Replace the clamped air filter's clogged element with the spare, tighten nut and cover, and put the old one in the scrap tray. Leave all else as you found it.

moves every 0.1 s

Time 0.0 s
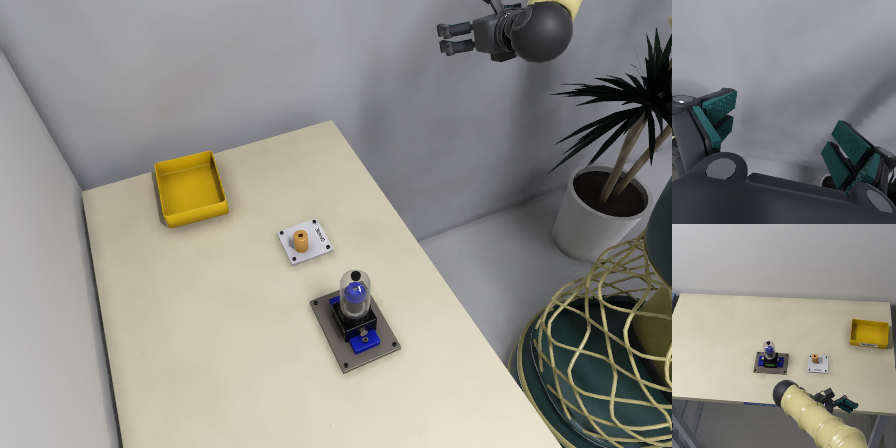C550 R565624474480545587595486529112e632535510

hold
R498501495498502504500
R495502488494506510500
R490504476488512518500
R484506463482518527500e484499481
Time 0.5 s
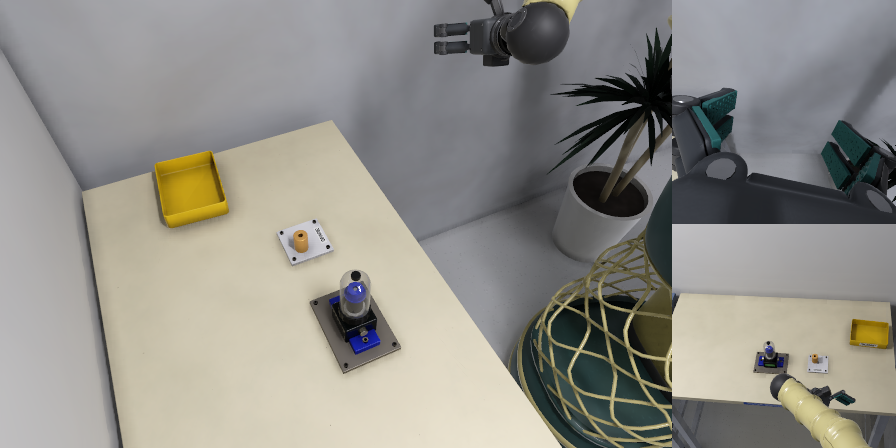C550 R562625467481551584598510516112e630535506

R480508454479523532500e480500475
R478510449478527533500e480498469
R477510447478529533500e481498466
R477510446478531532500e483498466
R477510446478532529500e484499465
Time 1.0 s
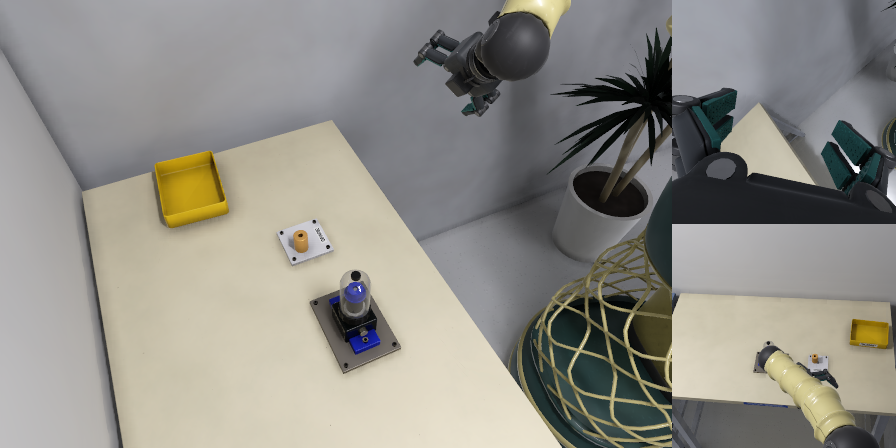C550 R549630439485571569566559454112e619534489

R476510446478533528500e485500465
R476510446479535526500e486501465
R477510446479537524500e487502465
R477510446480539523500e488503464
R477509446480540521500e489504464
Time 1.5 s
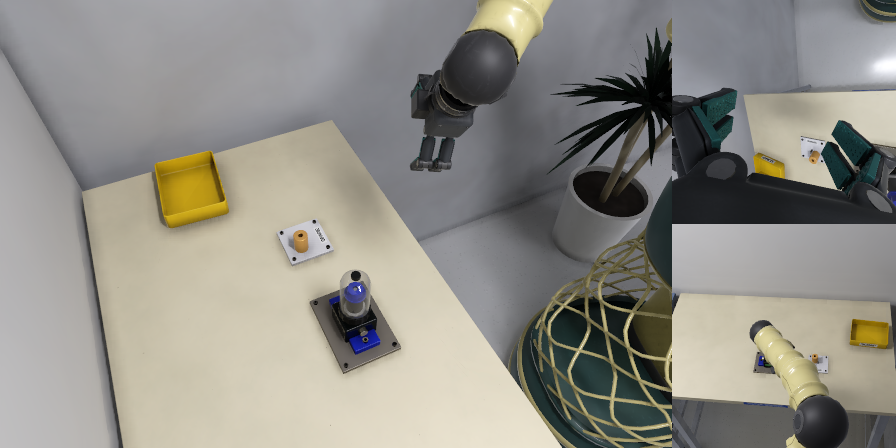C550 R537635412489585551496551414112e611534467

R476509446481541518500e489505464
R476510446481542516500e489507463
R476510446482543515500e489508464
R477510447483544513500e489510464
R477509447483544510500e489512464
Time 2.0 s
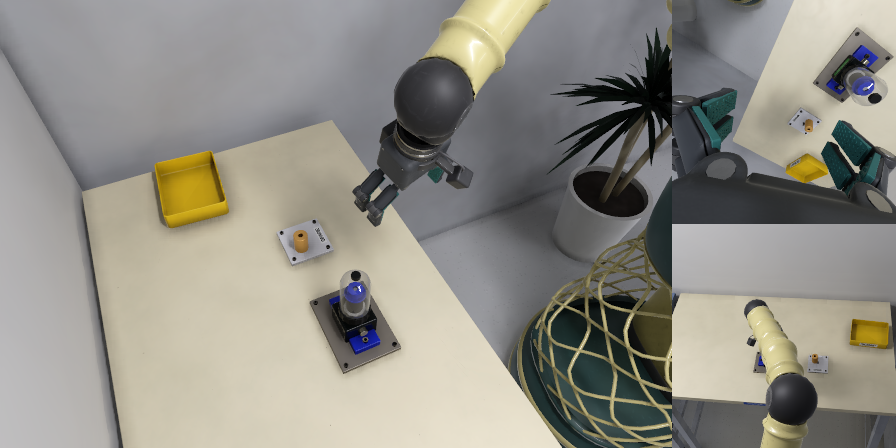C550 R523640383494596528421513441112e604539446

R477509446483545507500e488515465
R477509448484546505500e488516467
R479509452485545503500e489516470
R483507462488537502500e492514477
R489504474491526501500e495509486
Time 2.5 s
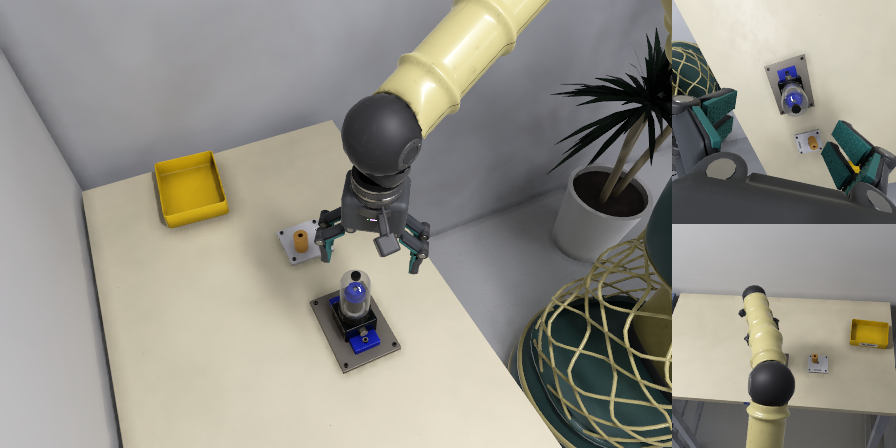C550 R511645355500600503402499522112e598547428

R494502487495515500500e497505494
R497500496498506500500
hold
hold
hold
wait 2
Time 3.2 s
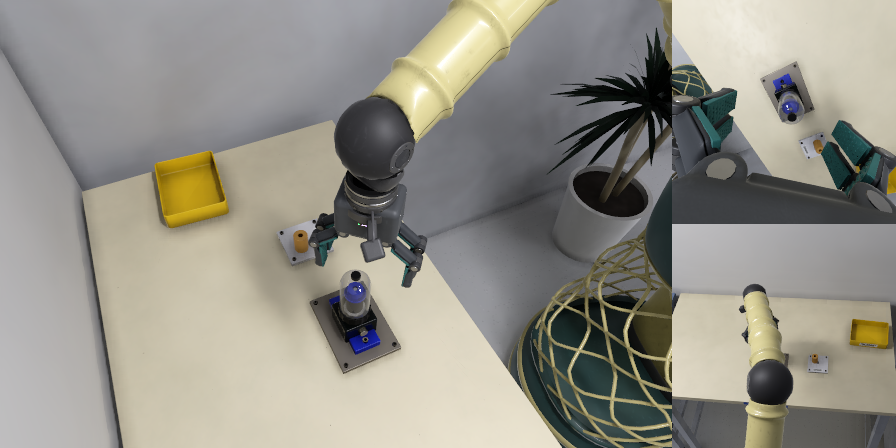C550 R510645353500600500405500530112e597549426

R498506503500502500500
R495514507500505500500
R493528509500508500500
R493539509500511500475
R496542505499512501500e490512493
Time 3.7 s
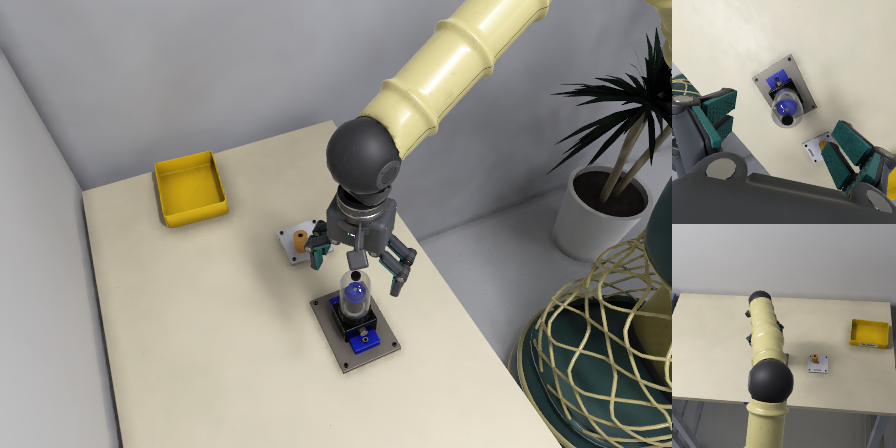C550 R507657357501600500409501542110e594552424

R499538501500513501460e492511492
R500530500500513500500e495509489
R500519500500512501500e499505490
R501511500500509501500e500502494
R501506500500505500500e500502495
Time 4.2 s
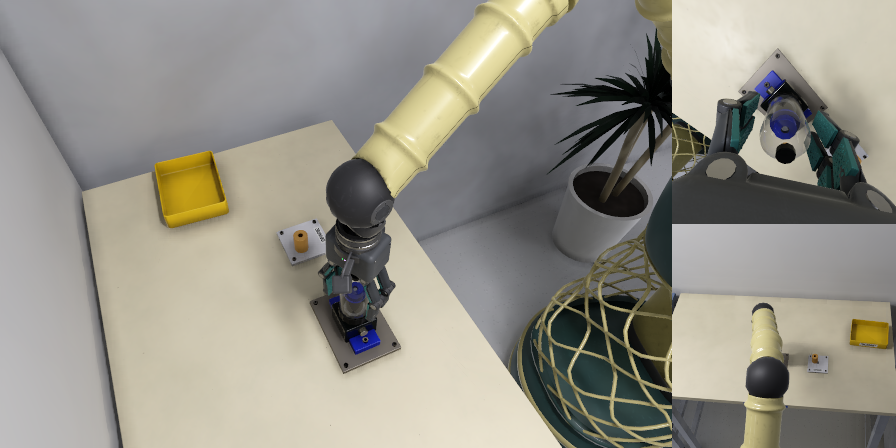C550 R507671357500600500420500560070e592556420

R500503500500503500500
R500502500500501500500
hold
R500499500500500500460
R500499500500500500460
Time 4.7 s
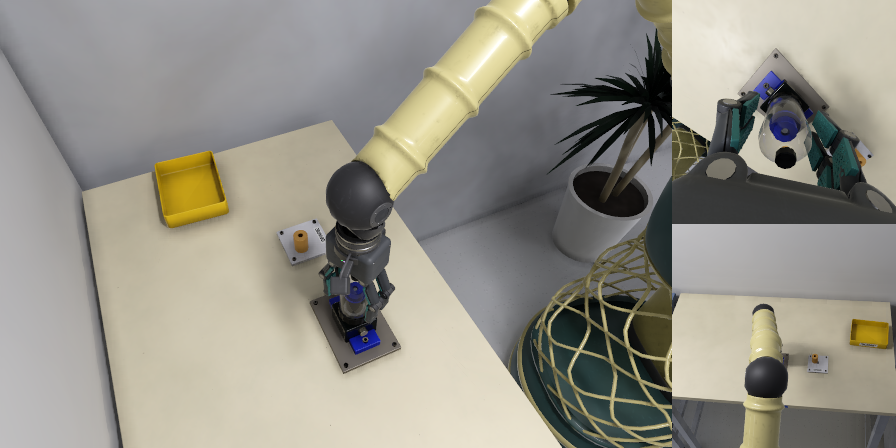C550 R507672357500600500422500563069e592557419

R501500500500500500460
R501500500500500500460
R501500500500500500490
R501500500500500500490
R501500500500500500490
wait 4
R501500500500476500500
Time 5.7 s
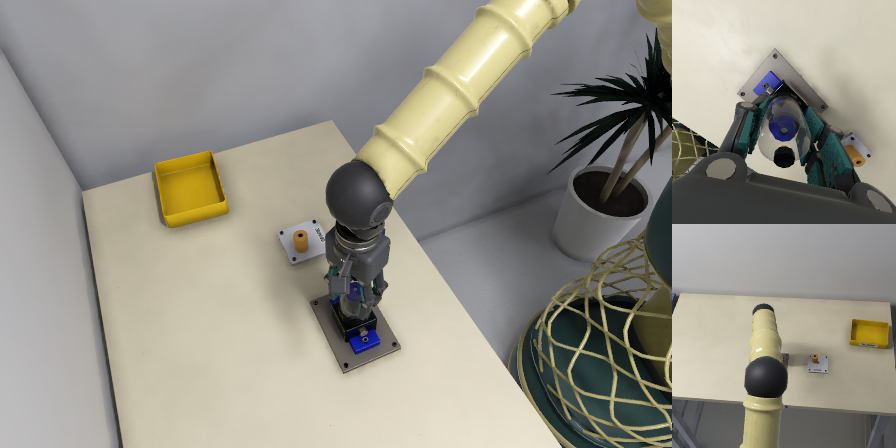C550 R507672357500600500422500563047e592556419

R500500500500452500500e483508527
R500500500500444500500
R500500500500444499500e481513531
R500500500500444499500
R500500500499444499500e481516529
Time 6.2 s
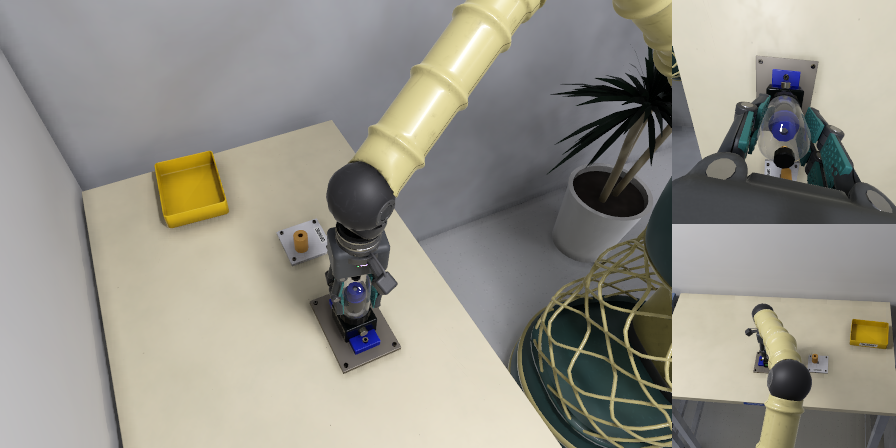C550 R507672357499600501405499470047e583562433

R500500500499444499500
R500499500500444499500e482519526
R500499500500445499500
R500499500500445499500e484521521
R500499500500444499500
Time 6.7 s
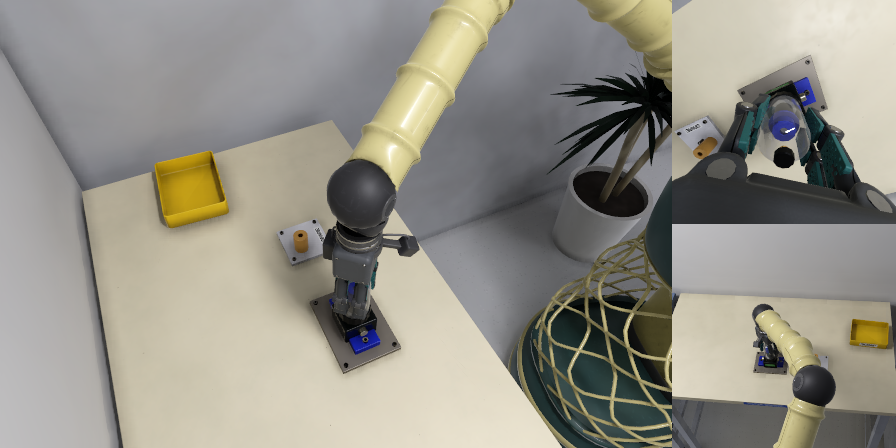C550 R507672357499600500480500402047e575571447

R500499500501444499500e486521517
R500499500501445499500
R499499500500445499500e488520513
R500499500500446500500
R499499500500447500500e491518512
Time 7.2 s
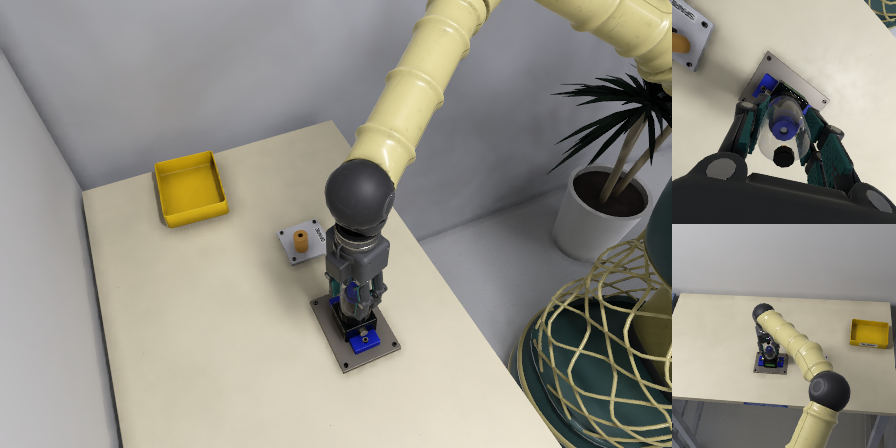C550 R507672357500600500575500434047e568581455

R499499500500447500500
R499499500500447500500e491519510
R499499500500447500500
R499499500500447500500e493516508
R499499500500447500500
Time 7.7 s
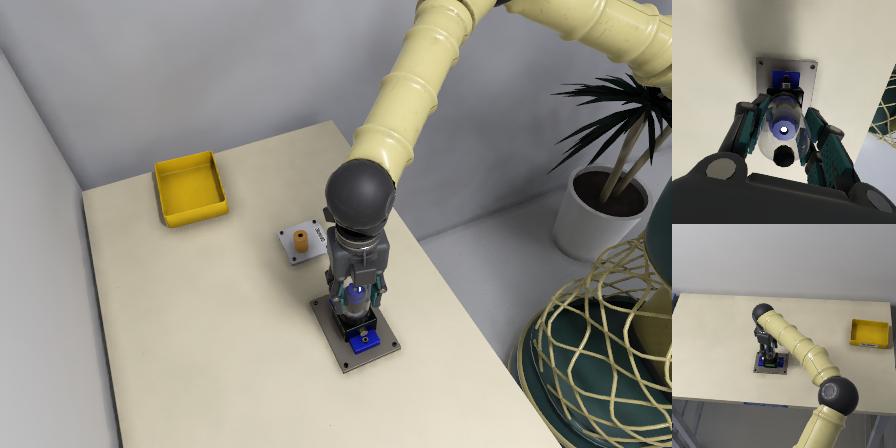C550 R507672357500600500596500529047e564591460

R499499500500447500500e494516507
R499499500500447500500
R499499500500447500500e495515505
R499499500500448500500
R499499500500449500500e496512504
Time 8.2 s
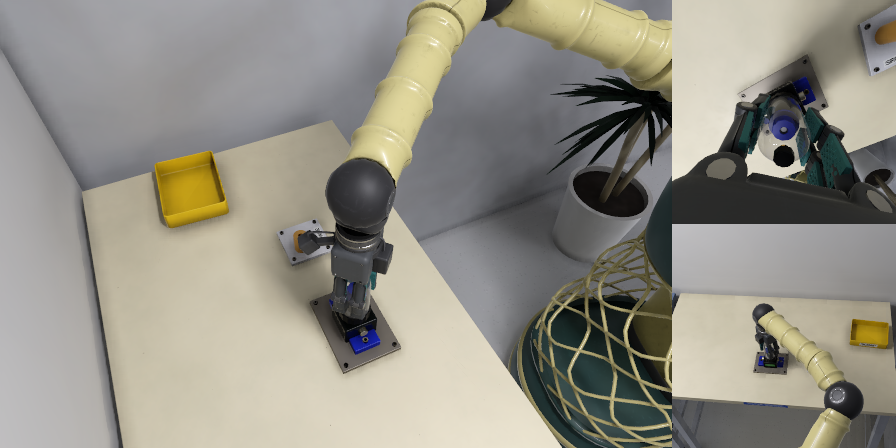C550 R507672357500600500527500596047e561598463

R499499500501449500500e495514502
R499499500501449500500
R499499500500450500500e497510502
R499499500501450500500e497511502
R499499500501452500516
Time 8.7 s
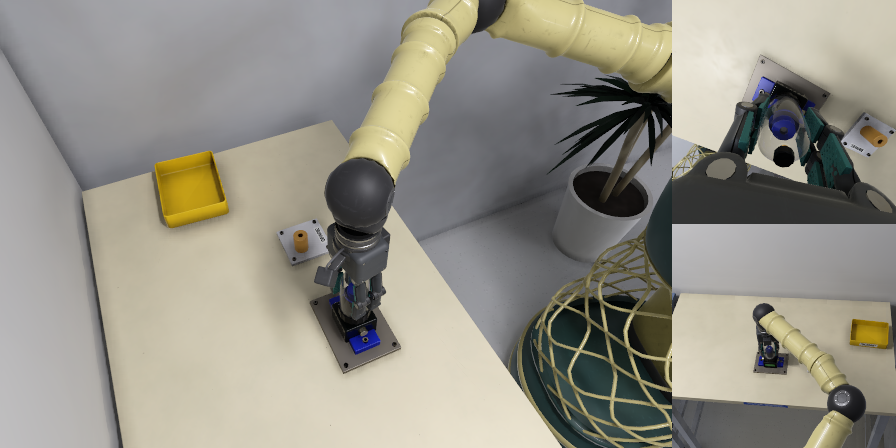C550 R507672357500600500444500583047e559605465

R499499500500469501500
R499499500500488501500
hold
R501500499500503500500
R501500499500520500500e500499498
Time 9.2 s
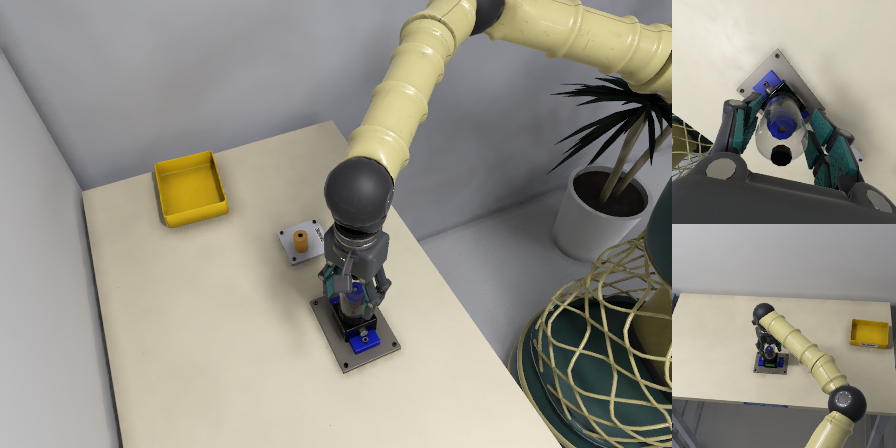C550 R506672357500600500418500557063e559606465

R501499500500539500500
R501499500500548500500e503490498
R501499500500550500500
R500501499500551500500e503491497
R500500499500552500500
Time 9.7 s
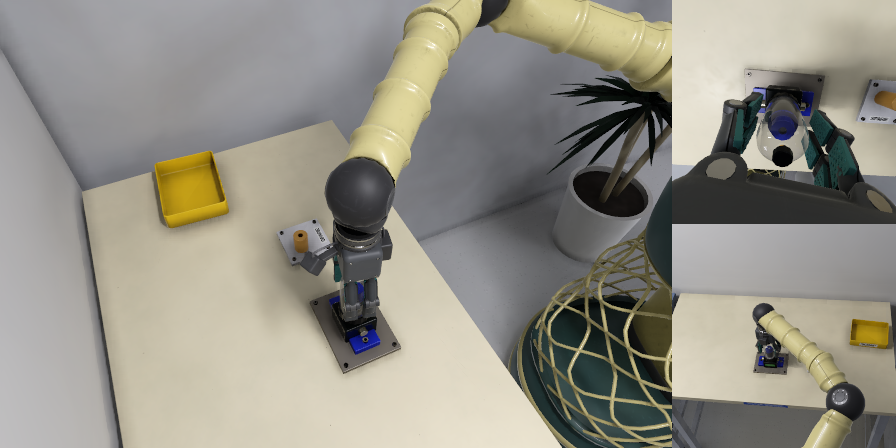C550 R506672357500600500490500600063e560601464

R500500500500552500500e504488496
R501499500499552500500
R500499500499553500500e505486497
R500499500500553500500
R500500500500552500500e505487494
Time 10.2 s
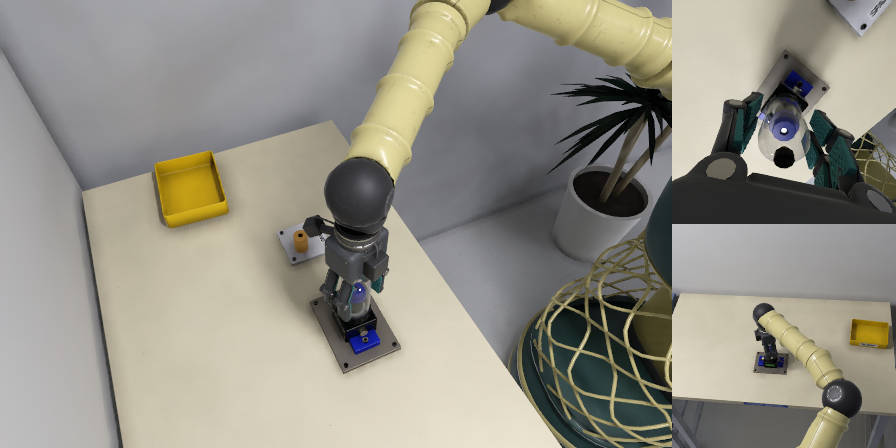C550 R506672357500600500579500562063e563593461

R501499499500552500500
R501500500500552500500e506486493
R500499500500552500500
R500500500500553500500e506485492
R500499500500553500500
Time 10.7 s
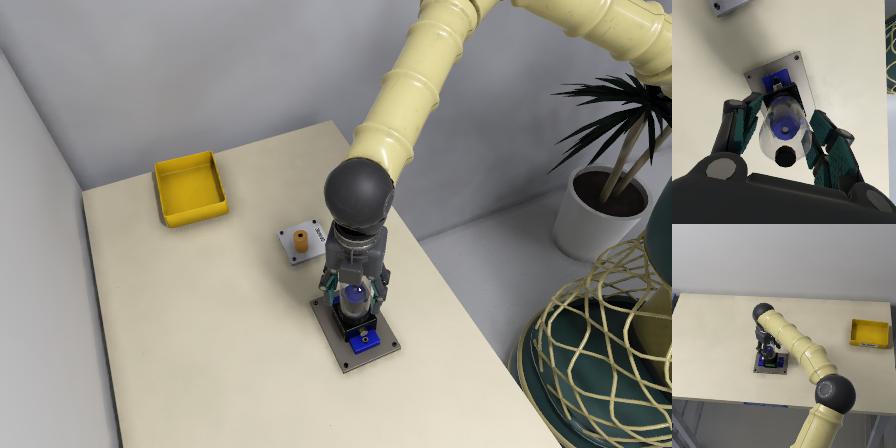C550 R506672357500600500597500477063e566585457

R501500499500552500500e508484490
R501499499500547500460
R500500500500528500460
R500499500500509500460
R500500500500501500460
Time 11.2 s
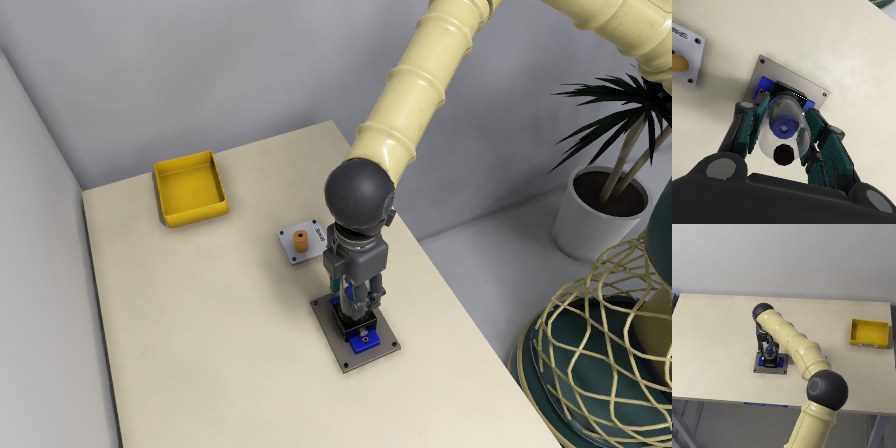C550 R507672357500600500555500417048e570579453

R500500500500495500490
R500500500500475500490e494511508
R500500500500456500490
R500500500500448500500e491518511
R500500500500447500500
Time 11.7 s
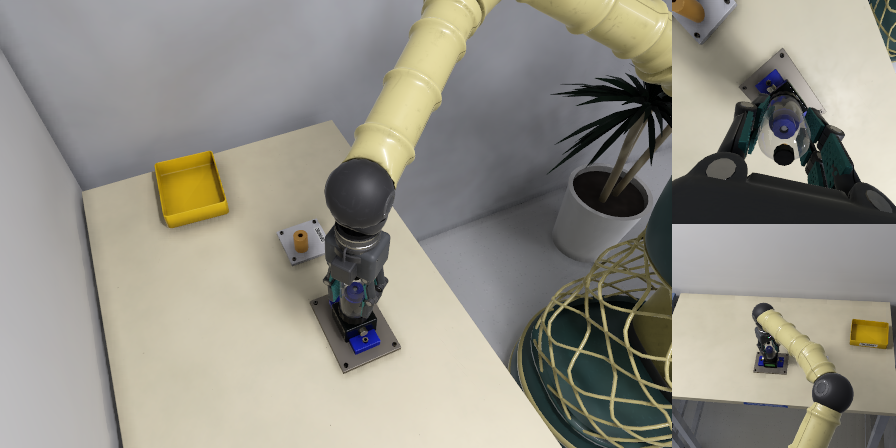C550 R507672357500600500591500457048e567584457

R500500500500447500500e492518510
R499500500500447500500
R499500500500447500500e494516509
R499500500500447500500
R499500500500447500500e494516507
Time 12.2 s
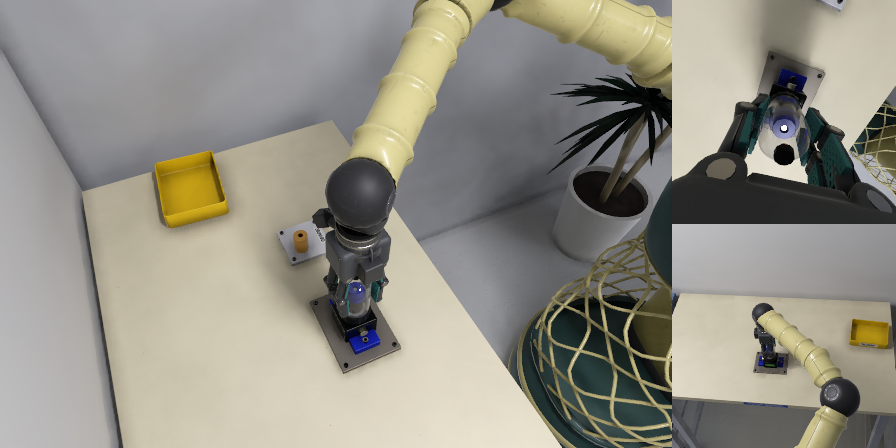C550 R507671357500600500584500554048e563593461

R499500500500447500500
R499500501500447500500e495515506
R499500500500447500500
R498500500500448500500e495515504
R498500500500448500500
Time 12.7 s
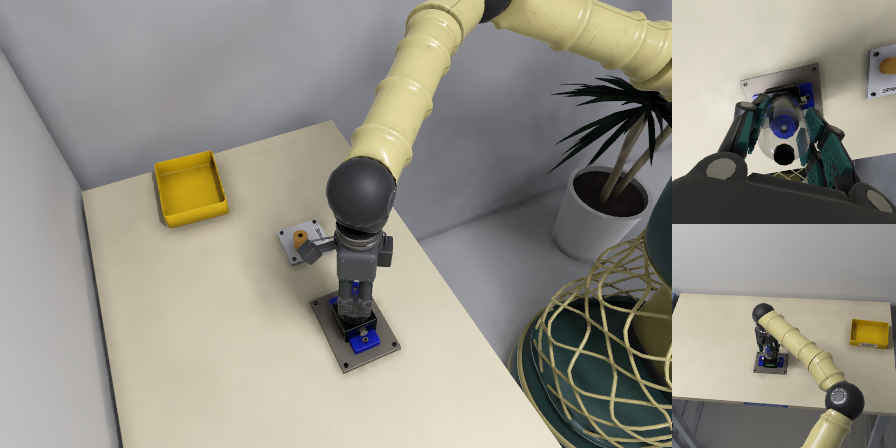C550 R507671357500600500500500600048e561600464

R498500500501449500500e496513502
R498500500501450500500
R498500500500450500500e497511502
R498500500500457501515
R499500500500477501500
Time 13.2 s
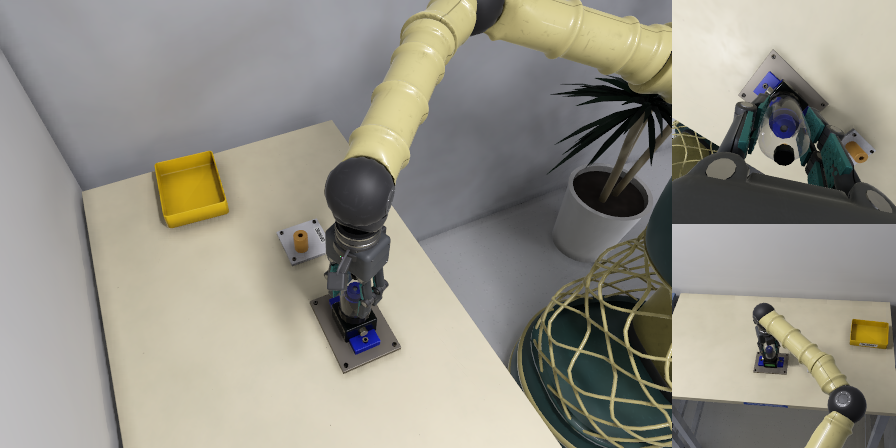C550 R507671357500600500421500561051e559606465

hold
R500499499500499500500
hold
R500500500
hold
hold
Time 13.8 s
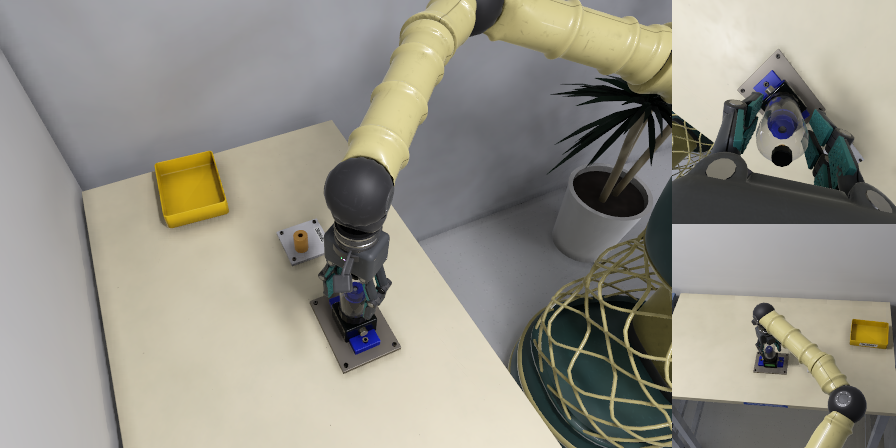C550 R506671357500600500417500556063e559606465

R500499500500522500500e500499499
R500500500500543500500
R501500499500549500500e503490497
R501499499500550500500
R500500500500551500500e503489497
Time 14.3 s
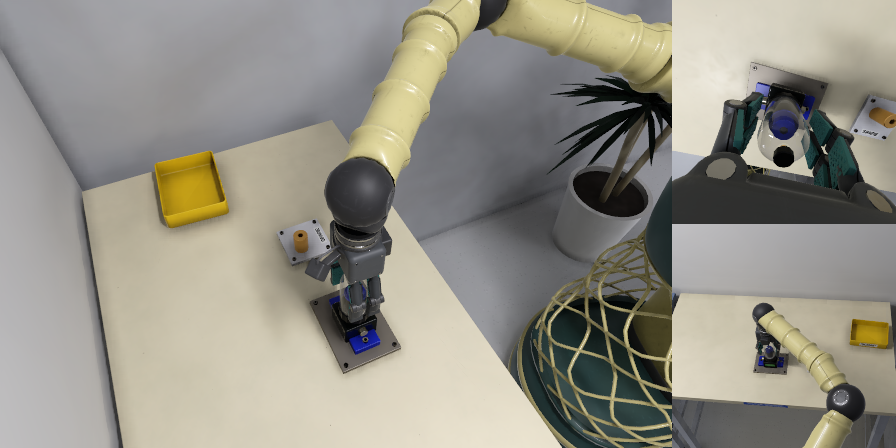C550 R507672357500600500473500596063e560602464

R500499500500552500500
R501500500500552500500e504488497
R501500500500552500500
R500499500500552500500e504488496
R500499500500553500500
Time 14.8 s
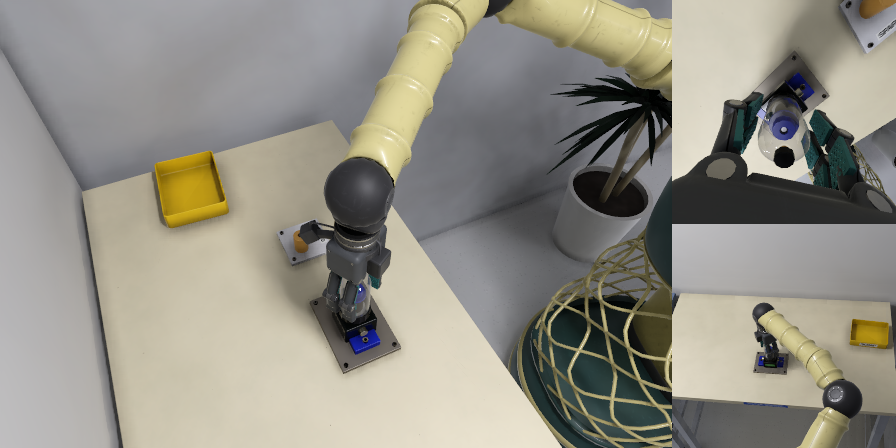C550 R507671357500600500566500575063e562595462

R500500500500553500500e505487495
R501499499500552500500
R501500499500552500500e506486494
R500499500500552501500
R500500500500552500500e507485493
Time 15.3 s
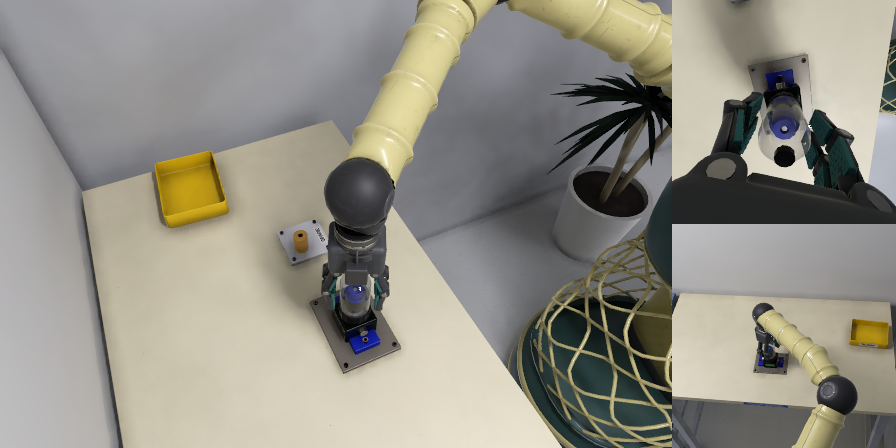C550 R507672357500600500600500495063e566587458

R500499500500553500500
R500500500500553500500e508484491
R501499500500546500460
R501500500500526500460
R500499500500508500460
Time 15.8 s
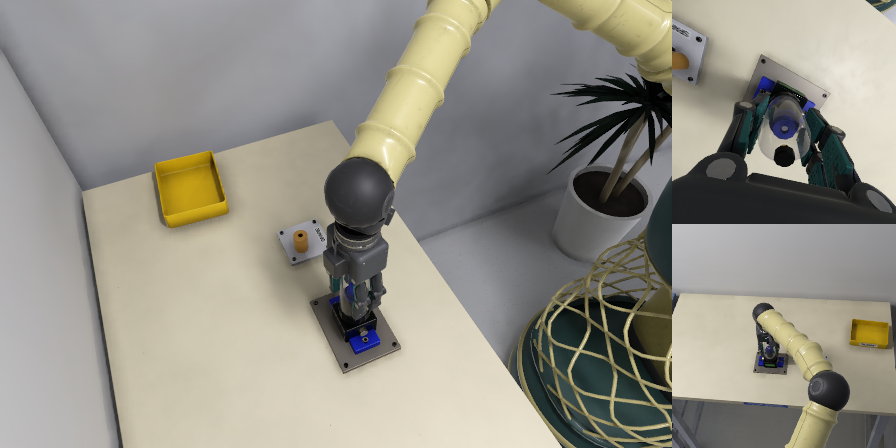C550 R507671357500600500557500418049e569579454

R500500500500500500490
R500500500500492500490
R500500500500473500490e495511507
R500500500500455500500
R499500500500448500500e491518511
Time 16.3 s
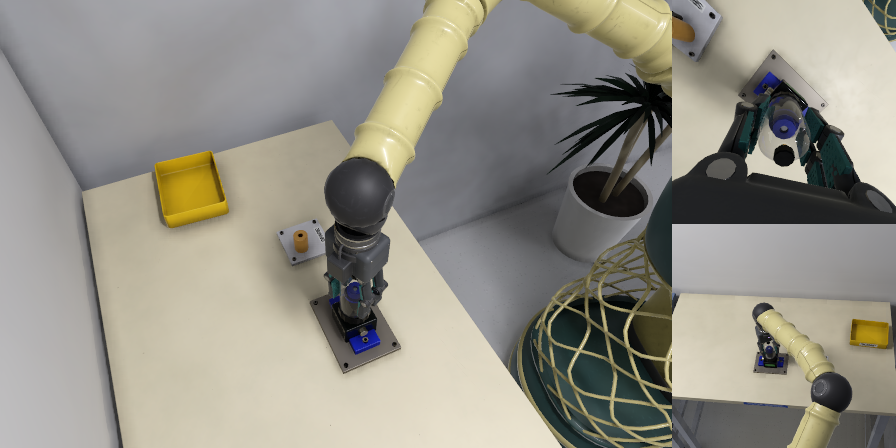C550 R507671357500600500575500434047e568583456

R499500500500447500500
R499500500500447500500e493517511
R499500500500447500500
R499499500500447500500e493517508
R499499500500447500500
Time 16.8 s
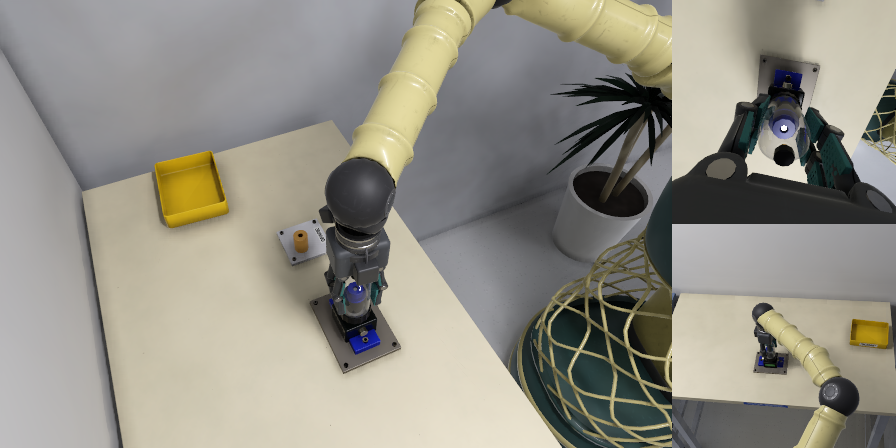C550 R507671357500600500593500538047e564592460

R499499500500447500500e494516507
R499499500500447500500
R499499500500447500500e495515505
R499499500500447500500
R499499500500447500500e496513504
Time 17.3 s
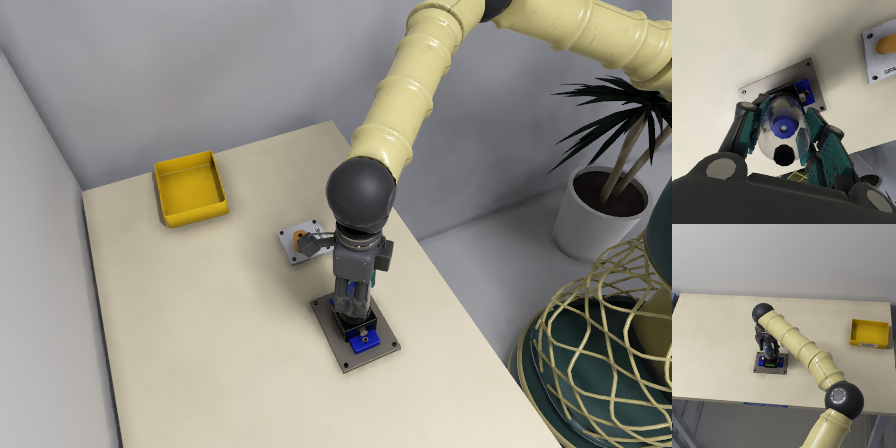C550 R507671357500600500518500598047e561599464

R499499500500448500500
R499499500500449500500e496512502
R499499500501450500500e496514502
R499499500501450500500
R499499500500459500500
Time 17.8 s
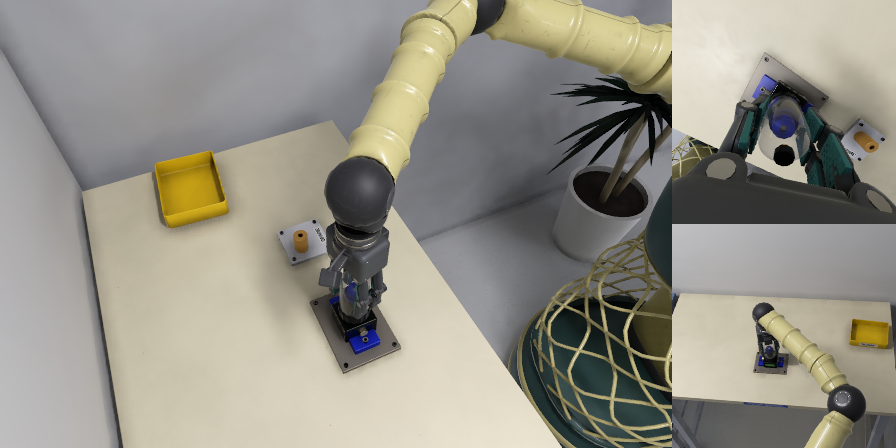C550 R507671357500600500436500577047e559606465

R499497500500479500500e499504502
R499496500
hold
R500499500500500501500
hold
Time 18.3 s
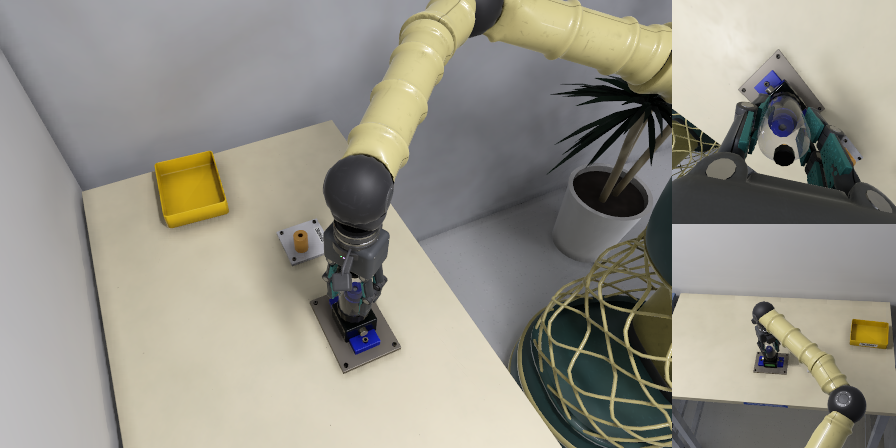C550 R506670357500600500417500556047e559607465

hold
R501492500
R501483500
R501471500
R500463499500501500500e505485497
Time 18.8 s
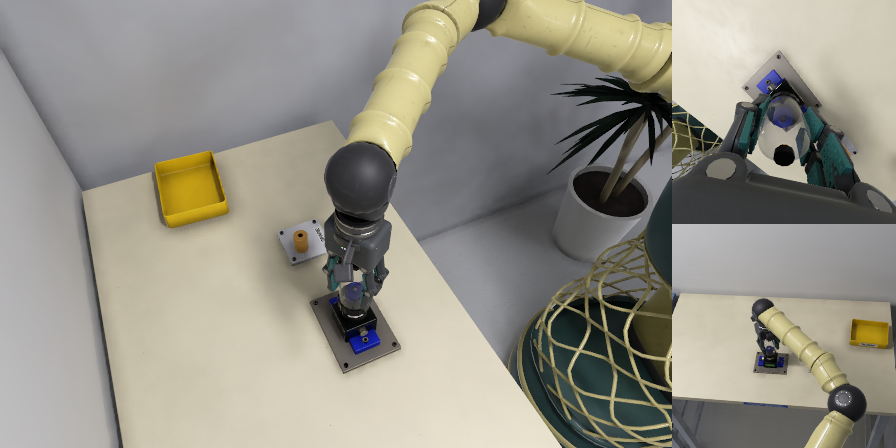C550 R507663358500600500417500556047e560603465

R500462499500505500500e504486495
R502466498500511500500
R505472493500525500500
R509478487500539500500
R513490480500547500500e516460477
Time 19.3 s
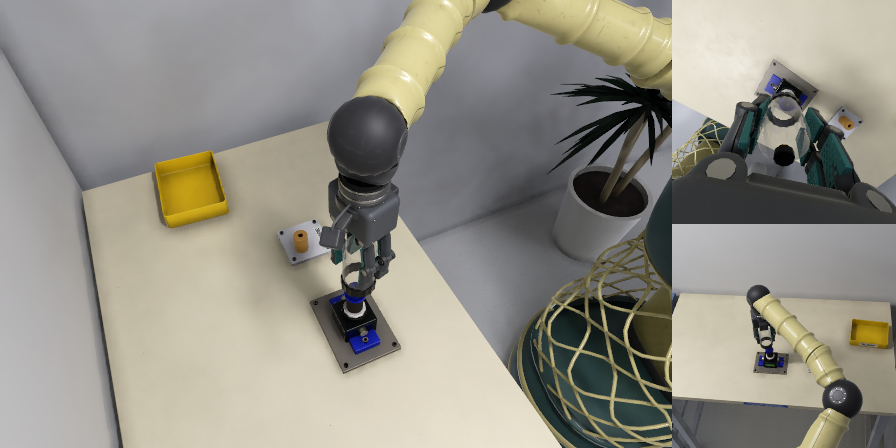C550 R508646354500600500444500583047e564592461

R515502476500550500500e528442467
R515510477500551500500e531444462
R514515480500551500500e523464468
R512519482500550500500e514482474
R511522483499550500500e510489476
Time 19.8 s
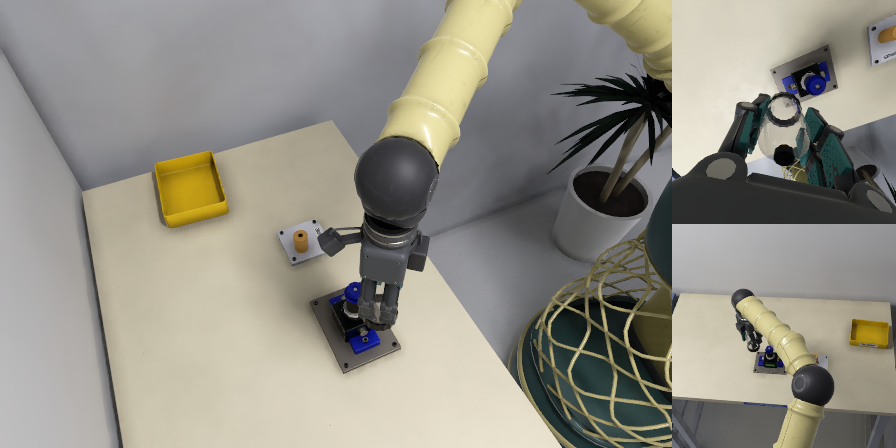C550 R516653343500600501536499593047e576570443

R511522482500551501500e511489474
R512522482500551501500e512490471
R512524483500551500500e513491470
R511525484500552500500e514492469
R510526485500550500500e513494469
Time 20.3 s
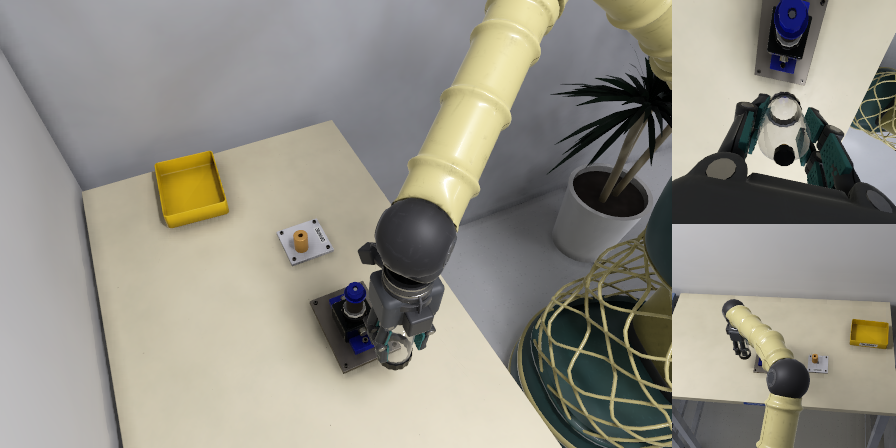C550 R522666333500600500597499522047e582565427

R509527487500545501500e512497470
R506523491500532501500e505502481
R504518495500518500500e499506491
R502510498499508500500
R501503499
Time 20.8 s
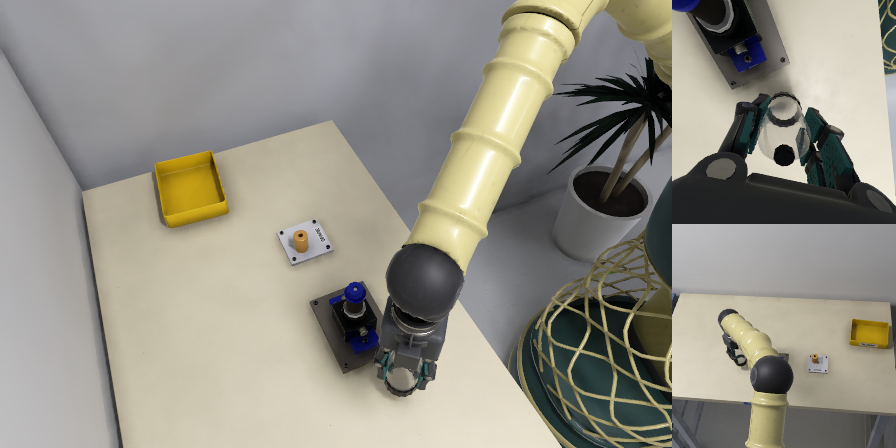C550 R524677329500600500596500472047e584566418

hold
hold
R500507500
R500514500
R500516500
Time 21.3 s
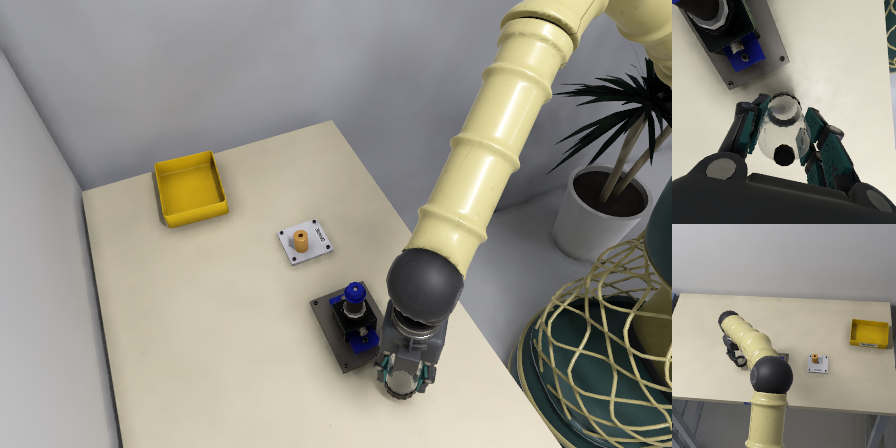C550 R524680328500600500596500471047e584567417

R500514500
R501510500
R501506500
hold
hold
R500500500
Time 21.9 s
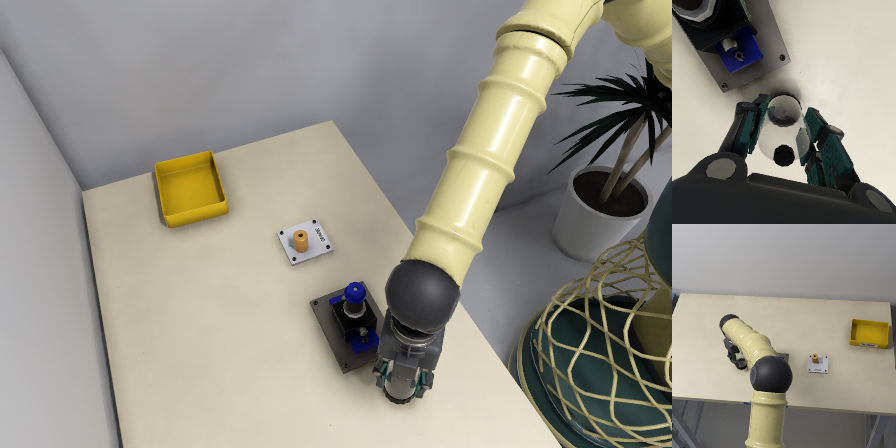C550 R524684329500600500596500471047e583569416

hold
hold
hold
R500500500500500500533
hold
hold
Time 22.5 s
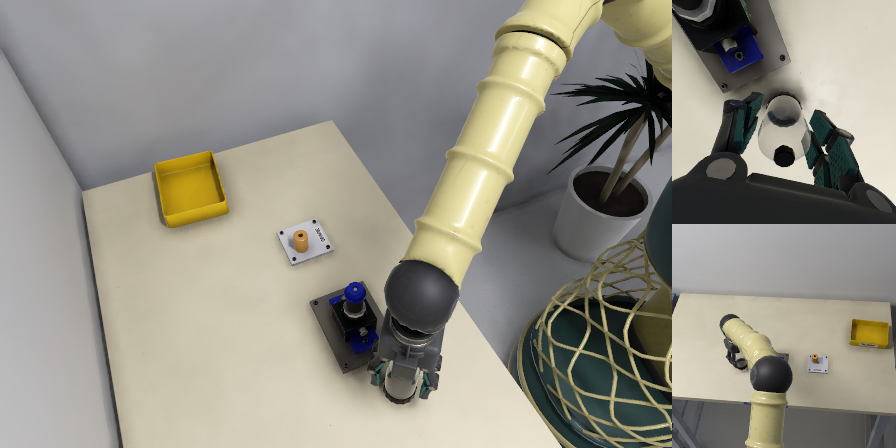C550 R524685329500600500596500471063e583569416

hold
R501497500500504500500
R501490500500512500500
R501480500500524500500
R500470500500539500500
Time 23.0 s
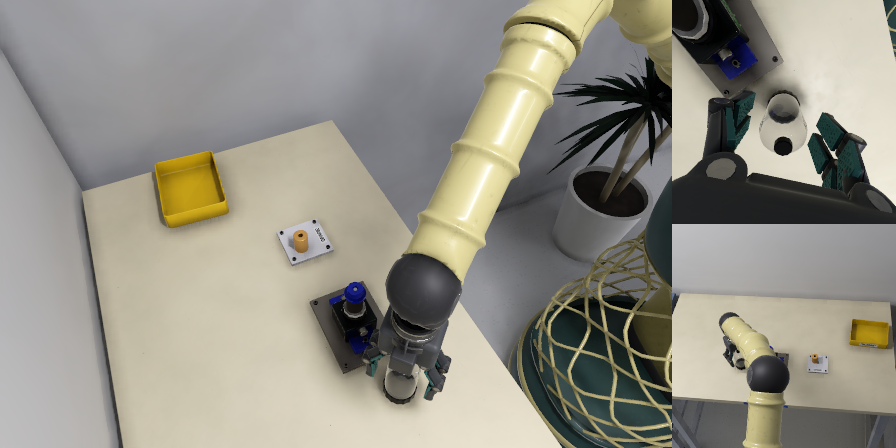C550 R525680329500600500588500453080e586565415

R499465502500549500500
R496468506501553500500e527478485
R493474511501555500500e524482487
R489481516500555500500
R487485519500553500491
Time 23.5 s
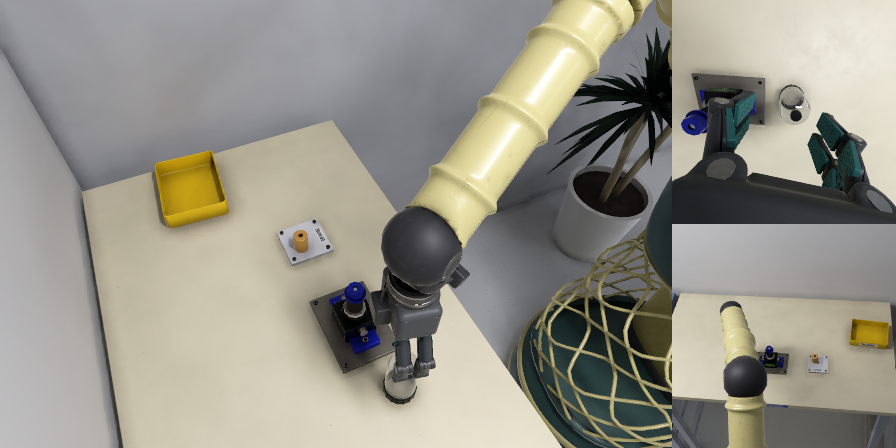C550 R522665333500600500508500400080e600554407

R487489520500549500500e511493494
R487492520500547500482e505495501
R487495520500546500500e502497502
R488496520501545500500e501498502
R488497520501546500490e501498501
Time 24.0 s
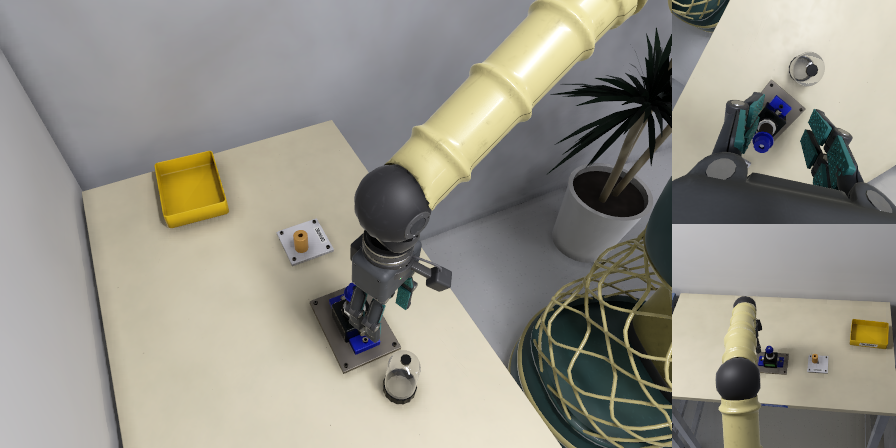C550 R515660344500600500426500433060e603551406

R487499521500547500500e500499502
R487501521500547500496e501500498
R487504519501545500500e498502500
R488506517501544501500e498503497
R491509514500544501500e498503497
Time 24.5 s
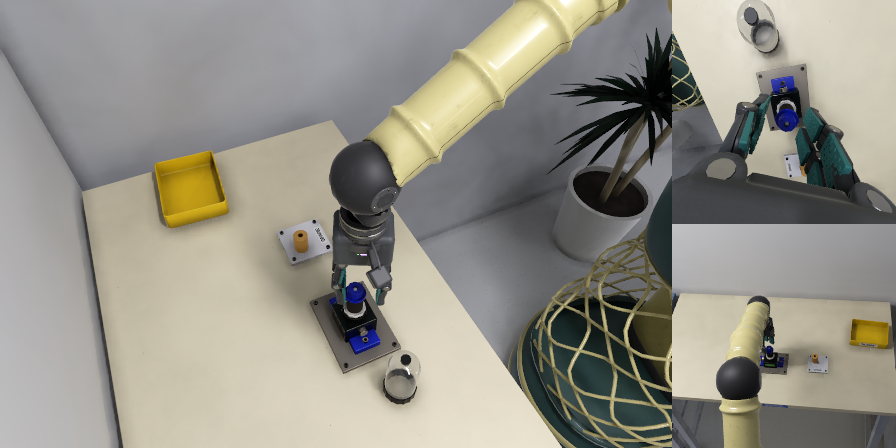C550 R508661354500600500400500506046e603552406

R496511507500544501500e496504500
R499512503500541500500e497504497
R500510501500532500500e499504495
R500506500501521500460e500502496
R500502500500510500460
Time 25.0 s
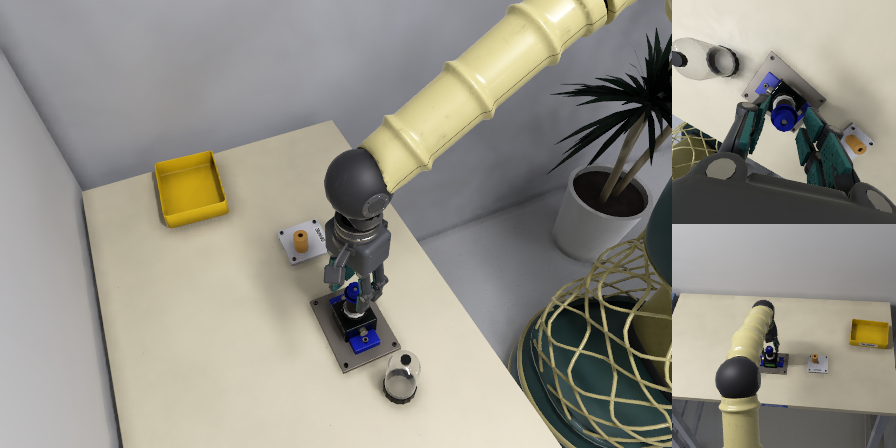C550 R507667357500600500431500572046e602554405

R500500500500502500460
R500500500500500500470
hold
hold
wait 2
R500500500500476500500
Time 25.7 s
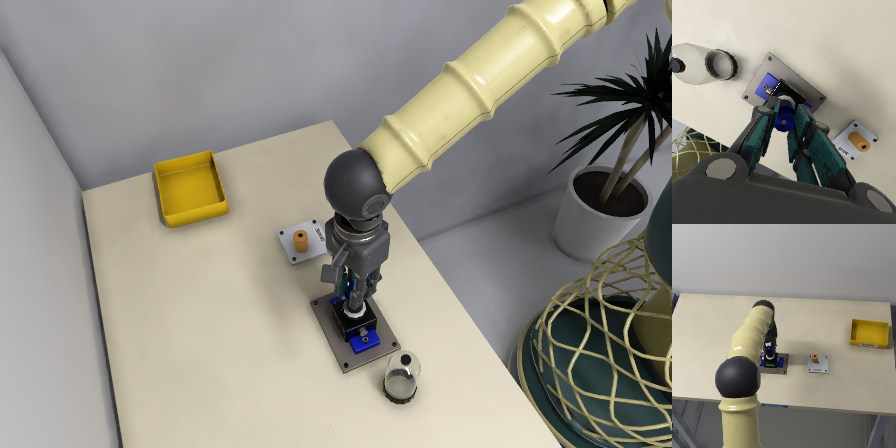C550 R506667357500600500432500574022e602554405

R500500500500452500500
R500499500500443500500e481502534
R500499500500443500500
R500499500499443500500
R500499500499443499500e479508534
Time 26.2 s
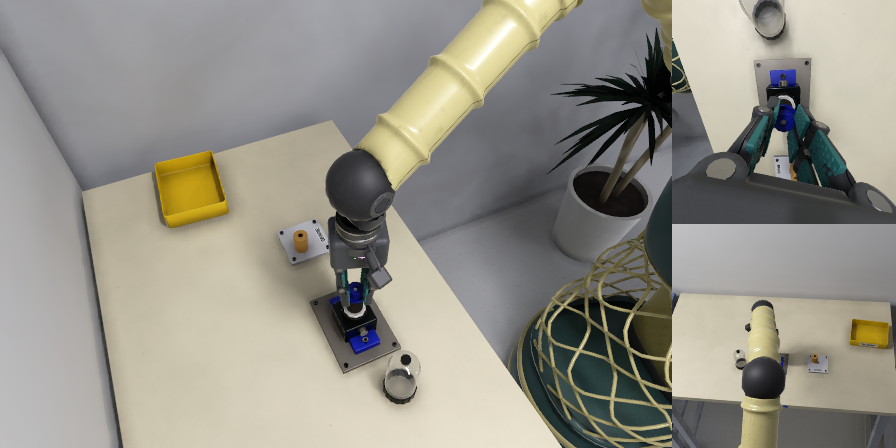C550 R507667357500600500402500482022e593555420

R500499500499443499500
R500499500499444499500e479513532
R500499500500444499500
R500499500500443499500e480517529
R500499500500443499500
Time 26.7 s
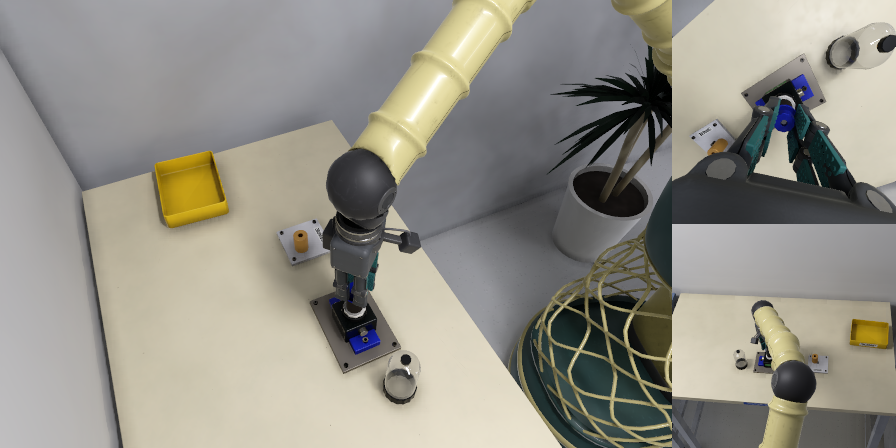C550 R507667357499600500460500408022e583561437

R500499500500444499500
R500498500500444499500e483520523
R499498500500443499500
R499498500500443499500e484521519
R499498500500444500500
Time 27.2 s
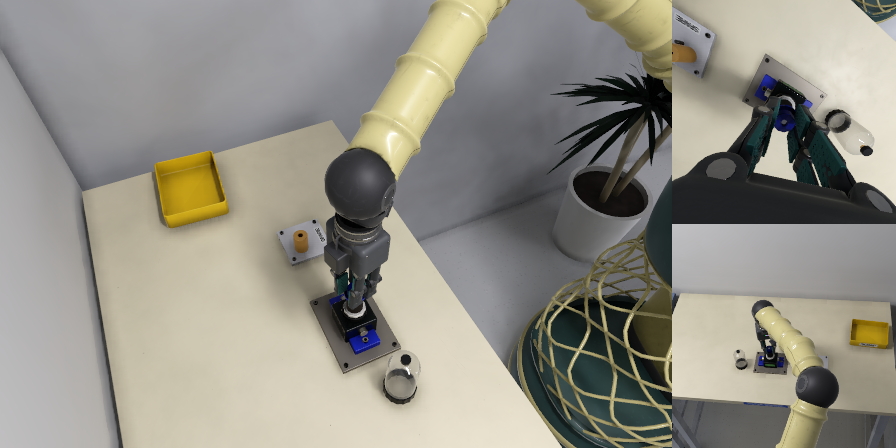C550 R507667357500600500570500429022e574571449

R499498500500445500500e487519516
R499498500500446500500
R499498500500446500500e490518513
R499498500500446500500
R499498500500446500500e491518511
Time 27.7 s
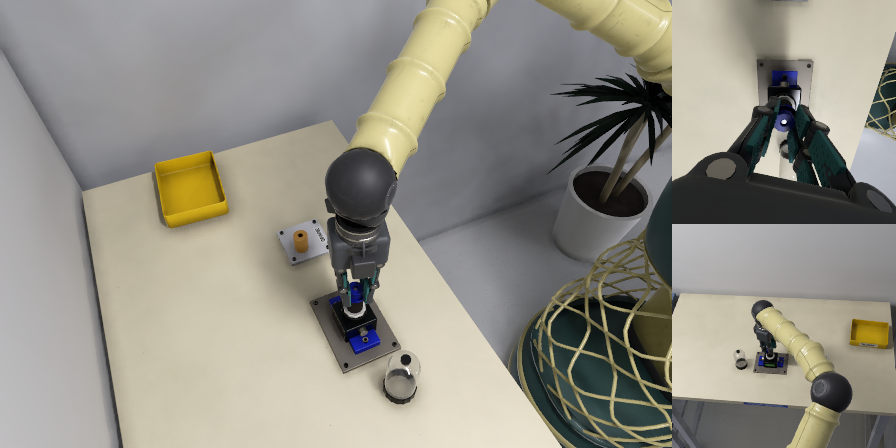C550 R507667357500600500597500524022e569581456

R499498500500446500500
R499498500500447500500e492517508
R499498500500448500500
R499498500500448500500e493516506
R499498500500448500500
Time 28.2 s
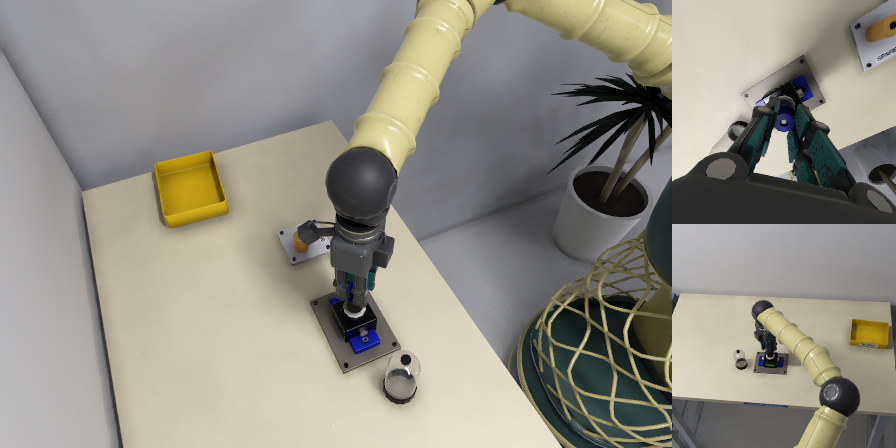C550 R507667357500600500531500595022e564590461

R499498500501449500500e494514504
R499498500501449500500
R499498500500449500500e495513503
R499498500500448500500
R499498500501451500519e496512502
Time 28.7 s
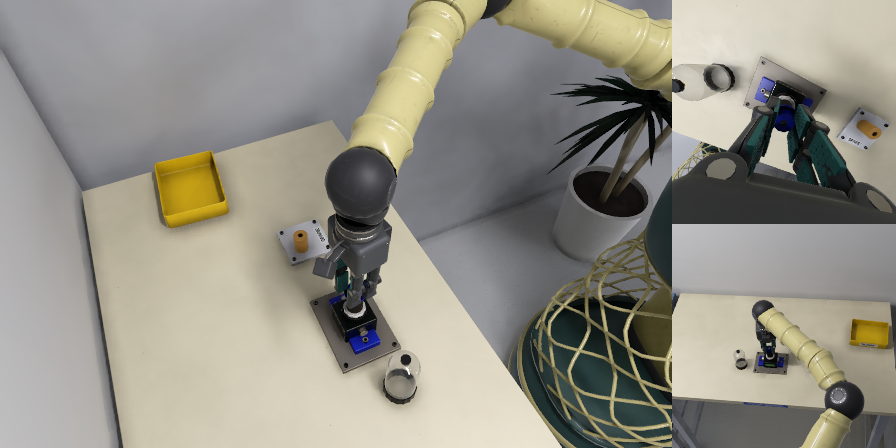C550 R507667357500600500438500578022e562598464

R499498500501468500500
R499498500500488500500
hold
R501501499500503500500
R501501499500520500500
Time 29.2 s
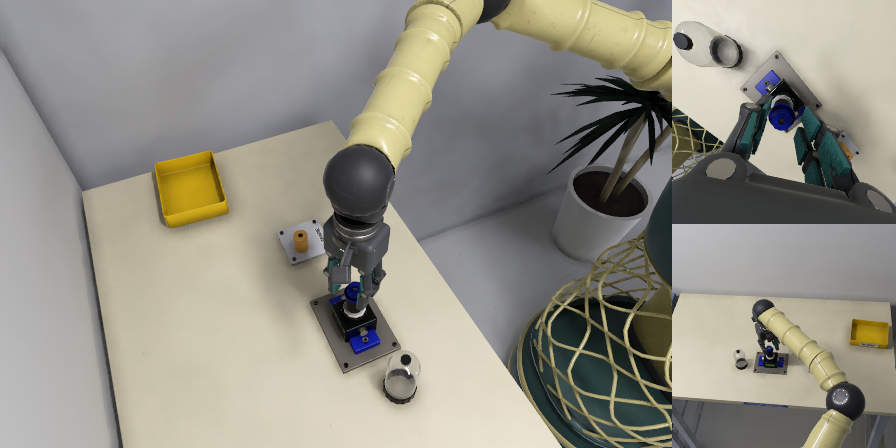C550 R506667358500600500419500559041e561600464

R501500499500539500500e503491497
R501499499500549500500
R501499500500551500500e505487496
R501499500500551500500
R500499500500552500500e505487496
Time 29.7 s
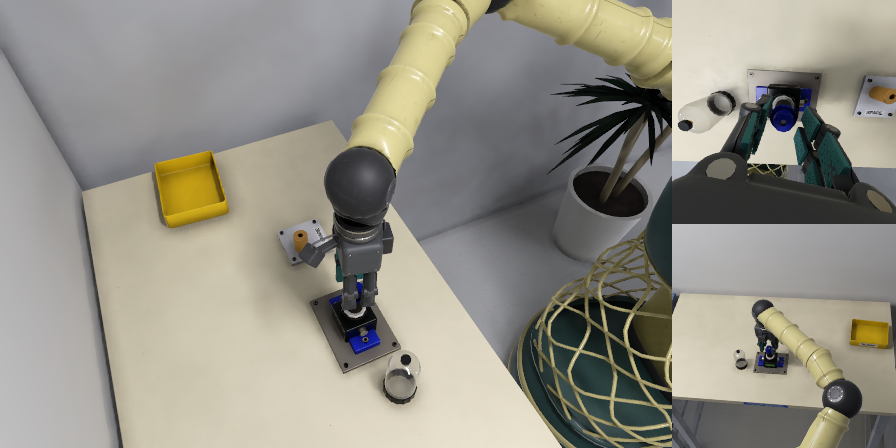C550 R507667357500600500493500600041e563593462

R500499500500553500500
R500500500500554500500e506486495
R500500499500553500500
R501500500500553500500e507485493
R500499500500553501500
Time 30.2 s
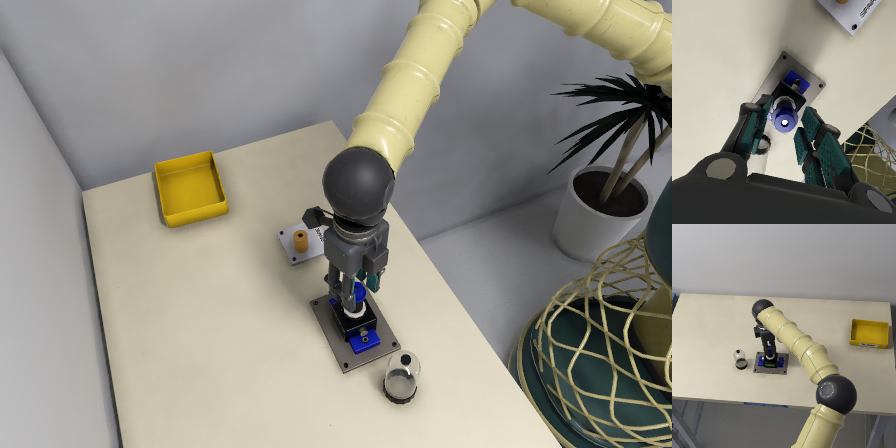C550 R506667357500600500581499559041e567585458

R500499500500553501500e509483492
R501499499500553500500
R501500499500554500500e509483489
R500499500500555500500
R500499500500555500500
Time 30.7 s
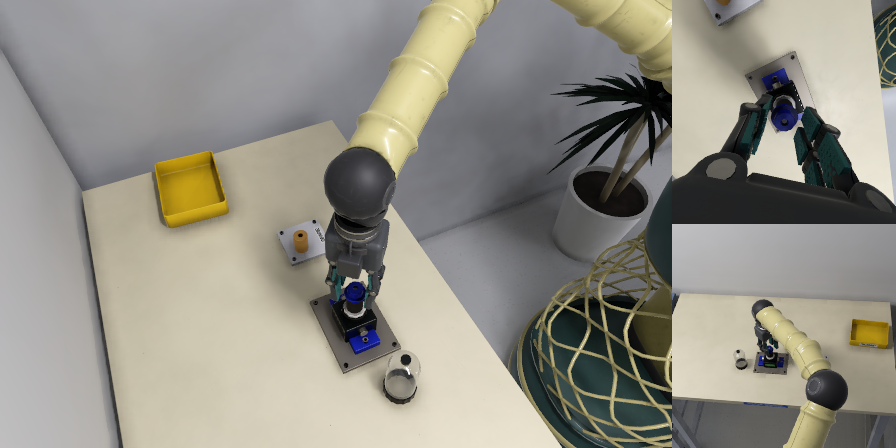C550 R507667357500600500596500471041e572575452

R500499500500556500500e512483486
R501500499500556500500
R500500500500555500500
R501499500500556501500e515481481
R501499500500557501500
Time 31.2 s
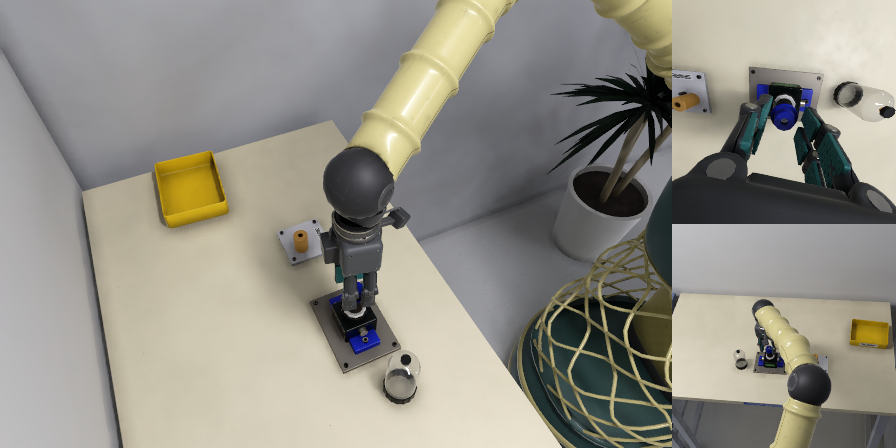C550 R506667357500600500510500401041e579565442

R500500500500550500460
R500499500500529500500
hold
R500500500
R500500500500492500500e495504506
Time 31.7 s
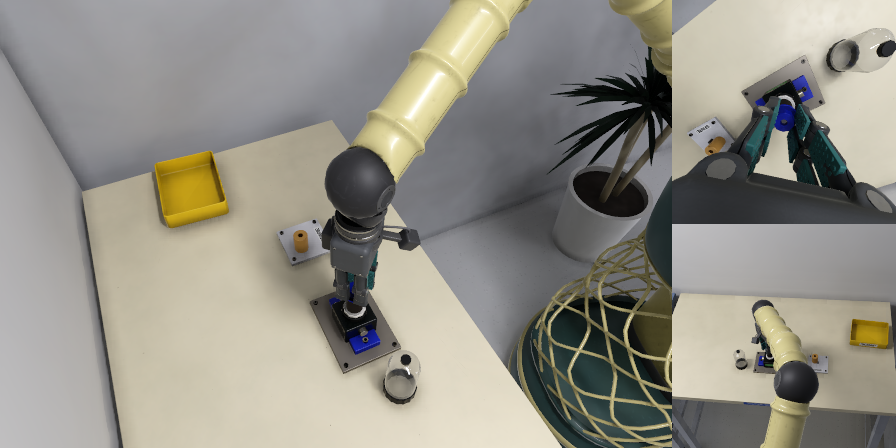C550 R507667357500600500463500407022e583561436

R500500500500470500500
R500500500500450500500e485516521
R500499500500444500500
R500499500500444499500e484520521
R499499500500444499500
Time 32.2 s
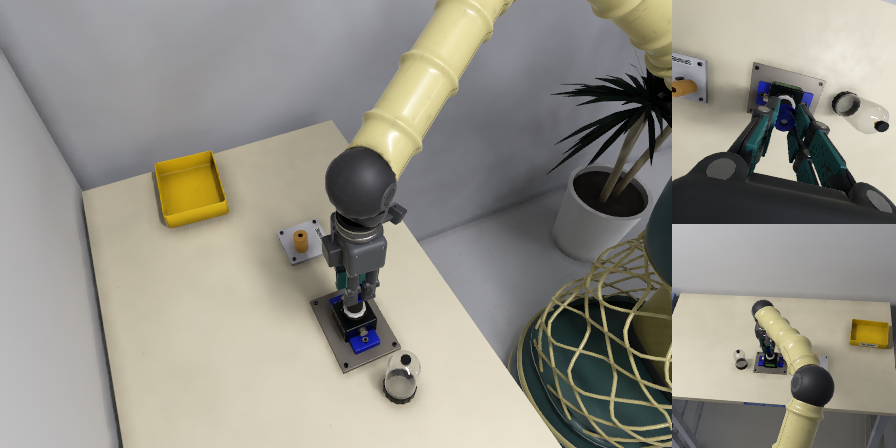C550 R507667357500600500545500411022e576569446

R499499500500444500500e486520518
R499499500500444500500
R499499500500444500500e487520516
R499499500500445500500
R499499500500446500500e490519512
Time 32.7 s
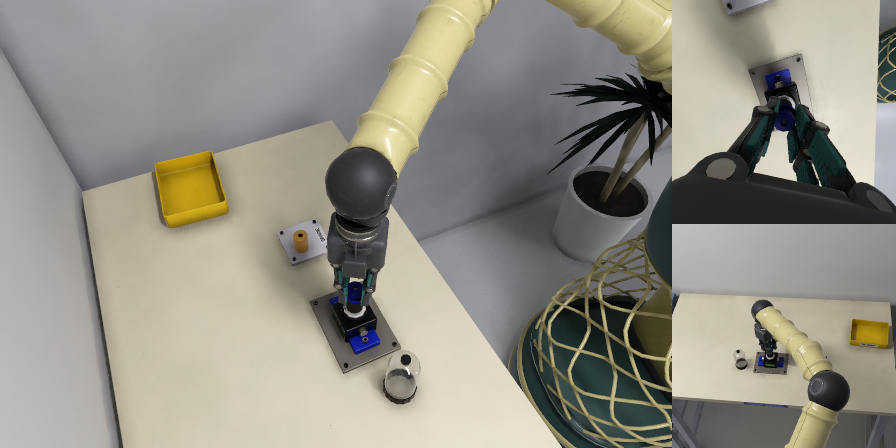C550 R507667357500600501600500495022e570579455

R499499500500447499500
R499499500500447499500e491518510
R499499500500447500500
R499499500500446500500e492517508
R499499500500446500500
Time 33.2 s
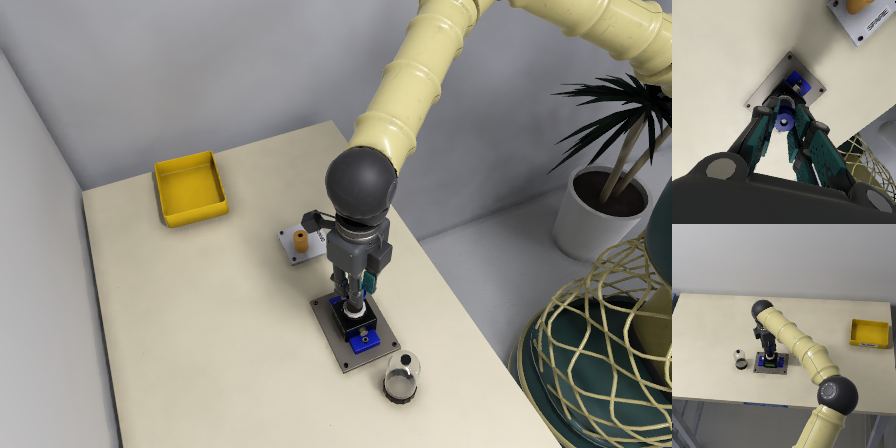C550 R507667357500600500557500582022e565588460

R499499500500447500500e493517507
R499499500500447500500
R499499500500448500500e494516505
R499499500500449500500
R499499500500449500500e495513503
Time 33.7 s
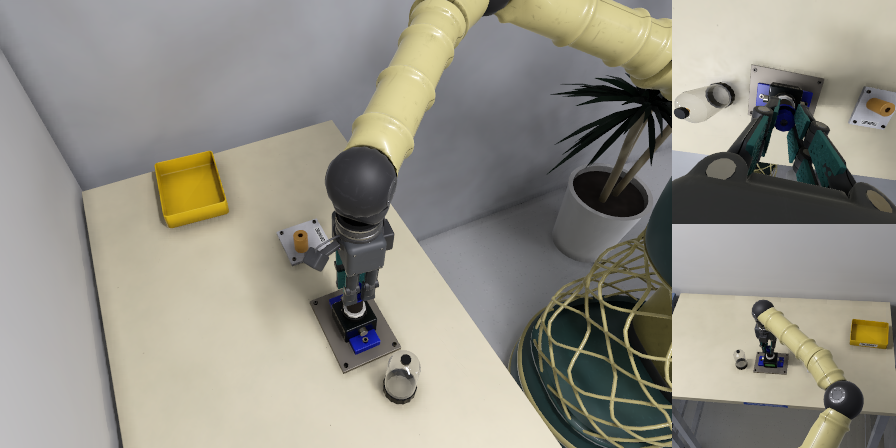C550 R507667357500600500461500592022e562596463

R499499500500449500500
R499499500500460500519e497510502
R499499500500481500500
hold
hold
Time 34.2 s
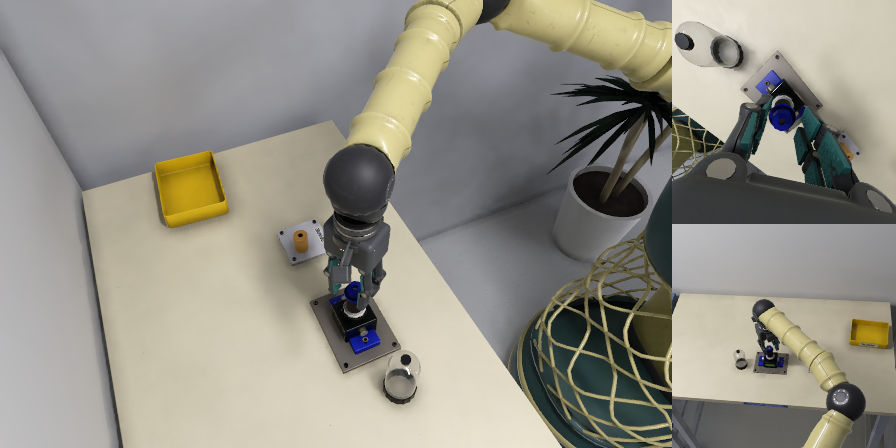C550 R506667358500600499418500558041e561600464

R501500499501500500500
R500500500
R500500500500500500500
hold
hold
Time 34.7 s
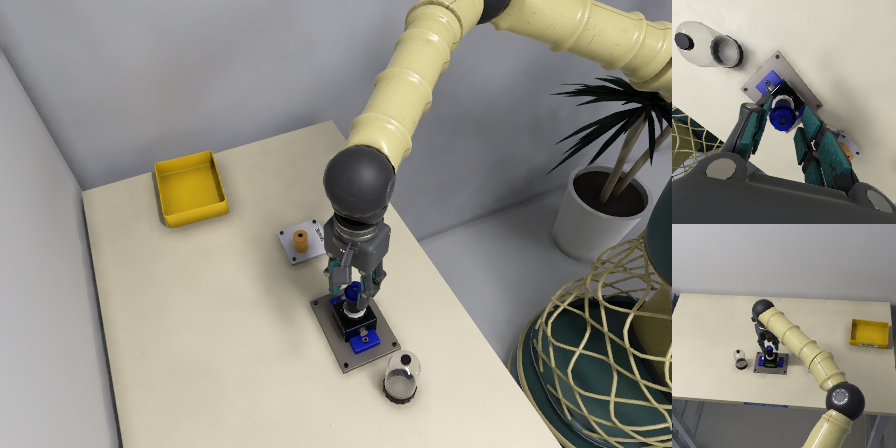C550 R506667357500600500418500558041e561600464

R500500500500521500500e501496499
R500500500500543500500
R501499499500551500500e504488497
R501498499500551500500
R500500500500551500500e505487496
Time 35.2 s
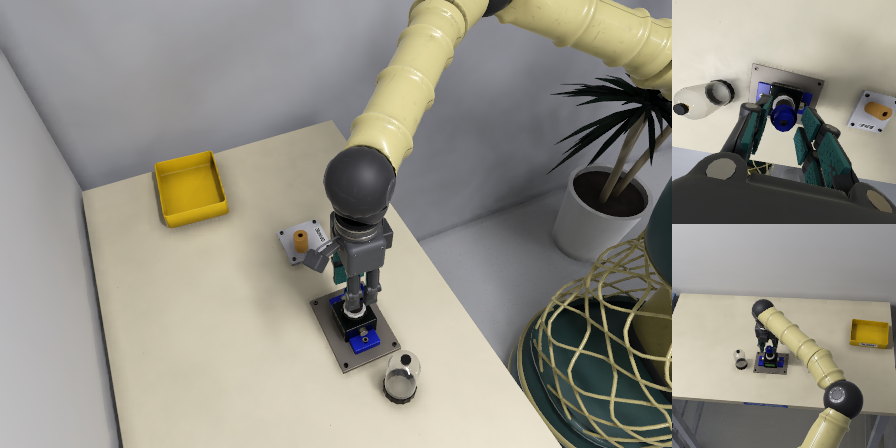C550 R507667357500600500466500594041e562595462

R500500500500552501500
R500499500500553500500e506486495
R500498500500553500500
R500500500500553500500e506486494
R501500499500553500500
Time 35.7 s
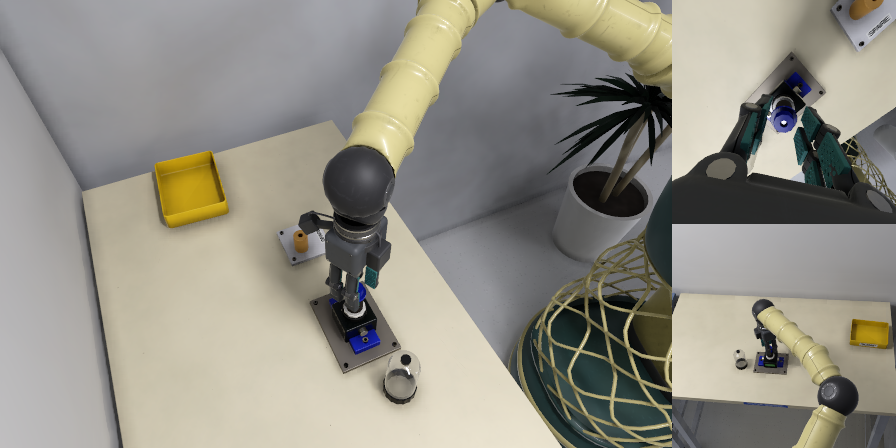C550 R506667357500600500569500572041e566587459

R501499500500553500500e507484493
R500499500500554501500
R500500499500553501500e509483490
R501500499500553500500
R500499500500553500500e510484489
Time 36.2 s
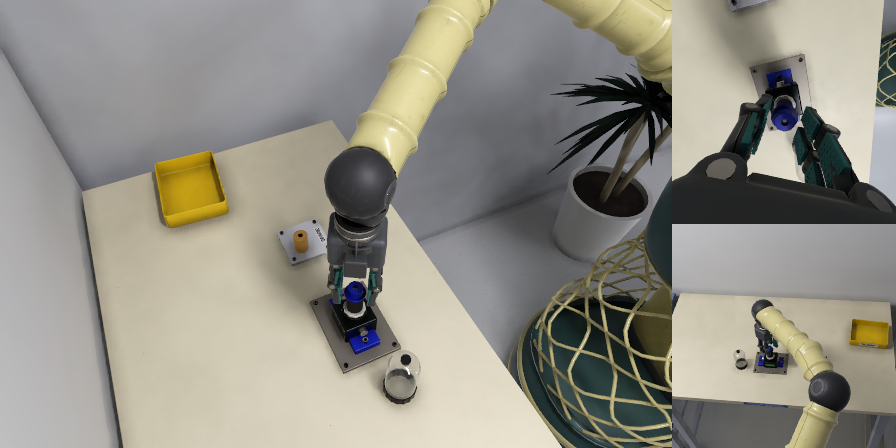C550 R507667357500600500599500490041e570578454

R500499500500554500500
R501500500500555500500
R501499500500555500500e512482485
R501499500500555500500
R500500500500556500500e514482482
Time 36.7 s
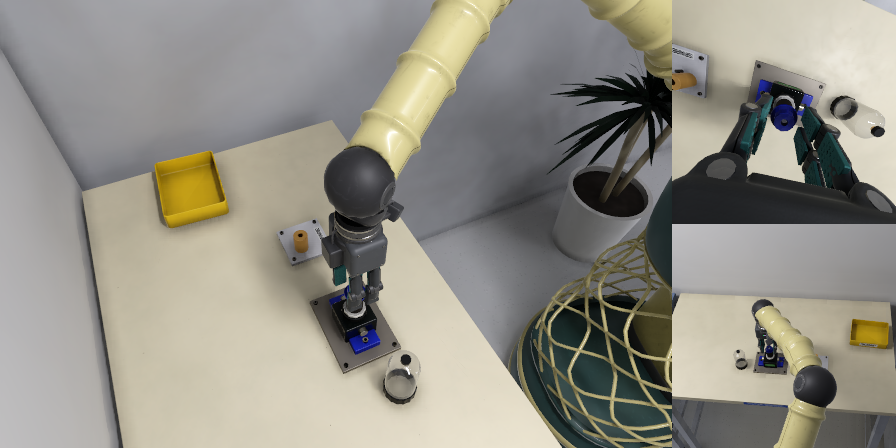C550 R507667357501600500531500405041e577568445

R500500499500557501500
R500500500500551500460e514485480
R500499500500529500500
hold
R500500500500501500500
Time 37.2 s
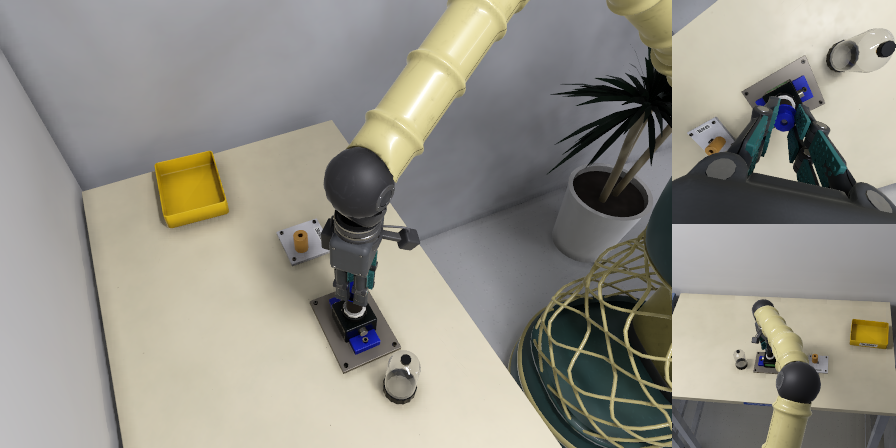C550 R507667357500600500463500407022e582562437

R500500500500492500500
R500499500500470500500e491510514
R500499500500450500500
R500499500500443500500e484518523
R500499500500444500500
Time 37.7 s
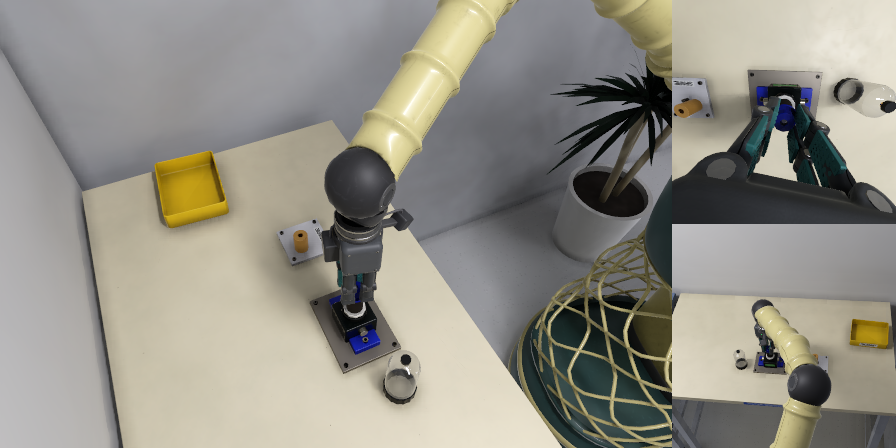C550 R507667357500600500525500403022e577567445

R500499500500445500500e485519519
R500499500500444500500
R499499500500445500500
R499499500500446500500e488520514
R499499500500447500500
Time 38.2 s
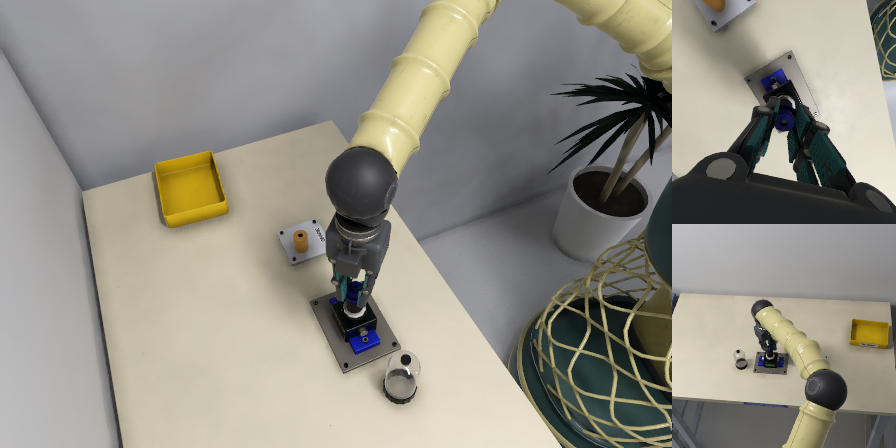C550 R507667357500600500596500474022e571577454

R499499500500447499500e490519512
R499499500500447500500
R499499500500447500500e491518510
R499499500500447500500
R499499500500447500500e493516507
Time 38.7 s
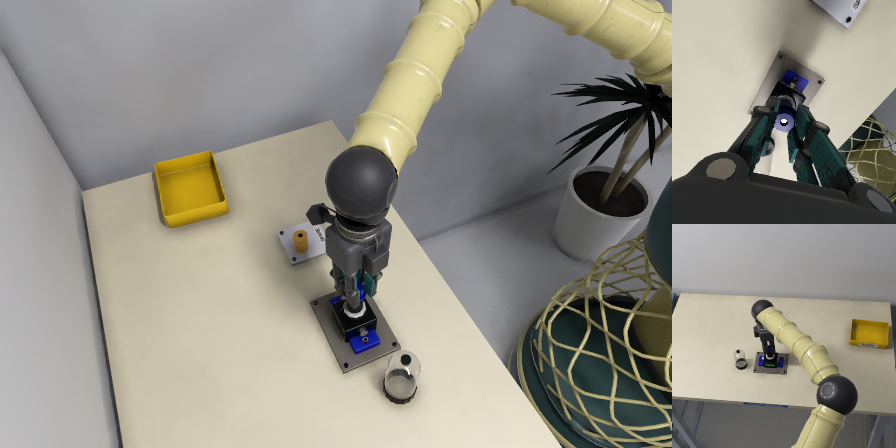C550 R507667357500600500580500560022e566587459

R499499500500447500500
R499499500500447500500e493517506
R499499500501447500500
R499498500501447500500e494516504
R499498500500448500500
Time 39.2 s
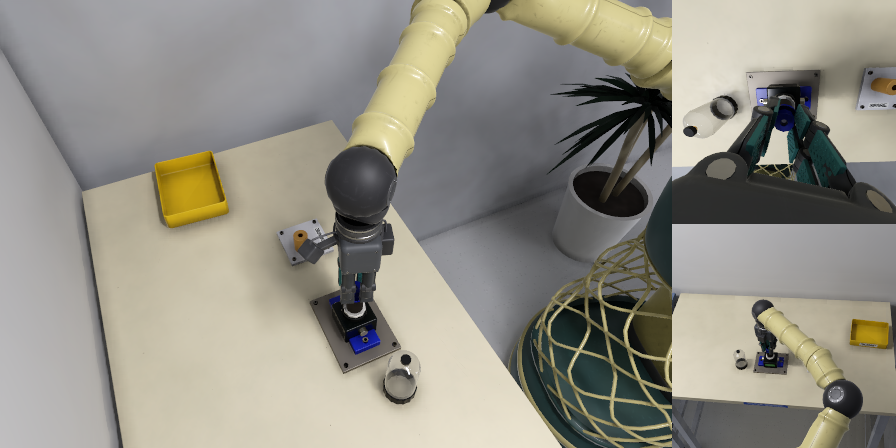C550 R507667357500600500491500600022e562595463

R499498500500449500500
R499499500500449500500e496511502
R499499500500459500519
R499499500500479500500
R499499500
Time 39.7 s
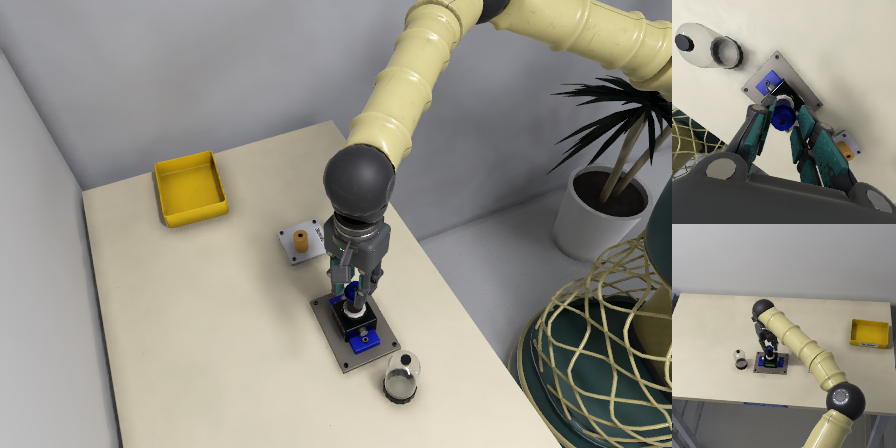C550 R506666358500600500418500558040e561600464

hold
R501500499500510500500e500500500
R501500499500531500500
R501500500500546500500e503490496
R501499500500550500500
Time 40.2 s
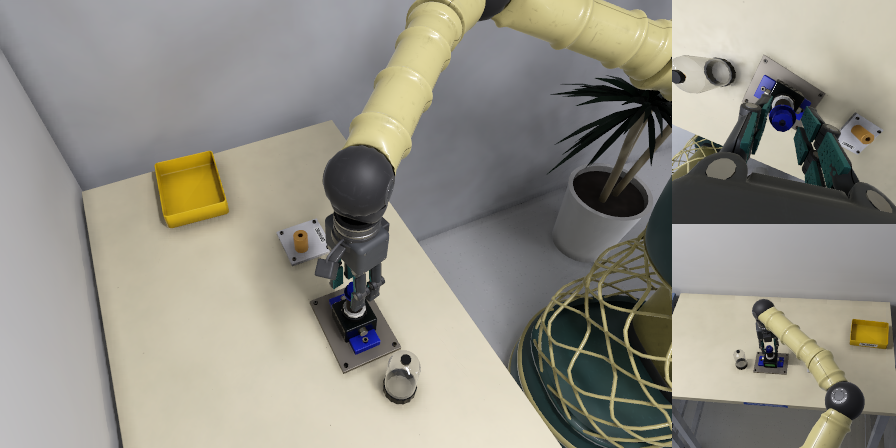C550 R507667357500600500447500585041e562598464

R500499500500551500500e505487497
R500499500500552500500
R500500499500553500500e505487495
R501499499500553500500
R500500500500553500500e506486494
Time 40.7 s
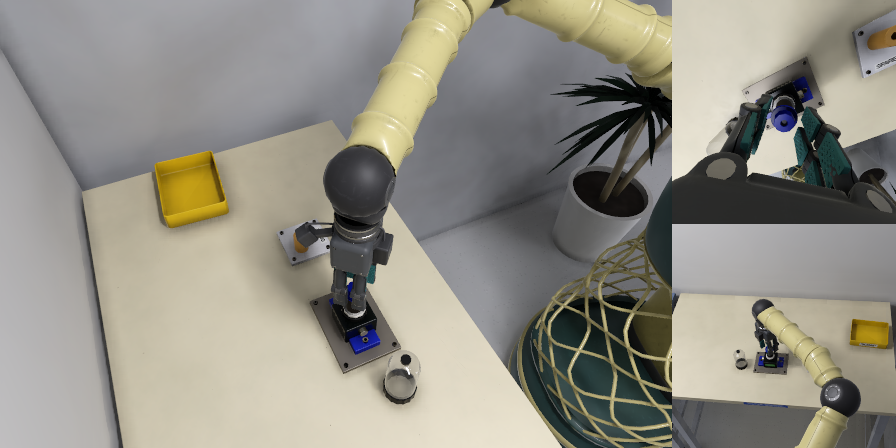C550 R507667357500600500543500591041e564590461

R500499500500553501500
R501500500500553500500e507485493
R501499500500553500500
R500500500500553500500e508484491
R500499499500553500500
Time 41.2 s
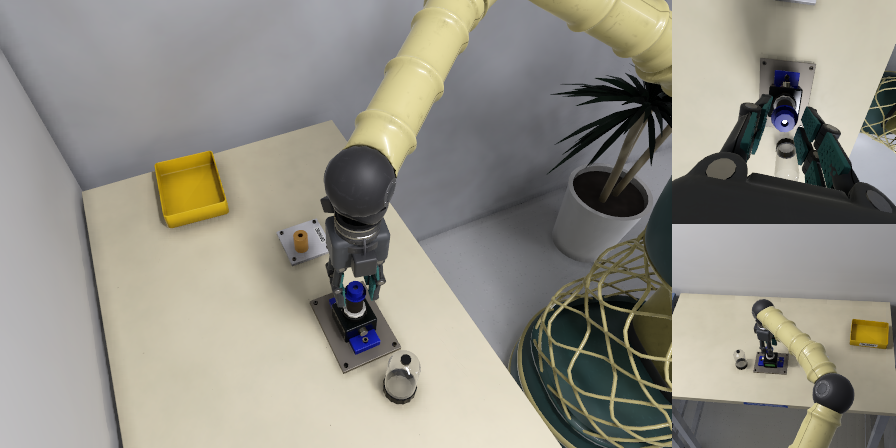C550 R507667357500600500599500512041e569581456

R500499500500553500500e509483489
R500499500500553500500
R500500500500554500500e510483487
R501500500500555500500
R501499499500555500500e513482484
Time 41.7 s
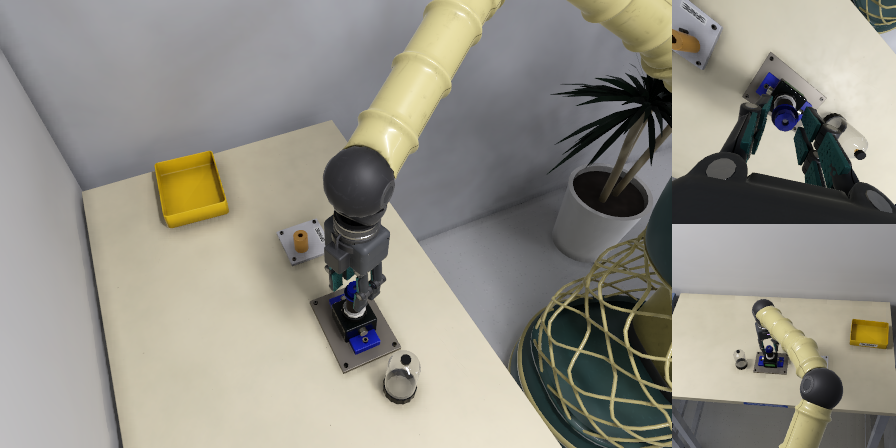C550 R506667357500600500561500421041e574571449

R501499500500556500500
R500500500500557500500e514483481
R500500500500557500460
R500500500500543500500
R500499500501519500500
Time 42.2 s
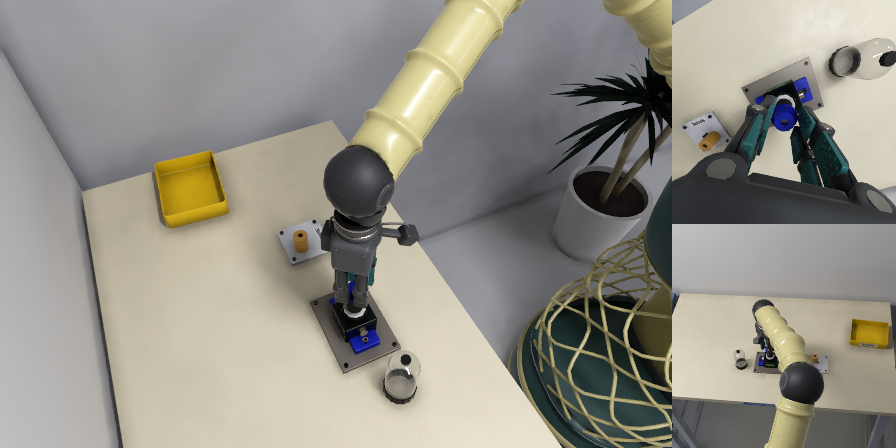C550 R507667357500600500467500406023e582562439

hold
hold
hold
R500499500500475500500e491509514
R500499500500450500500
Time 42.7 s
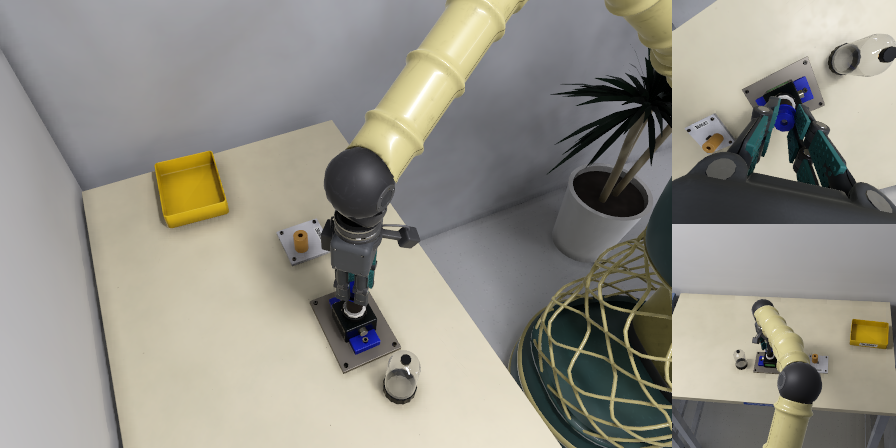C550 R507667357500600500477500403022e581563440

R500499500499443500500e483519524
R500499500499444500500
R500499500500444500500e485520519
R500499500500444500500
R500499500500445499500e487520516
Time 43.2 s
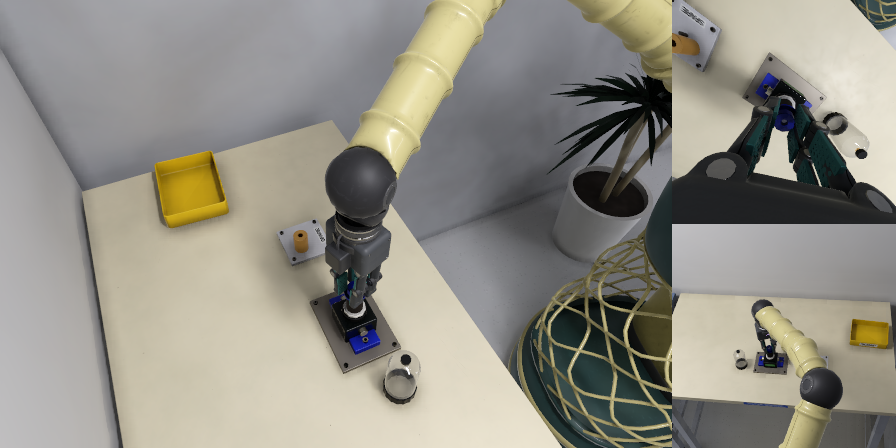C550 R507667357500600500567500426022e573573451

R500499500500446500500
R499499500500447500500e490518513
R499499500500447500500
R499499500500447500500e491518511
R499498500500447500500
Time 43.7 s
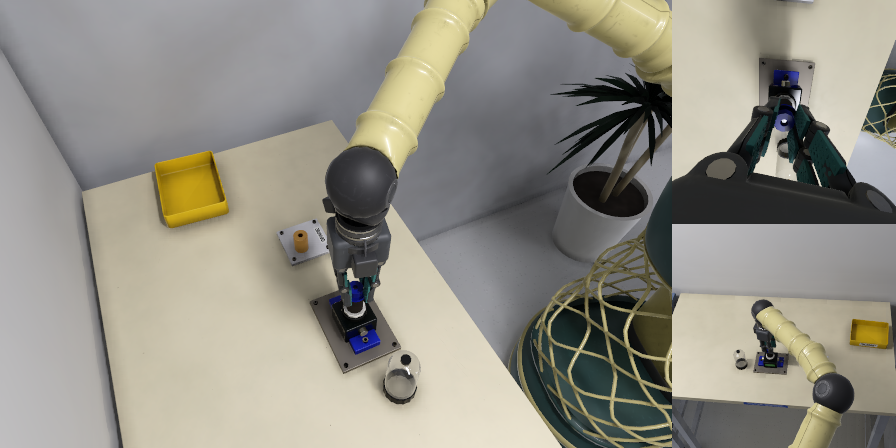C550 R507667357500600500598500520022e568583458

R499498500500447500500e492517508
R499498500500446500500
R499498500500447500500e493516507
R499498500501448500500
R499498500501448500500e494515505
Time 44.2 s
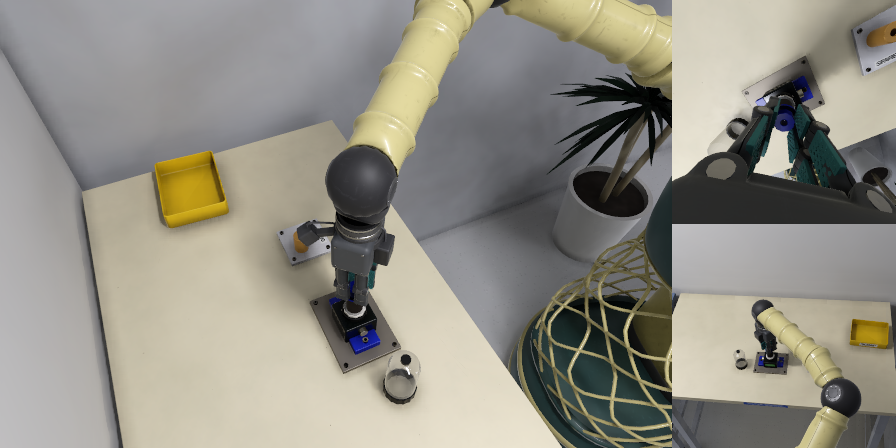C550 R507667357500600500526500597022e564592462

R499498500500449500500
R498498500500449500500e495514504
R498498500501449500500
R499498500500449500500e496512503
R499500500500454501500
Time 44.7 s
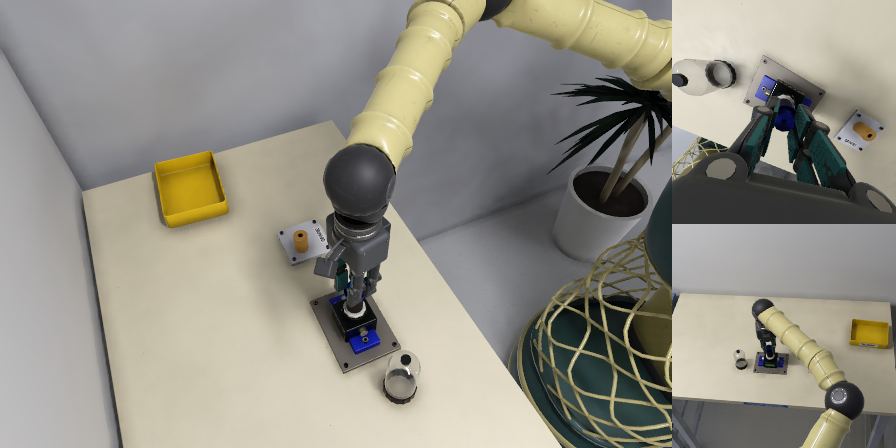C550 R507666357500600500435500576022e561599464

R499499500500473501500
R499497500
R499497500500499500500
hold
hold
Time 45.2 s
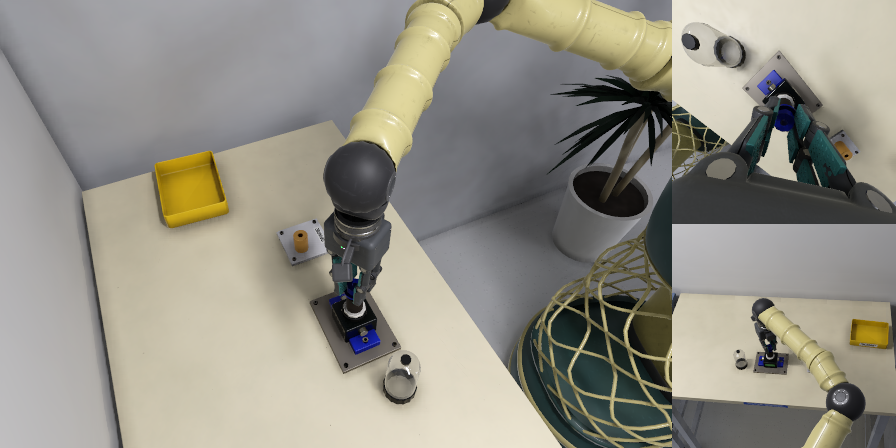C550 R507665357500600499418501557022e561600464

R499499500
R499494500e500499499
R500487500e501496500
R504483501e503492502
R512484501500501500500e504490505
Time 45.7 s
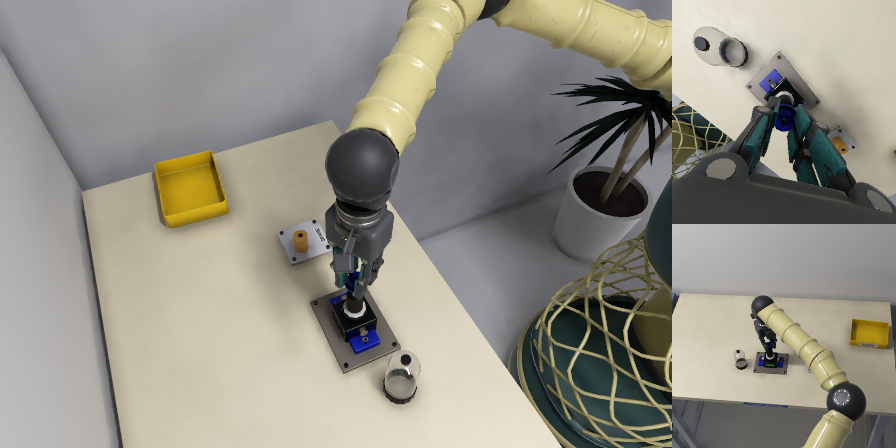C550 R508660358500600499418500558022e562598465

R523492504501502500500e504492511
R533503506501503500500
R539518508
R541529508500502499500e501504520
R537538507499503499500e498511517
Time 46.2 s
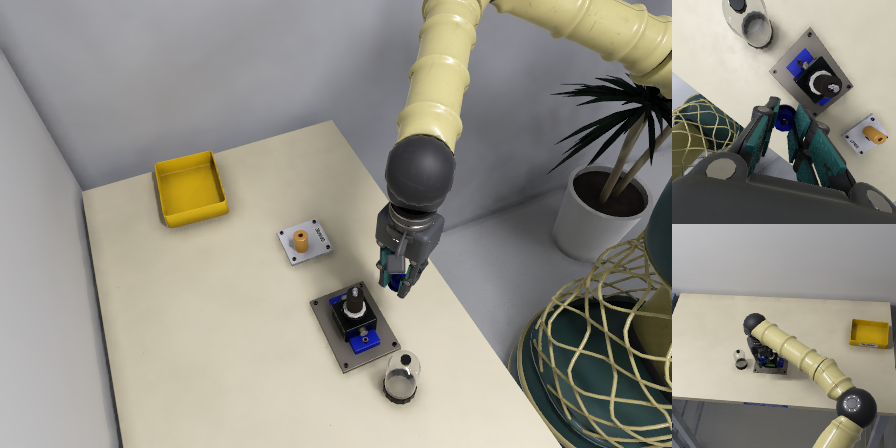C550 R527668361499600500421499561022e563596474

R532543506499503499500e497514512
R523544504e496515506
R513541502500501499500e495516501
R505531500e495515499
R502521500e496512499
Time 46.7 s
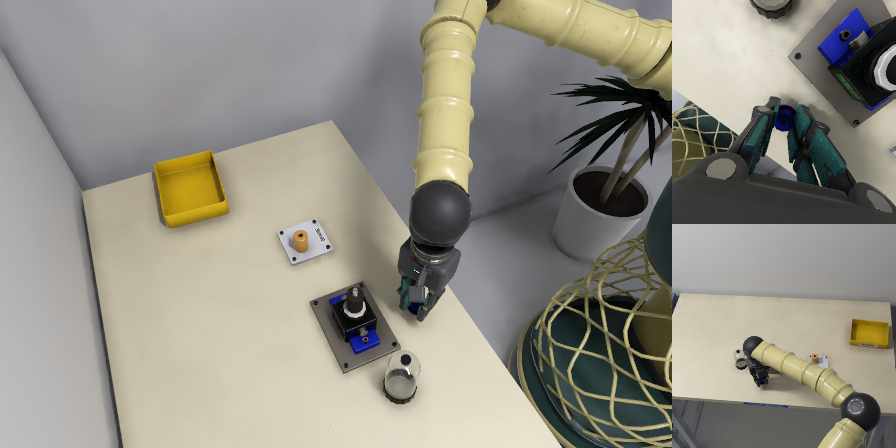C550 R535688363500600500423500563022e561604477

R501509500
hold
hold
hold
R500506500
R500511500
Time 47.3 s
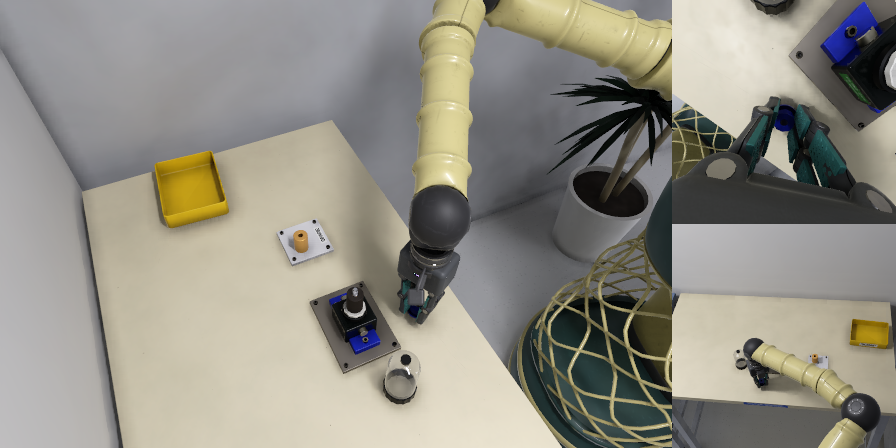C550 R535691363500600500423500563022e561605477

R500510500
R500506500
R501503500
hold
hold
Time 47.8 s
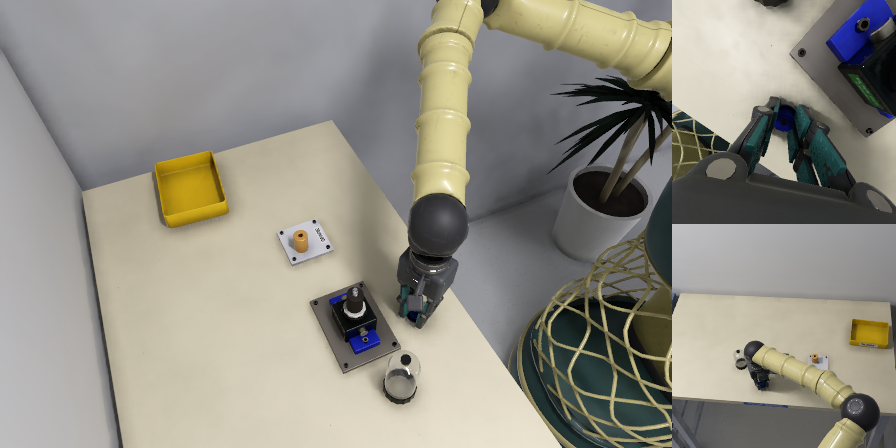C550 R535694363500600500423500563022e560607476

hold
R500500499500500500526
hold
R500500500
hold
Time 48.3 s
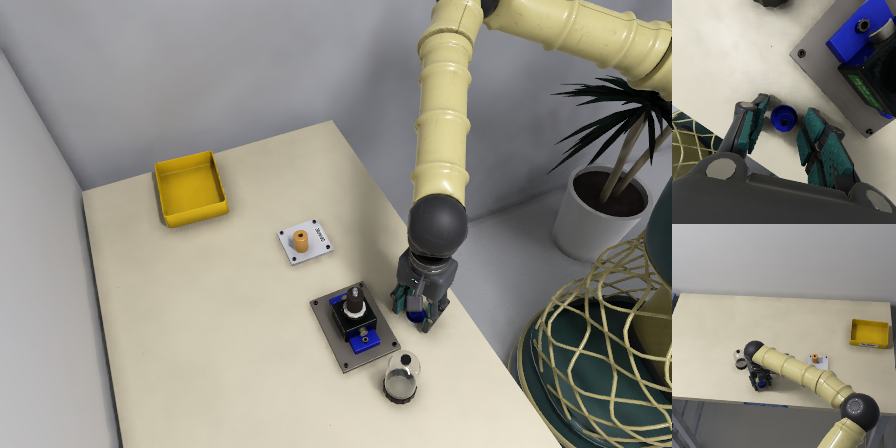C550 R535694363500600500423500563048e560607476

R500495500
R500487500
R497477499498501503500e504490505
R491469498495504508500e506486509
R485465497492506514503e509480515
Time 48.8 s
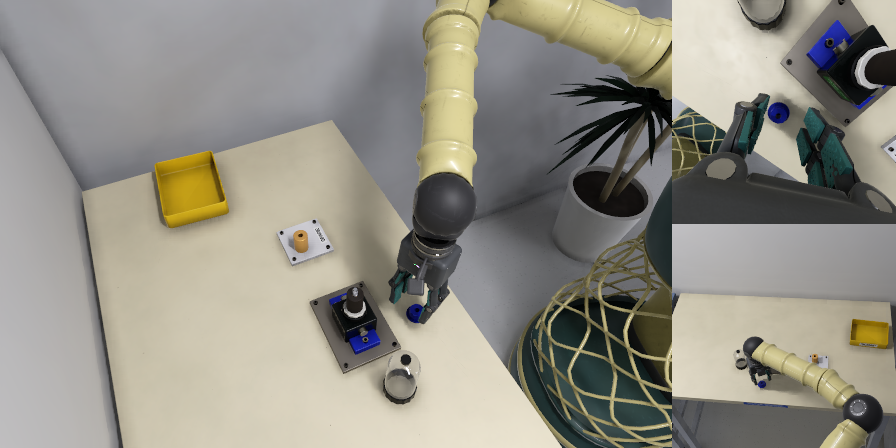C550 R532683362492600495425497566048e562602479

R481465495488508519500e511479518
R479467494485509521500e512482521
R476468494483510521500e511486521
R473470494482509521500e509490519
R471472493482509521500e506497517
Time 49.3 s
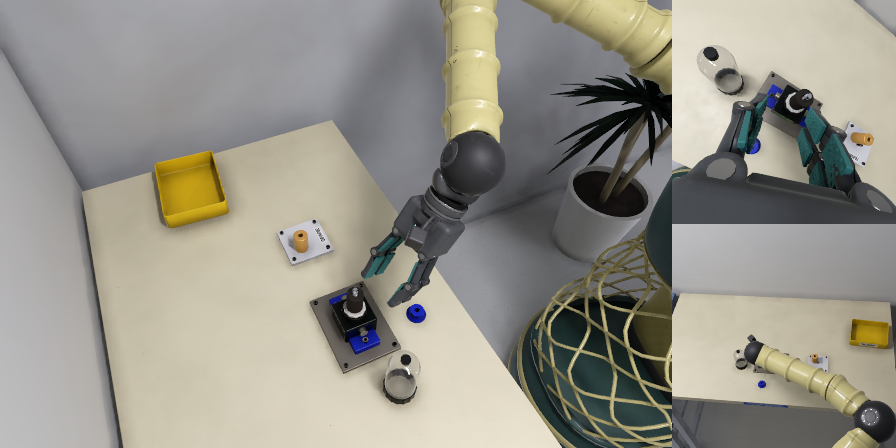C550 R519666359452584474441492580051e568593489

R470477493481508521500e502506515
R469484493481507520500e497518514
R473498494483506517500e492529510
R482515495487504513500e490534506
R490523497492502508500e491531504
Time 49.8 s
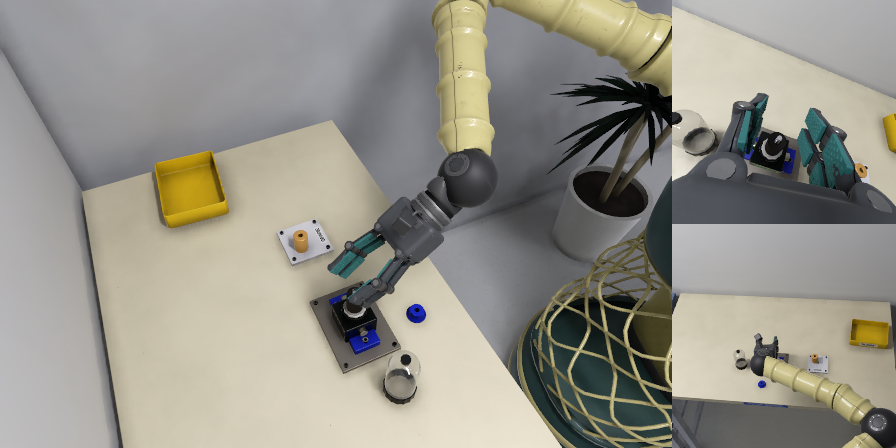C550 R506664356428556460452499587051e566603494

R496523499496501504500
R499518500
R501512500
R501506499500500500460
R501502500500500500460
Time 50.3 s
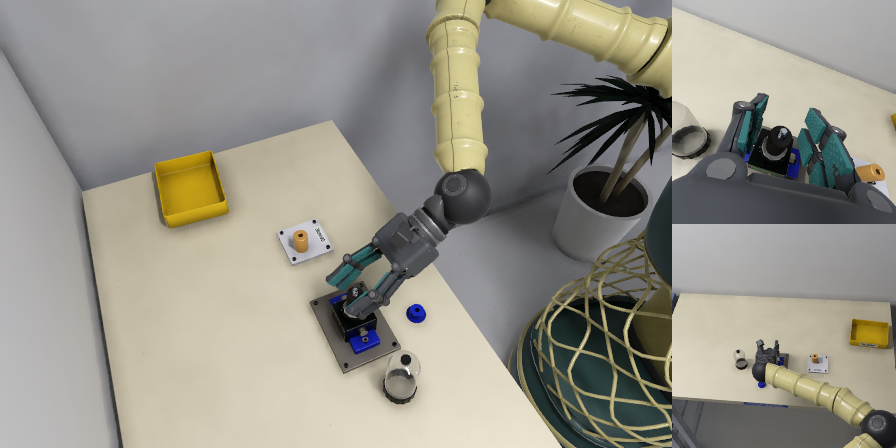C550 R505671356426554460452500588045e564610494

R500500500500500500460
R500500500500500500465
hold
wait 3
R500492500
R500483500e503492502
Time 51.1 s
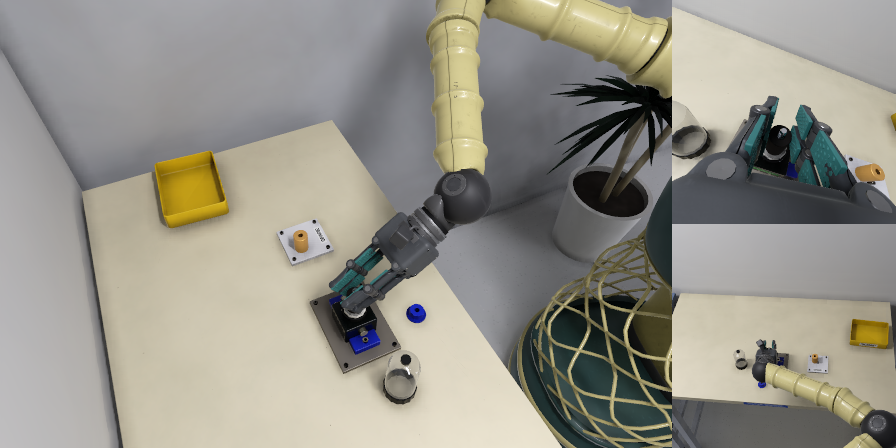C550 R505670356426554460452500588026e564609495

R501473499e505486503
R500469499e506483502
R500468500e506482502
R500471501e506483502
R495479505500501500500e505488503
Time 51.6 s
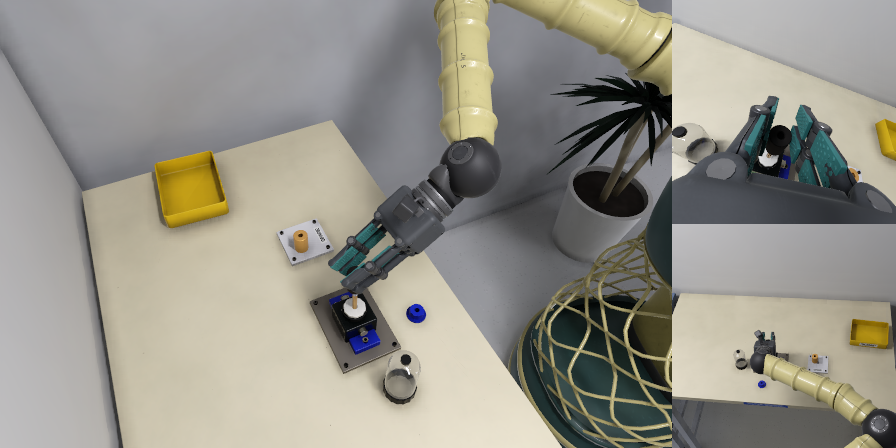C550 R505655357426554460452500588026e567600496

R488488511500503499500e504494505
R476495521501506498500e504498508
R467500530501508498500e504500510
R461504537501509498500e503504512
R458508539501510498500e502507512
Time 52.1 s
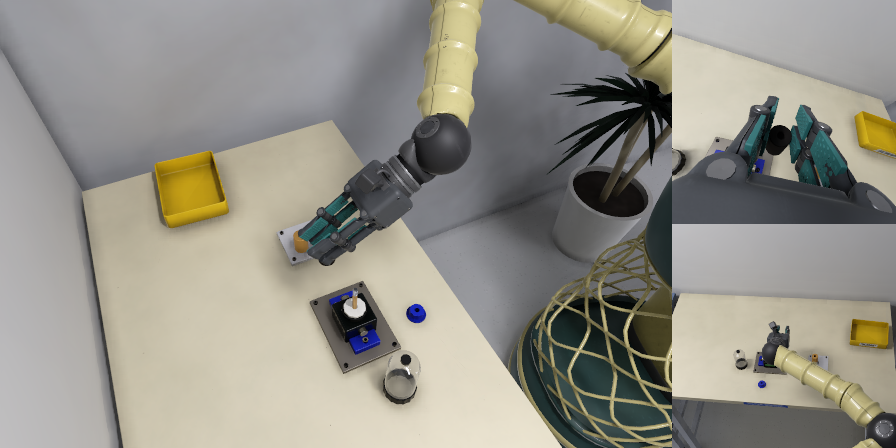C550 R491653370424557469462500593026e570600501

R457510539501511498500e501508509
R458510539501511498500e500508507
R458510540501510499500e500508507
R458511540501510500500e499509505
R458511539500511500500e498509502
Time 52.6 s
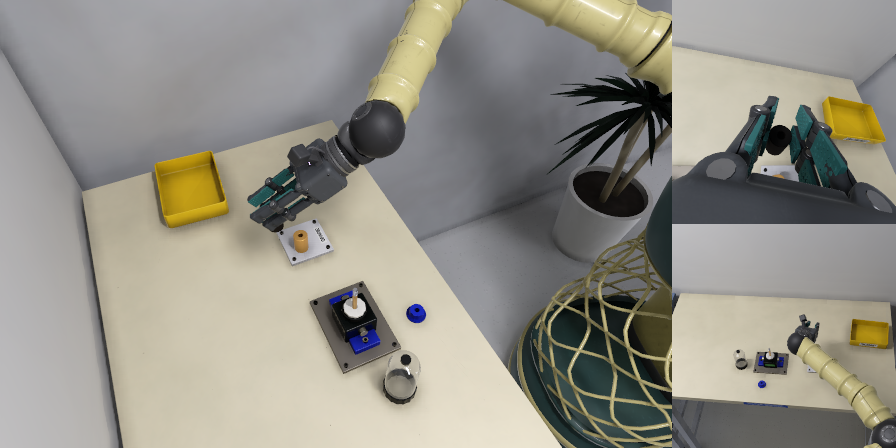C550 R468659392421560485481500598026e570604505

R458511539500511500500e497509500
R459511539501510501500e496511499
R459512539501510502500e496512498
R458512539500511502500e495512495
R458512538500511502500e494513493
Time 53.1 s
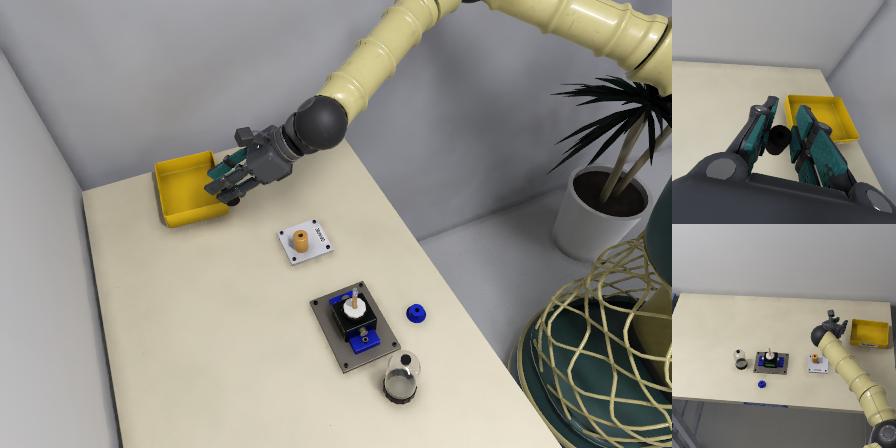C550 R444665414419559501501500600026e567610504

R459512538500510502500e493513491
R460512538501510503500e493514490
R462512536501510503500e492514487
R465510531500509503500e492514486
R475507522500507503500
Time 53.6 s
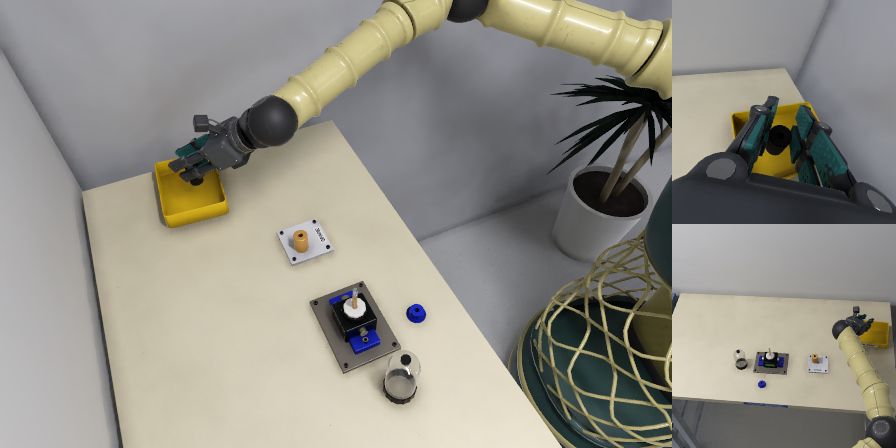C550 R423672435419556516519500598026e563618498

R485503514500505503500
R493501506
hold
hold
R501498499
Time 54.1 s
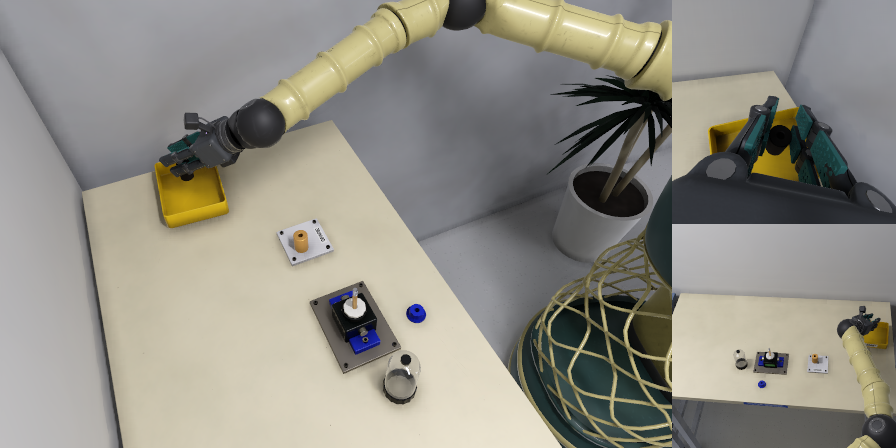C550 R419674439418554520523500597026e562620496

hold
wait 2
R501499499
hold
R501498499
hold
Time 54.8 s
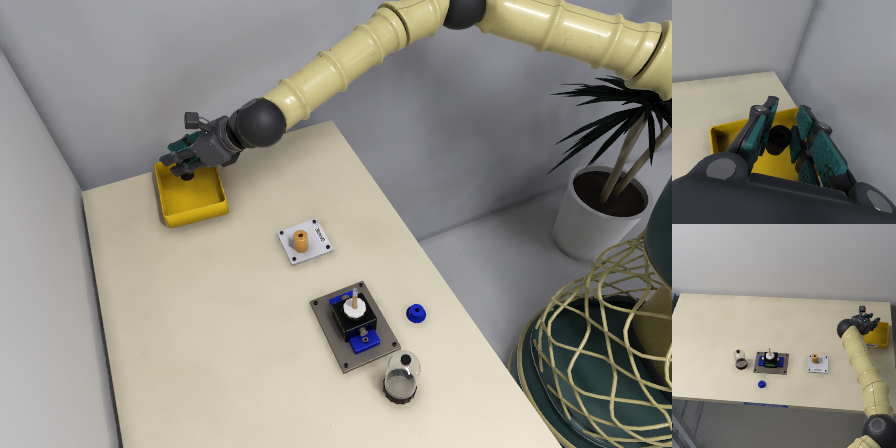C550 R419673439418554519523500597026e562619496

R500499499
R500503499
R500509499
R500516500e498511500
R501523500
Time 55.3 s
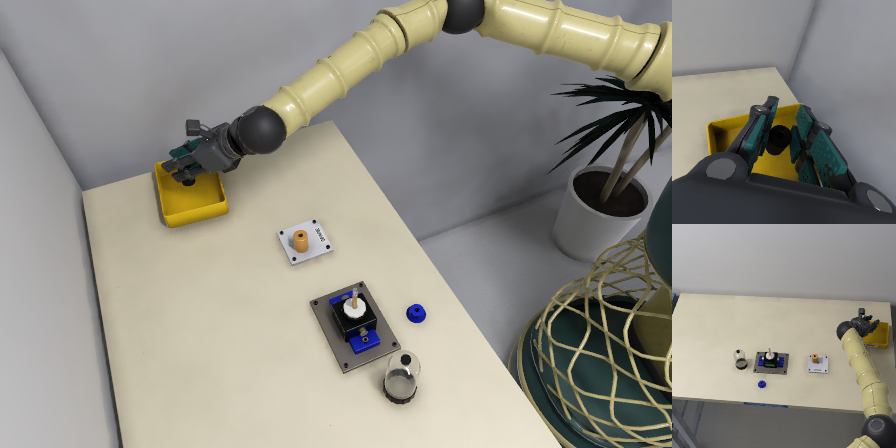C550 R419677438418554520523500597026e562622495

R501523500
R501517499
R501510499
R501506500
R500503500
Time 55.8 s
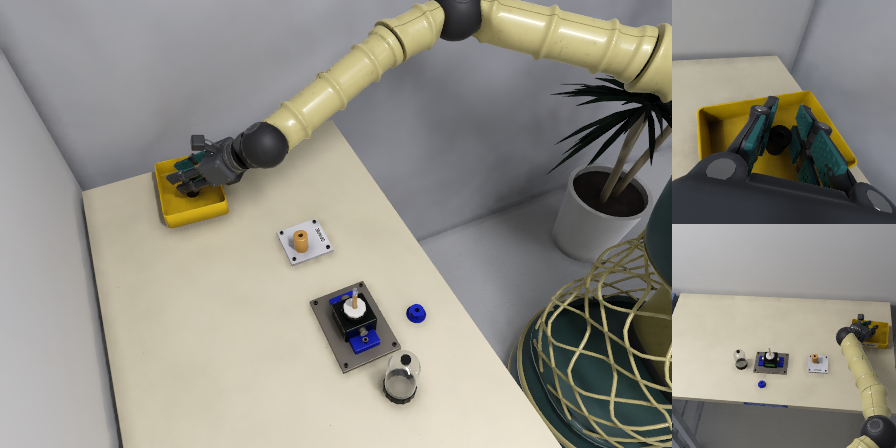C550 R419686439418554520523500597026e561625495

hold
hold
R501499499
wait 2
R501501500
R501503500
R500499500
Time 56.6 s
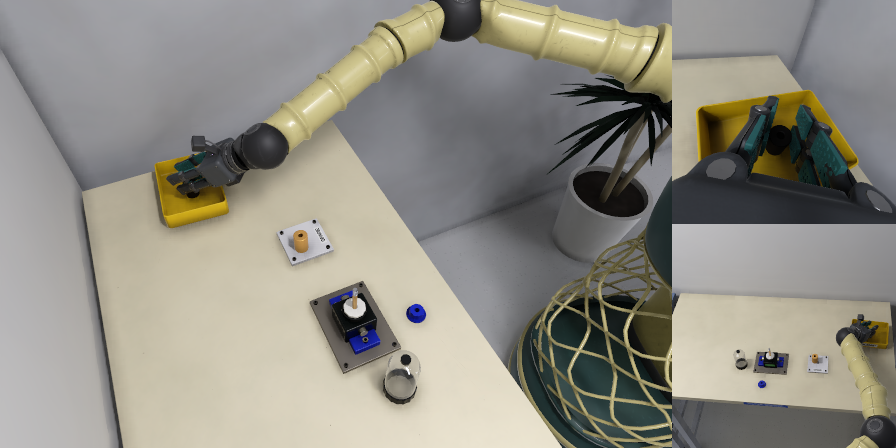C550 R419686439418554519523500597026e561626494

hold
hold
R501499499
hold
hold
R500499500500500500524
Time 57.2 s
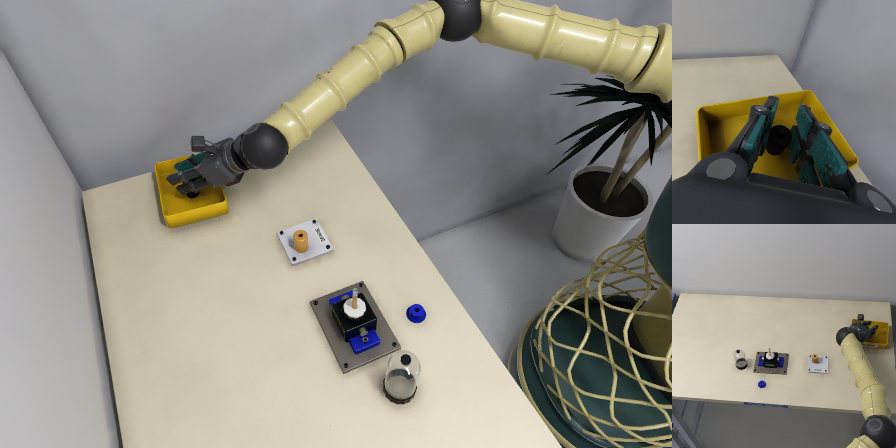C550 R419686439418554520523500597026e561625494

hold
hold
hold
hold
R501494499
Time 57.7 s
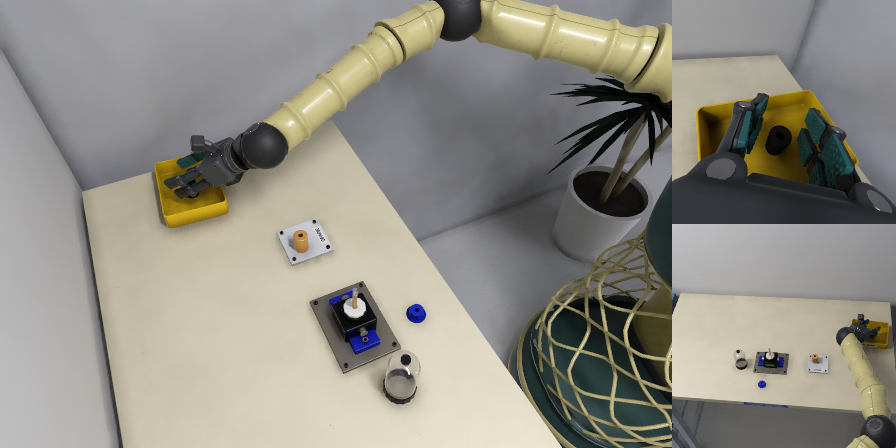C550 R419686439418554520523500597050e561625494

R501486499500500500510
R508480495
R518478489501500500514e505486508
R531480482e507485512
R541484474500499500500e508484514
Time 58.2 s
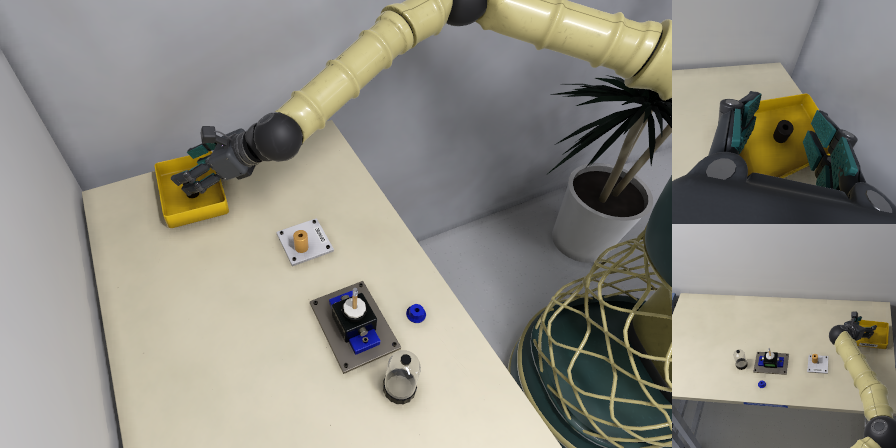C550 R429676432418554519523500597068e563619498

R548490470e507486512
R550494469500499500500e506487509
R550499468e505488505
R550500469500499499503e503490502
R551501468500499499500e502493500
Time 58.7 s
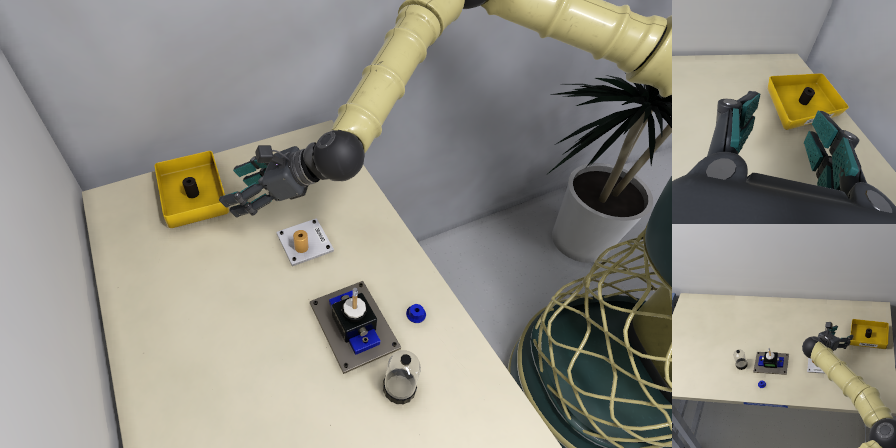C550 R456674415417554517521500598071e566612502

R551502469500499499500e501492497
R548503470500499499500e499494494
R544503472500499500500e498496492
R535503478e498497492
R524503485e498498493
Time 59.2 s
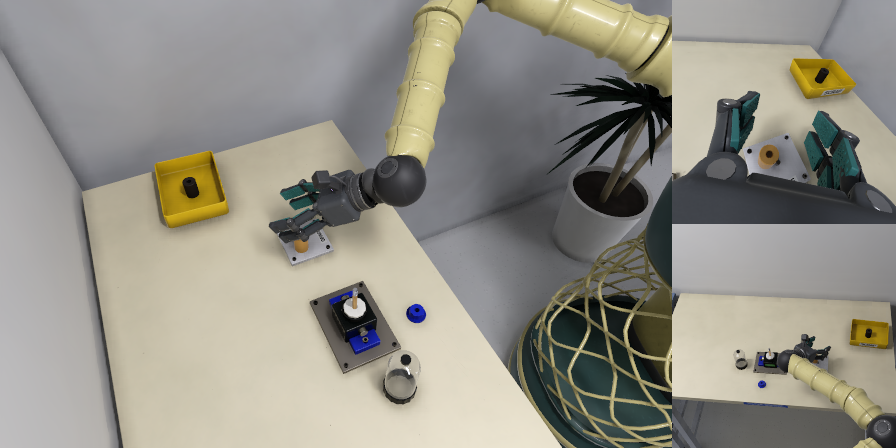C550 R478675401417553516519500598071e566609500

R512502491
R504501496
hold
hold
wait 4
R500501500
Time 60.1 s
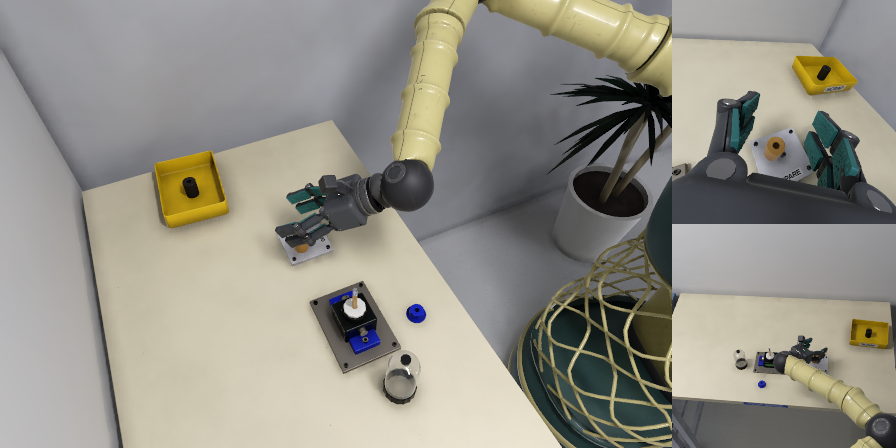C550 R480676400417554516519500598071e566608498

hold
hold
hold
R501508500
R501517501500499500482e498509501
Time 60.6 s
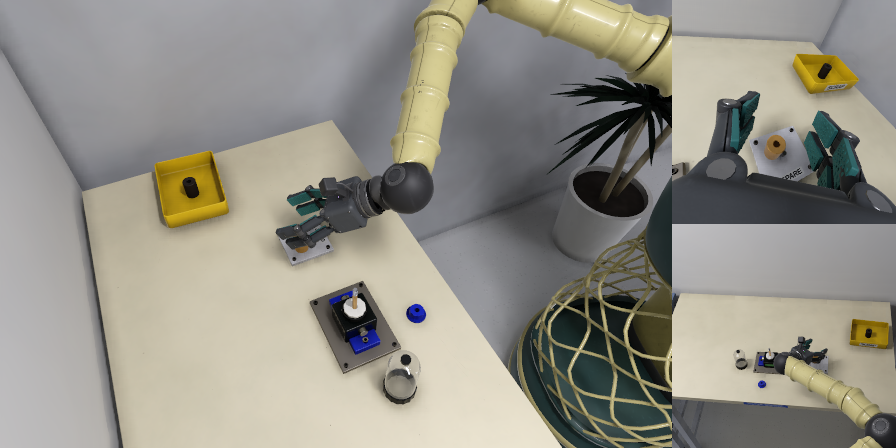C550 R480678400417554516519500598071e566609498

R500522501e497513500
R500521500500500500479e496513497
R500514499
R501508499
R501503500
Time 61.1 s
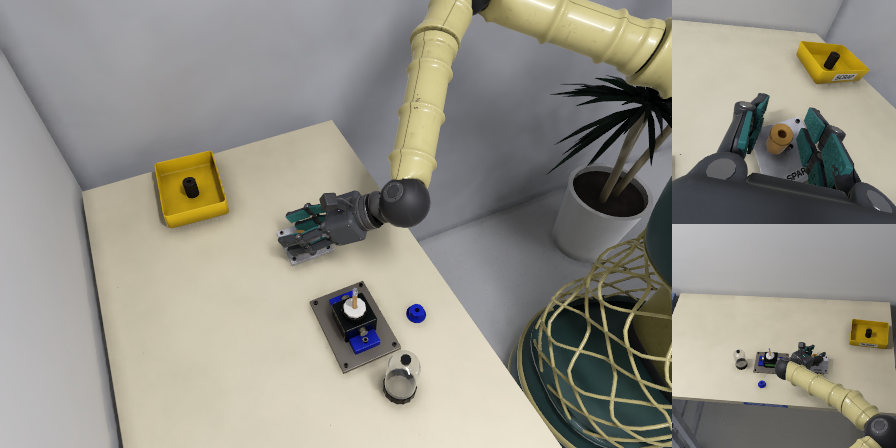C550 R480686400417554516518500598049e564614498

hold
hold
R500499500500500500460
R500499500500500500460
R500500500500500500460
R500500499500500500465
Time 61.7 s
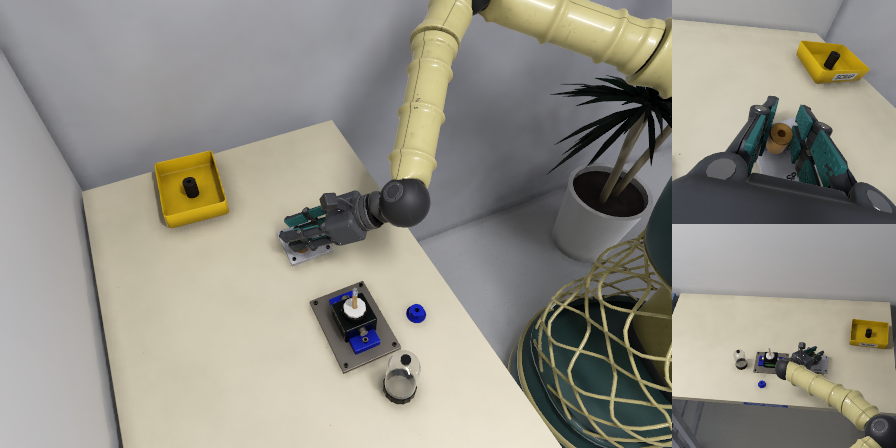C550 R480687400417554515518500598027e564614498

hold
hold
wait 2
R500492500
R501482499
R503470496500498499500e505486504
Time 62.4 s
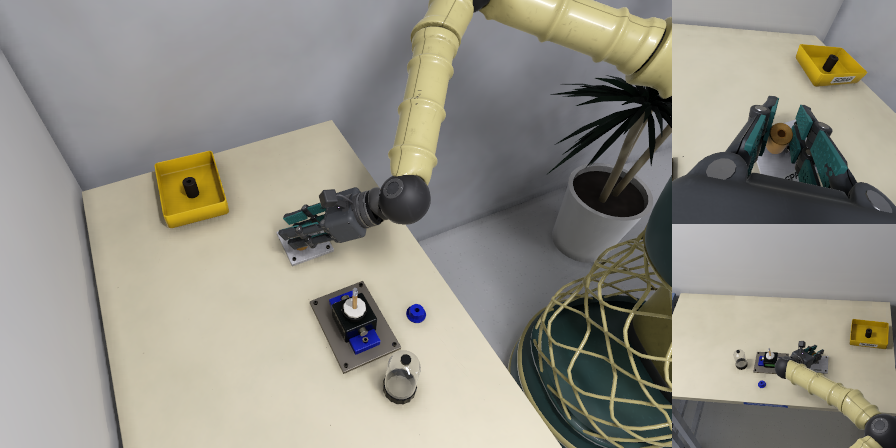C550 R480685400417554515518500598026e565612498

R507462490500495498500e507483507
R513458478500490497500e508477504
R520460466500485497500e507478502
R525464458500481497500e506482500
R526470455500480498500e505484499
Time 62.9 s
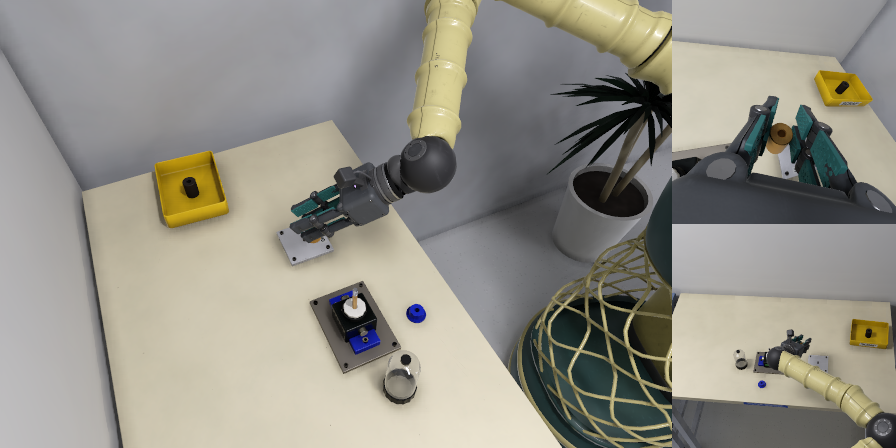C550 R488663386419558497497499600026e568601499

R528476453500479499500e502489495
R529481451499479501500e500493492
R528487453498480502500e499497493
R525494458499481503500e498500495
R518501470499485503500e497505497
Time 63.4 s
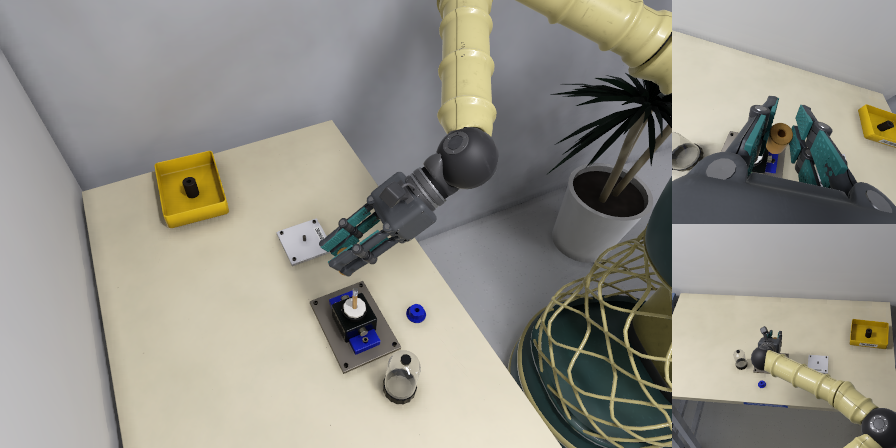C550 R503654361424556468461500592026e568597495

R511506482499490502500
R504506492499494501500
hold
hold
R501500500
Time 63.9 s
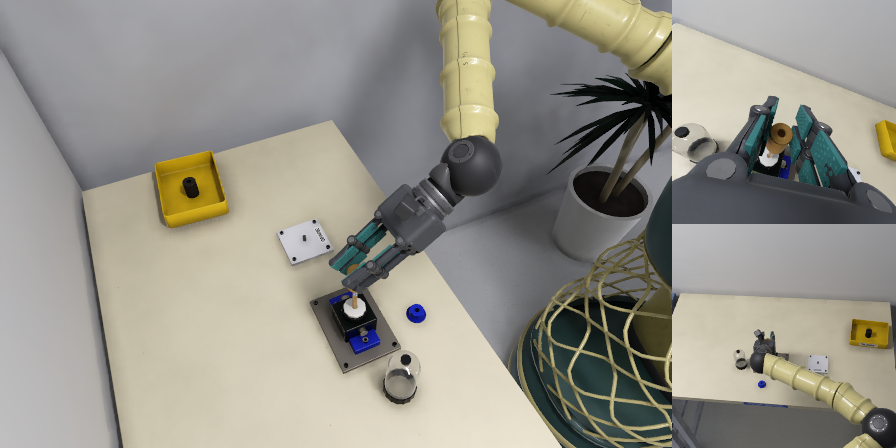C550 R505656356427554459452500587026e568599495

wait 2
R500500500
R500502500
R500505501
R501505501
R501505500
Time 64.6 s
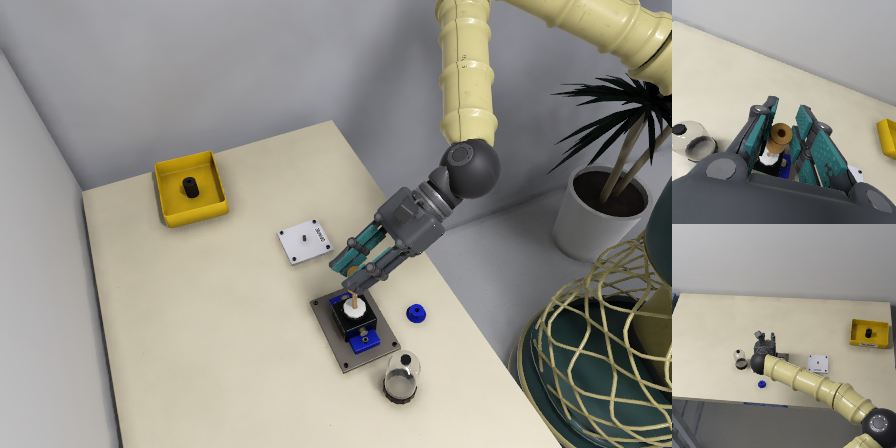C550 R505657357427554460452500588026e567600495

R501505499
R500505499
R500505500
R500505500
R500505500
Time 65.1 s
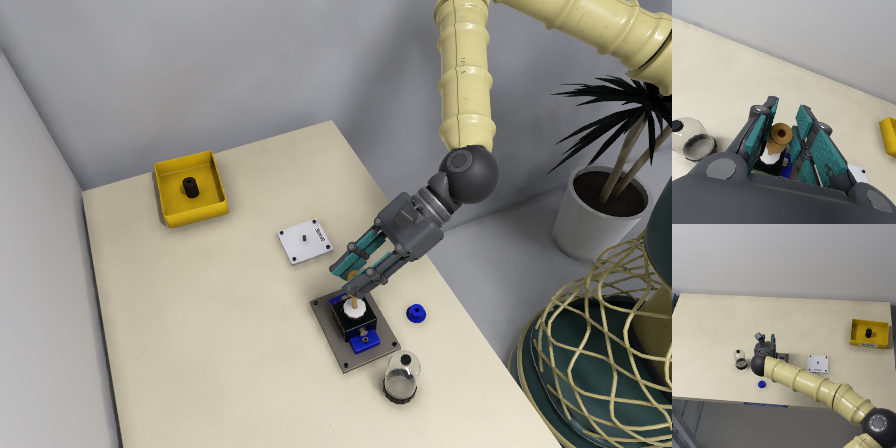C550 R505660356426554459452500588026e567601495

R501505500e498507501
R501504500
R500504500
R500504499
R501505499
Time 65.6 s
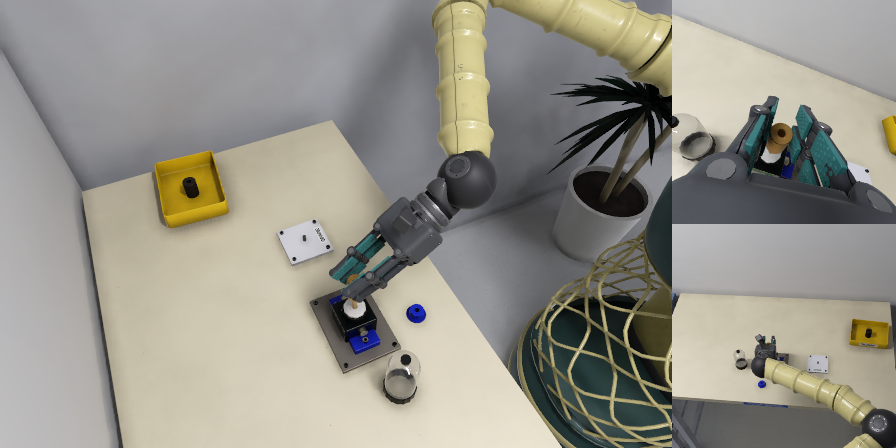C550 R505663357427554460452500588026e566604495

R501505500
R500505500
R500505500
R501505500
R501505500
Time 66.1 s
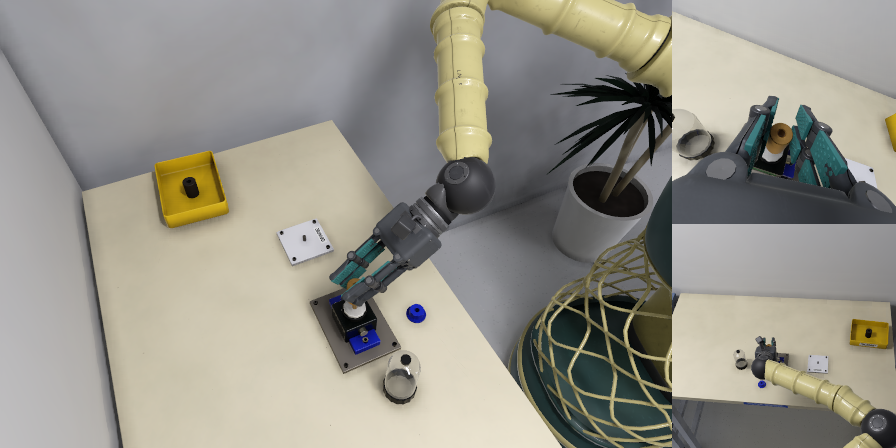C550 R505666357426554459452500588026e566605495

R500504499
R500504499
R501505500
R501505500
R500504500
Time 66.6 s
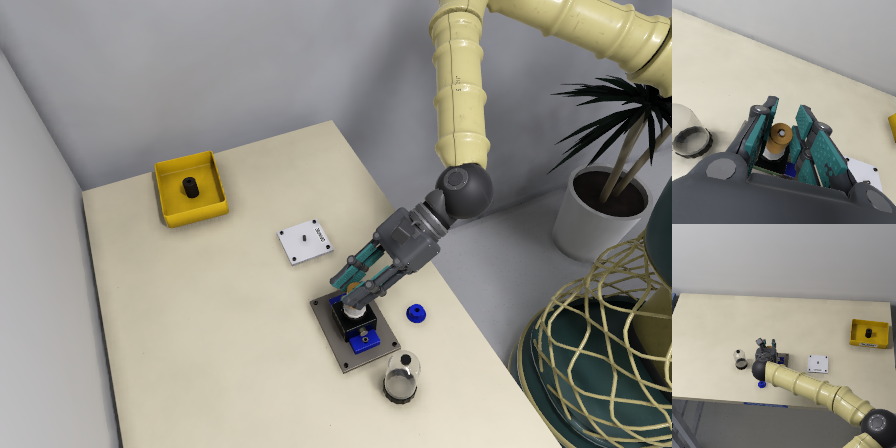C550 R505669357427554460452500588026e565606494

R500504499e498507500
R500504499
R501505500
R501505500
R500505500
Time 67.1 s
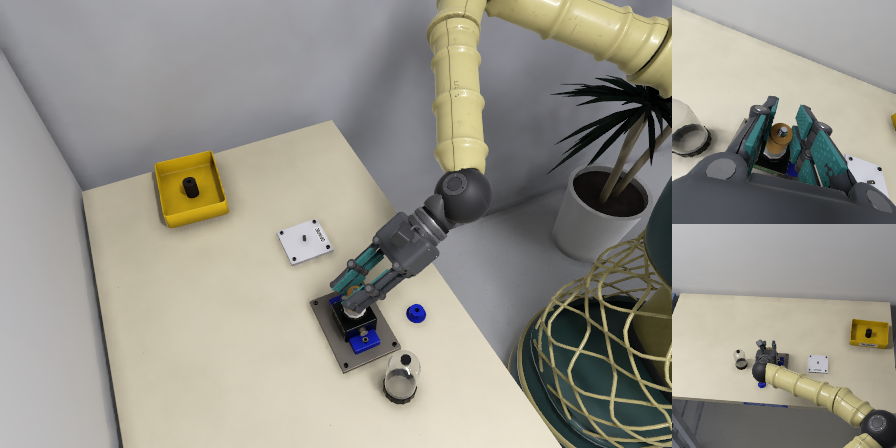C550 R505671357426554460452500588026e564609495

R500504499
hold
hold
R500500500
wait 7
R500500500500500500523
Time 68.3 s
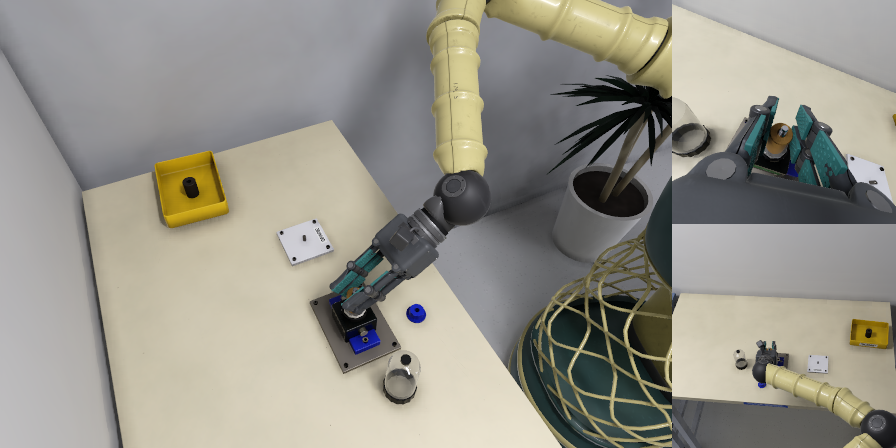C550 R505672357427554459452500588026e564609494

hold
hold
hold
R501498499
R501491499
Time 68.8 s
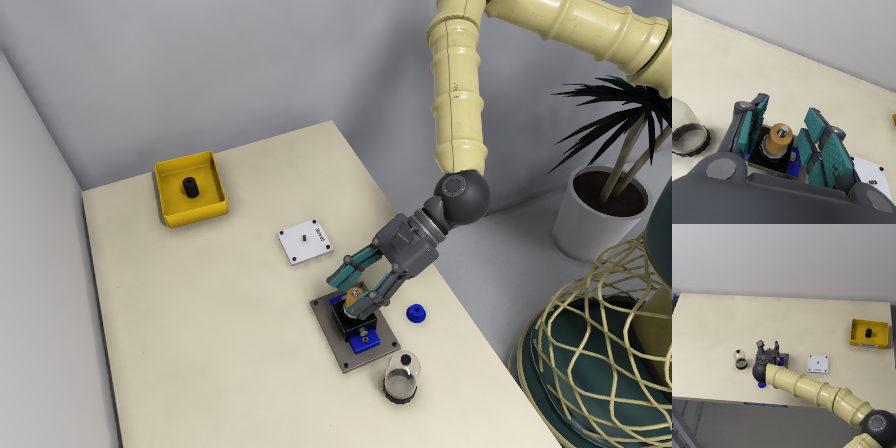C550 R505672356427554459452500588050e564609494

R502484500501500499507
R506477501502501494500e506479498
R511477502504502488510e508472496
R519488504507503481500e508471492
R526502505509504476500e505478488
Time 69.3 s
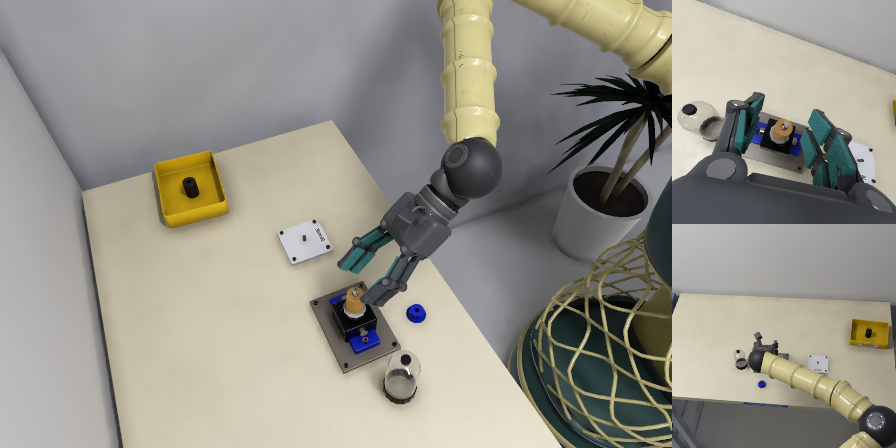C550 R512663358439572466455504589060e568597493

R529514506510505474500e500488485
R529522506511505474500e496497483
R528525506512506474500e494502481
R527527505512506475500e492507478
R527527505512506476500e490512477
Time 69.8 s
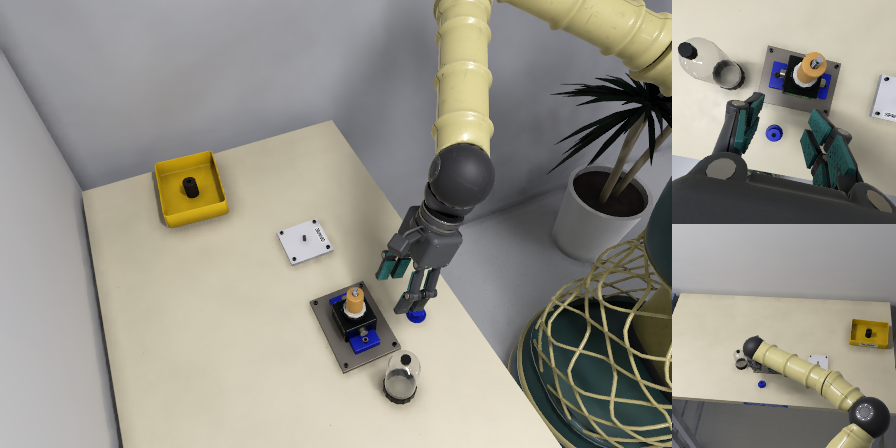C550 R527675361477596487467504594060e566596484

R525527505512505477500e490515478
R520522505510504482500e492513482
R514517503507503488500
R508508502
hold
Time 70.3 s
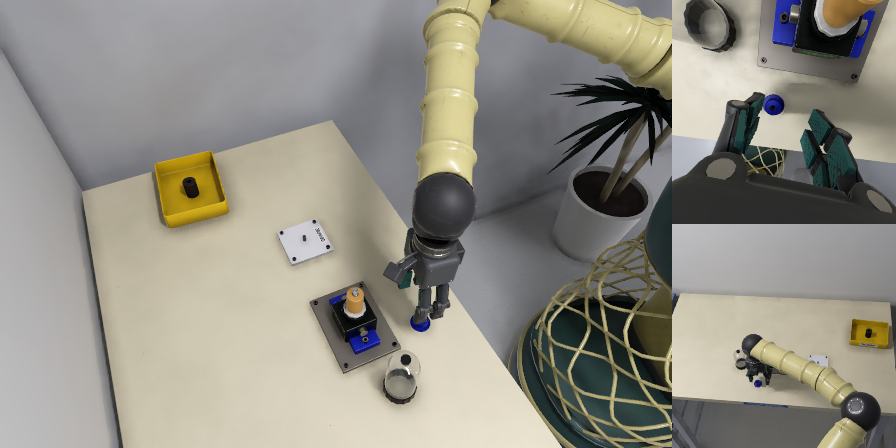C550 R535683362499600500473500596060e562601477

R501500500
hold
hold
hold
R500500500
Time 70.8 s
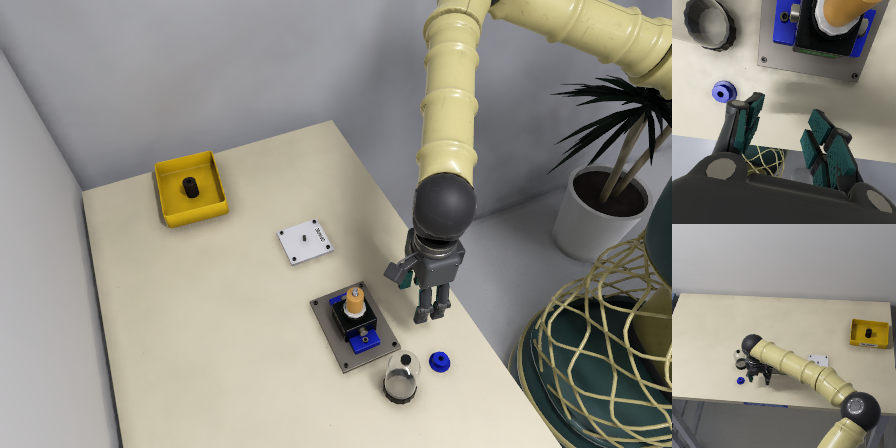C550 R535684362499600500473500596060e562601477

R500500499500499499500
R502500493500493499500
R504500486500485500500
R508500476500473501500e495507481
R511500469500462500500e494510475
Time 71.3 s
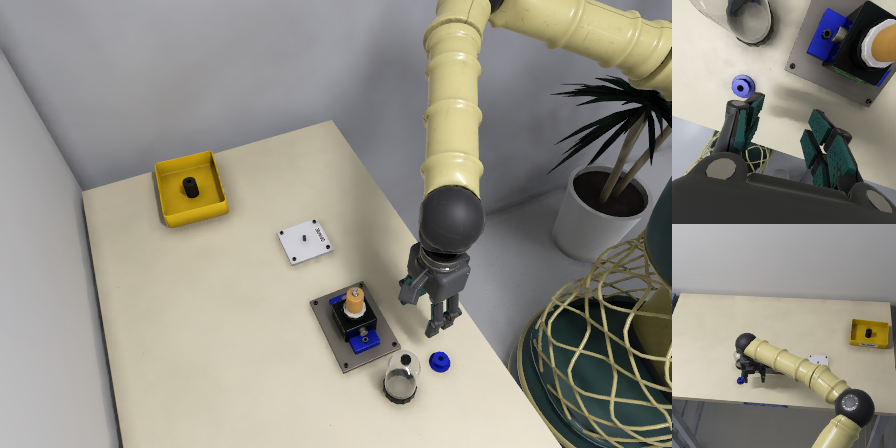C550 R538684355500600500444500583060e561603472

R511500465500457500500e494511471
R511500466500458500500e495511472
R509500474500468500500e496509477
R506500483500480501500e498506485
R503500492500490501500e499503493
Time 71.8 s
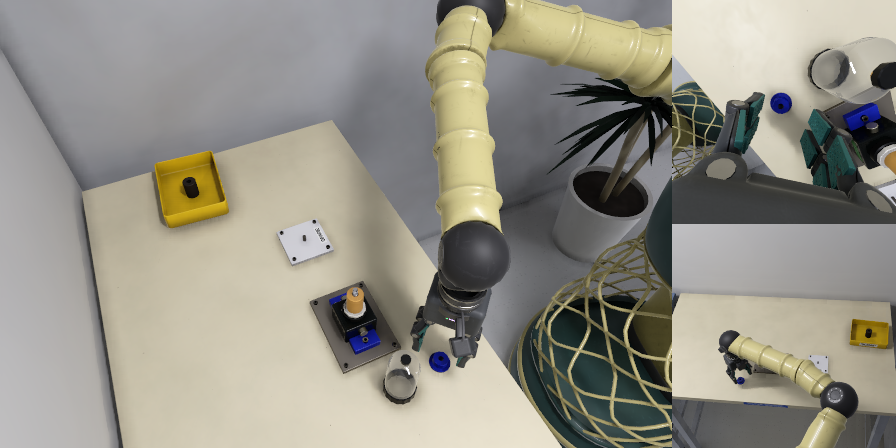C550 R542684341500600500408500539060e558607459

Re500501498
hold
R500500500
hold
hold
hold
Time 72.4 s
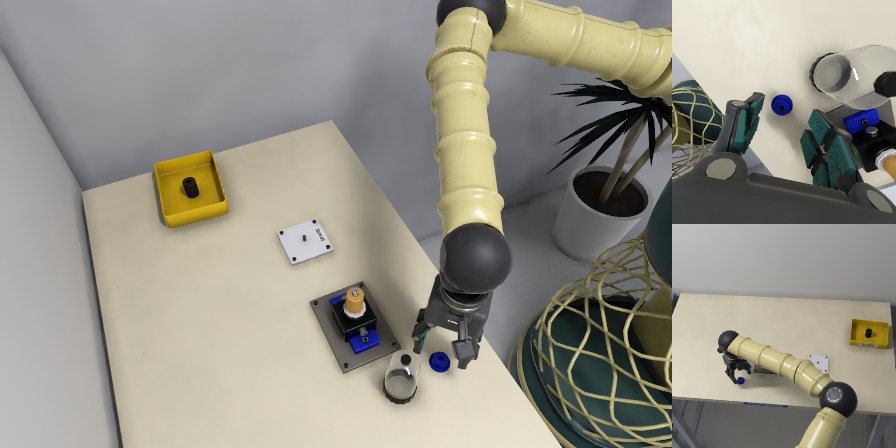C550 R542684340500600500407499537060e558608458

R501508498
R502517497500500500488
R502521497
R501518498499500500486
R501513499e497511500
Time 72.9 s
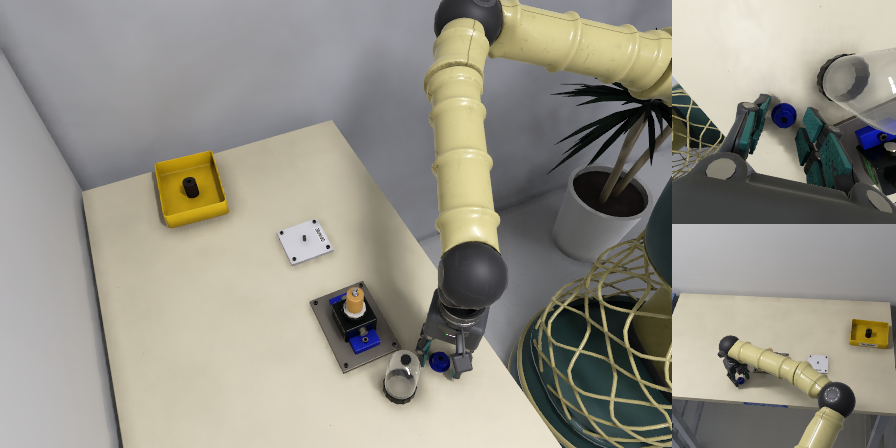C550 R543692339500600500407500537045e557611456

R501508500500500500500e498508500
R500504500
hold
R501499500500500500460
R501500500500500500460
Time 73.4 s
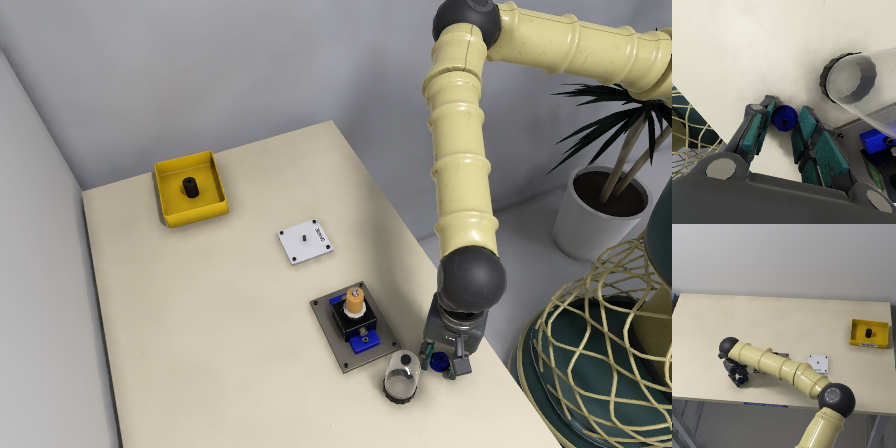C550 R543694339500600500407500537023e557613456

R500500500500500500467
hold
hold
hold
R500493500
R498484501
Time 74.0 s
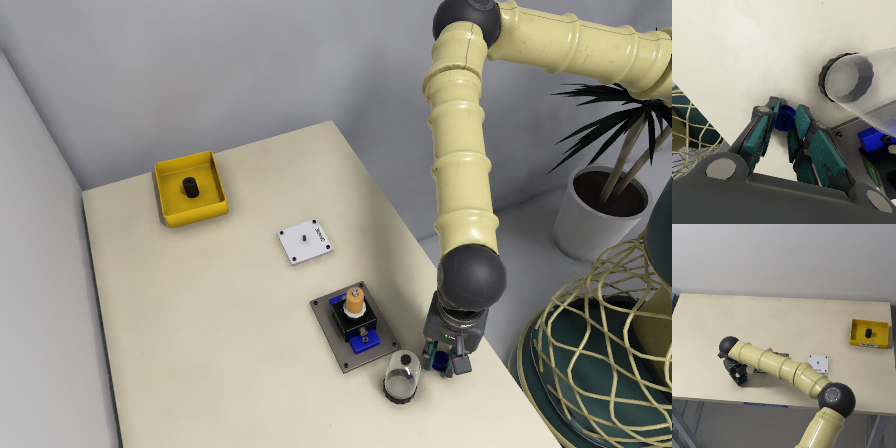C550 R543692339500600500407500537022e557612456

R492473504500502500500
R484466508500504500500e503487508
R475462512500506500500e504486511
R469462515500507500500e504486510
R465463516500507500500e504487509
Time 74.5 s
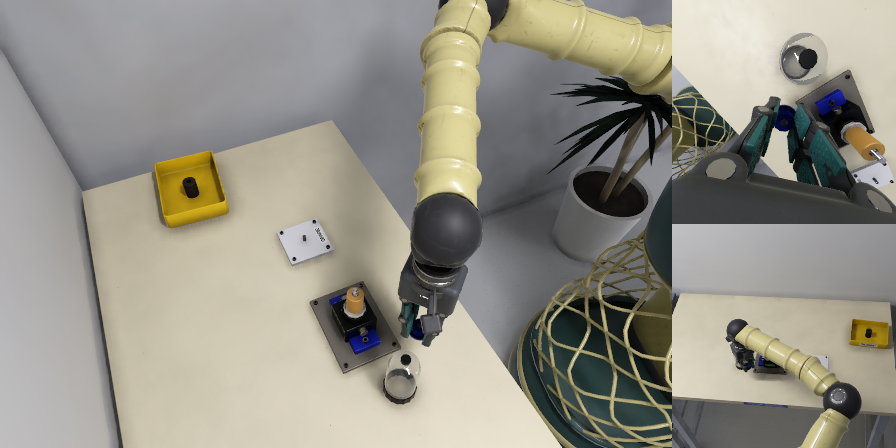C550 R530673346500600500411500545022e559605461

R463464517501507500500e504489508
R461469519501507500500
R461474519500508500500
R465483516500507501500
R472493513500507501500
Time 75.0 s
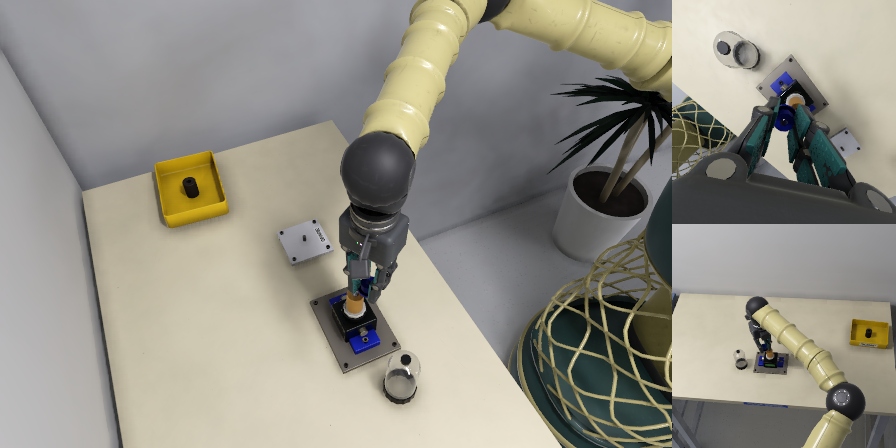C550 R510659355500600500418501557022e561600464

R482503508501505501500e498506500
R491508504500503501500e498506501
R497507501500502500500e499503500
Re500501500
hold
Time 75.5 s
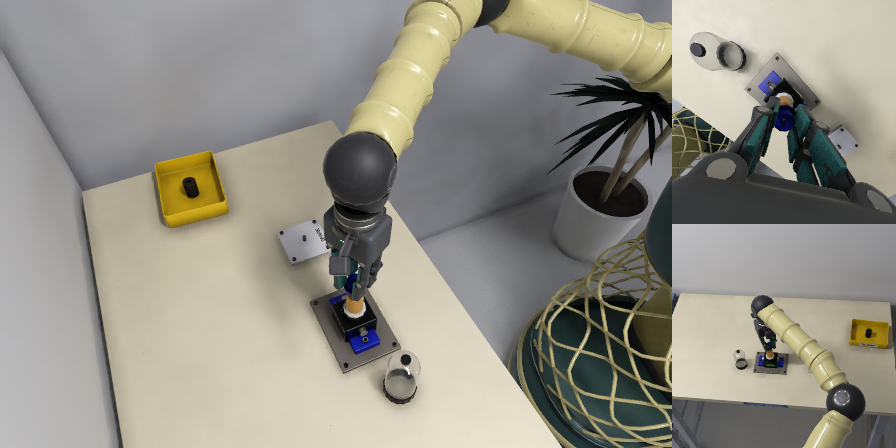C550 R507661357500600500421500561022e560601464

hold
R501500500500499500500
R501502500500497500500
R500504500500496500500
R499505501
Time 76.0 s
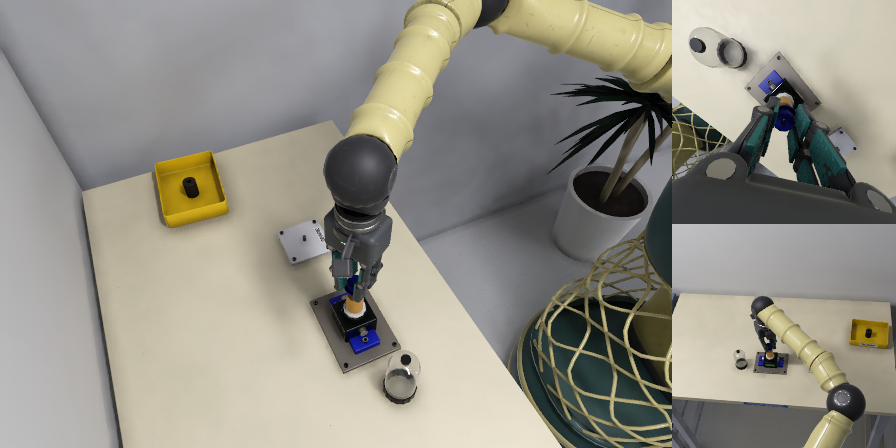C550 R507663357500600500418500558022e560602465

R500505500
R500504500
R500504500
R500505500
R500505500
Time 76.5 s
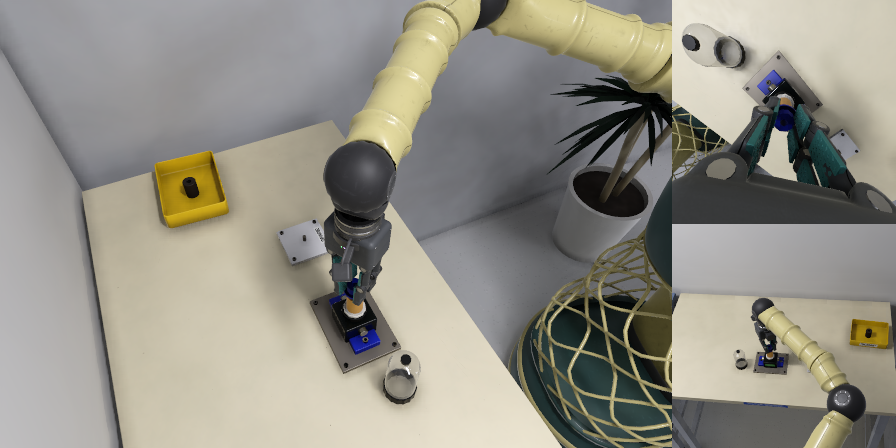C550 R507665357500600500418500558022e560603465

R500505500
R500504500
R500503500
hold
hold
R500501500500521501500e500498500
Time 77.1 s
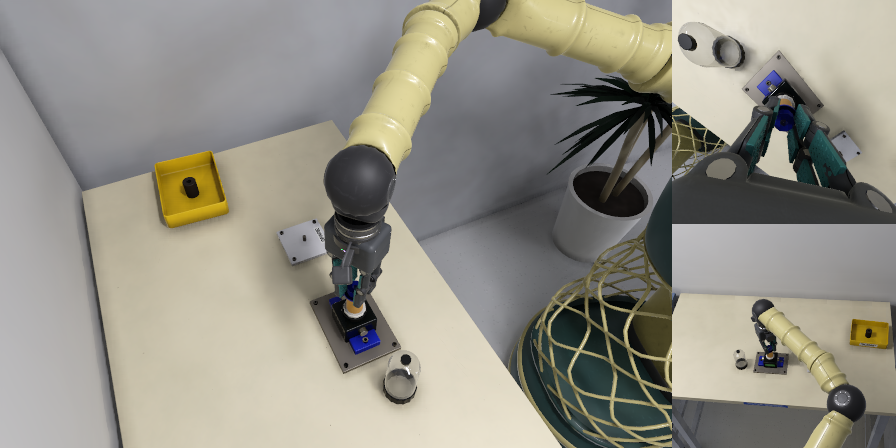C550 R507666357500600500418500558022e560604465

R500502500500542501500
R500502500500550500500e503490498
R500502500500551500500
R500502500500551500500e504489497
R501502500500551500500
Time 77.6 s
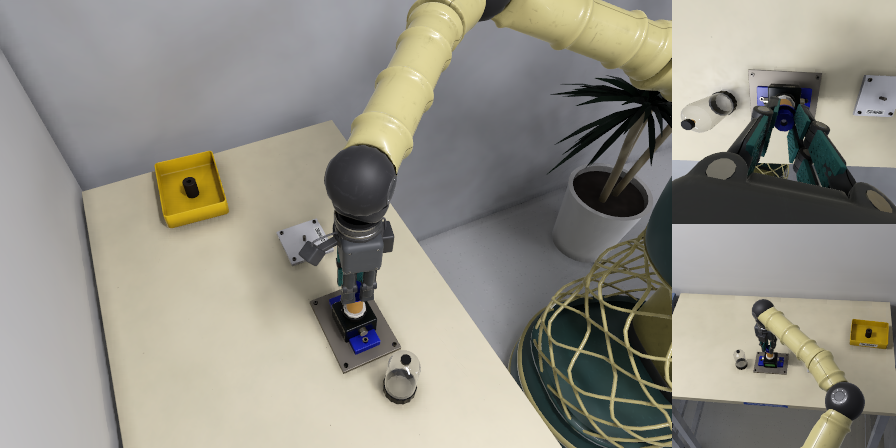C550 R507666357500600500484500599022e562598464

R501502500500552500500e504488496
R501502500500553500500
R501502500500553500500e505486495
R501502499500553500500
R501502499500553500500e505487494
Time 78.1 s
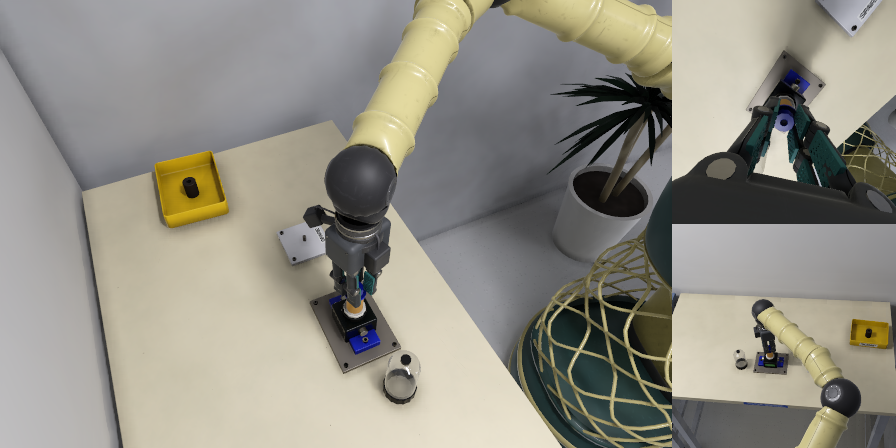C550 R507666357500600500580500560022e564590461

R501502499500553500500
R501502499500553500500e506486493
R501502499500553500500
R501503499500553500500e508484491
R500503499500553500500
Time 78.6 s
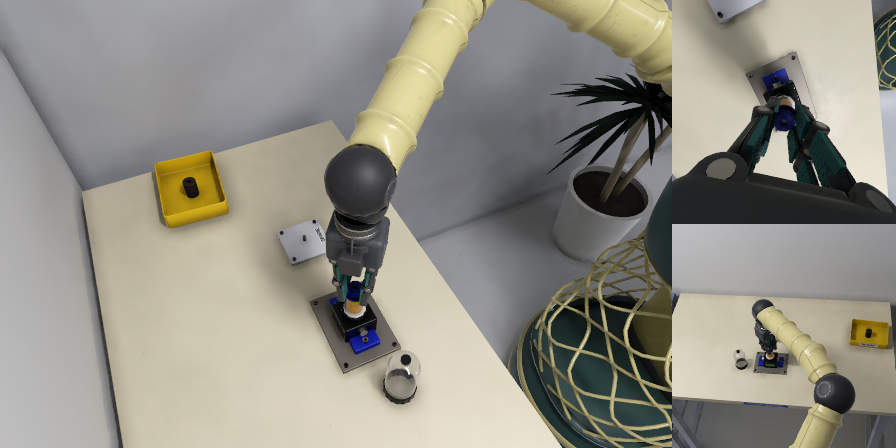C550 R507666357500600500593500464022e568582457

R500503498500554500500e509484488
R500503498500555500500
R500503498500555500500e511483486
R500503499500555500500
R499503499500556500500e512482483
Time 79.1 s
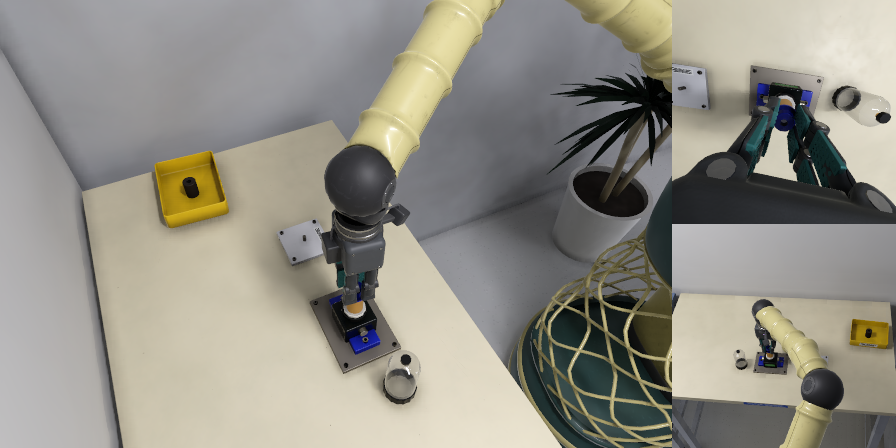C550 R507666357500600500516500401022e574572450

R499503499500556500500
R499503499500556500500e514483480
R499503499500556500500
R499503499500556501500e515484477
R499503499501556501500
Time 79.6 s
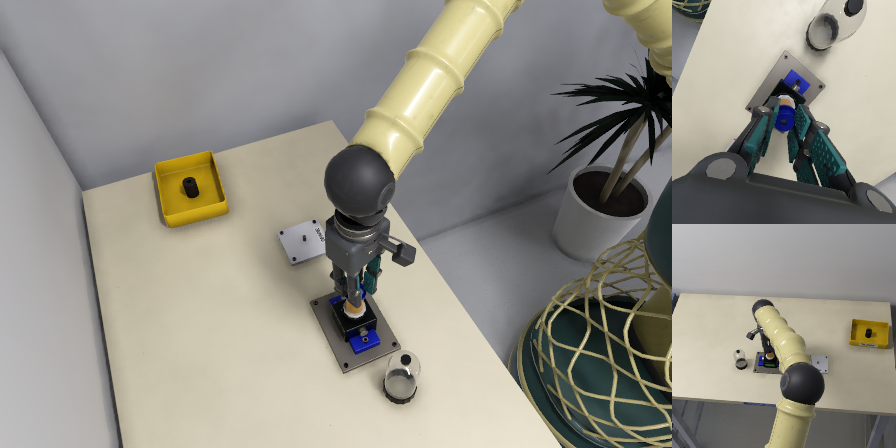C550 R507666357500600499428500430022e582563439

R499504500500555500500e516486474
R500504500500555500500e517487473
R500504500501556500500e518489471
R500504500501556500500e518491469
R500504501501554500500e518492469
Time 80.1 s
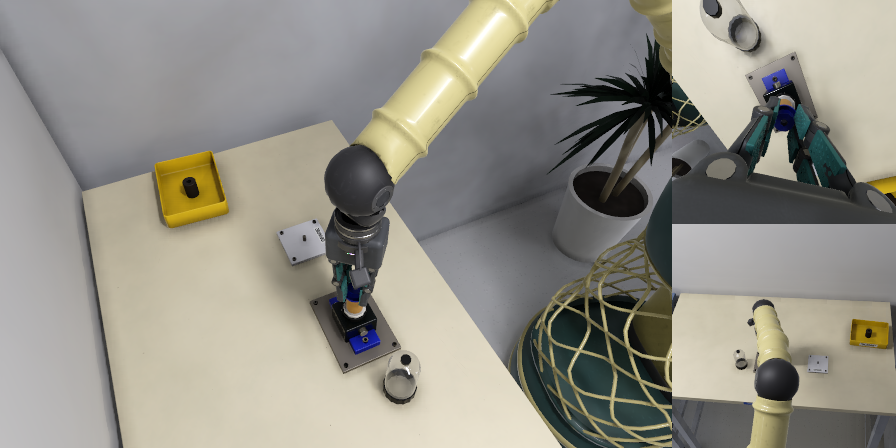C550 R507666357500600499408501538022e591556424

R500504501501535500500e512496478
R500504501501513500500e504500490
Re500501496
hold
R500500500500500500500
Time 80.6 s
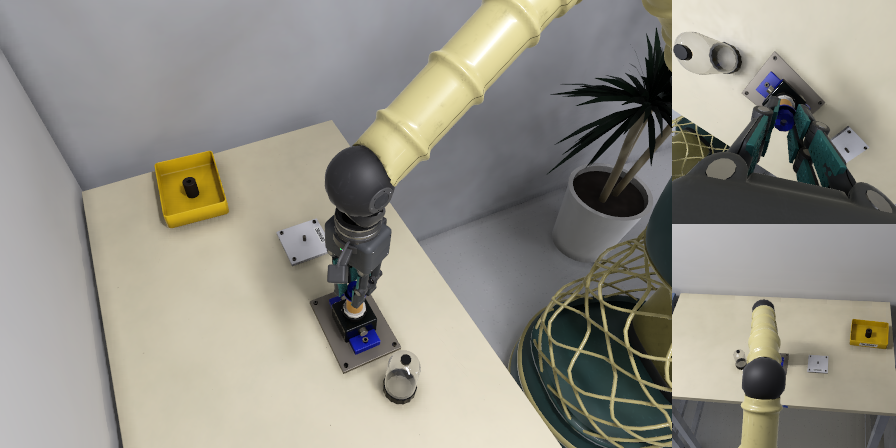C550 R506666357500600499424500565022e594554419

hold
hold
hold
R500500500500500500500
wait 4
R500500500500500500519
hold
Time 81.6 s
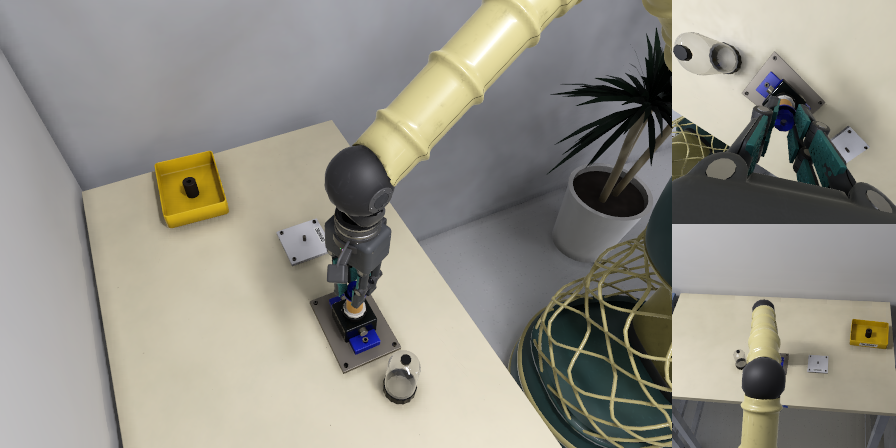C550 R506666357500600499424501566027e594554419

hold
hold
R500501500501486500500
R500502500501463500500e488506518
R500503501500448500500
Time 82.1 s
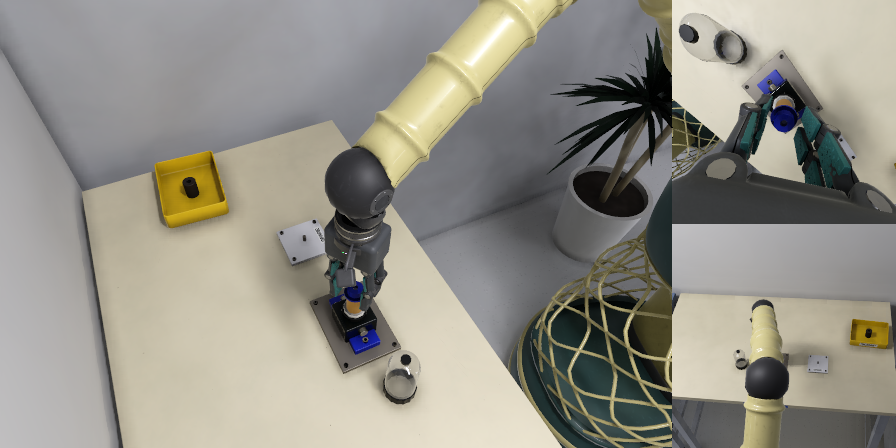C550 R506667357500600500410500544041e592555422

R500502501500443500500e480511531
R501500500500442500500
R500499499500442500500e481515529
R500500499500442500500
R500500500500442499500e482518526
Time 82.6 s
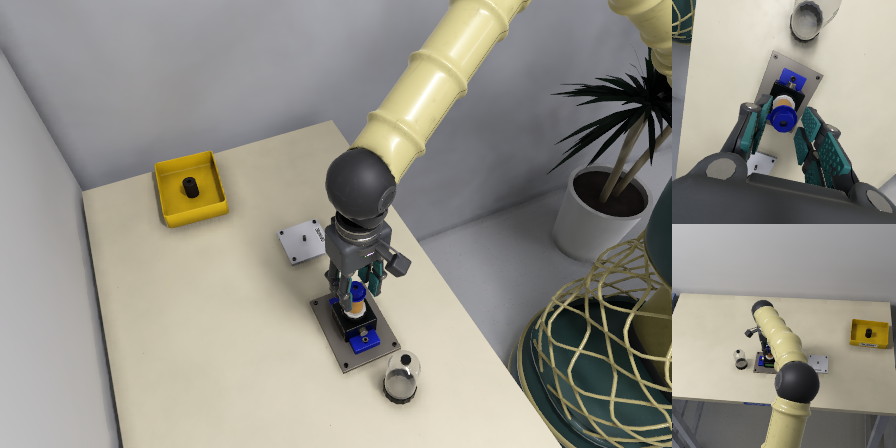C550 R506667357500600500420500440041e582562438

R501500500500442499500
R500500500500443500500e484519522
R500500499500444500500
R500500499500444500500e486520518
R501500500500445500500
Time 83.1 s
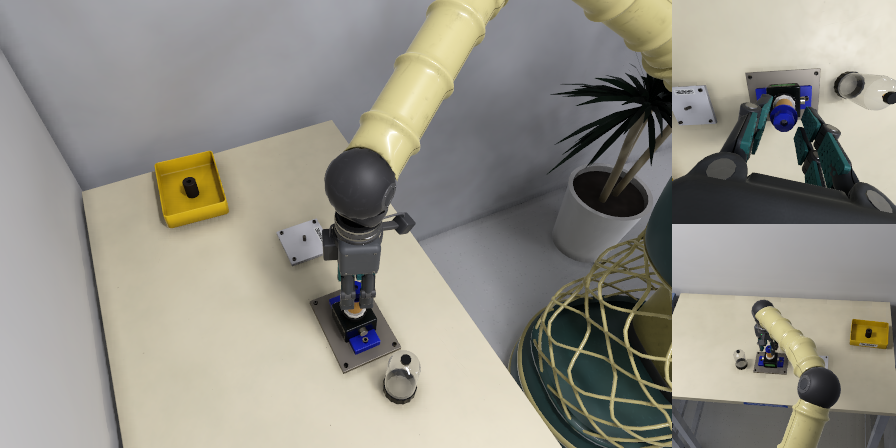C550 R507667357500600500517500401041e574573450

R500500500500446500500e488519515
R501500499500447500500
R500501500500447500500e489519511
R500500500500447500500
R500500500500447500500e491518509
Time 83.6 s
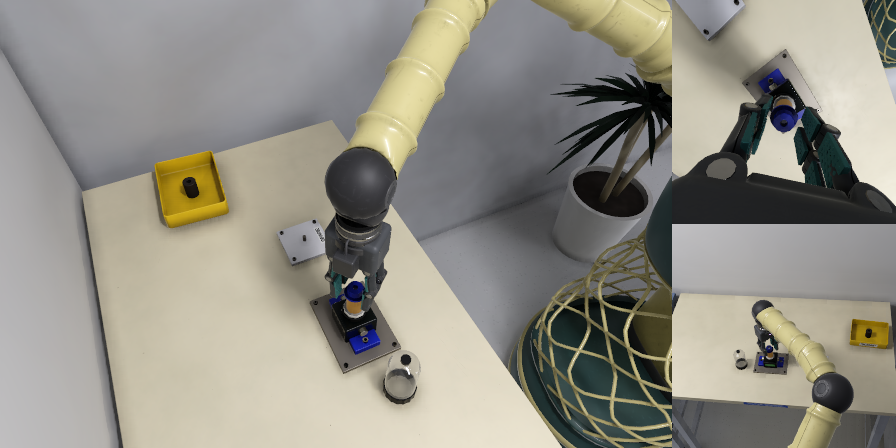C550 R507667357500600500589500454041e568582457

R501499499500447500460
R501501499501461500500e494513505
R500500500500483500500
R500501500500496500500
hold
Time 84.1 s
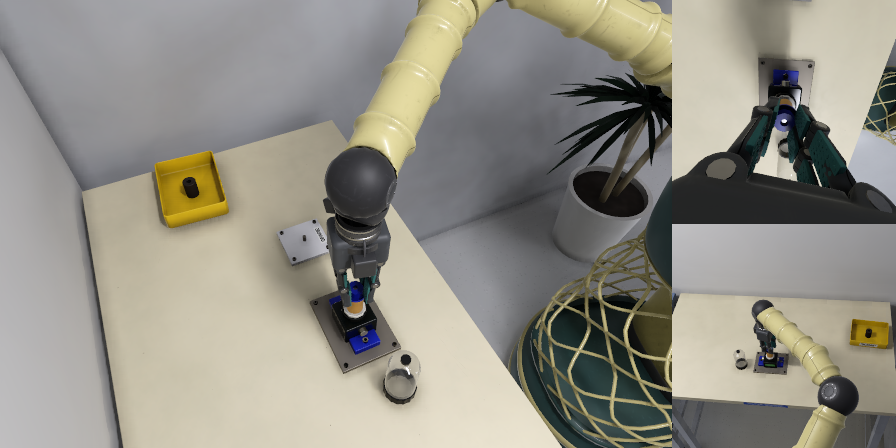C550 R507667357500600500598500518022e566587460

R500501500500515500500
R500501500500536500500e505489494
R500501500500550500500
R500501500500554500500e508484491
R500501500500554500500
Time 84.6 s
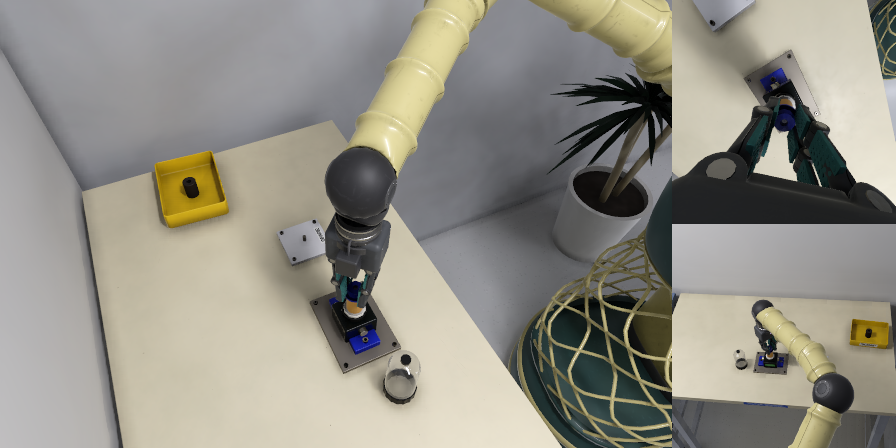C550 R507667357500600500589500454022e568581456

R501501500500553500500e509483489
R501501500500553500500
R501501500500554500500e511483486
R501501500500556500500
R501501499500556500500e513482483
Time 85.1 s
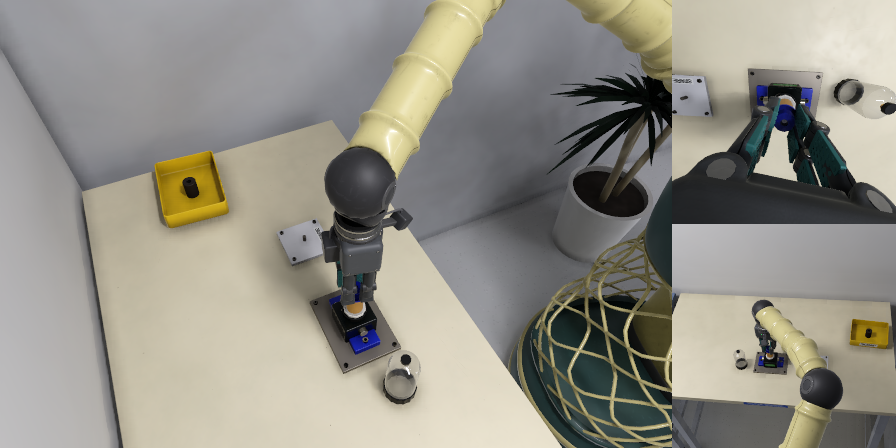C550 R507667357500600500506500400022e574572449

R501501499500556500500
R501502499500557500500e515482480
R501502499500558500500
R501502499500558500500e517482475
R501502499500558500500
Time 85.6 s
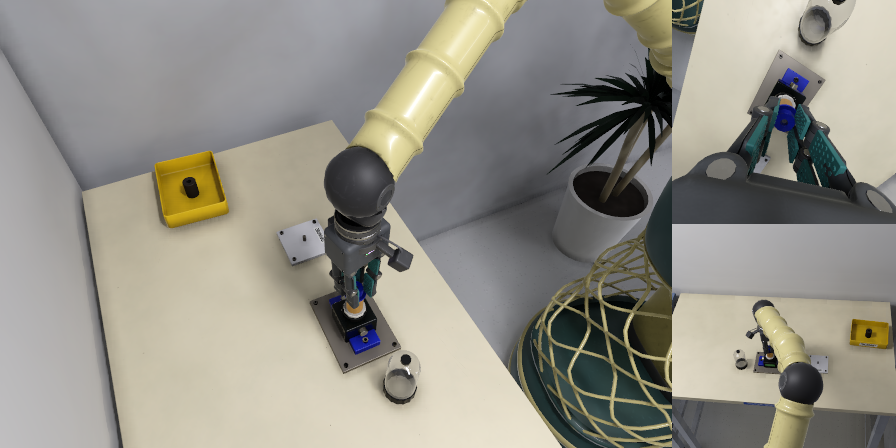C550 R507667358500600499420500440022e582562438

R501502499501558500500e518485472
R501502499501559500500
R500502499501559500500e520489468
R500502499501557500500
R500502499501539500500
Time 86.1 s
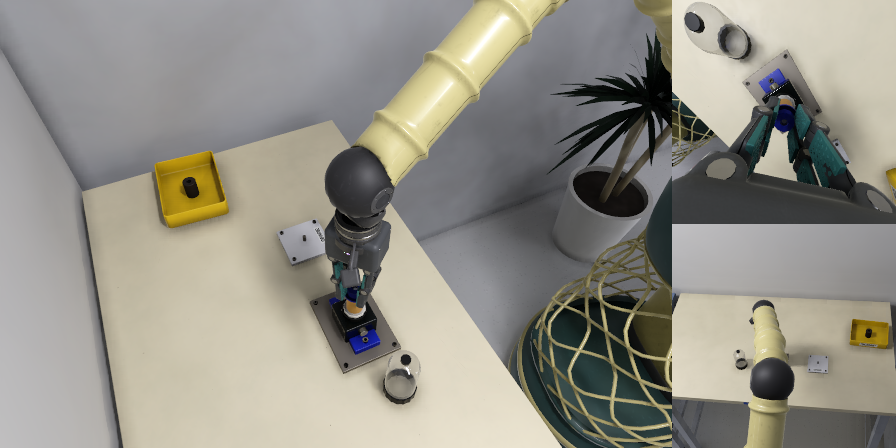C550 R507667357500600499416501554022e592555422

R500502499501515500500
hold
hold
R500500500500500500500
hold
hold
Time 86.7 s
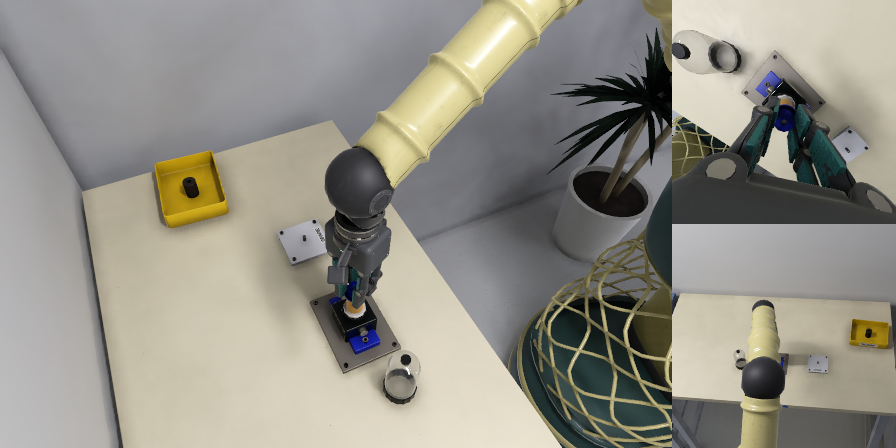C550 R507667357500600500424500565022e594554419

hold
R500500500500500500519
hold
hold
hold
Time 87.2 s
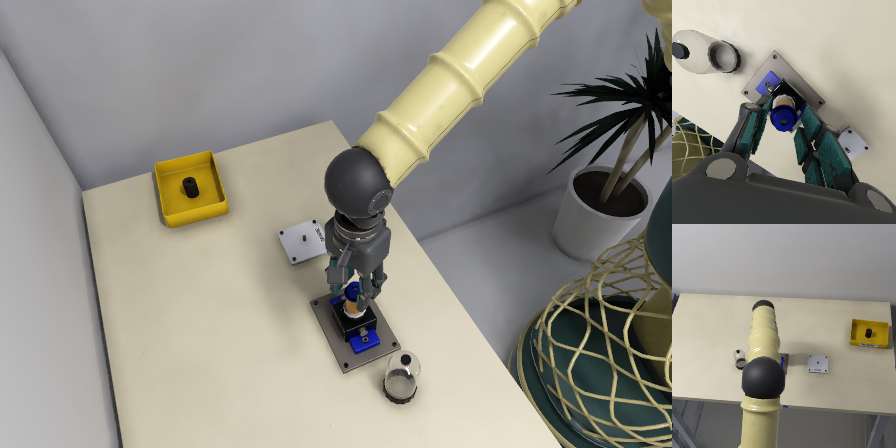C550 R507667358500600500424500565041e594554419

R500500499500494500500
R500501499500472500500
R500502500500451500500e483508526
R500501500500443500500
R500500500500441500500e480513531
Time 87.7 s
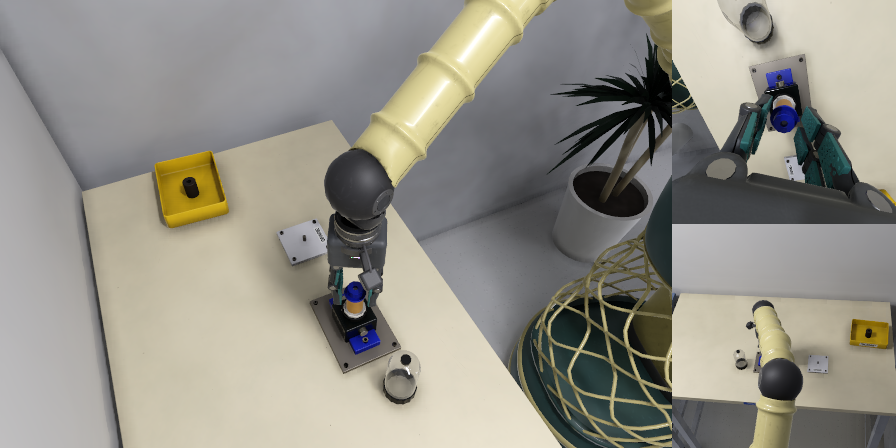C550 R507667357500600500400500498041e588557428

R500499499500441500500
R500500500500442500500e481516529
R500500500500442500500
R500500500500442500500e483518525
R500500499500443500500
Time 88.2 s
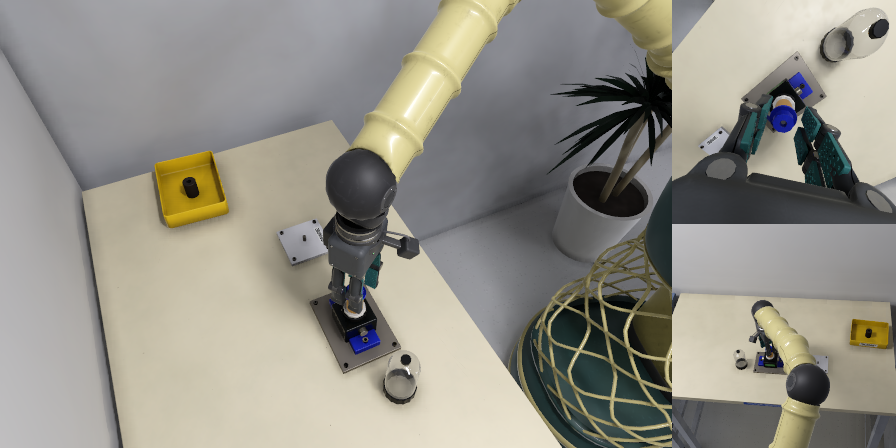C550 R507667357500600500458500409041e579566443

R500500500500444499500e485519520
R501500500500444499500
R500500500500445500500e487520518
R500500499500446500500
R500500500500446500500e488519514
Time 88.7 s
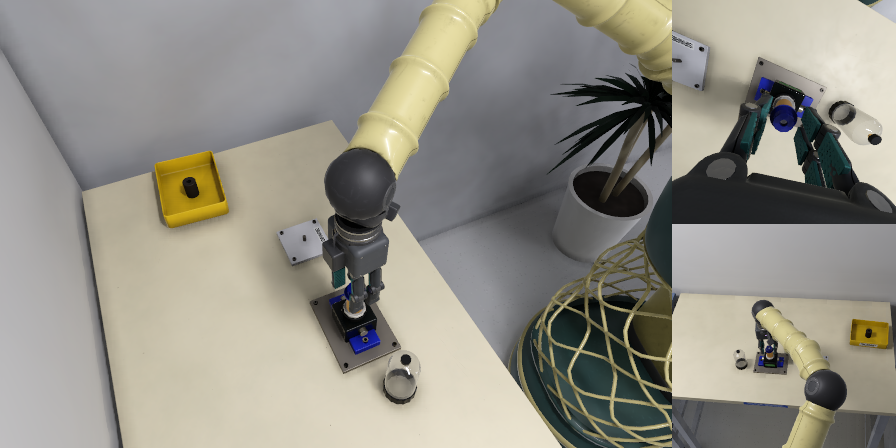C550 R507667357500600500558500419041e571576452

R500500500500446500500
R501500500500447500500e490518511
R501500500500447500500
R500500500500447500500e492517509
R500500500500447500500
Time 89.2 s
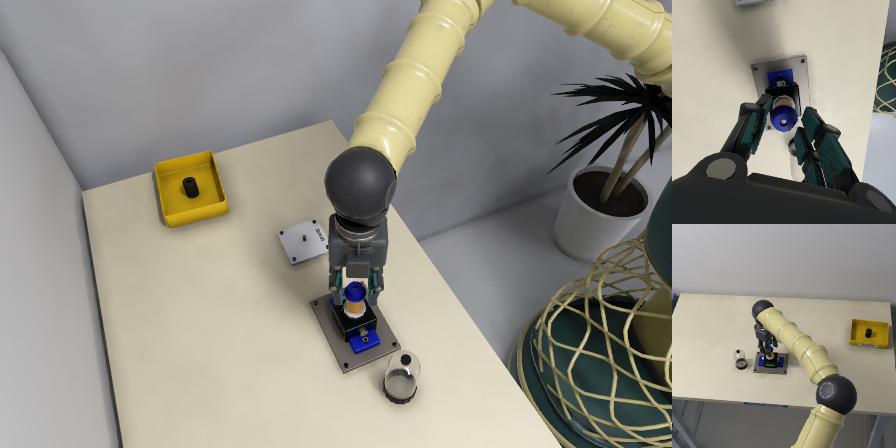C550 R507667357500600500600500507041e566585459

R500500499500447500500e492517507
R500500500500452500460
R500501500500472500500
R501500499500491500500
hold
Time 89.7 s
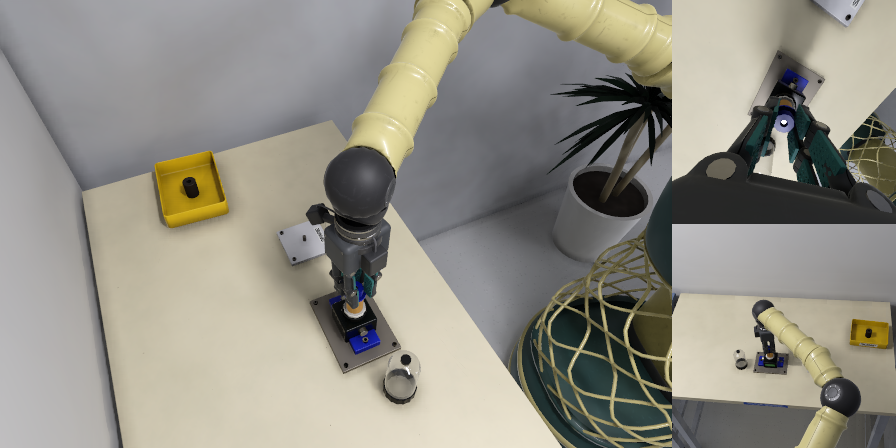C550 R507667357500600500581500559022e564591461

R501501499500505500500
R500501499500525500500e502495497
R500501499500544500500
R500501499500553500500e507485492
R500501499500554500500e507486492
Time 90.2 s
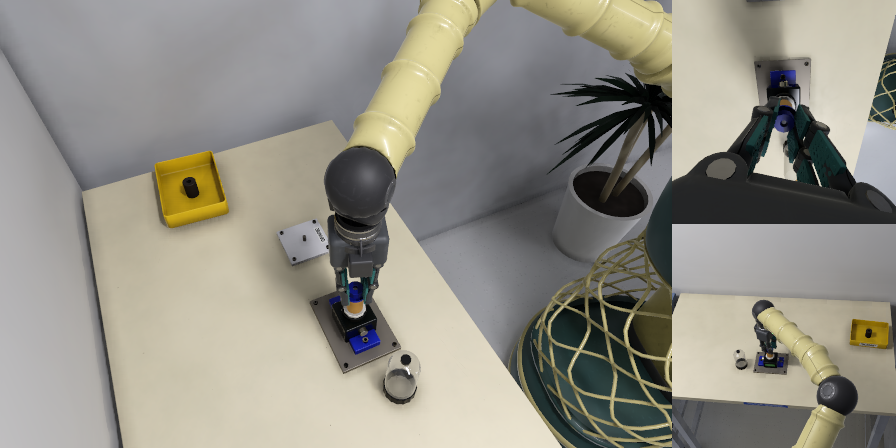C550 R507667357500600500600500497022e566586459

R500501499500554500500
R500501499500554500500e508483489
R500501499500554500500
R500501499500554500500e509483488
R500501499500554500500
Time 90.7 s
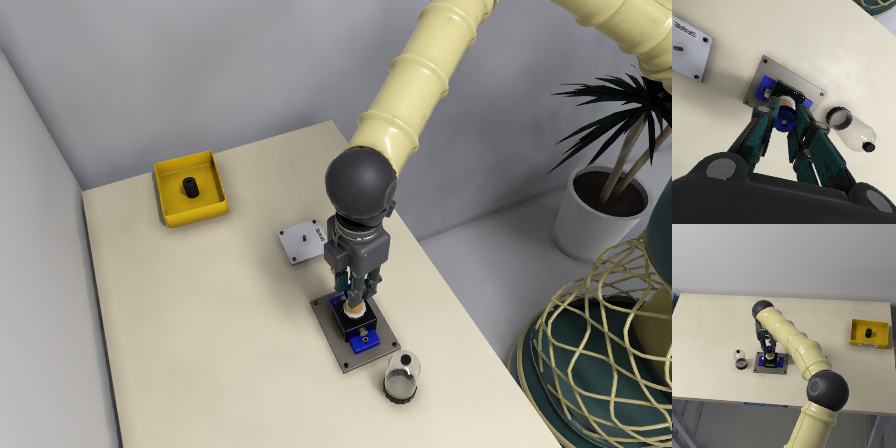C550 R507667357500600500550500413022e571577454

R500501499500554500500e511483485
R500501499500555500500
R500501499500556500500e512483482
R500501499500557500500
R500502499500557500500e515482478
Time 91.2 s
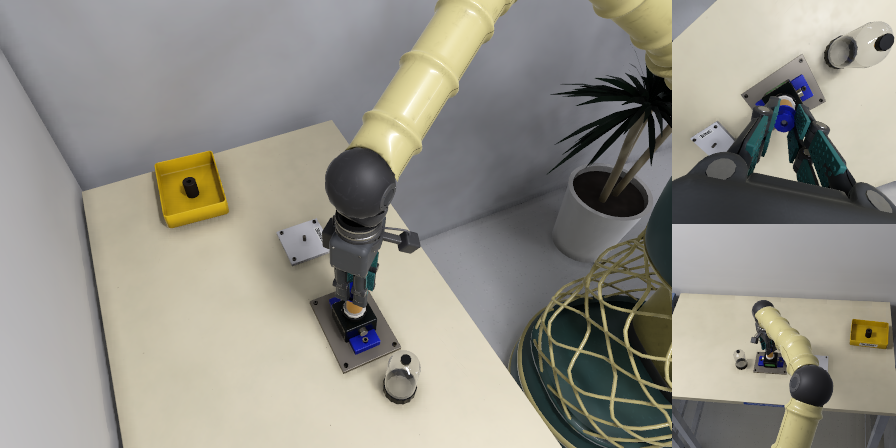C550 R507667357500600500458500409022e578567444

R500502499500558500500
R500502499500559500500e516484475
R500502500501559500500
R500502500501558500500e518486472
R500502500501558500500
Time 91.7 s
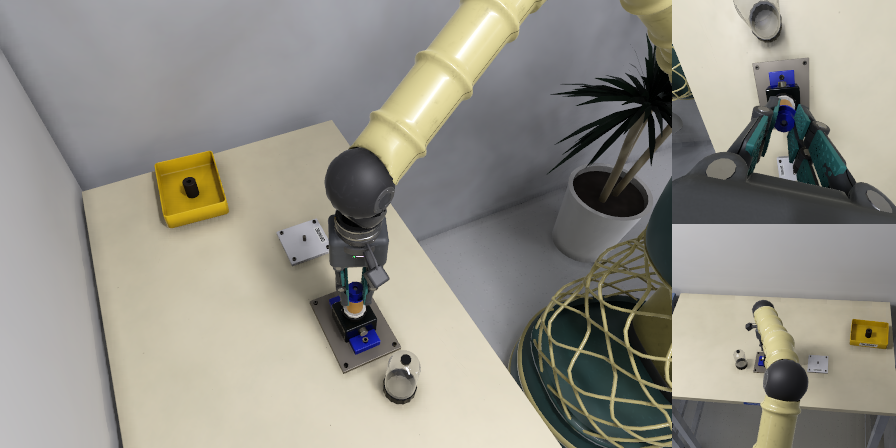C550 R507667357500600499400500508022e587558431

R500502500501559500500e519490468
R500502500501553500500
R500502500501531500500
R500502500501510500500
hold
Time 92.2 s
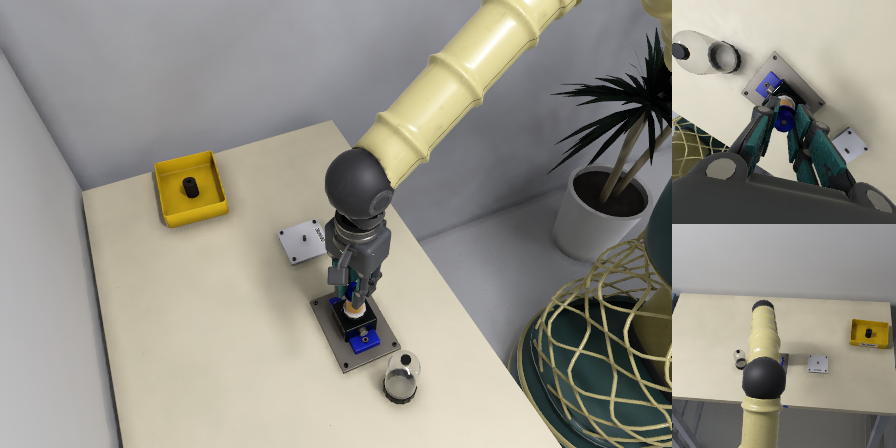C550 R506667357500600499424500565022e594555419

hold
R500500500500500500500
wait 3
R500500500500500500519
hold
hold
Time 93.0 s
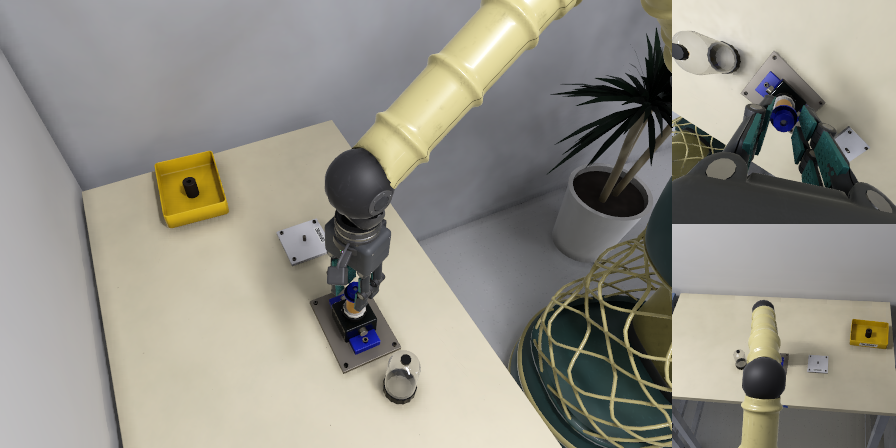C550 R506667357500600500424500565042e594554419

hold
R500500500500497500500
R500501500500478500500
R501501500500458500500e486506522
R501501500500449500500
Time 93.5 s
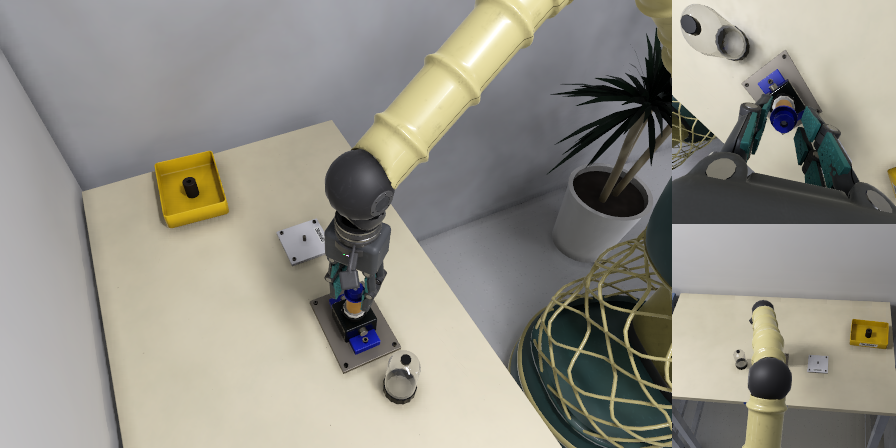C550 R507667357500600500407500538041e591556424

R500501500500446500500e481512528
R500500500500446500500
R500500500500446500500e482514527
R500499500500447500500
R500500500500447500500e483517523
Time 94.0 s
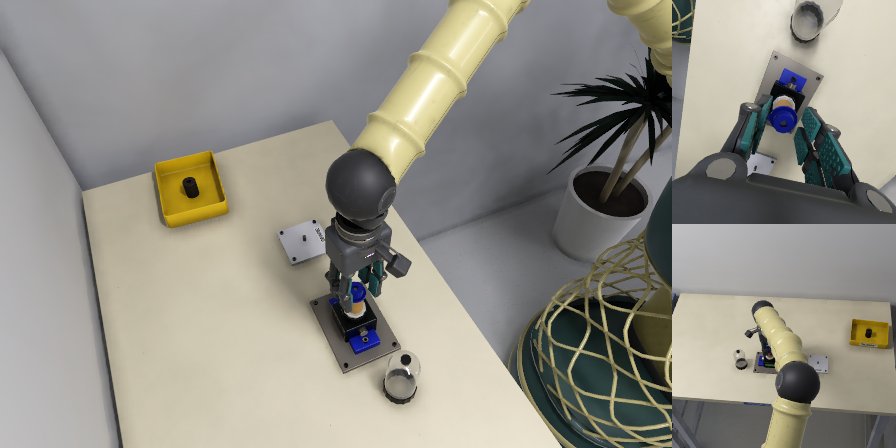C550 R507668357500600500420500440041e582562438

R501500499500446500500
R500500500500446500500e484519521
R500499500500447500500
R500501500500447499500e486519517
R501501499500446500500e486520516
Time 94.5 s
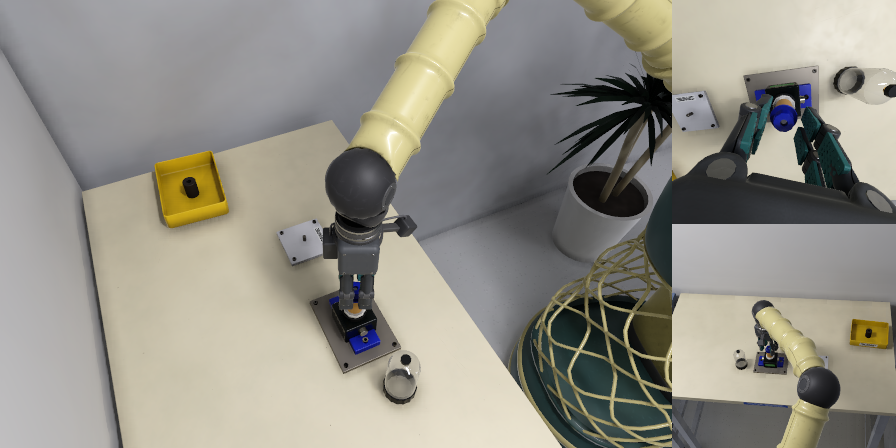C550 R507668357500600500510500400041e574572449

R500500500500446500500
R500500500501447500500e489519512
R500499500500447500500
R500500500500446500500e491517511
R500500500500446500500
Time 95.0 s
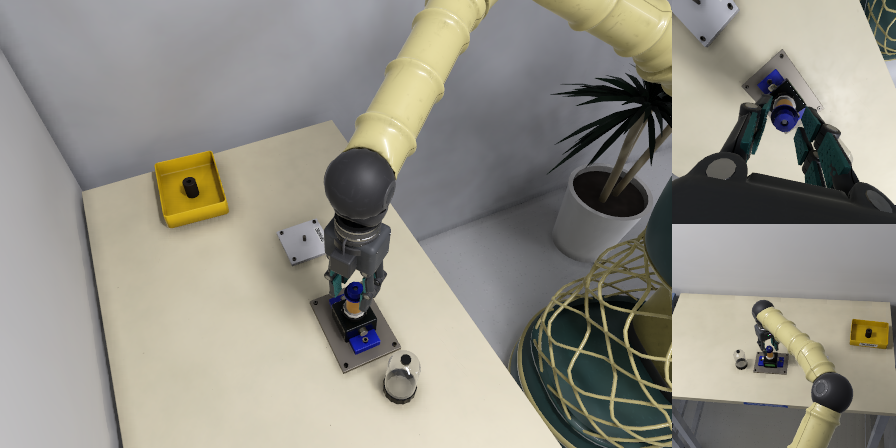C550 R507668357500600500590500457041e568582457

R500500499500447500500e491518509
R501501499500447500500
R500501500500446500500e493517508
R500500500501449500500
R500499500500467500500e496510504
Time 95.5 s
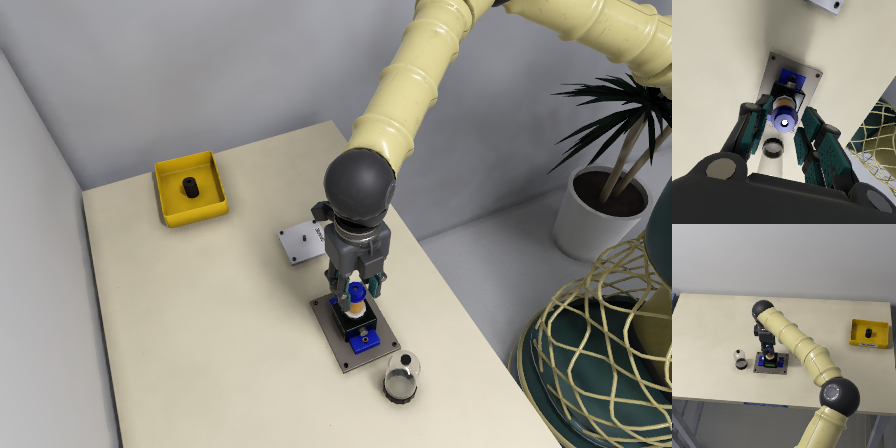C550 R507668357500600500585500553041e564591460

R501500499500488500500
R501500500
R500500500500500500460
hold
hold
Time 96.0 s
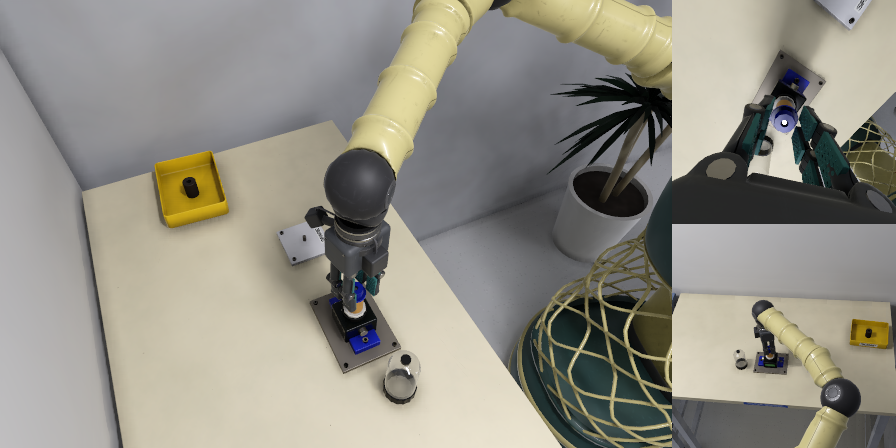C550 R507667357500600500578500562027e564592461

hold
R500501499500503501500
R500501499500521501500
R500501499500542500500e505489496
R500501499500552500500
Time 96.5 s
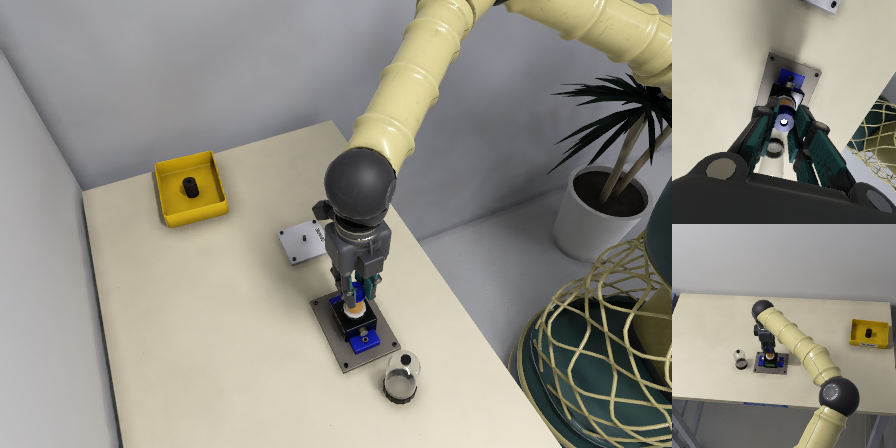C550 R507667357500600500594500534022e565589460

R500501499500553500500e507485494
R500501499500554500500
R500501499500554500500e508484492
R500501499500553501500
R500501499500554501500e509483489
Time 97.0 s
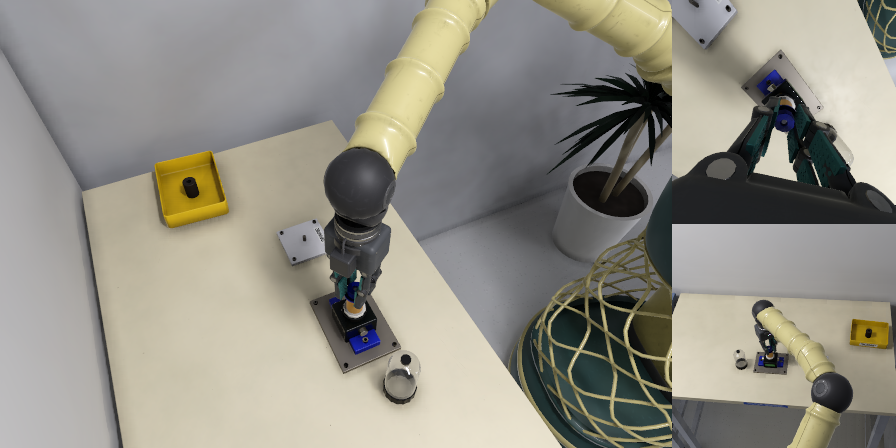C550 R507667357500600500578500438022e569580455

R500502499500554500500
R500502499500554500500e511482486
R500502499500554500500
R500502499500553500500e512483484
R500502499500553500500
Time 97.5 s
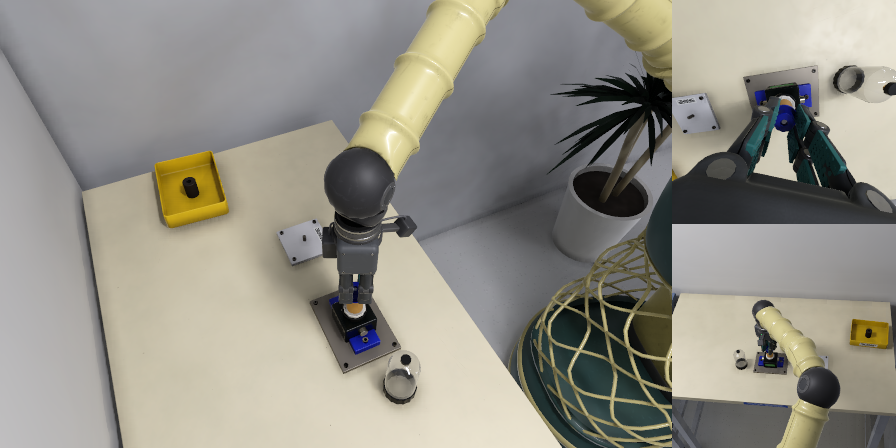C550 R507667357500600500497500400022e575570448

R500502499501554500500e513484481
R500502499501554500500
R500502499501554500500e515484478
R500502499501554500500
R500502499501553500500e517486474
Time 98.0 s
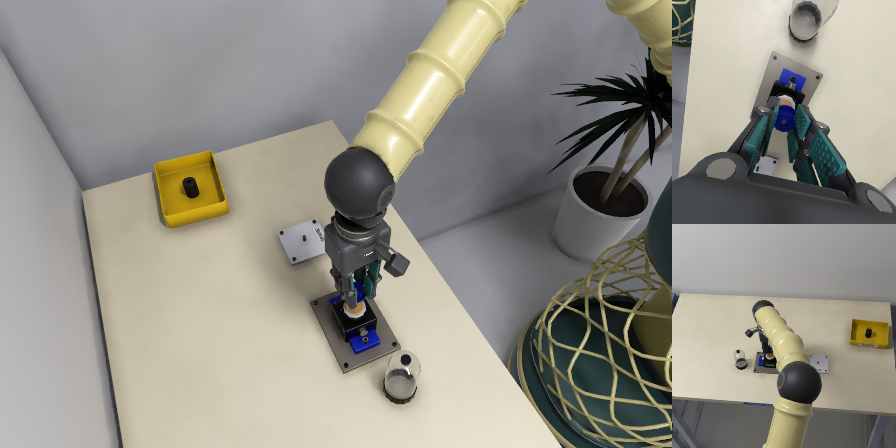C550 R507667357500600499408500460022e583561436

R500502499501553500500
R501503499501554500500e518488471
R501503500501554500500
R500503500501551500500e517493471
R500503500501534500500
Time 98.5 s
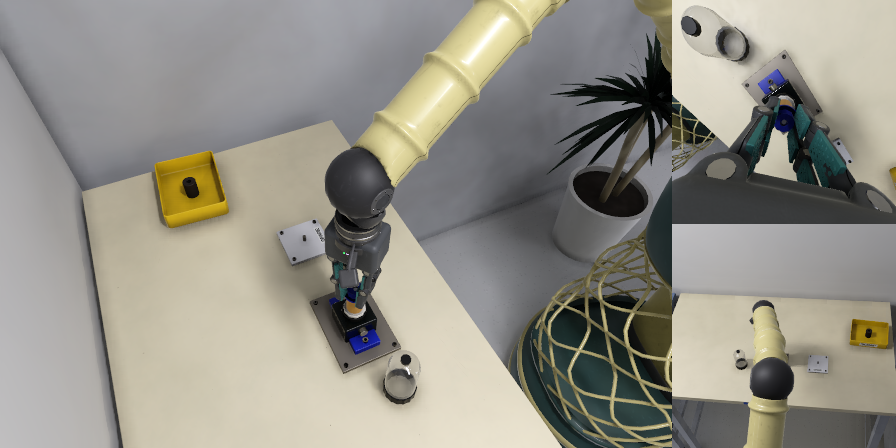C550 R507667357500600499417500555022e592555422

hold
hold
hold
R500500500500500500500
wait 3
R500500500500500500526
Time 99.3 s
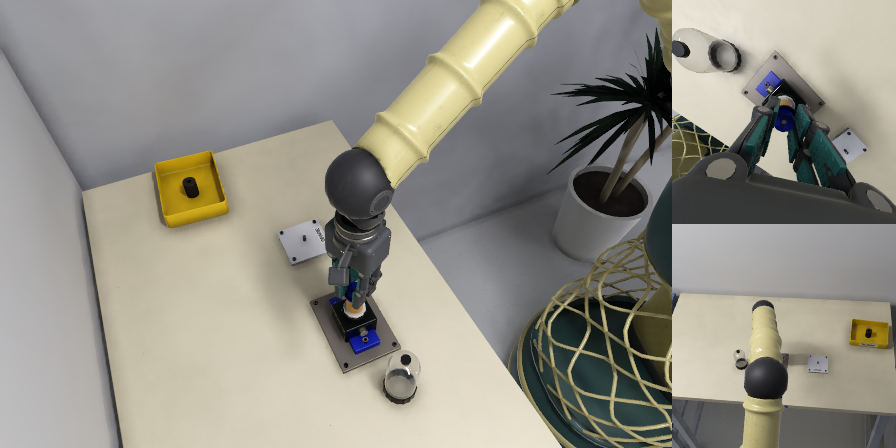C550 R507667357500600500423500564022e593555420

hold
hold
hold
hold
hold
R500498500500498500505
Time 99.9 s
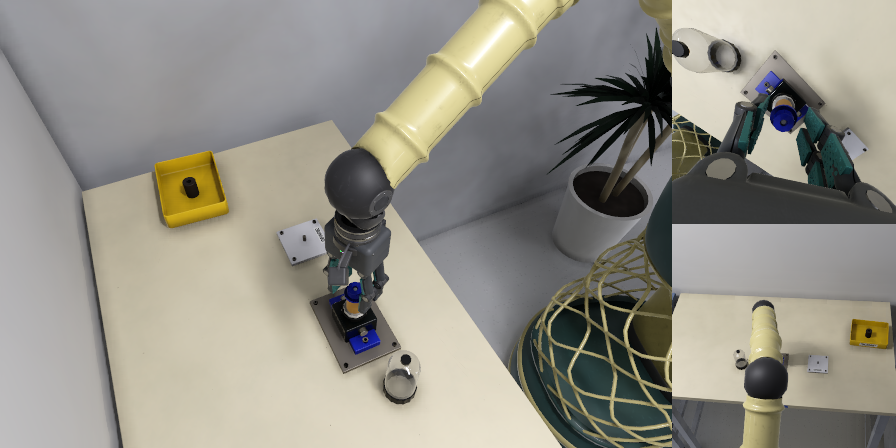C550 R506667357500600500423500564048e593555420

R500491500500490500500
R501482500500478500511
R501474499500462500500e494498523
R502473496500450500513e490501528
R506483491500445500500e488505524
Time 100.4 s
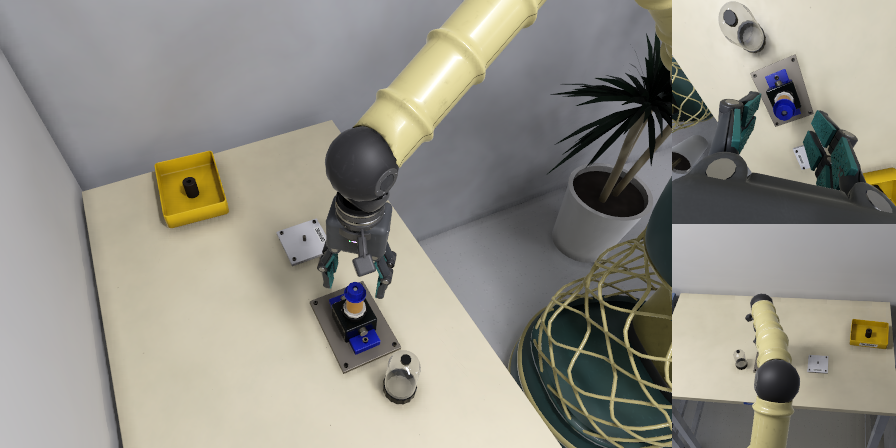C550 R507659357500600500403500525068e591554429

R510493484500445500511e486510518
R513500480501445500500e485514513
R513504480500444500500e484516510
R513507481500444499500e483518508
R512507481500445499500e483519507
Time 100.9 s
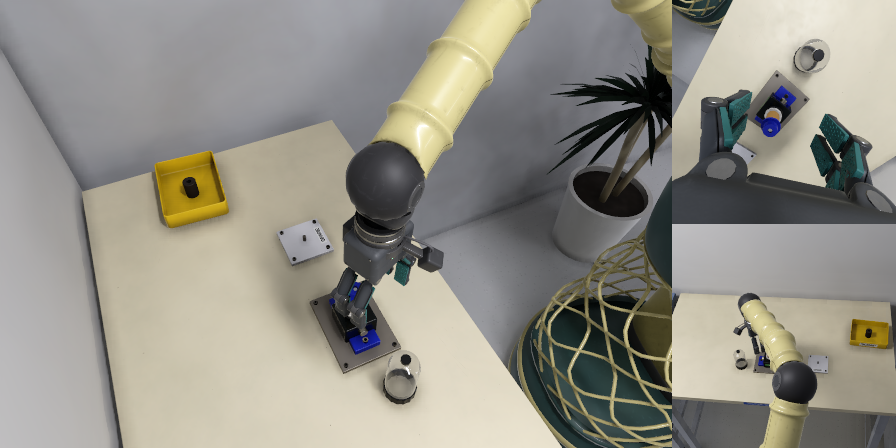C550 R513657347500600500440500420087e583561437

R512508480500445500500e484520505
R513508480500445500500e484521504
R513509482500445500500e485521502
R512509482500445499500e486521501
R512510481500445499500e486523498
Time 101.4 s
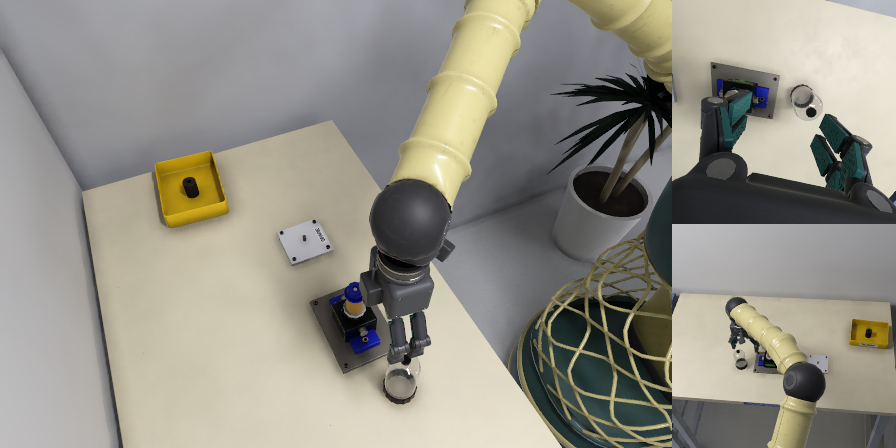C550 R519661337500600500530500405087e575572438

R512509481500450500500e488521497
R511509483500462500500
R509506488500476500500
R505503493499489500500
hold
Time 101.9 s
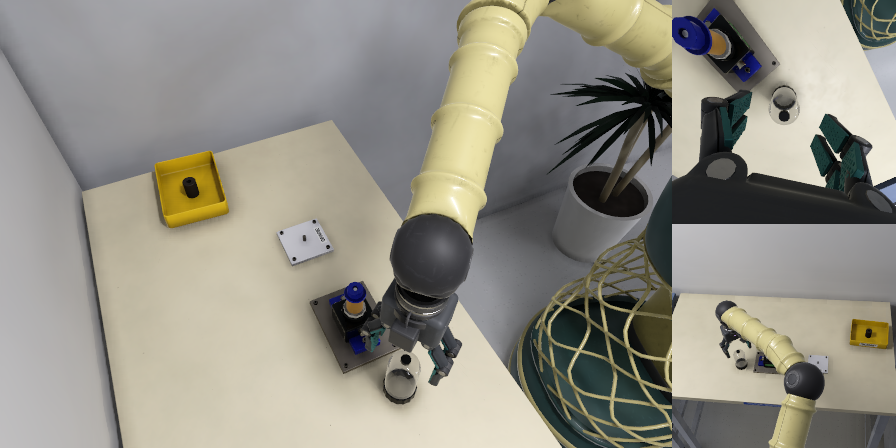C550 R525665329500600500586500448087e571579436

R500500501500500500500
hold
hold
hold
R500508500
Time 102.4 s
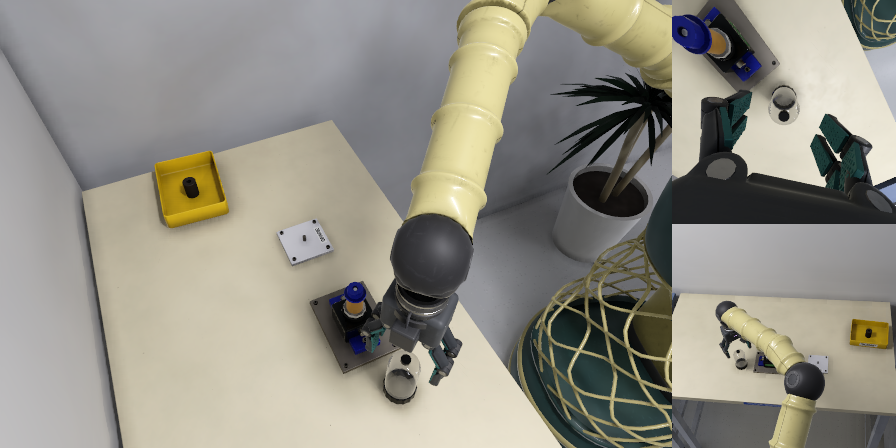C550 R525665329500600500586500448087e571579436

R500518499500500500497
R501530499e493514498
R501537499500500500485e491518498
R500533500
R500522500
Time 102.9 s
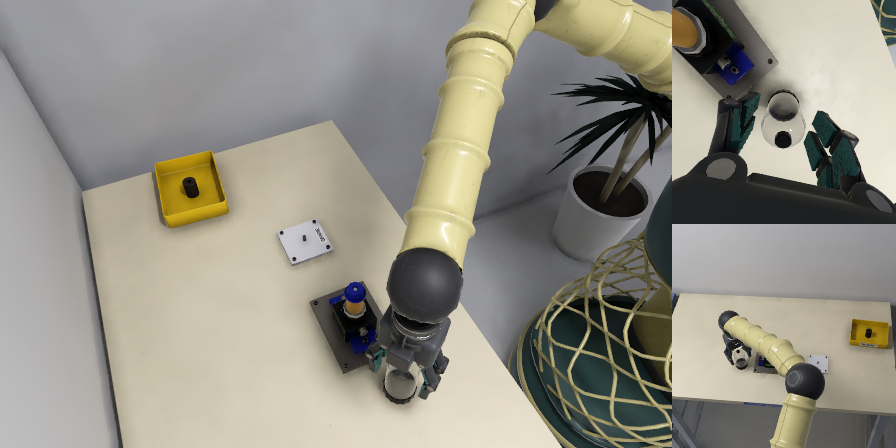C550 R524681329500600500586500448070e568586434

R501513500
R501507500
R500503500
hold
R501499500500500500460
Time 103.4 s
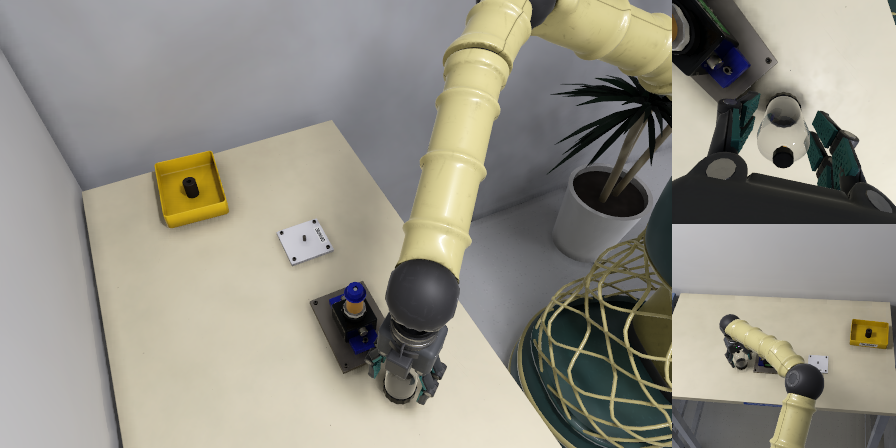C550 R525685329500600500586500448070e567588434

R500499500500500500460
R500500499500500500460
R500500499500500500460
R501500500500500500490
R500500500500500500490
R500500500500500500490
hold
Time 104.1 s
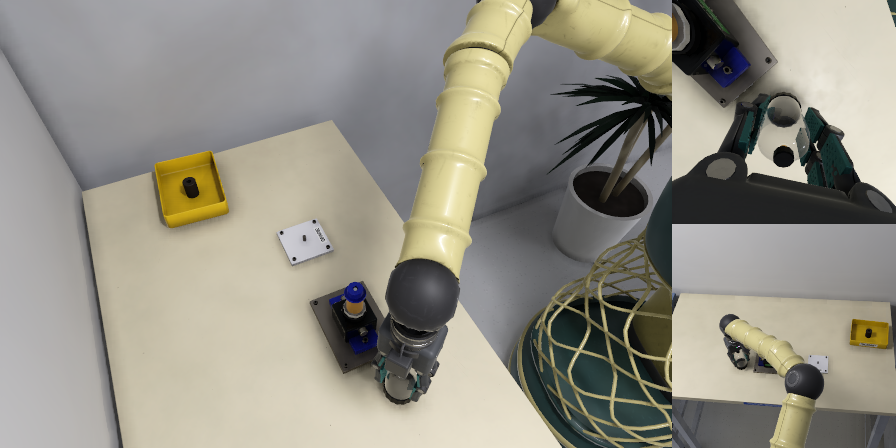C550 R525685329500600500586500448047e567588433

hold
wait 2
R500492500500499500500
R499482502500495500500e501496506
R497473506500482500500e500496513
R494470510500468500500e496502518
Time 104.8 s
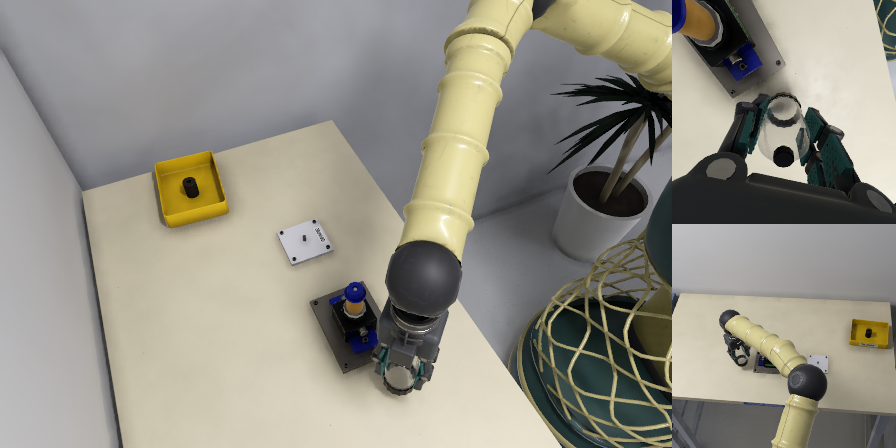C550 R524676330500600500594500466047e568586436

R492470511500458500500e492510521
R492472513500452500500e492511521
R491474514500451500500e495507518
R491475514501452500500e496506515
R490476514501452500500e497505515
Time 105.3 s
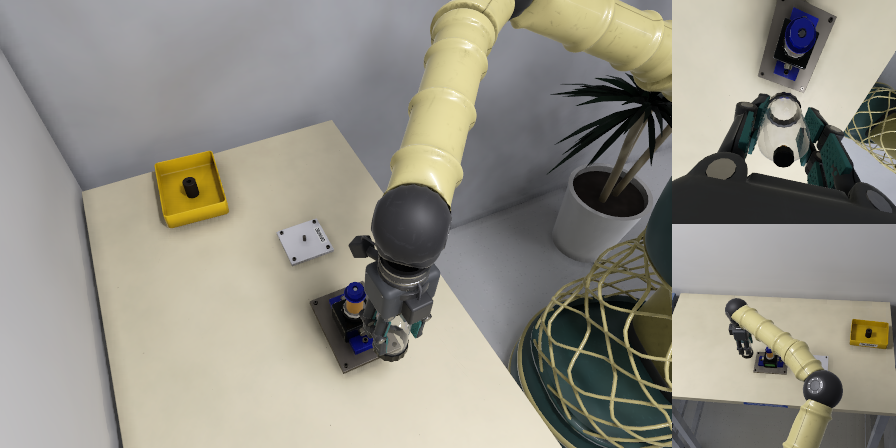C550 R519661338500600500585500553047e565590447

R489476515501451500500e497505515
R490477516500452500500e497505515
R490477517500452500500e498504515
R489478517501452500500e498505513
R488480518501452500500e498506513
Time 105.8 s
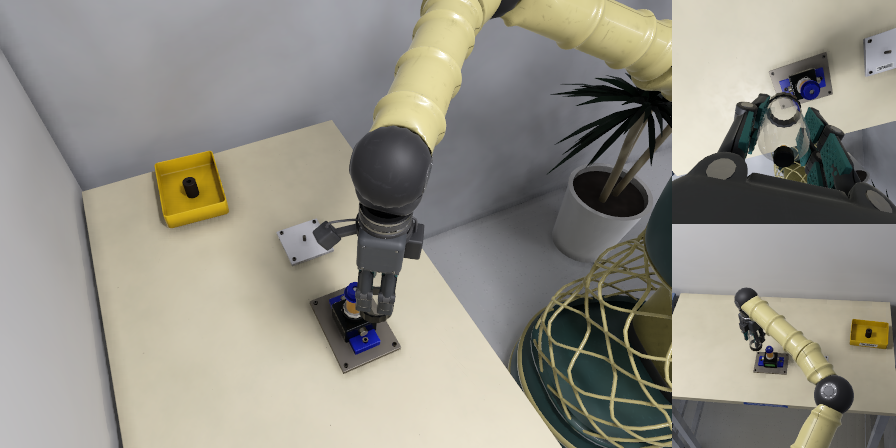C550 R513649347500600500510500600047e563593455

R488482519500452500500e498505513
R488487519500452500500e498507514
R488494519500452500500e496510513
R490504515501456500500e496512511
R493512510501467500500e496513508
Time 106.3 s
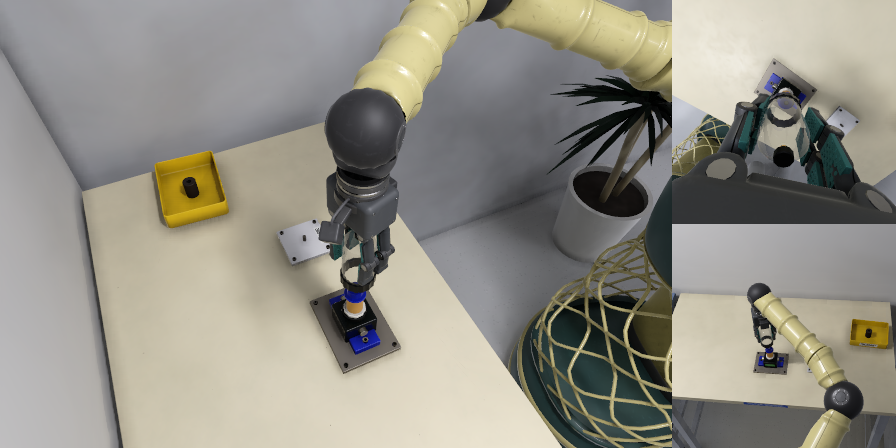C550 R507646357500600500431500572047e562598463

R497513504500478500500e497510505
R500508501e498506502
hold
R501499499500500500500
hold
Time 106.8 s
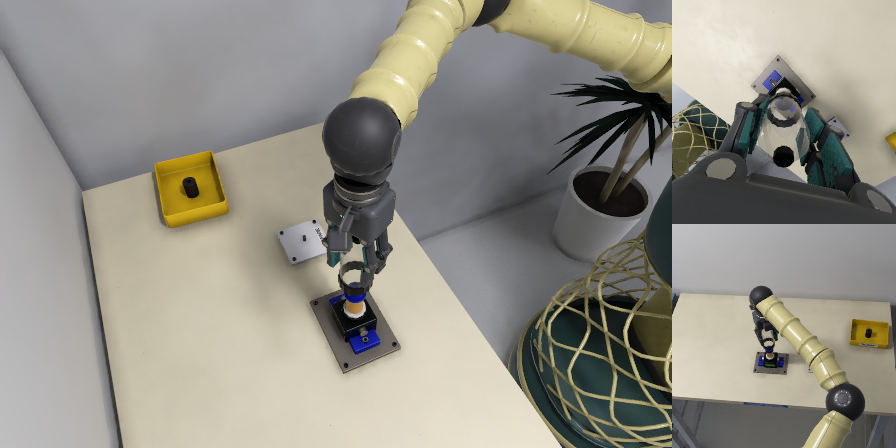C550 R507649357500600500421500562047e561601464

hold
R500507500
R500515500500499501500
R500524500
R500529500500498500500e495515502
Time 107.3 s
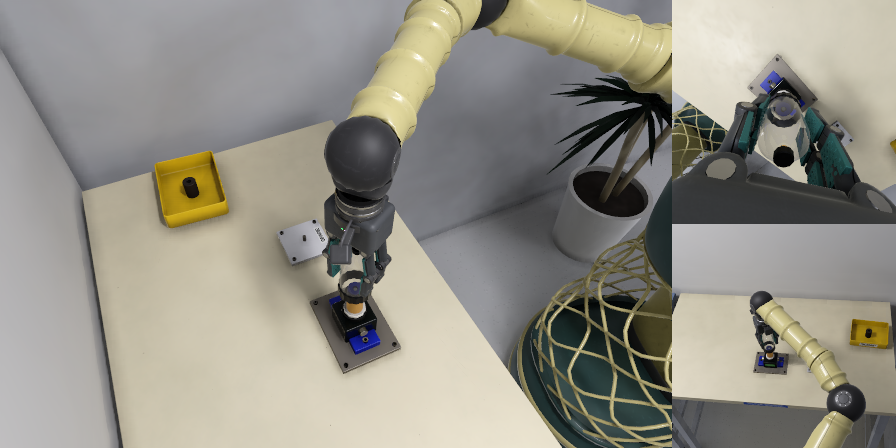C550 R507657357500600500421500561047e560603465

R500531500e495518503
R500530500500498500500e496516503
R501523500e497512502
R501516500500499500500
R500510500500499500500
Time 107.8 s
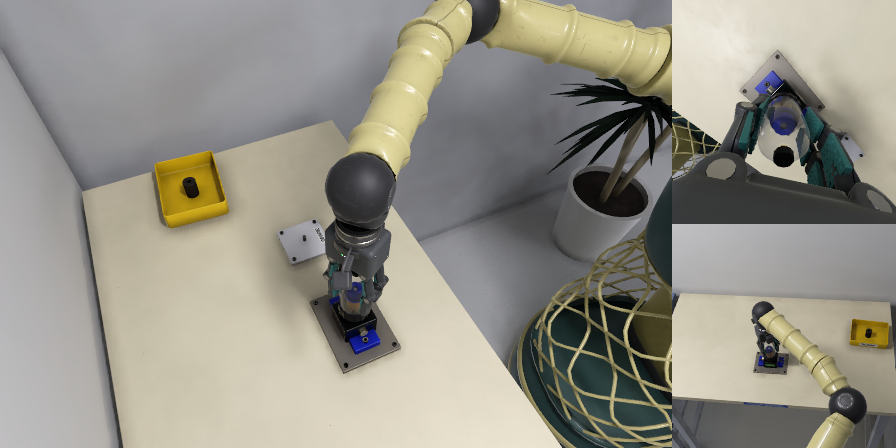C550 R507670357500600500419500558047e558610466

R500507500500499500500
hold
R500501500
hold
hold
R500500500500521500500e501497500
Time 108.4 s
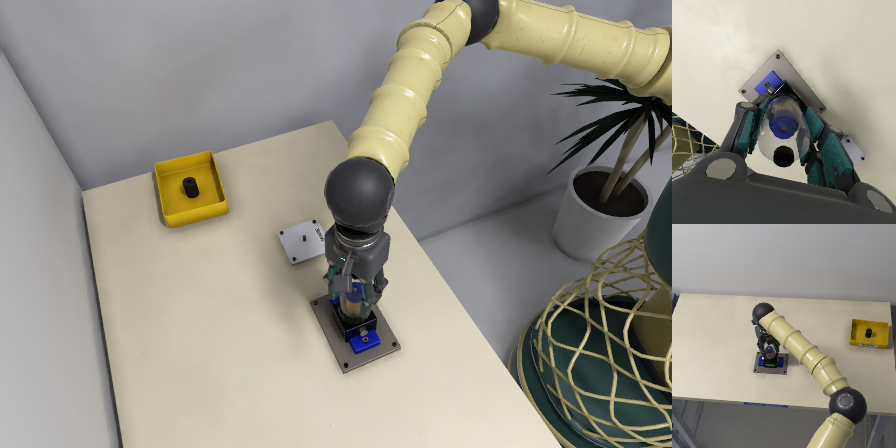C550 R507671357500600500421500561047e558611466

R500501500500542500500
R500501500500550500500e502492499
R500501500500551500500
R500501500500552500500e502491498
R501501499500552500500
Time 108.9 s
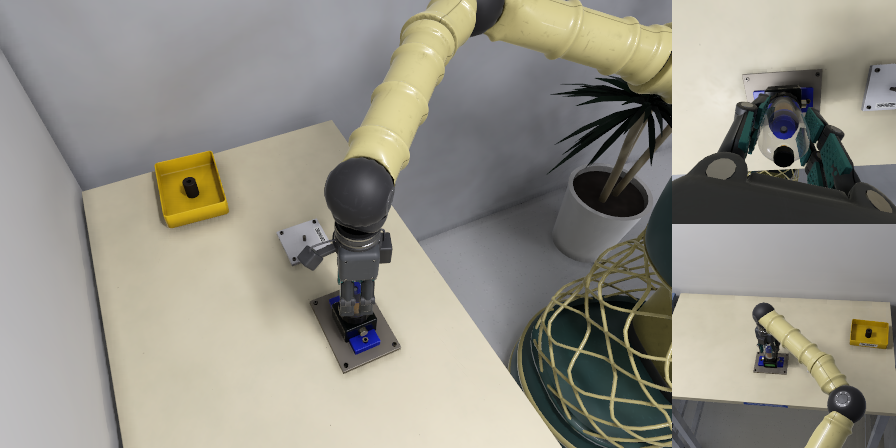C550 R507671357500600500505500600047e559606465

R500501499500552500500e503491498
R501501499500552500500
R500501499500552500500e503490498
R500501499500552500500
R500501499500552500500e504489497
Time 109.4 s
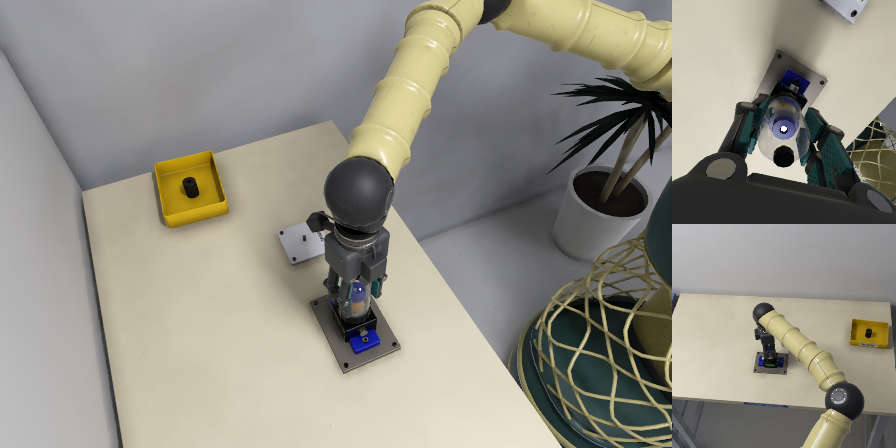C550 R507671357501600500581500559047e561600463

R500501499500553500500
R500501499500553500500e504488495
R500501499500552500500
R500501499500552500500e504487493
R500501499500552500500
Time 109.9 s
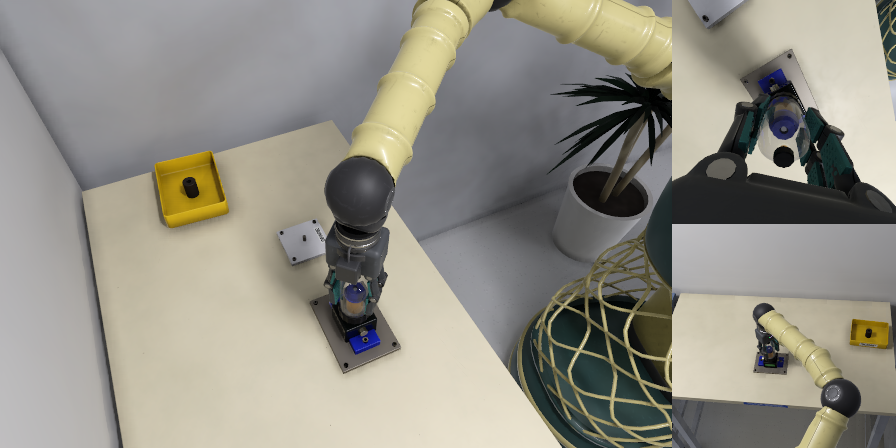C550 R507671357500600500589499455047e563593461

R500501498500552500500e505486492
R500501498500552500500
R499501499500552500500e506486491
R499501499500552500500
R499501499500553500500e508484489
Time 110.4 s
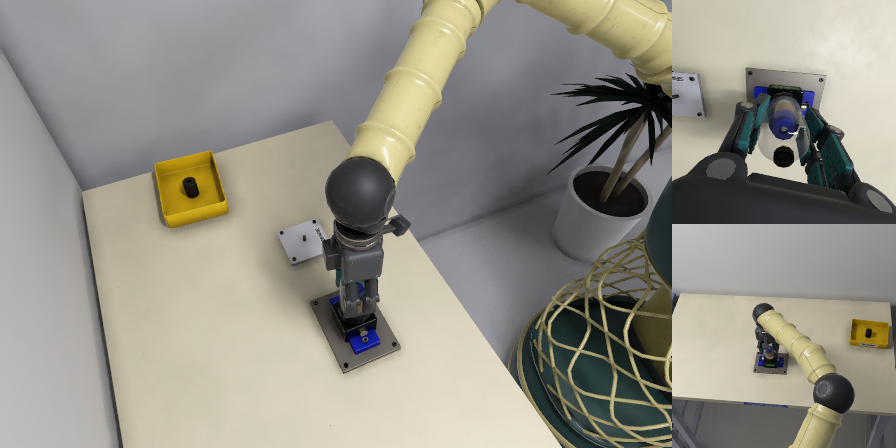C550 R507671357500600500511500401047e567584457

R499502499500554500500
R499502499500555500500e509483487
R499502499500555500500
R500502499500555500500e511483485
R500502499500555501500
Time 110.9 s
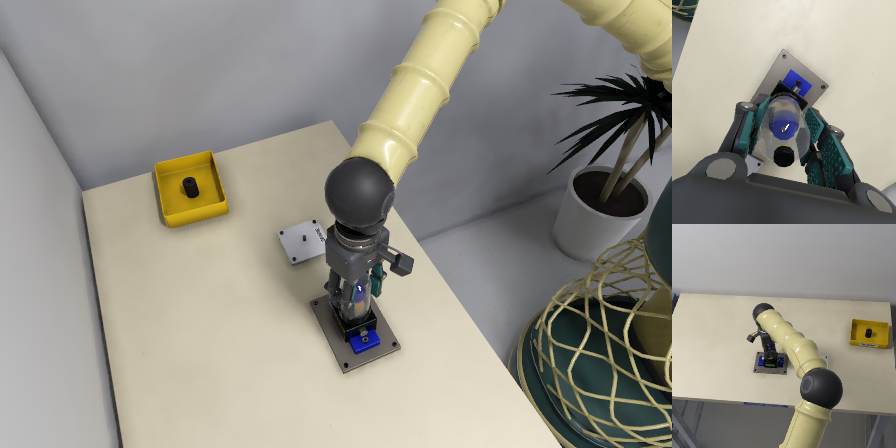C550 R507671357500600499419500441047e572574450

R500502500501555500500e513482481
R500502500501556500500e513483480
R500502500501557500500
R500502500501556500500e516483475
R500502500501538500500
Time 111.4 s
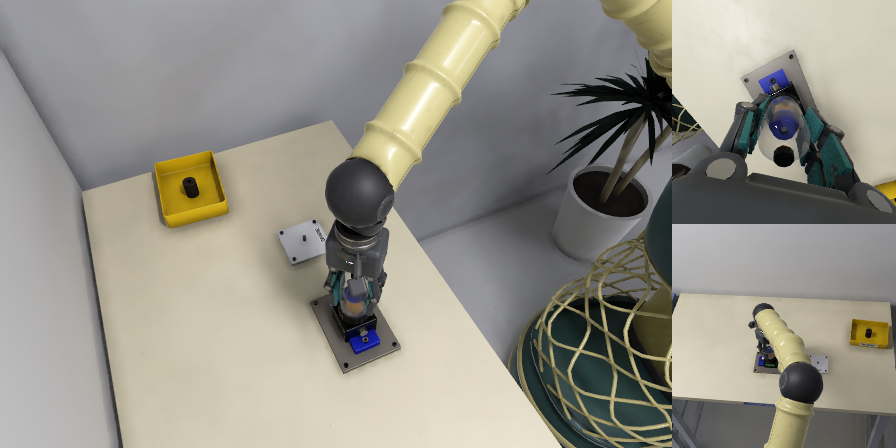C550 R507671357500600499408500539047e580565438

R500502500501515500500
hold
hold
R500500500500500500500
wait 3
R500500500500499500516
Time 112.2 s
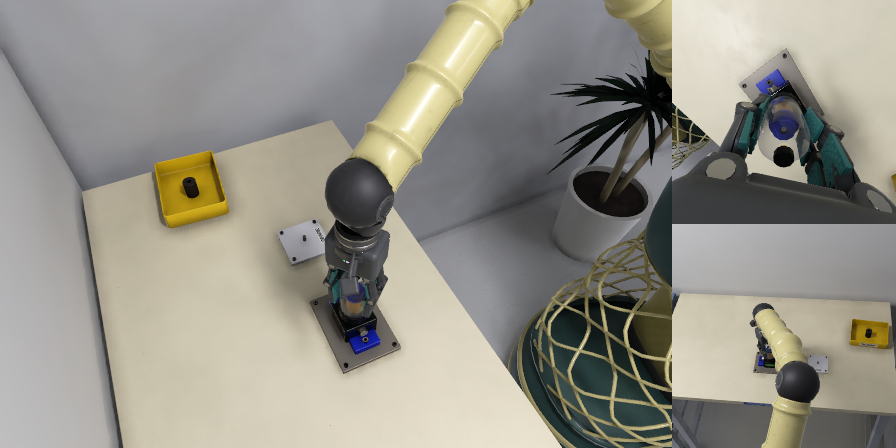C550 R507671357500600500411500546047e581563436

hold
hold
hold
R500500499500494500500
R500501500500474500500
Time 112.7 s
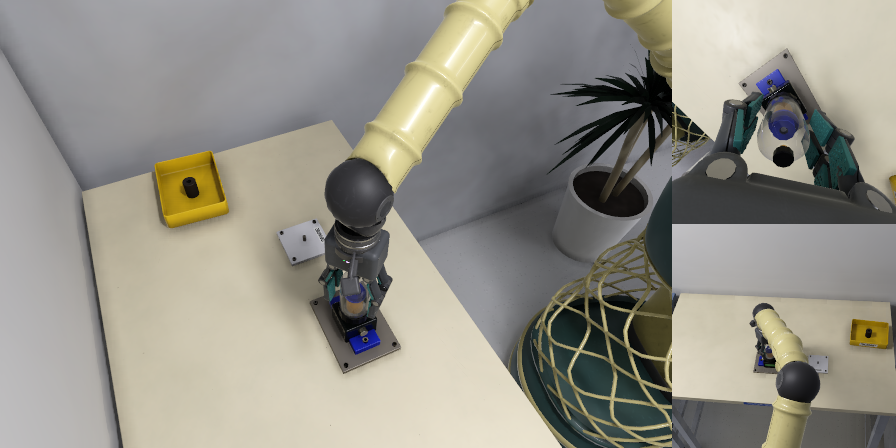C550 R506671357500600500409500542063e581564437

R501502500500454500500e487514519
R501501500500445500500e484518523
R500500500500444500500e484519522
R500500500500445500500e486519520
R500500499500445500500e487519518
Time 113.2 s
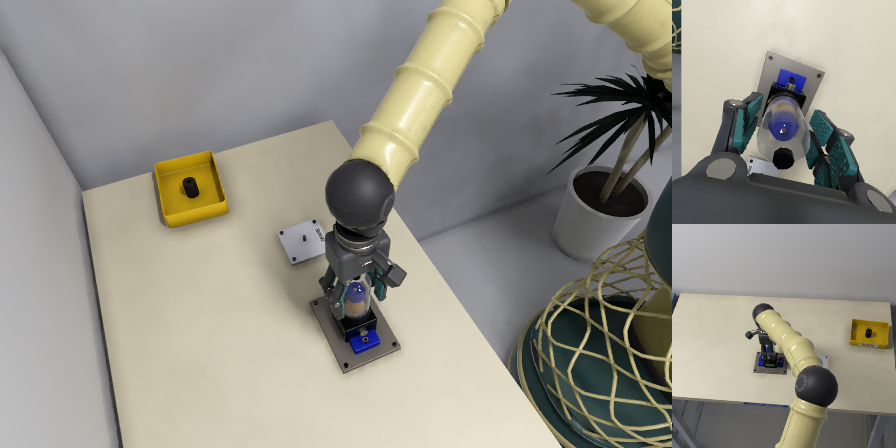C550 R507672357500600500415500448063e574573448

R500500500500445500500
R500500500500446500500e489519515
R501500499500447500500
R500500500500447500500e490519512
R500500500500447500500
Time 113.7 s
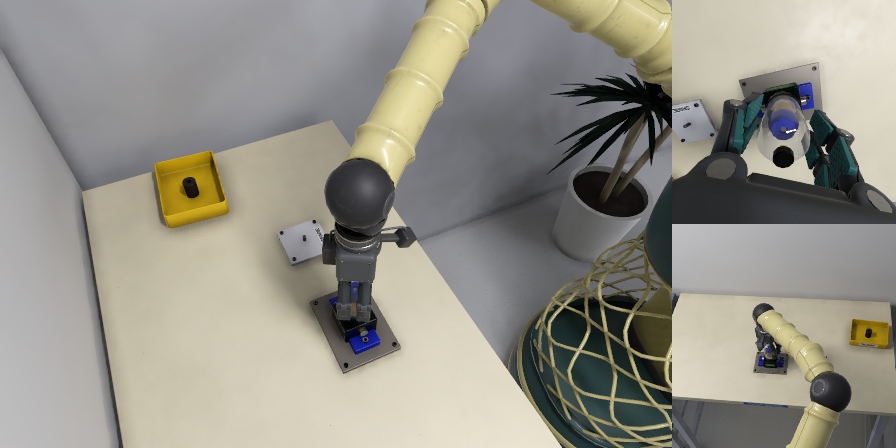C550 R507672357500600500501500400063e568583456

R500500500501447500500e491518510
R501500499501447500500
R501500499500447500500e493517508
R500500500500451500460
R500500501500470500460
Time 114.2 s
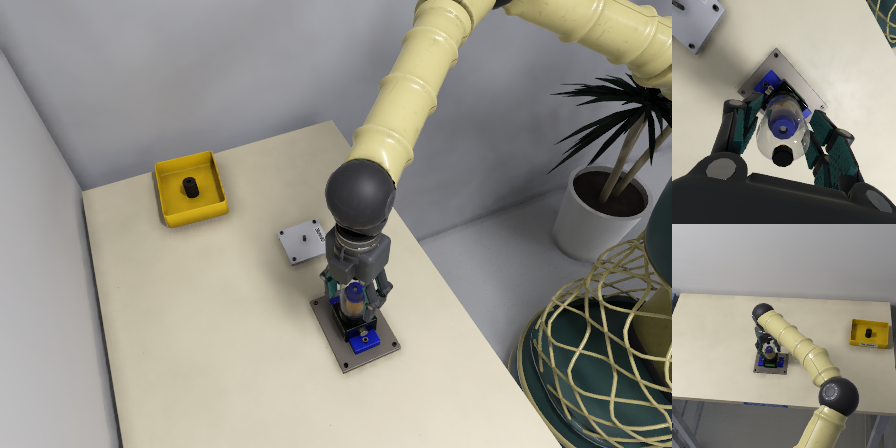C550 R507672357500600500584500446063e564591460

R500500500500489500460
R500500499500499500460
R500500499500504500490
R500500499500523500490e502495498
R500500499500543500490e504490496
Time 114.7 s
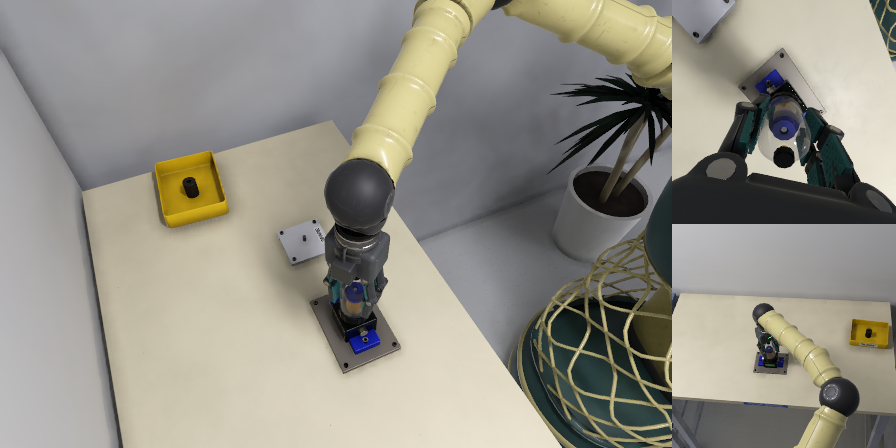C550 R507672357500600500582500442047e564591460

R500500499500552500500
R500500499500554500500e507484492
R500500499500554500500
R500500499500553500500e509483490
R500500499500553500500
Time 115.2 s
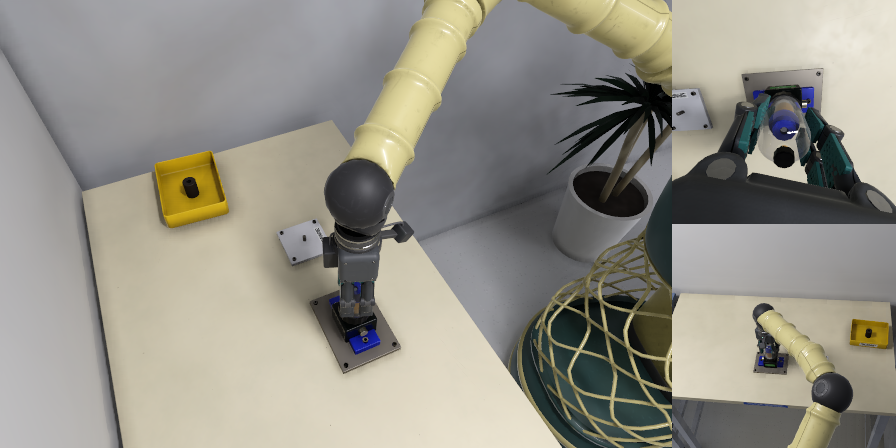C550 R507672357500600500495500400047e568582455

R500500499500553500500e510483488
R501501499500553501500e510483488
R501501499500554501500
R500501499500555500500e512481483
R500501499500556500500e512483482
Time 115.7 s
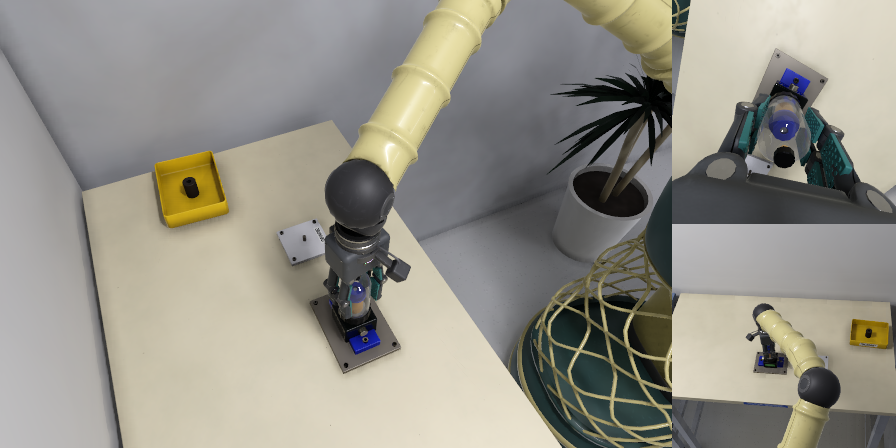C550 R507672357500600500412500453047e574572447

R501501499500556500500
R501501499501557500500e516482477
R500501499501554500500
R500501499501534500500
hold
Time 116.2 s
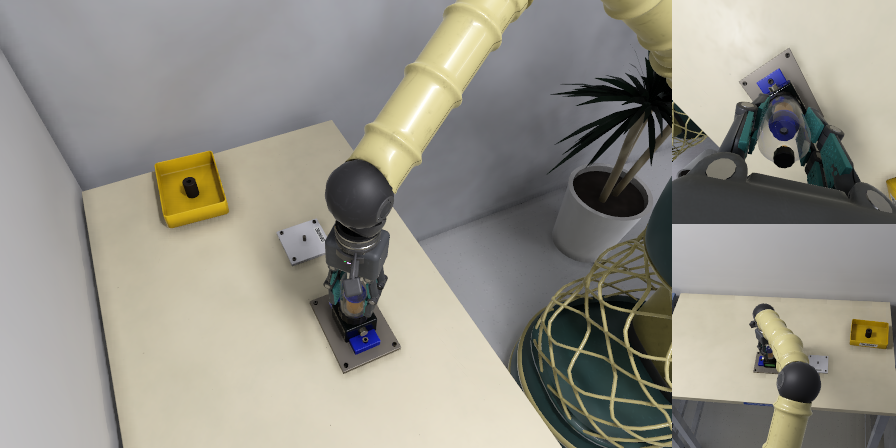C550 R507672357500600500410500543047e581564437

hold
hold
R500500500500500500500
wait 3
R500500500500500500516
hold
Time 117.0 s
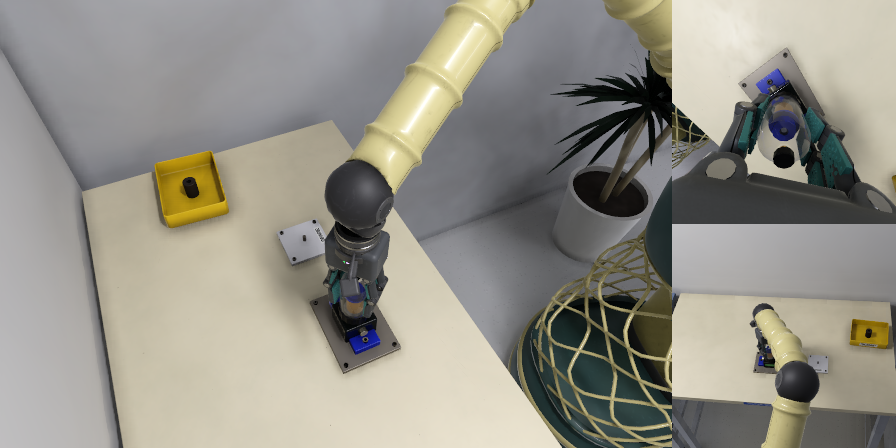C550 R507672357500600500411500545055e581563436

hold
hold
R500500499500491500500
R500500499500470500500e492508512
R500501499500454500500e487514520
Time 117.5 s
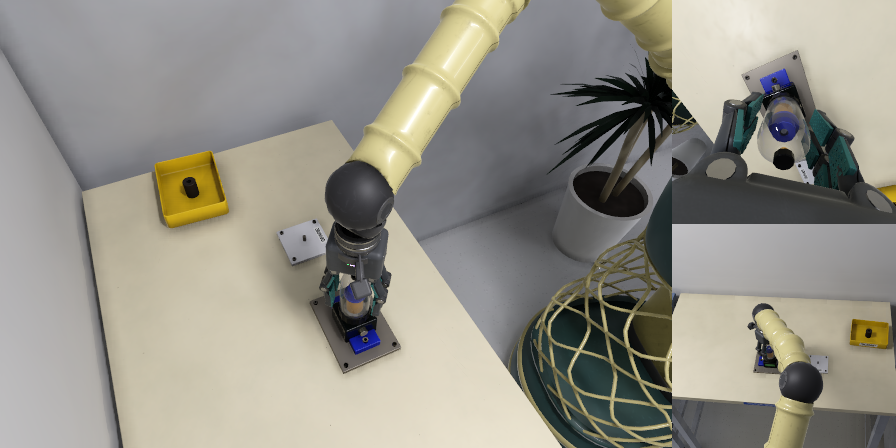C550 R507672357500600500401500516063e580565438

R500500500500448500500
R500500500500447500500e486517521
R501499500500448500500
R501500500500448500500e487519518
R500500500500447500500
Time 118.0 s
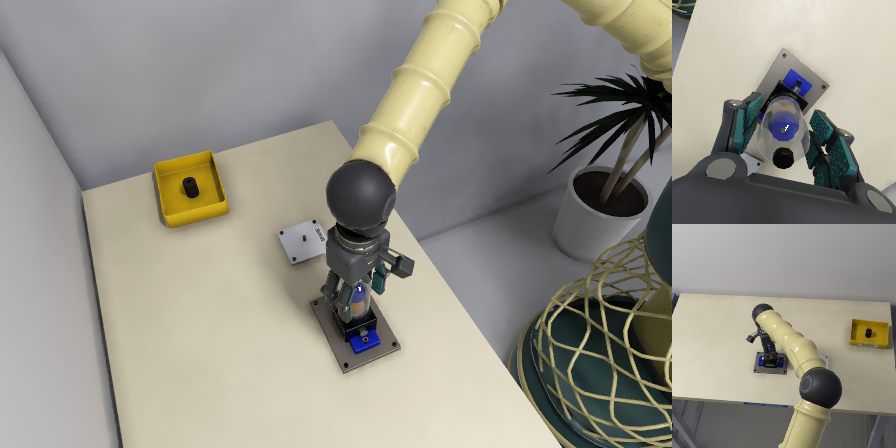C550 R507672357500600500433500426063e573574449

R500501500500447500500e488519515
R500499499500448500500
R500500499500448500500e490519512
R500500499500447500500
R500501500501447500500e491518510
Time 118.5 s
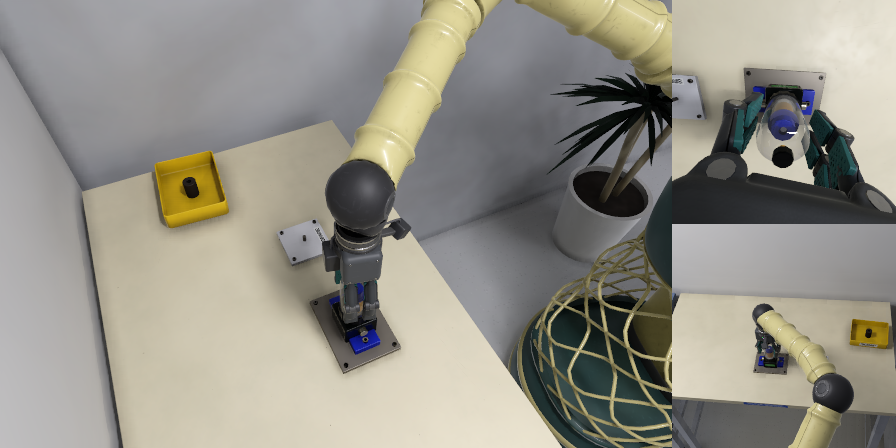C550 R506672357500600500527500404063e567584456

R501500500501448500500
R501500500500448499500e493517508
R501500500500447499500e493518508
R500500500500447500500e493517508
R500500499500447500500
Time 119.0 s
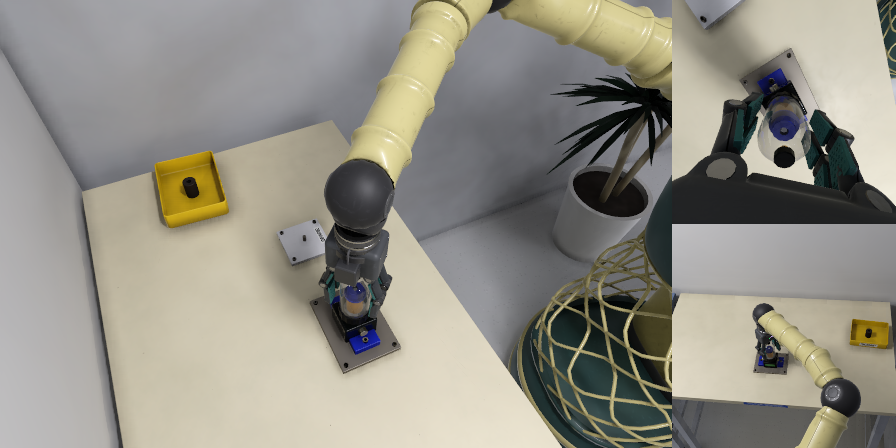C550 R507672357500600500596500472063e563593461

R500500499500456500500e496512504
R500500500500477500500
R500500500500493500500
hold
R501500500500501500460
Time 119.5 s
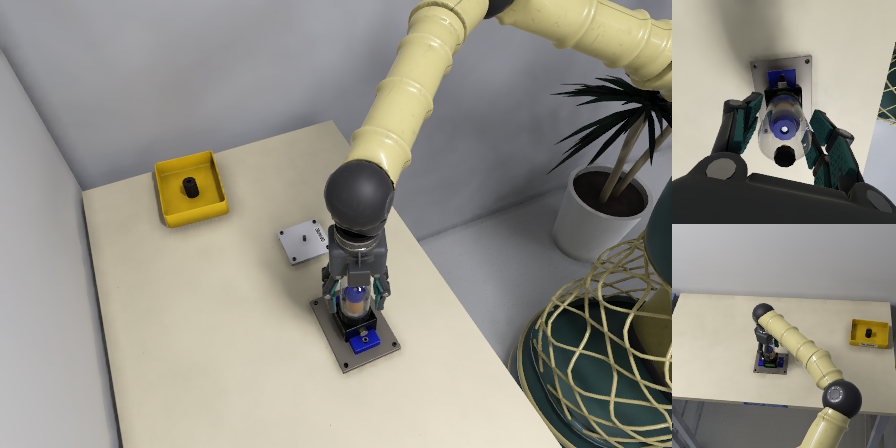C550 R507672357500600500600500503063e562596462

R500500500500501500460
R500499500500500500460
R500499500500500501490
R500499500500509500490
R500500500500529500490e502493497
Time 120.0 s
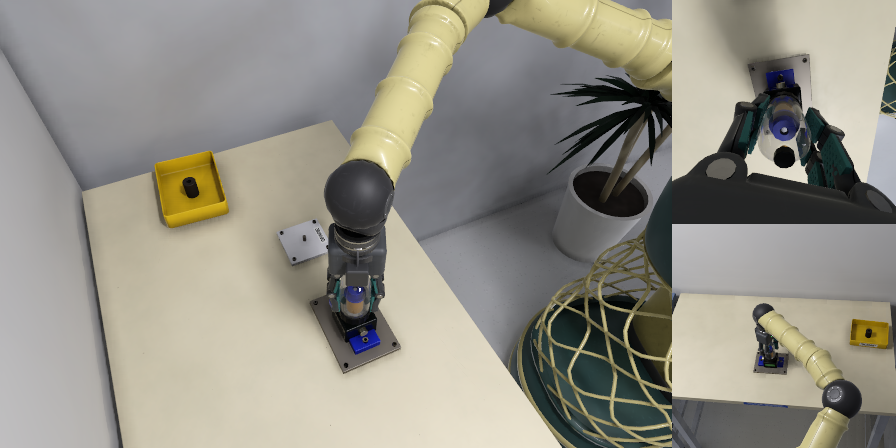C550 R507672357500600500600500491048e562596462

R500500500500546500500
R500500500500552500500e505486494
R500500499500552500500
R501500499500553500500e507484492
R501500499500553500500e507485492
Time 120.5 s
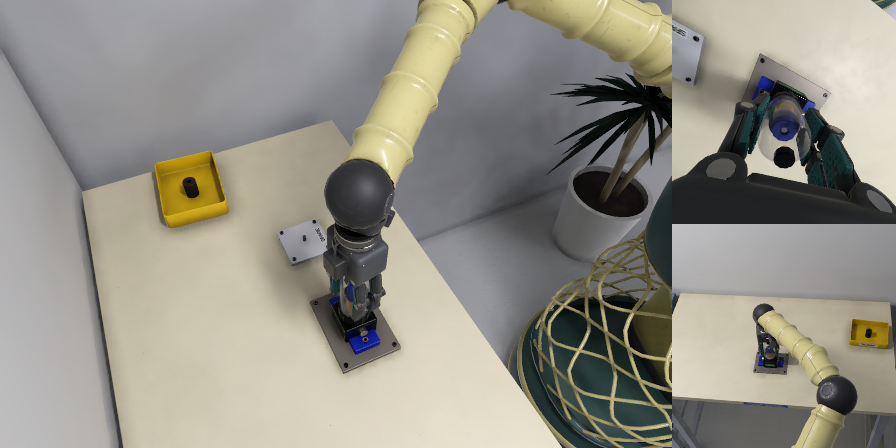C550 R507672357500600500548500412048e565588459

R501500499500553500500e507485491
R501500499500553500500
R501500499500552500500e509483489
R501500499500552500500
R501500499500553500500e510482486
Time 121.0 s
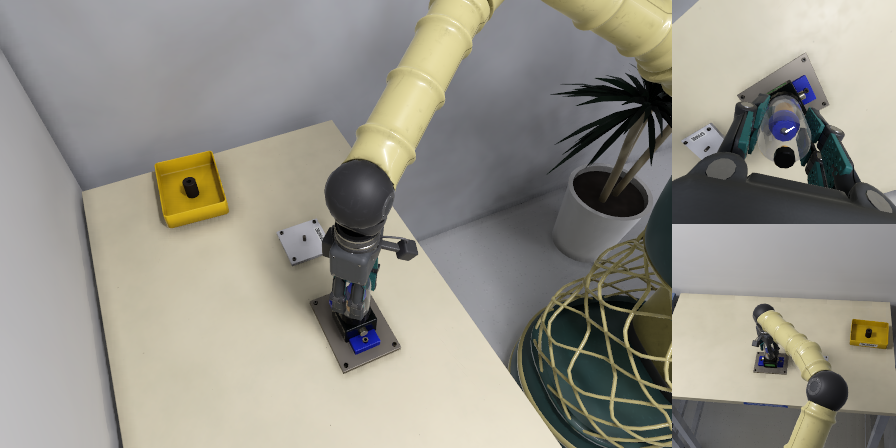C550 R507672357500600500451500413048e570579453

R501500499500553500500
R501500499500553500500e511483484
R501500499500553500500
R500500499501553500500e512484481
R500500498501552500500
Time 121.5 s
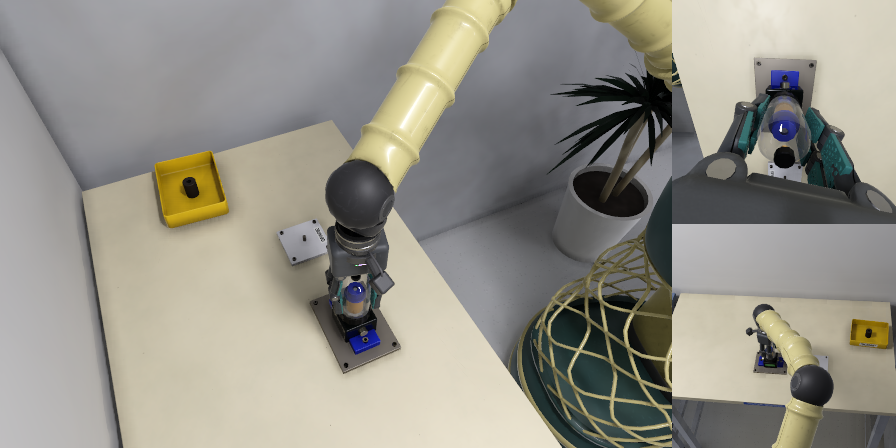C550 R507672357500600500400500495048e576569444

R501501499500552500500
R501501499500545500500e520480470
R500501499501525500500
R500500499501509500500
hold
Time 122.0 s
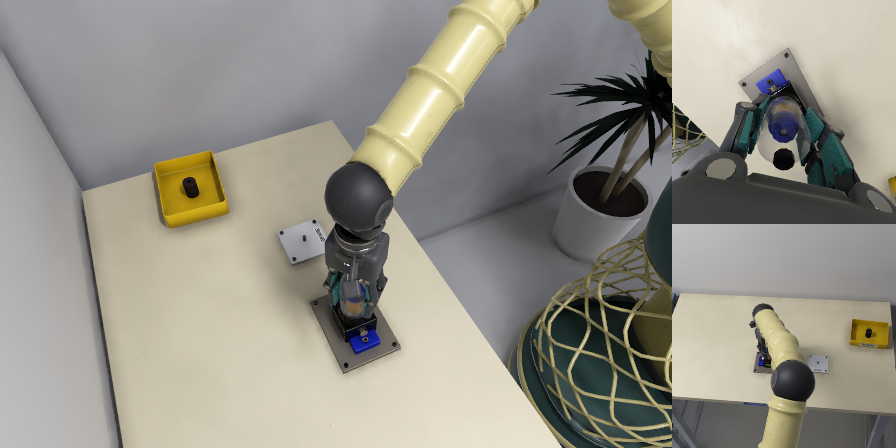C550 R507672357500600500409500542047e583563434

hold
R501500500500503500533
hold
hold
hold
hold
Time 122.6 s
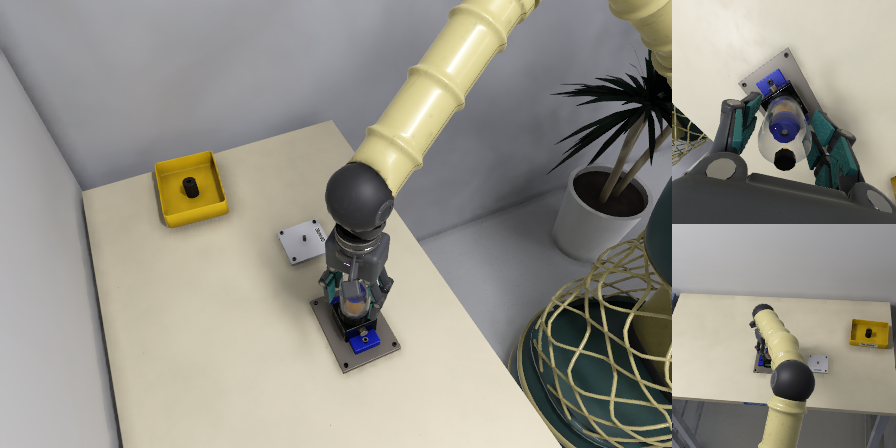C550 R507673357500600500410500544078e583562433

hold
hold
hold
R500497500500498500507e503497498
R500489500500492500500e507493496
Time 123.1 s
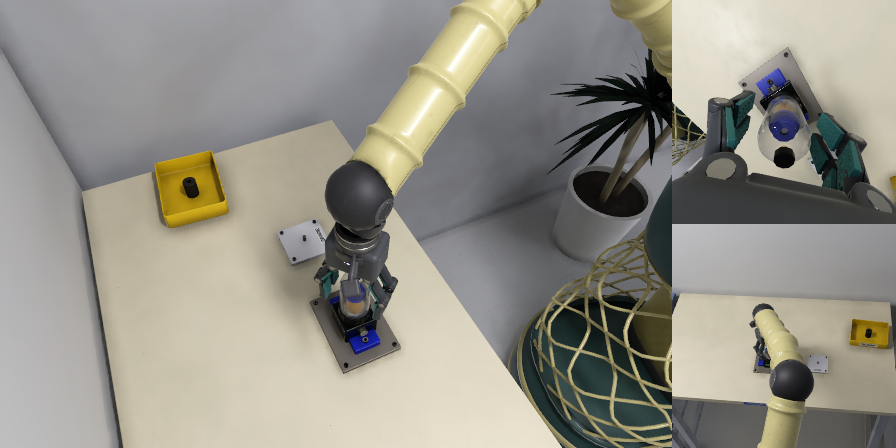C550 R507672357500600500409500542083e583562433

R500480499500485501524e508490499
R500472499500477501500
R501469501499471503514
R503471503497468508500
R506473503495467514500e514479536
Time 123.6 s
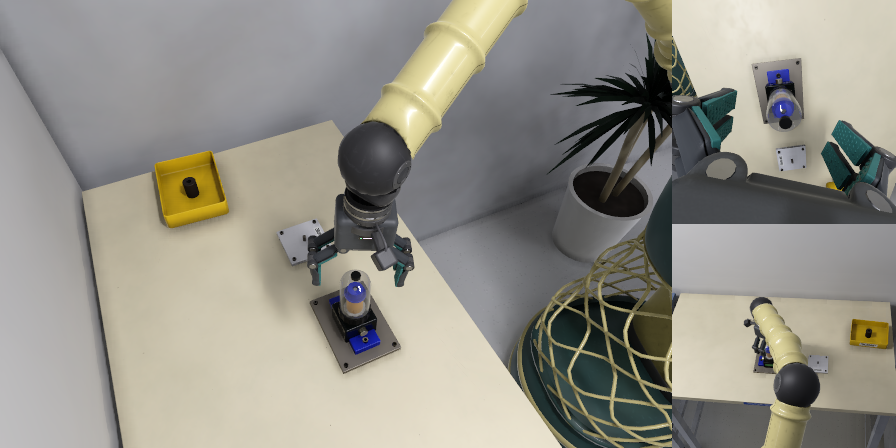C550 R507657358491600496401491493112e588555439

R508473504494467521500e521474541
R509475505495468525500e528470538
R511475505497469527500e533468530
R512477504498473525500e535470521
R512481505499481519500e531476512
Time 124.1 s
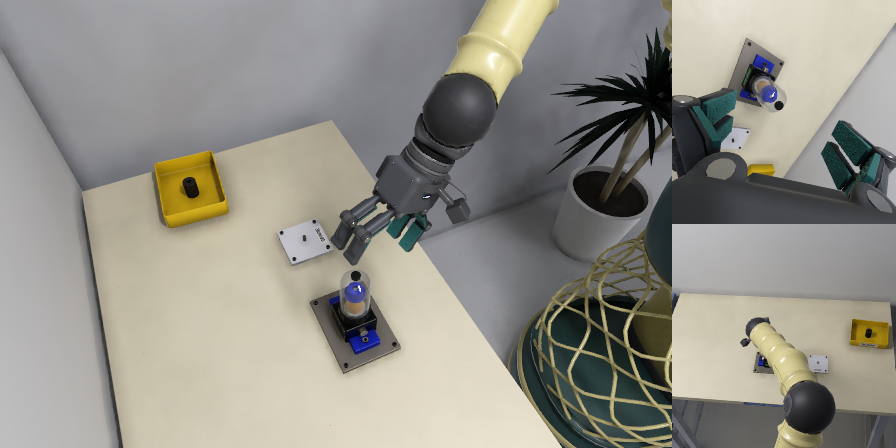C550 R513644360455586475433449445112e603539457

R509487505500489512500e522483506
hold
R500499500
R500501499500500500500
R500500500
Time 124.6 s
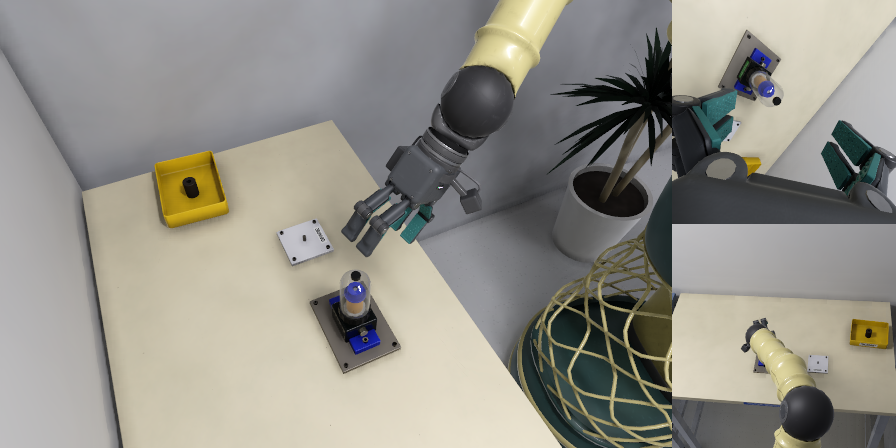C550 R515642361450582472441445441112e609535458

hold
hold
hold
hold
hold
R499500500
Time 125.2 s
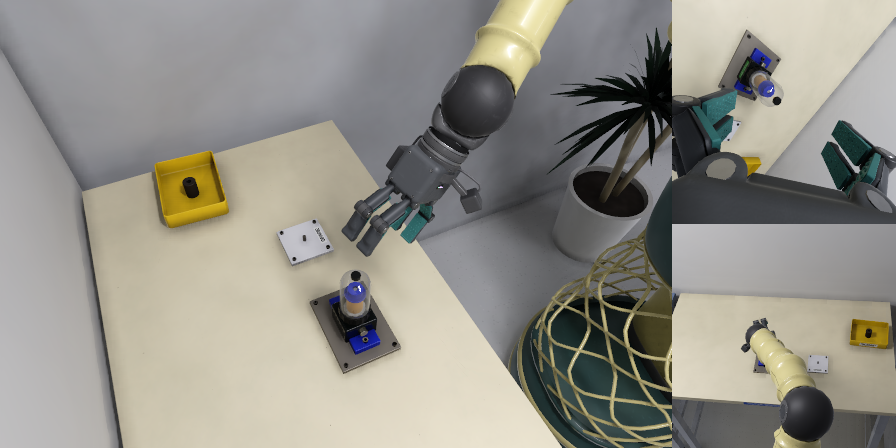C550 R514641361450582472441445441112e609535458

hold
hold
hold
hold
hold
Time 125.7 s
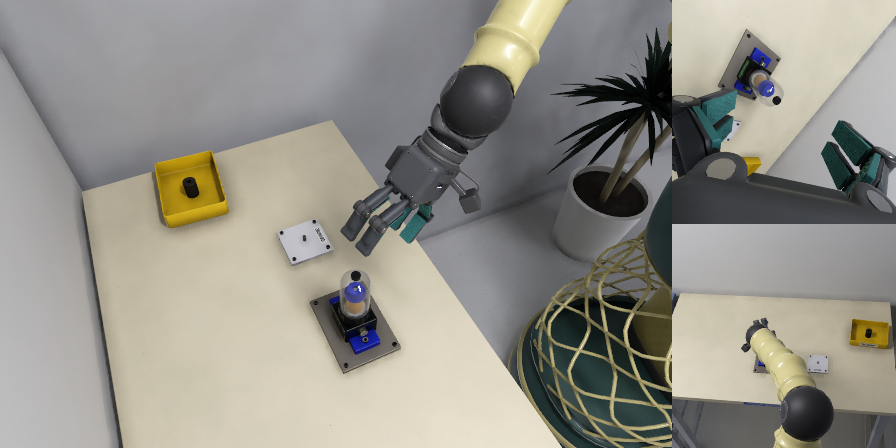C550 R514642361450582472441445441112e609535458

hold
hold
hold
hold
hold
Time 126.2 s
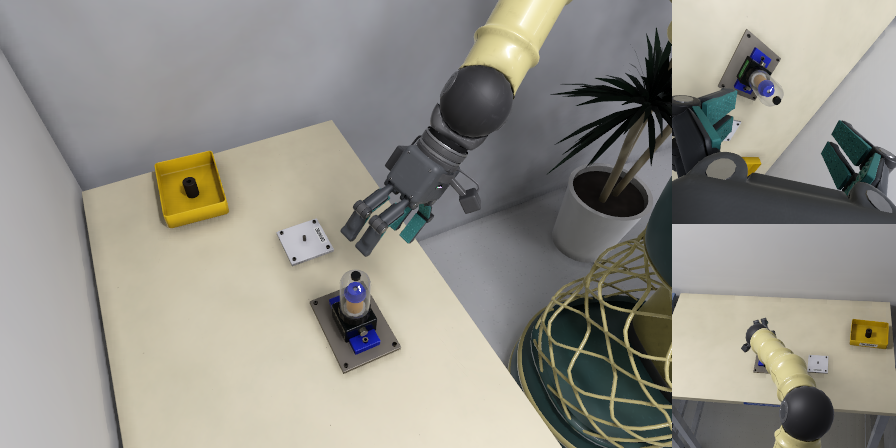C550 R514642361450582472441445441112e609535458

done
